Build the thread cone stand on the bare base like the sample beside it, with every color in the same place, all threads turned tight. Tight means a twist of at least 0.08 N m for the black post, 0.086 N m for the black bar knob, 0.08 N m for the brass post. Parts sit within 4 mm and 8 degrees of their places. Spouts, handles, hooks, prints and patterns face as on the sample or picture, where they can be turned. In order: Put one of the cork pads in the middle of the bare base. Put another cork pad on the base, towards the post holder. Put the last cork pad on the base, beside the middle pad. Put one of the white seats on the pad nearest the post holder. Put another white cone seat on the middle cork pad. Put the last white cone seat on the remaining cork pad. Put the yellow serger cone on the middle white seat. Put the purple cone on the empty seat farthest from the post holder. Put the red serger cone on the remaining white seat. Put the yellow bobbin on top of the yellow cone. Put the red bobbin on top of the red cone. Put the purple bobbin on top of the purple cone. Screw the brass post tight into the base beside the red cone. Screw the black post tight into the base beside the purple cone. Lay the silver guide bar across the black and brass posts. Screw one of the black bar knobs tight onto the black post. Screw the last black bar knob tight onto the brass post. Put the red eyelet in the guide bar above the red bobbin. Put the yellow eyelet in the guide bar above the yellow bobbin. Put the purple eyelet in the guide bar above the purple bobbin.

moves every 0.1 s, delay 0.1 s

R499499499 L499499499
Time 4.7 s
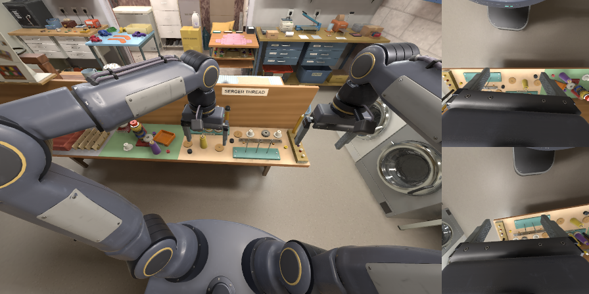C552 R574588322500600500401500516110e581534244 L488595332500600500401500515110e433533276

B504502501
B513507503
B525514507
B537521510
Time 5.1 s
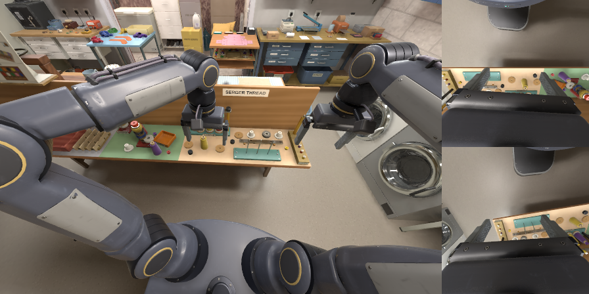C552 R573588322499600500401499516110e581534244 L487595332500600500401500515110e433533276

B546526512
R499500501 L499501501 B552530513
B555532514
B554531514
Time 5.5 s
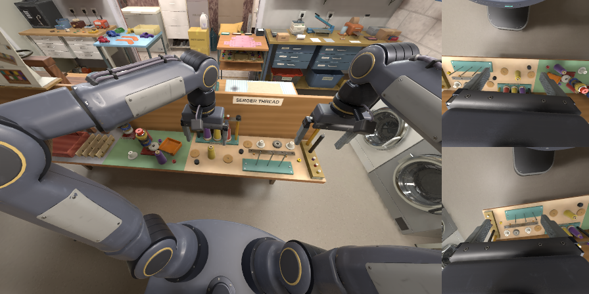C552 R574588322499600500401499516110e582534240 L487595332500600500401500515110e434533273

B551528514
B542524511
B532518508
B519511505
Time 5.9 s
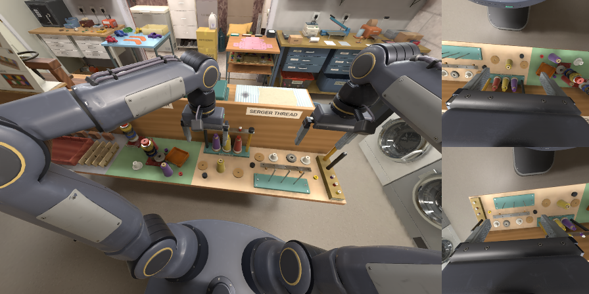C552 R574589321500600499401500516110e581534240 L488596331500600499401500515110e434533273

hold
hold
hold
hold
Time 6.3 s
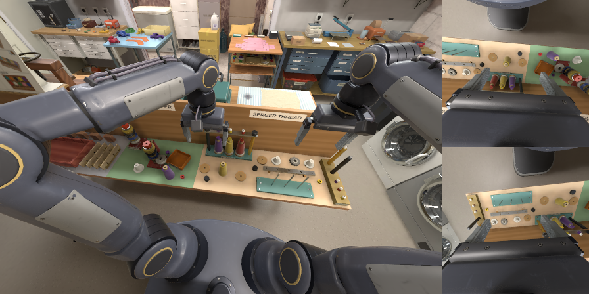C552 R574588321500600500401500516110e580534243 L488595331500600500401500515110e432533276

hold
hold
hold
hold
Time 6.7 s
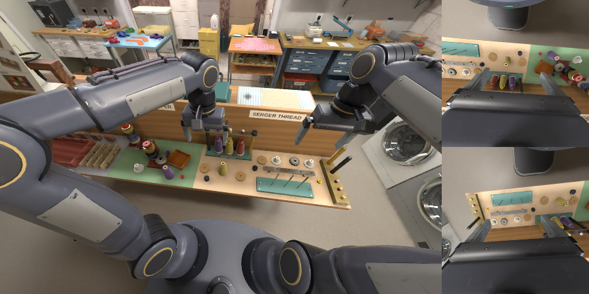C552 R574588321500600500401500516110e581534243 L488595332500600500401500515110e433533276

hold
hold
R495503501500501500500
R489509503499502500500
R480521507497505500500
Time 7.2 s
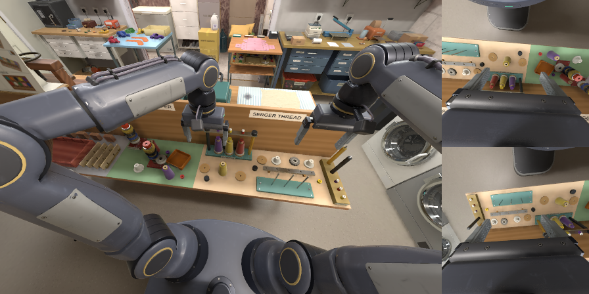C552 R573589322499600500401500516110e581534244 L488595332500600500401500515110e433533276

R474532510495508501500
R470543512494511501500
R467548513493514502467
R467549513493516503500
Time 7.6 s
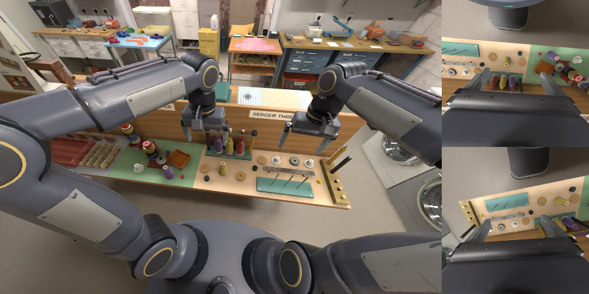C552 R564601326498600493404500527110e582535254 L488595332500600500401500515110e433533276

R467549513492517504500
R469547512492517505500
R469547512492517505500
R471546511493517505500
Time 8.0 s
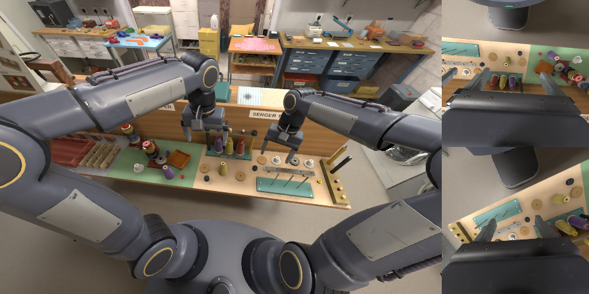C552 R550622332491598483413500548077e582539272 L488595332500600500401500515110e433533276

R471547511493517506500
R471548512493517507500
R471550512493517507500
R471554511494517507500
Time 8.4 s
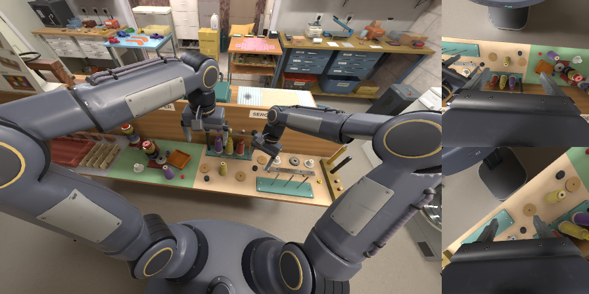C552 R538641337478595476427500568077e580547289 L488595332500600500401500515110e433533276

R473555510495515507500
R478551509497513506500e501534533
R483546507498510505500
R490534504499507503500
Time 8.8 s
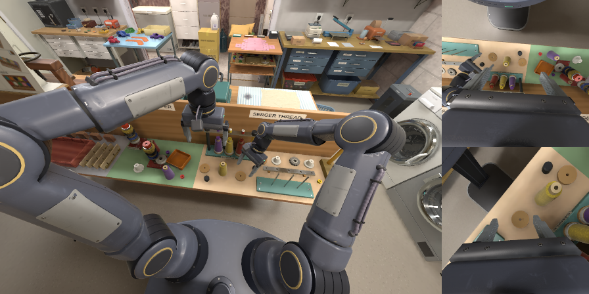C552 R528664341464590474443501582077e579560305 L488595332500600500401500515110e433533276

R496521501
R499509500500501501500
hold
hold
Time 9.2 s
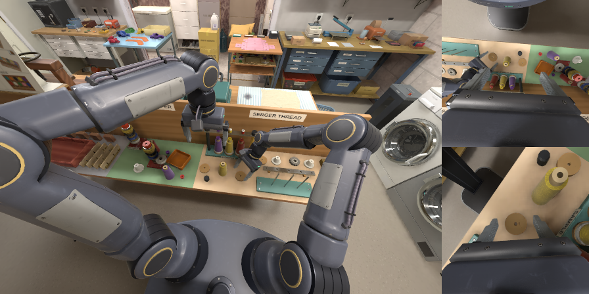C552 R525674343460588475448500585077e579567310 L488595332500600500401500515110e433533276

R500499500501500500500
hold
hold
hold
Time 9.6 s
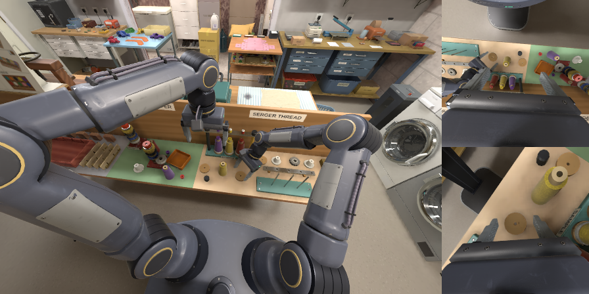C552 R525674343460588476448500586077e580567310 L488595332500600500401500515110e433533276

hold
R500499498
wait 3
R500503499
R500508499
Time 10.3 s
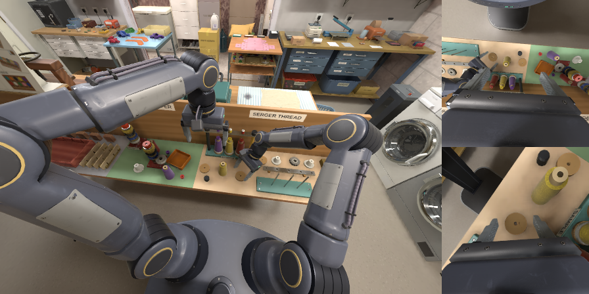C552 R525674343460588476448500586077e580567310 L488595332500600500401500515110e433533276

R501514499
R501517499500500500460
R501515499500500500460
R500510499500500500460
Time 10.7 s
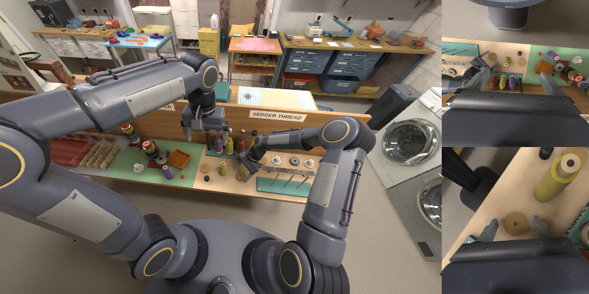C552 R525680343460588476448500585077e579570312 L488595332500600500401500515110e433533276

R500505499
R500501499500501500460
R500500499500501500490
R500500499500500500490
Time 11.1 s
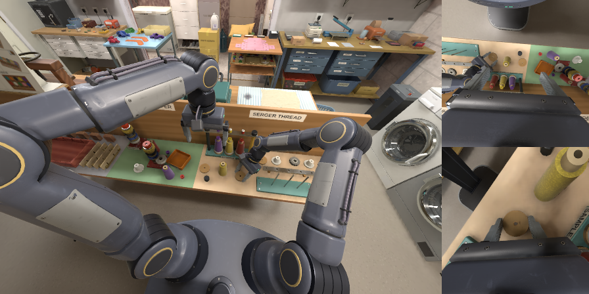C552 R525682343459588476449500586055e579572313 L488595332500600500401500515110e433533276

R500500499500500500490
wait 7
R500493499501499500500
R501485499501498500500
R503469498500494500500
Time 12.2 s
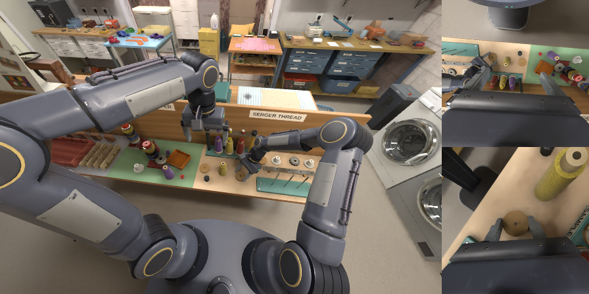C552 R525680342460588476448500585055e580572313 L488595332500600500401500515110e433533276

R507457497499491500500
R515447495500486500500
R522447492500483500500e509477477
R531451489500481500500e512481477
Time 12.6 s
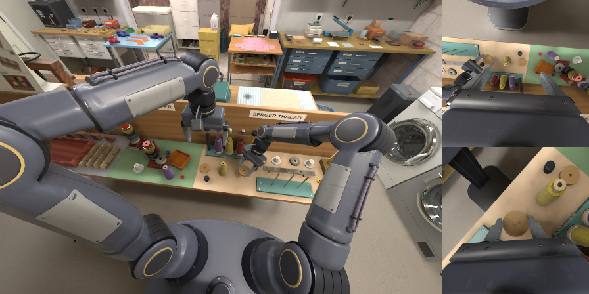C552 R530663341464588470436500577055e580563306 L488595332500600500401500515110e433533276

R537457488499480499500e512485478
R540465487499480499500
R542471486499480500500
R546476484500481500500
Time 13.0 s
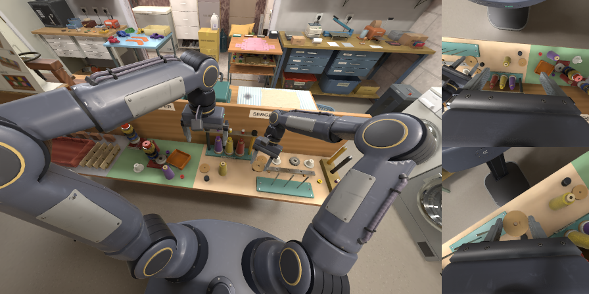C552 R545646336474588461417500556055e585556297 L488595332500600500401500515110e433533276

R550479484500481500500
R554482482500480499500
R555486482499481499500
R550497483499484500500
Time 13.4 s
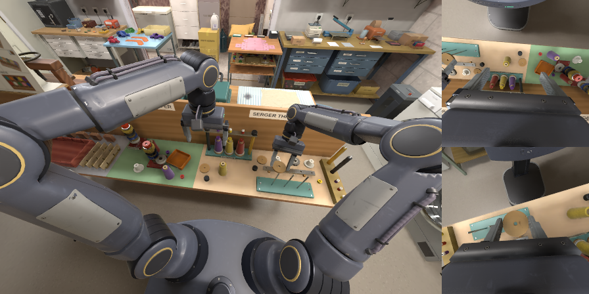C552 R566638330485588456405500531055e589551288 L488595332500600500401500515110e433533276

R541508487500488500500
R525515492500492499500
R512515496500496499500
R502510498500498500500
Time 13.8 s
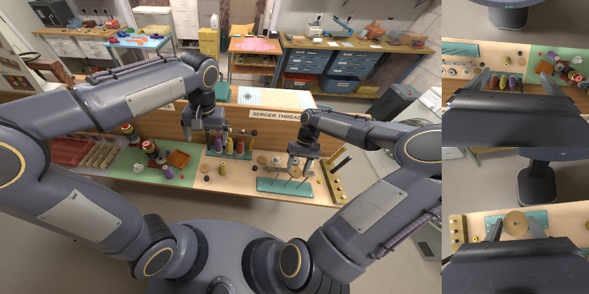C552 R580641325492588454401500517055e593551284 L488595332500600500401500515110e433533276

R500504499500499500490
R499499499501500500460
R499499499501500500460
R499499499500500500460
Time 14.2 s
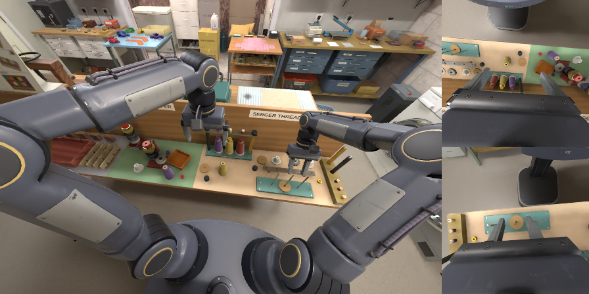C552 R580643325493588454401500515045e594552285 L488595332500600500401500515110e433533276

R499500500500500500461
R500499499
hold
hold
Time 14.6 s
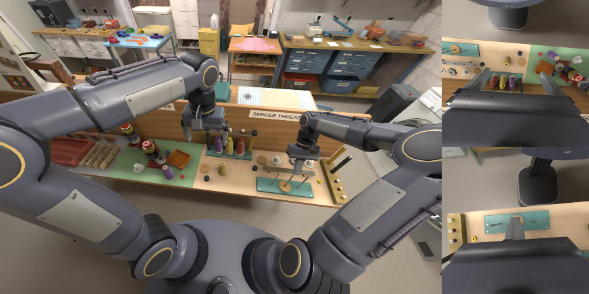C552 R580643325493588454401500515000e594552284 L488595332500600500401500515110e433533276

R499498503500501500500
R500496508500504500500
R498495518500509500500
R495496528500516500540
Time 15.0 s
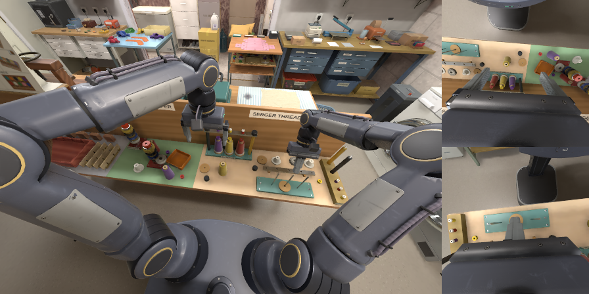C552 R581642327491588454402500519000e594552285 L488595332500600500401500515110e433533276

R490502535500523500540
R486509537500529500540
R483515534500532500540
R483517530500533500540
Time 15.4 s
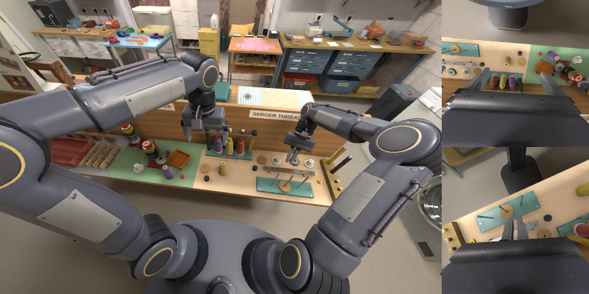C552 R576644342476588459414500551014e593558293 L488595332500600500401500515110e433533276

R482519527501533500540
R483520525501532500531
R482521524501532500500
R482523525501533500500
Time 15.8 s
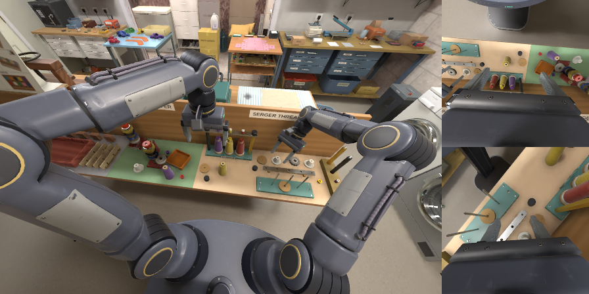C552 R570652353460588475447500585067e593563298 L488595332500600500401500515110e433533276

R482525524500532500500
R482527525500533500500e500510509
R483529524501530500500
R485530521501526500500
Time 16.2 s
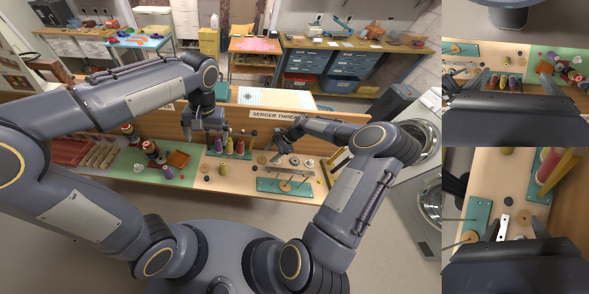C552 R563663364453588495490501600067e592566302 L488595332500600500401500515110e433533276

R488527515501520500500
R494520507501512500500
R498511502501506500500
R499504500500502500500
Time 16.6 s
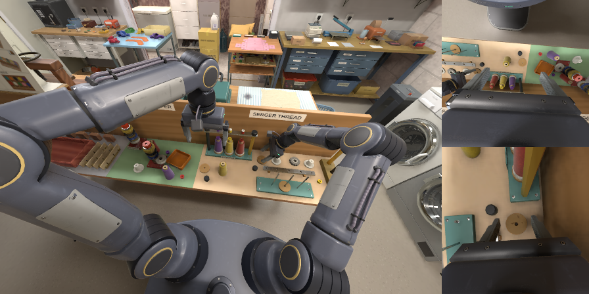C552 R559674370454588507515500599067e591570306 L488595332500600500401500515110e433533276

R499500499
R500499499
hold
R500502499
R501506499
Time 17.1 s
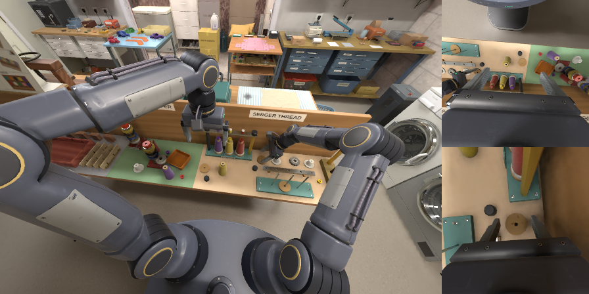C552 R559674370454588507516500599067e591571306 L488595332500600500401500515110e433533276

R501511499
R501515499500500500460
R500516499500500500460
R500512499501500500460
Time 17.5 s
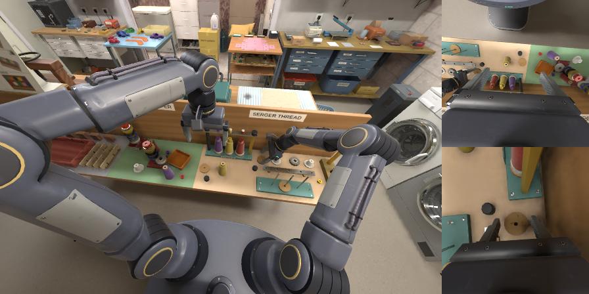C552 R559679370454588507516500599067e592574308 L488595332500600500401500515110e433533276

R500506499
R500502499
hold
hold
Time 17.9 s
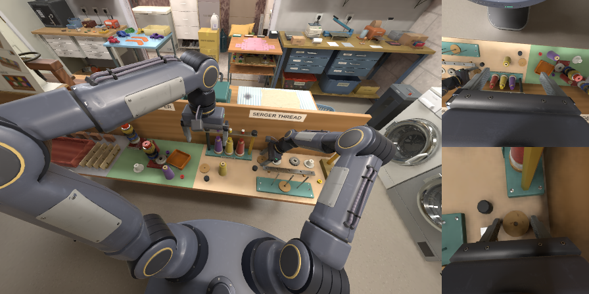C552 R559682370453588508516499599067e593576308 L488595332500600500401500515110e433533276

R499499499500500500460
R499499499500500500490
R499499499500500500490
R500499500500500500490
hold
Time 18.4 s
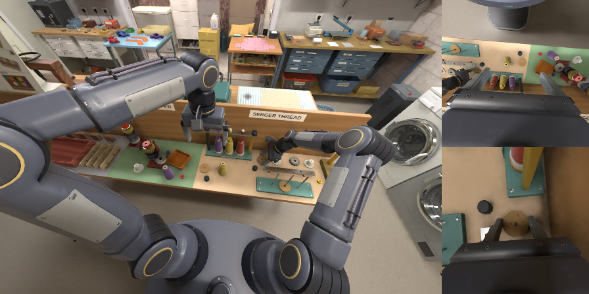C552 R559682370453588508516500599057e593576309 L488595332500600500401500515110e433533276

hold
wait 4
R500493499500499500500
R500484498
R503470494500497500500
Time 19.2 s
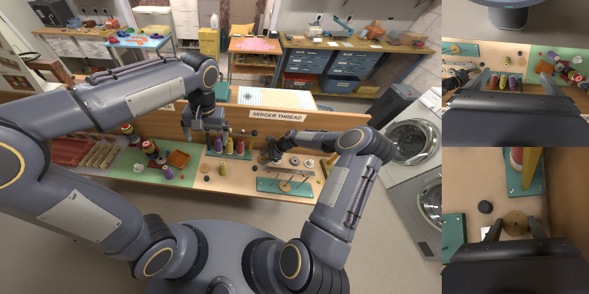C552 R559681370453588507515500599057e592576308 L488595332500600500401500515110e433533276

R507459489500494500500
R515452480500490500500
R521452472500488500500
R528456464500486500500
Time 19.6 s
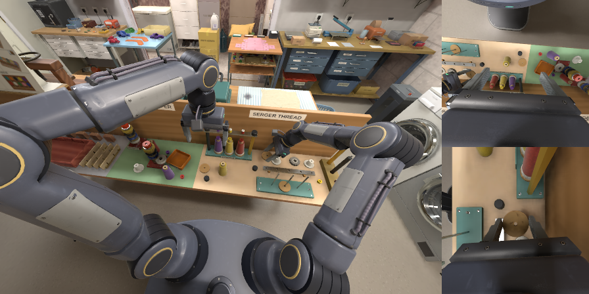C552 R564664364453588503505499600057e593566301 L488595332500600500401500515110e433533276

R531462459499485500500
R535468455499485500500
R536472454499485500500
R537475452499485500500
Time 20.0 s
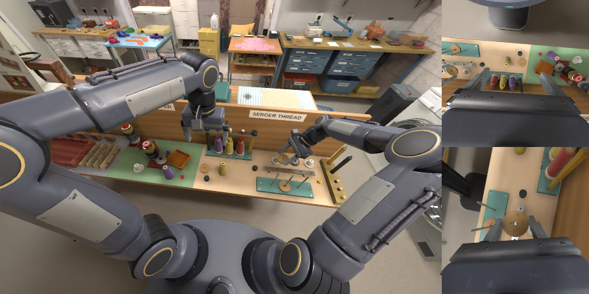C552 R576649348453588494485499599057e596556287 L488595332500600500401500515110e433533276

R536478452499486500500
R534485456499489500500
R530493461500492499500
R521501472500494499500e506498485
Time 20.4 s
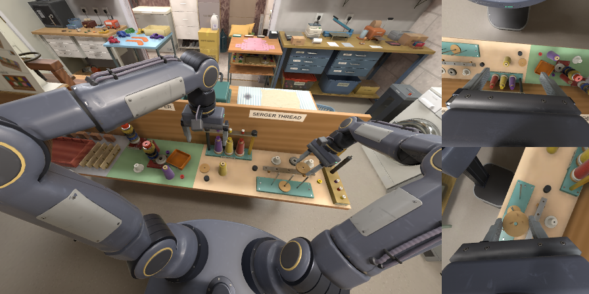C552 R591641329455588485468500595057e598549275 L488595332500600500401500515110e433533276

R510507485e506503495
R503507494
R501503498
R500499499500500500500
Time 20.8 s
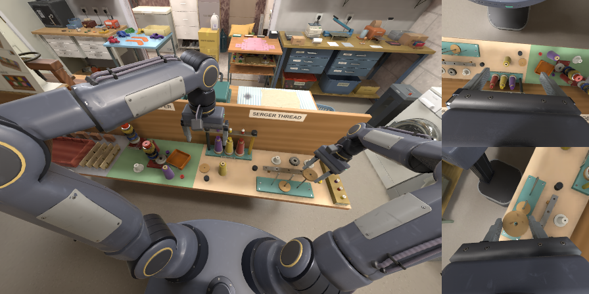C552 R595643324456588483464500593057e599549271 L488595332500600500401500515110e433533276

hold
hold
R500503500
R500507501
R500510500
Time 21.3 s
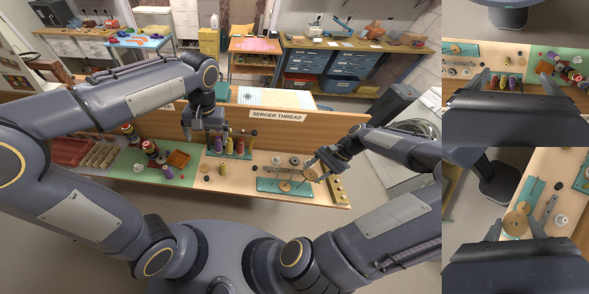C552 R595644324456588483464500593057e600549271 L488595332500600500401500515110e433533276

R500511500
R499516499
R499522499
R499530500
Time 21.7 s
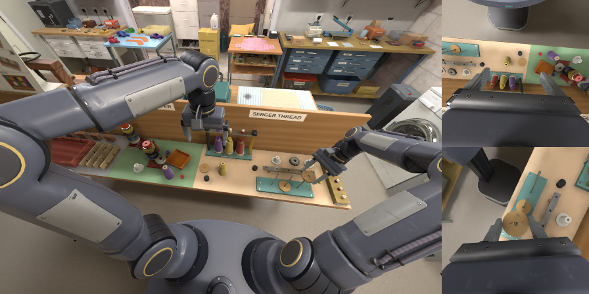C552 R595649324456588483464500593057e601551273 L488595332500600500401500515110e433533276

R499537500
R499541499
R499541499
R500536499
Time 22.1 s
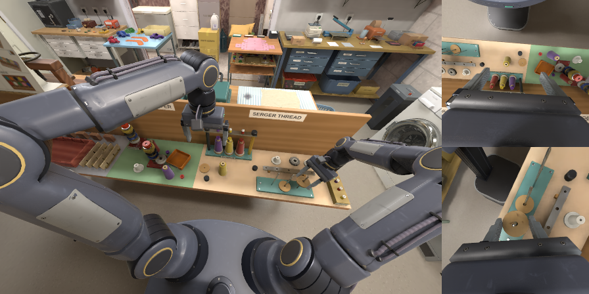C552 R595664324456588483464500593057e605558279 L488595332500600500401500515110e433533276

R500530499
R500522499
R499513500
R499506500
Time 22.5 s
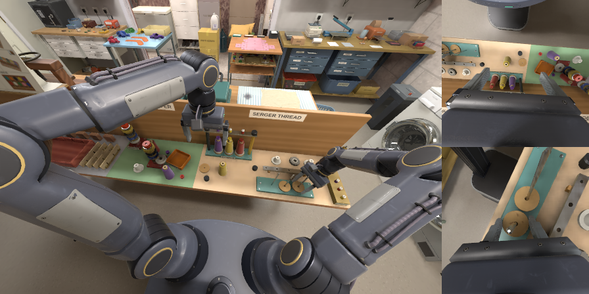C552 R595677324456588483464500593057e608565284 L488595332500600500401500515110e433533276

hold
hold
hold
hold
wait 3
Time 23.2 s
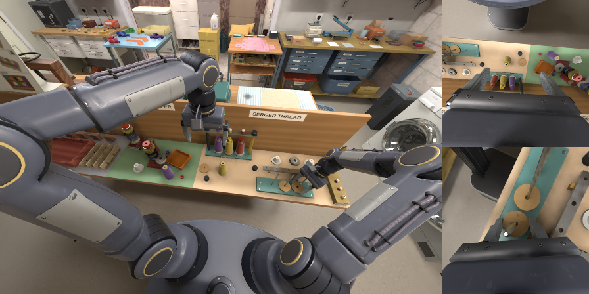C552 R595679324456588483464500593057e609566285 L488595332500600500401500515110e433533276

R499499499500500500510
R499499499500500500508
hold
hold
hold
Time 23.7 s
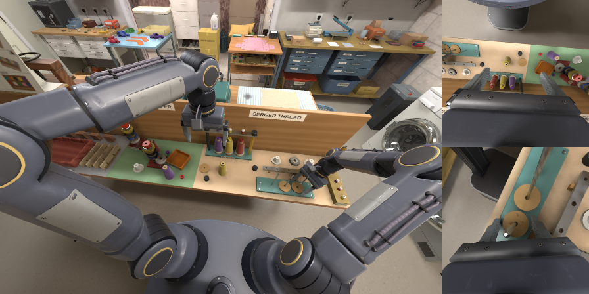C552 R595679324456588483464500593065e609566285 L488595332500600500401500515110e433533276

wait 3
R502493501501501499500 L498504502499498500500
R506485503501503497500 L496510506498496500500
R511475505502507494500 L494522511496492500500
R514468507503510491500 L492533515493488500467
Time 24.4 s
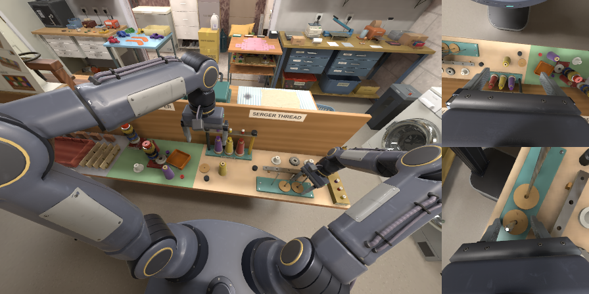C552 R596676325457589485466500594065e608564284 L487597333500600498401500513110e433533277

R515465509504513488500 L491544518490482500500
R515465511503514487500 L490552521487477499500
R514467513503515486500 L490554521485474497500
R514469514502515486500 L491552520485473496500
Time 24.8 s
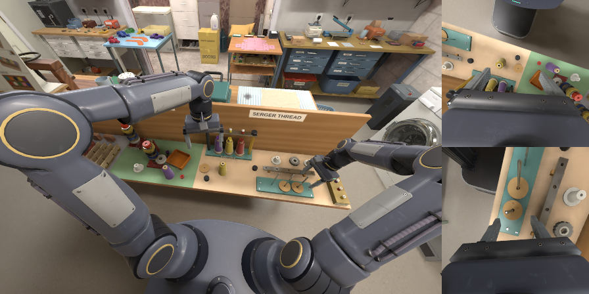C552 R603663328470595495482500598065e601553277 L484614341502599485401500488100e440534288

R514468516501515486500 L491552518485471494500
R514469518500514487500 L492551517486471493500
R513471519500512488500 L492551516487472491500
R513474519500511490500 L493555515488472490500
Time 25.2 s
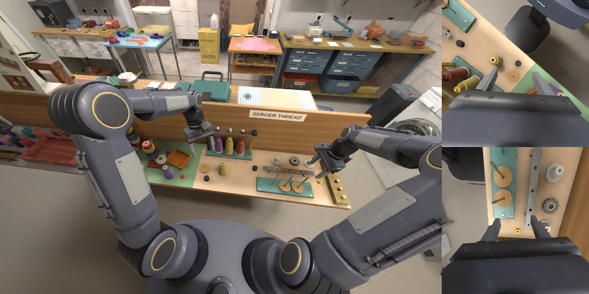C552 R609650335488599500503500600065e593546274 L481636349519593467413500451077e444542305

R509485515499507493500 L493555513490473490500
R507494510499504496500e501504508 L494557511491474489500
R503500504500502498500 L496551508494480490500
R501500501 L497544505496485493500
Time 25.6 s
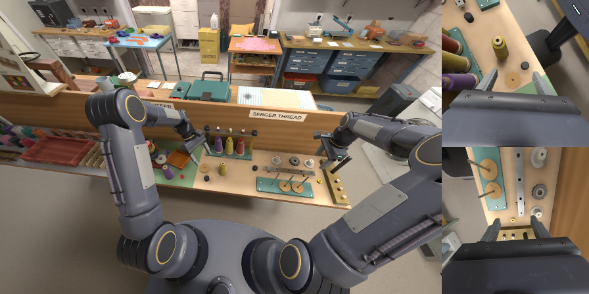C552 R613643341499600500514500599065e591546277 L478659354545582465438500421077e440555320

L499531502498490496500
L500518500499494497500
L500508499
hold
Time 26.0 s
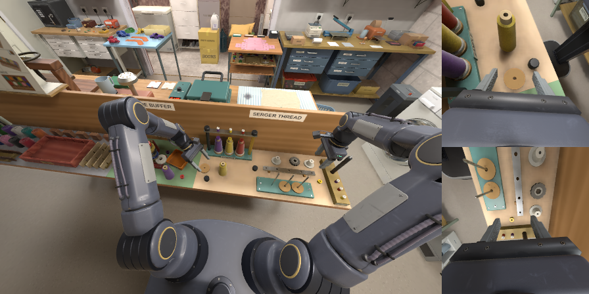C552 R614644342500600500515500599065e591546277 L478673356556577469452500412077e435565328

hold
hold
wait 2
L500498499
hold
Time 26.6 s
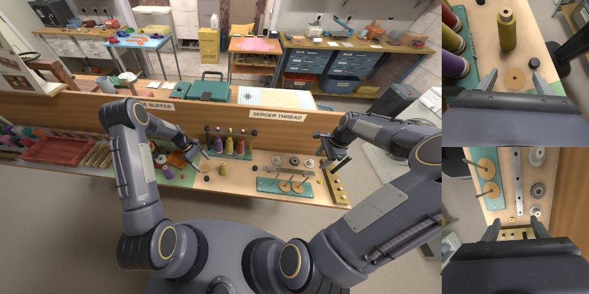C552 R614644342500600500515500599065e591546277 L478674356557577469452500412077e435566328

hold
hold
L499504498
L499509498
L500514499
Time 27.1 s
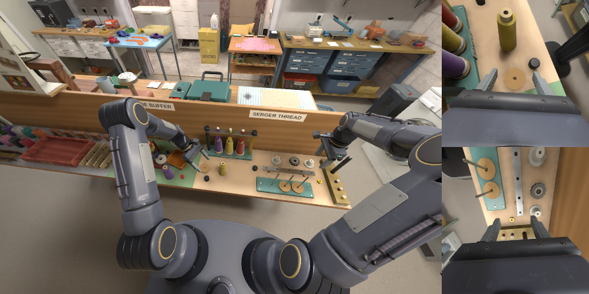C552 R614644342500600500515500599065e591546277 L478674356557577469452500412077e435566328

L500516500500500500460
L500515499500500500460
L499510499500500500460
L500505499500500500460
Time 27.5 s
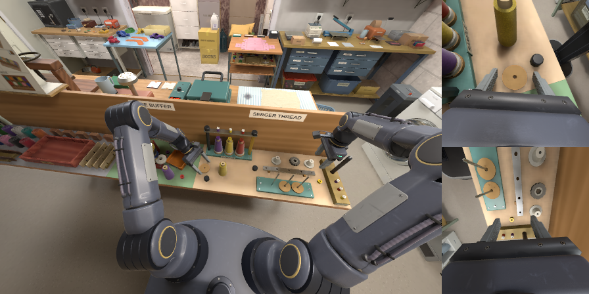C552 R614644342500600500515500599065e591546277 L478680356557576469452500412072e435570331

L500501500500500500460
L500501500500500500490
L500501500500500500490
L500501499500500500490
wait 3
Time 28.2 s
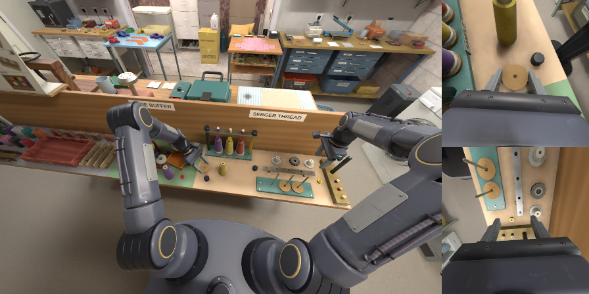C552 R614644342500600500515500599065e591546277 L478681356557576469452500412056e435571332

hold
L500495499
L500486499
L503469499
L506457497
L514448495
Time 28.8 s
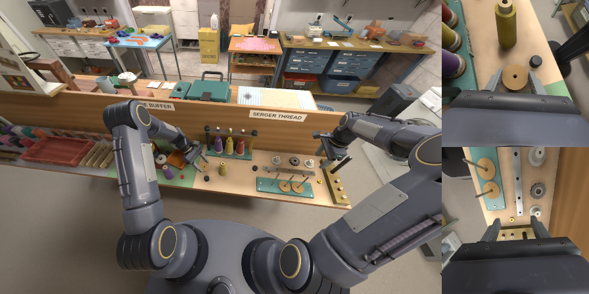C552 R614644342500600500515500599065e591546277 L478676355557576469452500412056e435567329

L522445492
L533448489
L541457486500500500500
L550465484
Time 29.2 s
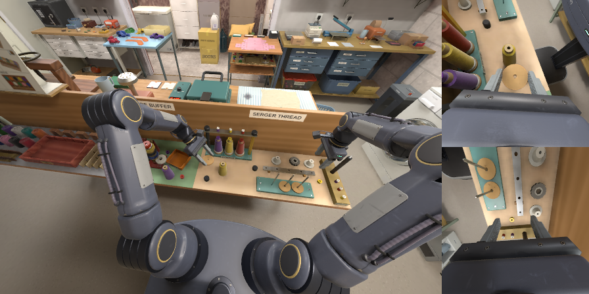C552 R614644342500600500515500599065e591546277 L487655353556577469452500412056e438553318

L553473483
L556480483
L558487482
L559492481
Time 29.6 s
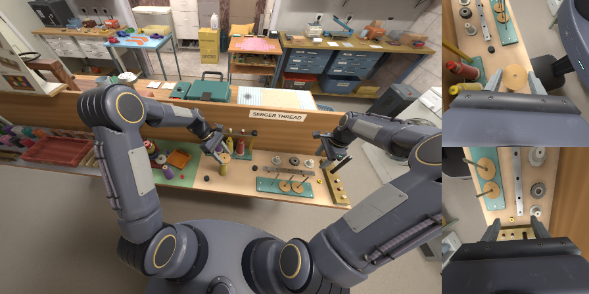C552 R614644342500600500515500599065e591546277 L508643346556577469452500412056e446547312

L558495481
L560496481
L560497481
L559498482
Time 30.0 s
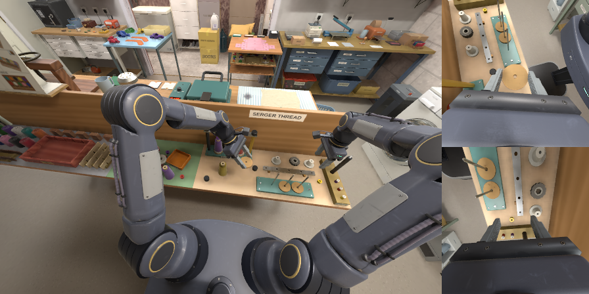C552 R614644342500600500515500599065e591546277 L533640339556577469452500412056e457547312

L558499482
L554501482
L547502484
L533504489
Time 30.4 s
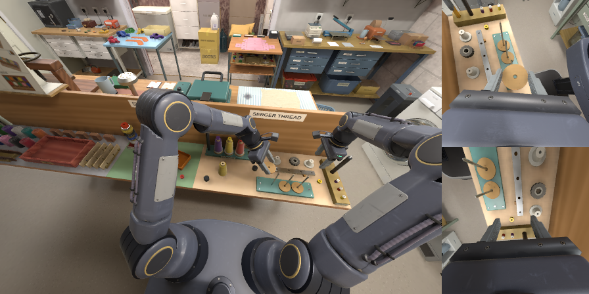C552 R613644342500600500515500599065e591546277 L556640331556577469452500412056e472549312

L518505494
L507504497
hold
hold
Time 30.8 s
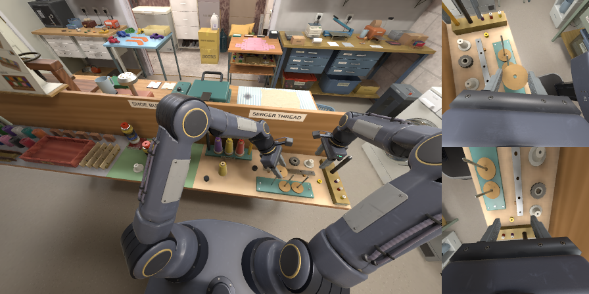C552 R613644342500600500515500599065e591546277 L566642328556577469452500412056e479552312

hold
hold
hold
L498499500
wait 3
L499503499
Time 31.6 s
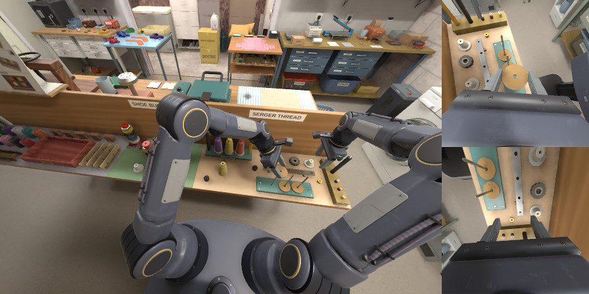C552 R613644342500600500515500599065e591546277 L566642328556577469452500412056e479552312

L499507500
L498510500
R499499499 L498512500
L499516499
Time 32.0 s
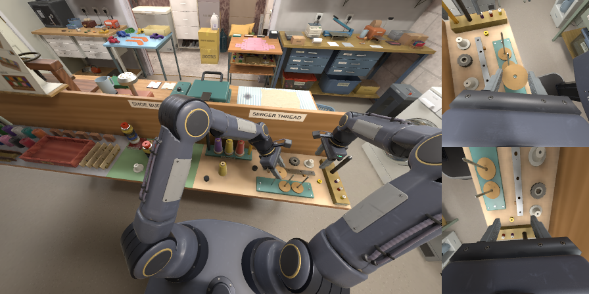C552 R613644342500600500515500599065e591546277 L566646328556577469452500412056e479553313

L499521499
L499529499
L499537499
L499542499
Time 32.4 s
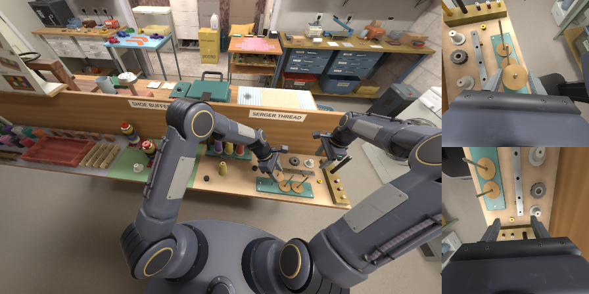C552 R613644342500600500515500599065e591546277 L566656328556577469452500412056e481558317

L499541499
L499537499
L499531499
L499522500
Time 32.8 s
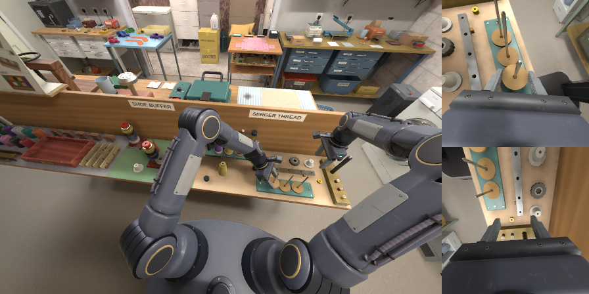C552 R613644342500600500515500599065e591546277 L566673328556577469452500412056e485568324

L499514500
L499506500
hold
hold
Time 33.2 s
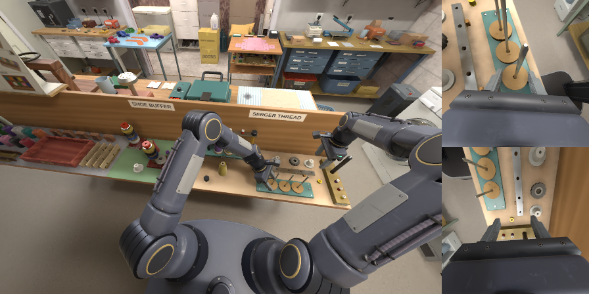C552 R613644342500600500515500599065e591546277 L566678329557576469452500412056e486573327

L499500499500500500510
L499500499500500500508
hold
hold
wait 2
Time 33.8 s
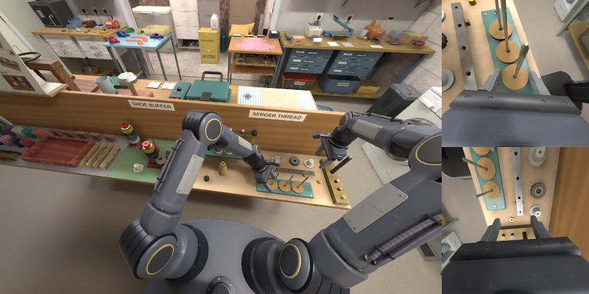C552 R613644342500600500515500599065e591546277 L566678328556577469452500412064e486574327

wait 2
R495497502500500501500 L493496502
R489497506500500502481 L485493506501500501500
R478502515501500505500 L473488512502500503500
R468510522501499508500 L462483517502500504500
R460517528502499512500 L452479520503500505500
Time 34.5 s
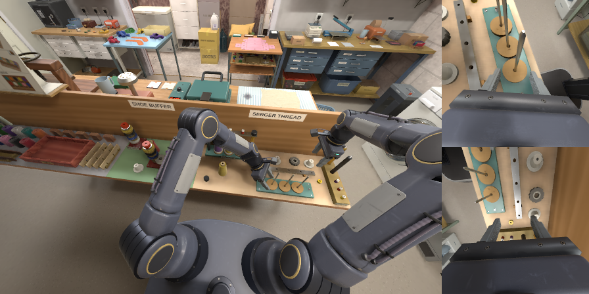C552 R609644345496600501515500599065e591547279 L561675331555578470452500412064e483570326

R456523532502500516500 L446477521504500507500
R455527533503500518500 L442476520504501508500
R458529531503500517500 L443478517504501509500
R464530526503500514500 L440479516505500510500
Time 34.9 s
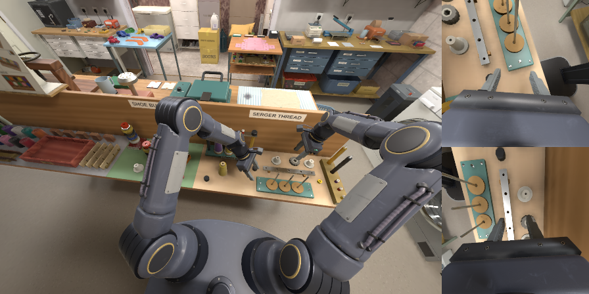C552 R593653358476597503514500599046e593555290 L540667340548584474452500412064e472559321

R471530520502500511500 L439479514506500511500
R483524511501500507500 L439480511505500511500
R492517505501500504500 L438480509505501511500
R497508501 L436481508506501511500
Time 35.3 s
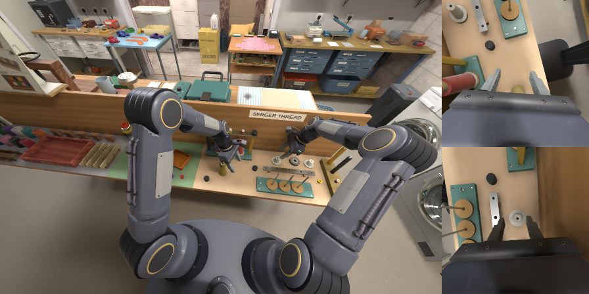C552 R581665367461592505514501599046e596567299 L516658346536591481452500412064e463548313

L436483505506500511500
L436484503506500511500
L436484501505500511500
L436485500505500511500
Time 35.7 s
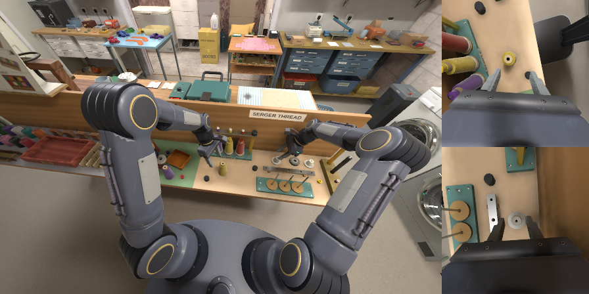C552 R581667367460591506514500599046e597568300 L490651349522597488452500412064e454541303

L434486499505500510500
L435487499505501509500
L435487499504501508500
L440490499503500507500
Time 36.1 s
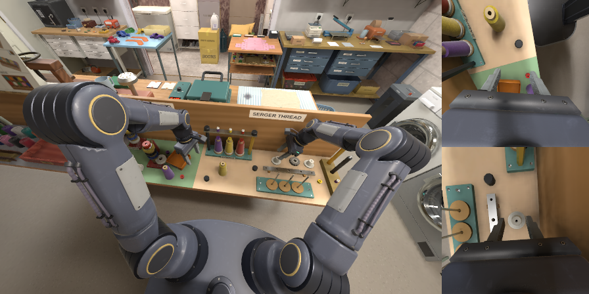C552 R581667367460591506514500599046e597568300 L464645350509599495452500412064e445536294

L447493499503500506500
L462498499502500504500
L476502499501500503500
L489503500
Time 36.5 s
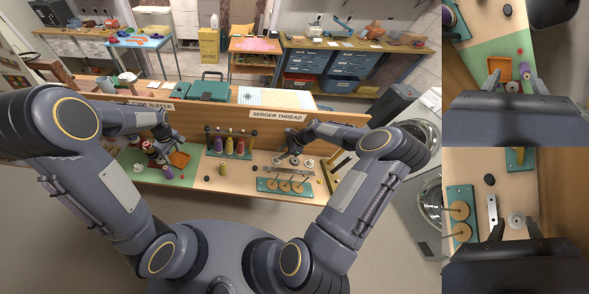C552 R581667367460591506514500599046e597568300 L443643350502600499452500413064e438535289

hold
L500499499
hold
R500500499
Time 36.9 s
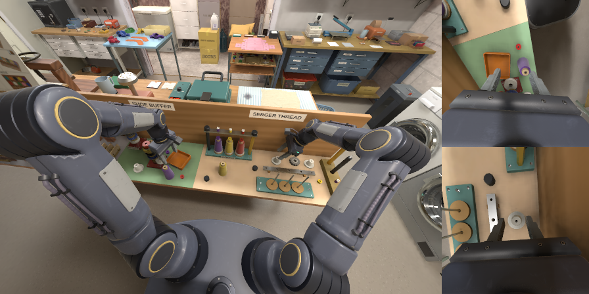C552 R581667367460591506514500599046e597568300 L440644350500600500452500413064e438535289

R501505500
R502512500
R502519500
R501522500500500500460
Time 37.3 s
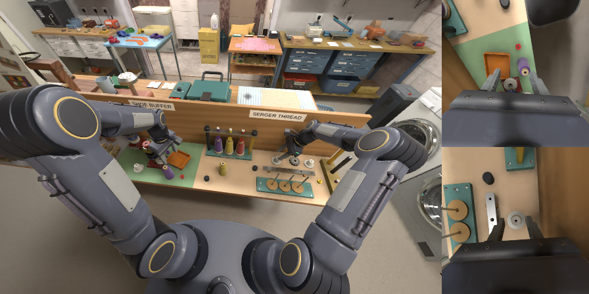C552 R581669368460591506514500599046e597570301 L440644350500600500452500412064e438535289

R500520500500500500460
R500513499500500500460e504511504
R500506499e504506501
hold
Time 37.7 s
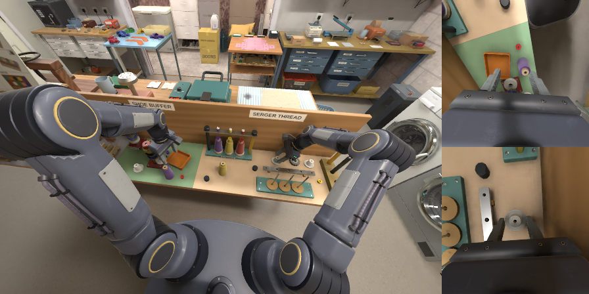C552 R582677368459591506514500599046e599575303 L440643350500600500452500412064e438535289

R499499499500500500468
hold
hold
hold
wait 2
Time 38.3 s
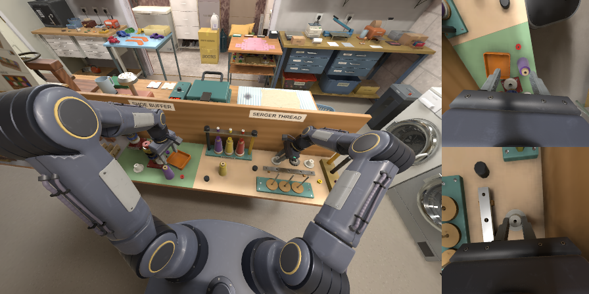C552 R581678368459591505514500599026e599575303 L440644350500600500452500412064e438535289

hold
R500492499501499500500
R501484498501498500500
R503470491500495500500
R506460483500492500500
R510454472500488500500
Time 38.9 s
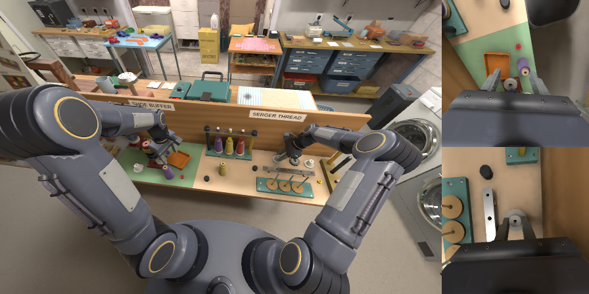C552 R582672366459591505511500599027e599571301 L440644350500600500452500412064e438535289

R513454463499485500500
R515455455499483500500
R516459453500482500500
R518461449500482500500
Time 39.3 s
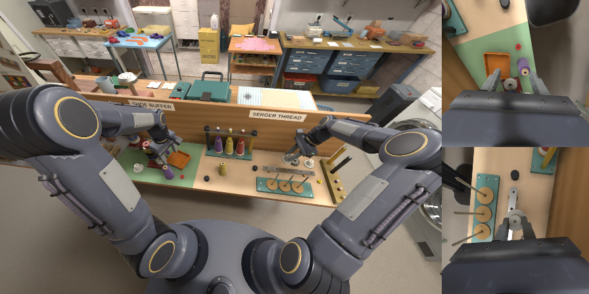C552 R587653353459591497491500600027e599559288 L440644350500600499452500412064e438535289

R518465449499483500500
R517473451499486500500
R515482458499490500500
R510495471499493500500
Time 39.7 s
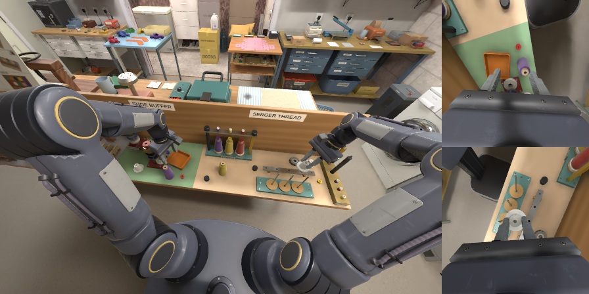C552 R594639333461591488469499595027e598549273 L440644350500600499452500412064e438535289

R506504484
R502506494
hold
hold
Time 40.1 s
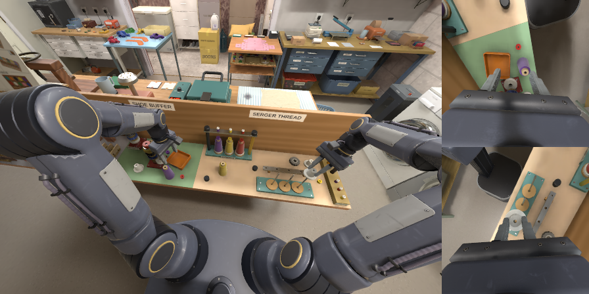C552 R597639325462591485463500593026e597547269 L440644350500600499452500412064e438535289

hold
R500503498
R500507497
R500510497
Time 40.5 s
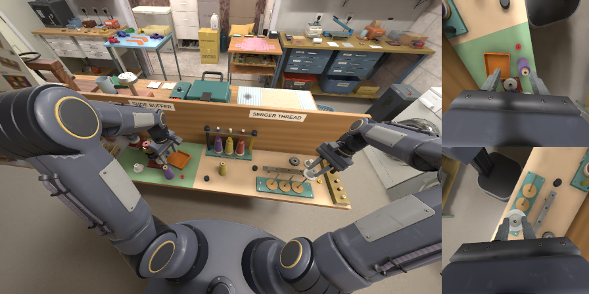C552 R597640325462591485463500593026e597547269 L440644350500600500452500412064e438535289

R500510499
R500514500
R499519500
R499528499e510512509
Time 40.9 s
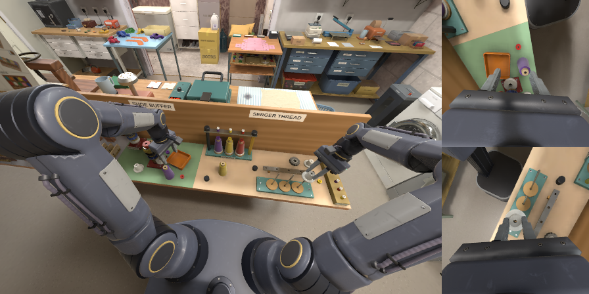C552 R597646325462591485463500593026e599548271 L440644350500600500452500412064e438535289

R500535499
R500539499
R500538499
R499534499
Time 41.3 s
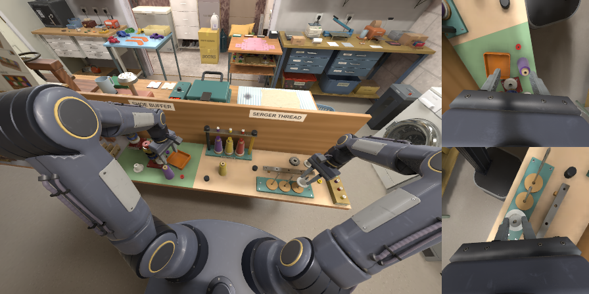C552 R597660324462591485463500593026e603554276 L440643350500600500452500412064e438535289

R500528499
R500519499
R500513499
hold
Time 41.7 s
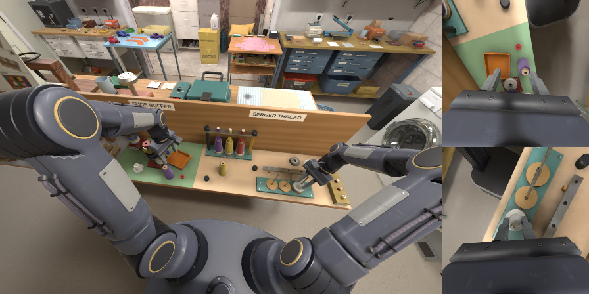C552 R597671324462591485463500593026e606560280 L440643350500600500452500412064e438535289

hold
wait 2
R499499500500499500510
R499500500500499500508
hold
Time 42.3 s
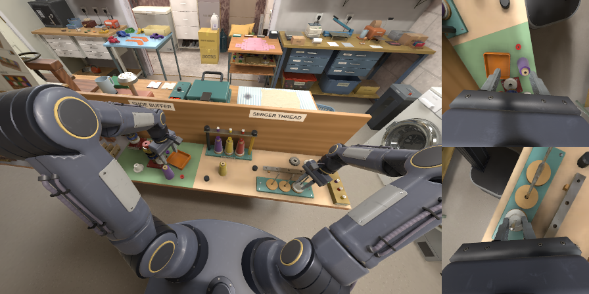C552 R597672324462591485463500593026e607561281 L440643350500600500452500412064e438535289

R500499499
hold
hold
hold
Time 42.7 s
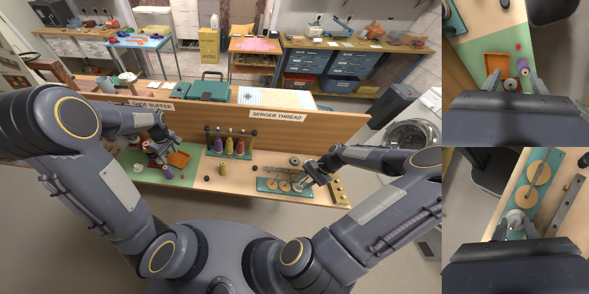C552 R597672324462591484462500593034e607561281 L440643350500600500452500412064e438535289

hold
R503495500500497500500
R507489501500492500500
R513482504500483501500
R518477505499475502500
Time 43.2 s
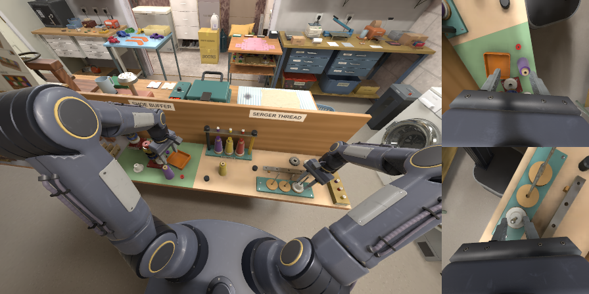C552 R599669325463591482455500590034e606561281 L440643350500600500452500412064e438535289

R521477506498470502500
R523479506498466501512
R524482507498464501500
R525486506498464501500
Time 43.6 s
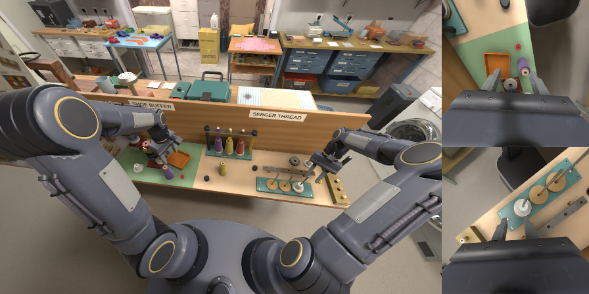C552 R608661328473590465421500562034e606563285 L440643350500600500452500412064e438535289

R525491506498463501500e500513514
R525496506497463501500e500513514
R525500507497463500500e498512514
R524502509497464499500e496509513
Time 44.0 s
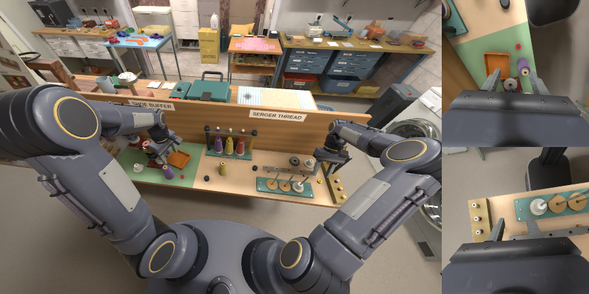C552 R619658330493588453401500514046e606567290 L440643350500600500452500412064e438535289

R521503512497464499500
R518503516498463499500
R514504520498463499500
R509504523498464498500
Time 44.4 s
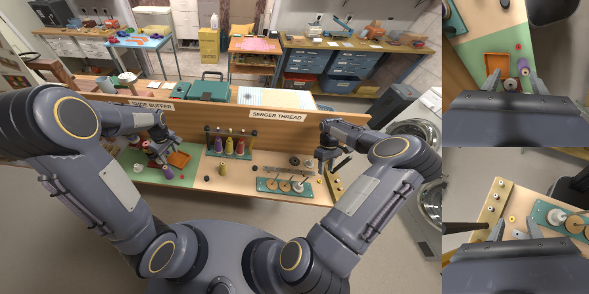C552 R627659336519586453407500463046e604571295 L440644350500600500452500412064e438535289

R504504525498464498500
R500503527498464498500
R497503529499464498500
R495504530499464497500e495501505
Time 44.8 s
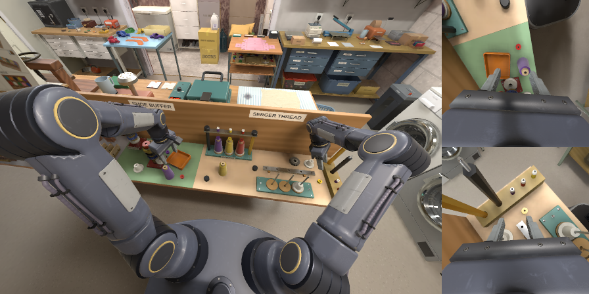C552 R629661347542584466438500422046e600571299 L440644350500600500452500412064e438535289

R494506530499467497500
R495509528500472498500
R496511521500480499500
R497510512500487499500
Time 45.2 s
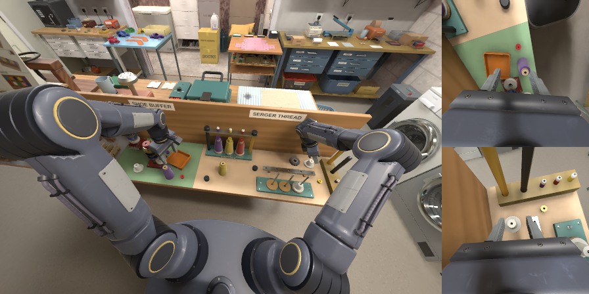C552 R627664359555582487477500403046e598572301 L440643350500600500452500412064e438535289

R498506505500494500500
hold
R500499499501500500500
hold
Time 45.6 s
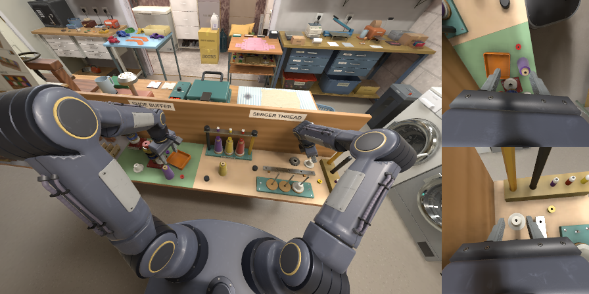C552 R627667362556582491485500401046e598573303 L440643350500600500452500412064e438535289

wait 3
R500499499
R501499499
hold
hold
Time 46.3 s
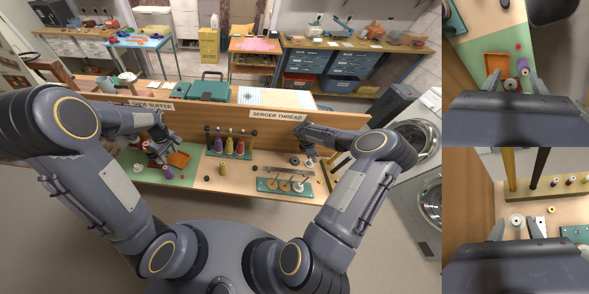C552 R627667362557582492485500401046e598573302 L440643350500600500452500412064e438535289

hold
R501505499
R502512498
R502520498
R501524499500500500460
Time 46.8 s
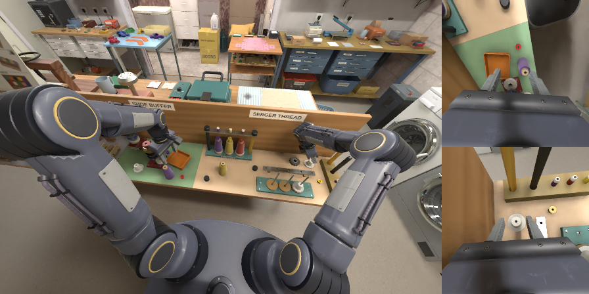C552 R628669361557582492485500401046e598574303 L440643350500600500452500412064e438535289

R500521499500500500460
R500514499500500500460
R499506499500500500460
R500501499500500500472
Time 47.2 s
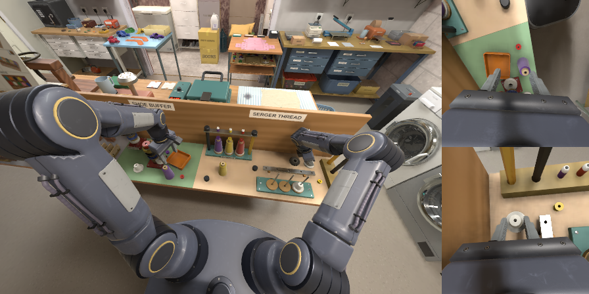C552 R628677361557582492485500401028e599579306 L440643350500600500452500412064e438535289

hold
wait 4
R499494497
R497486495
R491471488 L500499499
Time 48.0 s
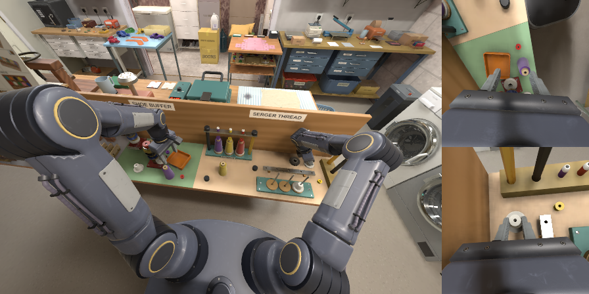C552 R628677361557582491485500401026e599578306 L440644350500600499452500412064e438535289

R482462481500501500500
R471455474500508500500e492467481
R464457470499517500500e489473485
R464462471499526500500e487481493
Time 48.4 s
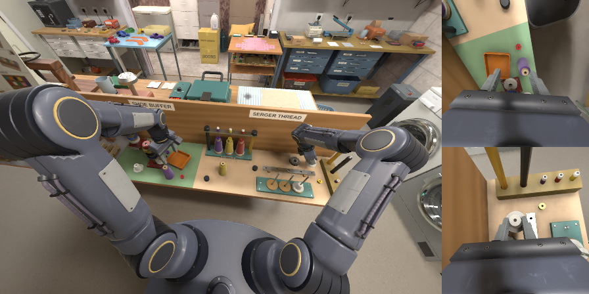C552 R621663354556582490481500402027e597567299 L440643350500600500452500412064e438535289

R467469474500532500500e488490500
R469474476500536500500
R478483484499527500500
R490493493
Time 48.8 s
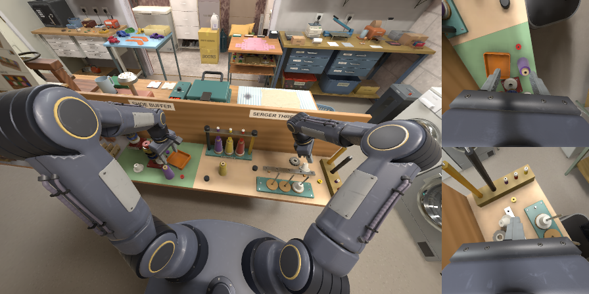C552 R607650344547582468443501418000e592560297 L440643350500600499452500412064e438535289

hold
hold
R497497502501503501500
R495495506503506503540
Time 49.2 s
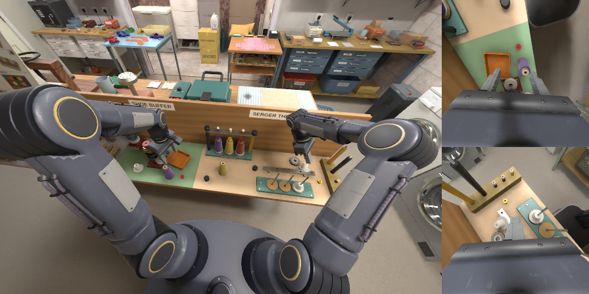C552 R605648342544582462435500424000e591560298 L440643350500600500452500412064e438535289

R497495513506512506540
R504498516509518508540
R512503516512524510540
R519507513515527510540
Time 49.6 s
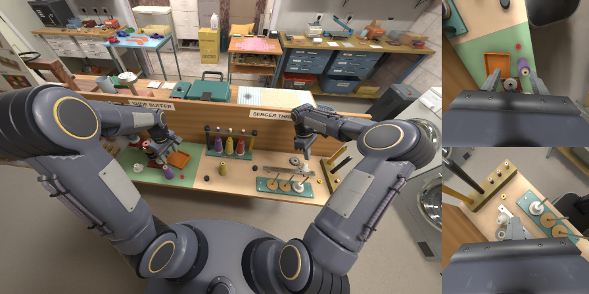C552 R604647347532587463424500435001e592562298 L440643350500600500452500412064e438535289

R521510510517529509530
R519512507518528508500
R515517506519528506500
R512521505519528504500
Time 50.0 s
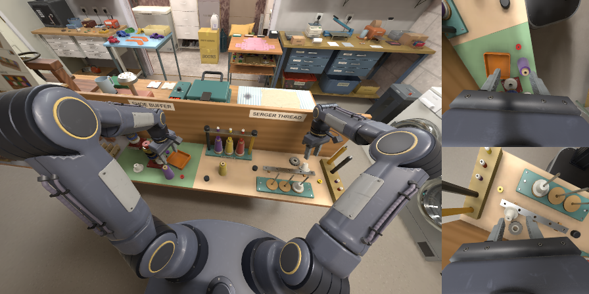C552 R612651352508597476405500470046e600564293 L440643350500600500452500412064e438535289

R508523503517526502500
R506522501515522500500
R502519500511516500500
R500512500507509500500
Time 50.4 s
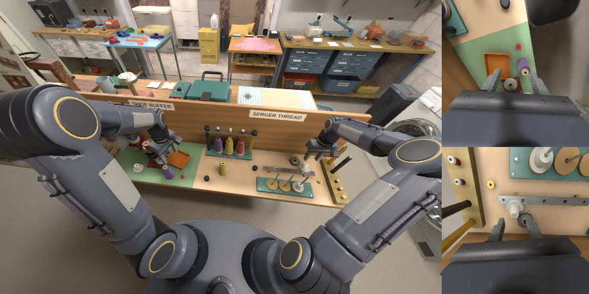C552 R616660354500600499400500506046e604563287 L440643350500600500452500412064e438535289

R500506500503504500500
hold
R499500499
hold
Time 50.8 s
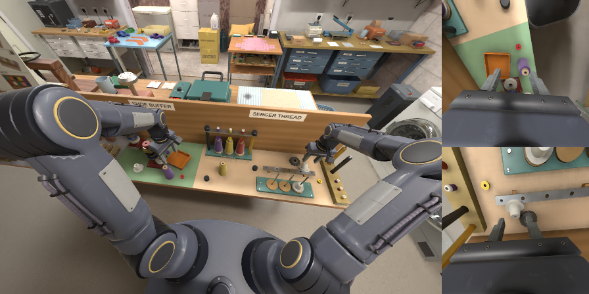C552 R616664354500600505401500515046e605562286 L440643350500600500452500412064e438535289

R500500499
R500505499
R500512499500500499500
R500519498e506511506
R500522499501500500460
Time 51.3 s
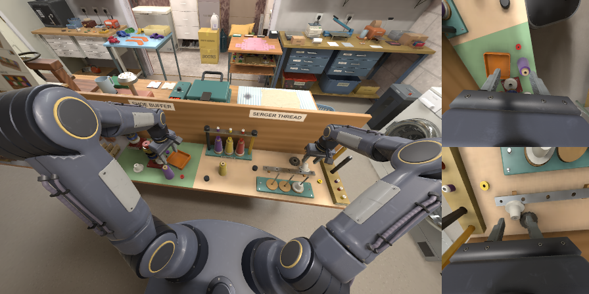C552 R616666354501600505401500515046e605563287 L440643350500600500452500412064e438535289

R500521499500500500460
R500514499500500500460
R499506499500500500460
hold
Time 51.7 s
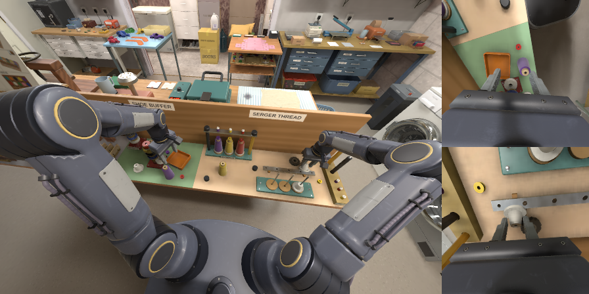C552 R616675354501600505401500515026e607568289 L440643350500600500452500412064e438535289

hold
hold
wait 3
R499495499501497500500
R499488498501493500500
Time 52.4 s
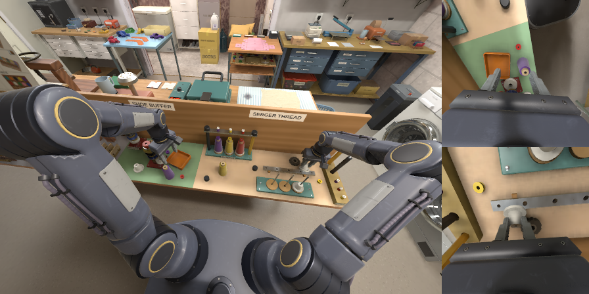C552 R616675354501600505401500515025e608568289 L440644350500600500452500412064e438535289

R497479497503485500500
R494473494504477500500
R490471492505470500500
R488473490506467501500
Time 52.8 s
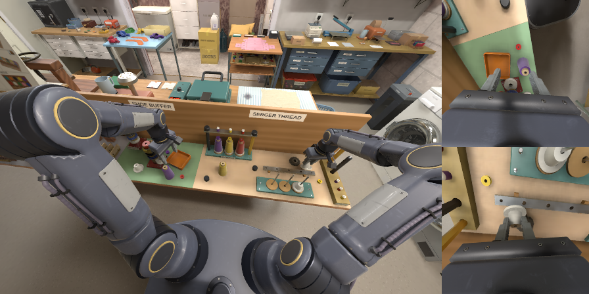C552 R615666352499600510401500490025e608564284 L440643350500600500452500412064e438535289

R487476489506465502500
R487479488505464503500
R486482489504464503500
R485484489504464504500
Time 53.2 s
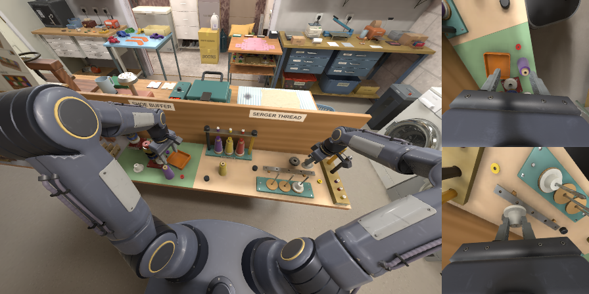C552 R609657348490598515418500443025e610559273 L440643350500600499452500412064e438535289

R486484488504464504500
R486484488503464505500e510507488
R486485488502464505500e511509492
R485486488502464506500
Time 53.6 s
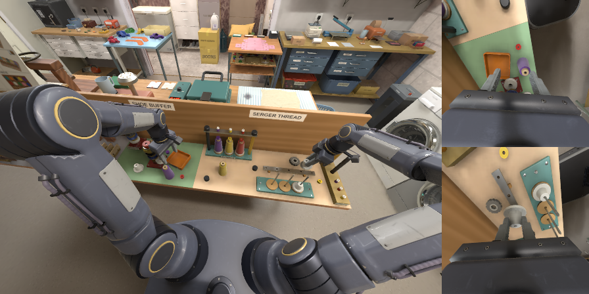C552 R603650344477597511456500410025e613559267 L440643350500600499452500412064e438535289

R485486488501464506500
R485487487500464507500
R485487487499464507500
R484487487499464508500
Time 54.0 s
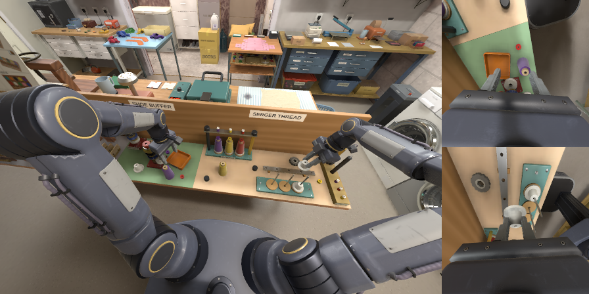C552 R598645339465594498505500400025e616564266 L440644350500600500452500412064e438535289

R482487487498464508500
R482487486496464508500
R481486484495465508500
R480487483494466508500
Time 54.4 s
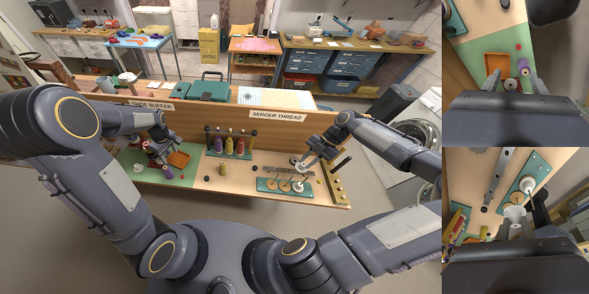C552 R591640334462589475554500416025e617568271 L440644350500600500452500412064e438535289

R479490482493468507500e497512521
R479495483493472505500e497512521
R485501488495480503500
R492506493497488502500
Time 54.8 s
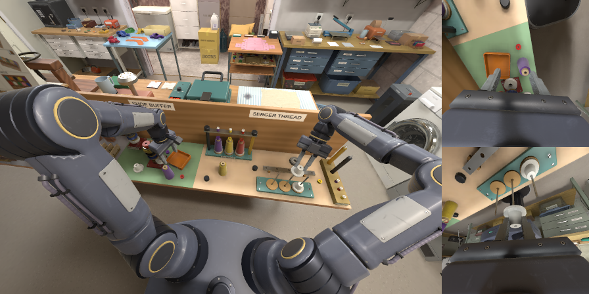C552 R582637328469582452584500446025e617572279 L440643350500600500452500412064e438535289

R497506496498494501500
hold
hold
hold
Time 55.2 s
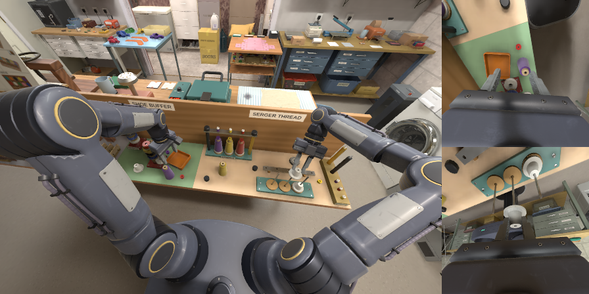C552 R581639327472581448588500453025e616574283 L440644350500600500452500412064e438535289

R500503501
R500506502
R500509501
R500511500
R500514499
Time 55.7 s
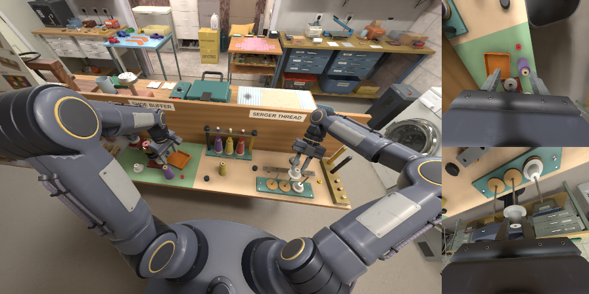C552 R581641327472581448588500452025e616576283 L440644350500600500452500412064e438535289

R499519499
R499528499
R500536499
R500540499
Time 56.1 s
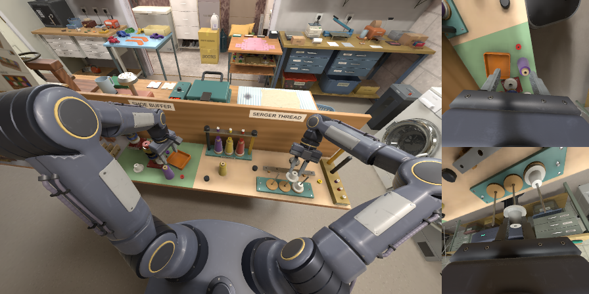C552 R581649327472581448588500452025e618579285 L440644350500600500452500412064e438535289

R500539499
R499535499
R500529499
R500519500e503515503
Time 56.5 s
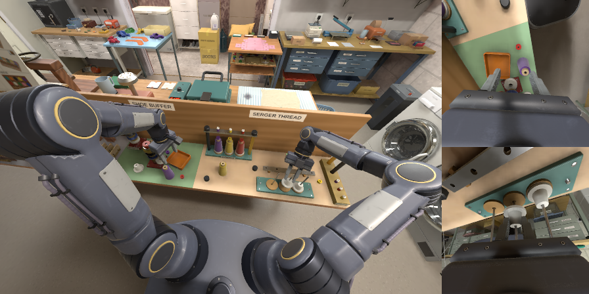C552 R581666327472581448588500452025e619588288 L440644350500600500452500412064e438535289

R500513500
hold
R500501499
hold
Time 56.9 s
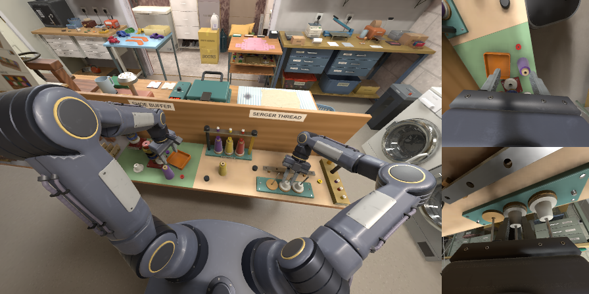C552 R581672327472581448588500452025e620592289 L440643350500600500452500412064e438535289

hold
R499499499500500500510
R499499499500500500508
hold
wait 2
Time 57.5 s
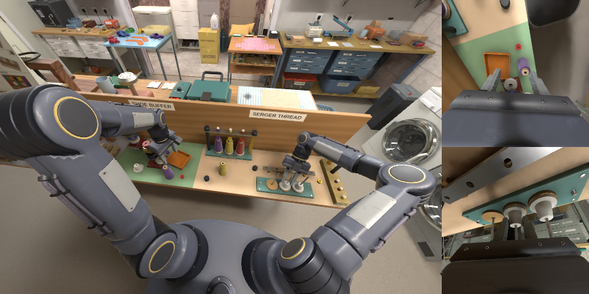C552 R581672327472581448588500452033e620592289 L440643350500600500452500412064e438535289

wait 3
R501496502501504499500 L497494499500500499500
R503491504503508499500 L492488500499499498500
R505484507505516497500 L480482502498499497500
R506480510506523496500 L467480503497498495483
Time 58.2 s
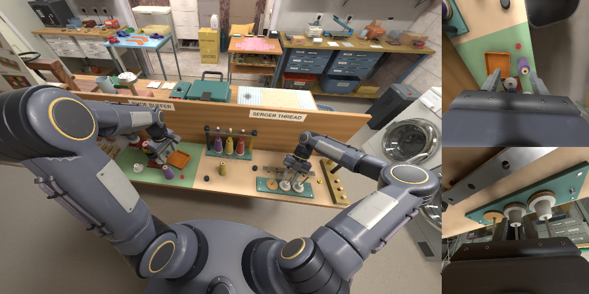C552 R582670328470582451585500448033e620591288 L439641350501600499452500412064e437535288

R507477511507529494500 L454483504496497492500
R509476511507533493500 L446486506495496490500
R509477509506535492500 L443490506495496488500
R509479507505535492500 L443494506495496488500
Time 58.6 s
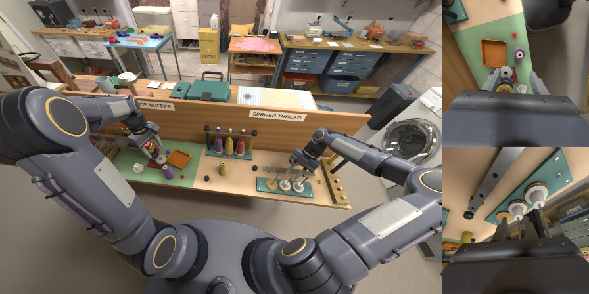C552 R585662333463588472559500419033e622580278 L422634352512599494455499410055e432537290

R510480505504535491500 L442501506494496487500
R510480504502535491500 L444509506494496487500
R510481503501535492500e486472480 L451522505495496487500
R511482501500535493500 L458534504495496487500
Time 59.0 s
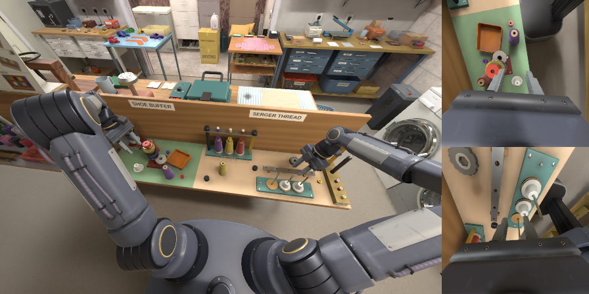C552 R590653336466594495513500401033e618566267 L399634356530594487461499408047e424548306

R511482499499535494500 L468545502495496488500
R511483498499535494500 L478551501496496489500
R513483496498536494500 L486552500497496491500
R514484493497535495500 L492545500498497493500
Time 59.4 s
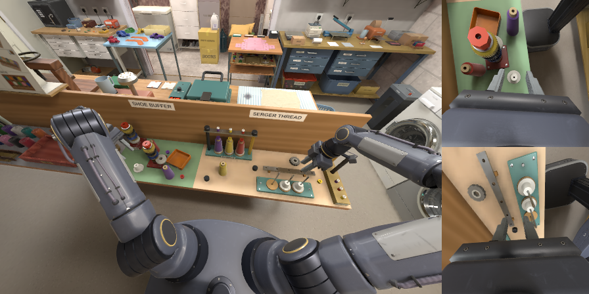C552 R594646336477597509463500407033e610554260 L385651357547586482466499406047e410569319

R515485491496536495500 L498533500499498495500
R515486490496537495500 L500521499
R516487488495536496500 L500509500
R517489486495535497500
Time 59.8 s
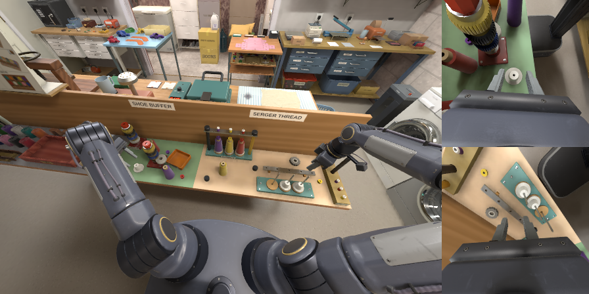C552 R600640333491599513422501437033e601546256 L383666357555582481468500405047e404582323

R520492485494536498500 L501499499500500500500
R521496484493536498500
R518506486494533499500
R513515490495527500500
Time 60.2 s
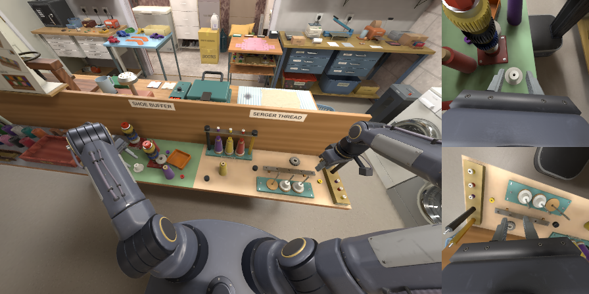C552 R608637327499600507401500483033e597542254 L383667358555582481468500405047e404583323

R507517494496520500500
R504513497497513500500
R501507498498506500500
L500499499
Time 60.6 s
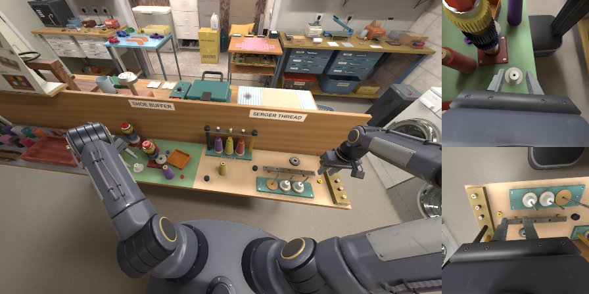C552 R611643325500600500401500514033e598544257 L383667357555582481468500405047e404583323

hold
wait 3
L502499499
hold
hold
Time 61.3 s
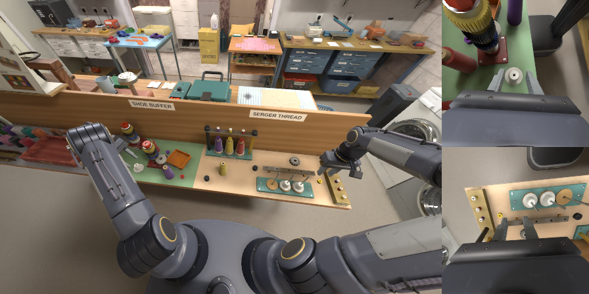C552 R611643324500600500401500515033e599545258 L383667357555582481468500405047e404583323

hold
L500505499
L500512500
L500520500
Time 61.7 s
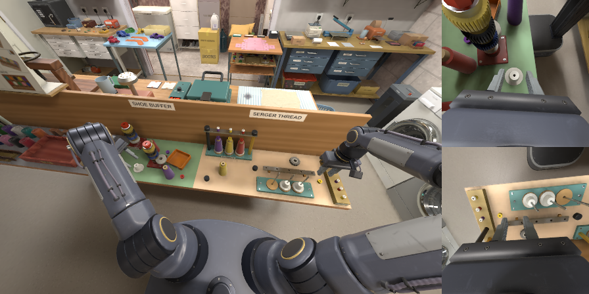C552 R611643324500600500401500515033e599545258 L383668358554582481468500405047e404583323

L500523499500500500460
L500520499500500500460
L500513499501500500460
L500506499
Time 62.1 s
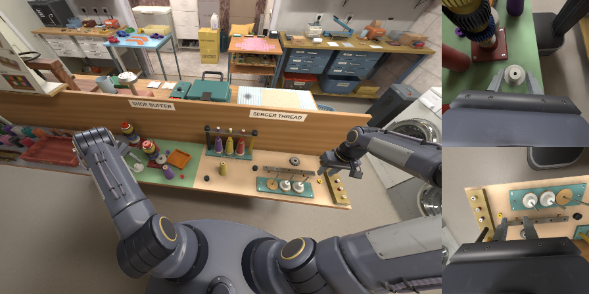C552 R611643324500600500401500515033e599545258 L383677358555582481468499405047e403588324

L500502499
L500499499500500500467
hold
hold
hold
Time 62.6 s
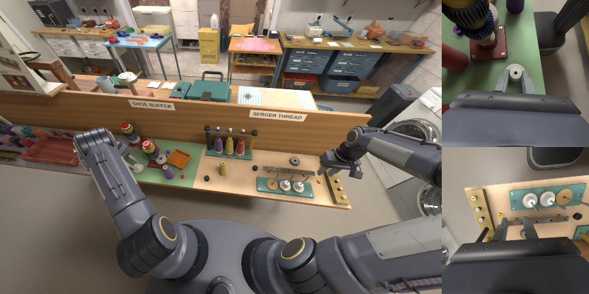C552 R611643324500600500401500515033e599545258 L383678358555582482468500405027e402590324

hold
L501492499
L501482499
L501468499
L502456499
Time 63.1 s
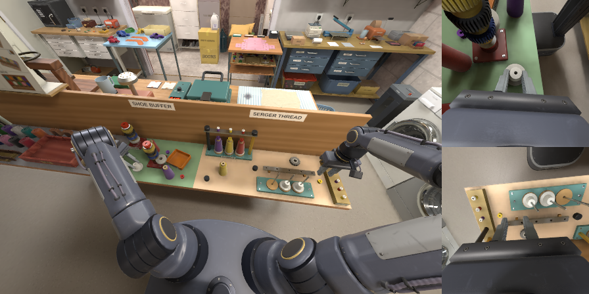C552 R611643324500600500401500515033e599545258 L383673358555582482468500405027e403587324

L504445500
L506439500
L510437500e515468490
L513436499
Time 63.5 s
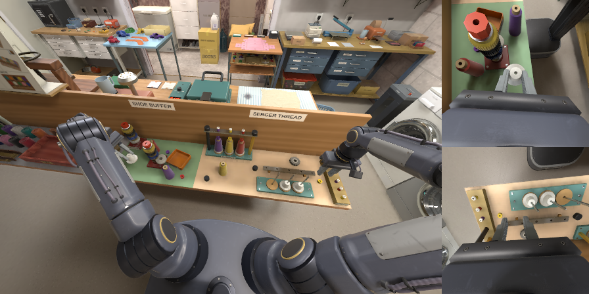C552 R611643324500600500401500515033e599545258 L385651358554582482468500405027e406575320

L517439499
L521441500
L529443500
L536447500
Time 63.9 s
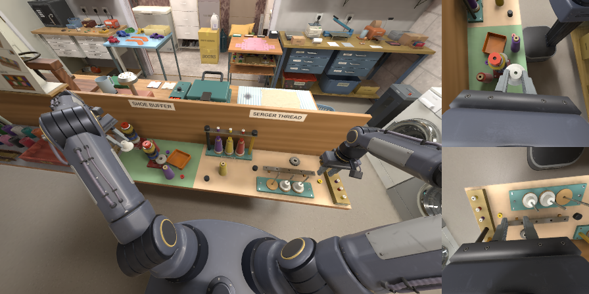C552 R611643324500600500401500515033e599545258 L392626358554582482468500405027e412562314

L544453501
L549463501
L556473502
L559483501
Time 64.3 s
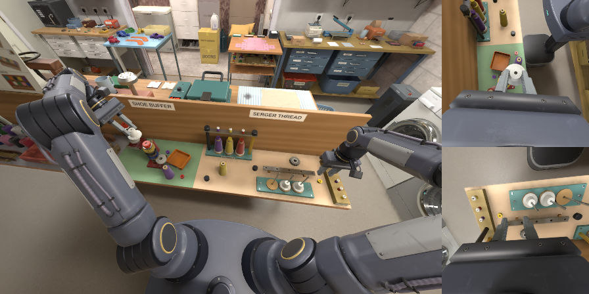C552 R611643324500600500401500515033e599545258 L411609359554582482468500405027e421549306

L562493501
L563499501500500500500
L562503500
L563505499
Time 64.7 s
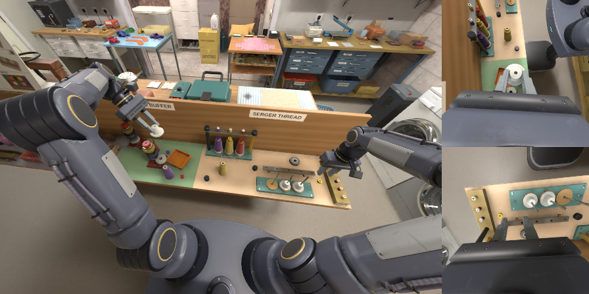C552 R611643325500600500401500515033e599545258 L436606359554582481468500405027e428542298

L562505497
L563505496
L561505495
L562505493
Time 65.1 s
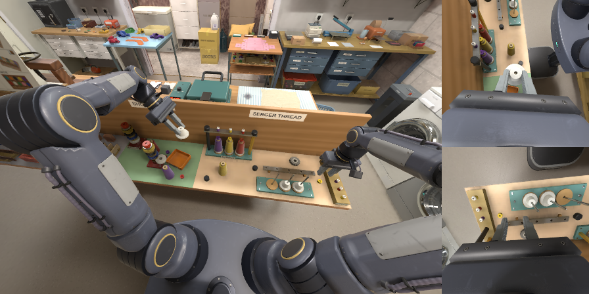C552 R611643325500600500401500515033e598545258 L463609358554582481468500405027e433538294

L561505491e517495498
Re503502499 L561505489
L562505487
L562505485
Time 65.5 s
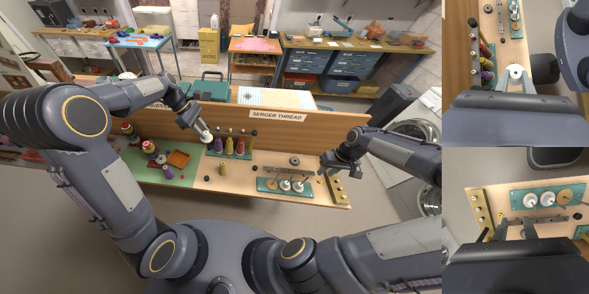C552 R611643324500600500401500515033e599545258 L488611354554582481468500405027e440536293

L560505484
L559505483
L560505481
L559505480
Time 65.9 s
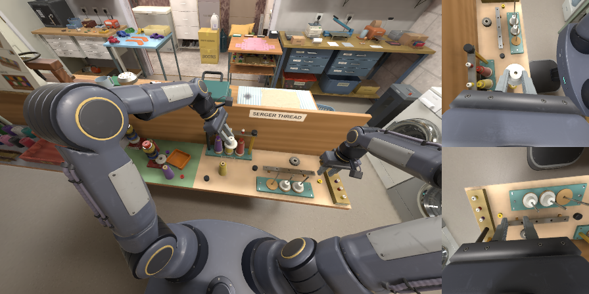C552 R611643325500600500401500515033e599545258 L513614348554582481468500405027e447536293

L559507478
L556508479
L556511479
L556515480
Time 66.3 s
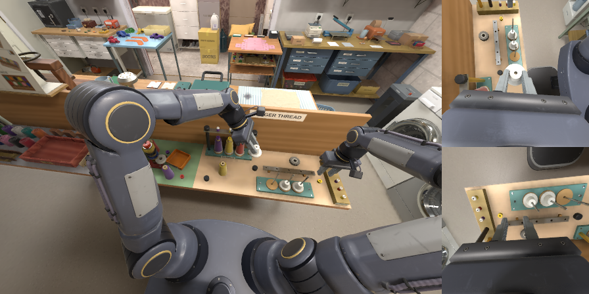C552 R611643325500600500401500515033e599545258 L537617339554582481468500405027e458536295

L553521480
L550527481
L539533485
L528535490
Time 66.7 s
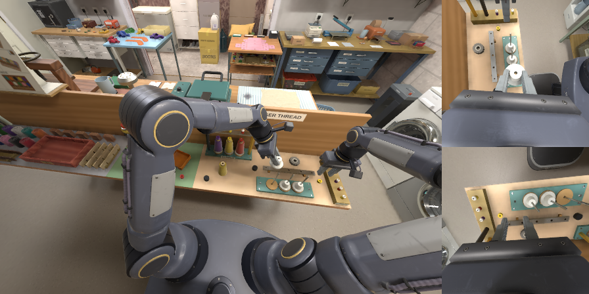C552 R611643325500600500401500515033e599545258 L559627331554582481468499405027e473540297

L515531494
L505521498
L499511499
hold
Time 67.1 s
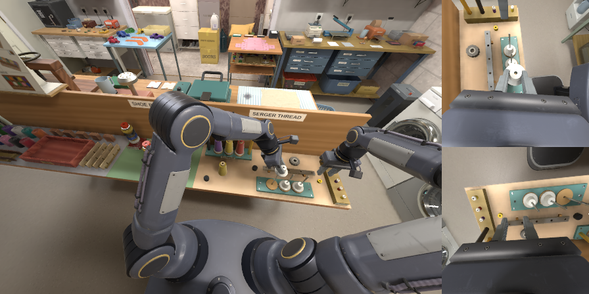C552 R611643325500600500401500515033e599545258 L565639329554582481468500405027e481545301

hold
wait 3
L498499500
hold
L498499499
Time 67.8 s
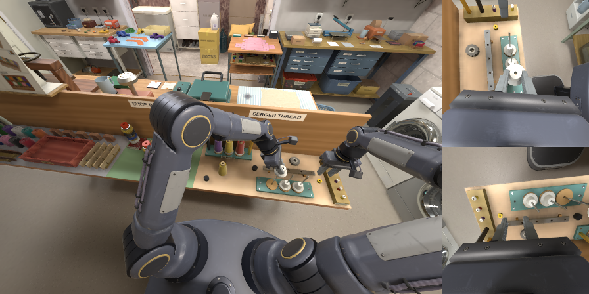C552 R611643325500600500401500515033e599545258 L565639329554582482468500405027e481546302

hold
hold
L499502500
L499506501
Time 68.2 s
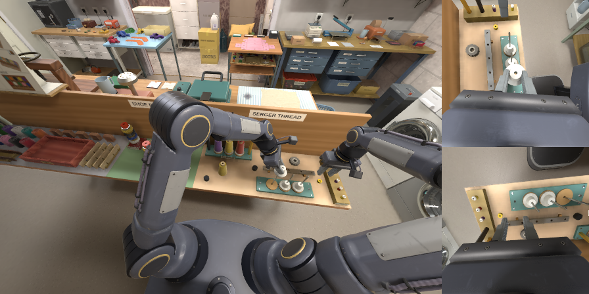C552 R611643325500600500401500515033e599545258 L565639329554582482468500405027e481546302

L499510501
L499511500
L499513499
L499518499
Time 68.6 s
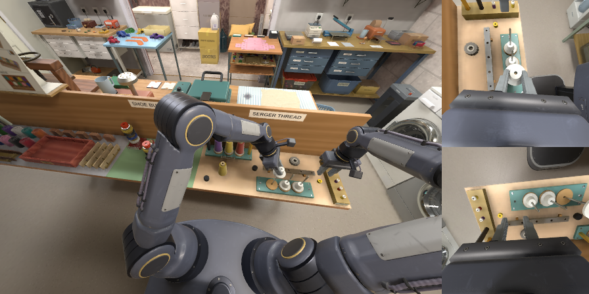C552 R611643325500600500401500515033e599545258 L565643329554582482468500405027e482547303

L499527499
L498535499
L498540499
L499539499
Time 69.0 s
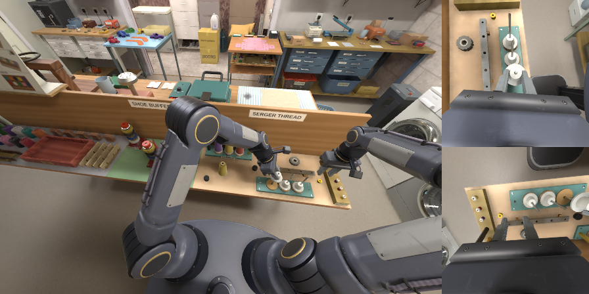C552 R611643325500600500401500515033e599545258 L565655329554582481468500405027e484552309

L499536499
L499530499
L499521499
L499513500
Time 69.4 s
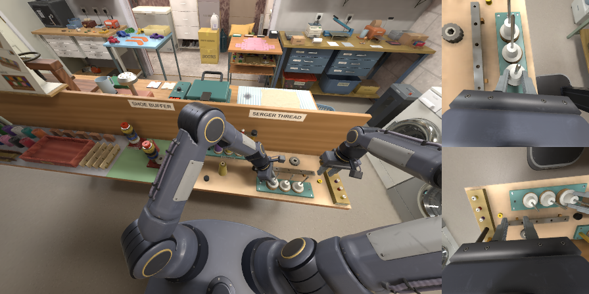C552 R611643324500600500401500515033e599545258 L565670329554582481468500405027e488561316

L499506499
hold
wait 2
L499499500500500500510
L499499500500500500509
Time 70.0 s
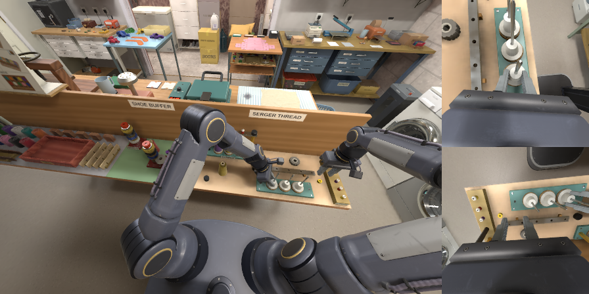C552 R611643324500600500401500515033e599545258 L565672329554582482468500405027e488563318

hold
hold
hold
hold
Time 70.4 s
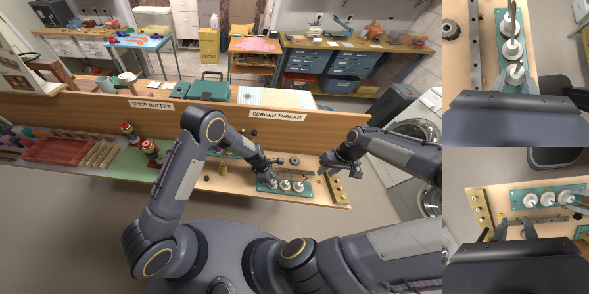C552 R611643324500600500401500515033e599545258 L565672329554582482468500405036e488563318

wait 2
L493496501500501500500
L484492503501503501500
L470486507501506503500
L457482510502510504500
L447479513503514505500
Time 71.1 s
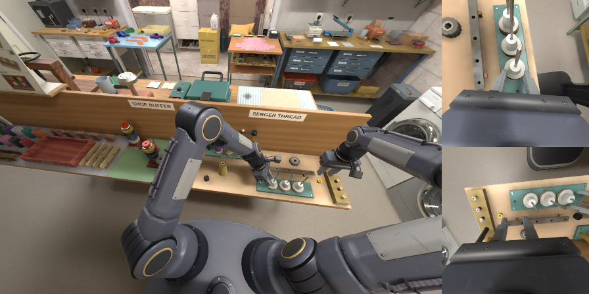C552 R611643324500600500401500515033e599545258 L559669331552583480464500407036e485560317

R498498500 L442479512503517506500
R493497501 L442480510503518507500
R486495502 L444482509504519508500
R473495504 L447485508505519507500
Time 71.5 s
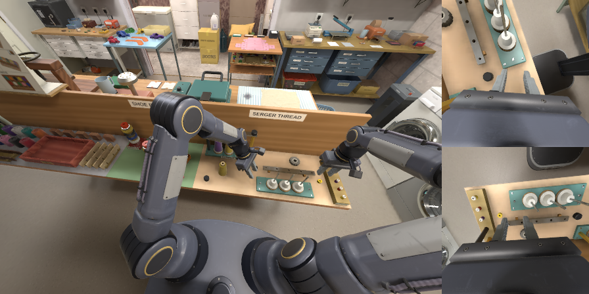C552 R610643325500600500401500515033e599545258 L537661336540588474445500417036e474552315

R460496507 L448486507506520507500
R448499510 L450487506506519506500
R442500512501500500508 L451487506506519506500
R441502512 L452489506506519505500
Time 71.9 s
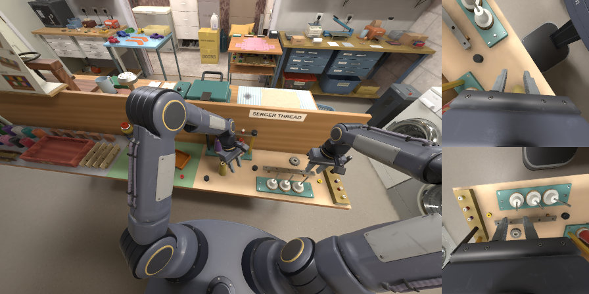C552 R596642328500600500401500515033e596544260 L516655340525593472424500434036e466547311

R440503512 L452489506507519505500
R440504512e497508530 L452489505507519504500
R440504512 L451489505507519504500
R440504512 L451490505508519503500
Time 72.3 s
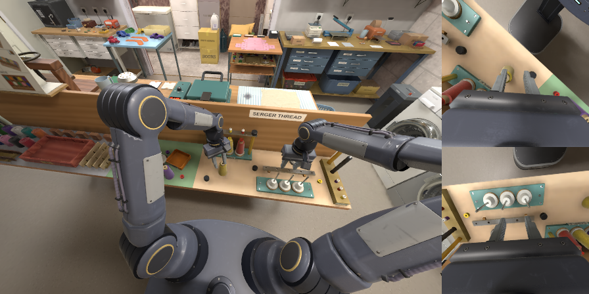C552 R571643334501600500401501515041e594545270 L496651343512597477410500457036e458543306

R439504512 L449490505508519503500
R440505511 L447489505508518502500
R441506512 L445489505508518502500
R442506512500499501500e475514538 L442489506508518501500
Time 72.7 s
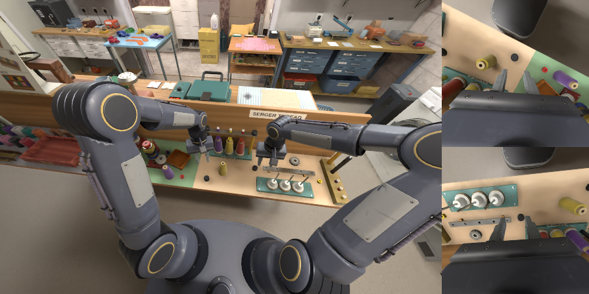C552 R547646339501600500401501515041e588549285 L476647345503599486402501483036e447539299

R441506512e471515537 L439490506508518501500
R441507512e467515535 L442492506507515501500
R442507511e463515532 L448494504505512500500
R447509511e463516528 L461498504504509500500
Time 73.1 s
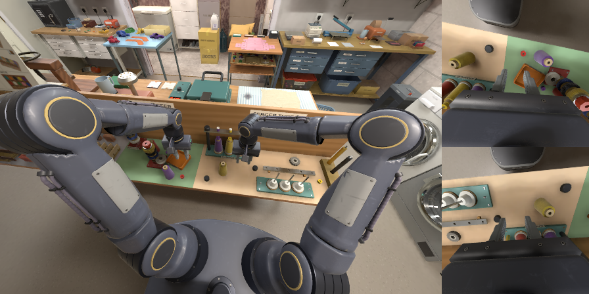C552 R523648345500600499401501514041e577554300 L452643348500600496400501507036e436536291

R456509509e468515522 L476502502502505500500
R469509506 L490502500501502501500
R482507503
R492504501 L501499499
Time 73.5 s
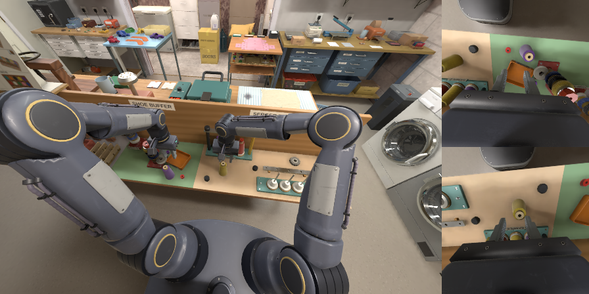C552 R505653349501600499401501514041e563560309 L440643350500600500401501515036e432536288

hold
L501499499
hold
hold
hold
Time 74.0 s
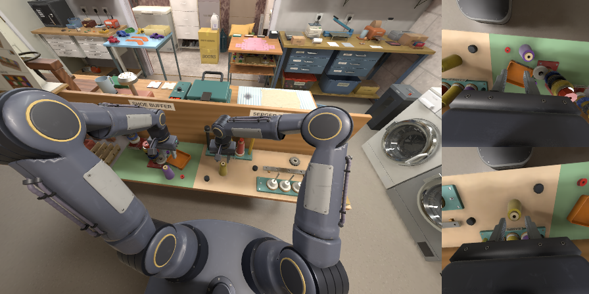C552 R502654350500600500401500514041e561561311 L440643350500600500401500515036e432536288

L502499499
R502499499 L503499499
hold
L501500498
hold
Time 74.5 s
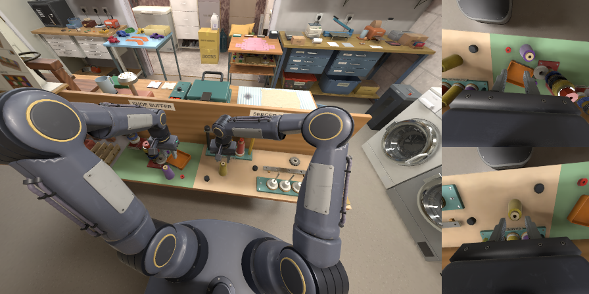C552 R503654350500600500401500514041e562561311 L441643350500600500401500515036e432536288

hold
R501504498
R501509498
R502515499
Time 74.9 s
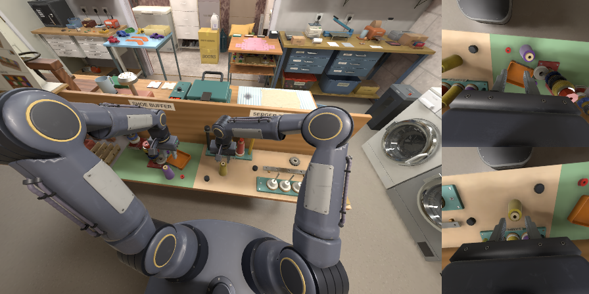C552 R503655349500600500401500514041e562561311 L441643350500600500401500515036e432536288

R501517499500500500460
R501515499
R500510499
R501505499
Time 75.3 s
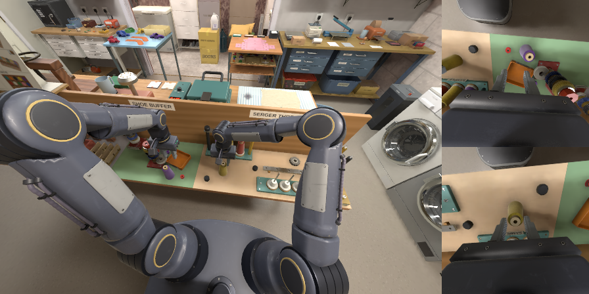C552 R503661349500600500401500514030e561564313 L441643350500600500401500515036e432536288

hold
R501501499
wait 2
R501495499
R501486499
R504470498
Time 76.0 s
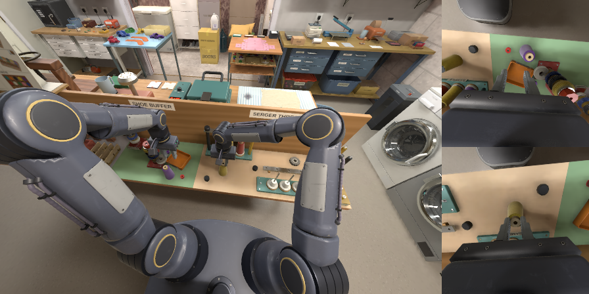C552 R503661349500600500401500514021e561564313 L441643350500600500401500515036e432536288

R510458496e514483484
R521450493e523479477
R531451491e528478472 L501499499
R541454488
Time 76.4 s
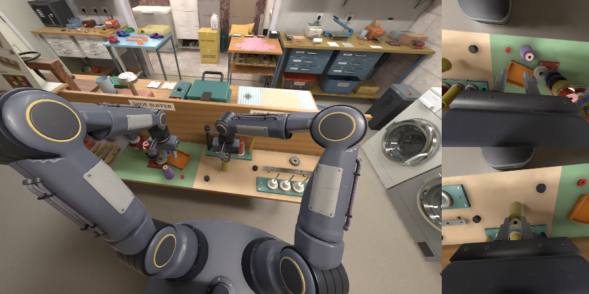C552 R507647348500600500401500514022e566557306 L441643350500600500401500515036e432536288

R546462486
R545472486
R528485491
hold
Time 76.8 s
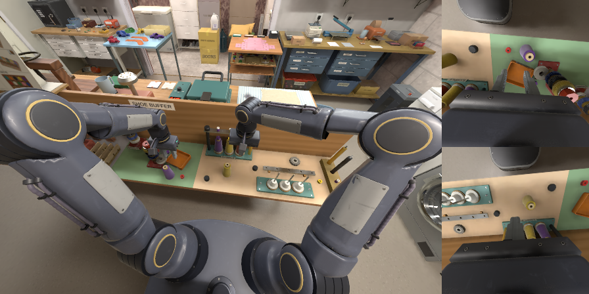C552 R524630343500600500401500514000e578548291 L441643350500600500401500515036e432536288

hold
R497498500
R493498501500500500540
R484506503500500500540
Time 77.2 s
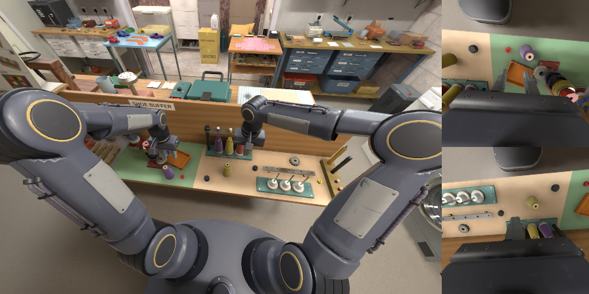C552 R526629343500600500401500514000e579547290 L441643350500600500401500515036e432536288

R476518506500500500540
R469531508500500500540
R467538509501500500534
R471541508
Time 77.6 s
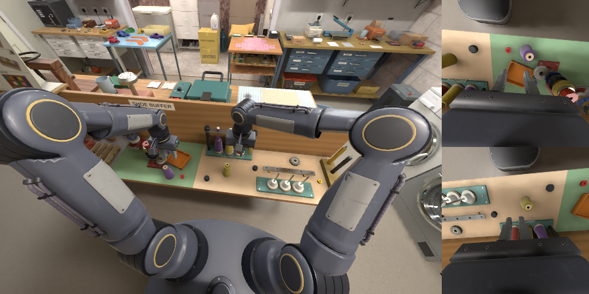C552 R517636345500600499401500514022e573551297 L441643350500600500401500515036e432536288

R479538506
R489528502e491516517
R495518500e497511511
R500507499e500505504
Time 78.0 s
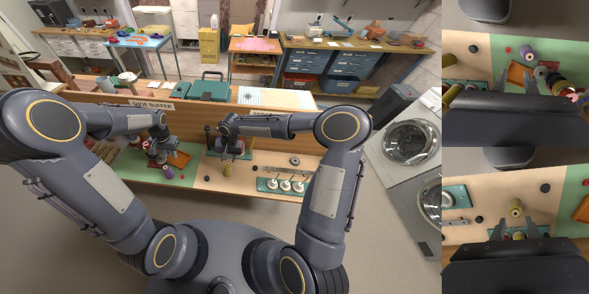C552 R508651348501600500401501514041e566558307 L441643350500600500401500515036e432536288

R501502499e500502501
Re500501500
hold
R500500499
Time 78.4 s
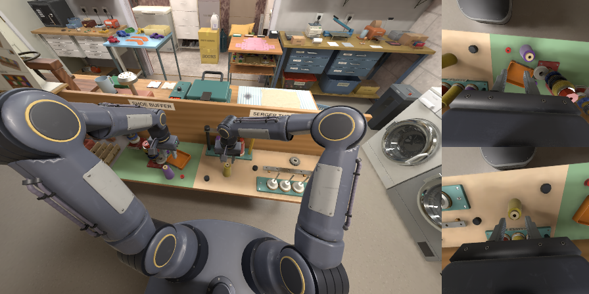C552 R508653348500600500401500514041e566559308 L441643350500600500401500515036e432536288

R501504499
R502509498
R502514498
R501517498500500500460
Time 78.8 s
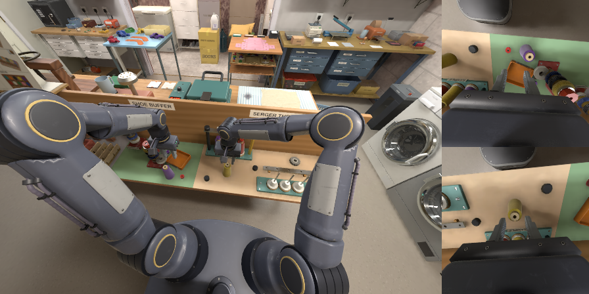C552 R508656348500600500401500514041e565560309 L441643350500600500401500515036e432536288

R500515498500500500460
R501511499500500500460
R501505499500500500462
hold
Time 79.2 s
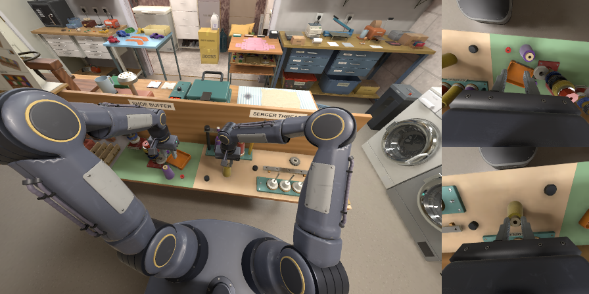C552 R508661348500600500401500514021e564562311 L441643350500600500401500515036e432536288

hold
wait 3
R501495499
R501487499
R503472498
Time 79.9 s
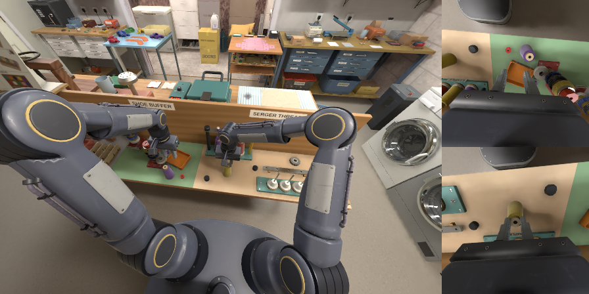C552 R508660348501600500401501514021e564562311 L441643350500600500401500515036e432536288

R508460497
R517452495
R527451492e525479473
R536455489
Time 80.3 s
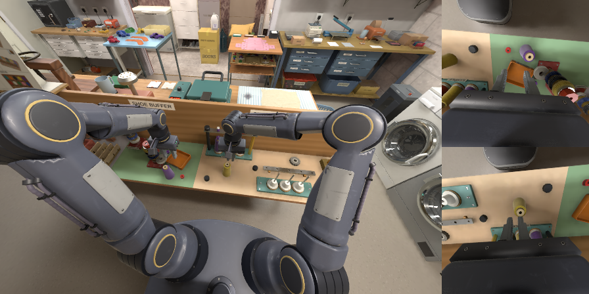C552 R513644347500600500401500514003e568555304 L441643350500600500401500515036e432536288

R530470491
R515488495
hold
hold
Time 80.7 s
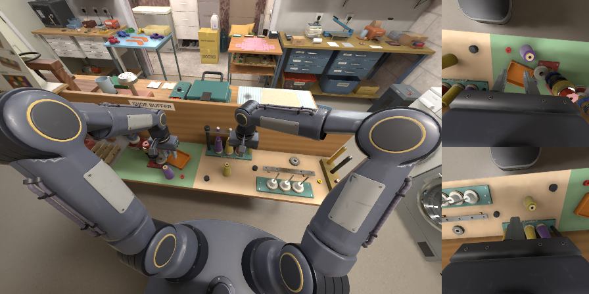C552 R522634344500600500401500514000e576549294 L441643350500600500401500515036e432536289

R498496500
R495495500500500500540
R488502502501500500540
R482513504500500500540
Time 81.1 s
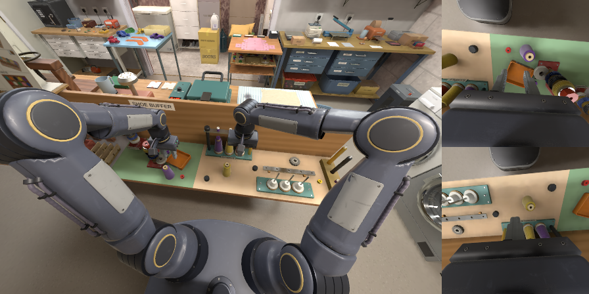C552 R520633345500600500401500514000e576549295 L441643350500600500401500515036e432536289

R476525506500500500540
R474532507500500500540
R479534505
R486532503
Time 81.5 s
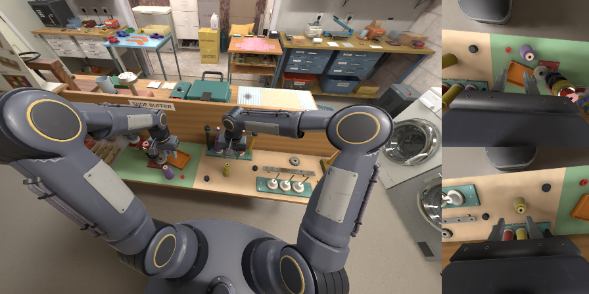C552 R511644347501600499401501514053e569554302 L441643350500600500401500515036e432536288

R492525501
R497515500
R500506499
hold
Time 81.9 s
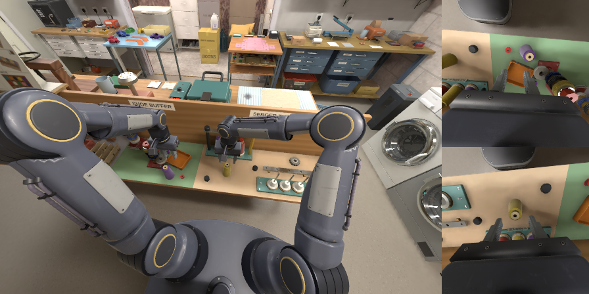C552 R508654348501600500401501514057e565559308 L441643350500600500401500515036e432536288

hold
hold
R501507499500500501500e503506505
R501515499
R501525499
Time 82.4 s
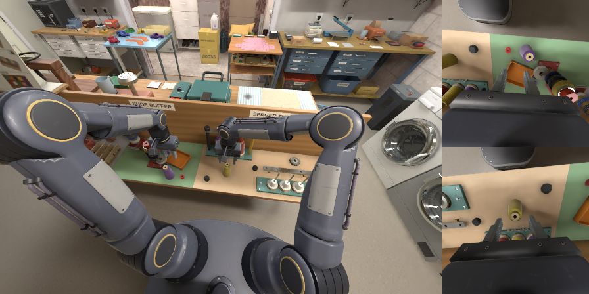C552 R508656348500600500401500514057e565559309 L441644350500600500401500515036e432536289

R500528499500500500473
R500525499
R500516499
R501507499
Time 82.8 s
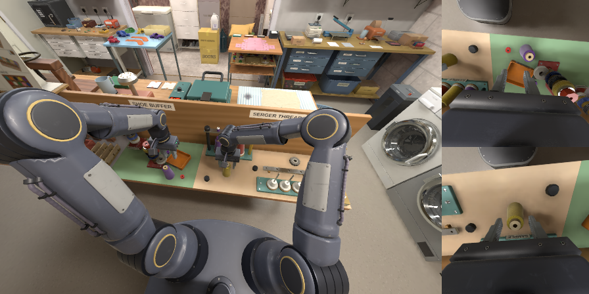C552 R508666348500600499401500514057e564564313 L441644350500600500401500515036e432536288

R501502499
hold
hold
hold
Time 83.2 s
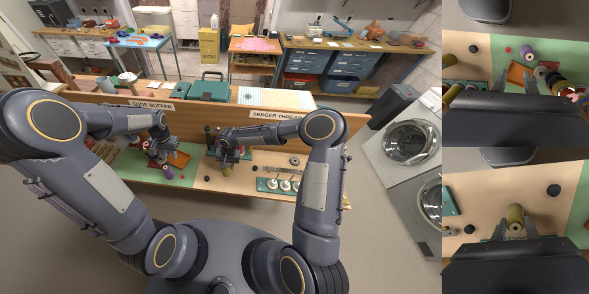C552 R508667348500600499401500514038e563565313 L441644350500600500401500515036e432536289

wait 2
R500493499
R501485499
R504472498
R509461497e514484484
R517453495e521480478
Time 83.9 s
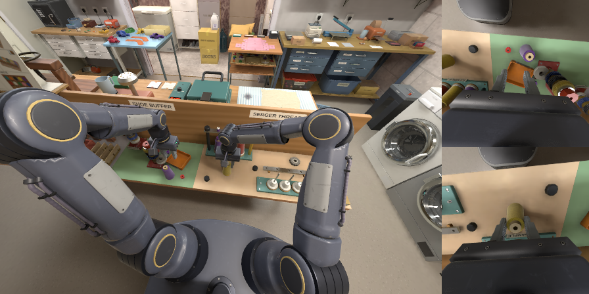C552 R509662348500600500401500514038e565562311 L441644350500600500401500515036e432536288

R527451492e525477472
R536455489e528477467
R543461487
R549468486
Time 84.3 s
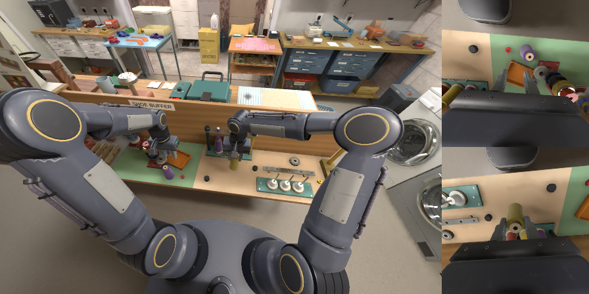C552 R518643345499600500401499514038e574553299 L441644350500600500401500515036e432536288

R552474485
R554479484
R555483484
R556486484
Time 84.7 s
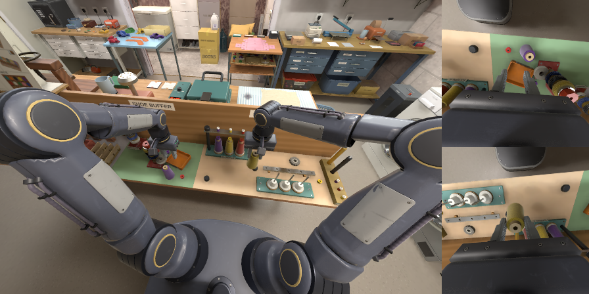C552 R539631340499600500401499514038e585545282 L441643350500600500401500515036e432536289

R557488484500500499500
R557490483
R556492483
R551496485
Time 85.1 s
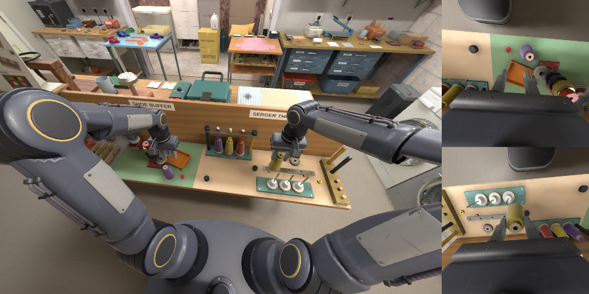C552 R562626333499600500401499514038e589540264 L441643350500600500401500515036e432536289

R543501488
R528506492
R515509495
R505506497
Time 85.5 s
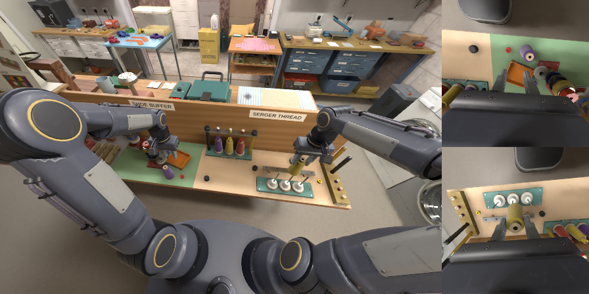C552 R580627328499600500401499514038e589539256 L441643350500600500401500515036e432536289

Re504502501
hold
hold
hold
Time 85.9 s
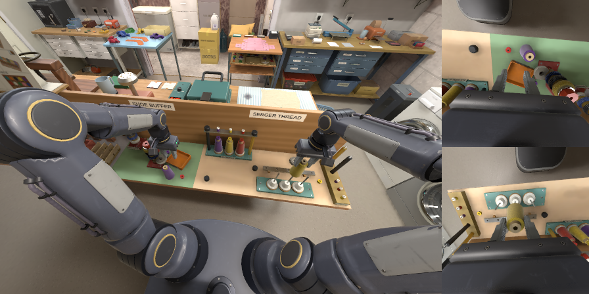C552 R581629327500600500401500514038e590539256 L441643350500600500401500515036e432536289

hold
hold
R499500500
hold
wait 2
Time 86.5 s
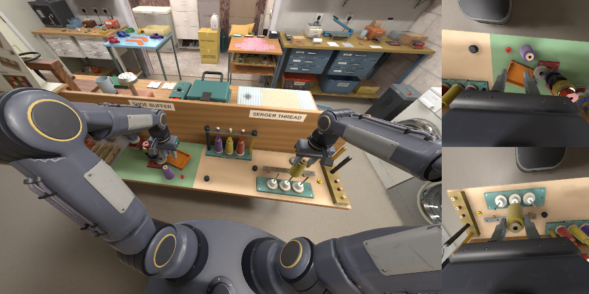C552 R581629328500600500401500514038e590539256 L441643350500600500401500515036e432536289

R500502497
R500505495
R500508496
R500510498
R500513499
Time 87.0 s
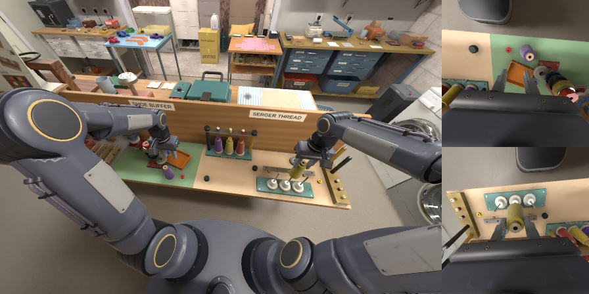C552 R581631327500600500401500514038e590539256 L441643350500600500401500515036e432536289

R500518499
R500526499
R500533499
R499538499
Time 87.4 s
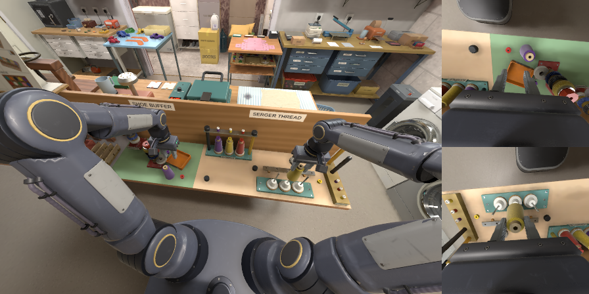C552 R581639327500600500401500514038e592541259 L441643350500600500401500515036e432536289

R499538499
R499533499
R500526499
R500518499
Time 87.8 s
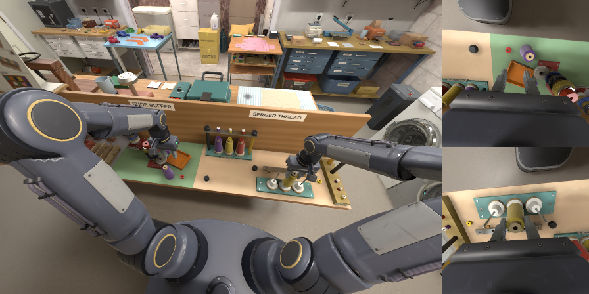C552 R581654327500600500401500514038e597546268 L441643350500600500401500515036e432536289

R500512499
R500505499
hold
R499499499
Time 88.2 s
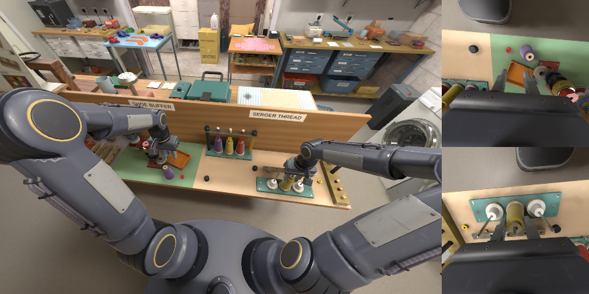C552 R581660326500600500401500514038e598548271 L441643350500600500401500515036e432536289

hold
R500499499500500500510
R500499499500500500509
hold
hold
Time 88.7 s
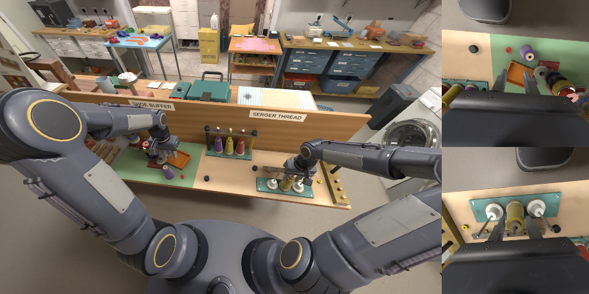C552 R581660326500600500401500514047e598548271 L441643350500600500401500515036e432536289

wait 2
R500493499500499500500 L498496498
R501485499500497500500 L494493496500500500522
R505471499500494500500 L485498493
R511461498500491500500 L478507489
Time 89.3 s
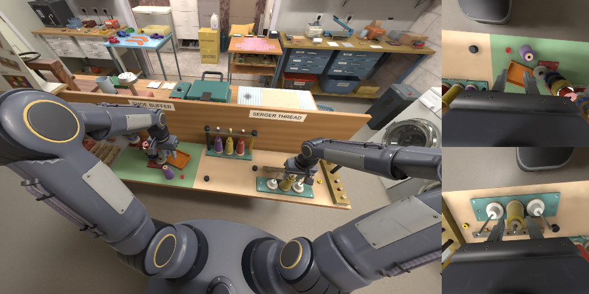C552 R581657326500600500401500513047e597547270 L440642349500600500401500515036e431536287

R523457497500487500500 L478519489
R535459496500483500500 L482526490
R544470495500482500500e500496478 L489524494500499500500
R549481495500481500500 L495517497
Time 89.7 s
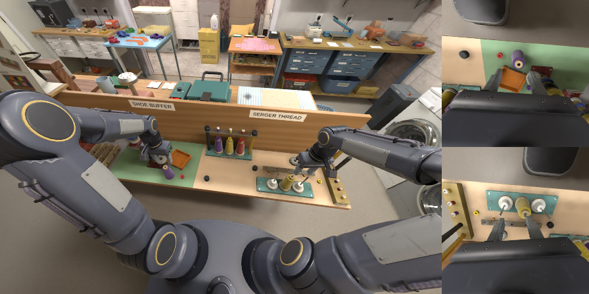C552 R590641326500600500400500495047e594542259 L432649346500600500401500515058e429537289

R552491494500481500500 L499508499
R552497494500481500500
R552502494500481500500
R553505494500481499500
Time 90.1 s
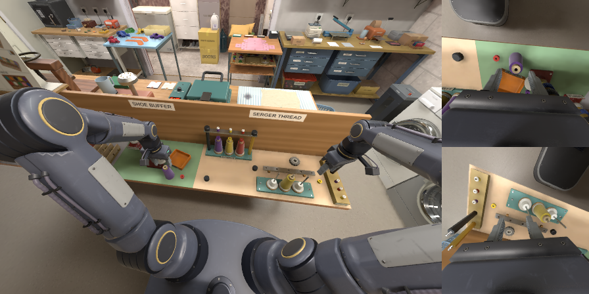C552 R611636323499600500405499469047e597543254 L430654345500600500401500514058e429538291

R555507494500481499500
R556509494500481499500
R554510494500484500500e525521504
R546510494500488500500
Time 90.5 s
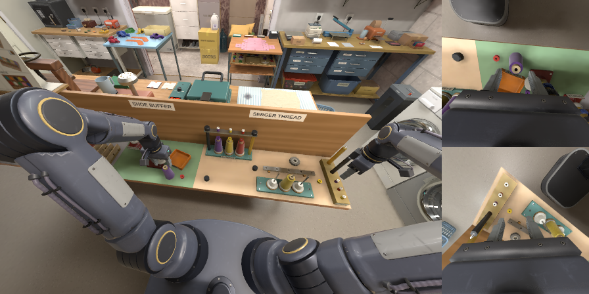C552 R633639321499600500417499445047e604548256 L430653345500600500401500514058e429538291

R533510496500492499500
R518509498
R506505499500498499500
hold
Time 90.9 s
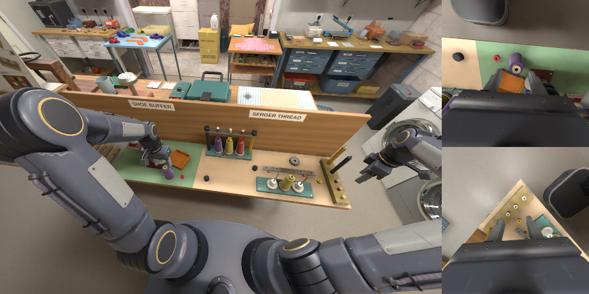C552 R647643320499600500424499435047e611555257 L430653345500600500401500514058e429538291

R499499499
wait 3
L499500500
L498500500
hold
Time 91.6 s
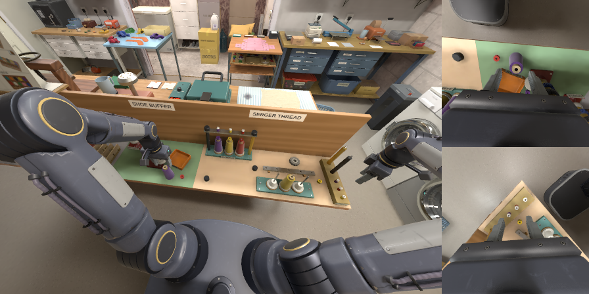C552 R648644319500600499425500434047e611555257 L430653345500600500401500514058e429538291

hold
hold
L499507499
L498515500
L498525499500501500500
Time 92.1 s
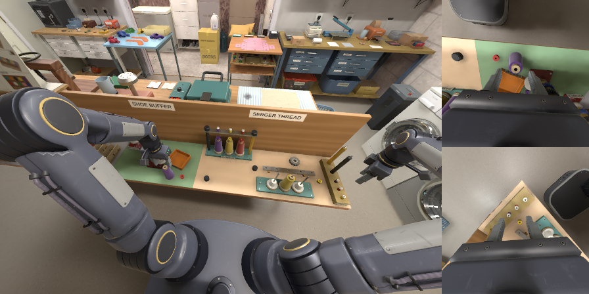C552 R648644319500600500425500434047e611555257 L430654346500600500401500514058e429538292

L499529499500501500473
L500526499
L500516500
L499508499
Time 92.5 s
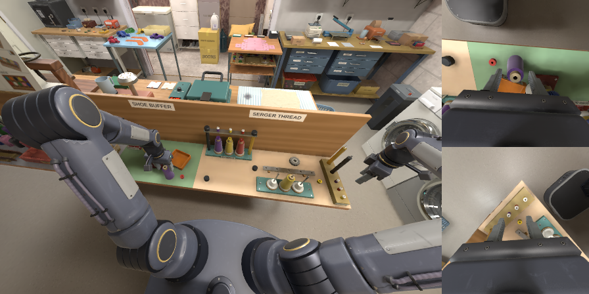C552 R648644319500600499425500434047e611555257 L430665345500600499401500515058e430542301

L499502499
hold
hold
L500493499500501500500
L502484499500503500500
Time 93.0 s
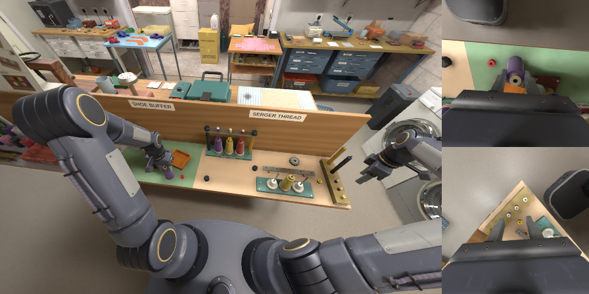C552 R648644319500600499425500434047e611555257 L430667346500600500401500515038e430543302

L511472498500508500500
L523463497500513500500
L539460495500520500500
L552463493500525500500
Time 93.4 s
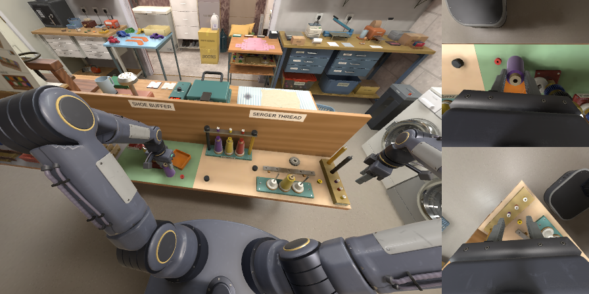C552 R648644319500600499425500434047e611555257 L434657345500600500403500525038e430539294

L560470492500530500500
L563475492500533499500
L562480492500534499500
L562482492500535499500
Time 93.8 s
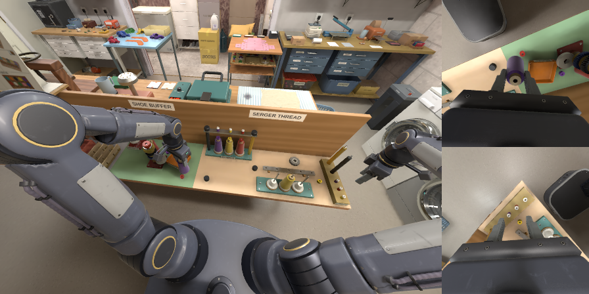C552 R648644319500600499425500434047e611555257 L457644342499600500421500562038e433535287

L561485492500536500500
L559487493500535500500
L559488493500535499500
L559489493500536499500
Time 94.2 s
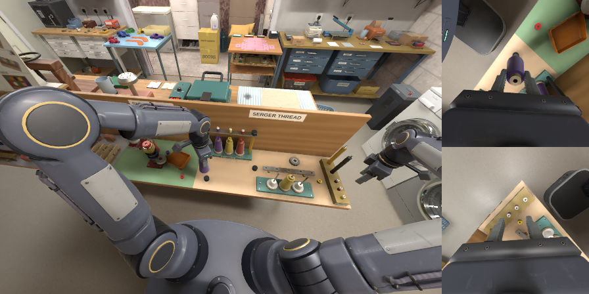C552 R648644319500600499425500434047e611555257 L483638339499600500461500592038e439535291

L558490492500535499500
L559490492500535499500
L560490492500535500500
L563490492500536500500
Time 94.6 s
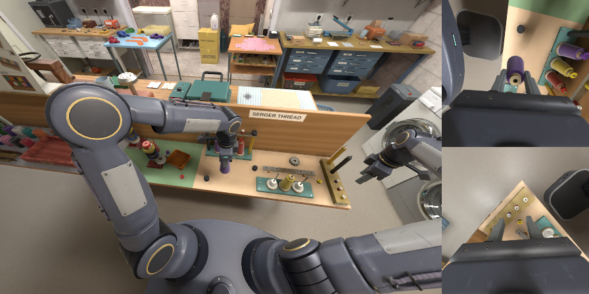C552 R648644319500600499425500434047e611555257 L507634336500600500510500599038e449538298

L563491492500535499500
L566490492500534499500
L566491492500531499500
L566492492500529499500
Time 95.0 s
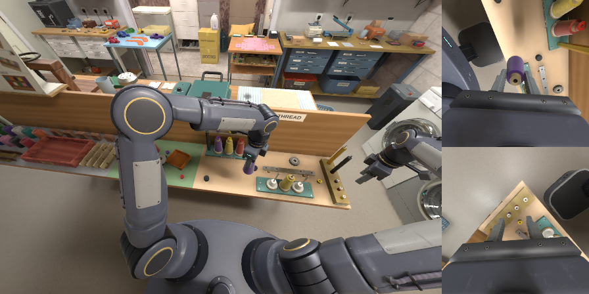C552 R648644319500600499425500434047e611555257 L534630333500600500557501582038e466543306

L560494492500523499500
L551496493501518499500
L536499495501512499500
L521502497500507499500
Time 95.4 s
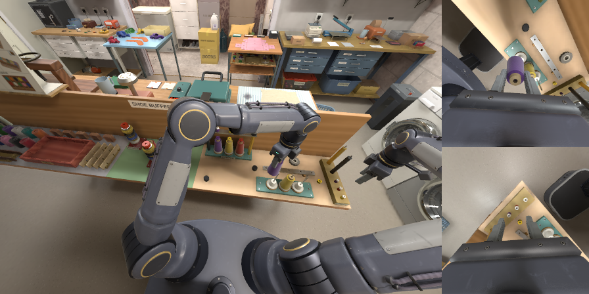C552 R648644319500600499425500434047e610555257 L559627329500600500582501557038e485553309

L509502499
hold
L499499499
hold
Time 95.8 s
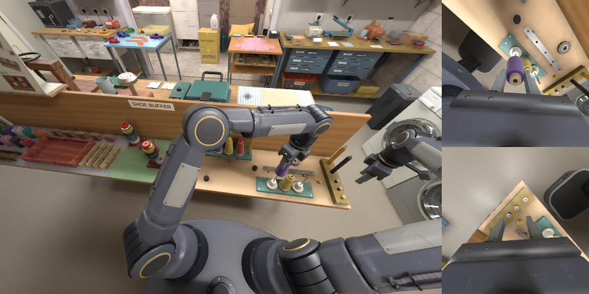C552 R648644319500600499425500434047e610555257 L565628329500600500585500552038e490556309

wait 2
L498502501
L497505502
L497509502
L498510500
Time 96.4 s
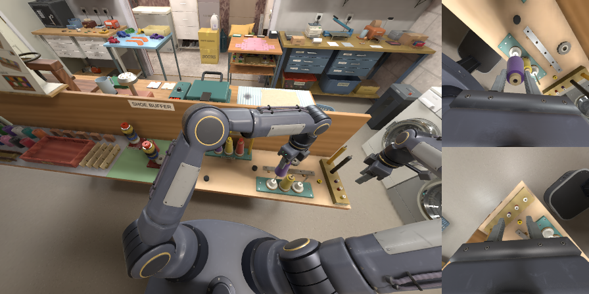C552 R648644319500600499425499434047e611555257 L565629329500600500585500552038e490556310

L499513499
L499516499
L499525499
L499534499
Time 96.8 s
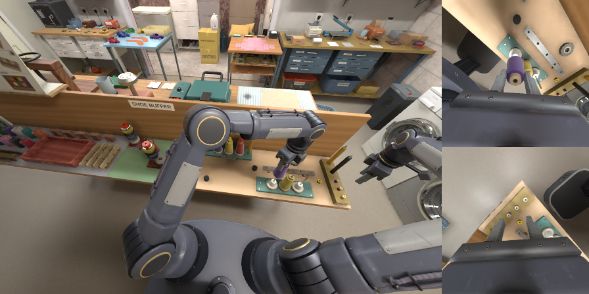C552 R648644319500600500425499434047e611555257 L565635330500600500585500552038e490558311

L499538499
L499538499
L498534499
L498528499
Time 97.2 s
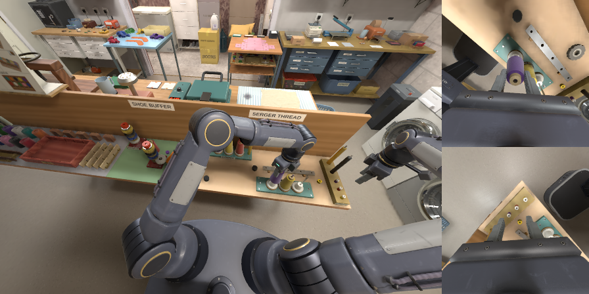C552 R648644319500600499425499434047e611555257 L565650329500600500585500552038e493562313

L499518499
L499512499
L499505499
hold
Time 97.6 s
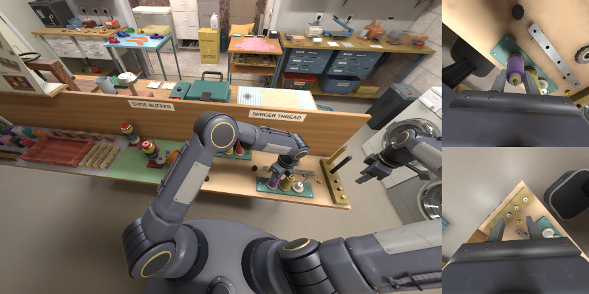C552 R648644319500600499425499434047e610555257 L564659329500600500585500552038e495566315

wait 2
L499499500
L499499500500500500510
L499499499500500500509
L499499499
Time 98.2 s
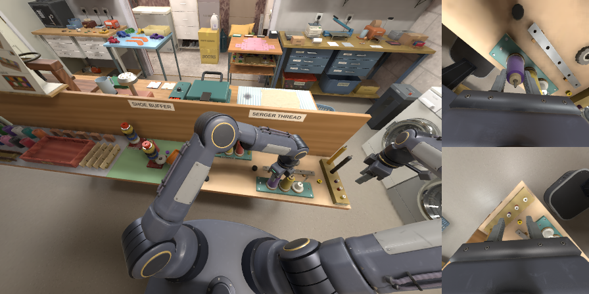C552 R648644319500600499425499434047e611555257 L564660330500600500585500552038e495566315

hold
hold
hold
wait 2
L498492499
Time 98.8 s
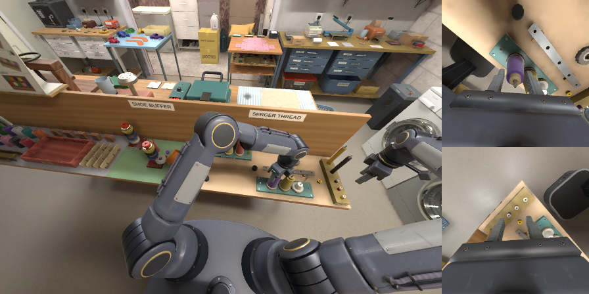C552 R648644319500600499425499434047e611555257 L564660330500600500585500552047e495566315

L495483499500499500500
L487471501499497499500
L475463502499495499500
L460462505498494499500
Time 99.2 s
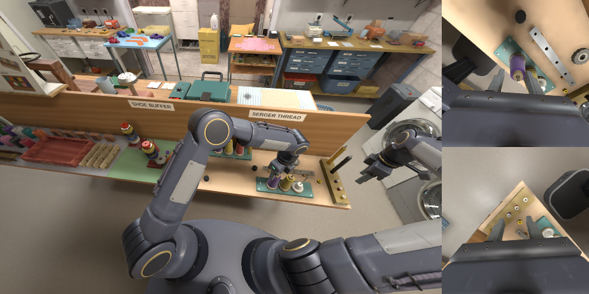C552 R647644319500600499425499434047e610555257 L561652330501600499584500555047e492563314

L449467506498493498500
L441475507497492498500
L438481507497492498500
L436487508496491498500
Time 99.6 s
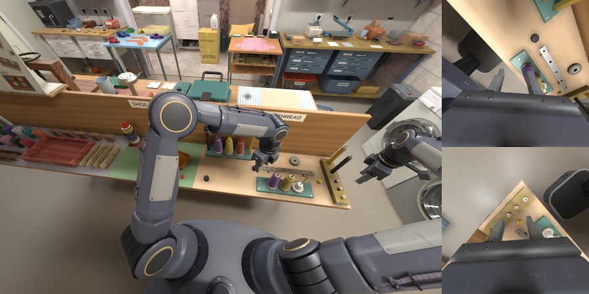C552 R648644319500600499425499434047e611555257 L540639333504600496578500563047e473551313

L436490508497490498510
L436493509497489497500
L436493509497489497500
L436494511496489497500
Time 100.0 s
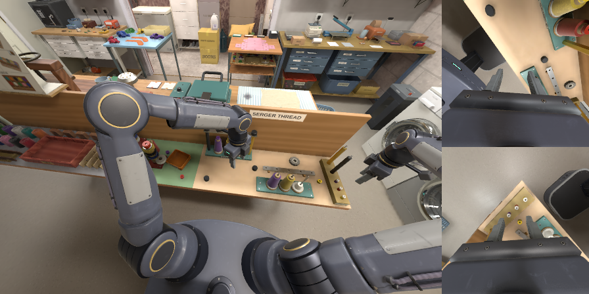C552 R648644319500600499425499434047e611555257 L514636337509599493568499574057e450544308

L438494512497489497500
L437495514497489497500
L437495516497489496500
L438494519497488496500
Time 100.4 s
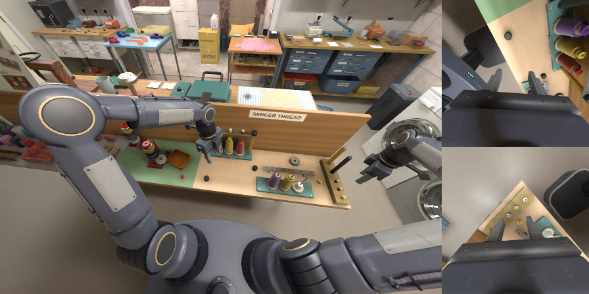C552 R648644319500600500425499434047e611555257 L489633343515598490555500583057e433541299

L439494520498488496500
L440494522498488496500
L439494523498488496500
L441494525498488496500
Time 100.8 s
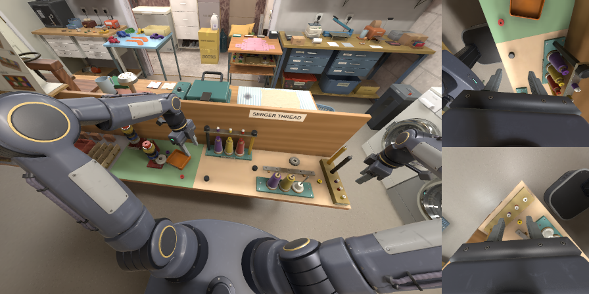C552 R648644319500600500425499434047e611555257 L465631352523597490540500592057e424540293

L441495527499488496500
L443495529499489496500
L444495530499489496500
L444497531499489496500
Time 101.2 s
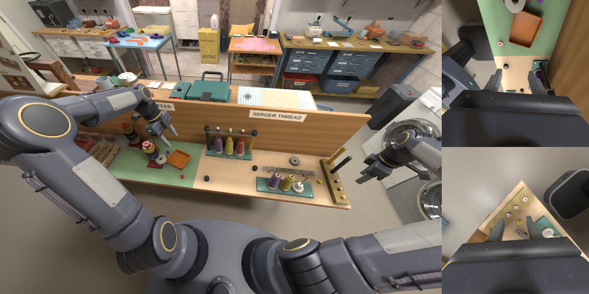C552 R648644319500600500425499434047e611555257 L441629364531595492525500597057e419544295

L445500531499490496500
L444505531500491496500
L446512530500491496500
L449522528500491497500
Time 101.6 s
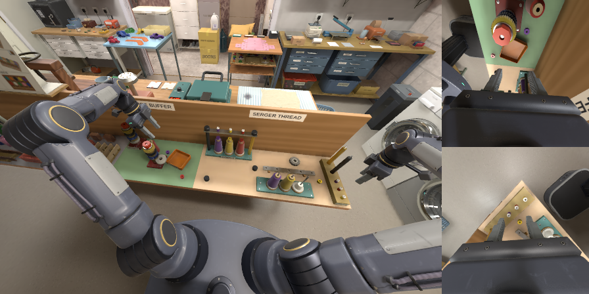C552 R648644319500600499425500434047e611555257 L419630377537593495511500599057e413553304

L454532526500492497500
L466541519501493498500
L478544512501494498500
L489536506
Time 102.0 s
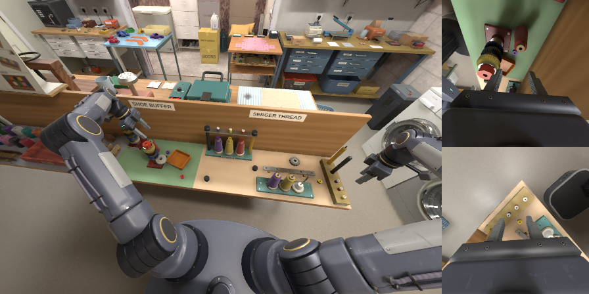C552 R648644319500600499425500434047e611555257 L402644387541591500500501600057e406569315

L496523502501498500500
L500510500
L500503499500499500500
hold
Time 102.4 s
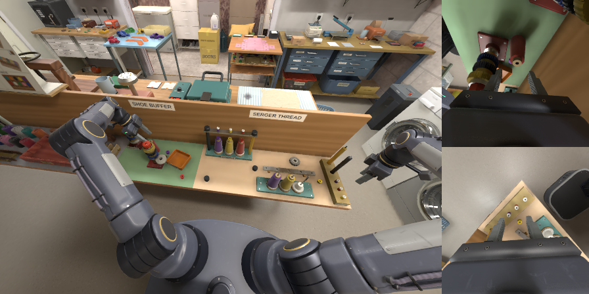C552 R648644319500600499425500434047e611555257 L400653388542591501497500600057e403575318

hold
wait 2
L501498499
hold
hold
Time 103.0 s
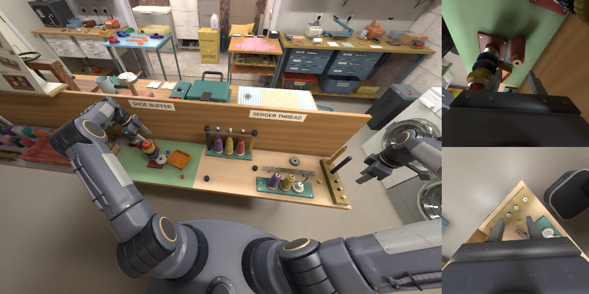C552 R648644319500600499425500434047e611555257 L400652388542591501497500600057e403575318

hold
L500503499
L499509500
L499518500
L499524500
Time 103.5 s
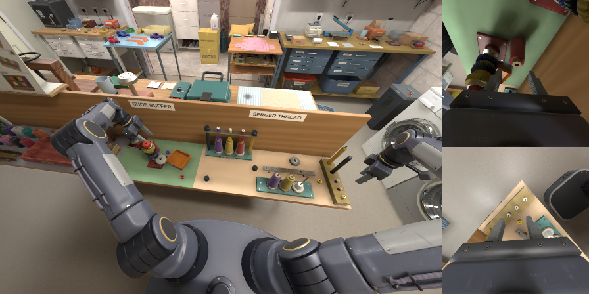C552 R648644319500600499425500434047e611555257 L400655388542591501497500600057e403576319

L500524500
L500519500501500500474
L500514499e502506506
L500510499500500500500e502506505
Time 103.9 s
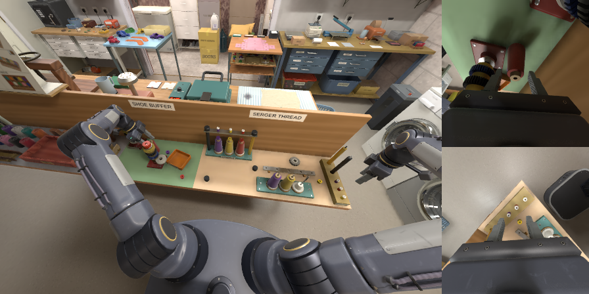C552 R648644319500600499425500434047e611555257 L400664389542591501497500600057e402581320

hold
L500501499
hold
hold
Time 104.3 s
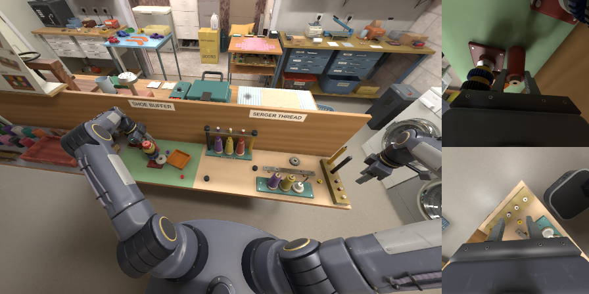C552 R648644319500600499425500434047e611555257 L400666389542591501497500600038e402582321

hold
L500499499500500500493
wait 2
L500491499
L501481499500501500500
L505466498
L510455496500502500500
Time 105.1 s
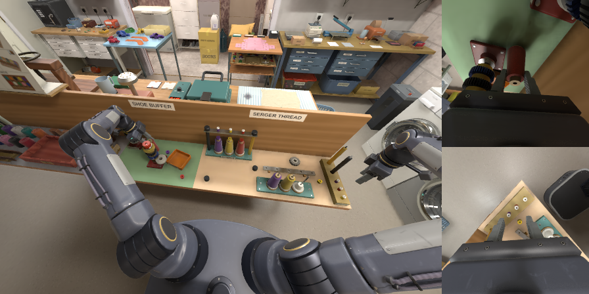C552 R648644319500600499425500434047e611555257 L400663389542591501497500600037e403580321

L520447492500503500500
L530447489500503500500
L540451486500503500500
L547458484500504500500
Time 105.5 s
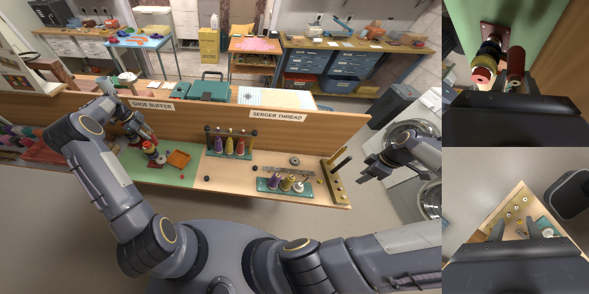C552 R648644319500600499425500434047e611555257 L408644386542591500501500600037e407567315

L553466483500505499500
L556471482500505499500
L558477480500505499500
L559481480500505500500
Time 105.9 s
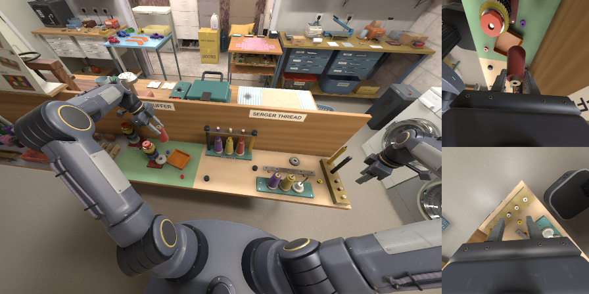C552 R648644319500600499425500434047e611555257 L429629379542591497507500600037e414553306

L560486480500505500500
L560488480500505500500
L561491480500505499500
L562492479500505499500
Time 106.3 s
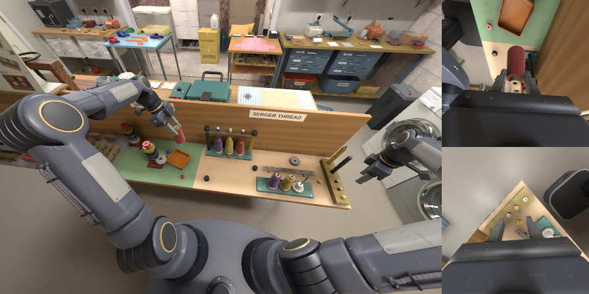C552 R648644319500600499425500434047e611555257 L453623371541591494513500599037e420546300

L562495479500505500500
L562496479500505500500
L562498480500504500500
L560499480500504499500
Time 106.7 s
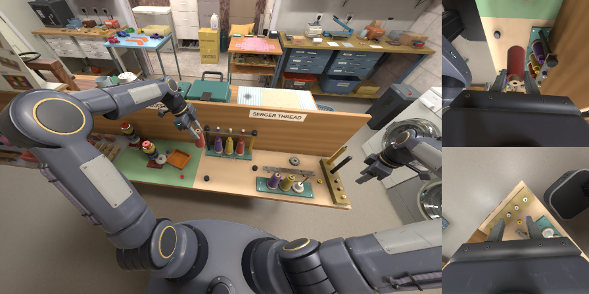C552 R648644319500600499425500434047e611555257 L479621363541591491521500598037e426543299

L561500480500504499500
L561500479500504499500
L561501480500504500500
L560501480500504500500
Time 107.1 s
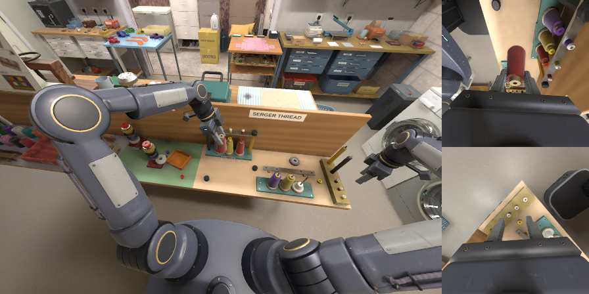C552 R648644319500600499425500434047e611555257 L504621354541591489526500597037e434542303

L561501480500503500500
L560501480500502499500
L562501479500502499500
L560502479e542505508
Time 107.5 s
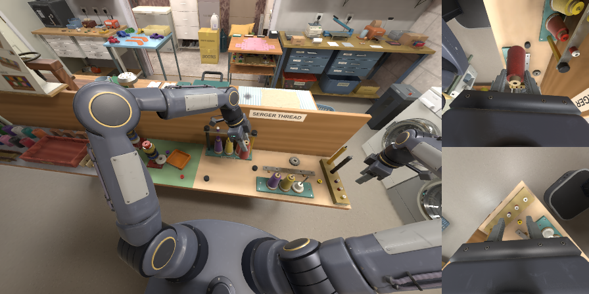C552 R648644319500600499425500434047e611555257 L530622346540591487531500595037e447544309

L561502479
L562502480
L560502480
L559502480
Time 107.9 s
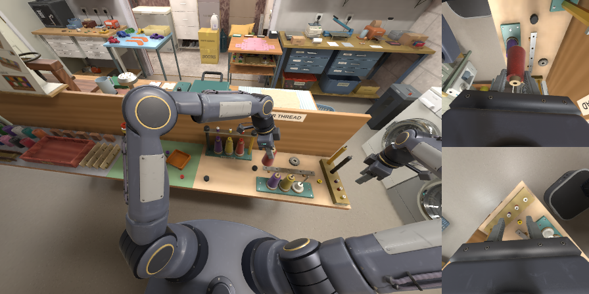C552 R648644319500600499425500434047e611555257 L555623338540591486532501595037e465547311

L560503480
L559504480
L556505481
L548505484
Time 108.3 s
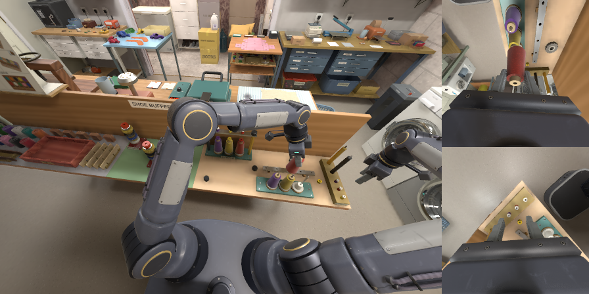C552 R648644319500600499425500434047e611555257 L581625329540591486532501595037e486554310

L536505488
L522505492
L508502497
L502500498
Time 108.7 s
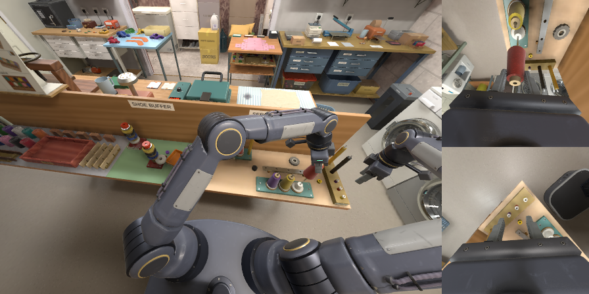C552 R647644319500600499425499434047e610555257 L596627324540591486532500595037e499562307

hold
hold
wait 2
L497499499
hold
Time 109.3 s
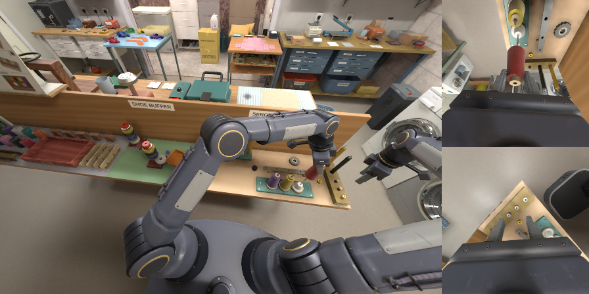C552 R648644319500600499425499434047e610555257 L597628324540591486532500595037e500562307

hold
hold
L500502500
L501506500
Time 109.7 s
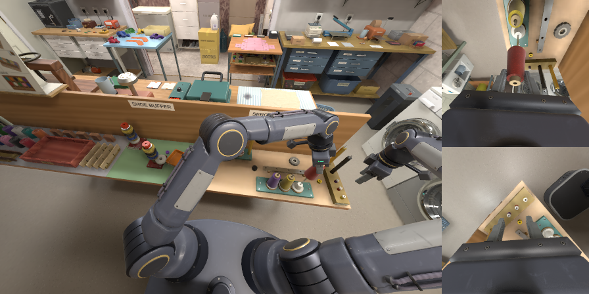C552 R648644319500600499425499434047e610555257 L597628324540591486531500595037e499562307

L500509500
L499510500
L498512499
L499516499
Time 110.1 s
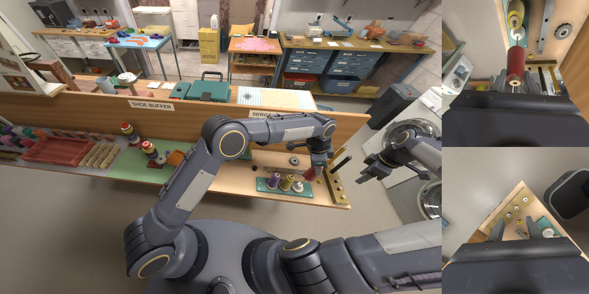C552 R648644319500600499425499434047e610555257 L597632324540591486531500595037e500563308

L499525499
L499533499
L498539499
L498537500
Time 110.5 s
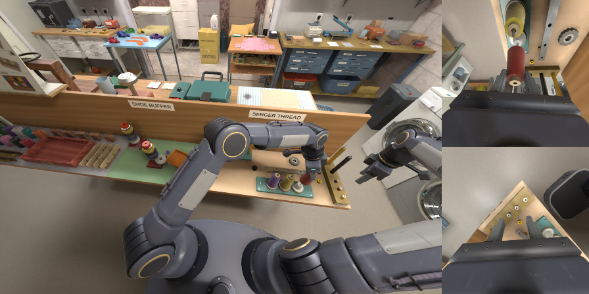C552 R648644319500600499425499434047e610555257 L598643324540591486532500595037e502567310

L498534499
L499528499
L499519499
L499513499
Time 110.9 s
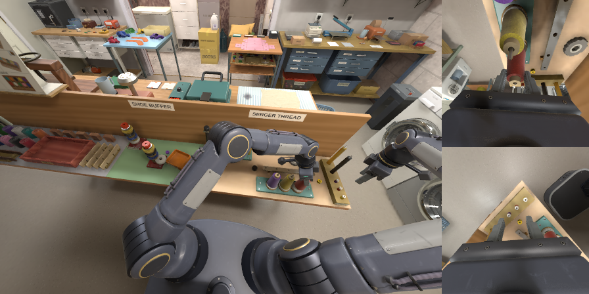C552 R648644319500600499425499434047e610555257 L597657324540591486532500595037e504572312

L499505499
hold
L499499499
hold
L499499499500500500510
L499499499500500500508
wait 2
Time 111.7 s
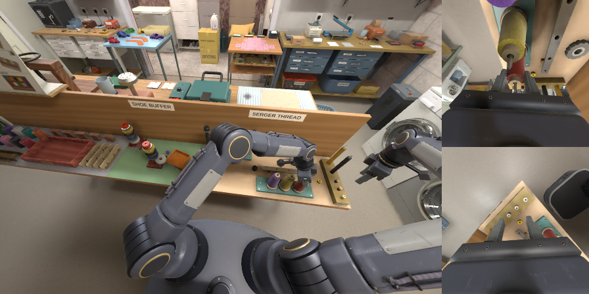C552 R648644319500600499425499434047e610555257 L597660324540591486531500595037e505574313

hold
hold
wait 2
R496496501 L494496501
R492495505501500500492 L487491503
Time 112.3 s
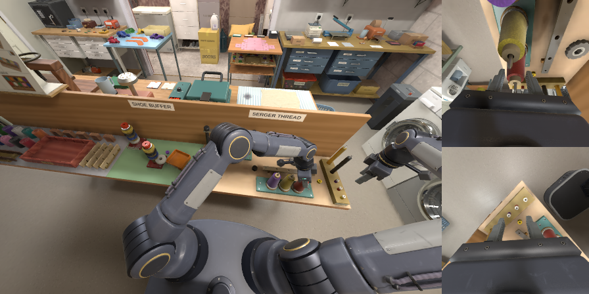C552 R647644319500600499425499434047e610555257 L597659324540591486532500595045e505574313

R484501512 L475482507501500501500
R476511518 L465475510501499502500
R470522522 L456471514501499502500
R468531523 L451470515501499503500
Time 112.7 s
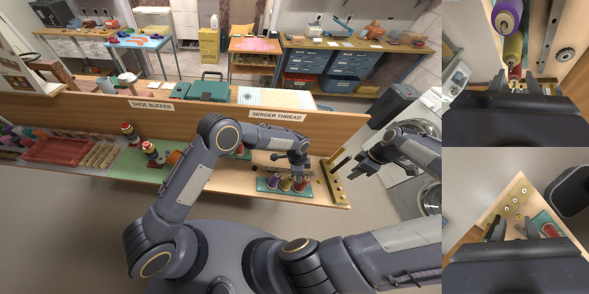C552 R640646325500600500425500434039e610555259 L587652328539591488531500595045e497567314

R472540520 L447471516501499503500
R478546515500499500500 L444473517501499504500
R487544509e512524518 L444477517501499504500
R493540505 L443478518501498505500
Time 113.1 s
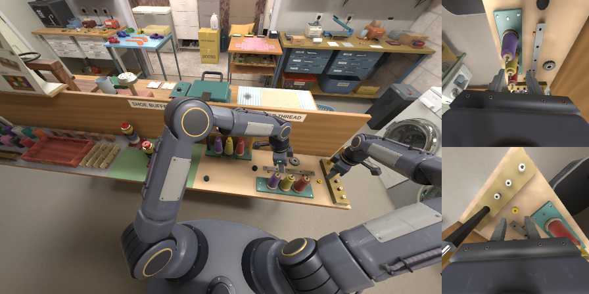C552 R631664333500600499425499433039e613561268 L565641335535593490529500596045e480555314

R497528501 L442482518501498505500
R498517500 L441484518501498505500
R498507499 L440487518501499505500
R499502499 L440488518501499505500e469488490
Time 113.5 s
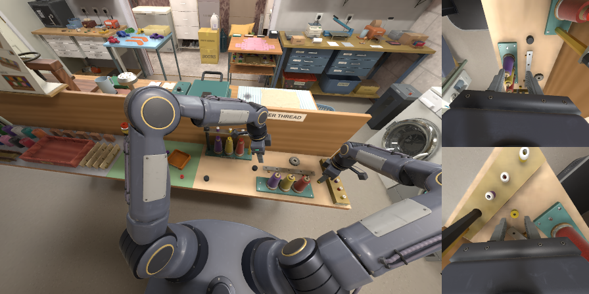C552 R630674334499600500425499433039e617568272 L542633343529595492526500596045e464547311

L440491519501498505500e471490489
L439494520501498505500
L438497519501498505500
L440498519501498505500
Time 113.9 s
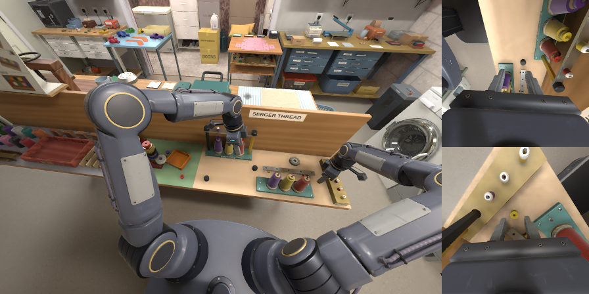C552 R630675334500600500425499433039e617568273 L517630352523597494524500597045e451543307

L439500519501498505500
L440503519501498506500
L439505520501498506500
L439506520501498505500
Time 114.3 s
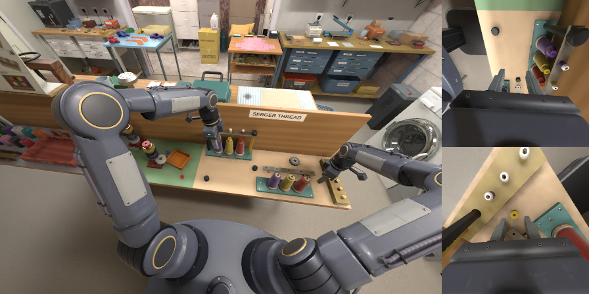C552 R630675334500600500425500433039e617568273 L493631360516599496521500598045e441542304

L439506520501498505500
L440507519501498505500
L440508519501498505500
L440508519501498504500
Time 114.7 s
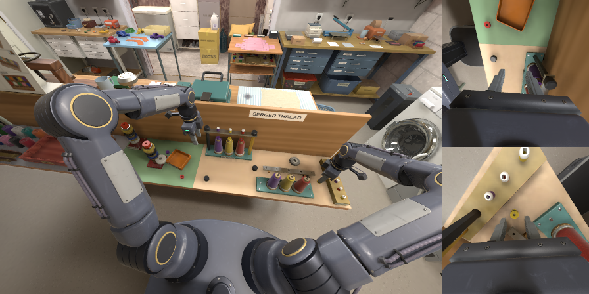C552 R630675334500600500425500433039e617568273 L469634368509600498519501598045e435543304

L440508519501498504500
L440508519501499504500
L441509519501499504500
L441510519501499503500
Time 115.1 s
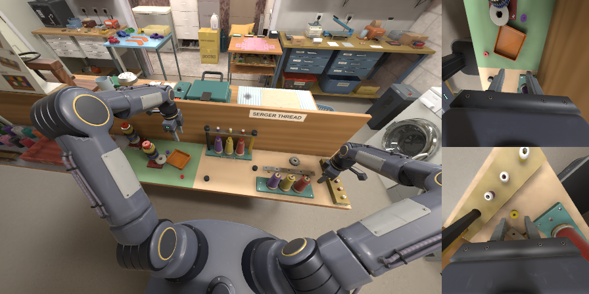C552 R630675334500600500425500433039e617568273 L444637377504600499517500599045e429546306

L447510517501499503500
L453511514
L468509510501499502500
L481508506
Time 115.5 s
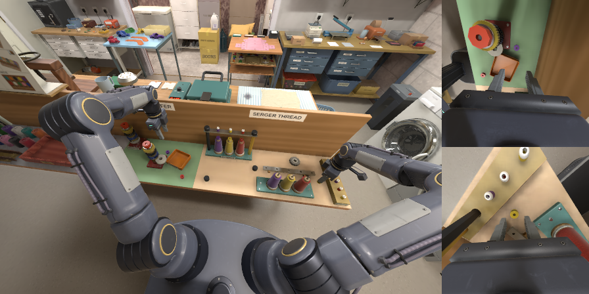C552 R630675334500600500425500433039e617568273 L424642384501600499515500599045e424552311

L492504503
hold
hold
hold
hold
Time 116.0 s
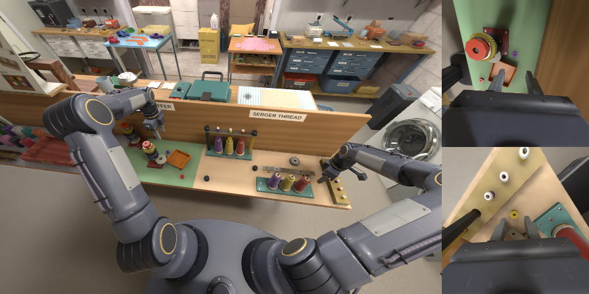C552 R630675334500600500425500433039e617568273 L421644385500600500515500599045e423554313

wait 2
L501500498
hold
L500499499
hold
R500500499
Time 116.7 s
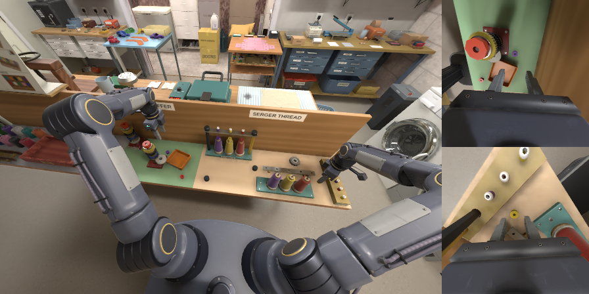C552 R630675334500600500425500433039e617568273 L421644385500600500515500599045e423554313

R501504499
R502508498
R502514498
R502517498500500500474
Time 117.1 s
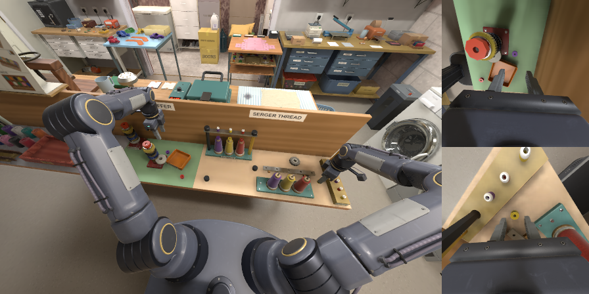C552 R630676334500600500425500433039e618569273 L421644385500600500515500599045e423554313

R501516499
R500511499
R499505499
R500501499
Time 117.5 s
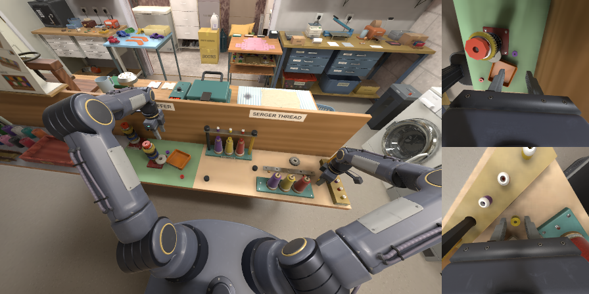C552 R631683334500600500425499433035e619573275 L421644385500600500515500599045e423554313

hold
hold
R499499499500500500492
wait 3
R499493500
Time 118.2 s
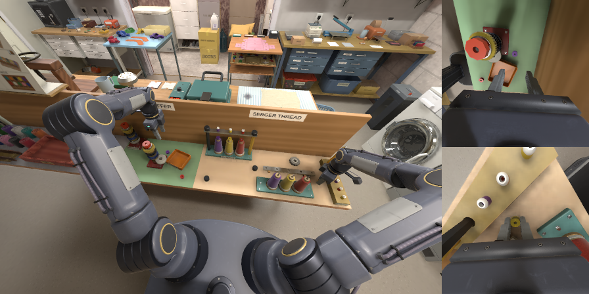C552 R631683333500600500425499433019e619573275 L421644385500600500515500599045e423554313

R497486500
R492473501
R486462501
R480452501
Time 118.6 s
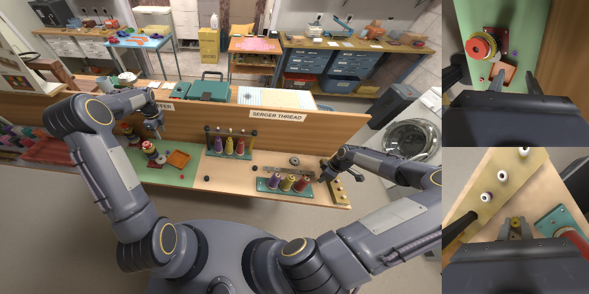C552 R629676334500600500425500433019e618570274 L421644385500600500515500599045e423554313

R476447500
R470449498500500500500e481472485
R465452496e480473484
R458458493e479474485
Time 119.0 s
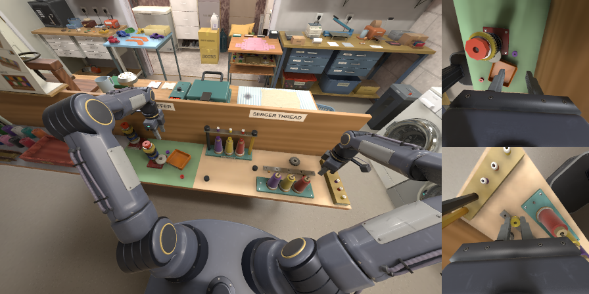C552 R618655334500600500425500433019e610557268 L421644385500600500515500599045e423554313

R453467491
R447478489
R444487486
R449495486
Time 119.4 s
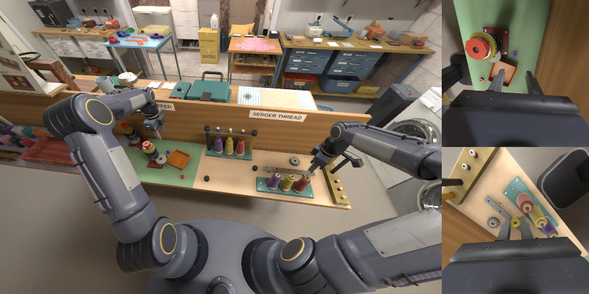C552 R598643331500600500425500433019e601547262 L421644385500600500515500599045e423554313

R456499488
R470504492
R482506495
R493505497
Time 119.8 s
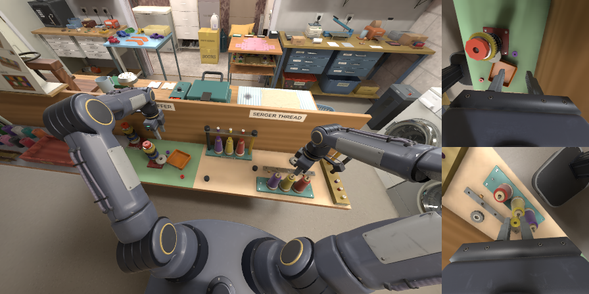C552 R583644327500600500425500433019e596544261 L421644385500600500515500599045e423554313

hold
hold
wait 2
R500503499
R500506498
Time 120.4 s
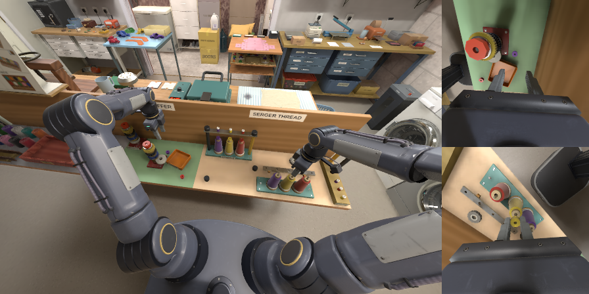C552 R581644327500600500425500433019e596544262 L421644385500600500515500599045e423554313

R500509498
R500510499
R500510500
R500510499
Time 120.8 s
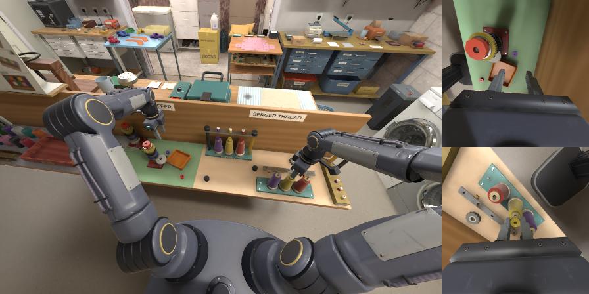C552 R581648327500600500425500433019e597545264 L421644385500600500515500599045e423554313

R500510499
R500509499
R500505499
hold
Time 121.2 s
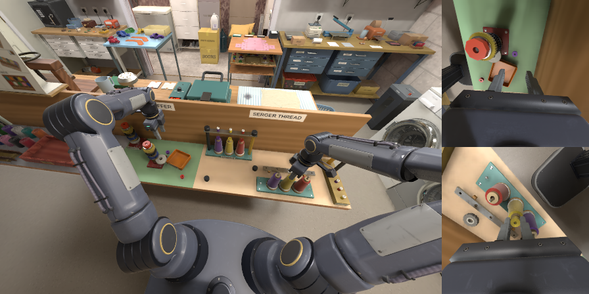C552 R581652327500600500425500433019e598546266 L421644385500600500515500599045e423554313

R500500499
hold
R500500499500500500510
R500500499500500500509
hold
R500500499
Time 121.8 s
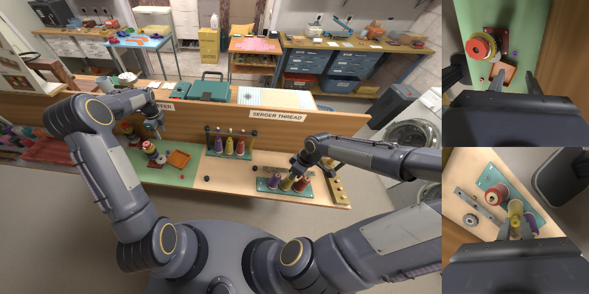C552 R581653327500600500425500433028e598547266 L421644385500600500515500599045e423554313

hold
hold
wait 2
R499493499501499500500
R495485500
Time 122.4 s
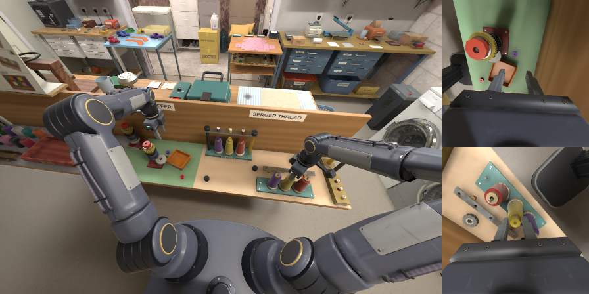C552 R581653327500600500425500433028e598547266 L421644385500600500515500599045e423554313

R483478501501497501500
R469476502502495502500
R452480504503492503500e494498504
R442490505503491503510
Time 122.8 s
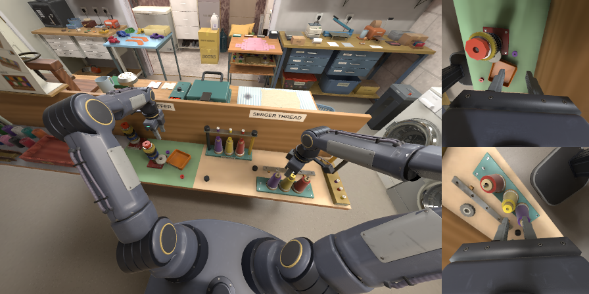C552 R572644328498600502429500430028e595544264 L421644385500600500515500599045e423554313

R438499506503490504500
R435504506503489505500
R436508506503489505500
R437510506504488506500
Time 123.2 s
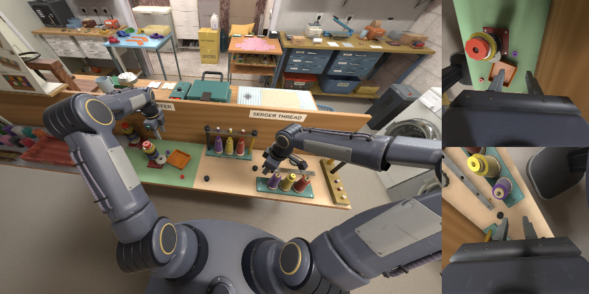C552 R547644331492600506440500420038e593545272 L421644385500600500515500599045e423554313

R437512506504487506500
R438513505504487506500e484518542
R439515505503487507500
R438516506503486507500
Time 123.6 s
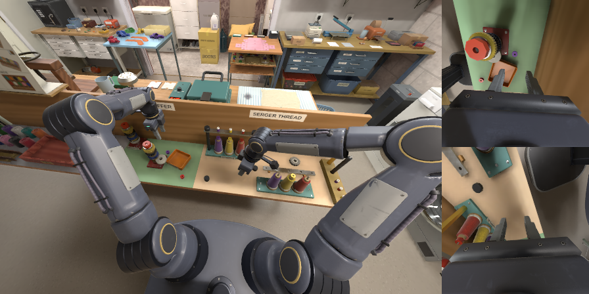C552 R521649334484598508456500410038e587551289 L421644385500600500515500599045e423554313

R439516506503486507500
R439515506502487507500
R439516506502487507500
R439517506502487507500
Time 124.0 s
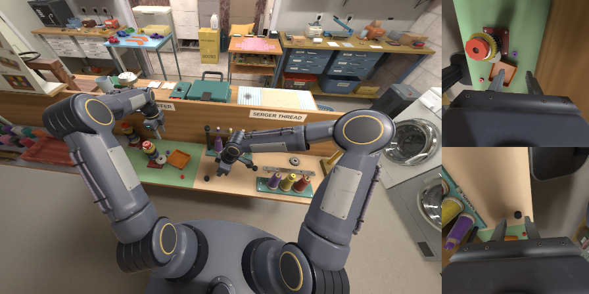C552 R495656337473596507474499403038e576559305 L421644385500600500515500599045e423554313

R439517506502488507500e464532531
R440517506501489506500
R440518506501490506500
R442518506501491505500
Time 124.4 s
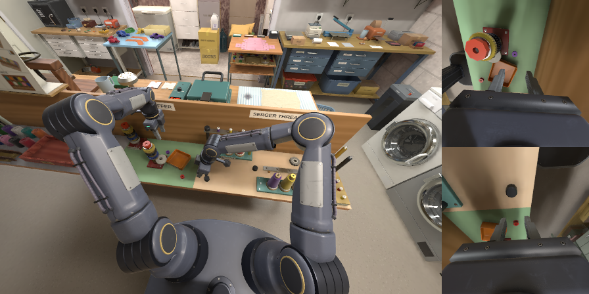C552 R470664340464593503491499400038e561572318 L421644385500600500515500599045e423554313

R446518506501492505500
R453517505500494504500
R468513503500496503500
R481510502
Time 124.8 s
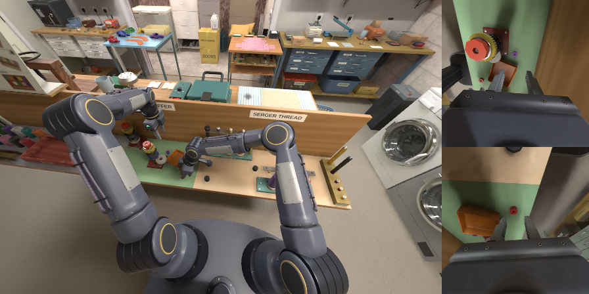C552 R449672342459591499501499400038e545585324 L421644385500600500515500599045e424554313

R493504501501499501500
hold
R501499500
hold
hold
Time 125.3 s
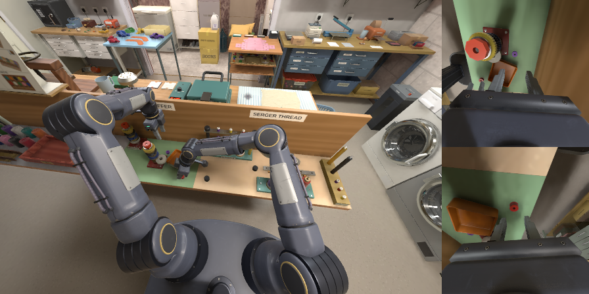C552 R446674343458591499503500400038e540589325 L421644385500600500515500599045e424554313

hold
R502499499
hold
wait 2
R502504499
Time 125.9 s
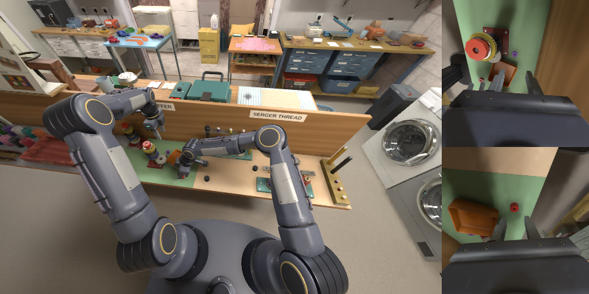C552 R446674343458591499503500400038e540589325 L421644385500600500515500599045e424554313

R503509499e502507502
R503515499e501511503
R502517499500500500474e499513503
R501515499
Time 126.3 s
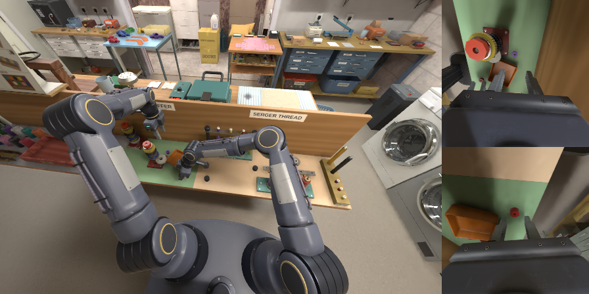C552 R447678343458591499503500400038e541591325 L421644385500600500515500599045e424554313

R501511499
R501505499
hold
hold
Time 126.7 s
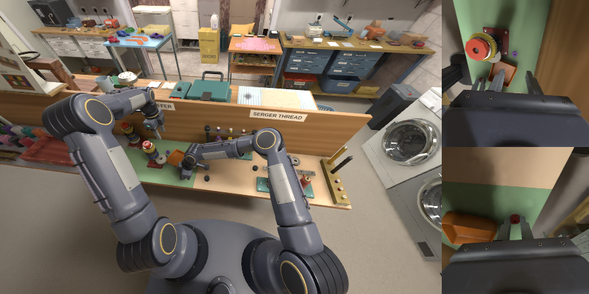C552 R447682343458591499503500400019e540594326 L421644385500600500515500599045e424554313

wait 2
R502492499500500500493
R505484499500500500504
R518474497
R534470495
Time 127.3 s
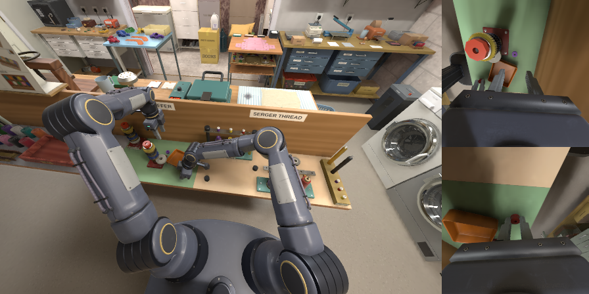C552 R448679343458591499503500400018e541592326 L421644385500600500515500599045e424554313

R548468494
R555471492500500500500e554476490
R561474492e559478486
R561477492e558482482
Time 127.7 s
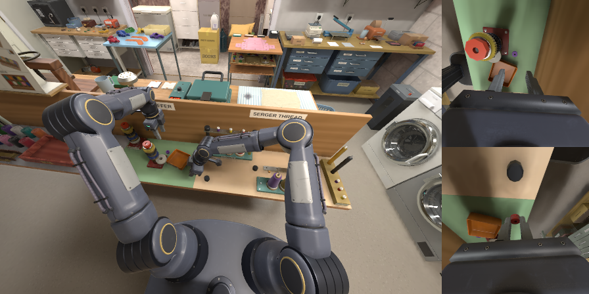C552 R465667341458591499502500400018e558580322 L421644385500600500515500599045e424554313

R562479492e557484477
R563480492e557486473
R563481491e556489469
R564481491e554491464
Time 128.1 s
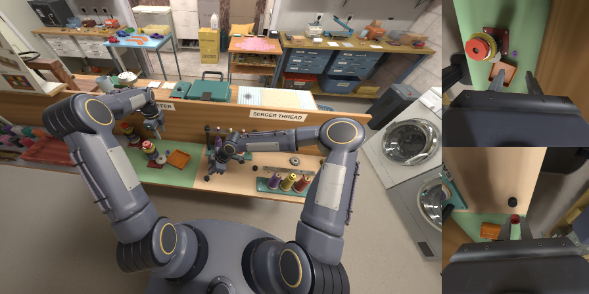C552 R489658338458591499502500400018e581573313 L421644385500600500515500599045e423554313

R564482492e551492459
R564483492e546493456
R563484492e541494454
R563485492e536496453
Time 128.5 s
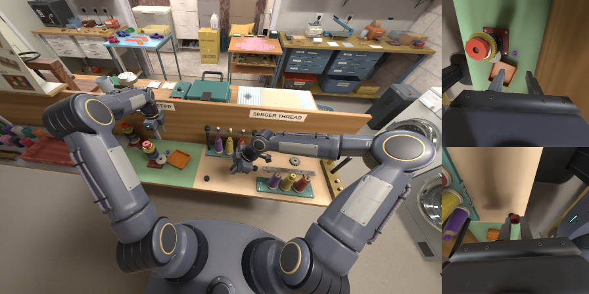C552 R515651334458591499502500400018e602569296 L421644385500600500515500599045e423554313

R564485492e532497451
R564485492e527497451
R565485492e521497452
R563487492e515498457
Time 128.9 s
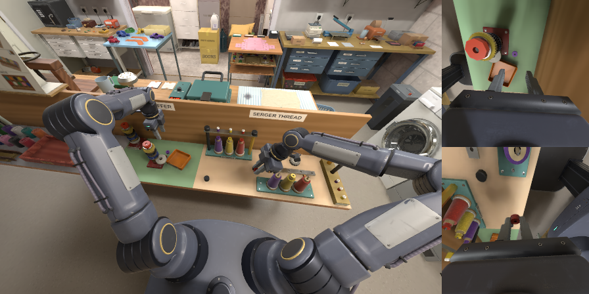C552 R541645331457590499502500400018e615567275 L421644385500600500515500599045e423554313

R564488492e512500460
R563489492e510502465
R565491492e508503469
R564494492500500499500e507505475
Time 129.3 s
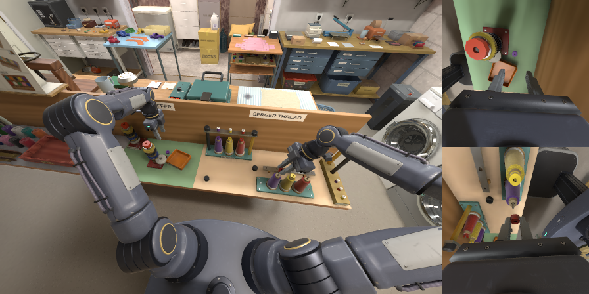C552 R567640328457590499502500400018e620566258 L421644385500600500515500599045e423554313

R560500493
R550506494
R535512496
R517513498
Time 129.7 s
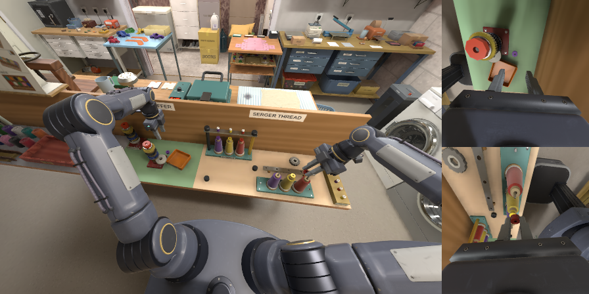C552 R592640325458591499502500400018e623569249 L421644385500600500515500599045e423554313

R506509499
R502503499
hold
hold
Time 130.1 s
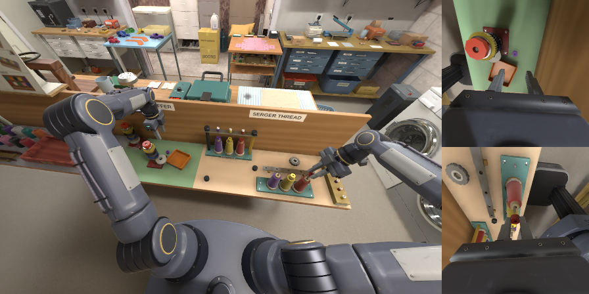C552 R596643324458591499502500400018e624571248 L421644385500600500515500599045e423554313

R499499499
hold
R498499499
R498499499
R498499499
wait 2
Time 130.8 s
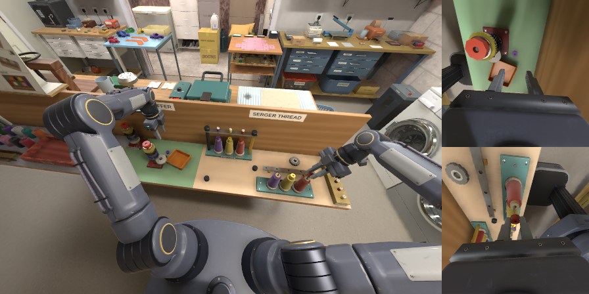C552 R596643324458591499502500400018e624571248 L421644385500600500515500599045e423554313

hold
R500503499
R500506500
R499509500
R499509499
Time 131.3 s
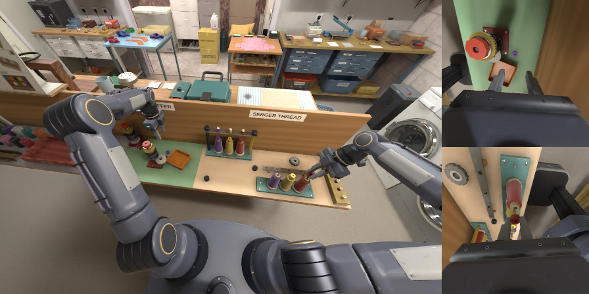C552 R596645324458591499502500400018e625572249 L421644385500600500515500599045e423554313

R499510499
R500510499
R499510499
R499509499
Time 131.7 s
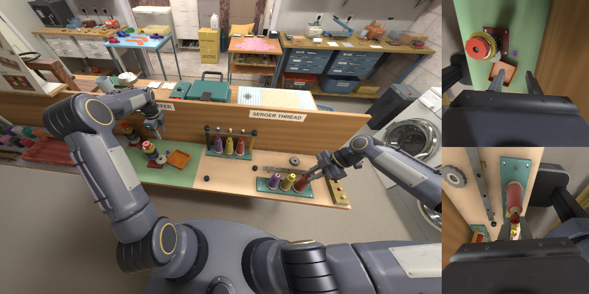C552 R596649324458591499502500400018e626574249 L421644385500600500515500599045e423554313

R499505499
hold
hold
R499500499500500500510
R499500499500500500509
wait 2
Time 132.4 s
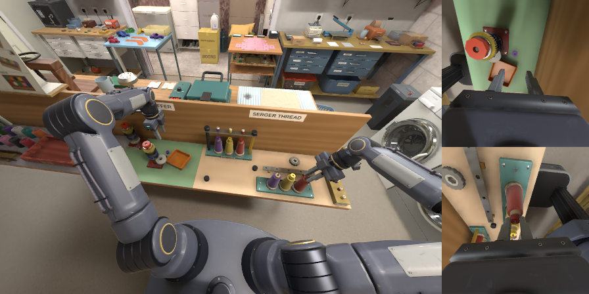C552 R596651324458591499502500400018e626575250 L421644385500600500515500599045e423554313

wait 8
R500499499
hold
hold
R505496500500502499500 L499503499500500501500
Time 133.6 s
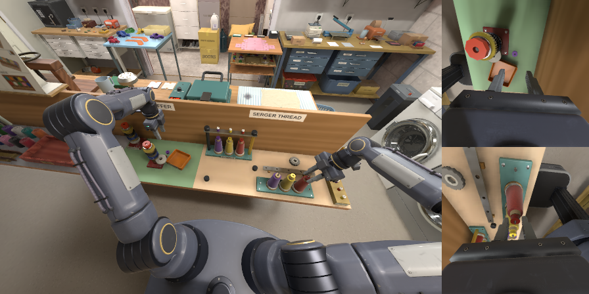C552 R596651324458591499502500400027e626575250 L421644385500600500515500599045e423554313

R511492500500505497500 L498508499500500504484
R519487503500511494500e494488494 L496520498501500509500
R526483506499517490500e490482495 L495530498502500513500
R531483510498522487500 L495537498503500516500
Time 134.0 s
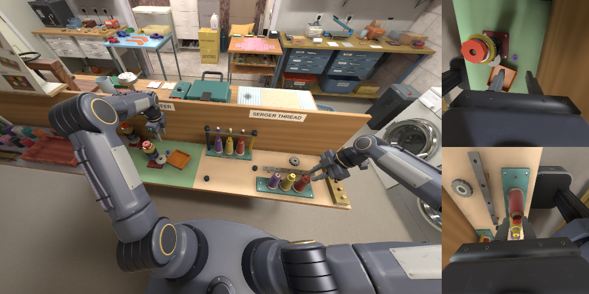C552 R601648325463593503491500400027e625572248 L420650385491600501515500599045e424554315

R533484515497526485500 L495540499503500519500
R533487519496528485500 L496540499503500519500
R533490522494528485500 L496538499502501517500
R530495522493524487500 L497529499502500512500e527514518
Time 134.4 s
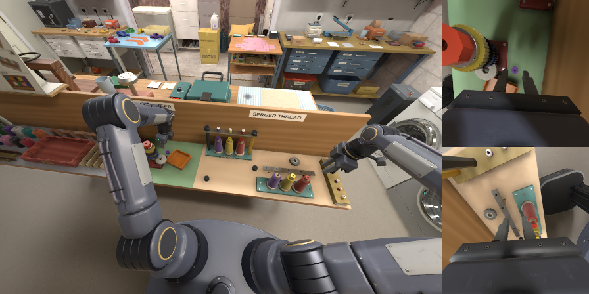C552 R615642332485599507456500410027e619563251 L418666385467594505515500599029e434558322

R527498521494520489500 L498520499501500507500
R520503515496514493500 L499510499501500503500
R511506508498508496500
R504505503499503498500
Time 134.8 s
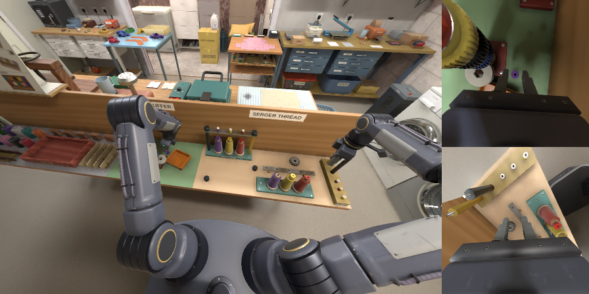C552 R625642339499600501435500424027e617564262 L417673385458591506515500599029e441563327

hold
R499499499500500500500
hold
L499500499
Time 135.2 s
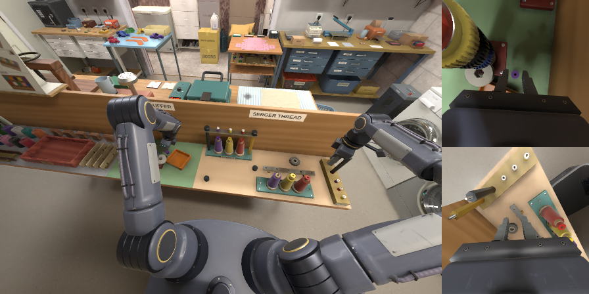C552 R626643340500600500433500425027e618565264 L417673385458591506515500599029e442563327

L499504499
L499509500
L498515500
L498517500500500500483
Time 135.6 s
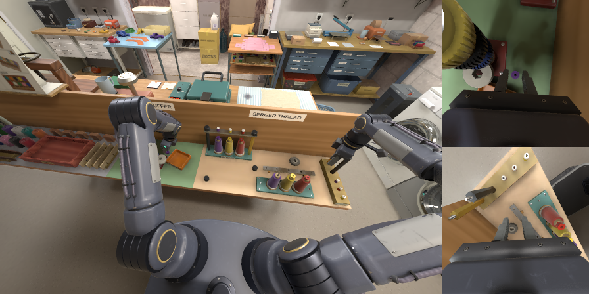C552 R626643340500600500434500425027e618565264 L417676385458591506515500599029e442564328

L499516499
L500511499
L500506499
hold
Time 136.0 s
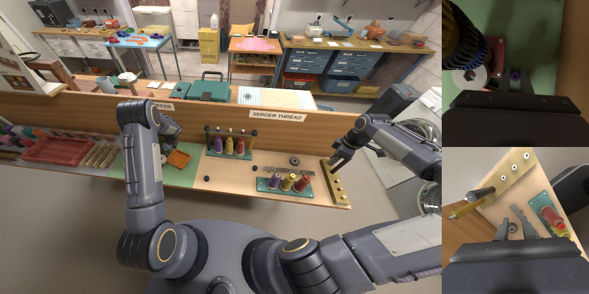C552 R626643340500600500434500425027e618565264 L417681385458591506515500599020e442568331

hold
L500495499500501500500
L503487498500502500500
L511474495500506500500
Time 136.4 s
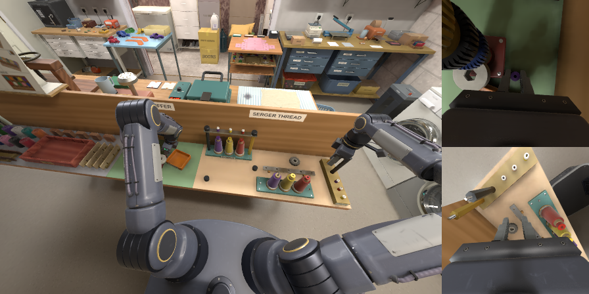C552 R626643340500600500434500425027e618565264 L417680385458591506516500599020e442568331

L523465491500510500500
L537462485500514500500
L549465481500517500500
L556471479500520500500
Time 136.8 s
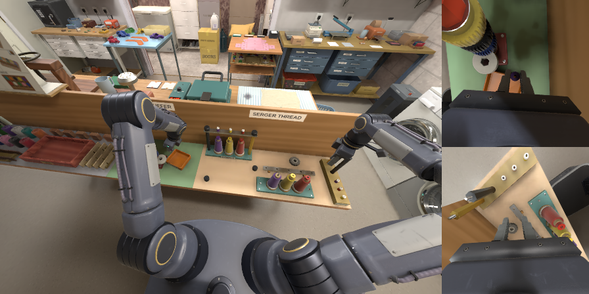C552 R626643340500600500434500425027e618565264 L428667381460591513531500595020e444557323

L559476478500523500500
L560480477499525500500
L560483477499525500500
L563484477500527500500
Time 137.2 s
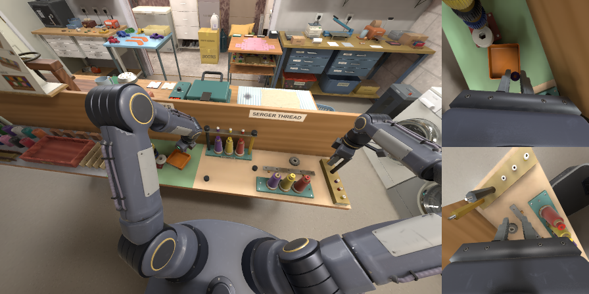C552 R626643340500600500434500425027e618565264 L453657372466590525560500580020e450546311

L563486477500529499500
L562488477500530499500
L563489476500530499500
L565489475500531500500
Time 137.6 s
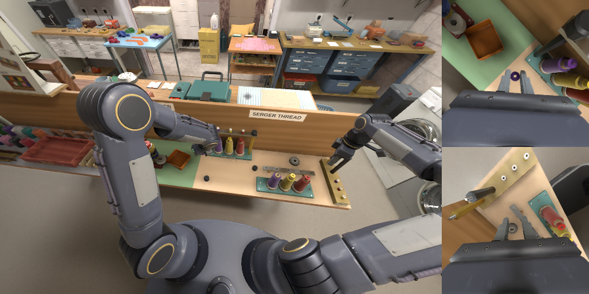C552 R626643340500600500434500425027e618565264 L479652362479590537587500549020e454541304

L564490476500531500500
L564491476499530500500
L564491476499529499500
L564490476500529499500
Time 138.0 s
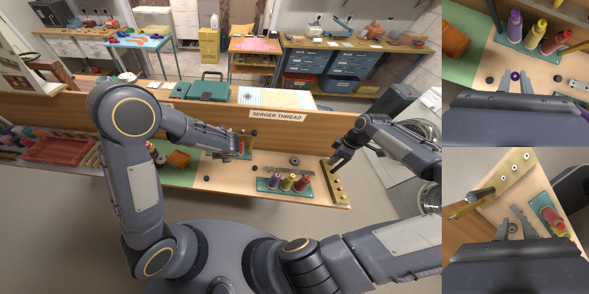C552 R626643340500600500434500425027e618565264 L506648352496591542600501507020e458539301

L564491476500529499500
L564491476500527499500
L565492476500525500500e525508505
L563492476500522500500e528509505
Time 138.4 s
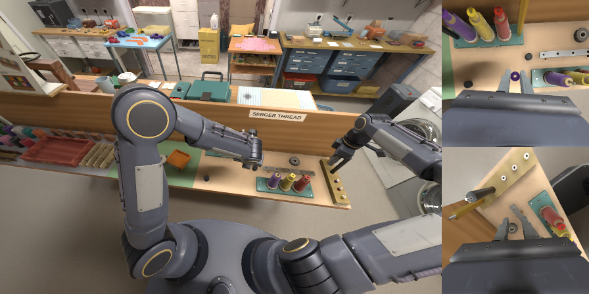C552 R626643340500600500434500425027e617565264 L533644342513591540595500468020e465541302

L564493476500521499500
L557495478500517499500
L549497481500514499500
L534499486500509499500
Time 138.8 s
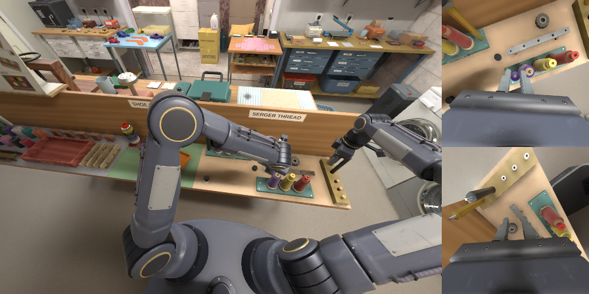C552 R626643340500600500434500425027e617565264 L558642333523591535582501443020e477546304

L521502491500505499500
L509502496500502500500
hold
hold
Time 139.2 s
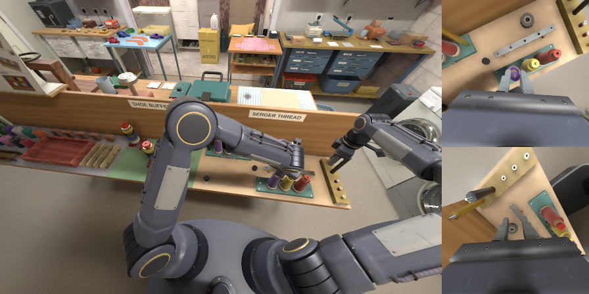C552 R626643340500600500434500425027e617565264 L566643330526591533578500438020e483549305

hold
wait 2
L497499500
hold
hold
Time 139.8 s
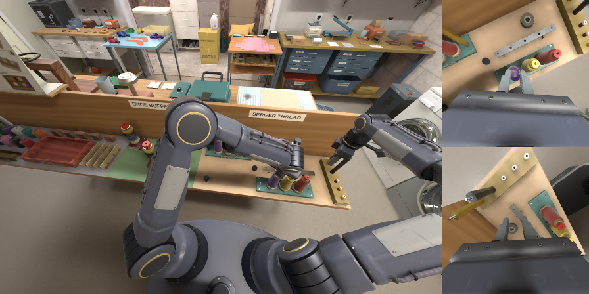C552 R626643340500600500434500425027e617565264 L566643330526591533578500438020e483549305

hold
L499503500
L499506501
L499508501
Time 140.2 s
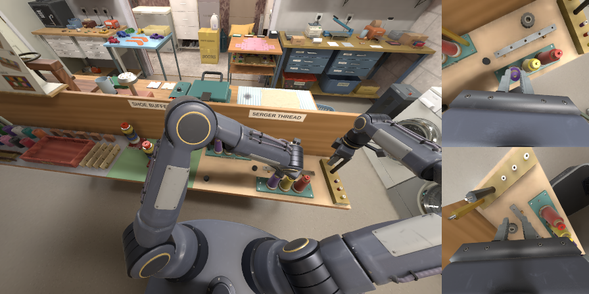C552 R626643340500600500434500425027e617565264 L565644330526591533578500438020e483549305

L499509500
L499510499
L499510498
L499509499
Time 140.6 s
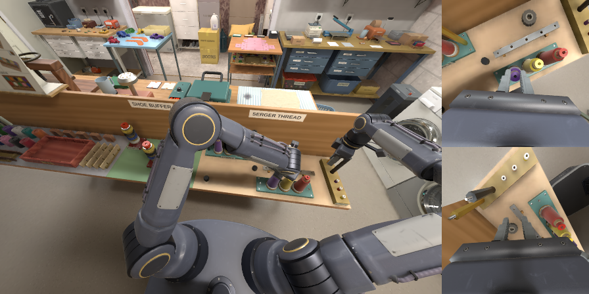C552 R626643340500600500434500425027e617565264 L565648330526591533578500438020e485550306

L499508499
L499505499
hold
hold
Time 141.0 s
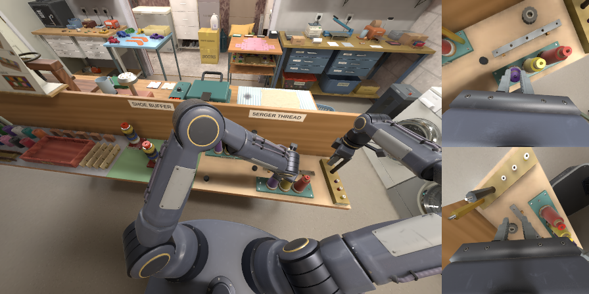C552 R626643340500600500434500425027e617565264 L566651330526591533578500438020e487551306

L499500499500500500510
L499500499500500500508
hold
hold
hold
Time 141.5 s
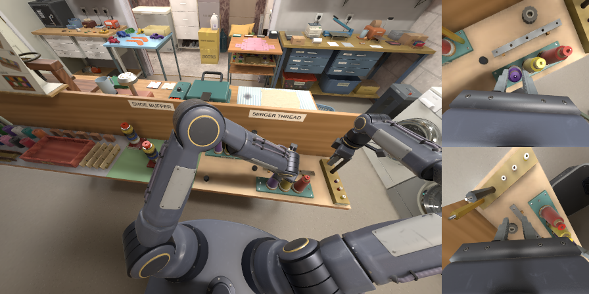C552 R626643340500600500434500425027e617565264 L566651330526591533578500438028e487552306

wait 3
R500494500 L495493499500498500500
R503487502500500500507 L489486498499496500500
R511480509 L476477502498491501500
R521477516 L462471508497486502500
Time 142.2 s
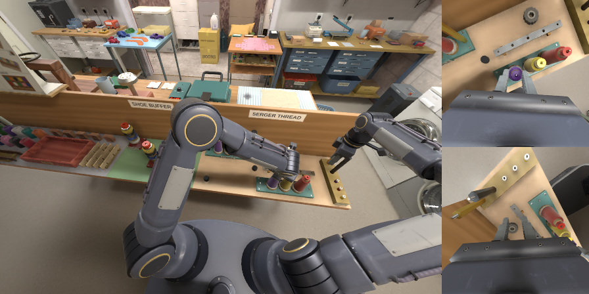C552 R626641340500600500434500425027e617565264 L564648330525591533580500440028e485550305

R533479525 L450469516496479502500
R540484531e504529537 L441471521495474502500
R539492530 L438474525494470502500
R534498526 L437476527493467502500
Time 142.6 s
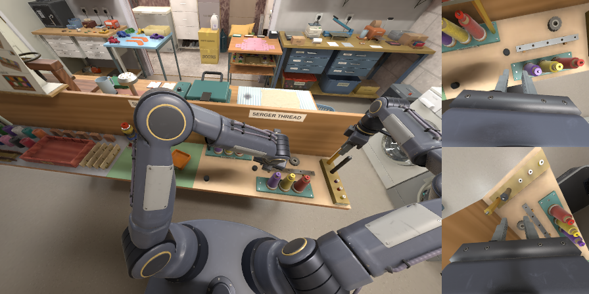C552 R639633350499600500434500425034e618571274 L546637336514593533593499463028e471543303

R523503517 L437478527492465502500
R513506509 L437480528491464501500
R504504503 L440482527492464499500
R501501500 L441483527492464498500
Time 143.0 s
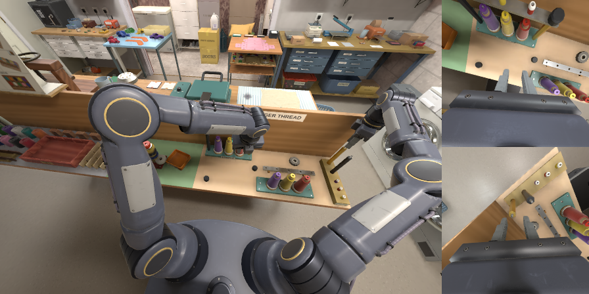C552 R649634358499600500434499425034e617580286 L520628348497597525599500511028e457539301

L440483529493464497500
L440484529493465497500
L439484529494466496500
L440485528495468495500
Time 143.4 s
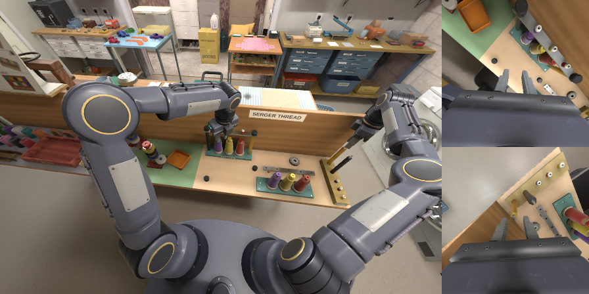C552 R650635358500600500434500425034e617581287 L497621360492599512581500558028e448539301

L440485528496471495500
L441486528497474495500
L446489526498478496500
L452492523498483497500
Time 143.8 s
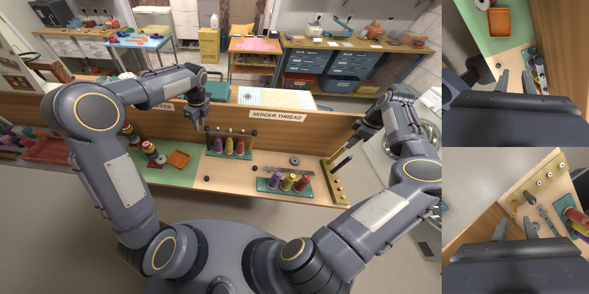C552 R650635358500600500434500425034e617581286 L473615372496600502550500587028e440541302

L466497516499489498500
L478501509500494499500
L489501504
L496500501500499500500
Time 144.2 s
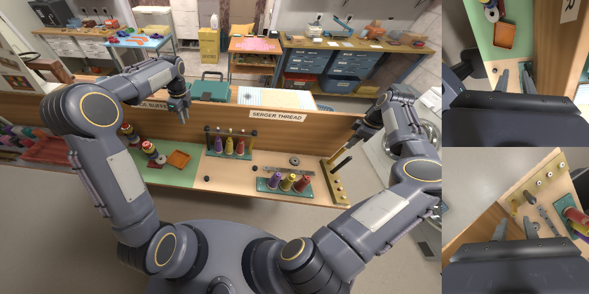C552 R650635358500600500434500425034e617581286 L458614380500600500533500594028e437543305

hold
hold
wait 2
L500500498
hold
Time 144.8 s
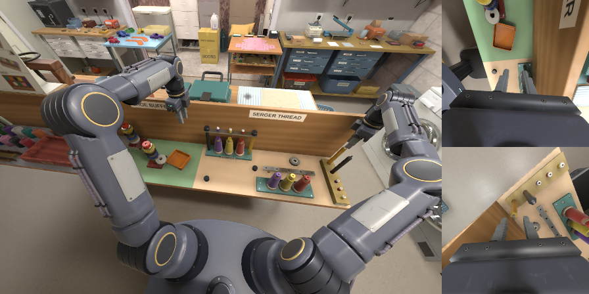C552 R650635358500600500434500425034e617581286 L457614380500600500532500595028e437543305

hold
hold
R500503500
R501509500
R501518500
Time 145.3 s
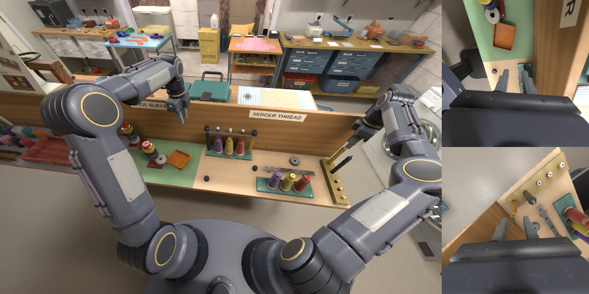C552 R650635358500600500434500425034e617581287 L457614380500600500532500595028e437543305

R501525499
R500526499
R499522500500500500465
R499516499
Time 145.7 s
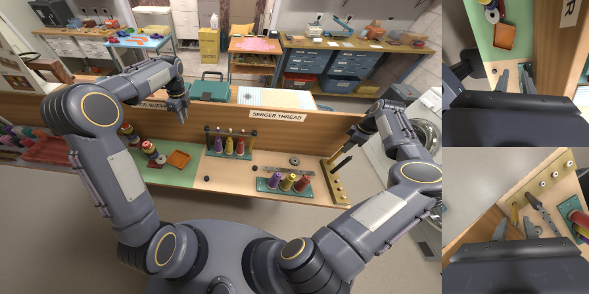C552 R651645358500600500434500425034e619584286 L457614380500600500532500595028e436543305

R499511499
hold
hold
hold
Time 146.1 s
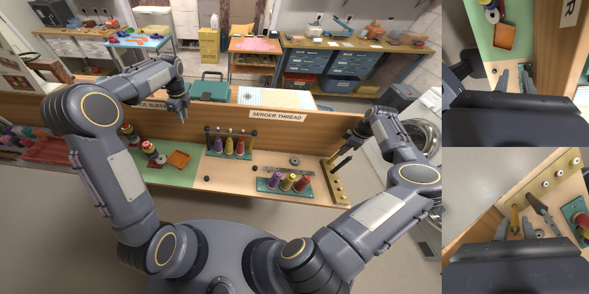C552 R651650358500600500434500425022e620586286 L457614380500600500532500595028e437543305

R499499499
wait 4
R499492499
R499483499500499500500
R497469497500494499500
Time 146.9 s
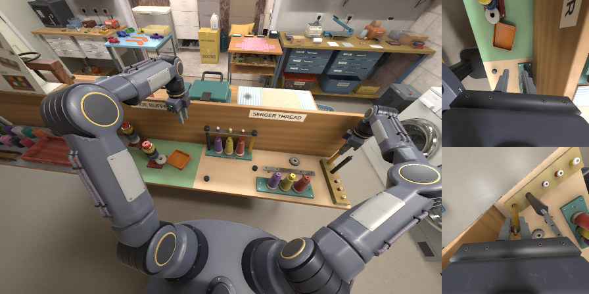C552 R651649358500600500434500425017e620586286 L457614380500600500532500595028e436543305

R493460493500485499500e497485494
R482461484500471500500
R473468475500459500500
R467479470500452500500
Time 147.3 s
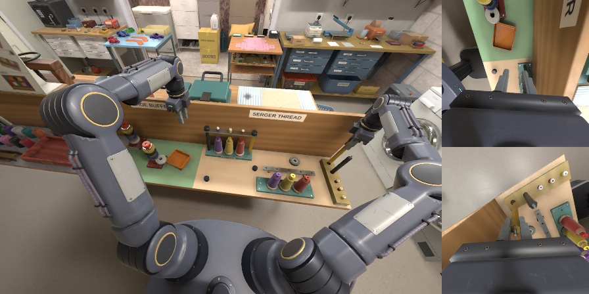C552 R648636355501600500451500413017e619579282 L457614380500600500532500595028e437543305

R466486469499449500500
R466493470499448501500e502484466
R467496470499447501500e503489467
R468499471500448501500e502491469
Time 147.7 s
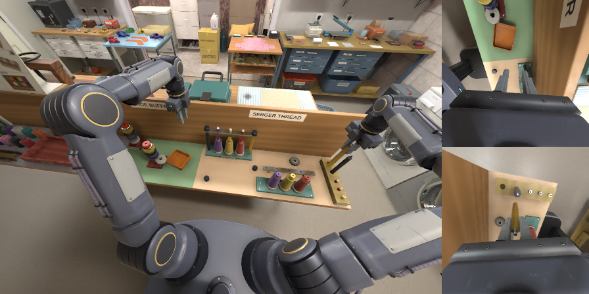C552 R635630344501600500520500402017e619568267 L457614380500600500532500595028e437543305

R467501470500447500500e500490470
R466505470500448500500e500492472
R466509469499448500500e501496473
R470517472499454500500
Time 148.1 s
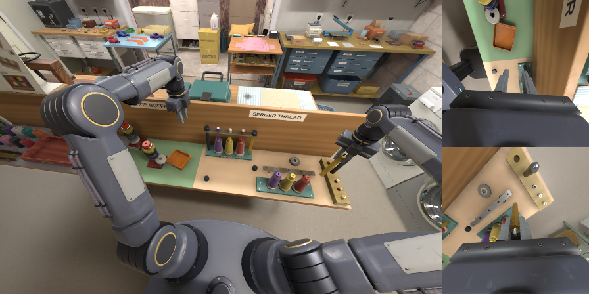C552 R621631332501600500581500441017e619564254 L457614380500600500532500595028e437543305

R475524476499461501500
R484522485500473501500
R492517493500484501500
R497509498500493500500
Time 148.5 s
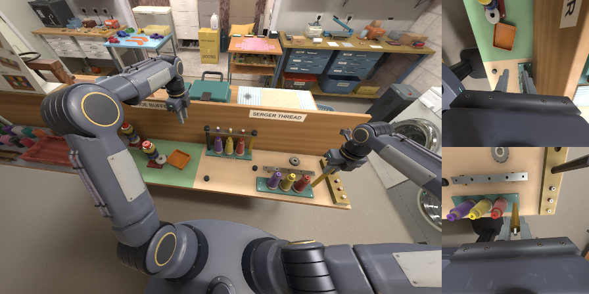C552 R611639323500600500600500493017e621566247 L457614380500600500532500595028e437543305

hold
hold
hold
R501501498
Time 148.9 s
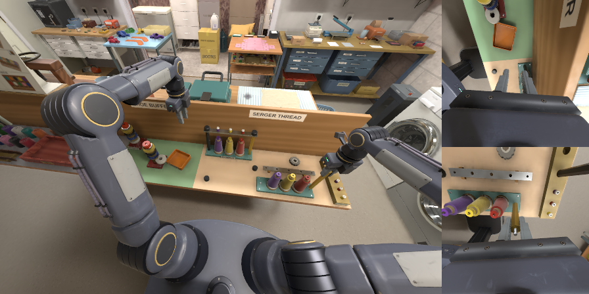C552 R611642323500600500600500499017e622567247 L457614380500600500532500595028e437543305

R502504498
R501506498
R500507499
R500507499
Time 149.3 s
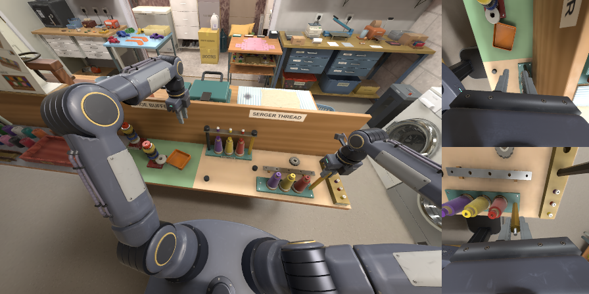C552 R611644322500600500600500499017e622568247 L457614380500600500532500595028e437543305

R499506499
hold
hold
hold
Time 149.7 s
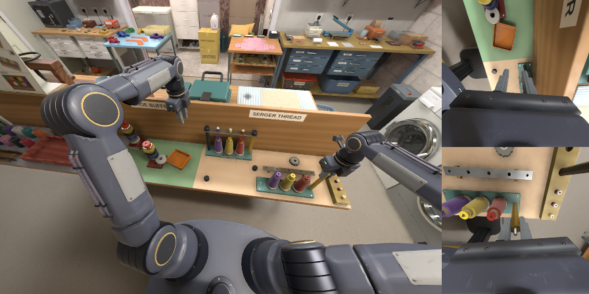C552 R611646322500600500600500499017e623569247 L457614380500600500532500595028e437543305

hold
R500499500501525500500e497495501
R500499499501550500500
R500499499501562500500
R500499499501563500500e487483504
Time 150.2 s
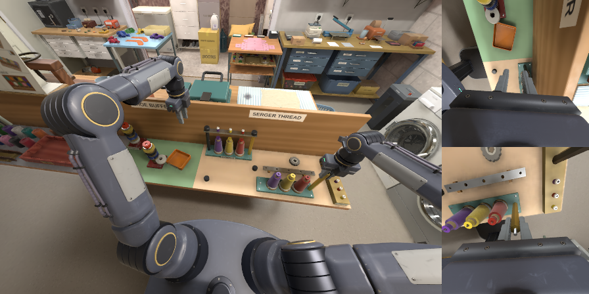C552 R611646322500600500594500466017e621566248 L457614380500600500532500595028e437543306

R499500499500563499500
R499500499500562499500
R499500499501564500500e487485505
R499500499500563500500
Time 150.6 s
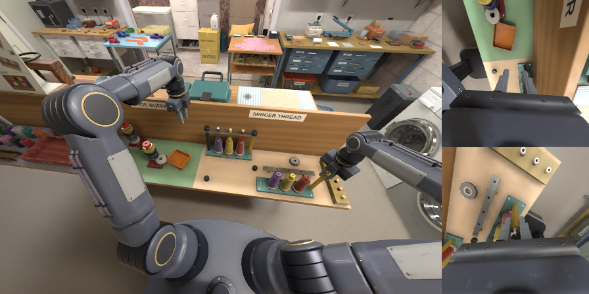C552 R611646322500600500532500405017e616559250 L457614380500600500532500595028e437543306

R499500499500564500500
R499500499500564500500e488489505
R499500499500564499500
R499500499500563499500
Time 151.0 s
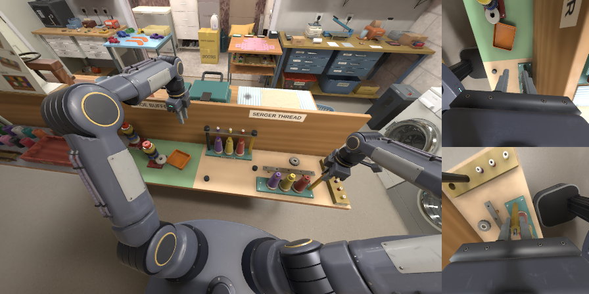C552 R611646322500600500446500416017e610553252 L457614380500600500532500595028e437543305

R499500499501562499500e491492505
R499500499501564499500
R499500499500564500500
R499500500500563500500
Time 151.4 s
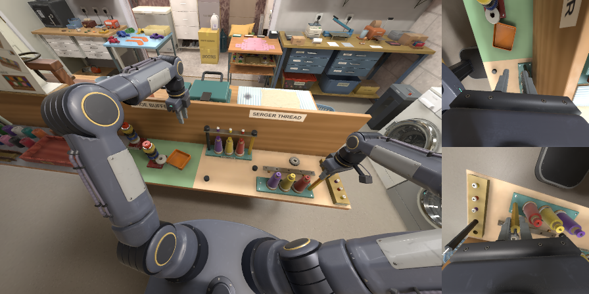C552 R611646322500600500401500490017e606550253 L457614380500600500532500595028e437543305

R499500499501563500500
R499500499501563499500e494496504
R499500500500564500500
R500500499500562500500
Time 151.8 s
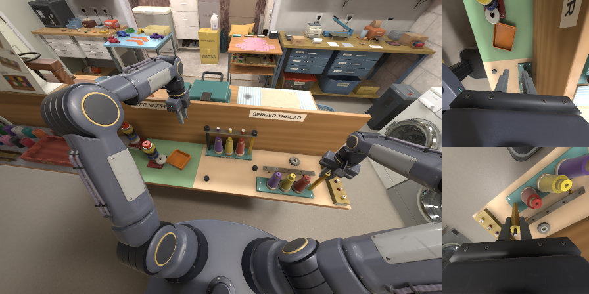C552 R611646322500600500430500572017e602547255 L457614380500600500532500595028e437543305

R499500499500564499500
R499500499500563499500
R500500499501563500500
R500500499500564500500e496498503
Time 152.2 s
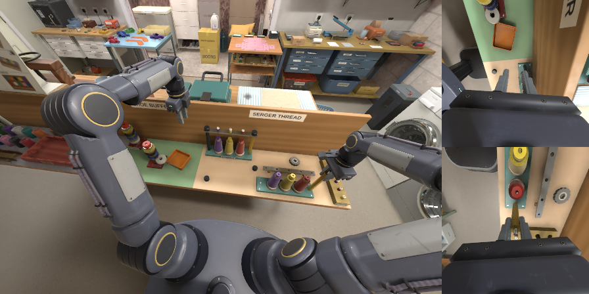C552 R611646322500600500511500599017e599545257 L457614380500600500532500595028e437543305

R499500499500563499500
R499500499500562499500
R500500499500564500500
R500500499500559500500
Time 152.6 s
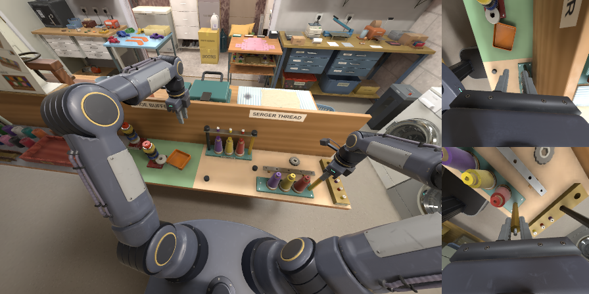C552 R611646322500600500585500553017e597544259 L457614380500600500532500595028e437543305

R499500499500539499500
R499500499500516499500
hold
hold
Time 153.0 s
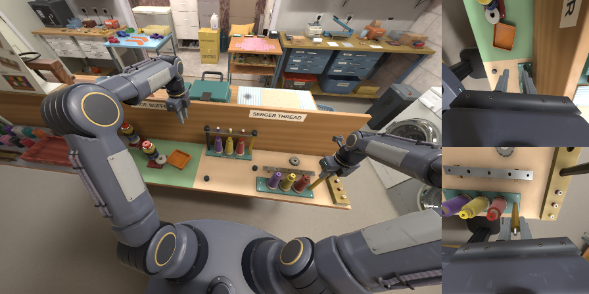C552 R611646322500600500600500499017e595543260 L457614380500600500532500595028e437543305

R499499499500500500500
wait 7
R499499499500500500510
hold
hold
hold
hold
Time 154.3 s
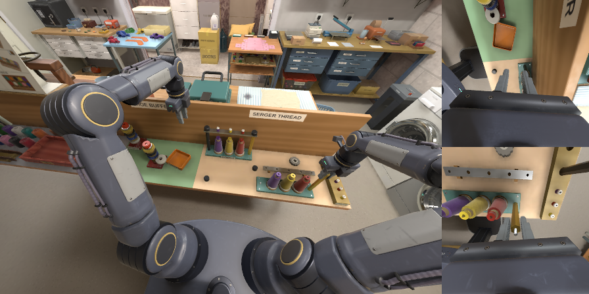C552 R611646322500600500600500498027e595543260 L457614380500600500532500595028e437543305

hold
hold
R500499499500484500500
R500499499500460500500
R500500499500443500500
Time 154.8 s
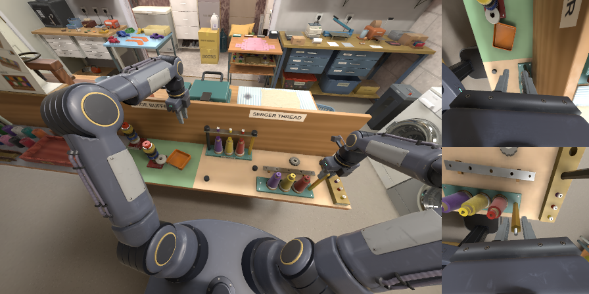C552 R611646322500600500599500513027e595543260 L457614380500600500532500595028e437543305

R499500499500437500500
R499499499500436500500
R500499499500437500500e508505496
R500499499500437500500
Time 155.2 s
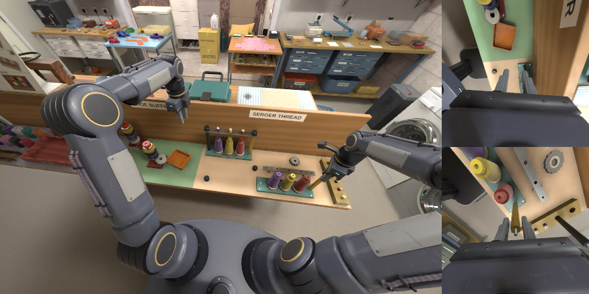C552 R611646322500600500552500585027e597544259 L457614380500600500532500595028e437543305

R500499499500437500500
R499499499500437500500
R499500499500437500500e509505497
R500500499500436500500
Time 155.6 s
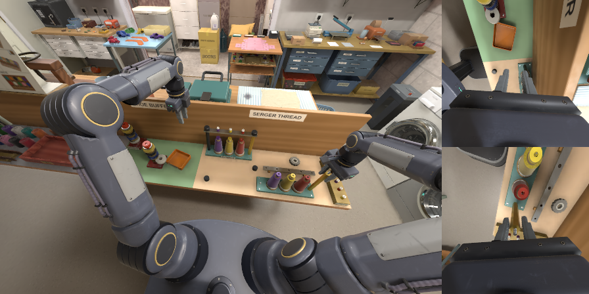C552 R611646322500600500467500594027e599545257 L457614380500600500532500595028e437543305

R500499499500437500500
R500499499500437500500e509507496
R499499499500437499500
R500499499500437499500
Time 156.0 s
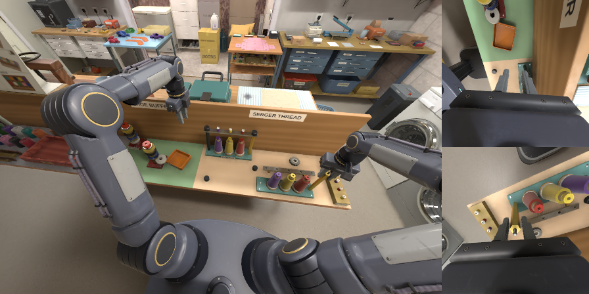C552 R611646322500600500405500532027e603547255 L457614380500600500532500595028e437543305

R499499499499438500500e511508497
R499500499499436500500
R500500499500437500500
R499499499500437500500
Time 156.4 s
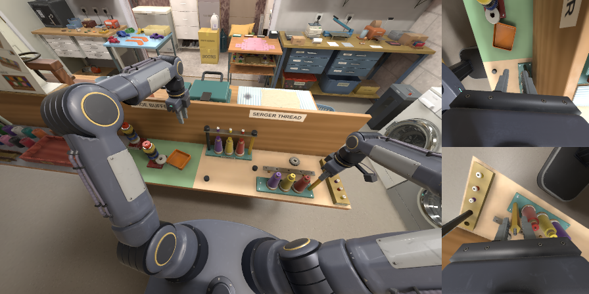C552 R611646322500600500416500446027e606550253 L457614380500600500532500595028e437543305

R500499499500437500500e512511495
R500499499500437500500
R500500499500436500500e515514495
R499499499500436499500
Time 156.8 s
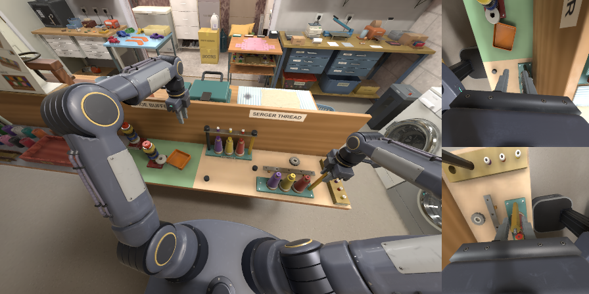C552 R611646322500600500489500401027e611554251 L457614380500600500532500595028e437543305

R499499500500437499500
R499499499500436500500e514517496
R500499499500437500500
R500500499500438500500
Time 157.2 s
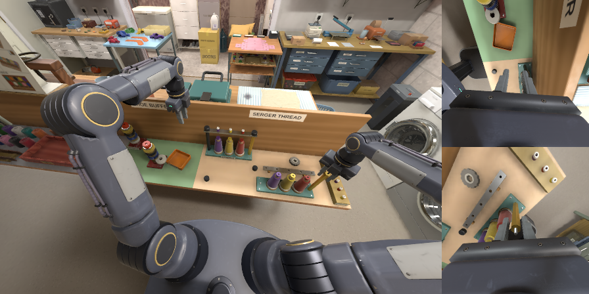C552 R611646322500600500571500430027e616559249 L457614380500600500532500595028e437543305

R499499499499437500483e514519498
R499499499499453500500
R500499499500477500500
hold
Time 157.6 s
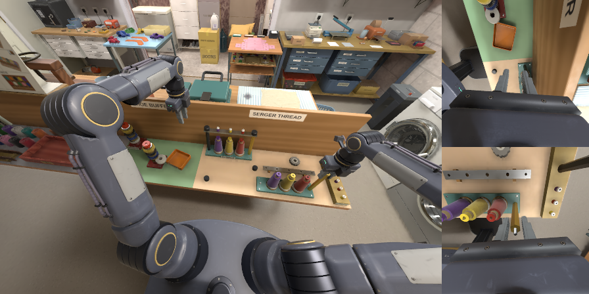C552 R611646322500600499600500497023e621566247 L457614380500600500532500595028e437543305

hold
hold
R499500499500500500492
R499500499500515500500
R499500499501540500500
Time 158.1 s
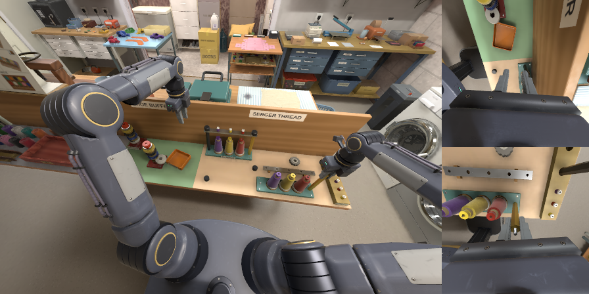C552 R611646322500600500600500498017e621566247 L457614380500600500532500595028e437543305

R499500499501558500500e489485504
R499500499500562499500
R499500499500562499500
R499500499501564499500
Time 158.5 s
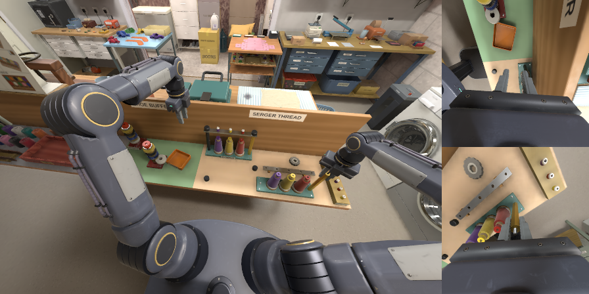C552 R611646322500600500568500427017e617561249 L457614380500600500532500595028e437543305

R499500499500563499500e489488505
R499500499500563500500
R499500499500564500500
R499500499500564499500
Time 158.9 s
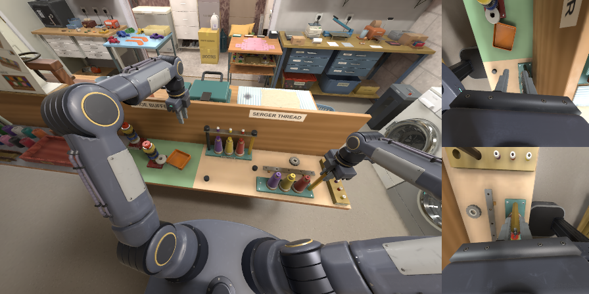C552 R611646322500600500485500401017e612555251 L457614380500600500532500595028e437543305

R499500499500562500500e490491506
R499500499500564500500
R499500499500563500500
R499500499500564499500e492494505
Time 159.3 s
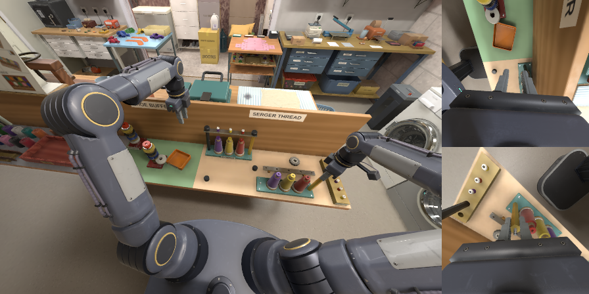C552 R611646322500600500414500449017e607551253 L457614380500600500532500595028e437543305

R499500499500564499500
R499500499501562500500
R499500499500562500500
R499500500500563500500
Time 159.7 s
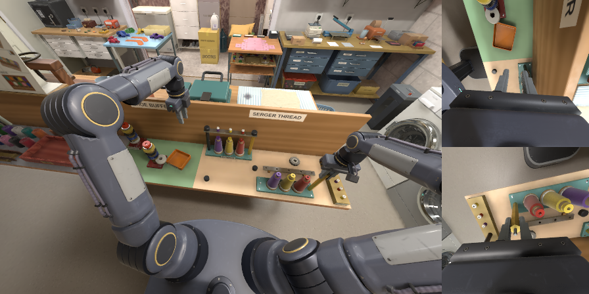C552 R611646322500600500406500535017e603548255 L457614380500600500532500595028e437543305

R499500499500564499500e495496504
R499500499500564499500
R500500499500563500500
R500500499500564500500
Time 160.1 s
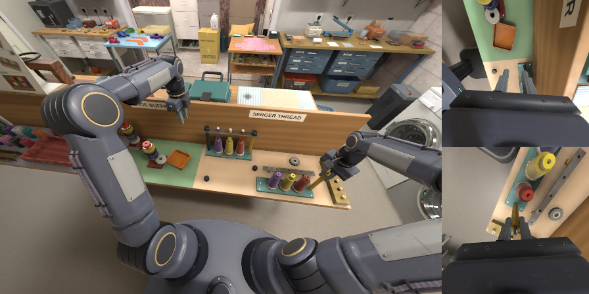C552 R611647322500600500470500595017e600546257 L457614380500600500532500595028e437543305

R499500499500563499500
R499500499500563499500
R499500499500563499500e496498503
R499500499500563499500
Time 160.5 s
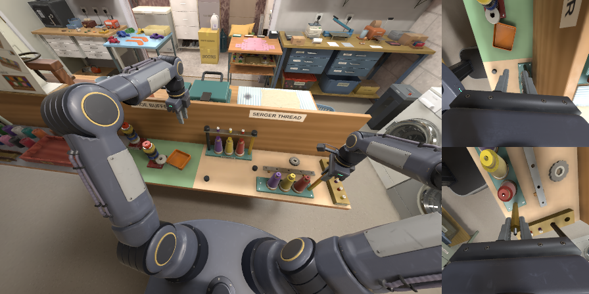C552 R611647322500600500555500583017e597544259 L457614380500600500532500595028e437543305

R500500499500564500500
R499500499500563500500
R499500499500548499500
R499500499500523499500
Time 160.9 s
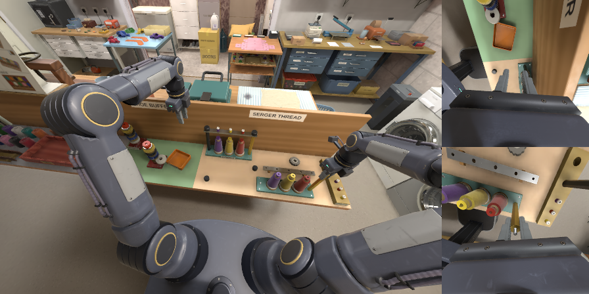C552 R611647322500600500599500510017e595543260 L457614380500600500532500595028e437543305

hold
hold
R499500499500500500510
hold
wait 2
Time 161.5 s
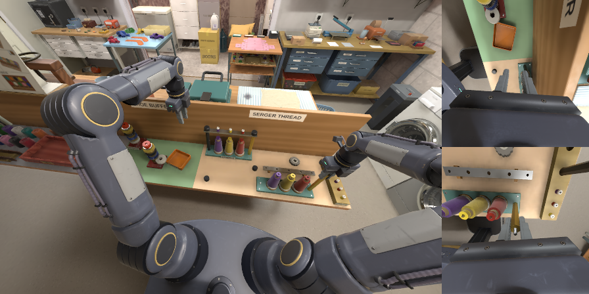C552 R611647322500600500600500498017e594542260 L457614380500600500532500595028e437543305

hold
hold
R500499499500494500500
R500499499500473500500
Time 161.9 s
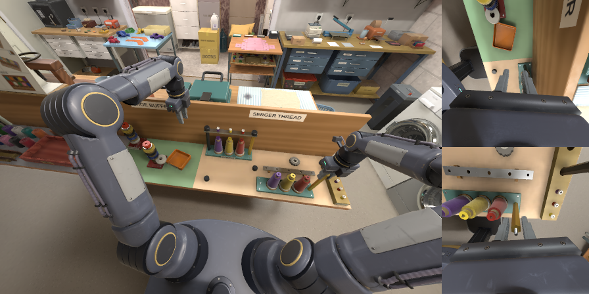C552 R611647322500600500600500499027e594542260 L457614380500600500532500595028e437543305

R500499499500451500500e507504497
R500499499500439499500
R500499499500437500500
R499499499500436500500
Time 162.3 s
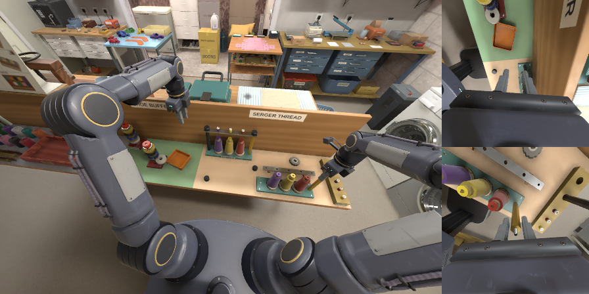C552 R611647322500600500585500553027e596543259 L457614380500600500532500595028e437543305

R500500499500436500500
R500500499500437500500e509505496
R500499499500436500500
R499499499500437500500
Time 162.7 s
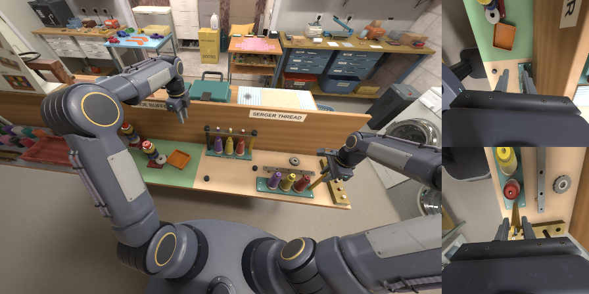C552 R611647322500600500511500599027e599545258 L457614380500600500532500595028e437543305

R499499499499437500500
R499500499499437500500e510507497
R500499499500437500500
R500499499500436500500
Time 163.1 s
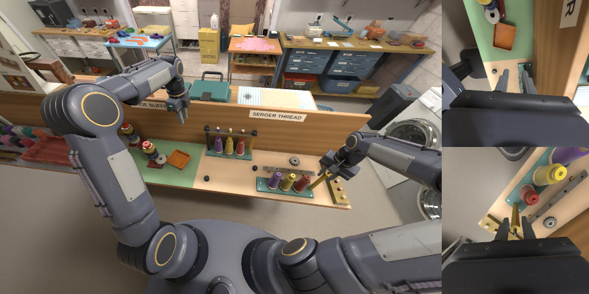C552 R611647322500600500429500571027e602546256 L457614380500600500532500595028e437543305

R499499499500437500500
R499500500500437500500e511508496
R500500499500437500500
R500499499500437500500
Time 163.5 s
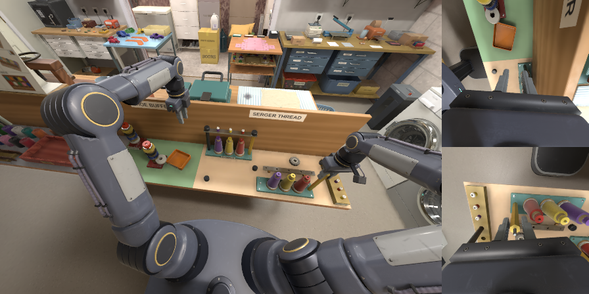C552 R611647322500600500401500488027e605549254 L457614380500600500532500595028e437543305

R499499499500437499500e511509496
R499499500500436499500
R500499499500437500500
R500499499499437500500e512512496
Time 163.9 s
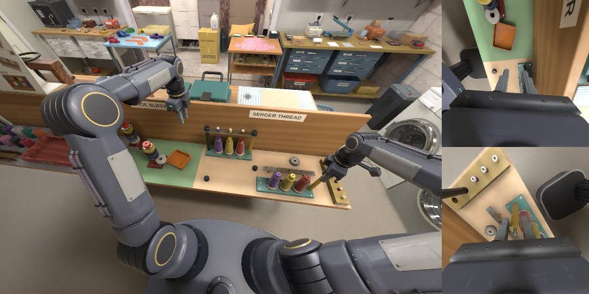C552 R611647322500600500447500415027e609552252 L457614380500600500532500595028e437543305

R499499499500437500500
R499500499500436500500
R499499499500438500500e514516496
R499499499500438500500
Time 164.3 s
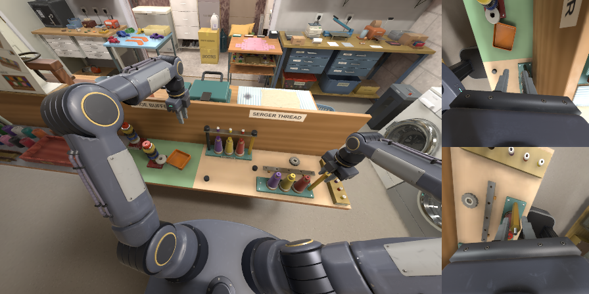C552 R611647322500600500534500406027e614557250 L457614380500600500532500595028e437543305

R500499499500438500500
R500500499500436499500e514518497
R500500499500442499483
R499499499500465500500
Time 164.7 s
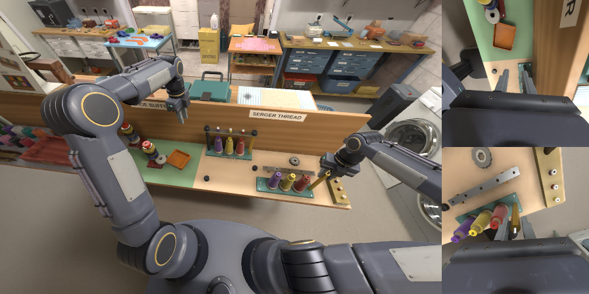C552 R611646322500600500595500468027e619564248 L457614380500600500532500595028e437543305

R499499499500487500500
R499499500500498500500
hold
hold
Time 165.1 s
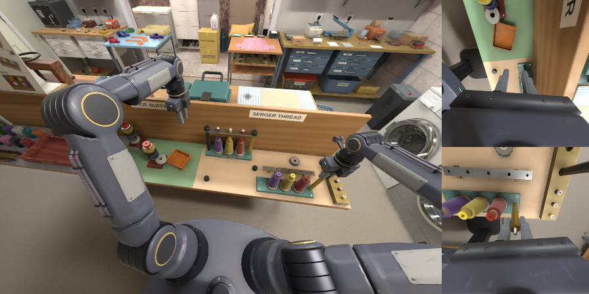C552 R611647322500600500600500499017e621566247 L457614380500600500532500595028e437543305

R499499499500506500500
R499499499500527500492
R499499499500550500500e491488504
R499499499500562500500
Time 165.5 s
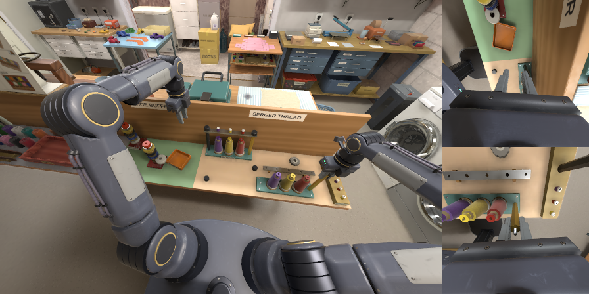C552 R611647322500600500599500485017e620565248 L457614380500600500532500595028e437543305

R499499499500564500500
R499499499500563500500
R499499499500564500500e488487506
R499499499500563500500
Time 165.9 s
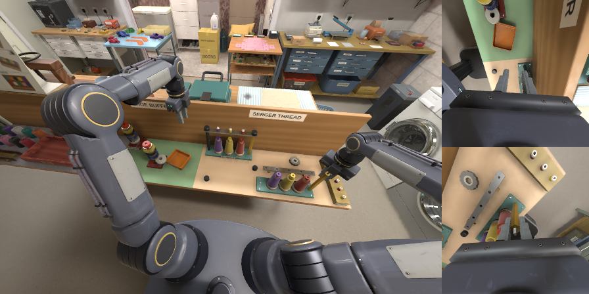C552 R611647322500600500551500414017e615558250 L457614380500600500532500595028e437543305

R499499499500564500500
R499499499500563500500e489490506
R499499499500563500500
R499500499501563500500
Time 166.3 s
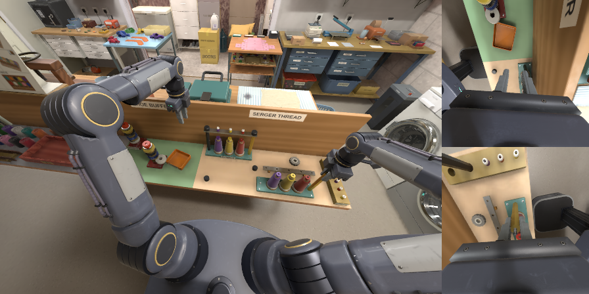C552 R611647322500600500464500407017e610553252 L457614380500600500532500595028e437543305

R499500499501564500500
R499500499500562500500e493494505
R499500499500563500500
R499500499501564500500
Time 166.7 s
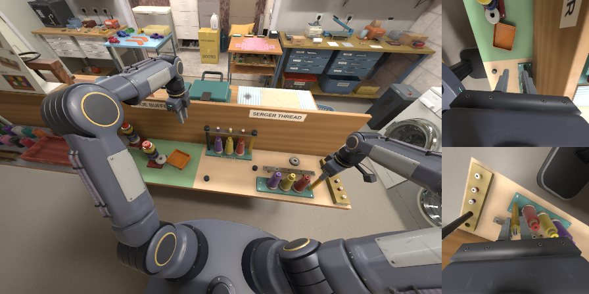C552 R611647322500600500405500469017e606549254 L457614380500600500532500595028e437543305

R499500499500564500500
R499500499500564500500e494496505
R499500499500563499500
R499500499500563499500
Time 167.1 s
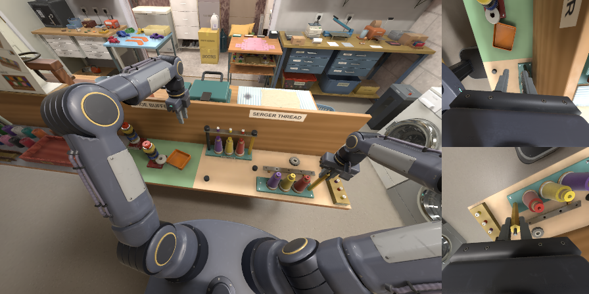C552 R611647322500600500417500556017e602547256 L457614380500600500532500595028e437543305

R499500499500563499500
R499500499500563500500
R499500499500564499500e496497503
R499500499500564499500
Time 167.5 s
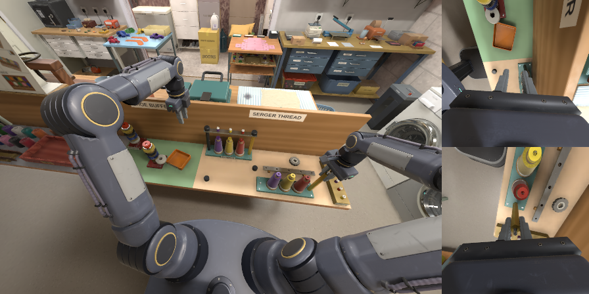C552 R611647322500600500491500600017e599545258 L457614380500600500532500595028e437543305

R499500499500563500500
R499500499500563500500
R499500499500563500500
R499500499500565500500
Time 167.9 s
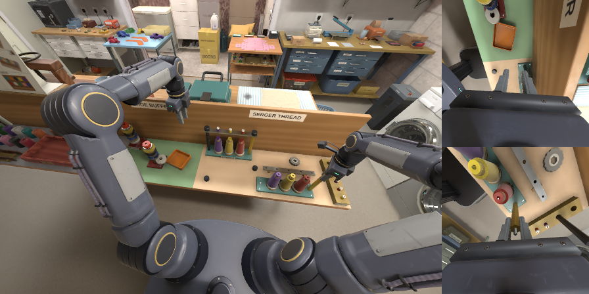C552 R611647322500600500572500569017e597544259 L457614380500600500532500595028e437543305

R499500499500559499500e496499503
R499500499500536499500
R499500499500514500500
hold
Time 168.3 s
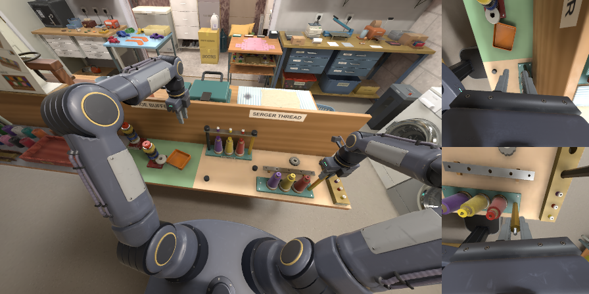C552 R611647322500600500600500501017e595543260 L457614380500600500532500595028e437543305

hold
R499500499500500500510
hold
hold
hold
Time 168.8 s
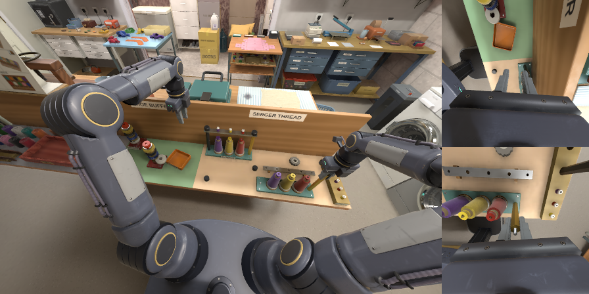C552 R611647322500600500600500498022e595543260 L457614380500600500532500595028e437543305

R500499499500494499500
R500498499500472500500
R500498500500450500500
R500499500500440500500
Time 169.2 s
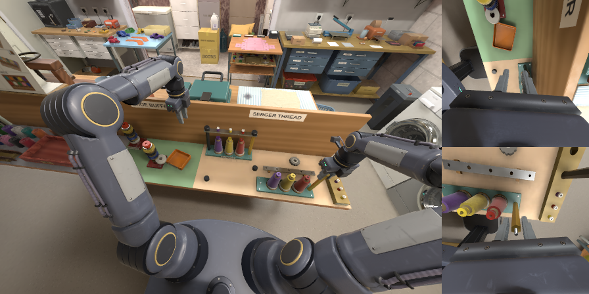C552 R611647322500600499599500514027e595543260 L457614380500600500532500595028e437543305

R500499499500438500500
R500499498500437500500e509504496
R499499499500437500500
R499500499500436500500
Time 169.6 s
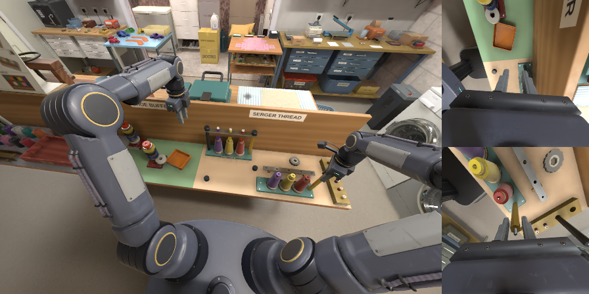C552 R611647322500600500554500584027e597544258 L457614380500600500532500595028e437543305

R499500499500436500500
R500499499499438500500e508506496
R500499499499437500500
R500499499500436500500
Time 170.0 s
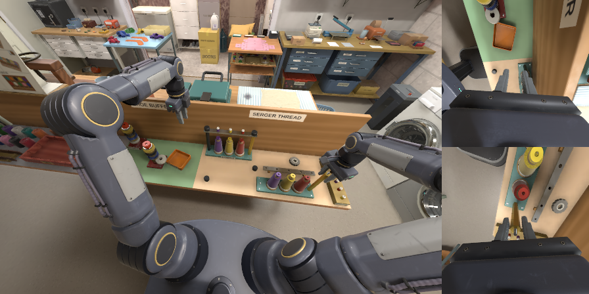C552 R611647322500600500467500595027e600545257 L457614380500600500532500595028e437543305

R500499499500436500500
R499499499500437500500e510507496
R499500500500436500500
R500500499500437500500
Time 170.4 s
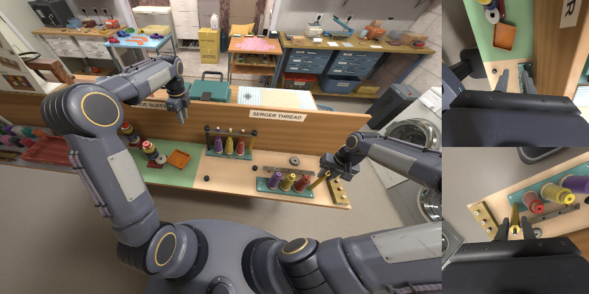C552 R611647322500600500405500532027e603547255 L457614380500600500532500595028e437543305

R500499499500438500500
R499499499500437499500e511509496
R499499499500436499500
R500500499499437500500
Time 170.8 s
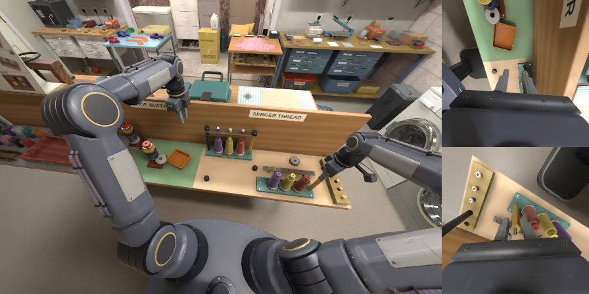C552 R611647322500600500415500447027e607550253 L457614380500600500532500595028e437543305

R500499499499437500500
R499499499500437500500e513513495
R499499499500438500500
R500500499500436500500
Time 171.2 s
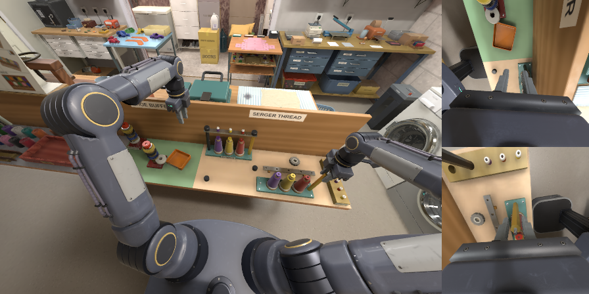C552 R611647322500600500489500401027e611554251 L457614380500600500532500595028e437543305

R500499499500436500500e514515496
R499499499500437500500
R499499499500436500500
R500500499500437500500e514518497
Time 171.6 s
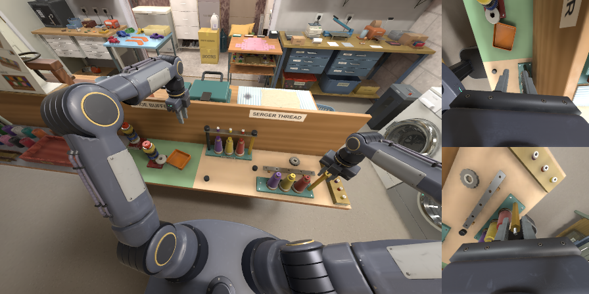C552 R611647322500600500571500430027e617560249 L457614380500600500532500595028e437543305

R500499499500442500483
R499500499500464500500
R499499499500487499500
hold
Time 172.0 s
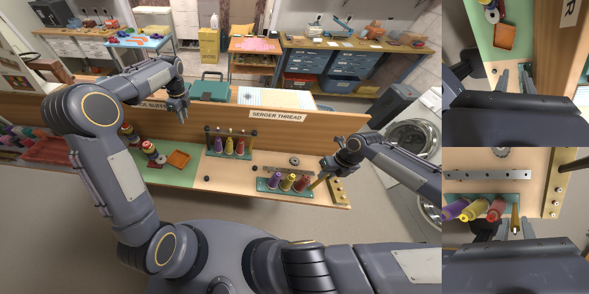C552 R611647322500600500600500497021e621566247 L457614380500600500532500595028e437543305

R500499499500500500500
hold
R499499499500500500492
hold
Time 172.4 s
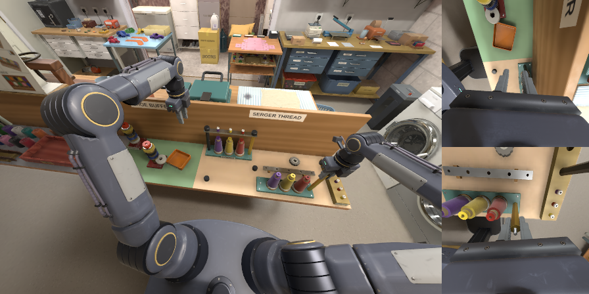C552 R611647322500600500600500499017e621566247 L457614380500600500532500595028e437543305

hold
R499499499500525500500e496495502
R499499499500550500500
R499499499500563500500
R499499499500563500500e488484506
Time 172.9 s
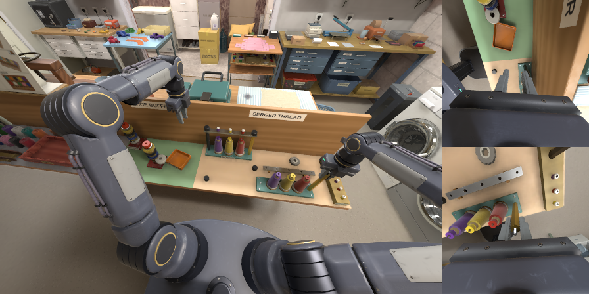C552 R611647322500600500590500455017e619564248 L457614380500600500532500595028e437543305

R499499499500562500500
R499499499500564500500
R499499499500564500500e488488506
R499499499500564500500
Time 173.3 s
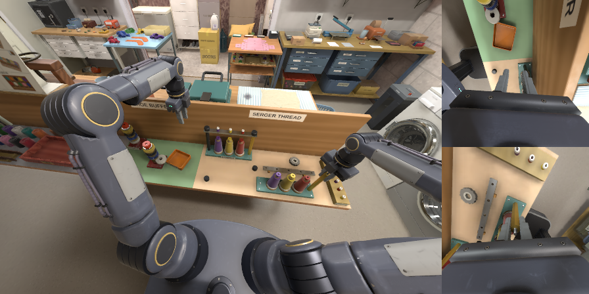C552 R611647322500600500521500402017e614557250 L457614380500600500532500595028e437543305

R499499499500562500500
R499499499500564500500
R499499499500563500500e491492505
R499499499500564500500
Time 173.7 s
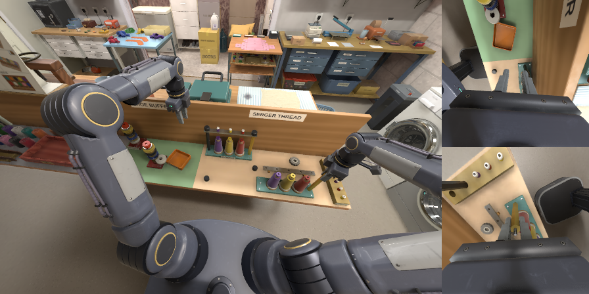C552 R611647322500600500437500422017e609552252 L457614380500600500532500595028e437543305

R499499499500563500500
R499499499500562499500
R499499499500564499500e493495505
R499499499500564500500
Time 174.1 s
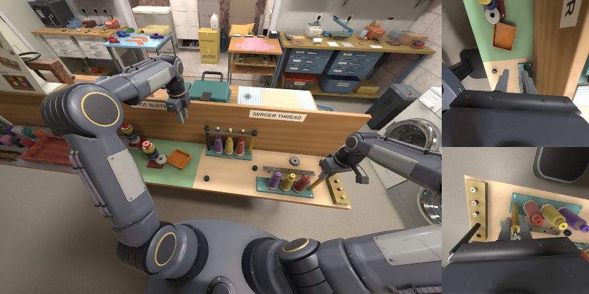C552 R611647322500600500400500500017e605549255 L457614380500600500532500595028e437543305

R499499499501563500500
R499499499500564499500
R499499499500564499500
R499499499500564499500
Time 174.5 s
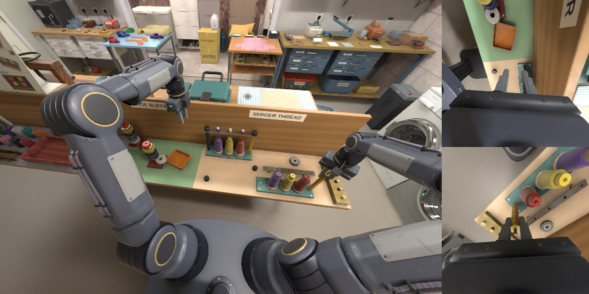C552 R611647322500600500437500578017e601547256 L457614380500600500532500595028e437543305

R499499499500564500500e495498503
R499499499500564499500
R499499499500564499500
R499499499500564499500
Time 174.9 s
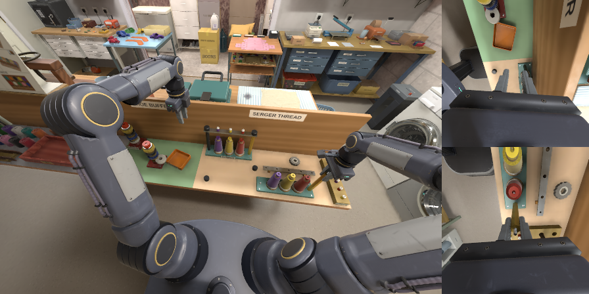C552 R611647322500600500522500598017e599545258 L457613380500600500532500595028e437543305

R499500499500564499500
R499500499500562500500
R499500499500555500500e498498503
R499500499500546499500
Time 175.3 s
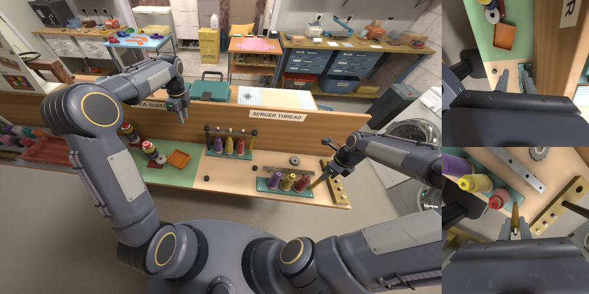C552 R611647322500600500589500545017e596543260 L457613380500600500532500595028e437543305

R499500499500535500500
R499499499500527500500
R499499499500515500500
hold
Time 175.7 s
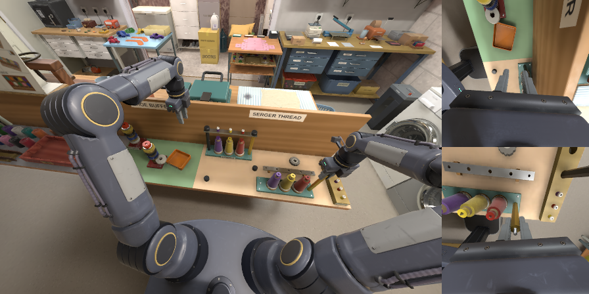C552 R611647322500600500600500500017e595543260 L457614380500600500532500595028e437543305

hold
R499499499500500500510
R499499499500500500508
hold
hold
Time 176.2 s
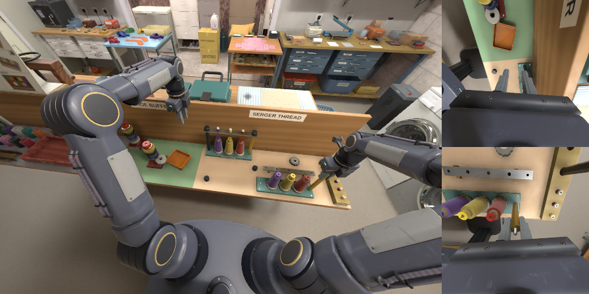C552 R611647322500600500600500499019e594543260 L457614380500600500532500595028e437543305

hold
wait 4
R500493499500498500500
R500485499500495500500
R500471500500490499500
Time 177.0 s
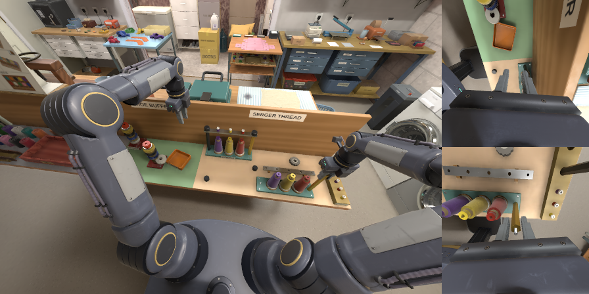C552 R611647322500600500600500499025e594542260 L457614380500600500532500595028e437543305

R500460500500485500500
R502448500500478500500
R504442501500471500510
R505442502500468500500
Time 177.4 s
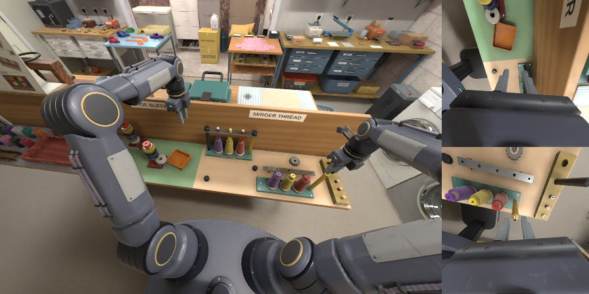C552 R612631323500600500598500521025e590539254 L457614380500600500532500595028e437543305

R507445504500467500500
R512449507499466500500
R517456510499467500500
R525469515499467500500e516511517
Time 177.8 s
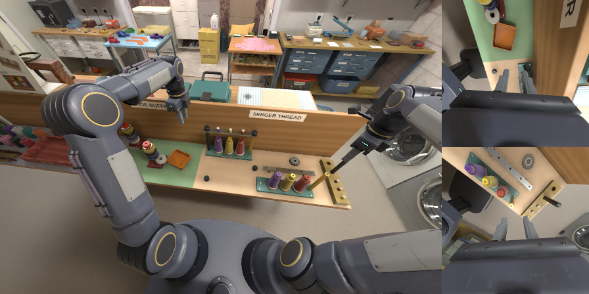C552 R615608325500600500578500563035e588538252 L457614380500600500532500595028e437543305

R532483518500468500500
R537502521500467500500
R537518522500467500500 L500499499
R537530521500466500500
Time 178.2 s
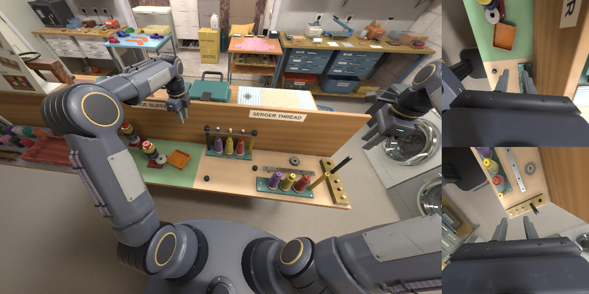C552 R627600332500600500542500591035e595543260 L457614380500600500532500595028e437543305

R535535520500466500500
R531542518500467499500
R528549517500468499500
R520549511500473499500
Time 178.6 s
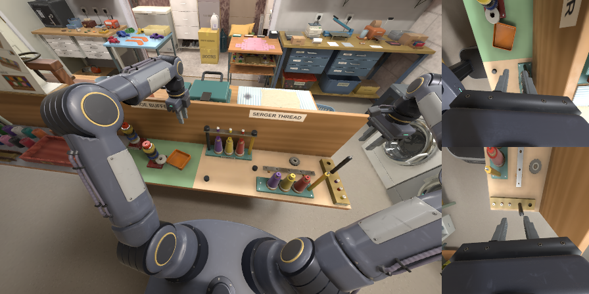C552 R642614340500600500495500600035e605554271 L457614380500600500532500595028e437543305

R512544506501479500500e516522508
R505531502501487500500e512514502
R502519500500493499500e507509502
R499509500500497499500
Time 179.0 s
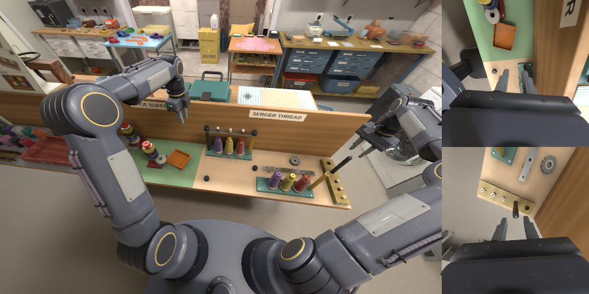C552 R648632343499600500465500594035e612563275 L457614380500600500532500595028e437543305

hold
hold
hold
R500503499
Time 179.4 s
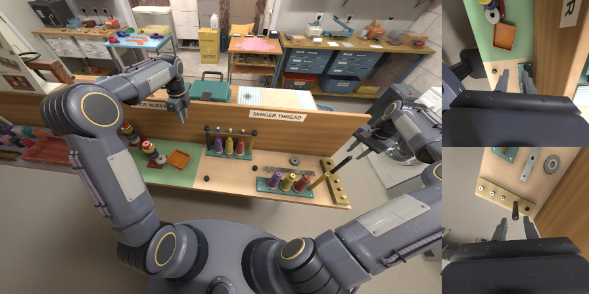C552 R648635344500600500462500593035e612563275 L457614380500600500532500595028e437543305

R502508500
R502518500500501500500
R501525500
R500526499
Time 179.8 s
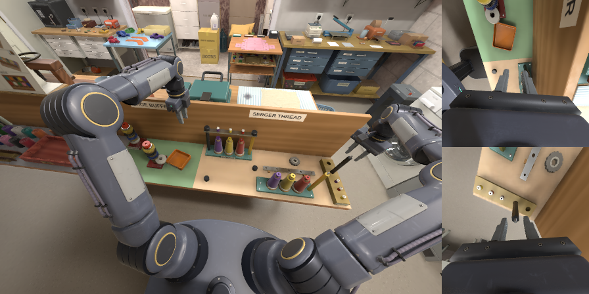C552 R649640344500600500463500593035e613565275 L457614380500600500532500595028e437543305

R499521499501500500465
R499516499
R499510499
hold
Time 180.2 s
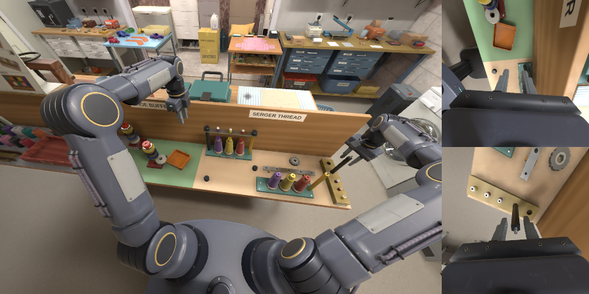C552 R649649344500600500463500593034e615568276 L457614380500600500532500595028e437543305

R499501499
hold
hold
R499493499
R499484499500499500500
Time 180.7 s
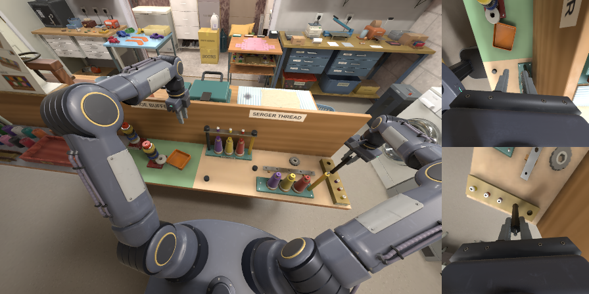C552 R649650344500600500463500593017e615568276 L457614380500600500532500595028e437543305

R499468500500494500500
R497454499500485500500
R490444498500471500500
R483440496500459500500
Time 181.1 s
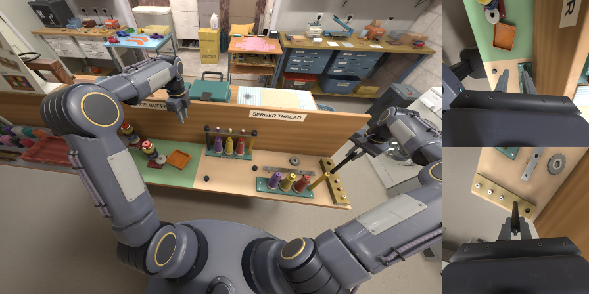C552 R649638344500600500454500589017e613564275 L457614380500600500532500595028e437543305

R475443495500452500500e491483489
R468450495500449500500e491484487
R464462494500449500500
R461468493500449499500
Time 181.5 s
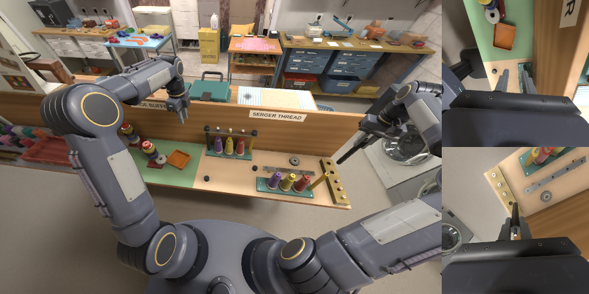C552 R640616343500600500410500544017e609557270 L457614380500600500532500595028e437543305

R459474493500448500500
R458478493499448500500
R458483493499448500500
R458486493500448500500e495493489
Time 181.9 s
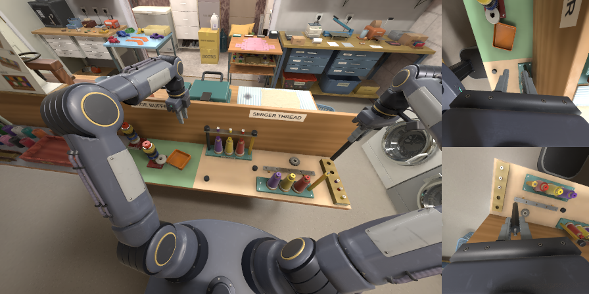C552 R624605341500600500404500473017e604550265 L457614380500600500532500595028e437543305

R458488493500448500500
R459490493500448500500
R458492493500448500500
R459494493500449500500
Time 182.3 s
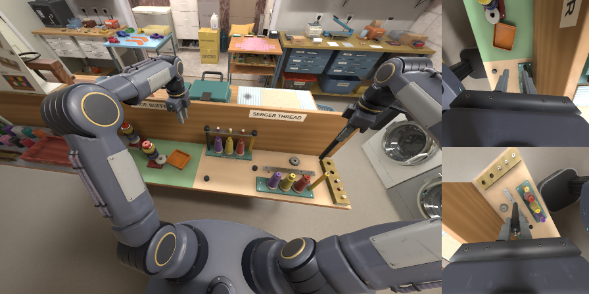C552 R607600338500600500447500415017e601547260 L457614380500600500532500595028e437543305

R459496493500449500500e500500498
R459498493500449500500
R458501493499448500500
R459503493499449500500
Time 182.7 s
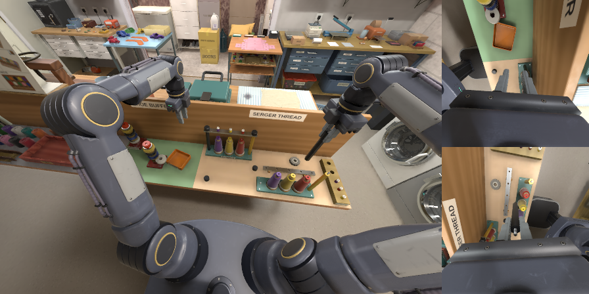C552 R590599336501600500518500402017e600546258 L457614380500600500532500595028e437543305

R458507493500448501500
R458511493500448501500e509509512
R460517493500449500500e512513518
R461522493500449500500e512516522
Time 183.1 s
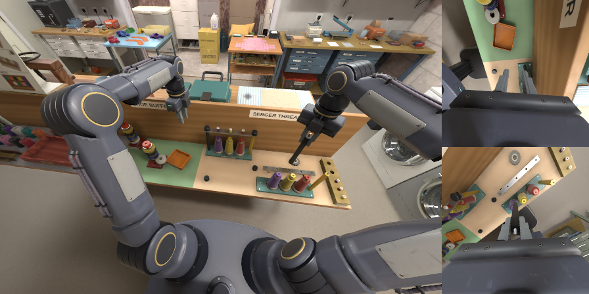C552 R573602334500600500580500440017e602548261 L457614380500600500532500595028e437543305

R463530493500448500500e513520526
R468536495500450500500
R473546495500449500500
R478552496500449500500
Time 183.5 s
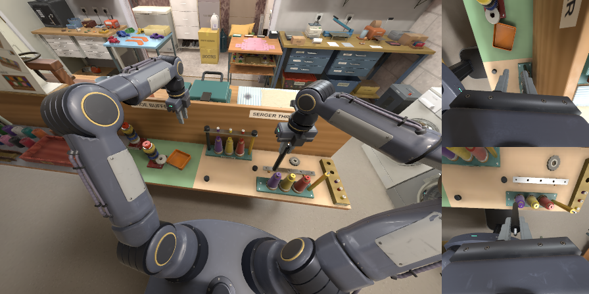C552 R558614332501600500600499508017e607555271 L457614380500600500532500595028e437543305

R485553497499456501500
R491547498499465501500
R496535498500477500500e509528517
R499522498501486500500e509527513
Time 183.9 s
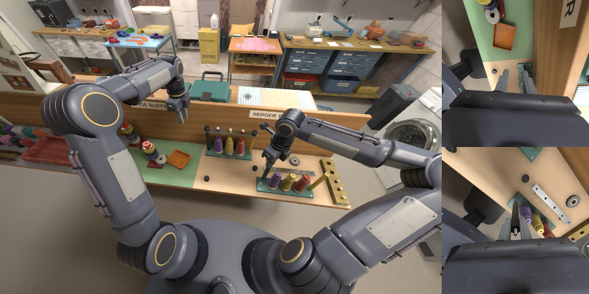C552 R551636331500600499576500565017e612569283 L457614380500600500532500595028e437543305

R500509499e507519508
R500502499500498500500
hold
hold
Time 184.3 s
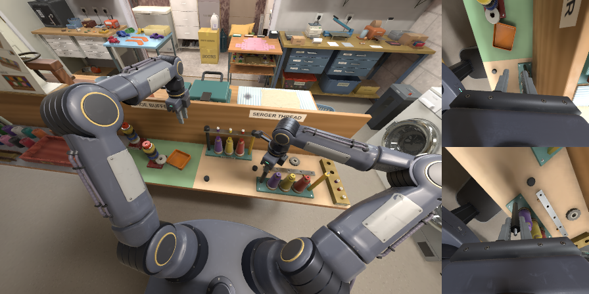C552 R550642331500600500567500574017e615576286 L457614380500600500532500595028e437543305

hold
hold
R501499499
R501500499
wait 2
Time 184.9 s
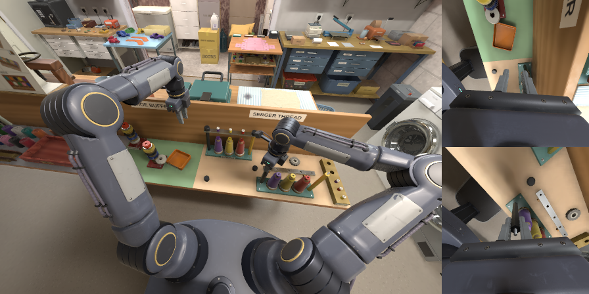C552 R551642331500600500567500575017e615576286 L457614380500600500532500595028e437543305

hold
R500501499
R500504499
R500506499
R500506499
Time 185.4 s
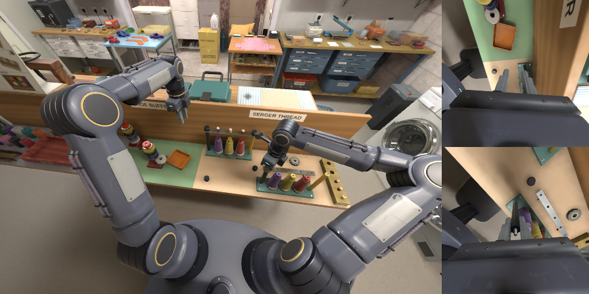C552 R551643331500600500567500575017e615576286 L457614380500600500532500595028e437543305

R499506499
R499506499
hold
R500500499
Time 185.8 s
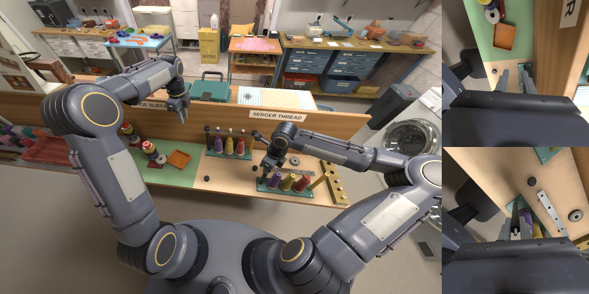C552 R551646331500600500567500574017e615578287 L457614380500600500532500595028e437543305

hold
hold
R500500498
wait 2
R500501499500525500500e498495499
R500501499500550500500
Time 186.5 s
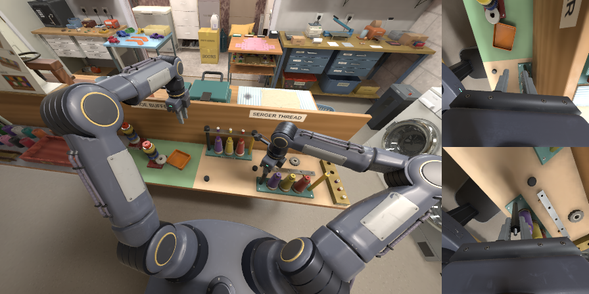C552 R551646331500600500569500573017e615578287 L457614380500600500532500595028e437543305

R500501499500562500500e492482495
R500501499500563500500
R500501499501563500500
R500501499501563500500e490481494
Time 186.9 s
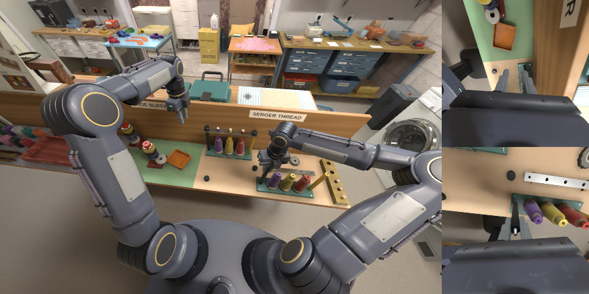C552 R551646331500600500600500496017e612571285 L457614380500600500532500595028e437543305

R500501499501565500500
R500501498500564500500
R499501498500563500500e487483495
R499501498501564500500
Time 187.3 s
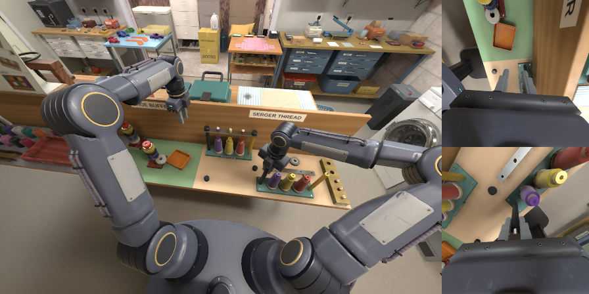C552 R551646331500600500559500419017e607563283 L457614380500600500532500595028e437543305

R499501498501564500500
R499501499500564500500e487485497
R499501499500563500500
R499501499501564500500
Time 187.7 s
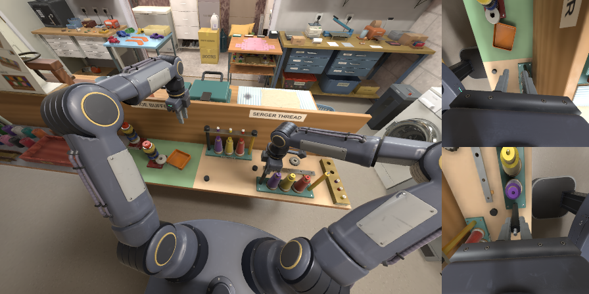C552 R551646331500600500473500404017e602556280 L457614380500600500532500595028e437543305

R498501499501563500500e487488497
R498501499501563500500
R498501499501565500500
R498501499501563500500
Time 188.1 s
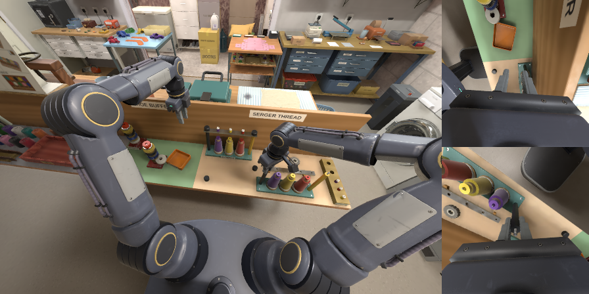C552 R551646331500600500408500460017e596550279 L457614380500600500532500595028e437543305

R498501499501564500500e488492498
R498501499501563500500
R499501500501564500500
R499501500501564500500
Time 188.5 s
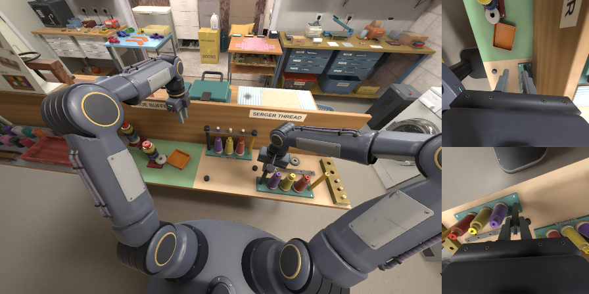C552 R551646331500600499412500547017e591546277 L457614380500600500532500595028e437543305

R499501500501564500500
R499501500501563500500e490494500
R499501500501564500500
R499501500501564500500
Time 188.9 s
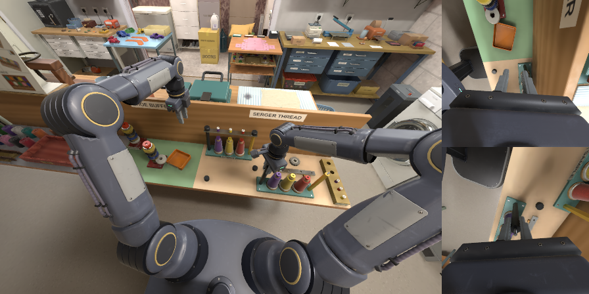C552 R551646331500600500482500598017e586543277 L457614380500600500532500595028e437543305

R499501499501564500500
R499501499500560500500
R499501499500539500500
hold
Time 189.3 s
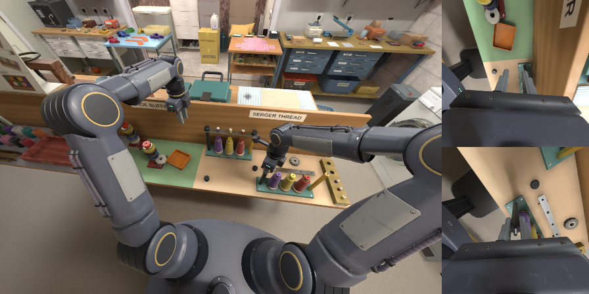C552 R551646331500600500562500578017e581541276 L457614380500600500532500595028e437543305

R499501499500503500500
hold
R500499499
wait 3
R500499499500500500510
hold
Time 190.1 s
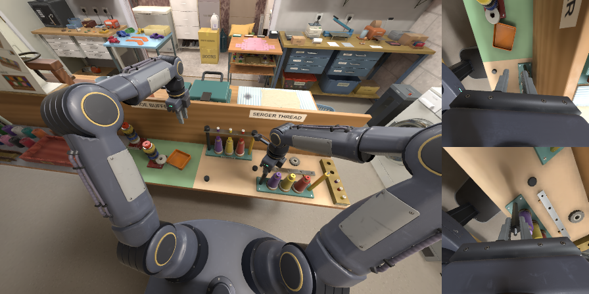C552 R551646331500600500567500575017e580540276 L457614380500600500532500595028e437543305

hold
hold
hold
hold
R500500499500498500500
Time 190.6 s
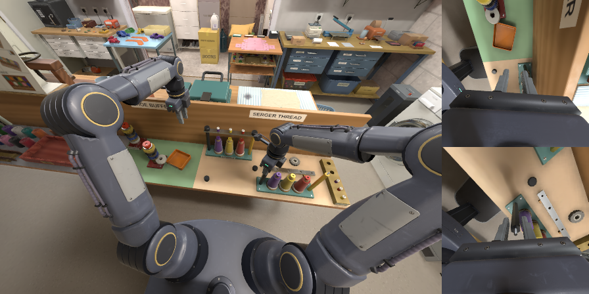C552 R551646331500600500567500575027e580540276 L457614380500600500532500595028e437543305

R499500499500480500500
R499500498500456500500
R500500498500441500500
R501500498500437500500
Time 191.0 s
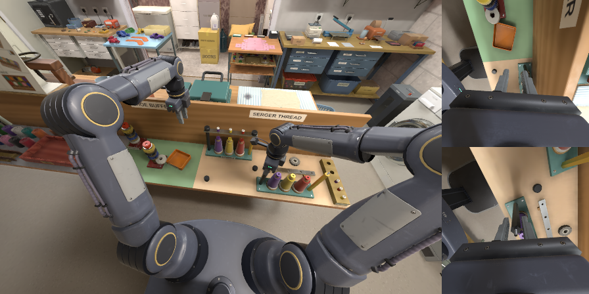C552 R551646331500600500533500595027e581541276 L457614380500600500532500595028e437543305

R501500499500436500500e513507503
R500500499501436500500
R500500499501437500500
R500499499500438499500e513508504
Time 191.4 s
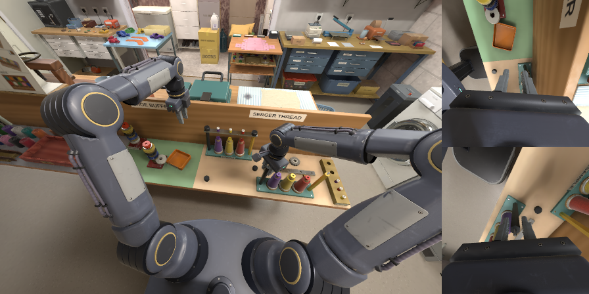C552 R551646331500600500446500584027e586543276 L457614380500600500532500595028e437543305

R500499499500437499500
R500500499500436500500
R500500499500437500500
R500499499500437499500e514511505
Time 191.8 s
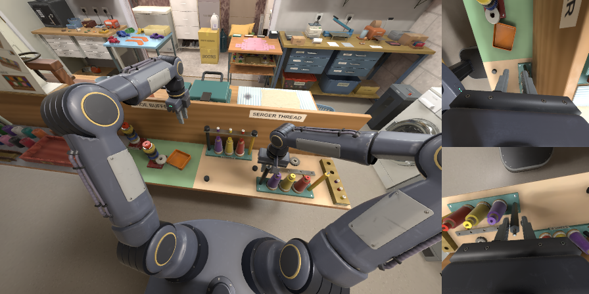C552 R551647331500600500401500511027e591546277 L457614380500600500532500595028e437543305

R500499499500436499500
R501500499500437499500
R500500499500438500500
R500499499500437500500e514514505
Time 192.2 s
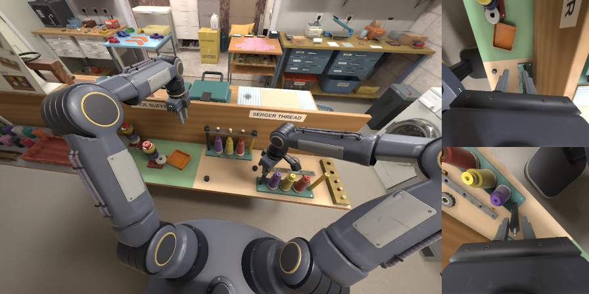C552 R551647331500600500429500429027e596550279 L457614380500600500532500595028e437543305

R500499499500436500500
R500500499500437499500
R500500499500436499500e514518508
R500499499500436499500
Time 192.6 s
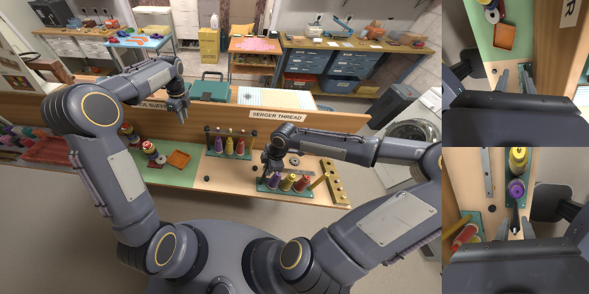C552 R551647331500600500511500401027e602556280 L457614380500600500532500595028e437543305

R500499499500437500500
R500500499500436500500e513520507
R500500499500436500500
R500500500500438499500
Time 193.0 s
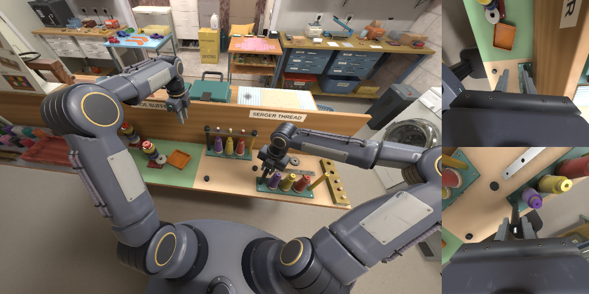C552 R551646331500600500585500447027e608563283 L457614380500600500532500595028e437543305

R500499499500436499500e511521508
R499499499500436500500
R500500499500436500500
R500500499500439500483e509522508
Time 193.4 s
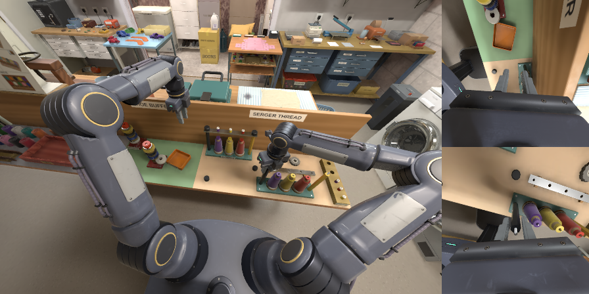C552 R551646331500600500594500533027e612571285 L457614380500600500532500595028e437543305

R500500499500457500500
R500499499500480500500
hold
R499499499
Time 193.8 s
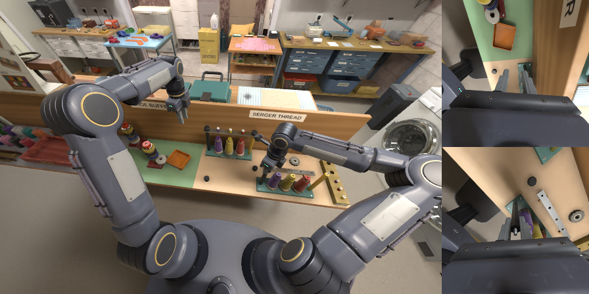C552 R551647331500600500567500575017e615577287 L457614380500600500532500595028e437543305

hold
R499499499500502500492
R499499499500520500500
R499499499500544500500e494486497
R499499499500559500500
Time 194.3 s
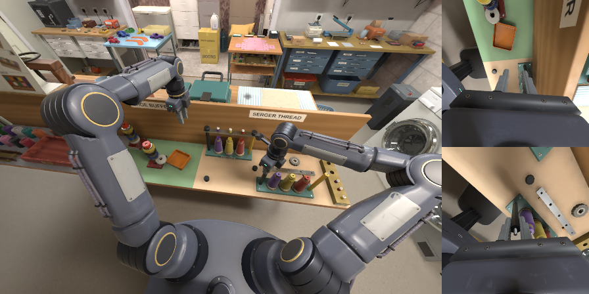C552 R551647331500600500580500560017e615576287 L457614380500600500532500595028e437543305

R499499499500562500500
R499499499500563500500e489481494
R499499499500562500500
R499499499500564500500
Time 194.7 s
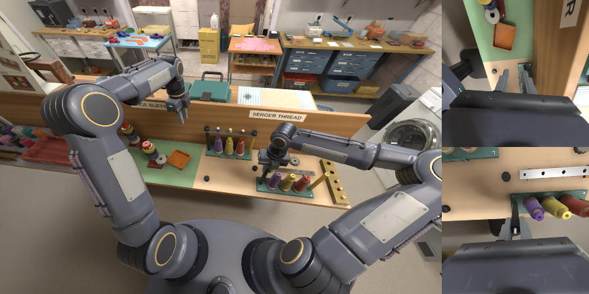C552 R551646331500600500598500478017e611568284 L457614380500600500532500595028e437543305

R499499499500564500500e488482496
R499499499500564500500
R499499499500564500500
R499499499501564500500e487484495
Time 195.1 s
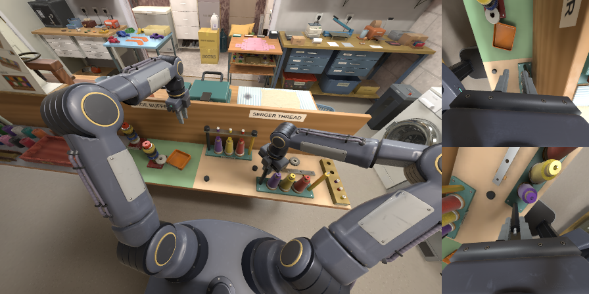C552 R551647331500600500543500410017e605560282 L457614380500600500532500595028e437543305

R499499499501563500500
R499499499501563500500
R499499499501563500500
R499499499501564500500e487489496
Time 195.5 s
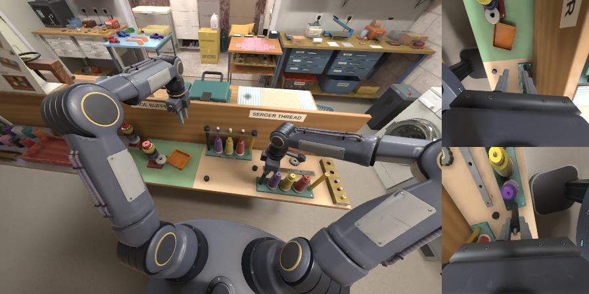C552 R551647331500600500456500410017e600554280 L457614380500600500532500595028e437543305

R499499499501563500500
R499499499501562500500
R499499499501564500500
R499499499501564500500
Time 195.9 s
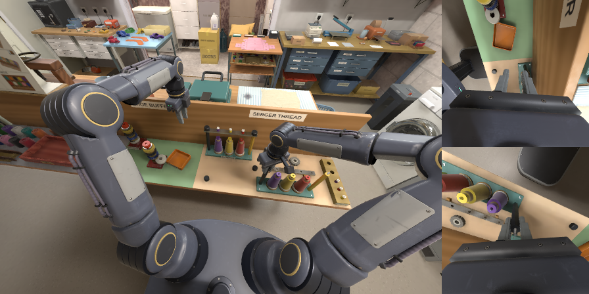C552 R551646331500600499403500478017e594549278 L457614380500600500532500595028e437543305

R499499499501564500500e490492498
R499500499501564500500
R499500499501563500500
R499500499501563500500
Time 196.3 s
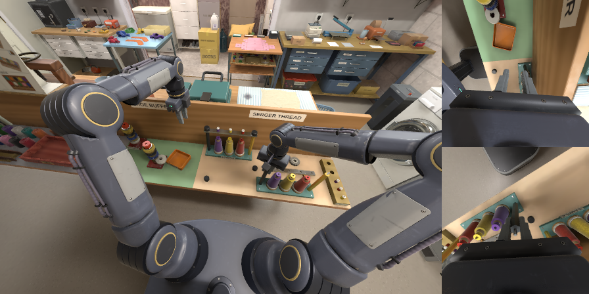C552 R551647331500600499422500563017e589545278 L457614380500600500532500595028e437543305

R499500499501563500500
R499500499501562500500e490495499
R499500499501562500500
R499500499500564500500
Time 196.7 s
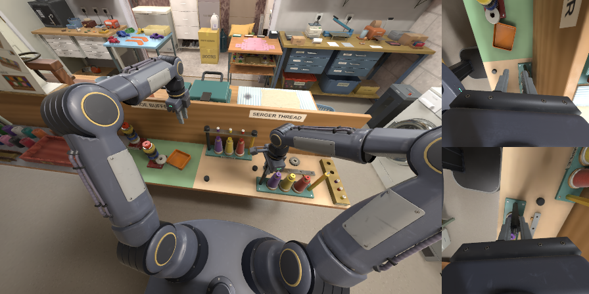C552 R551647331500600500500500600017e584542276 L457614380500600500532500595028e437543305

R499500499500563500500
R499500499500544500500
R499500499500519500500
hold
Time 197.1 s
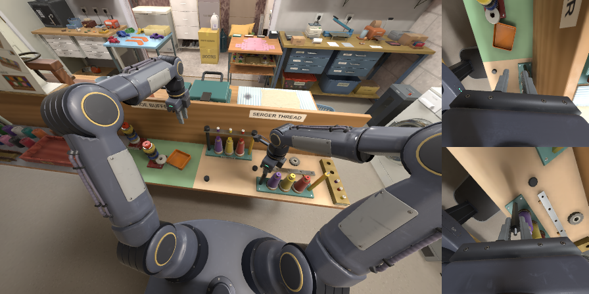C552 R551647331500600500566500575017e580540276 L457614380500600500532500595028e437543305

R499499498500500500500
hold
R499499499500499500510
hold
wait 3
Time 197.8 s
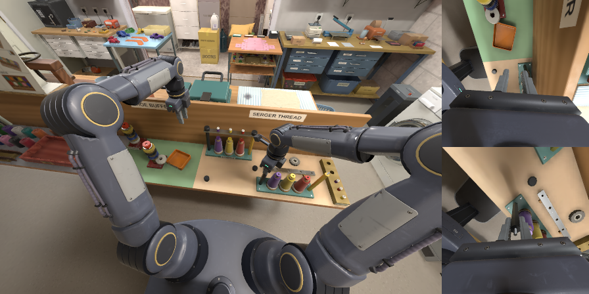C552 R551647331500600500567500574017e579540276 L457614380500600500532500595028e437543305

R500500498
R501500498500498500500
R501500499500480500500
R500499499500456499500e510505503
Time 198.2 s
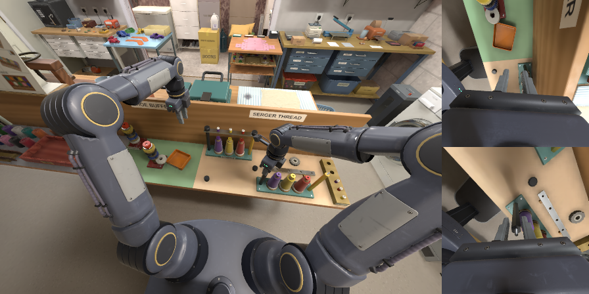C552 R551647331500600500566500575027e580540276 L457614380500600500532500595028e437543305

R500499499500440499500
R500499499500438500500
R500499499500437500500
R500499499500436500500
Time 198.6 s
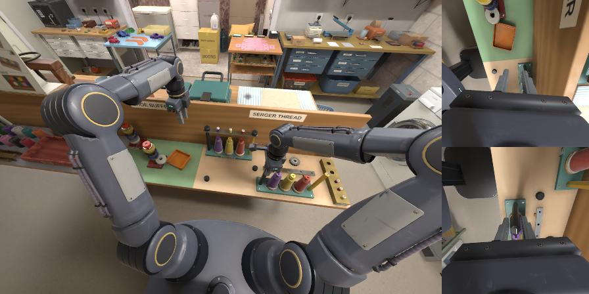C552 R551647331500600500500500600027e584542276 L457614380500600500532500595028e437543305

R500500499500436500500e514509504
R500500499500437500500
R500500499500437500500
R500499499500437500500
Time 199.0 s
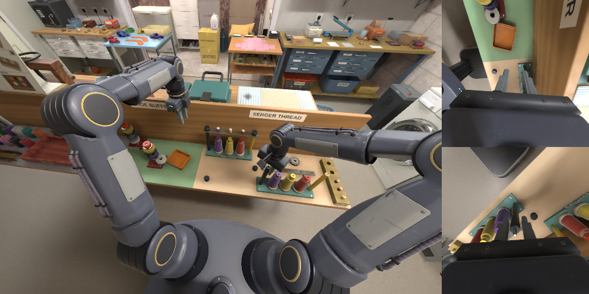C552 R551647331500600500421500562027e589545277 L457614380500600500532500595028e437543305

R500499499500436499500e513511505
R500499499500437499500
R500500499500437500500
R500500499500437500500
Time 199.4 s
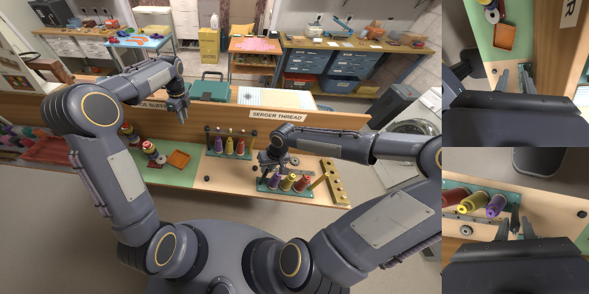C552 R551646331500600500403500477027e594548278 L457614380500600500532500595028e437543305

R500500499500437499500e515514506
R500499499500437499500
R500499499500437500500
R500499499500437500500
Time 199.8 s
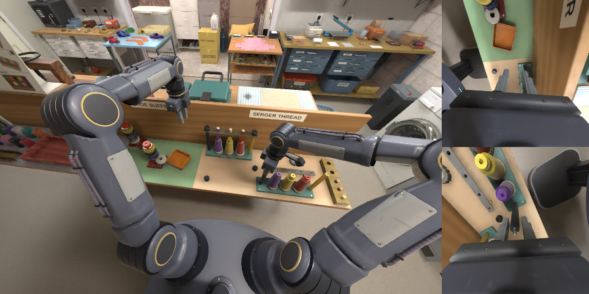C552 R551647331500600500457500410027e599553280 L457614380500600500532500595028e437543305

R500500499500437500500e515517507
R500500500500436499500
R500500500500437499500
R500499499500436500500e514520507
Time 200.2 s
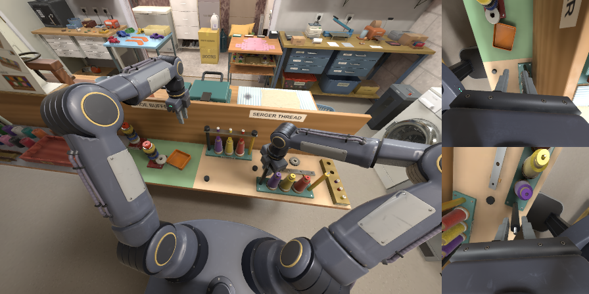C552 R551647331500600500544500410027e605560282 L457614380500600500532500595028e437543305

R500499498500436500500
R500500499500437500500
R500500499500438499500e512522507
R499499499500438500500
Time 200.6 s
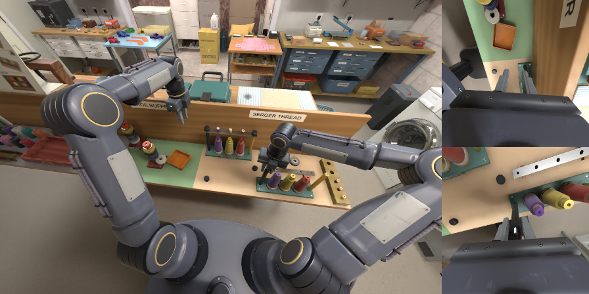C552 R551647331500600500598500479027e610567284 L457614380500600500532500595028e437543305

R500500499500436500500
R500499499500439500483e508520507
R500500499500456500500
R499500499500481500500
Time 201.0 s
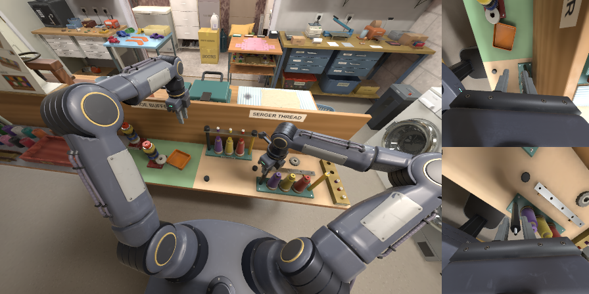C552 R551647331500600500578500563027e614576287 L457614380500600500532500595028e437543305

hold
R500499499
hold
R500499499500502500492
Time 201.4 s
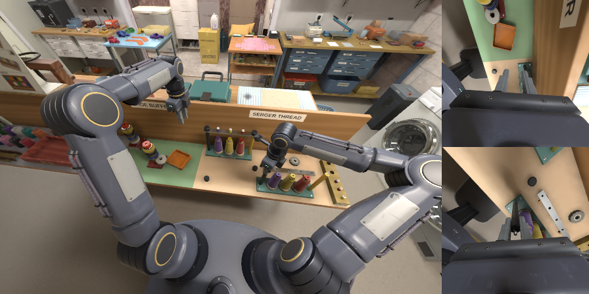C552 R551647331500600500566500575017e615577287 L457614380500600500532500595028e437543305

R499499499500521500500
R499499499500544500500e494486497
R499499499500559500500
R499499499500563500500
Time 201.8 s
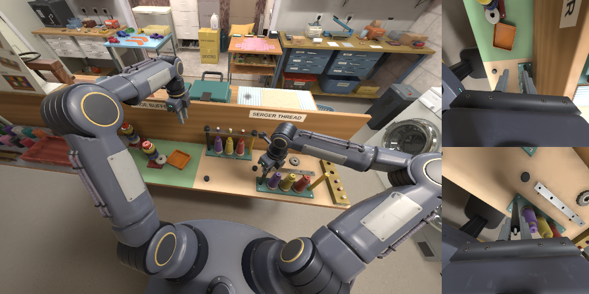C552 R551647331500600500590500543017e614575286 L457614380500600500532500595028e437543305

R499499499500564500500e489481495
R499499499500563500500
R499499499500564500500
R499499499500563500500e488482495
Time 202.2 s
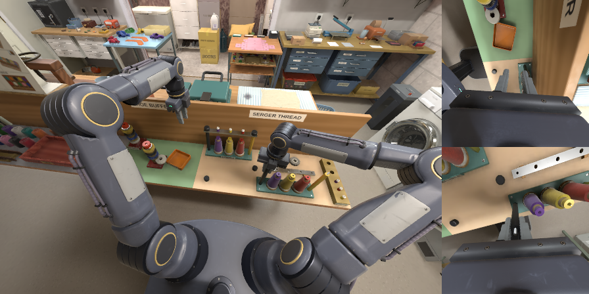C552 R551647331500600500590500456017e609566284 L457614380500600500532500595028e437543305

R499499499500564500500
R499499499500565500500
R499499499501563500500e487485496
R499499499501563500500
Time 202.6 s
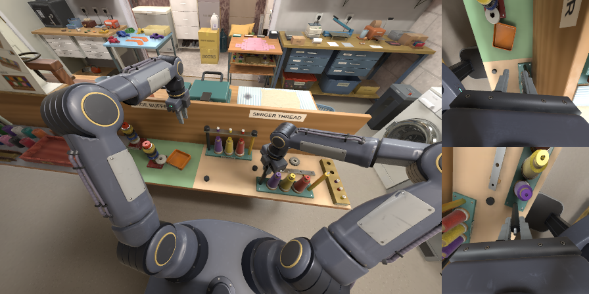C552 R551647331500600500521500402017e604558282 L457614380500600500532500595028e437543305

R499499499501563500500
R499499499501564500500
R499499499501563500500e488489497
R499499499501563500500
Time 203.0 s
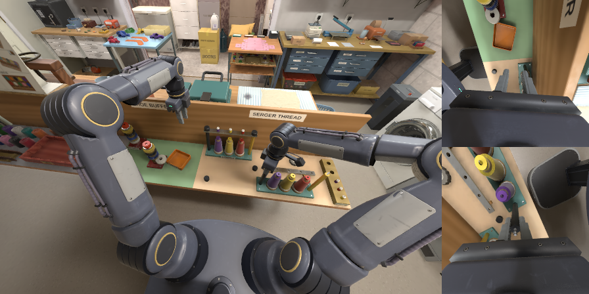C552 R551647331500600500437500422017e598552280 L457614380500600500532500595028e437543305

R499499499501563500500
R499499499501564500500
R499499499501564500500
R499499499501564500500e489493498
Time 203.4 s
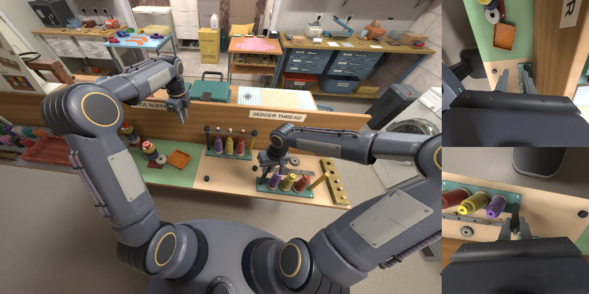C552 R551647331500600499400500501017e593548278 L457614380500600500532500595028e437543305

R499499499501562500500
R499499499501562500500
R499499499501564500500
R499500499501564500500
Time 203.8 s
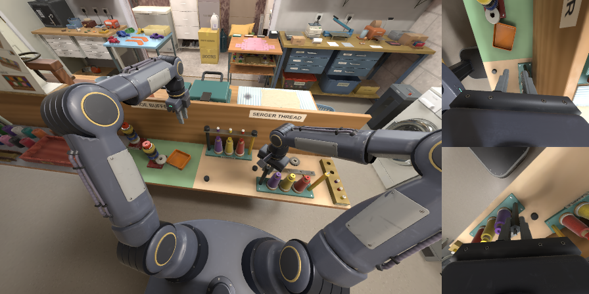C552 R551647331500600499438500578017e588544277 L457614380500600500532500595028e437543305

R499500499501564500500
R499500499501563500500e490495499
R499500499500563500500
R499500499500562500500
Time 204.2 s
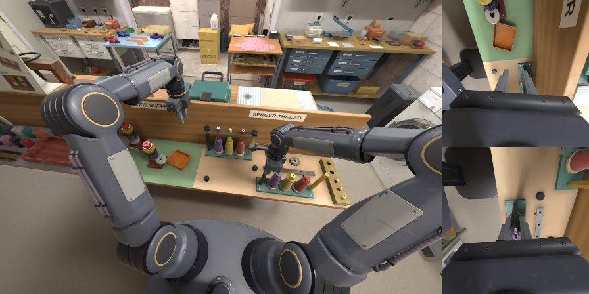C552 R551647331500600500523500597017e583542276 L457614380500600500532500595028e437543305

R499500499500543500500
R499499498500519500500
hold
hold
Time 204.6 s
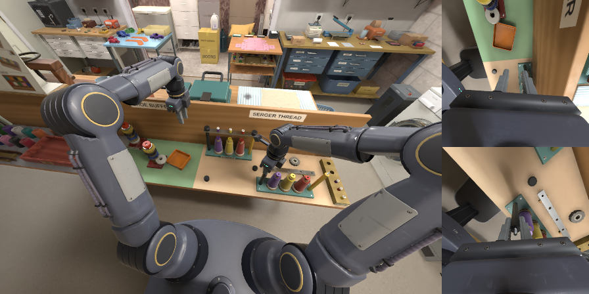C552 R551647331500600500567500574017e580540276 L457614380500600500532500595028e437543305

R499499499500499500510
hold
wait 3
R500500498
R501500498500498500500
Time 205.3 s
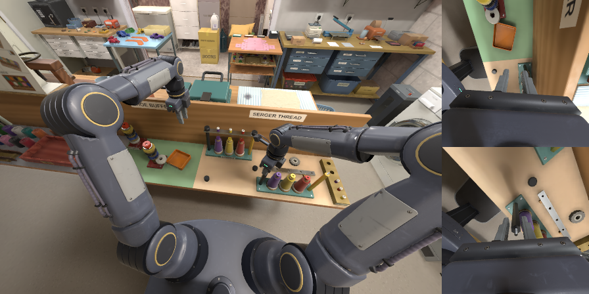C552 R551647331500600500567500574027e580540276 L457614380500600500532500595028e437543305

R501500499500480500500
R500499499500456500500e510505503
R500499499500441499500
R500500499500436499500
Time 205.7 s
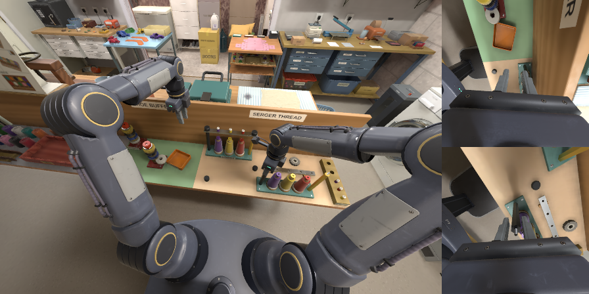C552 R551647331500600500543500590027e581541276 L457614380500600500532500595028e437543305

R500500499500437500500
R500499499500436500500e514508503
R500499499500436500500
R500500499500436500500
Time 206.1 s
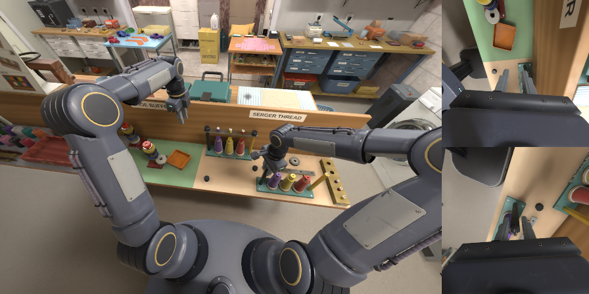C552 R551647331500600500457500590027e586543277 L457614380500600500532500595028e437543305

R500500499500437500500
R500499499500436500500e513510504
R500499499500437499500
R500500499500436499500
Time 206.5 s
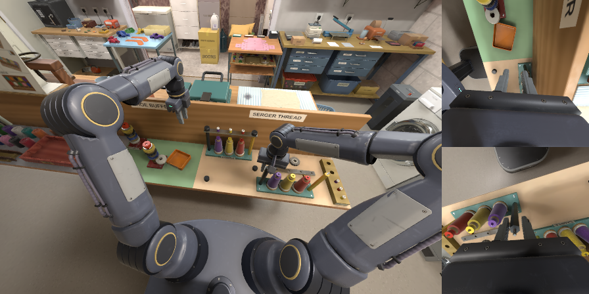C552 R551647331500600500402500522027e591546278 L457614380500600500532500595028e437543305

R500500499500437500500e514512505
R500499499500437500500
R500499499500437500500
R500499499500437499500e514514506
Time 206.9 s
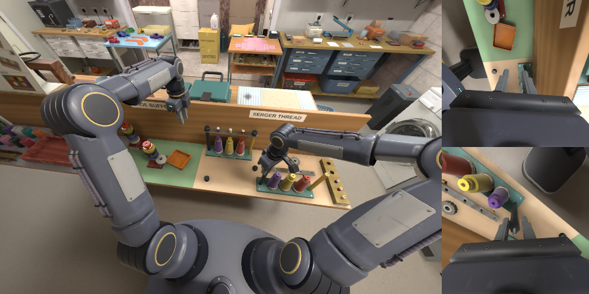C552 R551647331500600500422500437027e597551279 L457614380500600500532500595028e437543305

R500500499500437499500
R500500500500437500500
R500500499500438500500
R500499499500436500500e514519506
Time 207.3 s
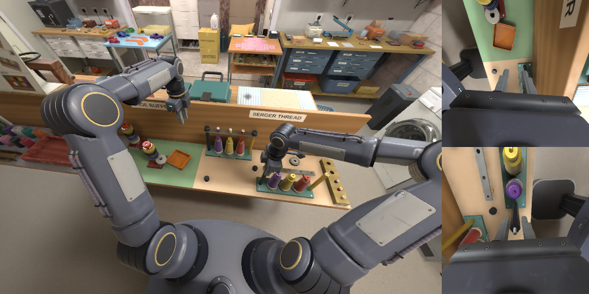C552 R551647331500600500500500400027e602556281 L457614380500600500532500595028e437543305

R500499499500437499500
R500500499500437499500
R500500499500438500500e513520507
R500499499500437500500
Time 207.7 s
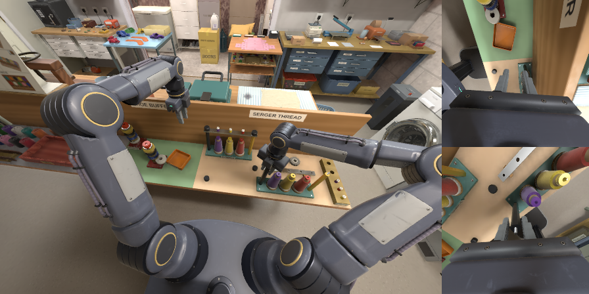C552 R551647331500600500579500438027e607563283 L457614380500600500532500595028e437543305

R500499499500437500500e512522507
R500499499500438499500
R500500499500437500500
R499500499500439500483e509522508
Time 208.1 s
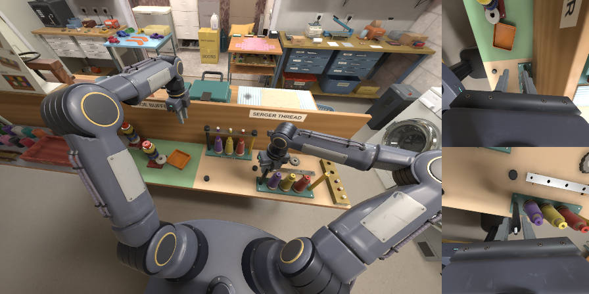C552 R551647331500600500597500523027e612571285 L457614380500600500532500595028e437543305

R500500499500458500500
R500499499500481500500
R500499499
hold
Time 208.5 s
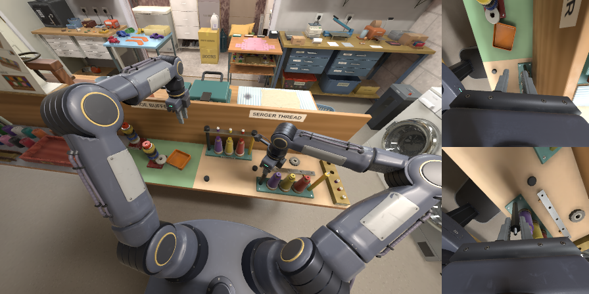C552 R551647331500600500567500574017e615578287 L457614380500600500532500595028e437543305

hold
R499499499500500500492
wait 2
R499499499500525500500
R499499499500550500500e493484496
R499499499500564500500
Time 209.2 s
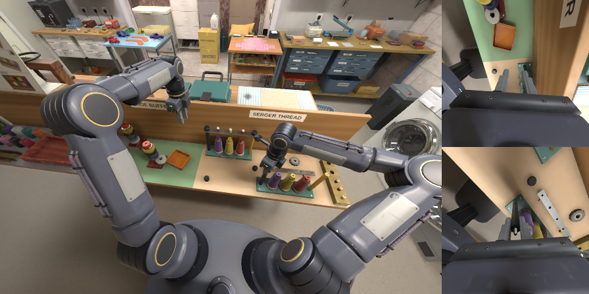C552 R551647331500600500574500567017e614576287 L457614380500600500532500595028e437543305

R499499499500563500500e491481495
R499499499500563500500
R499499499500563500500
R499500499500564500500e488481494
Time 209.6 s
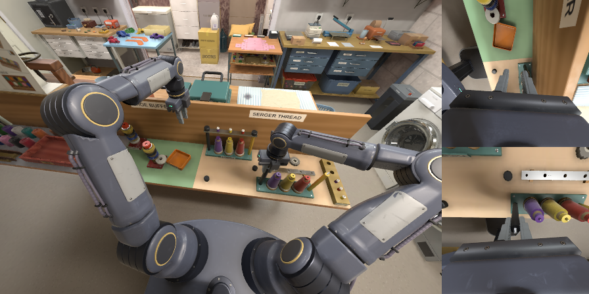C552 R551647331500600500599500485017e611568285 L457614380500600500532500595028e437543305

R499500499501564500500
R499500499500563500500e488484496
R499500499500562500500
R499500499501563500500
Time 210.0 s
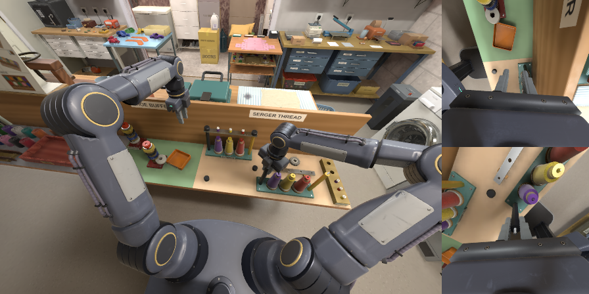C552 R551647331500600500549500413017e605560282 L457614380500600500532500595028e437543305

R499500499501563500500e487486496
R499500499501564500500
R499500499501562500500
R499500499501564500500
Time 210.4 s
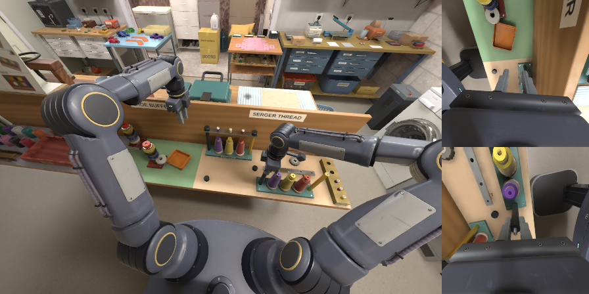C552 R551647331500600500463500407017e600554280 L457614380500600500532500595028e437543305

R499500499501564500500e488490497
R499500499501562500500
R499500499501562500500
R499500499501564500500
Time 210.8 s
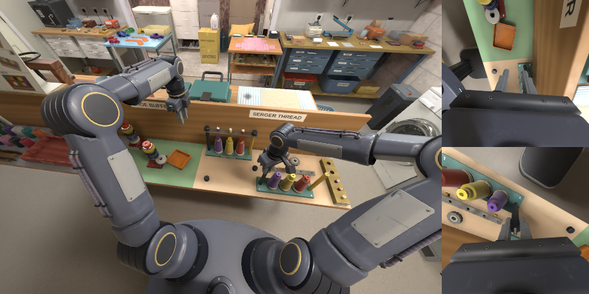C552 R551647331500600500404500471017e594549279 L457614380500600500532500595028e437543305

R499500499501564500500
R499500499501563500500e490493499
R499500499501563500500
R499500499501563500500
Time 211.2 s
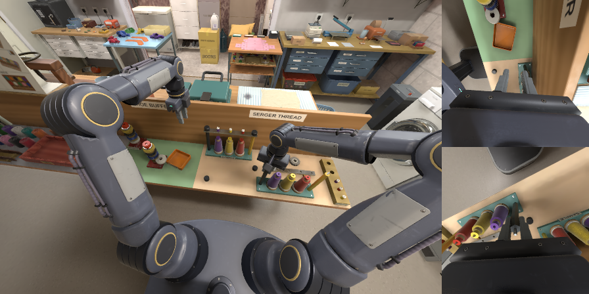C552 R551647331500600499418500557017e589545278 L457614380500600500532500595028e437543305

R499500499501563500500
R499500499501563500500
R499500499501563500500
R499500499500554500500e492497500
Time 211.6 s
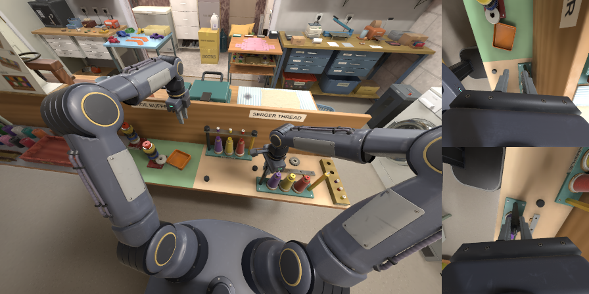C552 R551647331500600500494500600017e584542277 L457614380500600500532500595028e437543305

R499500499500545500500
R499500499500535500500
R499500499500526500500
R499500499500515500500
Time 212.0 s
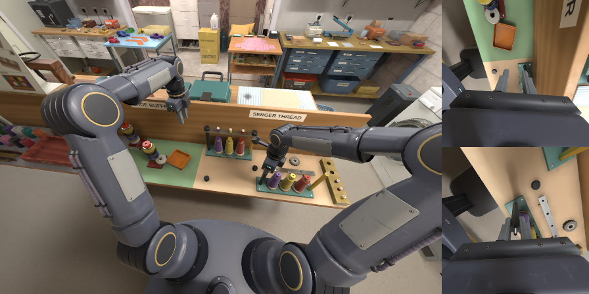C552 R551647331500600500556500583017e580541276 L457614380500600500532500595028e437543305

hold
hold
R499500499500500500510
R499500498500500500508
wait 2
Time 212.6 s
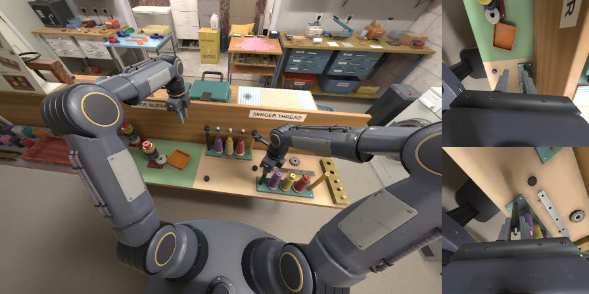C552 R551647331500600500567500574017e580540276 L457614380500600500532500595028e437543305

hold
hold
hold
hold
hold
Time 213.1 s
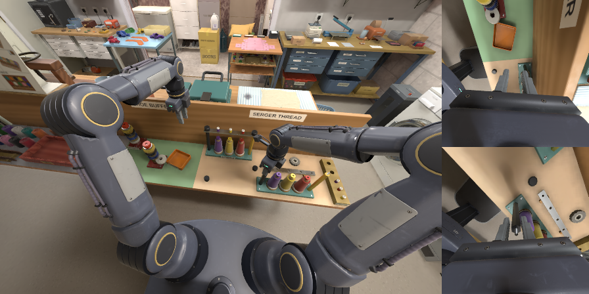C552 R551647331500600500567500574025e580540276 L457614380500600500532500595028e437543305

hold
R496496503500499500500
R492491509500498500500
R485484520500496500500
R483480531501494500517
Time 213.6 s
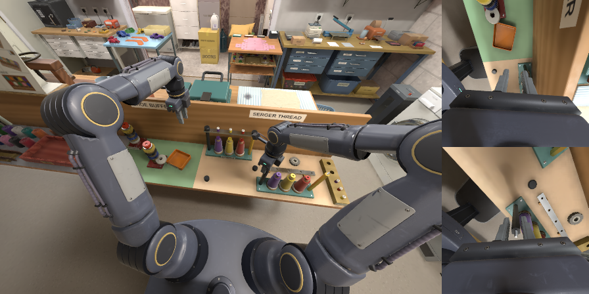C552 R549645334500600500566500575025e579540277 L457614380500600500532500595028e437543305

R492483540501492500500
R508492543500490500500e502516528
R527504541500488500500e510520527
R542513534500487500500e516520521
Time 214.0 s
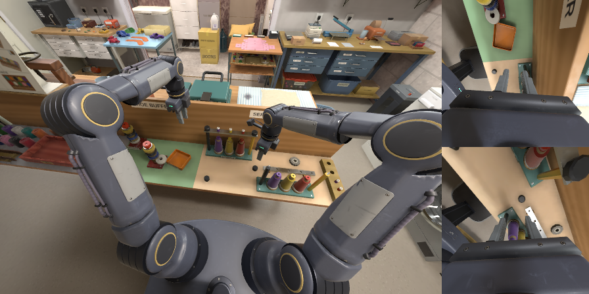C552 R548640350500600500556500583042e578544286 L457614380500600500532500595028e437543305

R553517519501486500500e521516509
R559517506501485500500e525512499
R560516493501485500500e526508491
R556517485500486500500e524505487
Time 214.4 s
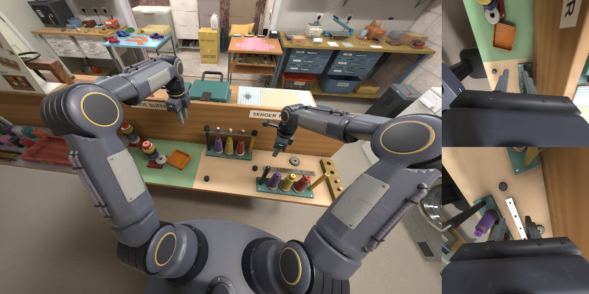C552 R570647357500600500538500593042e586551290 L457614380500600500532500595028e437543305

R551527482500487499500e523508491
R543537483500488499500
R530544488500489500500
R519544492500491500500
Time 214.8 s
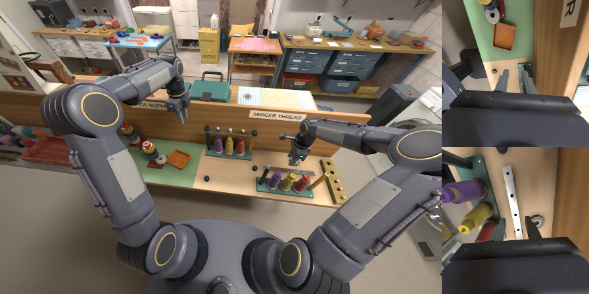C552 R589660350500600500520500598042e595554286 L457614380500600500532500595028e437543305

R507533496500495500500
R502522498
R500510499501499500500
R500503499
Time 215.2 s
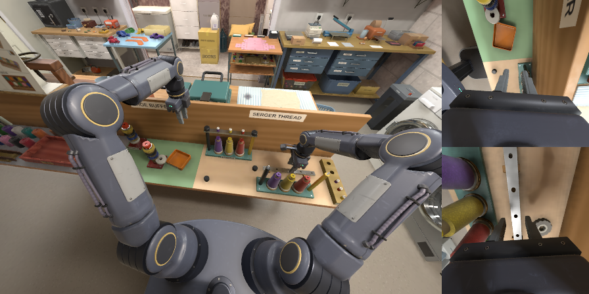C552 R593672349500600500514500599042e599561290 L457614380500600500532500595028e437543305

hold
hold
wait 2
R500504500500501499500
R501510500
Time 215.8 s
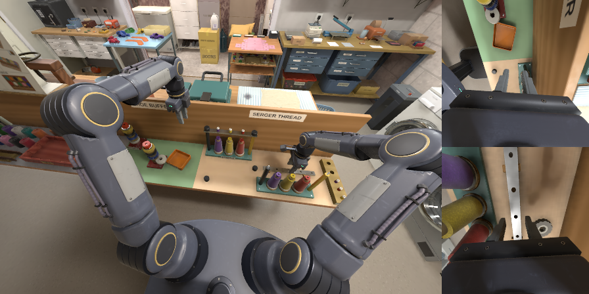C552 R593673349500600500513500599042e599561291 L457614380500600500532500595028e437543305

R501516500
R501518499500500500474
R500516499
R500512499
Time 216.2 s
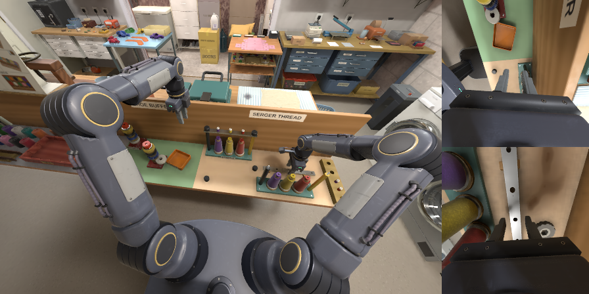C552 R593678349500600500514500599042e599564294 L457614380500600500532500595028e437543305

hold
hold
R499499499
hold
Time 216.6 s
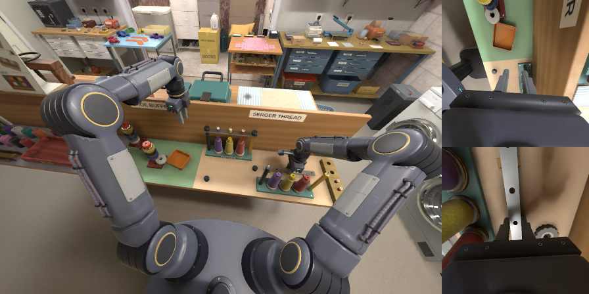C552 R593682349500600500514500599023e600566295 L457614380500600500532500595028e437543305

hold
R500499499500500500490
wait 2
R499493500
R499485500e502495493
R499470499
R500457497
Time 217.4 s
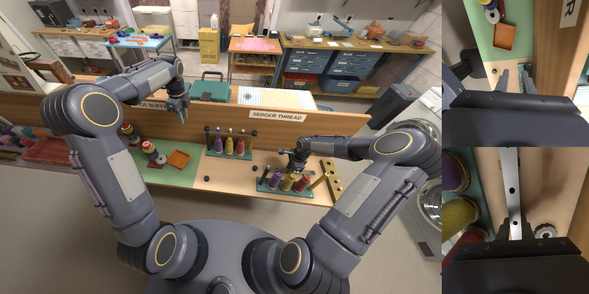C552 R593679349500600500514500599023e600564294 L457614380500600500532500595028e437543305

R498446495
R496441493
R494441489
R492440485
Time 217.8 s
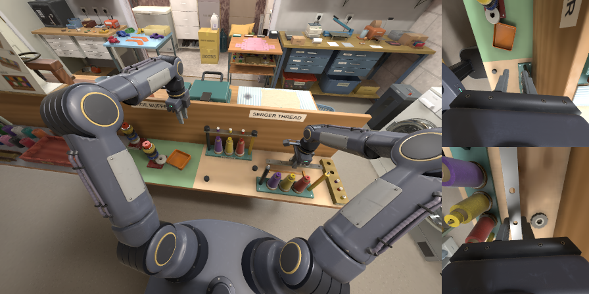C552 R592659348500600500514500599023e597554284 L457614380500600500532500595028e437543305

R487447475e490476463
R483453467
R481465462
R481477464
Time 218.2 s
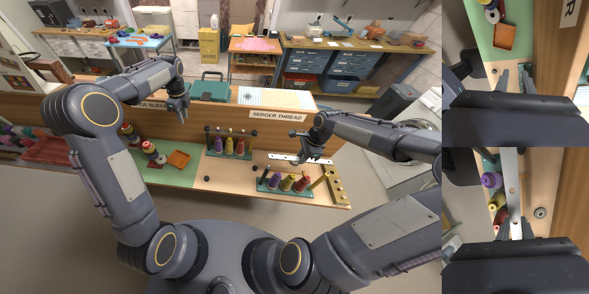C552 R587637339501600500514500599023e592543268 L457614380500600500532500595028e437543305

R485490471
R491500482
R496503492
hold
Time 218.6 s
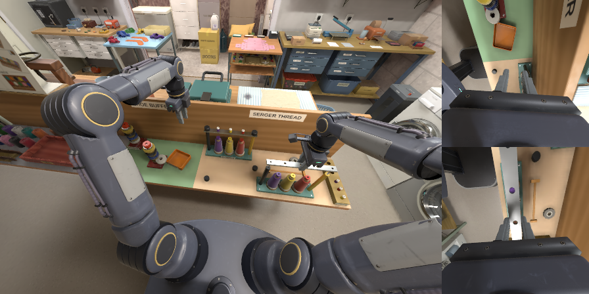C552 R581632327500600500514500599023e587538257 L457614380500600500532500595028e437543306

hold
hold
R500502499500501500500
R500505500
R501507499
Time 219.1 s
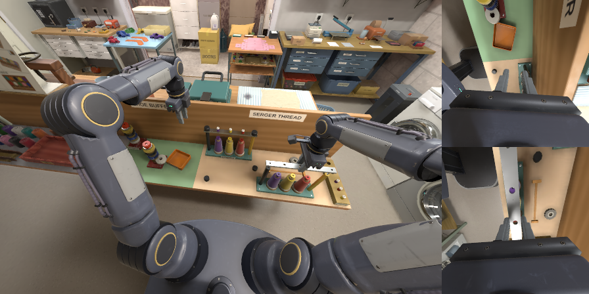C552 R581633327500600500515500599023e587538257 L457614380500600500532500595028e437543305

R501507499
R500507499
R499508499
R500508499
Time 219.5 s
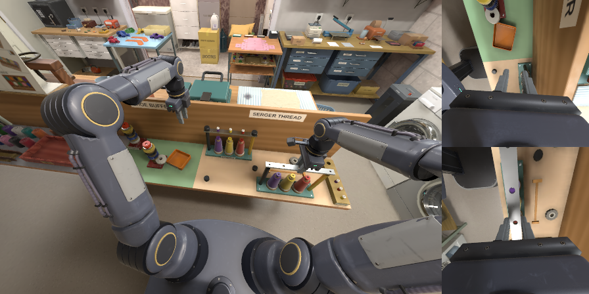C552 R581636327500600500515500599023e588539259 L457614380500600500532500595028e437543305

R500507499
R500504499
hold
hold
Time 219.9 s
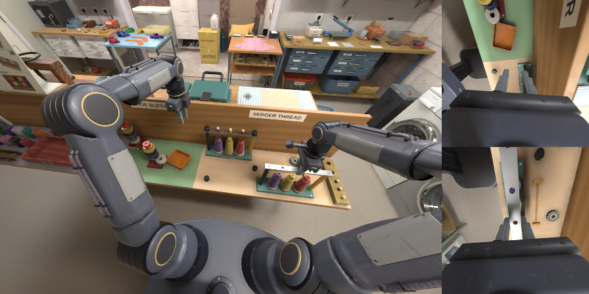C552 R581639327500600500515500599023e589539260 L457614380500600500532500595028e437543305

hold
R499499499500500500510
R499499499500500500509
hold
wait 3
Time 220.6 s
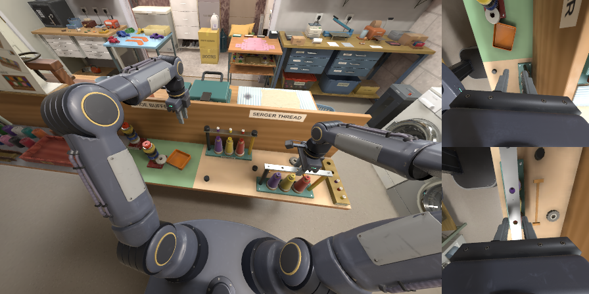C552 R581639327500600500515500599032e589539260 L457614380500600500532500595028e437543305

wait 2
R499493500500498500500
R496486500500495500500
R486476501500490500500
R474471502500484500500
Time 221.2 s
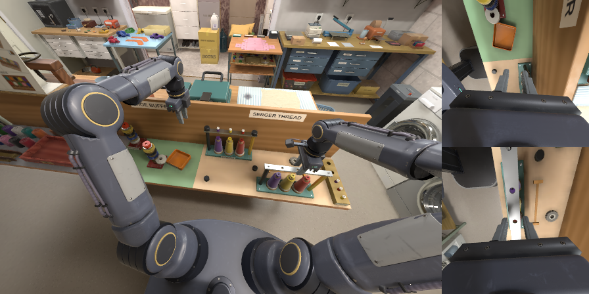C552 R581637327500600500512500599032e588539259 L457614380500600500532500595028e437543305

R457476504500476500500
R444486505500470500515
R439496506500467500500
R443502506500467500500
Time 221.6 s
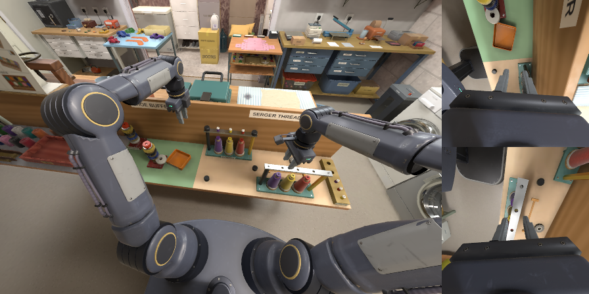C552 R565628329500600500480500598032e586538260 L457614380500600500532500595028e437543305

R445506505500466501500e498510535
R448508505500466501500
R451510505500466500500
R452511505500466500500
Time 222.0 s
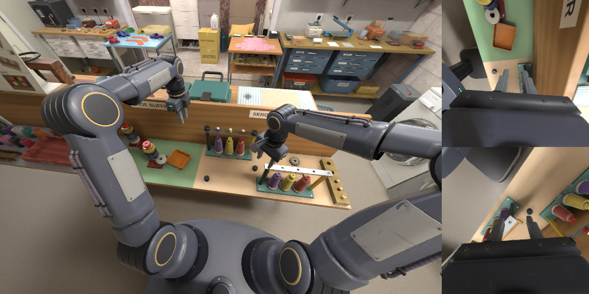C552 R542630332500600500437500578047e585541273 L457614380500600500532500595028e437543305

R452512504500466500500
R453513504500466501500
R453514504500466501500e482519539
R454516505500466501500e479522539
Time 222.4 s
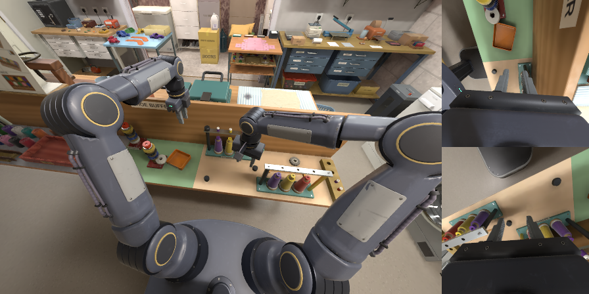C552 R523635334501600500408501540047e579547289 L457614380500600500532500595028e437543305

R455518505501466500500e475523537
R454521504501466500500
R454525504500466500500
R454531504500466501500
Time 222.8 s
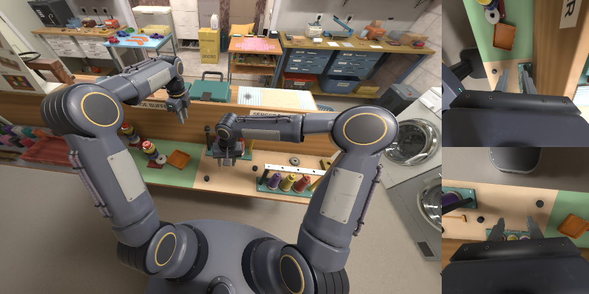C552 R504642337501600500400501492047e569556304 L457614380500600500532500595028e437543305

R457538504500467501500
R460544504500468501500e465539529
R470547503500473500500e471538524
R482544501501480500500e480532517
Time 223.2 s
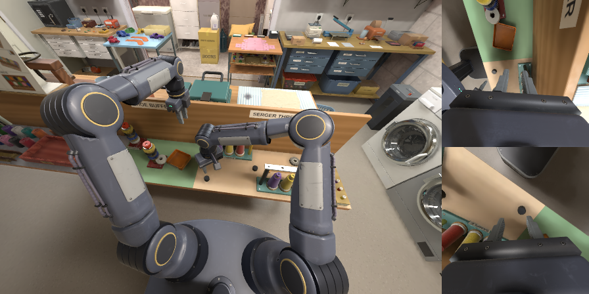C552 R486658339500600499416500446047e554569317 L457614380500600500532500595028e437543305

R492533500501487501500
R497520499501493501500
R500509500501497501500
R501504499500499500500
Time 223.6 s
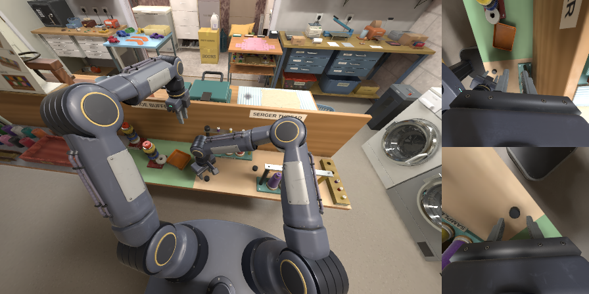C552 R480672340500600500429500430047e549579322 L457614380500600500532500595028e437543305

hold
hold
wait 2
R501498499
hold
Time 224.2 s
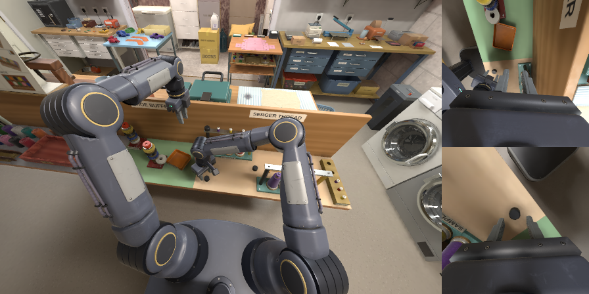C552 R480673340500600500429500429047e548580322 L457614380500600500532500595028e437543305

R501499499
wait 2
R502504498500499500500
R503510498
R503517498500499500500
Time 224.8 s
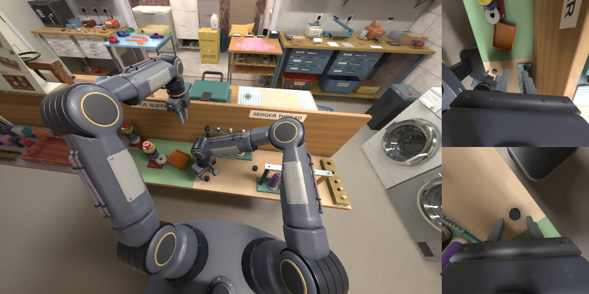C552 R481674340500600500430500429047e549580322 L457614380500600500532500595028e437543305

R502520499500499500473
R502518499
R501512499
R501506499
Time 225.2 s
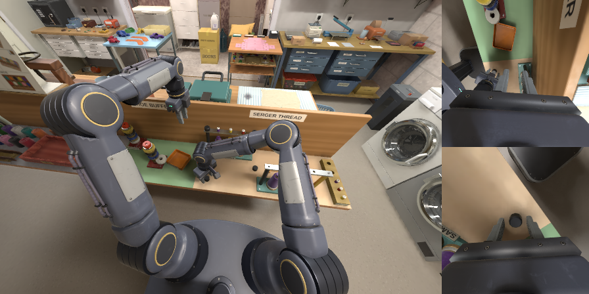C552 R482682340501600499431500428041e547583324 L457614380500600500532500595028e437543305

hold
hold
R501494499501498500500
R502486499501495500500
R509473498500485501500e517488496
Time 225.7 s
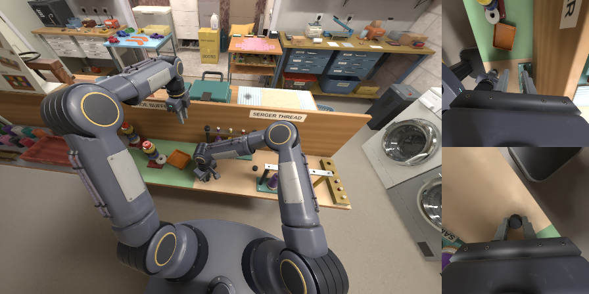C552 R482682340501600500431500427029e547584324 L457614380500600500532500595028e437543305

R519464496500475500500e529486495
R529460495500464500500
R536459494500456500500
R539462494500451499500
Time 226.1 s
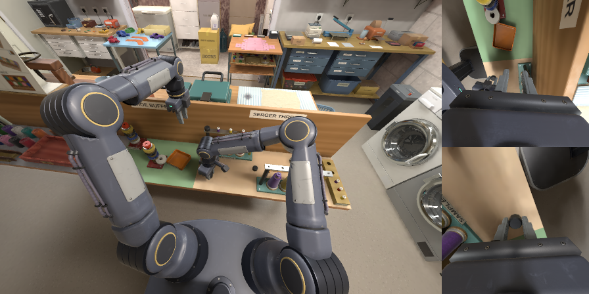C552 R488669339500600500458500409029e557578321 L457614380500600500532500595028e437543305

R539466494500449499500e543491486
R536472494499451499500e541497487
R537473494499450499500e541498485
R537474494500449499500e538497483
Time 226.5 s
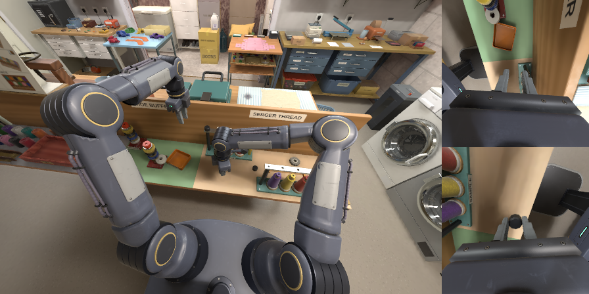C552 R503655336500600500526500403029e575573315 L457614380500600500532500595028e437543305

R536475494500449500500e537498482
R537475494500450500500e536500481
R537476494500451499500e535502480
R538476494500450499500e534503478
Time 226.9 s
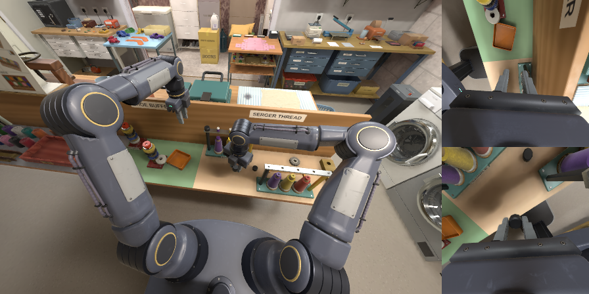C552 R518645334500600500583500444029e591572307 L457614380500600500532500595028e437543305

R540475494500449499500e534504475
R544474493500450499500e535506472
R547475492499451499500e534508471
R547478492499457499500e532509471
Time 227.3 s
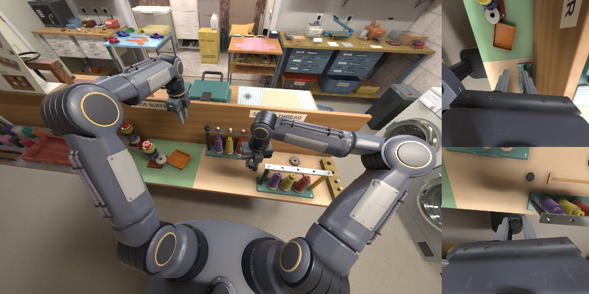C552 R535634332500600501599500511029e605573296 L457614380500600500532500595028e437543305

R542484494500466500500
R530494495500477500500
R516503497500487499500
R506504498500494499500
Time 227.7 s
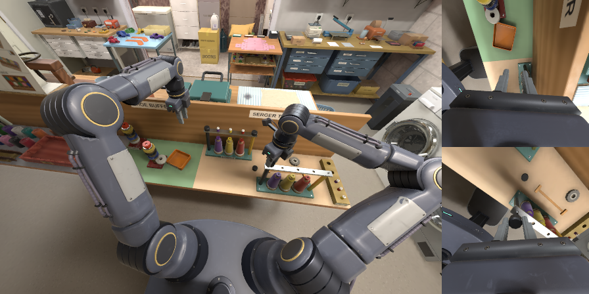C552 R551628329499600500582500557029e616577285 L457614380500600500532500595028e437543305

hold
R500500499
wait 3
R499499499
R498500499
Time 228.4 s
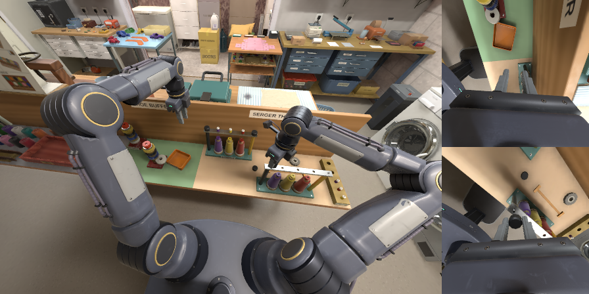C552 R553629329500600500579500562029e617578284 L457614380500600500532500595028e437543305

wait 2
R500499499
hold
R499500500
R497501502
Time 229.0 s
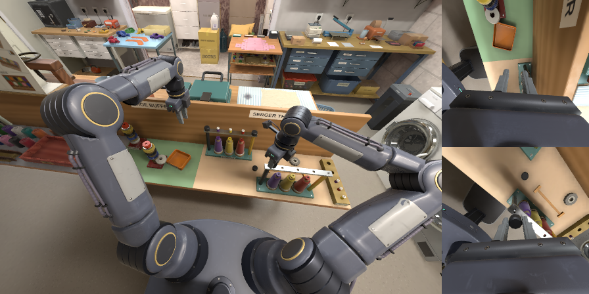C552 R553629329500600500579500562029e617578285 L457614380500600500532500595028e437543305

R496503504
R495505504
R496506503
R497506502
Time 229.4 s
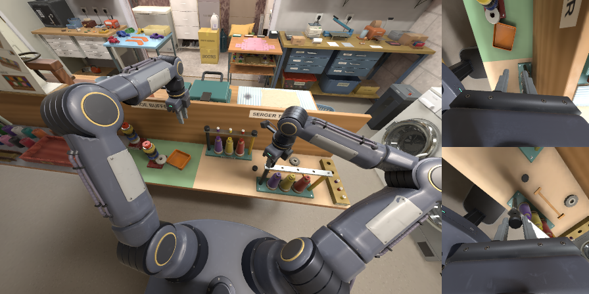C552 R551631331500600500579500562029e616578287 L457614380500600500532500595028e437543305

R499504501
R499502500
hold
hold
hold
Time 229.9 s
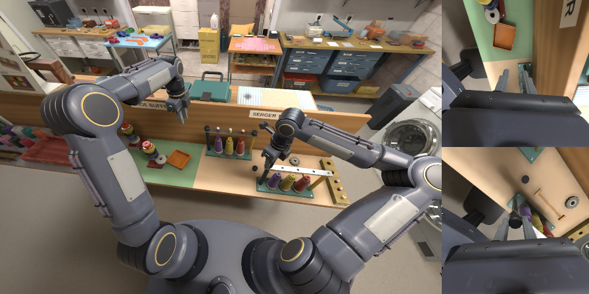C552 R551633331500600500579500562029e616579288 L457614380500600500532500595028e437543305

R500500498
R500501498
R500504499
R500506499
hold
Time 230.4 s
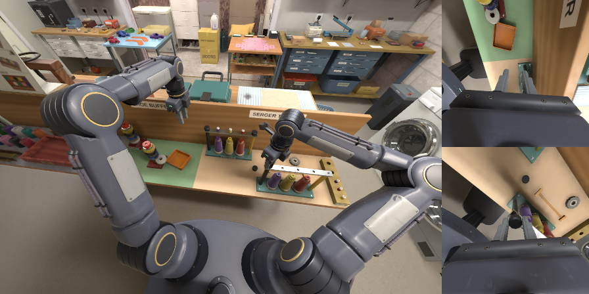C552 R551634331500600500579500562029e616580288 L457614380500600500532500595028e437543305

R500501499
hold
hold
R500501499500524500500e498494498
R500501499500549500500
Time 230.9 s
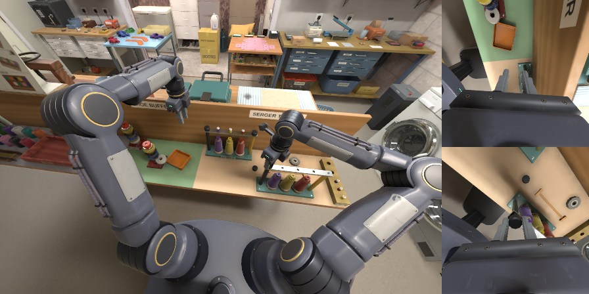C552 R551635331500600500580500560029e616580288 L457614380500600500532500595028e437543305

R500501499500563500500e493478491
R500501499500564500500
R500501499500564500500
R500501499501564500500e490478490
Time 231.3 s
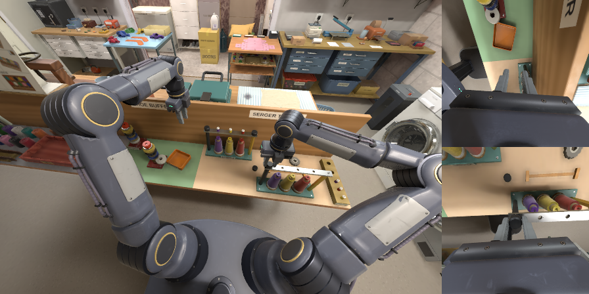C552 R551635331500600500598500478029e613572285 L457614380500600500532500595028e437543305

R500501498501563500500
R500501498501565501500
R499501498501564501500e487479491
R499501499500563501500
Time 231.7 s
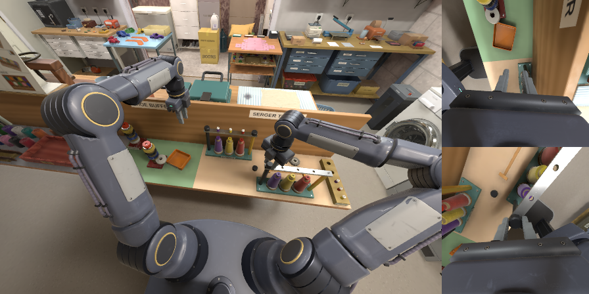C552 R551634331500600500544500410029e609562280 L457614380500600500532500595028e437543305

R499501499500564501500
R499501498501564500500e485482492
R499501498501564500500
R499501499501563500500
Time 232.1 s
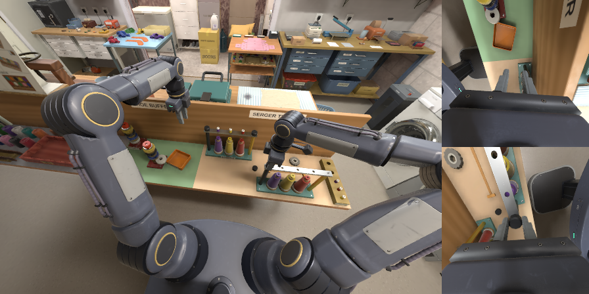C552 R551635331500600500457500410029e603554277 L457614380500600500532500595028e437543305

R499501499501565500500e486487495
R499501499501565500500
R499501499501563500500
R499501499501564500500
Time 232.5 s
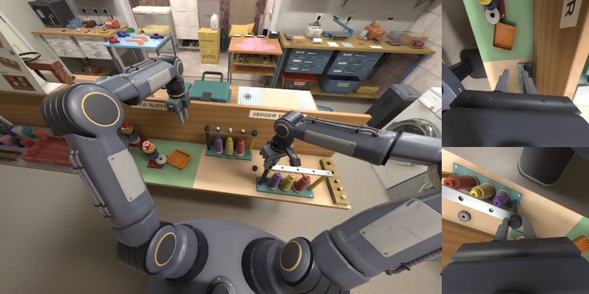C552 R551635331500600500403500477029e597549274 L457614380500600500532500595028e437543305

R499501499501564500500e489492497
R499501499501564500500
R499501500501563500500
R499501500500563500500
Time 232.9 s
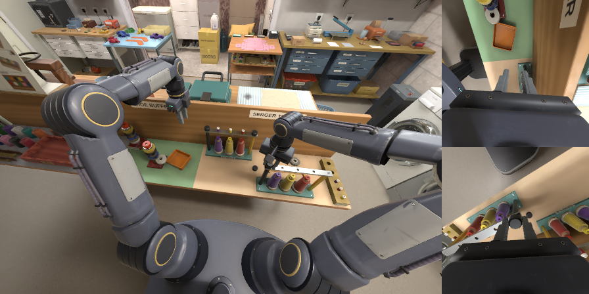C552 R551635331501600500422500562029e592544272 L457614380500600500532500595028e437543305

R499501500501564501500
R499501499501563501500e492496498
R499501499501563500500
R500501500501563500500
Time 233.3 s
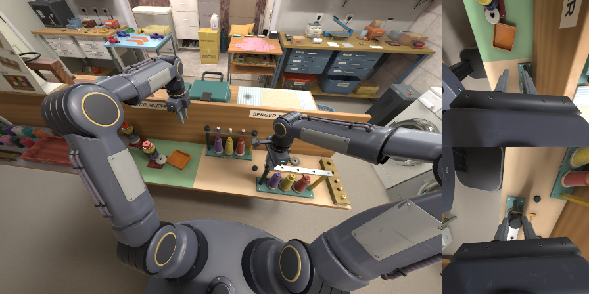C552 R551635331500600500499500600029e587541271 L457614380500600500532500595028e437543305

R500501500501564500500
R500501499501560500500
R500501499501540500500
R500501499501516500500
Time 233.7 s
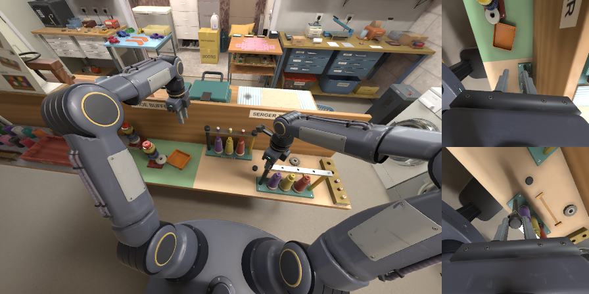C552 R551635331500600499575500567029e584539270 L457614380500600500532500595028e437543305

hold
hold
R500499499500500500500
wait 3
R500499499500500500510
hold
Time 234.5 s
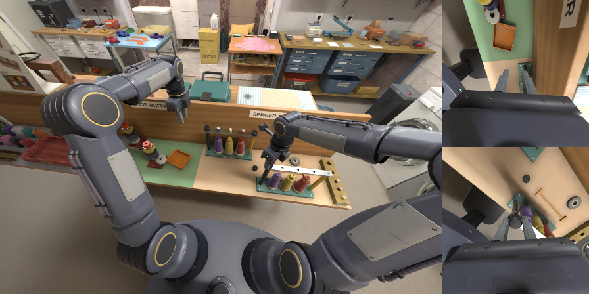C552 R551635331500600500579500562029e583539270 L457614380500600500532500595028e437543305

hold
hold
R500500499500498500500
R500500499501479500500
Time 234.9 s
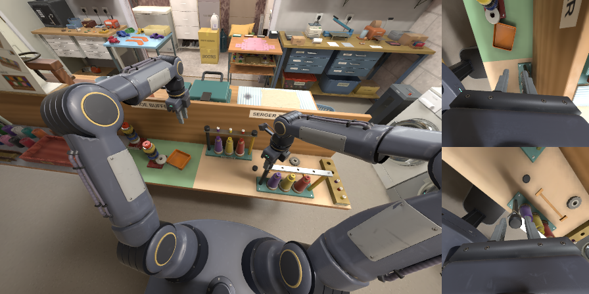C552 R551635331500600499579500562039e583539270 L457614380500600500532500595028e437543305

R499500498501456500500
R499500498500441500500
R500500498499436499500
R501500499500437499500e511507505
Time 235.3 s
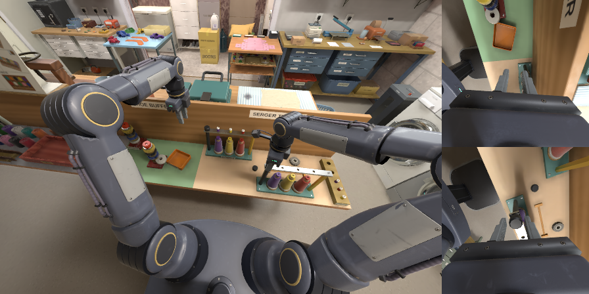C552 R551635331500600500528500596039e584540270 L457614380500600500532500595028e437543305

R500500499500437500500
R500500499500437500500
R500499499500436500500
R500499499499438500500
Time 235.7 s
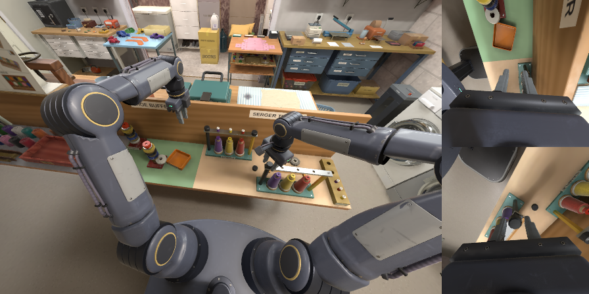C552 R551635331500600500442500581039e588542271 L457614380500600500532500595028e437543305

R500500499499437500500e513509506
R500500499500437500500
R501499499500437500500
R500499499500436499500e513511506
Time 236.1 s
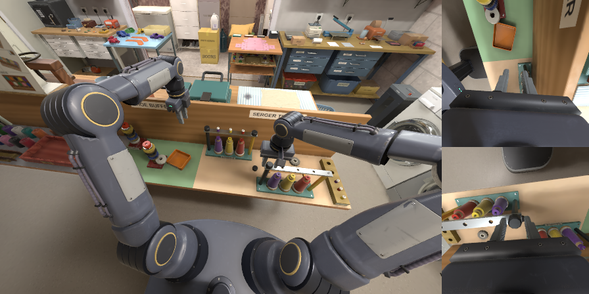C552 R551635331500600500400500506039e593545272 L457614380500600500532500595028e437543305

R500499499500436499500
R500500499500437500500
R500500499500437500500e514514507
R500500499500437500500
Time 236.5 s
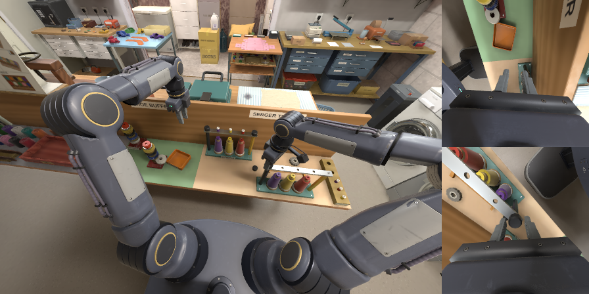C552 R551635331500600500433500426039e598549274 L457614380500600500532500595028e437543305

R500499499500437499500
R500499499500436499500e515518510
R500500499500437500500
R500500499500436500500
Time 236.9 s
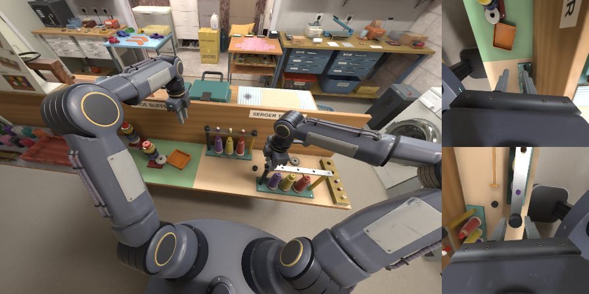C552 R551635331500600500517500401039e604555277 L457614380500600500532500595028e437543305

R500500499500437499500e514522511
R500499499500437499500
R500500499500438500500
R500499499500437500500e512525512
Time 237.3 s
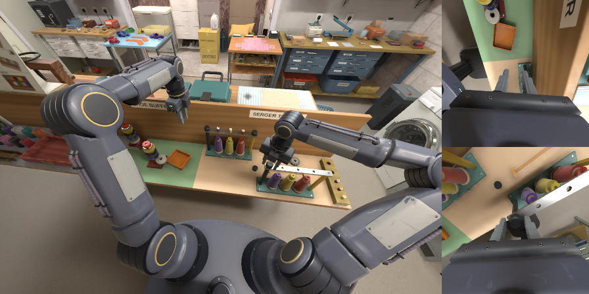C552 R551635331500600500588500452039e610564281 L457614380500600500532500595028e437543305

R500499499500437499500
R500500499500436499500
R499500499500439500482e507524511
R499500499499456500500
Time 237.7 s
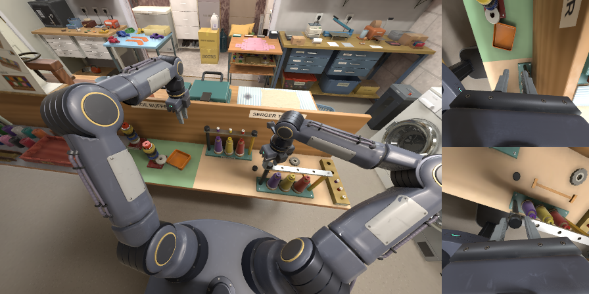C552 R551635331500600500593500538039e614574285 L457614380500600500532500595028e437543305

R500499499500481500500
hold
hold
hold
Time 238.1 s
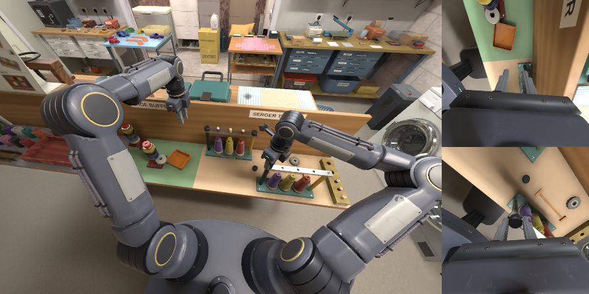C552 R551635331500600500579500562029e616578287 L457614380500600500532500595028e437543305

R500500499500502500500
R500500499500520500500
R500500499500544500500e494485495
R499500499500559500500
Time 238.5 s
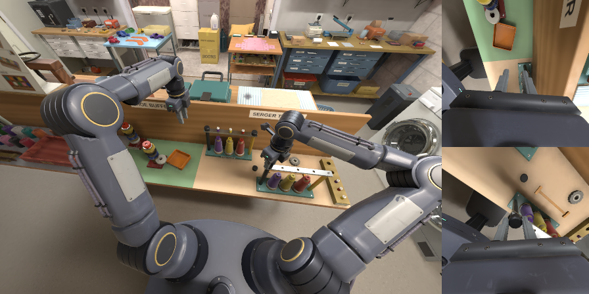C552 R551635331500600500589500546029e615577286 L457614380500600500532500595028e437543305

R499500499500562500500
R499500499500564500500e490478491
R500500499500563501500
R499500499501562501500
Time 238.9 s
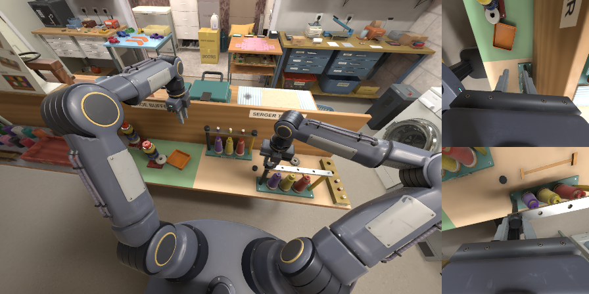C552 R551635331501600500592499461029e611567283 L457614380500600500532500595028e437543305

R499500499501563500500e487479491
R499500499501563500500
R499500499500564501500
R499500499501564501500e487483492
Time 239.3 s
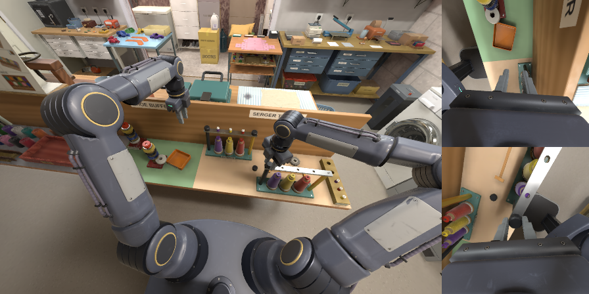C552 R551635331501600500527500404029e606559279 L457614380500600500532500595028e437543305

R499500499501564500500
R499500499501564500500
R499500499501564500500
R499500499501563500500e488489495
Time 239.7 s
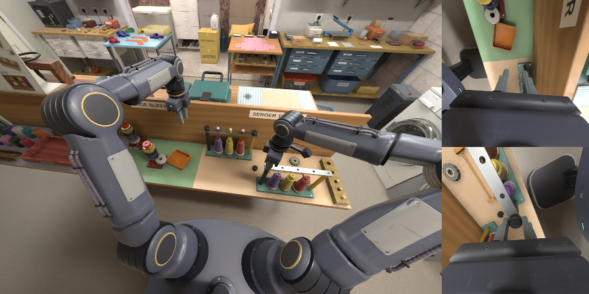C552 R551635331500600499441500419029e600551275 L457614380500600500532500595028e437543305

R499500499501563500500
R499500499501564500500
R499500499501563500500
R499500499501563500500e490493498
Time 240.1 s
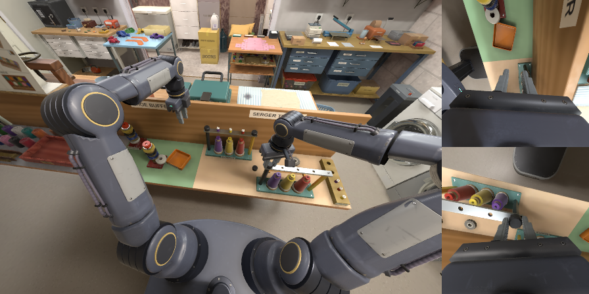C552 R551635331500600500400500495029e594546273 L457614380500600500532500595028e437543305

R499500499501564500500
R500500499500563500500
R500500499500562500500
R500500499501563500500
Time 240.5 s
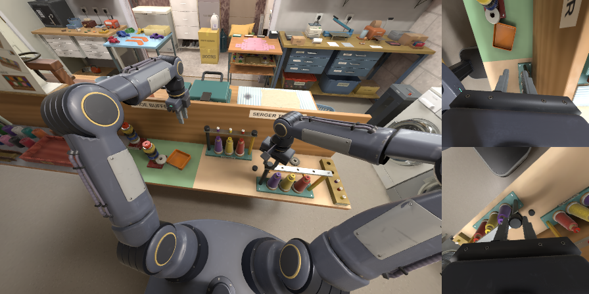C552 R551635331500600500434500575029e590543271 L457614380500600500532500595028e437543305

R499500499501564500500
R499500499500563500500e493497500
R500500499500564500500
R500500499501564500500
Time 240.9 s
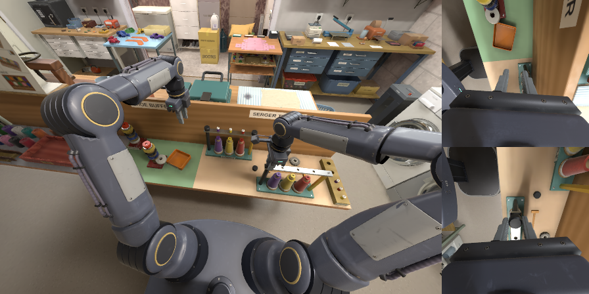C552 R551635331500600499517500599029e586540270 L457614380500600500532500595028e437543305

R499501499501563500500
R499500499501543500500
R500500499501520500500
hold
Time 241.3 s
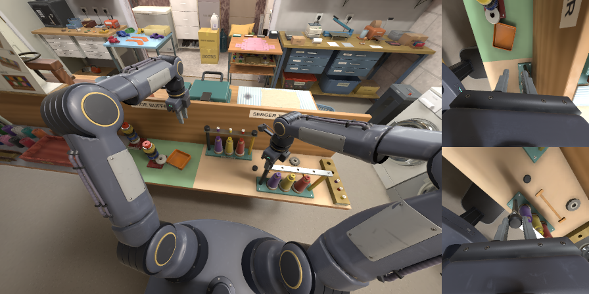C552 R551635331500600500578500563029e582539270 L457614380500600500532500595028e437543305

hold
R499500499500499500510
hold
hold
hold
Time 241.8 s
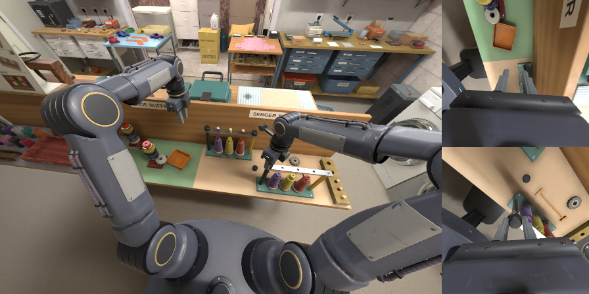C552 R551635331500600500579500562029e582539270 L457614380500600500532500595028e437543305

R500500499
hold
R501500499500499500500
R500499499500480500500
R500499499500456500500e508504503
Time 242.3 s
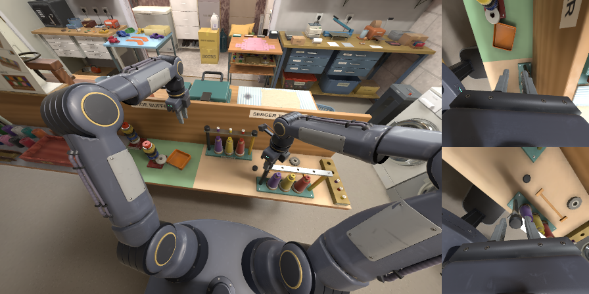C552 R551635331500600500578500563039e582539270 L457614380500600500532500595028e437543305

R500499499500440500500
R500500499500437500500
R500499499500437500500
R500499499500436500500e511507504
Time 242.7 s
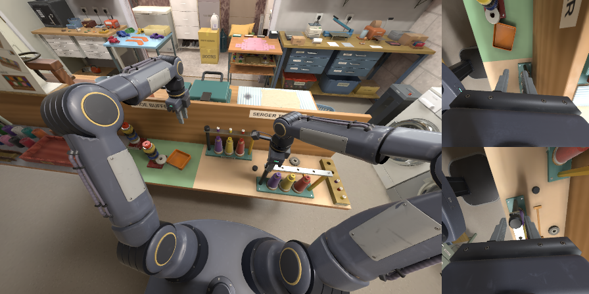C552 R551635331500600500518500598039e585540270 L457614380500600500532500595028e437543305

R500499499500436500500
R501500499500437500500
R500500499500437499500
R500500499500436499500e512509506
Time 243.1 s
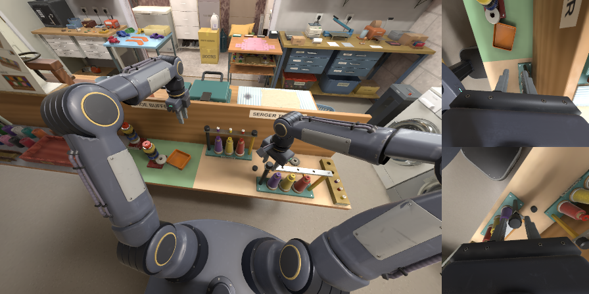C552 R551635331500600500434500575039e589543271 L457614380500600500532500595028e437543305

R500499499500437500500
R500499499499436500500
R500500499499437500500e513511507
R500500499500438500500
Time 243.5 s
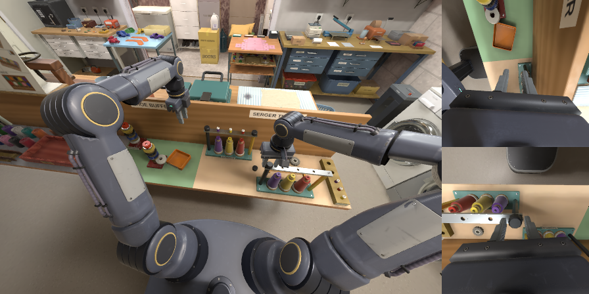C552 R551635331500600500400500494039e594546273 L457614380500600500532500595028e437543305

R500500499500437500500
R500499499500437499500e514514507
R500499499500437499500
R500499499500438500500
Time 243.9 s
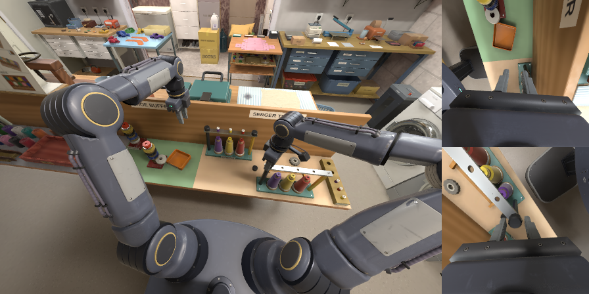C552 R551635331500600500443500418039e599551275 L457614380500600500532500595028e437543305

R500500499500437500500e516518509
R500500499500436500500
R500500499500437500500
R499499499500436499500e514522511
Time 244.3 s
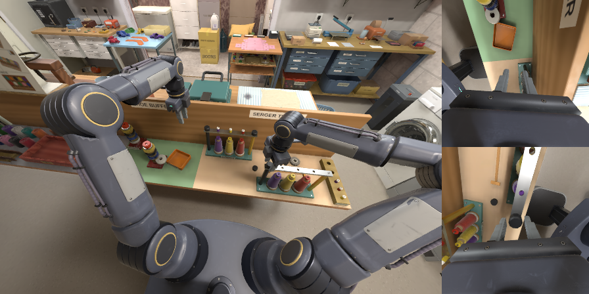C552 R551635331500600500527500404039e606558278 L457614380500600500532500595028e437543305

R500499499500436499500
R500500499500436500500
R500500499500437500500e512524511
R500499499500437499500
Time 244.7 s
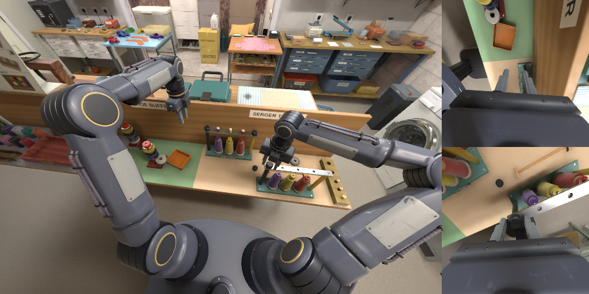C552 R551635331500600500592500462039e611566282 L457614380500600500532500595028e437543305

R500499499500437499500e509526513
R499500499500438500482
R499500499500458500500
R500499499500480500500
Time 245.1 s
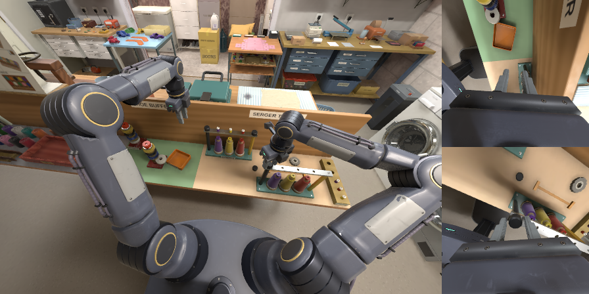C552 R551635331500600500588500547039e615576286 L457614380500600500532500595028e437543305

hold
hold
hold
R500500499500502500500
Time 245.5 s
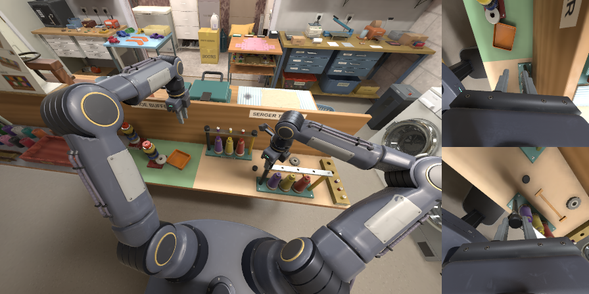C552 R551635331500600500578500562029e616578287 L457614380500600500532500595028e437543305

R500500499500520500500
R500500499500544500500e495485495
R500500499500559500500
R500500498500563500500
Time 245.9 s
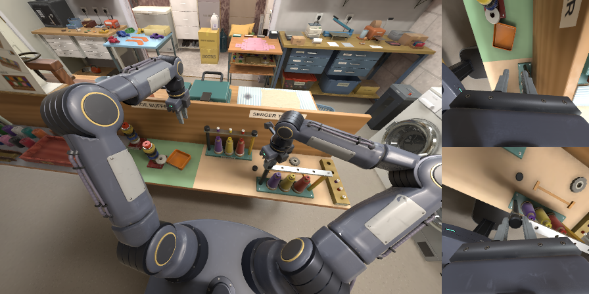C552 R551635331500600500597500526029e615575286 L457614380500600500532500595028e437543305

R499500498500562500500e490479491
R499500499500564501500
R499500499500564501500
R499500499501563500500e487479491
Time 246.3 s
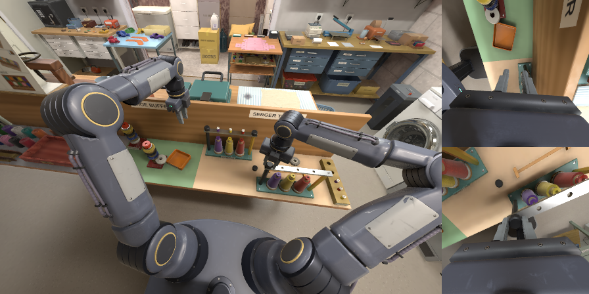C552 R551635331500600500581499442029e610565282 L457614380500600500532500595028e437543305

R499500499501564500500
R499500499501562501500
R499500499501564501500e486483492
R499500499501563501500
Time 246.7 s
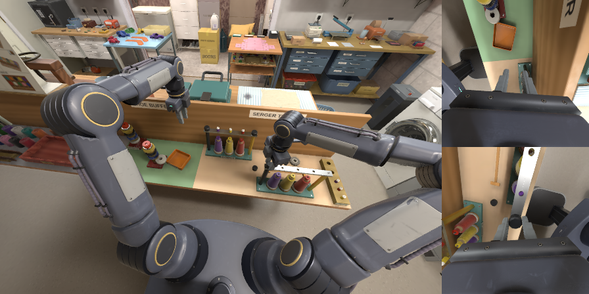C552 R551635331500600500505500400029e604556278 L457614380500600500532500595028e437543305

R499500499501564500500
R499500499501563500500e487487495
R499500499501563500500
R499500500501564500500
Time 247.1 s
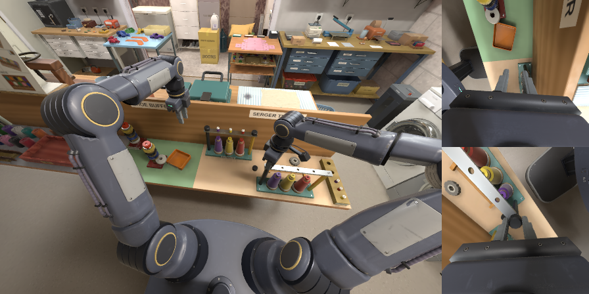C552 R551635331500600499425500434029e599550275 L457614380500600500532500595028e437543305

R499500500501564500500
R499500500501563500500e489492497
R499500500501564500500
R499500500501562500500
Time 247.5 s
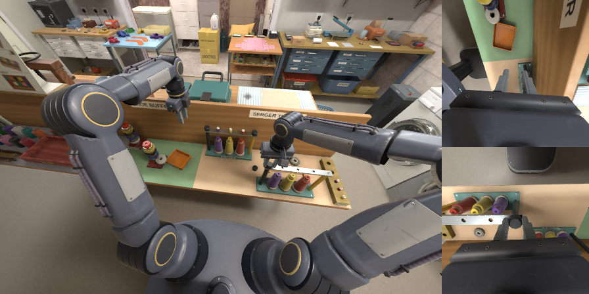C552 R551635331500600499402500519029e593545273 L457614380500600500532500595028e437543305

R500500499501562500500
R500500499501562500500
R500500499500563500500e492496500
R500500499500564500500
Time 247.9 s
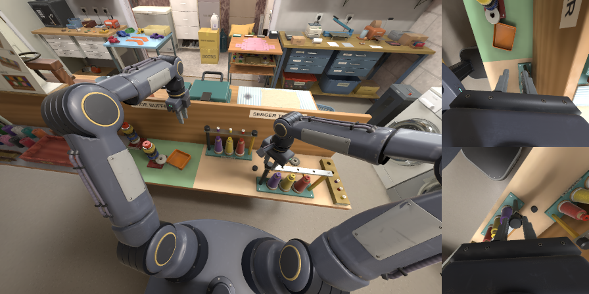C552 R551635331500600500453500588029e588542271 L457614380500600500532500595028e437543305

R500500499501562500500
R500500499501564500500
R500500499500563500500
R500500499501562500500e494497500
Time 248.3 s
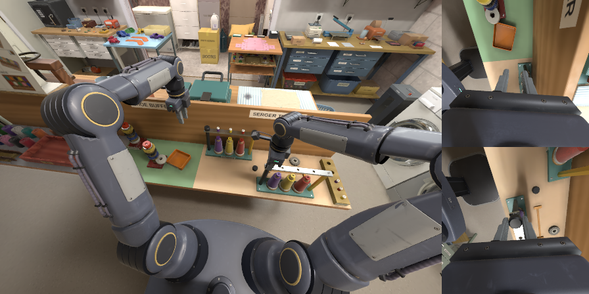C552 R551635331500600500539500592029e585540270 L457614380500600500532500595028e437543305

R500500499501544500500
R500500499500519500500
hold
hold
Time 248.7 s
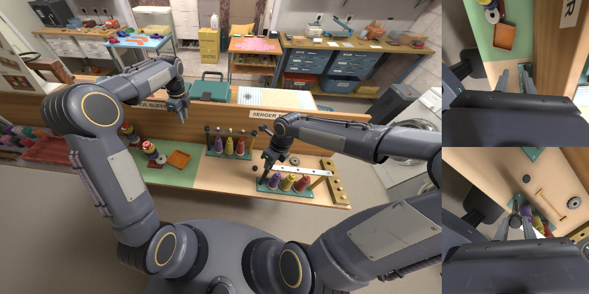C552 R551635331500600500579500562029e583539270 L457614380500600500532500595028e437543305

R500500498500500500510
hold
hold
hold
hold
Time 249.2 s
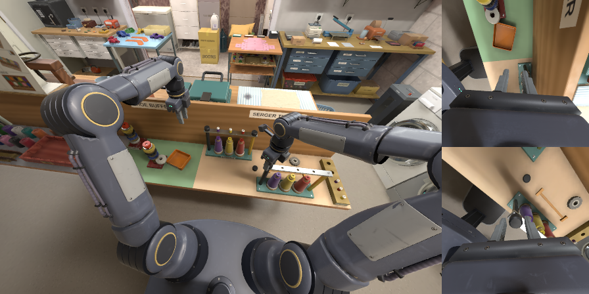C552 R551635331500600499579500562039e583539270 L457614380500600500532500595028e437543305

hold
R500500500501491500500
R500499500500468500500
R500499499500447500500
R500499499500438500500
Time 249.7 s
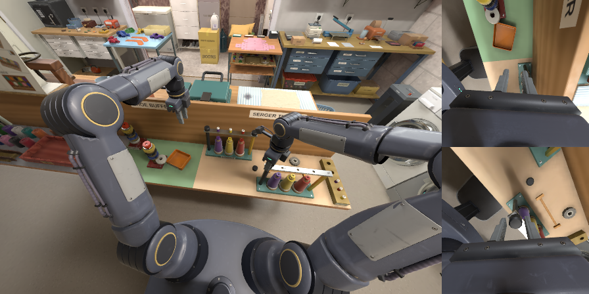C552 R551635331500600500558500582039e583539270 L457614380500600500532500595028e437543305

R500500498500437500500
R500500499500438500500e511507504
R500500499500438500500
R500499499500437499500
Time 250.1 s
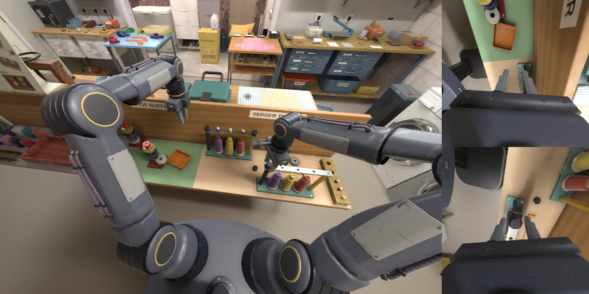C552 R551635331500600500472500596039e587541271 L457614380500600500532500595028e437543305

R500499499500437499500
R500499499500437500500e512509505
R500500499499437500500
R500500499500436500500
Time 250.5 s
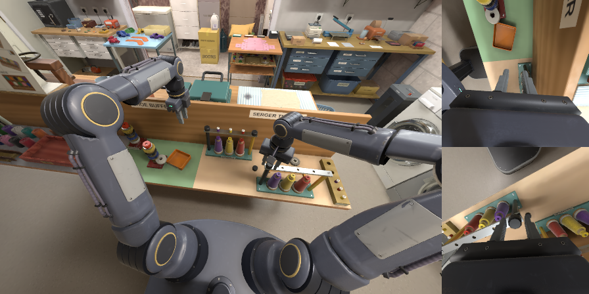C552 R551635331500600500408500539039e591544272 L457614380500600500532500595028e437543305

R500499499500436500500e512510506
R500499499500437499500
R500499499500436499500
R500500499500437500500e514514507
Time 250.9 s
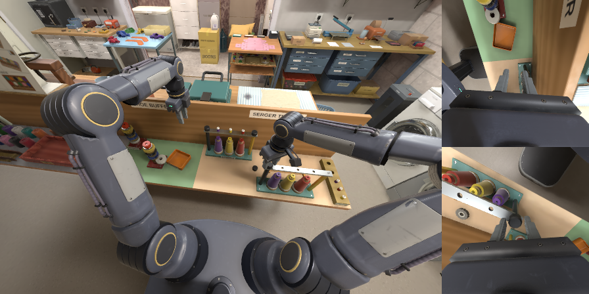C552 R551635331500600500412500452039e596548274 L457614380500600500532500595028e437543305

R500500499500436500500
R500500499500438500500
R499499499500437499500e515518510
R500499499500437499500
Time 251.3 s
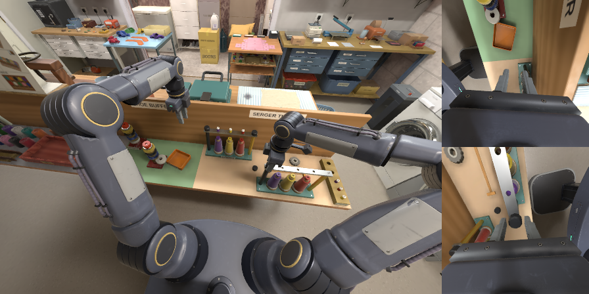C552 R551635331500600500483500401039e601553276 L457614380500600500532500595028e437543305

R501500499500437499500
R500500499499437500500e514521511
R499499499499436500500
R500499499500437500500e514524511
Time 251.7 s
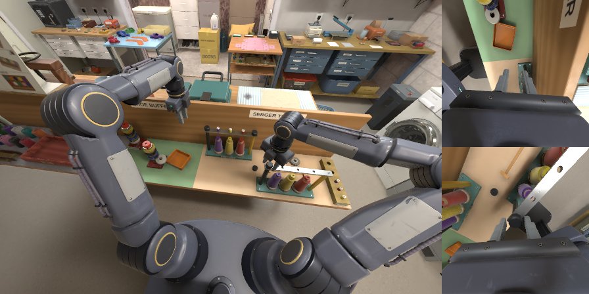C552 R551635331500600499567500426039e608561279 L457614380500600500532500595028e437543305

R500500499500438500500
R500500499500437500500
R500500499500436500500e510525512
R500499499500437499500
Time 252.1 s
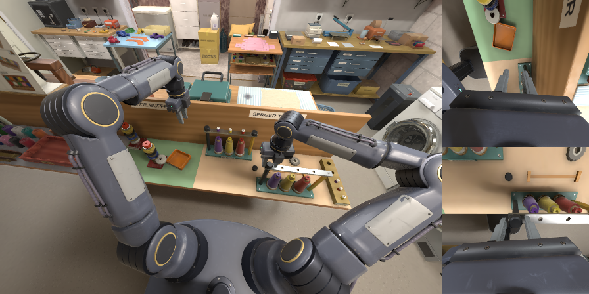C552 R551635331500600500600500506039e613570284 L457614380500600500532500595028e437543305

R499499499500447499482e506522511
R499499499500468500500
hold
hold
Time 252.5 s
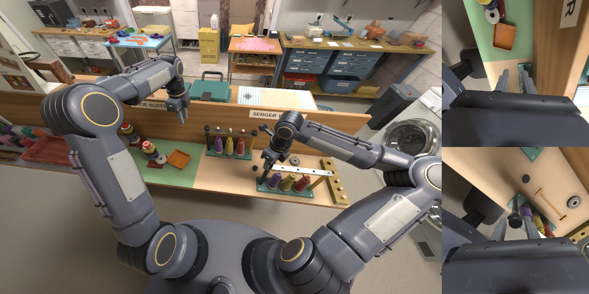C552 R551635331500600500578500562039e615578287 L457614380500600500532500595028e437543305

hold
hold
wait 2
R500500499500525500500
R500500499501550500500
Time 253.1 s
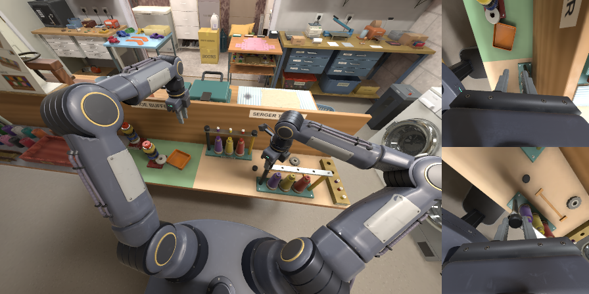C552 R551635331500600500579500562029e616578287 L457614380500600500532500595028e437543305

R500500499501563500500e492477490
R499500499501563500500
R499500499500562500500
R499500499500563500500e489478491
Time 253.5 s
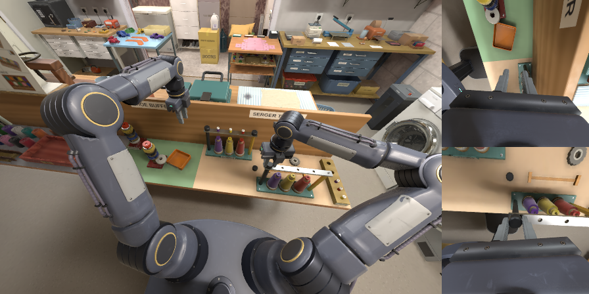C552 R551635331500600500599500488029e612569283 L457614380500600500532500595028e437543305

R499500499501562500500
R499500499501563500500
R499500499501564500500e487481491
R499500499501564501500
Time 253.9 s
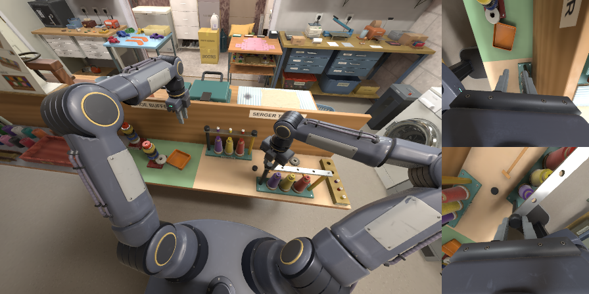C552 R551635331501600500554499416029e607560279 L457614380500600500532500595028e437543305

R499500499501564501500
R499500499501563501500e487485494
R499500499501563500500
R499500499501563500500
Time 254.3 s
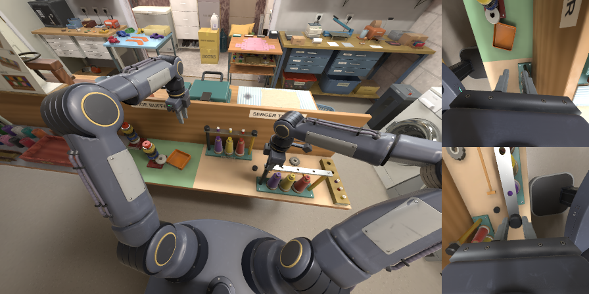C552 R551635331500600500467500406029e601553276 L457614380500600500532500595028e437543305

R499500499501563500500
R499500499501563500500e488490496
R499500499501562500500
R499500499501563500500
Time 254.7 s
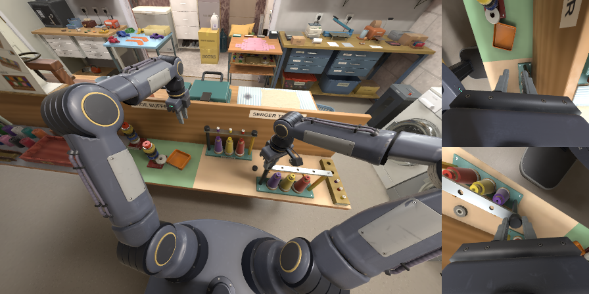C552 R551635331500600500406500467029e595547274 L457614380500600500532500595028e437543305

R499500499501562500500
R499500499500563500500
R499500499500563500500e492495499
R500500499500564500500
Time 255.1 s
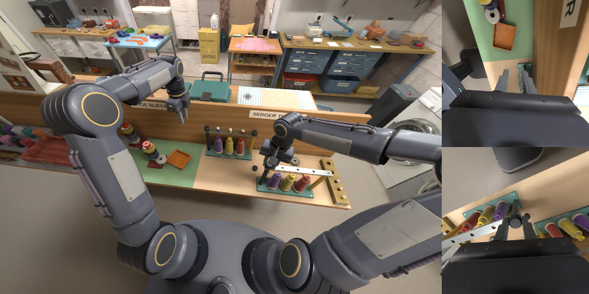C552 R551635331500600500415500552029e590543272 L457614380500600500532500595028e437543305

R500500499501564500500
R500501499501562500500
R499501499500562500500
R500501499500562500500e493497500
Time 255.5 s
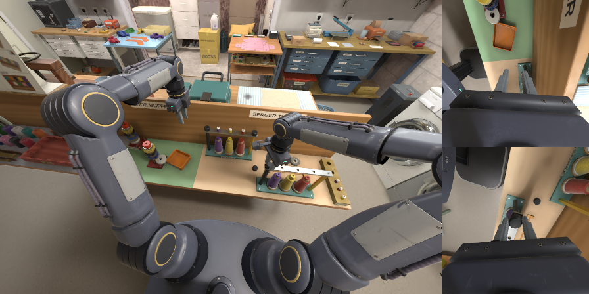C552 R551635331500600500488500599029e586541271 L457614380500600500532500595028e437543305

R500501499501556500500
R500500499501546500500
R499500499501536500500
R499500499501527500500
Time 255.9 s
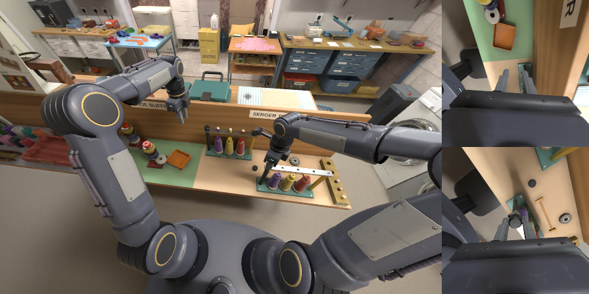C552 R551635331500600499562500578029e583539270 L457614380500600500532500595028e437543305

R500500499501516500500
R500500499500507500500
R500500498
hold
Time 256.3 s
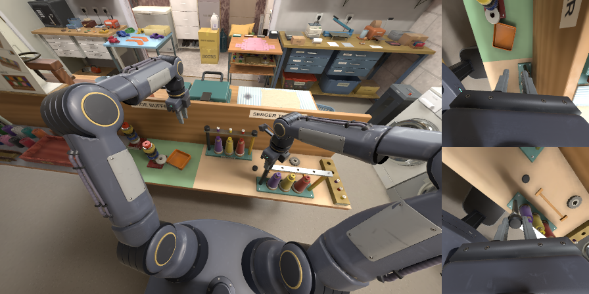C552 R551635331500600500580500560029e582539270 L457614380500600500532500595028e437543305

R500500498500500500510
R500500498500500500509
hold
hold
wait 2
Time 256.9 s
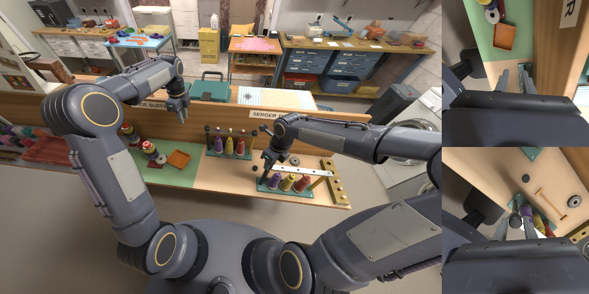C552 R551635331500600500580500560038e582539269 L457614380500600500532500595028e437543305

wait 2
R500493500500497500500
R499485502500493500500
R498479511500486500500
R497480520500479500510
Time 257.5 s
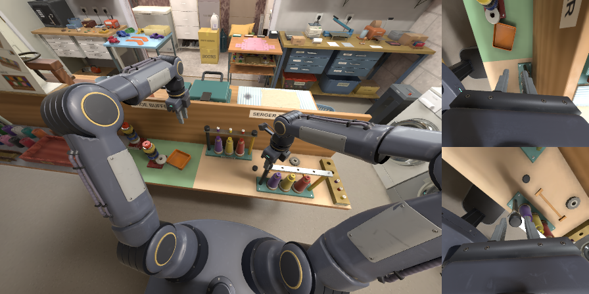C552 R551633331500600500577500564038e582538269 L457614380500600500532500595028e437543305

R495493529500472500500e504512527
R494507534500467500500
R495521532500465500500
R496527526500465500500
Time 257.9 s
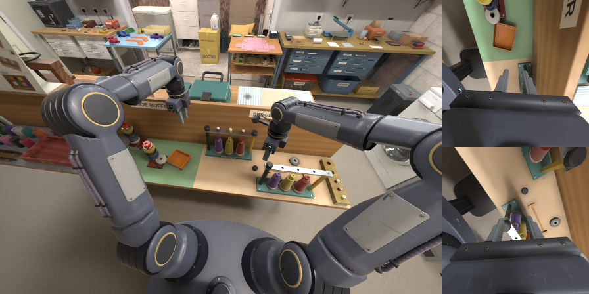C552 R549630343500600500548500587048e583543278 L457614380500600500532500595028e437543305

R497531518500464500500
R498533513500463500500
R499535510501463500500e508523524
R499537508501463500500e510524523
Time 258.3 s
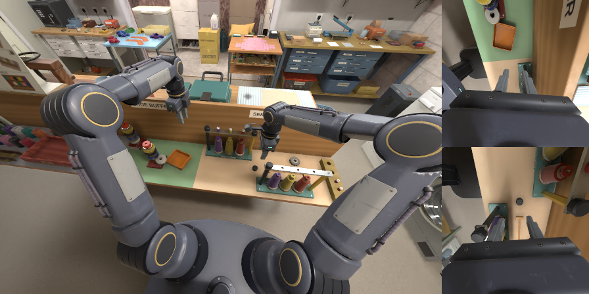C552 R548642351500600499500501600048e585550290 L457614380500600500532500595028e437543305

R499539505500464500500
R499541504500465500500
R500542502500467500500
R500540501500472500500
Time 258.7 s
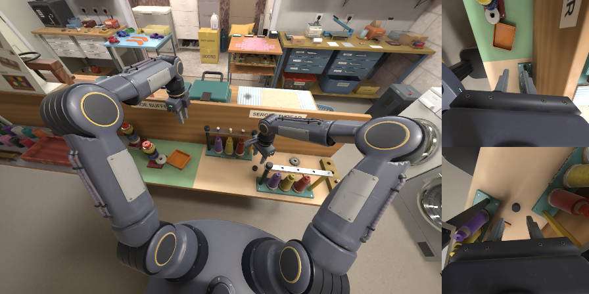C552 R548659354500600499450501587048e588561300 L457614380500600500532500595028e437543305

R500531500500480500500
R500522500501488500500
R500510500501495500500e504510505
Re503506502
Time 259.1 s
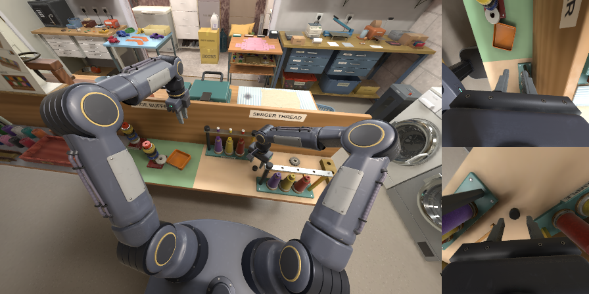C552 R548672355500600500426500567048e589568306 L457614380500600500532500595028e437543305

R500500499500500500500
hold
hold
R501504498
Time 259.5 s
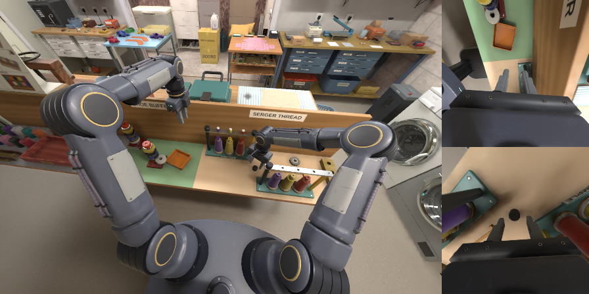C552 R548673355501600500425500566048e590570306 L457614380500600500532500595028e437543305

R501509498
R501516498500500501500
R501519499500500501473
R501517499
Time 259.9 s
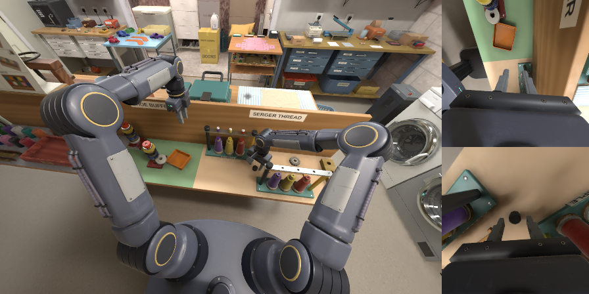C552 R548678355500600500425500566048e590571307 L457614380500600500532500595028e437543305

R500512499
hold
hold
hold
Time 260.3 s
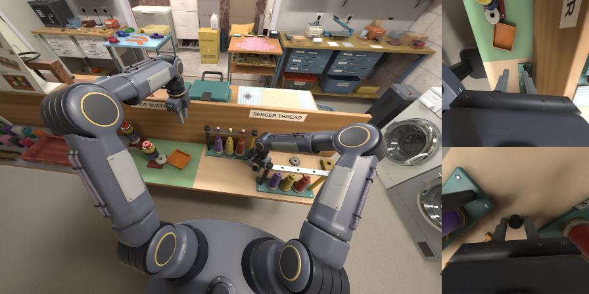C552 R548682354500600500425500566030e590574309 L457614380500600500532500595028e437543305

hold
R500500499
R500500499500500500491
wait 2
R500493499500498500500
R500484499500495500500
R501469499500489500500
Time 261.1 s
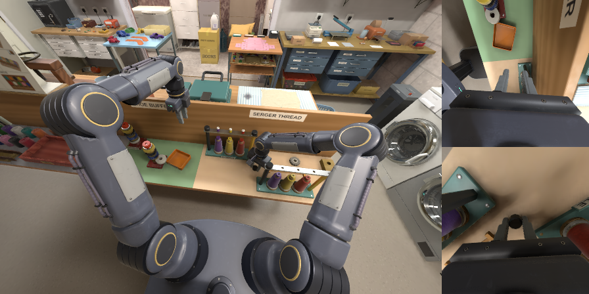C552 R548681354500600500424500565029e590574309 L457614380500600500532500595028e437543305

R501457498500482500500e508483484
R502445498500472500500e510480479
R504438497500465499500e511480476
R507434496500459499500
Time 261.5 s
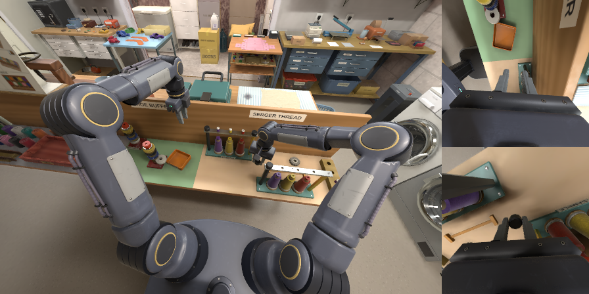C552 R549662354500600500408500539029e592567302 L457614380500600500532500595028e437543305

R508435494500455500500
R511435493500452500500
R514437492500450500500e510488477
R517442490499449499500e511492479
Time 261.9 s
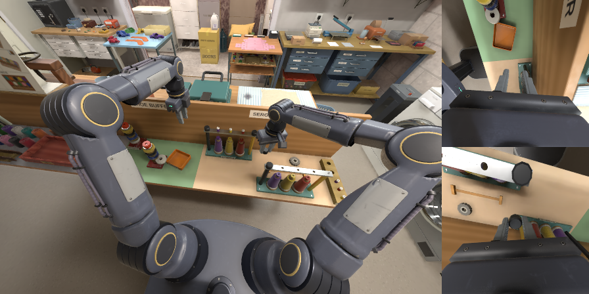C552 R553635352500600501403500476029e596558291 L457614380500600500532500595028e437543305

R520445489499449499500e510493479
R525447486500448499500e510493476
R528453483500450500500e511495475
R534459480500449500500e513496473
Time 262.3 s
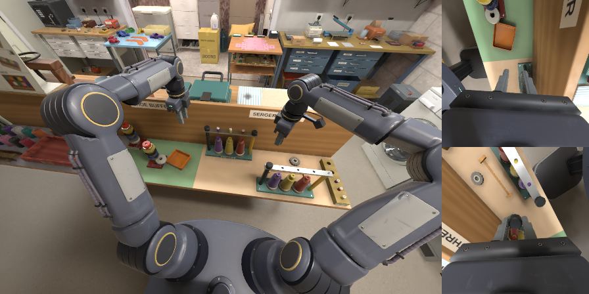C552 R561613347500600500444500417029e600555281 L457614380500600500532500595028e437543305

R538466478499449499500e514497472
R544474476499449499500e515499469
R548481473500449499500e516502466
R552490471500449500500e519507464
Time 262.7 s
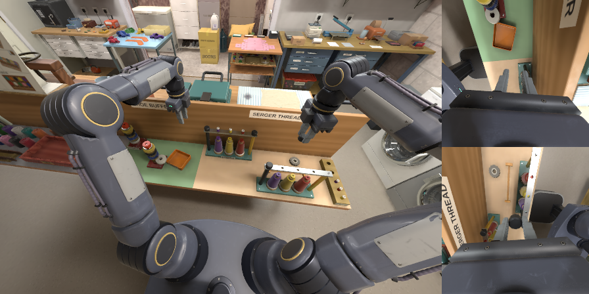C552 R578600338500600500513500401029e606553268 L457614380500600500532500595028e437543305

R552498470499449500500e519509465
R553511470499450499500e515509463
R551524471500451499500e518516464
R541539476500455500500
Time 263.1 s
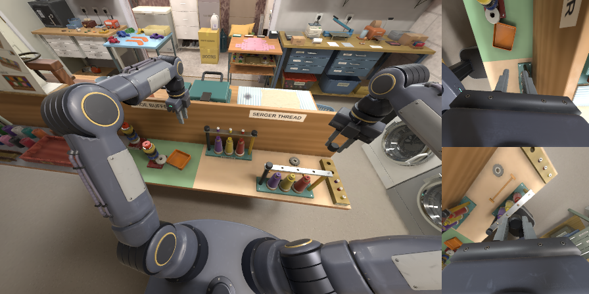C552 R599601326500600500574500432029e613556252 L457614380500600500532500595028e437543305

R533550481499458500500
R519552489500467499500
R509548494500474499500e523536496
R502534497500483500500e517530500
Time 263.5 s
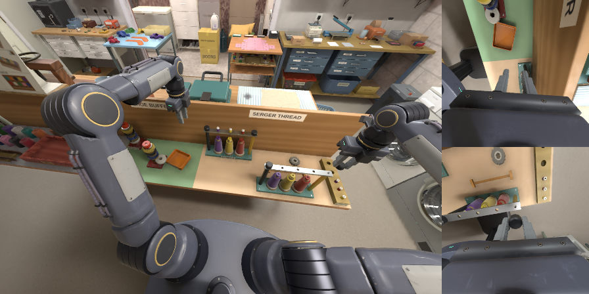C552 R611621320500600500598500480029e622568243 L457614380500600500532500595028e437543305

R500521498500490500500
R500510499
hold
R499499499
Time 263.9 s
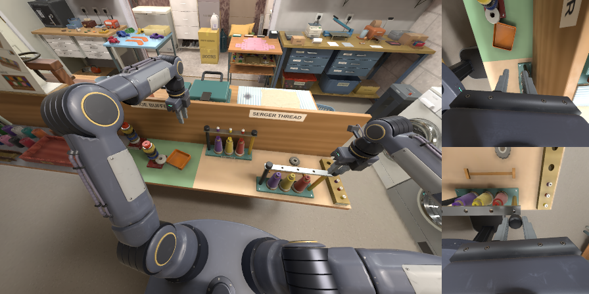C552 R611629319500600500600500493029e627576243 L457613380500600500532500595028e437543305

hold
R499499499
R499501502
R499502504
R499504506
R499504506
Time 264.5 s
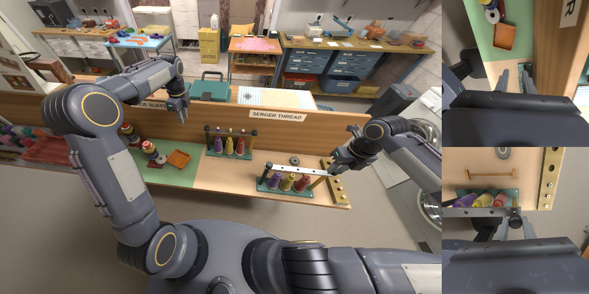C552 R611630320500600500600500493029e627577244 L457613380500600500532500595028e437543305

R499505504
R499505502
hold
hold
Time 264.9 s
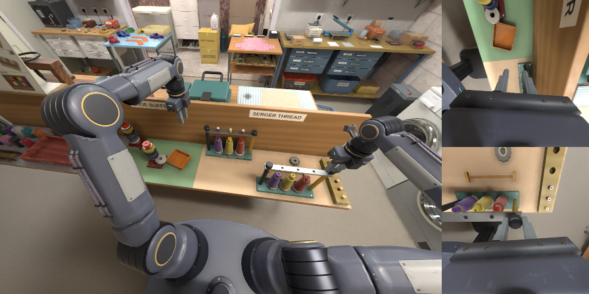C552 R611632322500600500600500493029e628578246 L457614380500600500532500595028e437543305

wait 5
R499500499
R500501499
R500504499
R499506499
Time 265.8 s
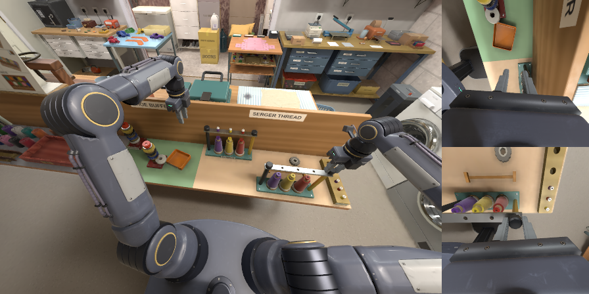C552 R611633322500600500600500493029e628578246 L457613380500600500532500595028e437543305

R499505499
hold
hold
R499500499500525500500
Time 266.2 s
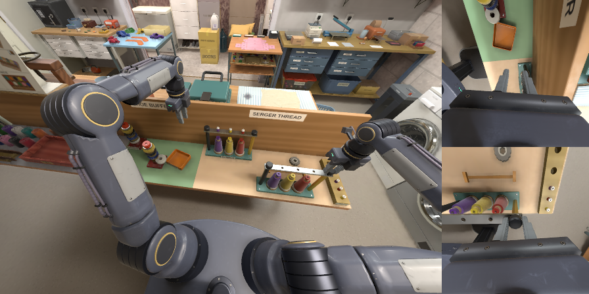C552 R611635322500600500600500493029e628579246 L457613380500600500532500595028e437543305

R499500499500549500500e494486499
R499500499501562500500
R499500499501564500500
R499500499500563500500e488479499
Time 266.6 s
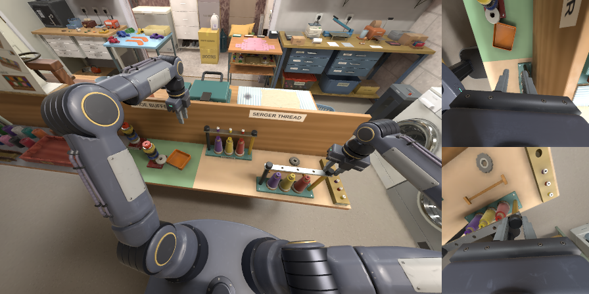C552 R611635322500600500581500442029e626574245 L457614380500600500532500595028e437543305

R499500499500563500500
R499500499501562500500
R498500499501564500500e485480501
R498500499501563500500
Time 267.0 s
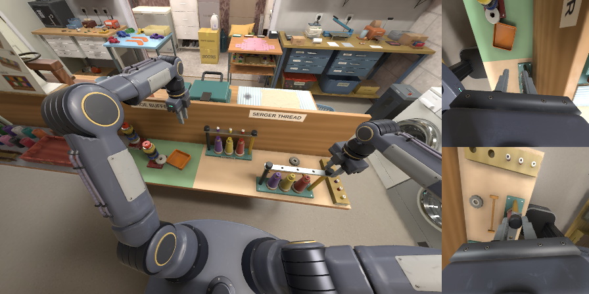C552 R611635322500600500505500400029e620564245 L457614380500600500532500595028e437543306

R498500499501564500500
R498501499501564500500e485482504
R498501499501562500500
R498501500501562500500
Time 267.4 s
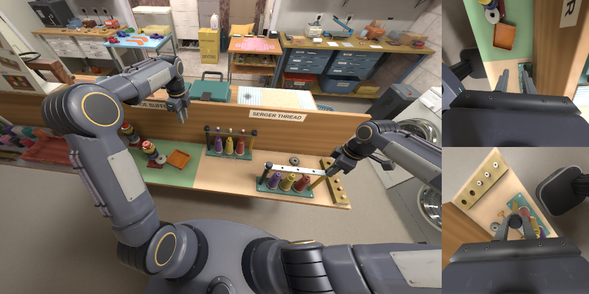C552 R611635322500600500425500434029e613556246 L457614380500600500532500595028e437543306

R498501500500564500500e486487505
R498501500500564500500
R498501500501563500500e489491504
R499501500501564500500
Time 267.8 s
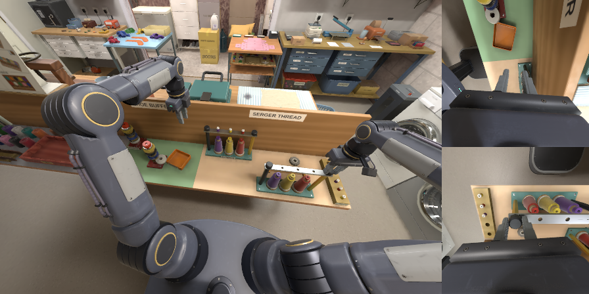C552 R611635322500600499401500517029e607551248 L457614380500600500532500595028e437543306

R499501500501563500500
R499501500500562500500e492493505
R499501500500563500500
R499501500501564500500
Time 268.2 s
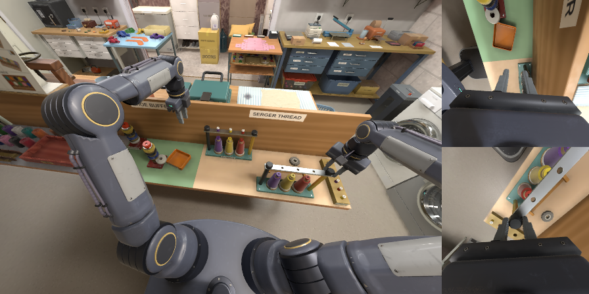C552 R611635322500600500452500587029e603547250 L457614380500600500532500595028e437543306

R499501500501564500500e493496504
R499501500500564500500
R499501500500564500500
R499501499501564500500
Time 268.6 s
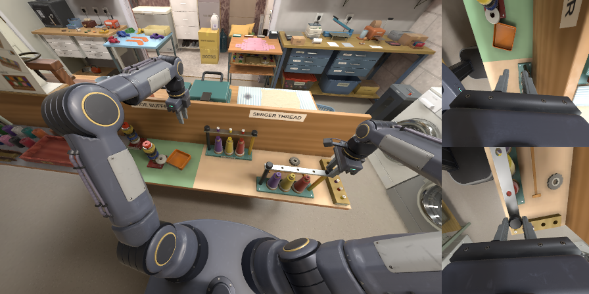C552 R611635322500600500539500592029e600545252 L457614380500600500532500595028e437543306

R499501499501562500500e496498502
R499501499500564500500
R499501499500560500500
R499501499500538500500
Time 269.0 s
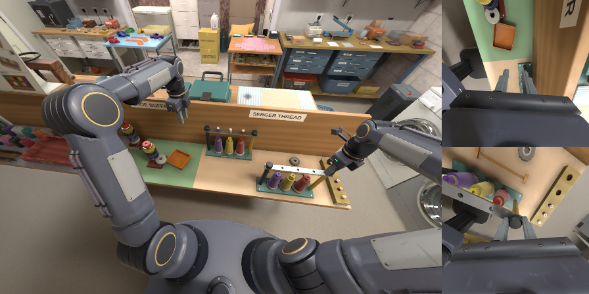C552 R611635322500600500596500527029e597543252 L457614380500600500532500595028e437543305

R499501499500514500500
R499501499500503500500
hold
hold
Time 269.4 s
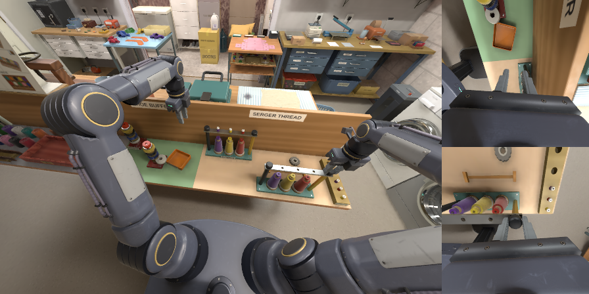C552 R611635322500600500600500493029e596542253 L457614380500600500532500595028e437543305

R500499499500500500500
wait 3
R499499499500499500510
hold
hold
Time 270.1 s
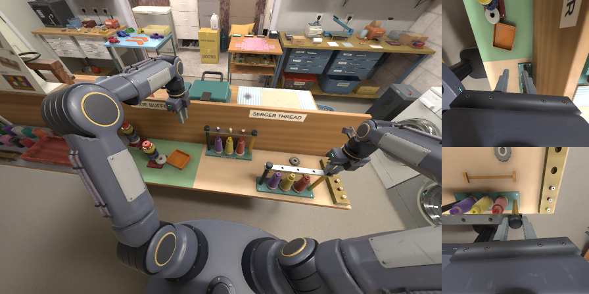C552 R611635322500600500600500492029e596542253 L457614380500600500532500595028e437543305

hold
R500499499500498500500
R499500499500479500500
R499500499500456500500
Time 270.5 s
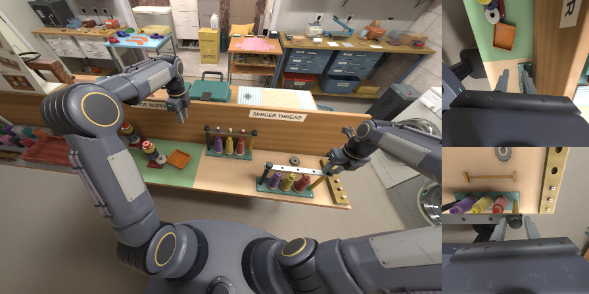C552 R611635322500600500600500493039e596542253 L457614380500600500532500595028e437543305

R499500499500441500500
R499500499500437500500e507504497
R499499499500437500500
R500499498500436500500
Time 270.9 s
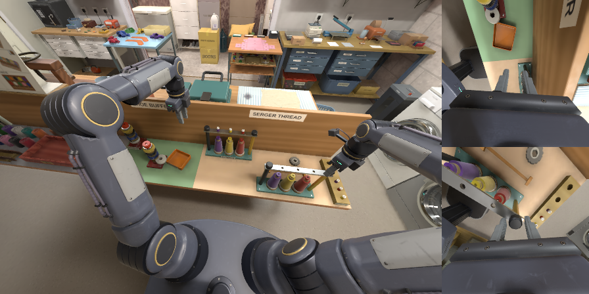C552 R611635322500600500579500561039e597543252 L457614380500600500532500595028e437543305

R500499499500436500500e508505497
R499500499500436500500
R499500499500437500500
R500499499500437500500e510507497
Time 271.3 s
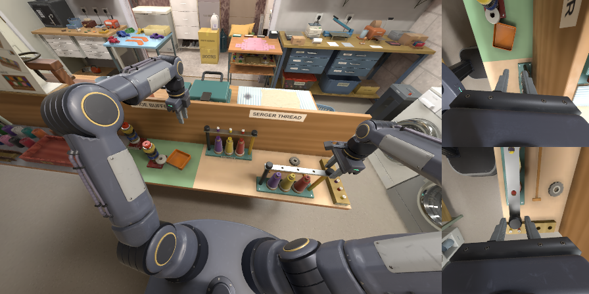C552 R611635322500600500500500600039e600545251 L457614380500600500532500595028e437543305

R500499499500437500500
R500499499500436500500
R499499499500436500500e512509497
R499499499500436500500
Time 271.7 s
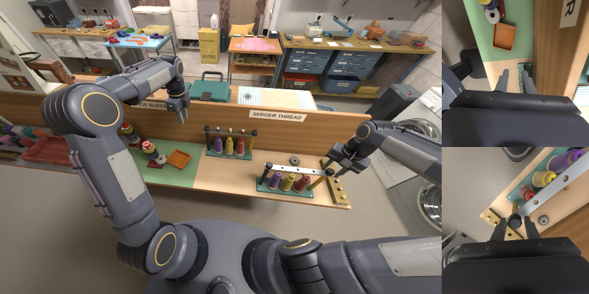C552 R611635322500600500423500563039e604547250 L457614380500600500532500595028e437543305

R500500499500437500500e514512496
R499500499500438500500
R499499499500437500500e515515496
R499499499500437499500
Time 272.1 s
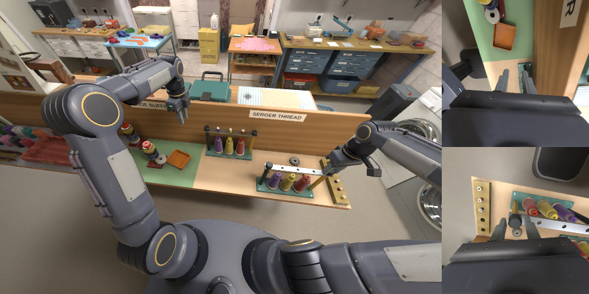C552 R611635322499600500402499478039e609552248 L457614380500600500532500595028e437543305

R500500499500438499500e517517497
R500499499500436500500
R500499499500437500500e517520498
R499499499500437500500
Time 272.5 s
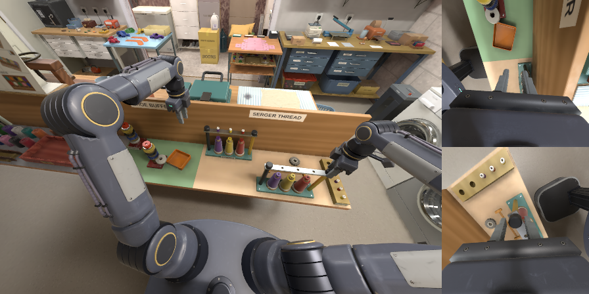C552 R611635322500600500456500410039e615558246 L457614380500600500532500595028e437543305

R499500499500437500500e516523500
R499499499500436500500
R500499499500437499500e515523501
R499499499500436499500
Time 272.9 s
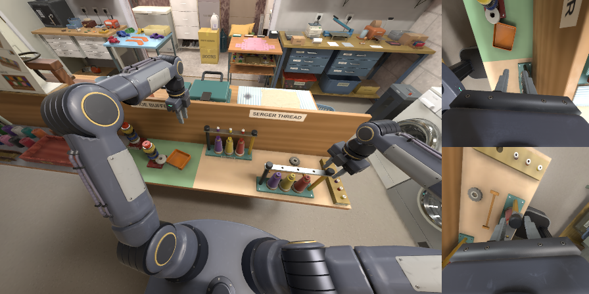C552 R611635322499600500542500409039e621567245 L457613380500600500532500595028e437543305

R499500499500436500500
R499500499500438500483e512523503
R500499499500458500500
R500499499500482500500
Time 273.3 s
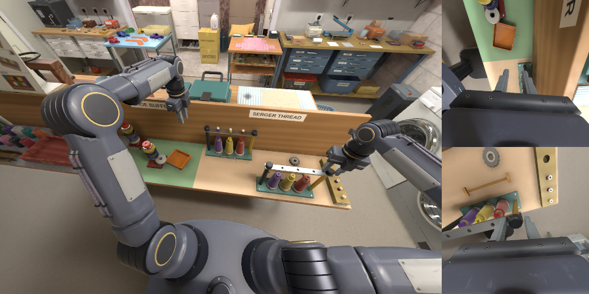C552 R611635322500600500597500477039e627576245 L457614380500600500532500595028e437543305

R499499499500496499500
R499499499
R499499499500500500500
R499499499500502500492
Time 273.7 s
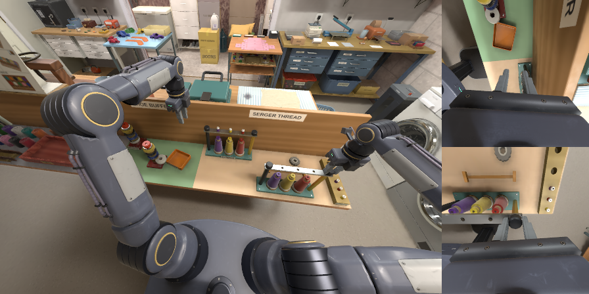C552 R611635322500600500600500493029e628578246 L457614380500600500532500595028e437543305

R499499499500520500500
R499499499500544500500e493486500
R499499499500560500500
R499499499500564500500
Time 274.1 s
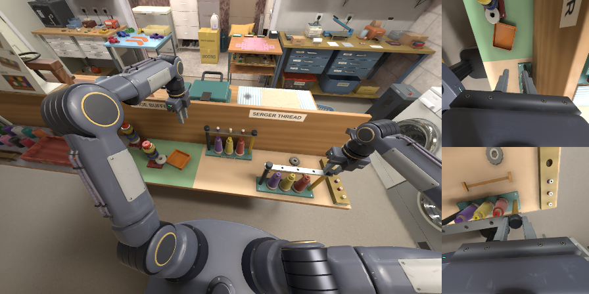C552 R611635322500600500594500466029e626575245 L457614380500600500532500595028e437543305

R499499499500564500500e487478500
R499499499501563500500
R499499499501564500500e486480502
R499499499500564500500
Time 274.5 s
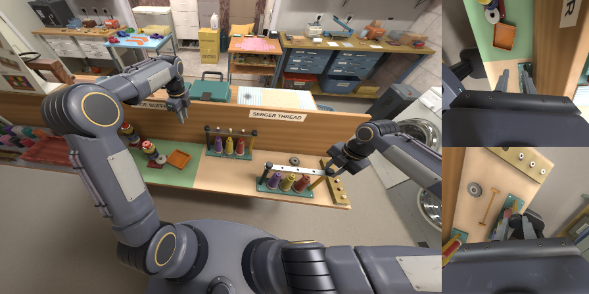C552 R611635322500600500532500405029e621566245 L457614380500600500532500595028e437543305

R499499500500563500500
R499499499501564500500e484482503
R499499499501563500500
R499499500501563500500
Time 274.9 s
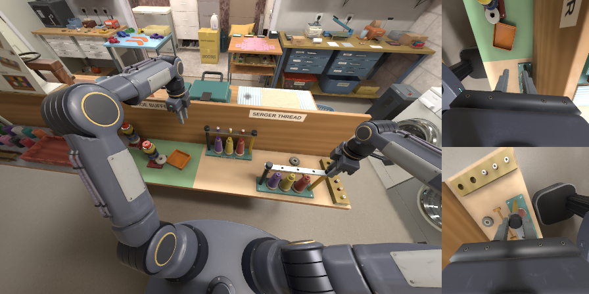C552 R611635322500600499445499416029e614557246 L457614380500600500532500595028e437543305

R499499500500563500500e486486505
R499499500500564500500
R499499499501563499500e489490504
R499499499501563499500
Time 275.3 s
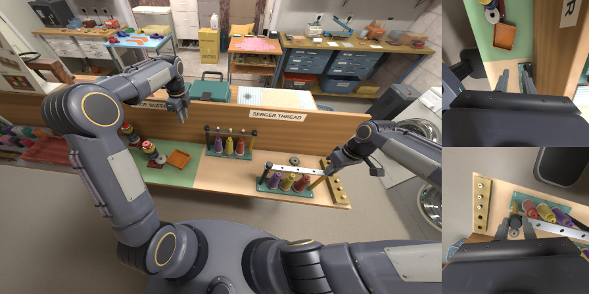C552 R611635322499600499400499491029e608551248 L457614380500600500532500595028e437543306

R499499499500562500500
R499499499500562500500
R499500499500563500500e492494504
R499500499500564500500
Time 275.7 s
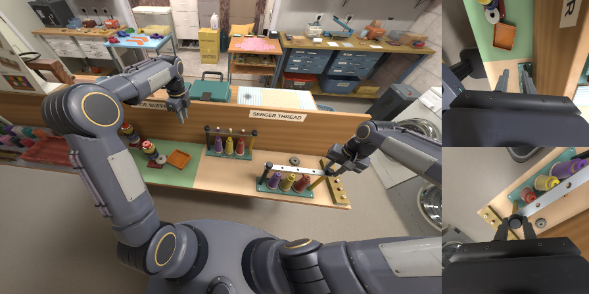C552 R611635322500600500430500572029e603547250 L457614380500600500532500595028e437543305

R499500499500563500500
R499500499500563500500
R499500499500564500500e495497503
R499500499500564500500
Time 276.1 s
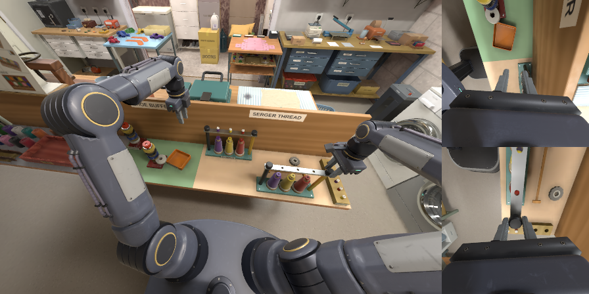C552 R611635322500600500512500599029e599544252 L457614380500600500532500595028e437543305

R499500499500563500500
R499500499500563500500
R499500499500565500500e496498503
R499500499500562500500
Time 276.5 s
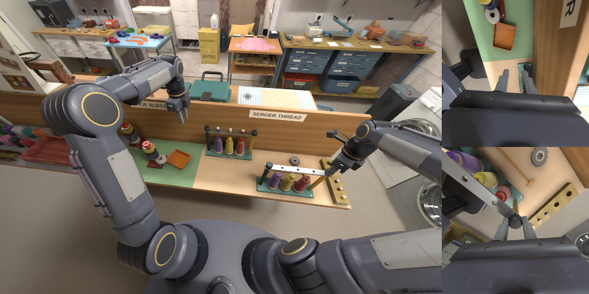C552 R611635322500600500585500552029e597543253 L457614380500600500532500595028e437543305

R499500499500544500500
R499500499500520500500
hold
hold
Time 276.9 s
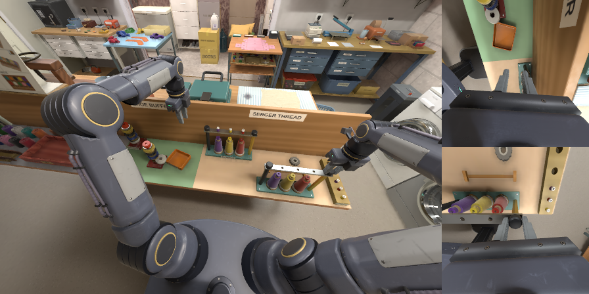C552 R611635322500600500600500493029e595542253 L457614380500600500532500595028e437543305

R499500499500499500510
hold
hold
hold
R499499499500498500500
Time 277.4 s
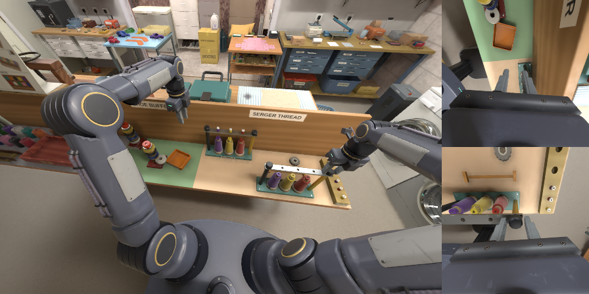C552 R611635322500600500600500493039e596542253 L457614380500600500532500595028e437543305

R500498499500479500500
R500498499500456500500
R500499499500441500500e507504497
R499499499500437500500
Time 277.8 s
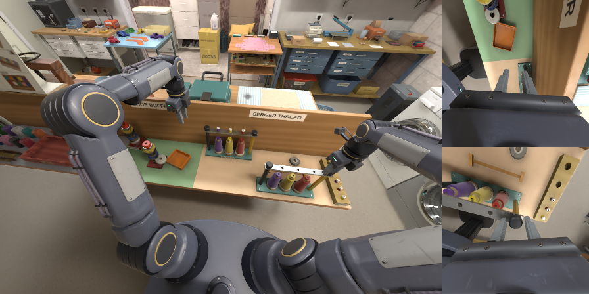C552 R611635322500600500595500532039e596542253 L457614380500600500532500595028e437543305

R500499499500436500500
R499499499500437500500e508505497
R500499499500437500500
R500500499500436500500
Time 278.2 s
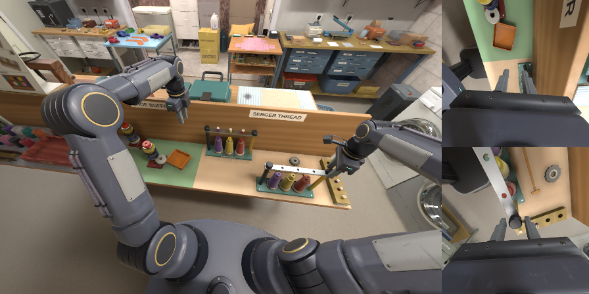C552 R611635322500600500534500594039e599544252 L457614380500600500532500595028e437543305

R499499499500437500500
R499499499500436500500e511507497
R500499499500437500500
R500500499500438500500
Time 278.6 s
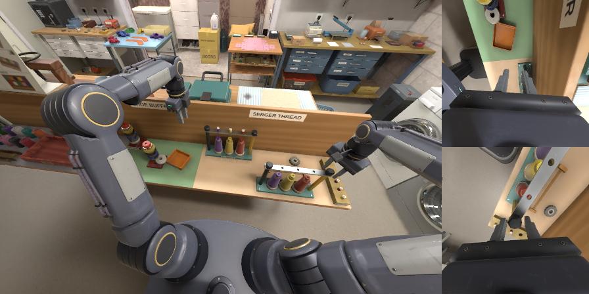C552 R611635322500600500447500585039e602546250 L457614380500600500532500595028e437543305

R499500499500437500500e512510497
R499499499500437500500
R500499499500438500500
R500499499500437499500e514513497
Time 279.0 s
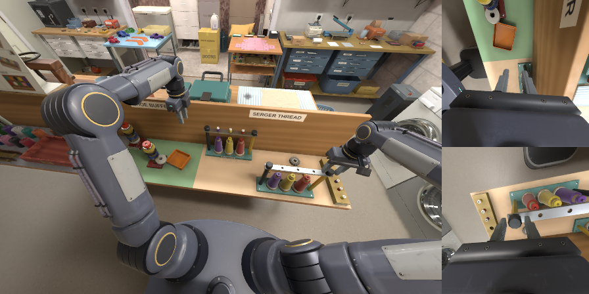C552 R611635322499600500401499512039e606549248 L457614380500600500532500595028e437543305

R499499499500436499500
R499500499500437500500
R499499499500436500500e517517498
R500499499500437500500
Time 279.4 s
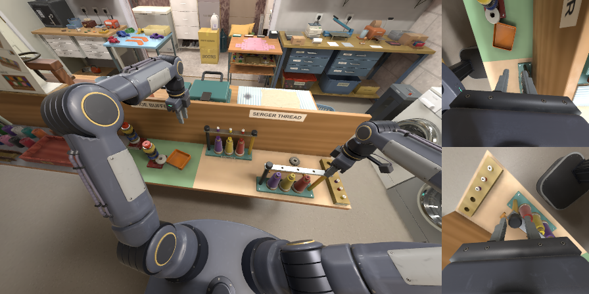C552 R611635322500600500429500429039e611554247 L457614380500600500532500595028e437543305

R500499499500438499500e517520498
R499500499500438499500
R499500499500436500500
R500499499499436500500e516523501
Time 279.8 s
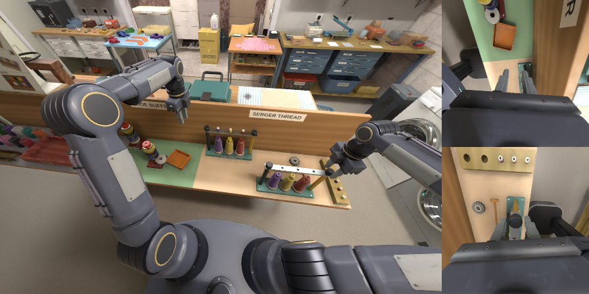C552 R611635322500600500510500401039e618562245 L457614380500600500532500595028e437543305

R500499499500437500500
R499499499500436500500e515524502
R499499499500437499500
R499499499500438499482e512523503
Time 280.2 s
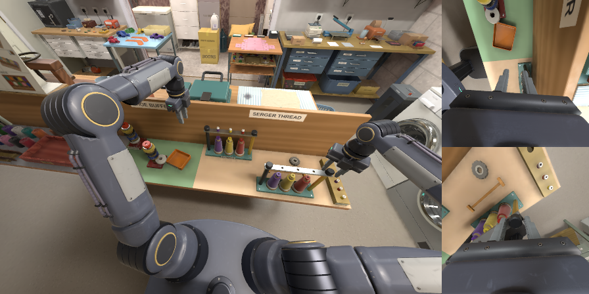C552 R611635322500600500585500447039e624571245 L457614380500600500532500595028e437543305

R499500499500458500500
R499500499500480500500
R500499499500496500500
hold
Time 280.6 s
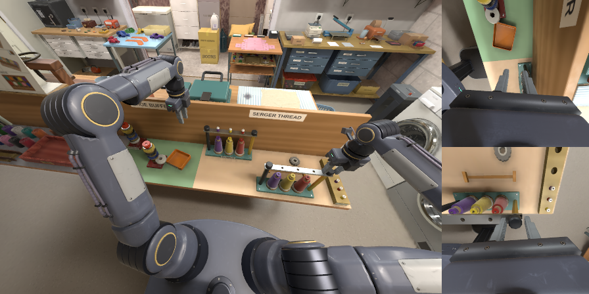C552 R611635322500600500600500494032e628578246 L457614380500600500532500595028e437543305

hold
R499499499500502500500
R499499499500520500500
R499499499500544500500
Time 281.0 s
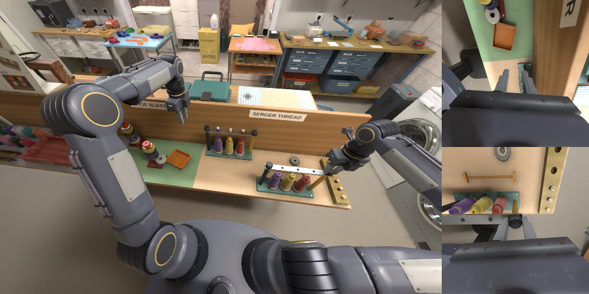C552 R611635322500600500600500491029e628577246 L457613380500600500532500595028e437543305

R499499499500560500500e489479500
R499499499500563500500
R499499499501562500500e488480500
R499499499501563500500
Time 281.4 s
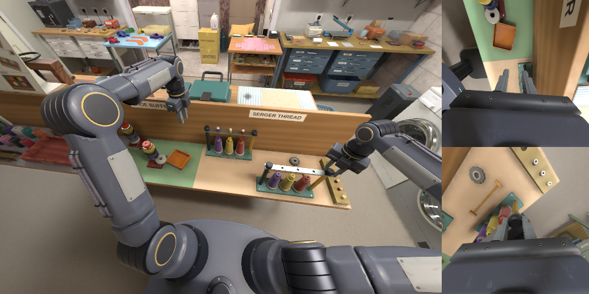C552 R611635322500600500561500421029e623570245 L457614380500600500532500595028e437543305

R499499499501563500500
R499499499500563500500e485481503
R499499500500563500500
R499499499501562500500
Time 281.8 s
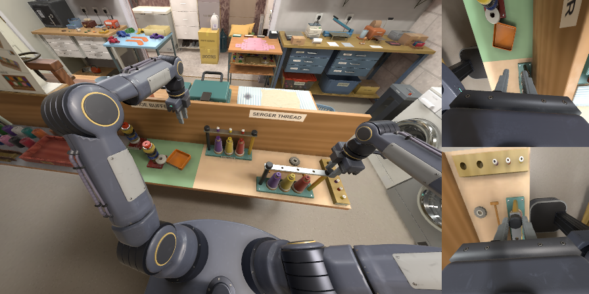C552 R611635322500600499477499403029e617561246 L457614380500600500532500595028e437543305

R499499499501564500500e485483504
R499499500501564500500
R499499500500563500500
R499499500500563500500e487488505
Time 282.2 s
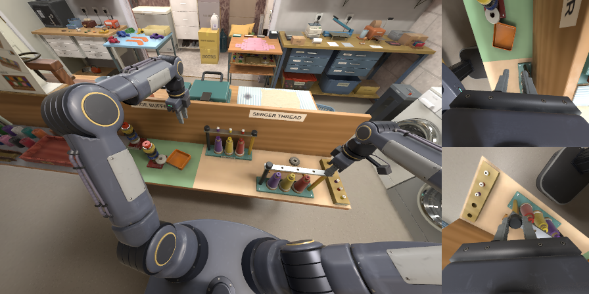C552 R611635322500600500409499458029e611554247 L457614380500600500532500595028e437543305

R499499500500564499500
R499499499501562499500e489491504
R499499499501564499500
R499499499500563500500
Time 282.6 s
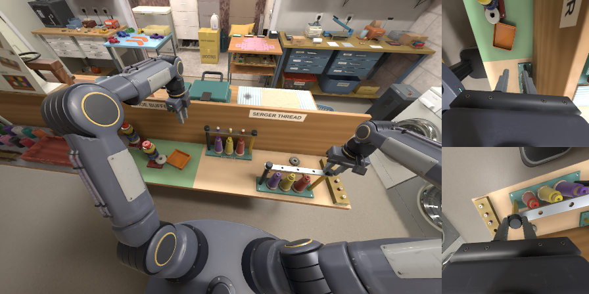C552 R611635322500600500411500546029e605549249 L457614380500600500532500595028e437543305

R499499499500562500500
R499499499500564500500e493495504
R499499499500564500500
R499499499500564500500
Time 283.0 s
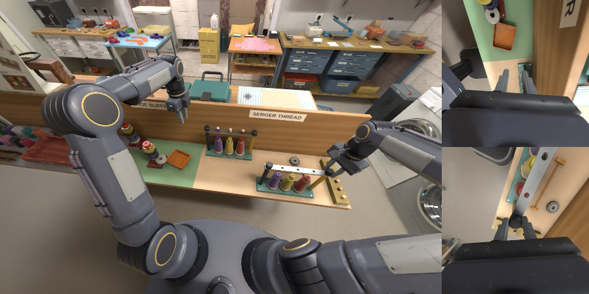C552 R611635322500600500479500598029e601546251 L457614380500600500532500595028e437543305

R499499499500564500500
R499499499500564500500e495497503
R499499499500563500500
R499499499500564500500
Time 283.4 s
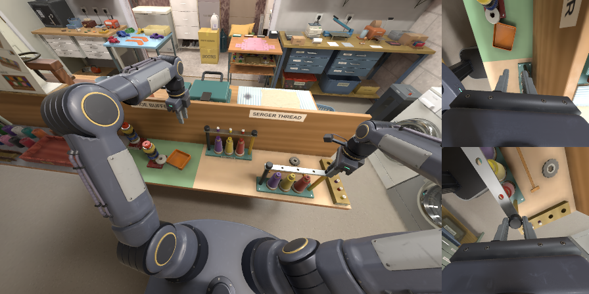C552 R611635322500600500564500577029e598544252 L457614380500600500532500595028e437543305

R499500499500564500500
R499500499500561500500e497498503
R499499499500543500500
R499499499500519500500
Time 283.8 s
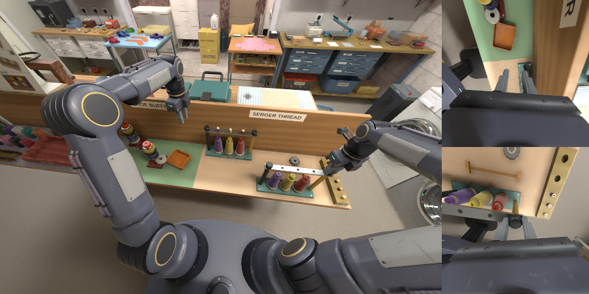C552 R611635322500600500600500502029e596542253 L457614380500600500532500595028e437543305

hold
hold
R499499499500500500510
hold
hold
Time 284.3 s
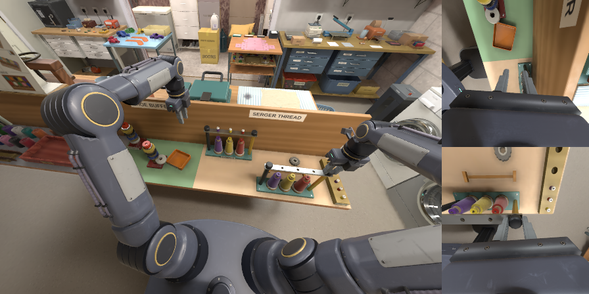C552 R611635322500600500600500493029e596542253 L457614380500600500532500595028e437543305

hold
R499500499500498500500
R500500499500480500500
R500500499500456500500
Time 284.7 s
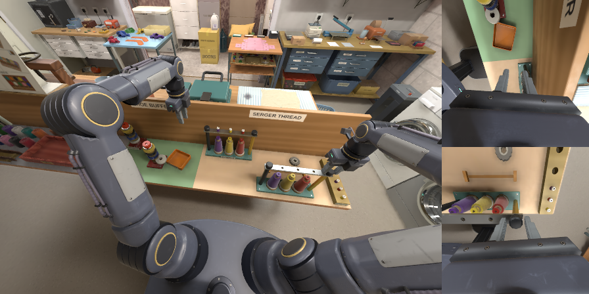C552 R611636322500600500600500496039e596542253 L457614380500600500532500595028e437543305

R500499499500441500500e507504497
R499499499500437500500
R500500499500437500500
R499500499500437500500
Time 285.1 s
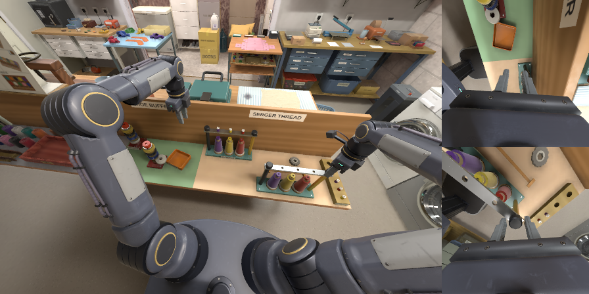C552 R611635322500600500571500570039e598543252 L457614380500600500532500595028e437543305

R499499499500437500500e508506497
R500499499500438500500
R500499499500437500500
R500499499500437500500e510507497
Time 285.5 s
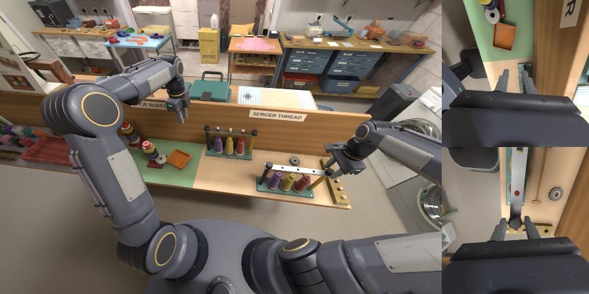C552 R611635322500600500490500600039e600545251 L457614380500600500532500595028e437543305

R499499499500436500500
R500499499500437500500
R499499499500436500500e512509497
R499500499500437500500
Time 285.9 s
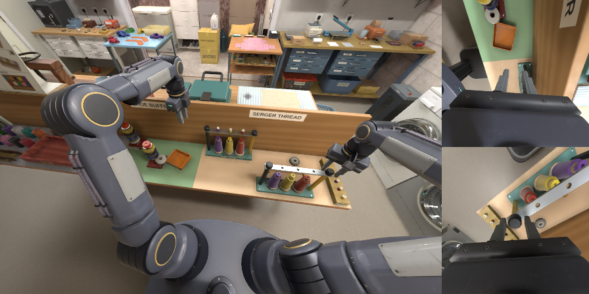C552 R611635322500600500416500554039e604547250 L457614380500600500532500595028e437543305

R500500499500437500500e514512496
R500499499500437499500
R500499499500437499500e515514496
R499499499500436500500
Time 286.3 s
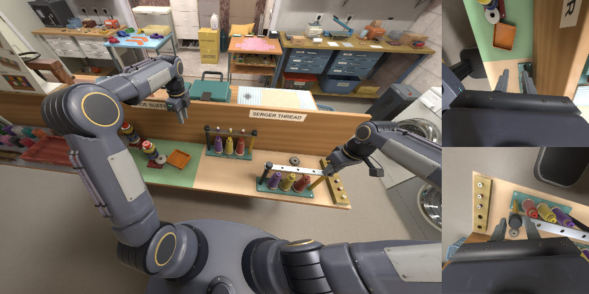C552 R611635322500600500405500468039e609552248 L457614380500600500532500595028e437543305

R499500499499437500500e518518497
R499499499500437500500
R499499499500436500500
R500499499500437500500e517521498
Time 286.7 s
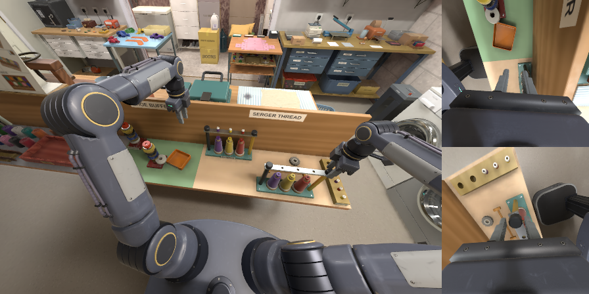C552 R611635322500600500467500406039e615558246 L457614380500600500532500595028e437543305

R500499499500437499500
R500500499500438500500
R499500499500438500500e515523501
R499499499500437500500
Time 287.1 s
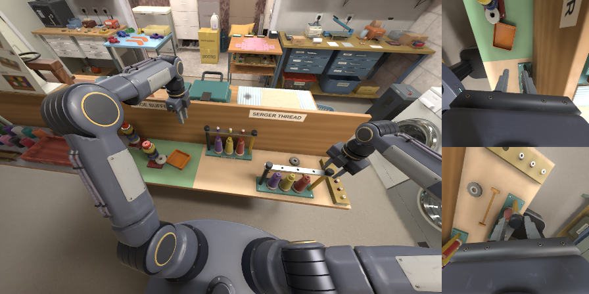C552 R611636322500600500553500415039e621566245 L457614380500600500532500595028e437543305

R499499499500437499500e513523502
R499499499500439499482
R499500499500456500500
R499499499500480500500
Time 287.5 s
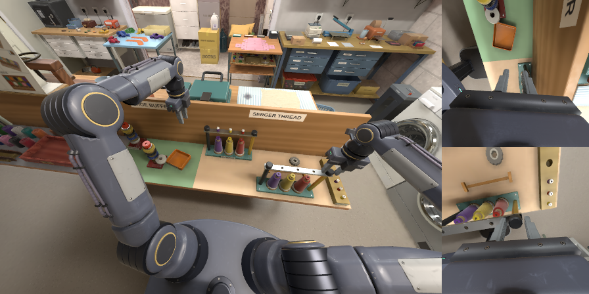C552 R611635322500600500599500485039e627576245 L457614380500600500532500595028e437543305

hold
hold
hold
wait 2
R499499499500525500500e497494501
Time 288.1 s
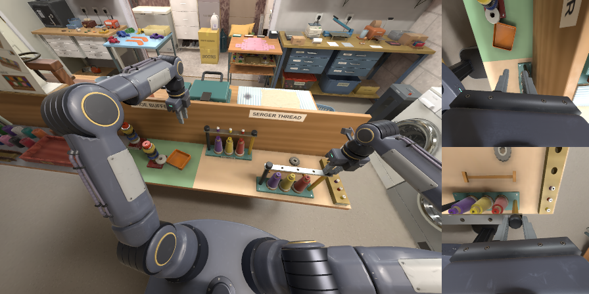C552 R611635322500600500600500493029e627577245 L457614380500600500532500595028e437543305

R499499499500550500500
R499500499500562500500
R499500499500563500500e488479500
R499500499500563500500
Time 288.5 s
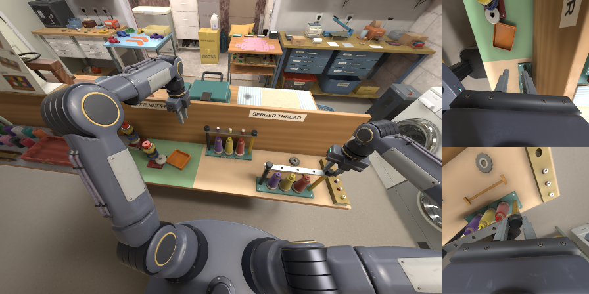C552 R611636322500600500581500441029e624571245 L457614380500600500532500595028e437543305

R499500499500563500500
R499500499501563500500e486480501
R499500499501564500500
R499500499501562500500
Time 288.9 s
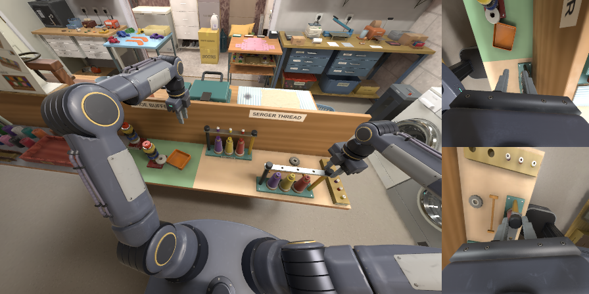C552 R611636322500600500504500400029e619563246 L457614380500600500532500595028e437543306

R499500499500564500500e485483504
R499500500500563500500
R499500500501562500500
R499500499501562500500e487487504
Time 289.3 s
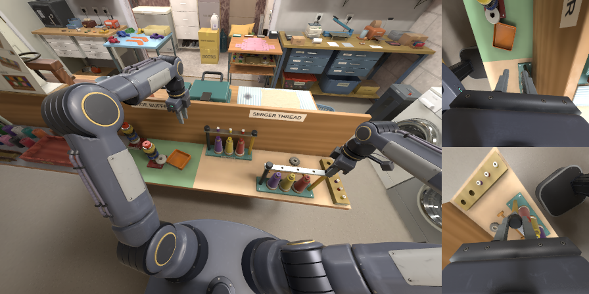C552 R611636322500600499424499435029e612555247 L457614380500600500532500595028e437543306

R499500500500562500500
R499500500500563500500
R499500500500563500500e488491504
R499500499500564499500
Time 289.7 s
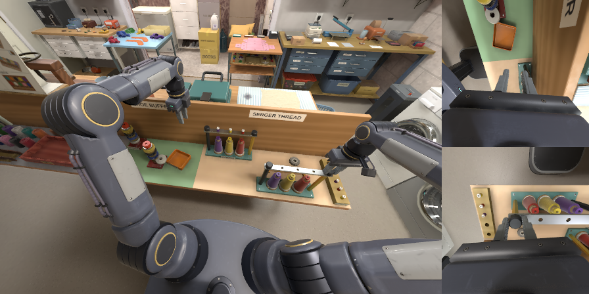C552 R611636322500600500401500517029e607550249 L457614380500600500532500595028e437543306

R499500499500564499500e491493504
R499500499500564500500
R499500499500563500500
R499500499500562499500e493496504
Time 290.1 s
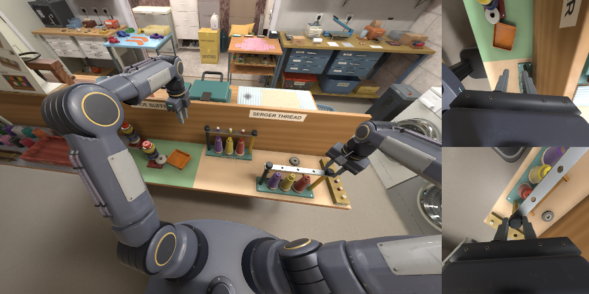C552 R611636322499600500453500588029e602546251 L457614380500600500532500595028e437543306

R499500499500563500500
R499500499500564500500
R499500499500564500500
R499500499500563500500e496497503
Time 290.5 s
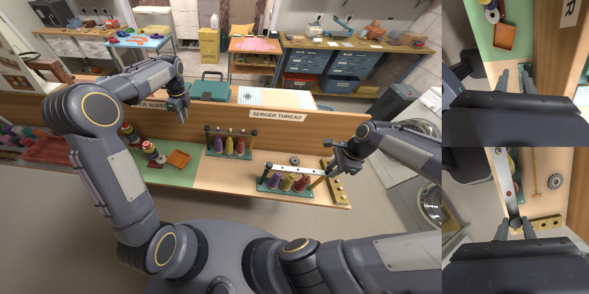C552 R611635322500600500539500592029e599544252 L457613380500600500532500595028e437543305

R499500499500562500500
R499500499500555500500
R499500499500545500500
R499500499500537500500
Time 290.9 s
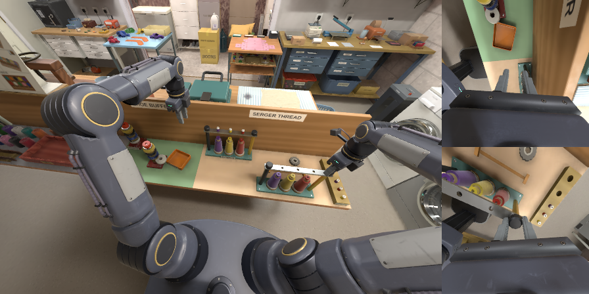C552 R611636322500600500595500532029e597543253 L457614380500600500532500595028e437543305

R499500499500528500500
R499500499500516500500
R499500499500506500500
hold
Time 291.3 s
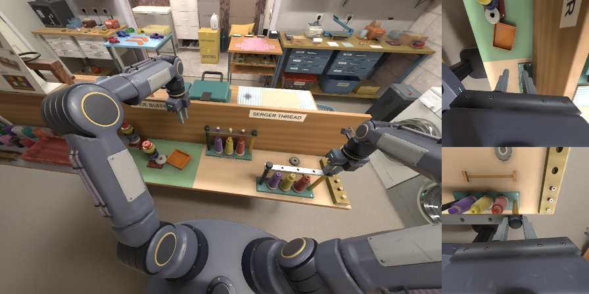C552 R611636322500600500600500492029e595542254 L457614380500600500532500595028e437543305

hold
R499500499500500500510
R499500499500500500509
hold
hold
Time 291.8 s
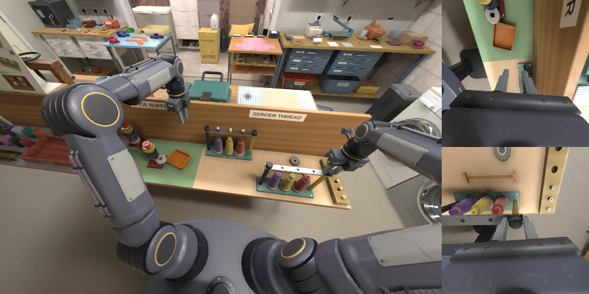C552 R611636322500600500600500491039e595542254 L457614380500600500532500595028e437543305

hold
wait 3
R500492499500498500500
R501484499500495500500
R506476498500489500500
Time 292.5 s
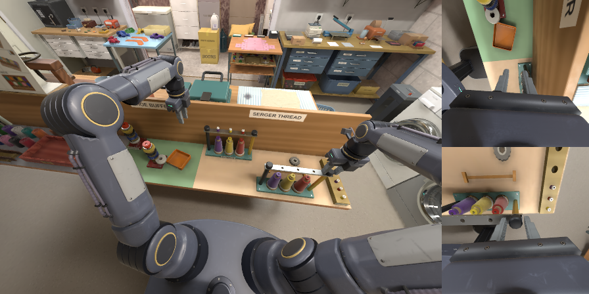C552 R611635322500600499600500492038e595542254 L457614380500600500532500595028e437543305

R513473498500484500495
R524486498500479500500
R532503498500475500500
R535521497500470500500
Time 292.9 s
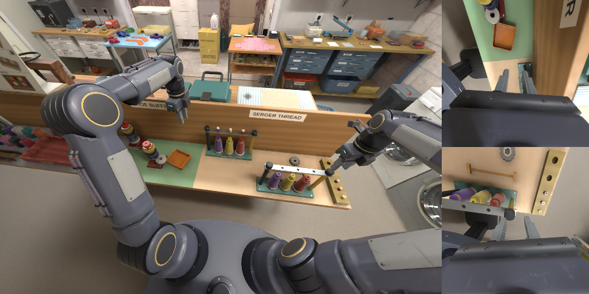C552 R617626322500600500599500513038e594541252 L457614380500600500532500595028e437543305

R535529497500467500500
R532534497500465500500e526520507
R531535498501465499500e528523506
R529539498501464499500
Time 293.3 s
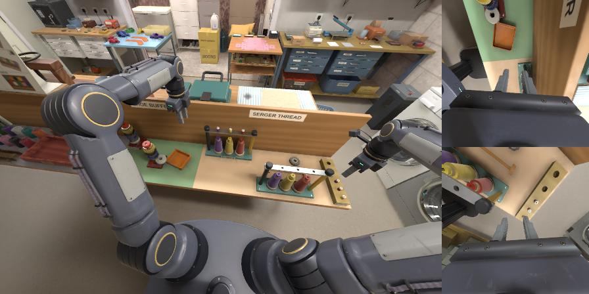C552 R631637321499600499584501555033e603547255 L457614380500600500532500595028e437543305

R527541498500465500500
R522543498500469500500
R518543498500473500500
R511534498501481499500
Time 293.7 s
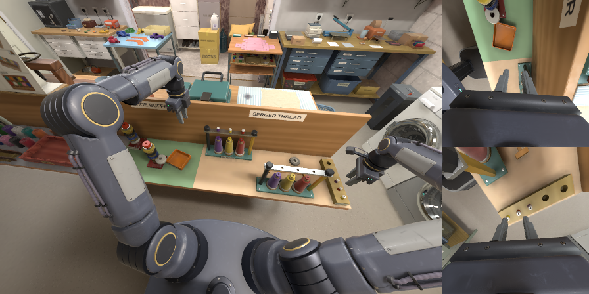C552 R642654320499600500549501587033e614558257 L457614380500600500532500595028e437543305

R504522499501489499500
R500509499e506508500
R499502499500499500500
hold
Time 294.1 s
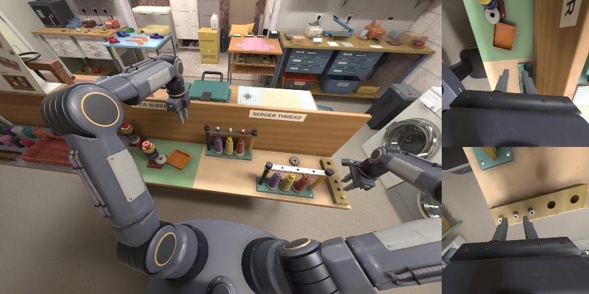C552 R645665320500600500531500595033e618564259 L457614380500600500532500595028e437543305

hold
R500505500
R500511500
R500518499
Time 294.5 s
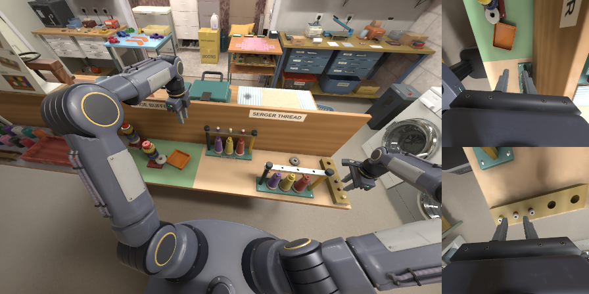C552 R645666320500600500531500595033e619565259 L457614380500600500532500595028e437543305

R500521499500500500475
R500518500
R499513500
R499505500
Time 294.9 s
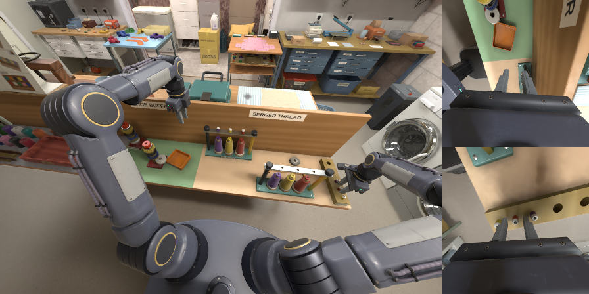C552 R646674320500600500531500595032e621569261 L457614380500600500532500595028e437543305

hold
R499501499
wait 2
R499494499
R499486499
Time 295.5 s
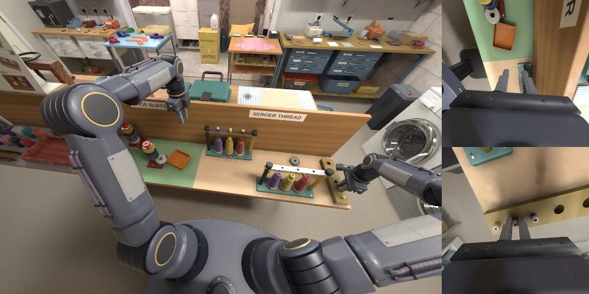C552 R646675320500600500531500595013e622570261 L457614380500600500532500595028e437543305

R499470499
R498456499e488480490
R495444499e484475488
R492440499e481473488
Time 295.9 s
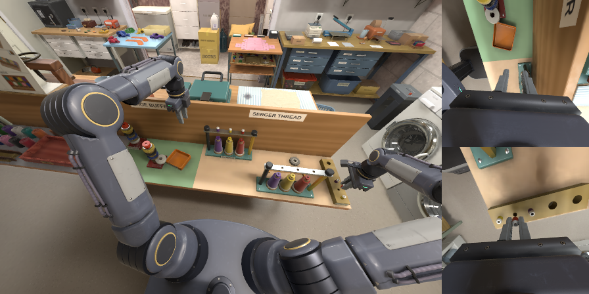C552 R645665320500600500531500595013e618564259 L457614380500600500532500595028e437543305

R487438500e478473490
R481439501e477474490
R472445501e476476491
R463450502
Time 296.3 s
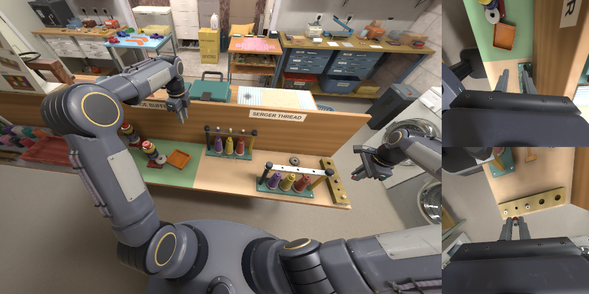C552 R641640321500600500531500595013e609553254 L457614380500600500532500595028e437543305

R454465502
R446477503
R440489503
R439498504
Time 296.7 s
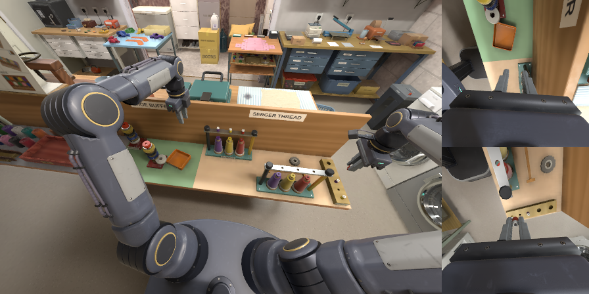C552 R623625322500600500531500595013e598544251 L457614380500600500532500595028e437543305

R445506503
R454512502
R470514501e504503505
R485513500
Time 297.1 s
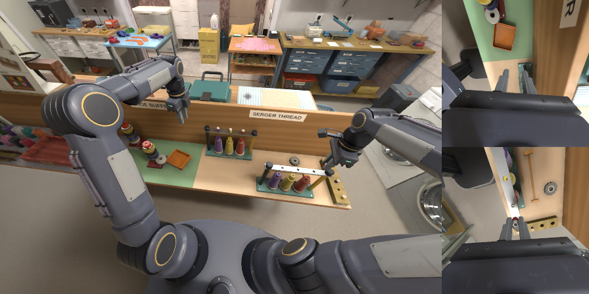C552 R600626324500600500531500595013e593540251 L457614380500600500532500595028e437543305

R496508500
R499503499
hold
hold
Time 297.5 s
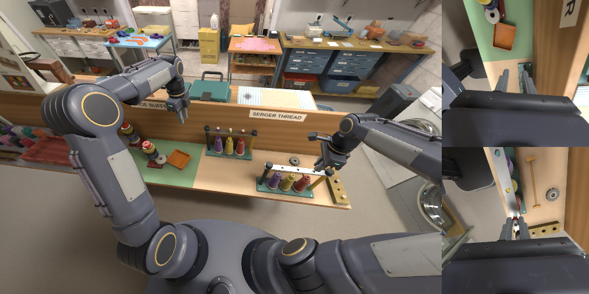C552 R596630325500600500531500595013e595542252 L457614380500600500532500595028e437543305

R500502499
R500505499
R500508499
R500509499
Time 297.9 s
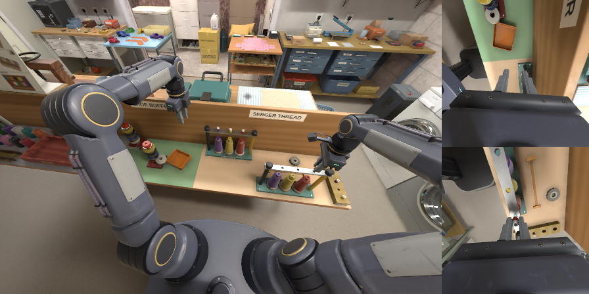C552 R597631324500600500531500595013e595542252 L457614380500600500532500595028e437543305

R500509499
R500508499
hold
hold
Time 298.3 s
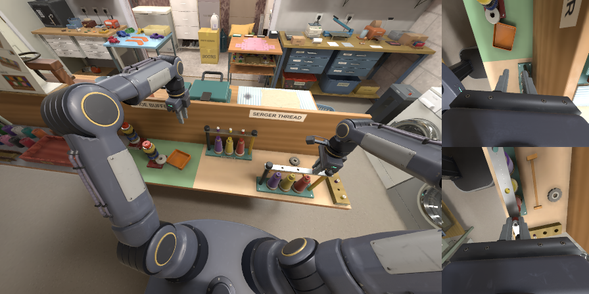C552 R597635324500600500531500595013e597543253 L457614380500600500532500595028e437543305

hold
R500500499500500500510
R500500499500500500509
hold
hold
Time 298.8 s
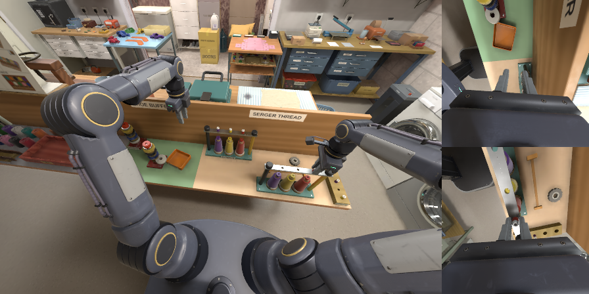C552 R597635324500600500531500595022e597543253 L457614380500600500532500595028e437543305

hold
hold
R499499499
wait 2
R501493499
R504487498
R514481495
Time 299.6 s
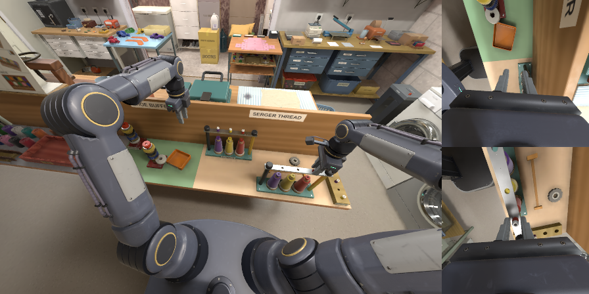C552 R597635324500600500531500595022e597543253 L457614380500600500532500595028e437543305

R527480490500500500510
R542488486
R551500483
R555511483e513508497
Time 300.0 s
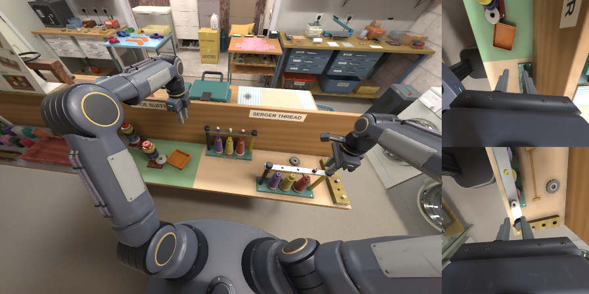C552 R607628321500600500531500595022e594541249 L457614380500600500532500595028e437543305

R555517483e519512499
R551526484
R546534485
R537543488
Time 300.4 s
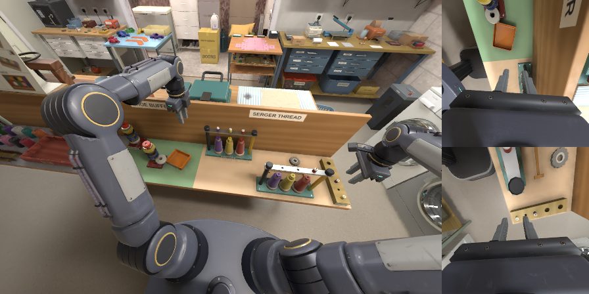C552 R630635314499600500531500595032e600545248 L457614380500600500532500595028e437543305

R529549490
R517548494e525524507
R509545496e522523507
R504533498e515517506
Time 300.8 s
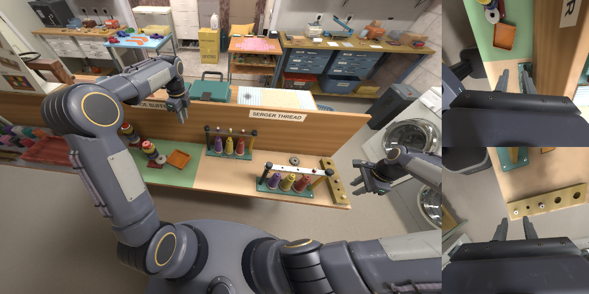C552 R642654310499600500531500595032e611554251 L457614380500600500532500595028e437543305

R500520499e509511505
R499508500
hold
hold
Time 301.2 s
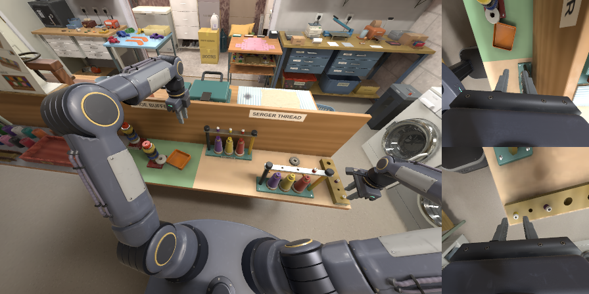C552 R643665310500600500531500595032e616559253 L457614380500600500532500595028e437543305

hold
R500504499
R501511498
R502519498
R501522499500501499476
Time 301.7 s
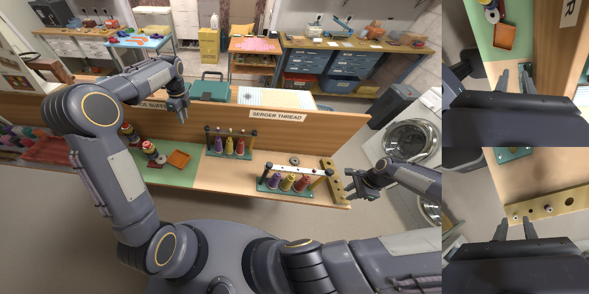C552 R644667310500600500531500595032e617561253 L457614380500600500532500595028e437543305

R500518500
R499512500
R499506499
hold
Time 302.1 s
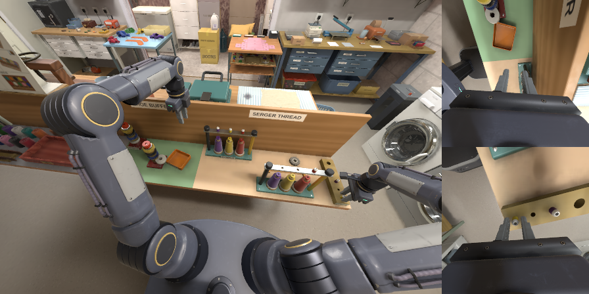C552 R644675310500600500532500595017e619564256 L457614380500600500532500595028e437543305

hold
R499494499
R499485499500499501494
R499469500
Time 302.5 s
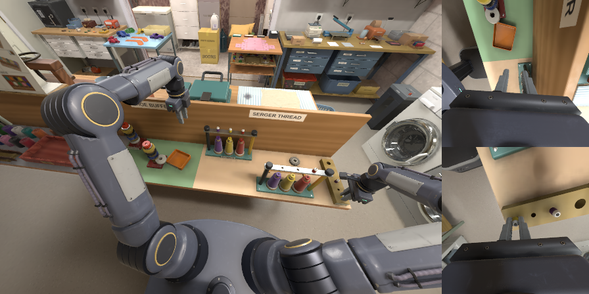C552 R644674310500600500532500595013e619564256 L457614380500600500532500595028e437543305

R497456500500499500500e485479488
R493445500500498500500e479474487
R489440501500497500500e476473488
R484438503500497500500e473473490
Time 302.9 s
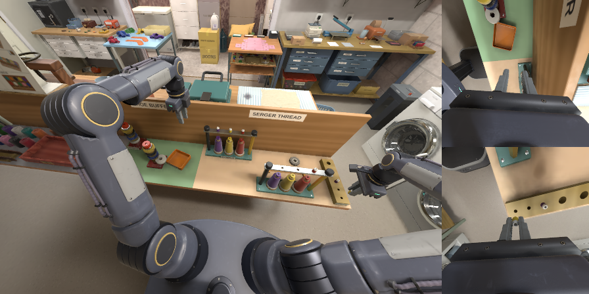C552 R642655310500600500529500596013e613556252 L457614380500600500532500595028e437543305

R478441505500497500500e472475491
R468447507500496500500e472478493
R460455509500496500500
R451465511500496500500
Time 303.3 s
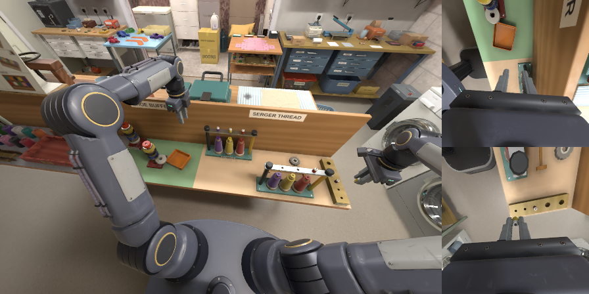C552 R632632313501600500525500597013e601545248 L457614380500600500532500595028e437543305

R446475513500497501500
R442486514499497501500
R439494515500496500500
R440500514500496500500
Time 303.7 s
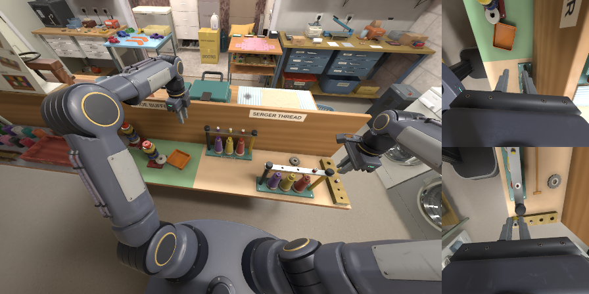C552 R610623319500600500520500598013e592540247 L457614380500600500532500595028e437543305

R439503514500497501500
R445507513500498501500e510506515
R455511511501498500500e512508517
R470513507
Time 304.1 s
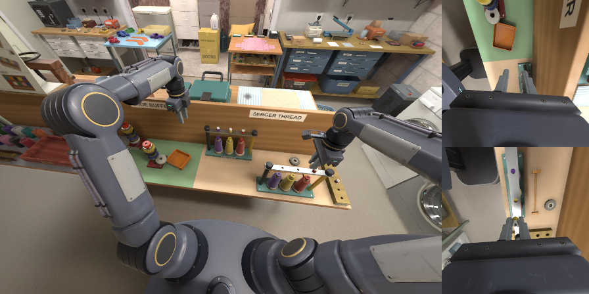C552 R587625325500600499516500599013e593540251 L457614380500600500532500595028e437543305

R483513503
R495508500500500501500
hold
hold
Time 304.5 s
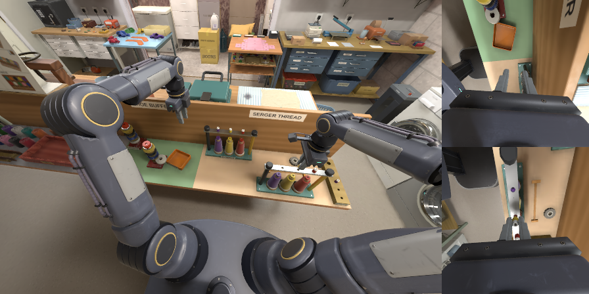C552 R581630327500600500515500599013e596542255 L457614380500600500532500595028e437543305

R500499499
R500500499
R500502499
R501505499
R501508499
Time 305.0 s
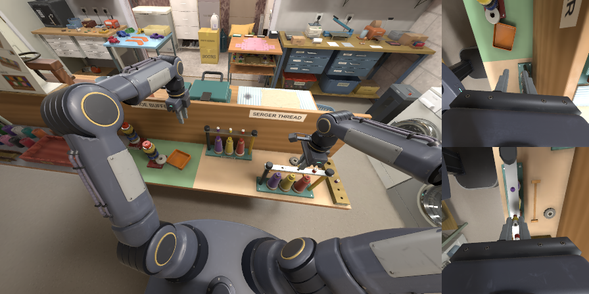C552 R581630327500600500515500599013e596543255 L457614380500600500532500595028e437543305

R500509499
R499509499
R499508498
R500506499
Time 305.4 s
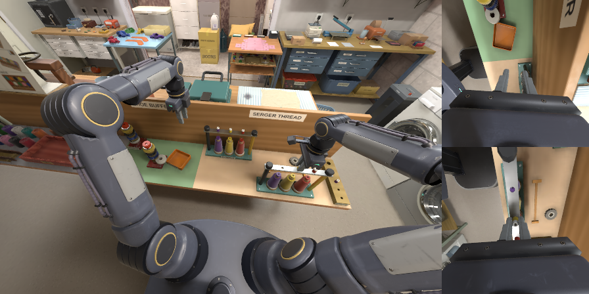C552 R581634327500600500515500599013e597543257 L457614380500600500532500595028e437543305

R500504499
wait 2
R500502499
R500503499
hold
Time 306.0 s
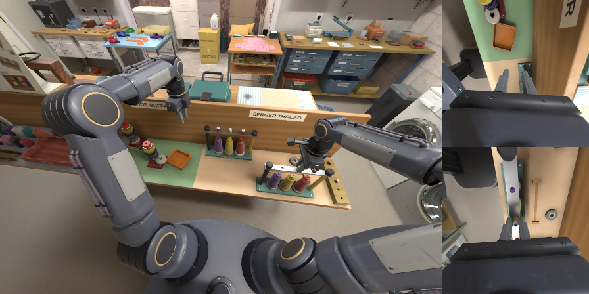C552 R581635327500600500515500599013e598544257 L457614380500600500532500595028e437543306

hold
hold
R500499499
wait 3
R500499499500500500510
R500499499500500500508
hold
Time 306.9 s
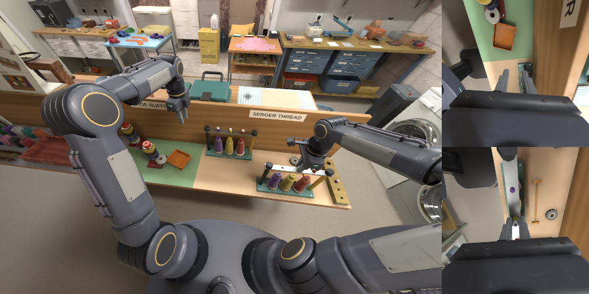C552 R581635327500600500515500599013e598544257 L457614380500600500532500595028e437543305

hold
hold
hold
hold
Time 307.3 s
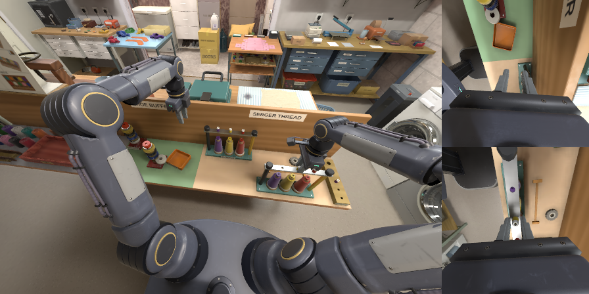C552 R581635327500600500515500599021e597544257 L457614380500600500532500595028e437543305

hold
R501494499
R505488500
R519480500
R534476501500500500511
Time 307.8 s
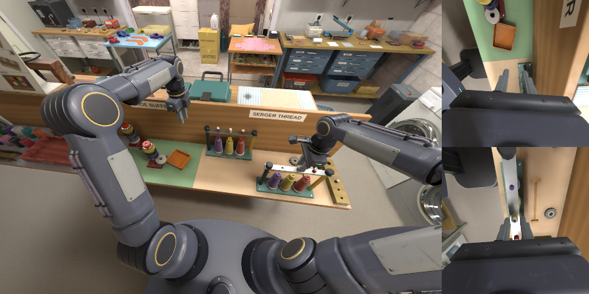C552 R583632327500600500515500599021e597543256 L457614380500600500532500595028e437543305

R551479502
R558488503
R563496504e517512503
R563501504e522516506
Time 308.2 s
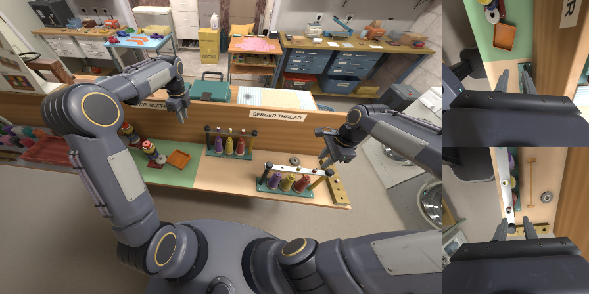C552 R604625328500600500515500599032e597543253 L457614380500600500532500595028e437543305

R564508503e524519509
R561515503e524522511
R555527502e526526513
R549538503e527529514
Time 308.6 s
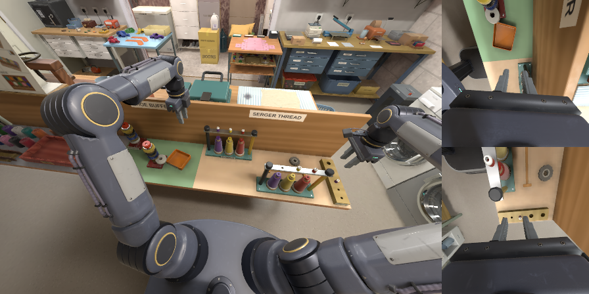C552 R629629330499600500515500599032e606550256 L457614380500600500532500595028e437543305

R539549502e526530514
R529555502e523531513
R518556501e519529512
R509551500e515526510
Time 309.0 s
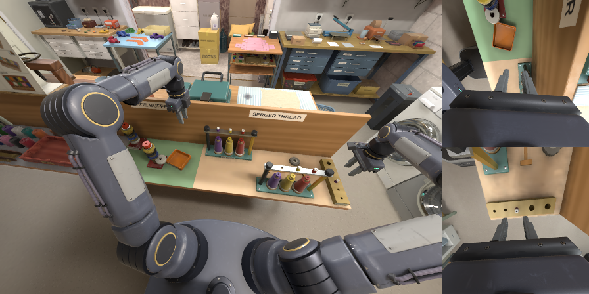C552 R645650330499600500515500599032e616562261 L457614380500600500532500595028e437543305

R502536500
R500522499
R499510500
hold
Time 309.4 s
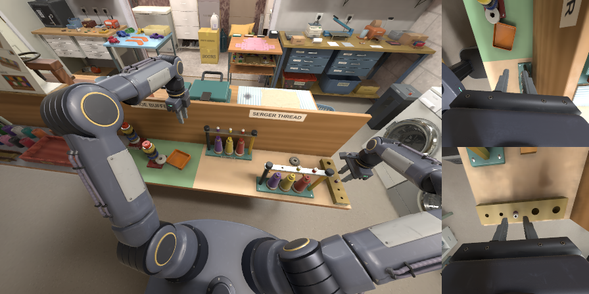C552 R646664330500600500515500599032e621570264 L457613380500600500532500595028e437543305

hold
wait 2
R500504499
R501511499
R501519499
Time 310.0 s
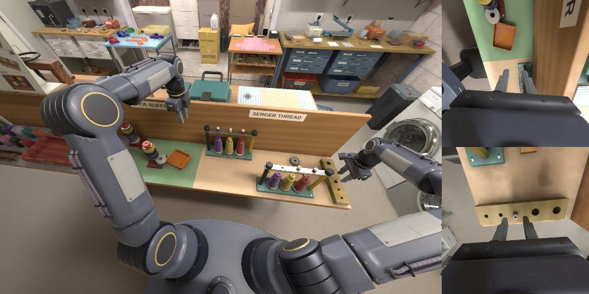C552 R646665330500600500515500599032e621571265 L457613380500600500532500595028e437543305

R501522499500500500476
R500519499
R499513499
R499506499
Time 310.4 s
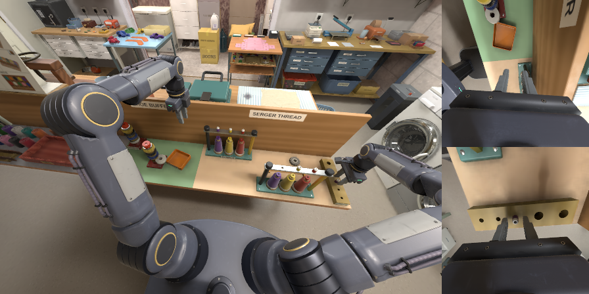C552 R647673330500600500515500599032e623575266 L457613380500600500532500595028e437543305

hold
hold
hold
R499493500500500500494
R499485500
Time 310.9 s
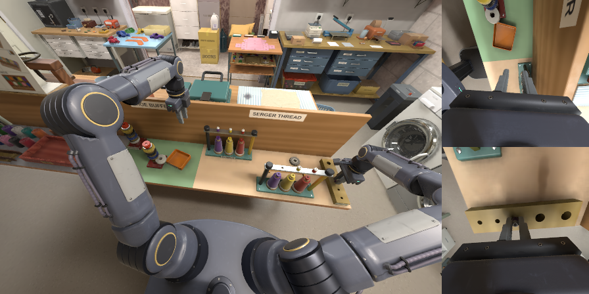C552 R647675330500600500515500599013e624576267 L457613380500600500532500595028e437543305

R498470500500499500500e495487493
R495457500e492481491
R489447503500498500500e487475492
R481444507500497500500e484474495
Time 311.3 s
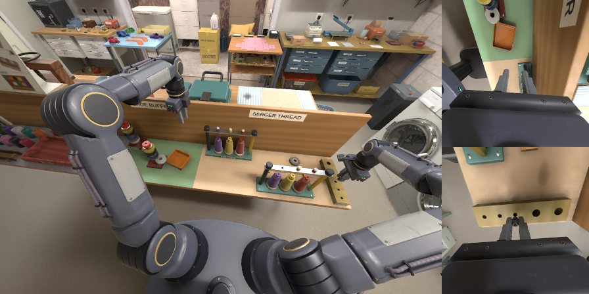C552 R646665330500600500514500599013e621571264 L457614380500600500532500595028e437543305

R470448511500497500500e482475498
R461456514500497500500e482479502
R452468516500497500500e484484506
R446475518500497500500e486487509
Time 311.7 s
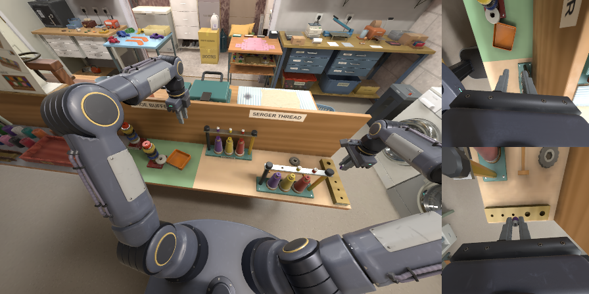C552 R636644335500600500510500599013e614561263 L457614380500600500532500595028e437543305

R443481516500497500500e487489510
R442483512500497500500
R442484504500496500500
R440483497500496501500
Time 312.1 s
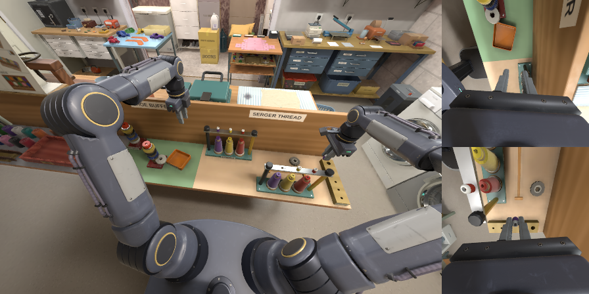C552 R613636342501600500506500600013e608555266 L457614380500600500532500595028e437543305

R442484490500497501500
R443485484500497500500e486486492
R444486479500497500500
R446489476
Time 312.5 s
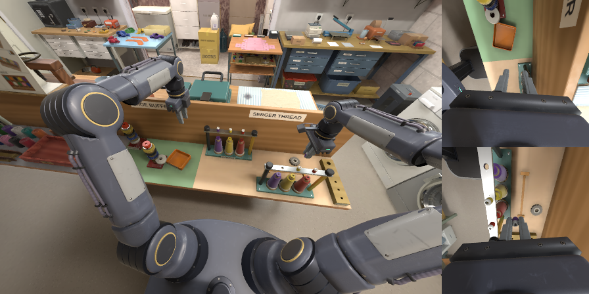C552 R589629339501600500501500600013e601548265 L457614380500600500532500595028e437543305

R450495476500498501500
R458502479500498501500
R472508486
R485511493
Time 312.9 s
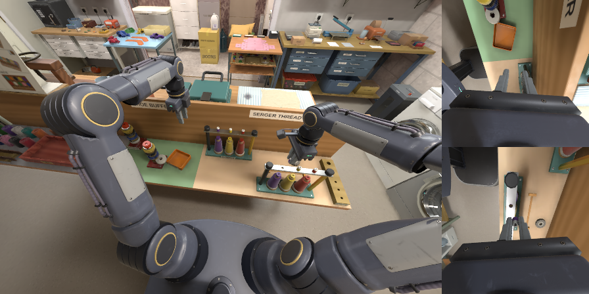C552 R569627331501600500498500600013e595543261 L457614380500600500532500595028e437543305

R496508498
R499503498
hold
hold
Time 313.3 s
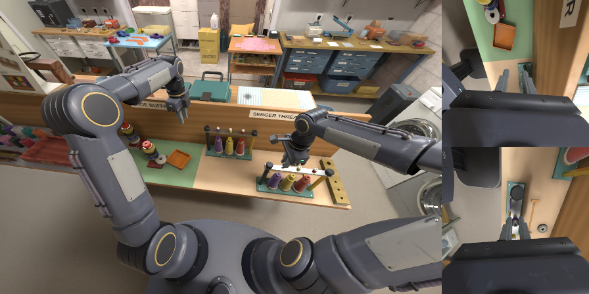C552 R565630329500600500497500600013e595543262 L457614380500600500532500595028e437543305

hold
hold
R500500500
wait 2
R501499499
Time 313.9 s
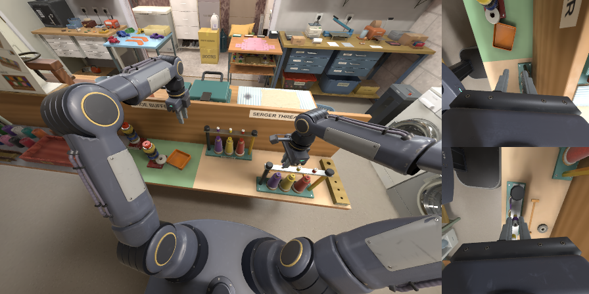C552 R565631329500600500497500600013e595543262 L457614380500600500532500595028e437543305

hold
R500499499
R499501499
R500504499
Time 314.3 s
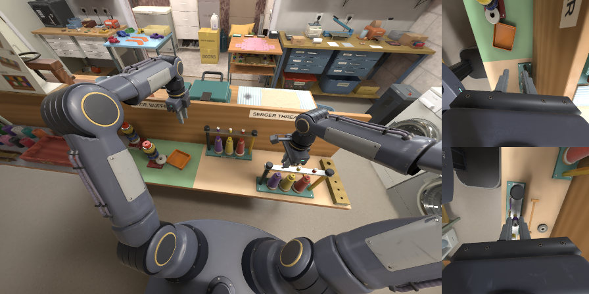C552 R565630329500600500497500600013e595543262 L457614380500600500532500595028e437543305

R500507499
R500508499
R500509498e505505505
R500509498
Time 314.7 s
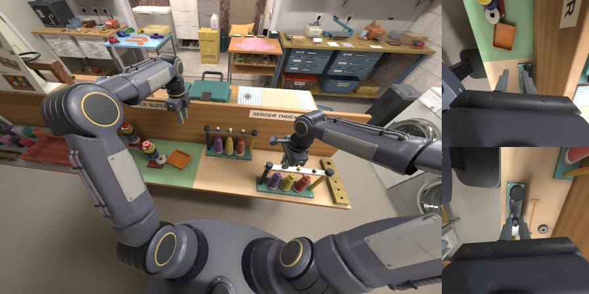C552 R565633329500600500498500600013e596544263 L457614380500600500532500595028e437543305

R500507499
hold
hold
hold
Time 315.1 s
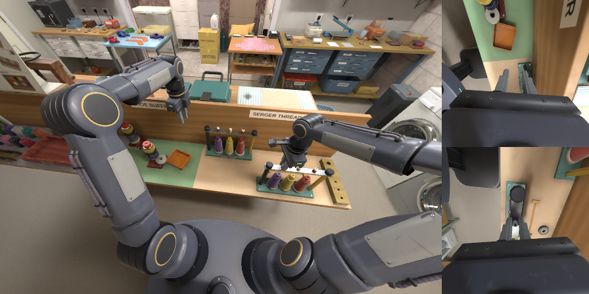C552 R565635329500600500497500600013e597545265 L457614380500600500532500595028e437543305

R500503499
R500504499
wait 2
R500499499
hold
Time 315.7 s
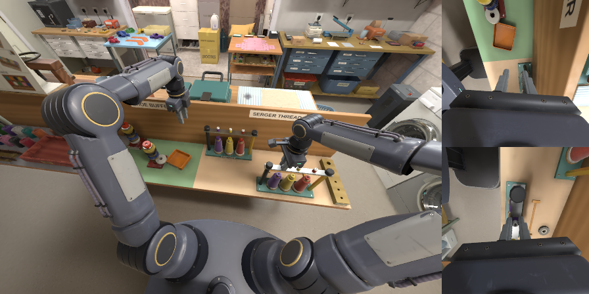C552 R565635329500600500497500600013e597545265 L457614380500600500532500595028e437543306

hold
hold
R500499499500500500510
R500499499500500500509
hold
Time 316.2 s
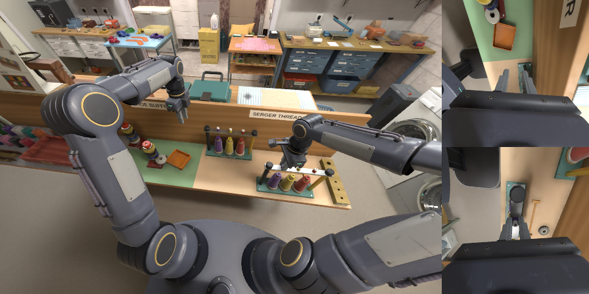C552 R565635329500600500497500600013e597545265 L457614380500600500532500595028e437543305

hold
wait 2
R500495499
R502489498
R509476495
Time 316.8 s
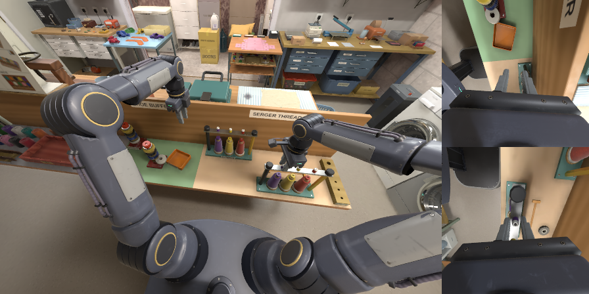C552 R565635329500600500497500600022e597545264 L457614380500600500532500595028e437543305

R518466491500500500540
R531463486500500500540
R543467481500500500540
R552475478500500500540
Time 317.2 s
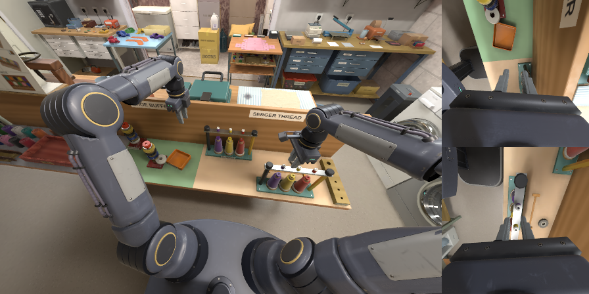C552 R572623326500600500497500600022e592540254 L457614380500600500532500595028e437543305

R553483477500500500540
R556489476499500499540
R556493476499499499528
R557495476
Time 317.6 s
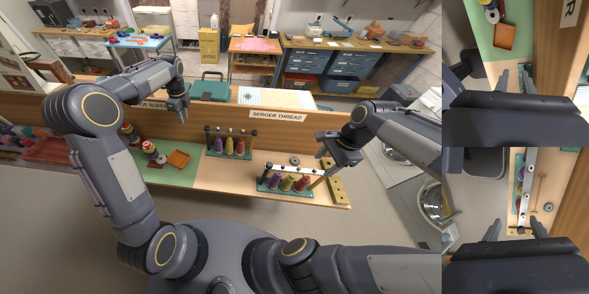C552 R594615317500600500498500600062e582535242 L457614380500600500532500595028e437543305

R556497476500500500500
R558498475
R555499476
R551501478
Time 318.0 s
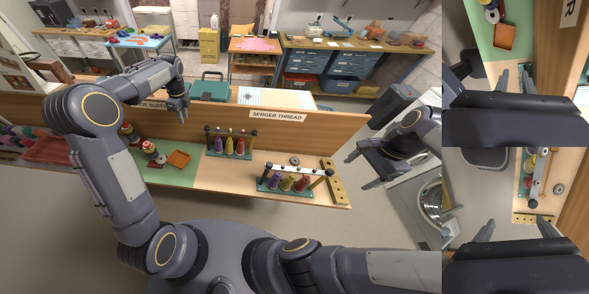C552 R617614307500600500497500600090e580534241 L457614380500600500532500595028e437543306

R545503480
R532505486
R518506491
R507504496
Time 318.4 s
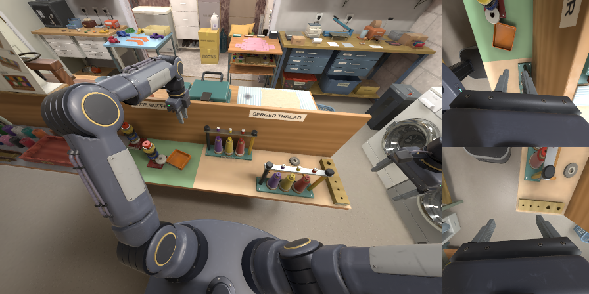C552 R636615299500600500497500600090e585536243 L457614380500600500532500595028e437543306

hold
hold
hold
hold
hold
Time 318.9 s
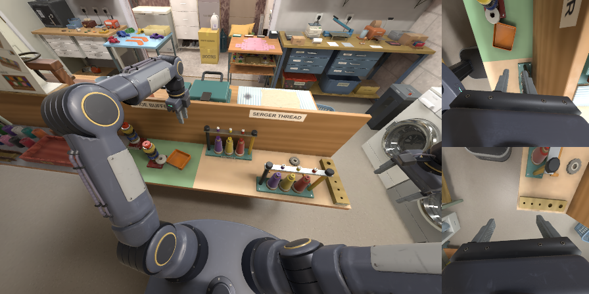C552 R638616299500600500497500600090e586537243 L457614380500600500532500595028e437543305

R498499499
hold
hold
hold
hold
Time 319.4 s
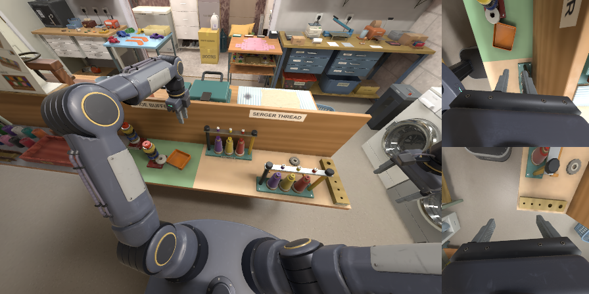C552 R637616299500600500497500600090e586536243 L457614380500600500532500595028e437543305

hold
hold
hold
hold
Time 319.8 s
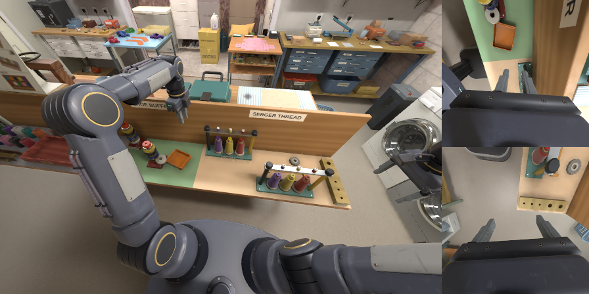C552 R637616299500600500497500600090e586536243 L457614380500600500532500595028e437543305

hold
hold
hold
hold
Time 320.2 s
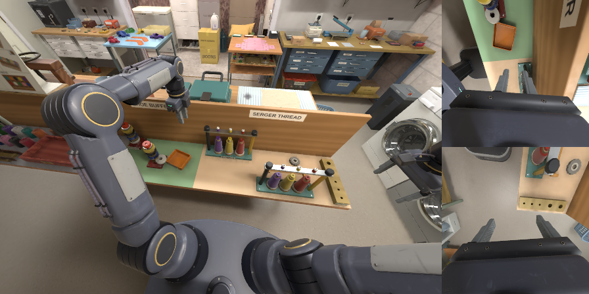C552 R637616299500600500497500600090e586536243 L457614380500600500532500595028e437543305

done
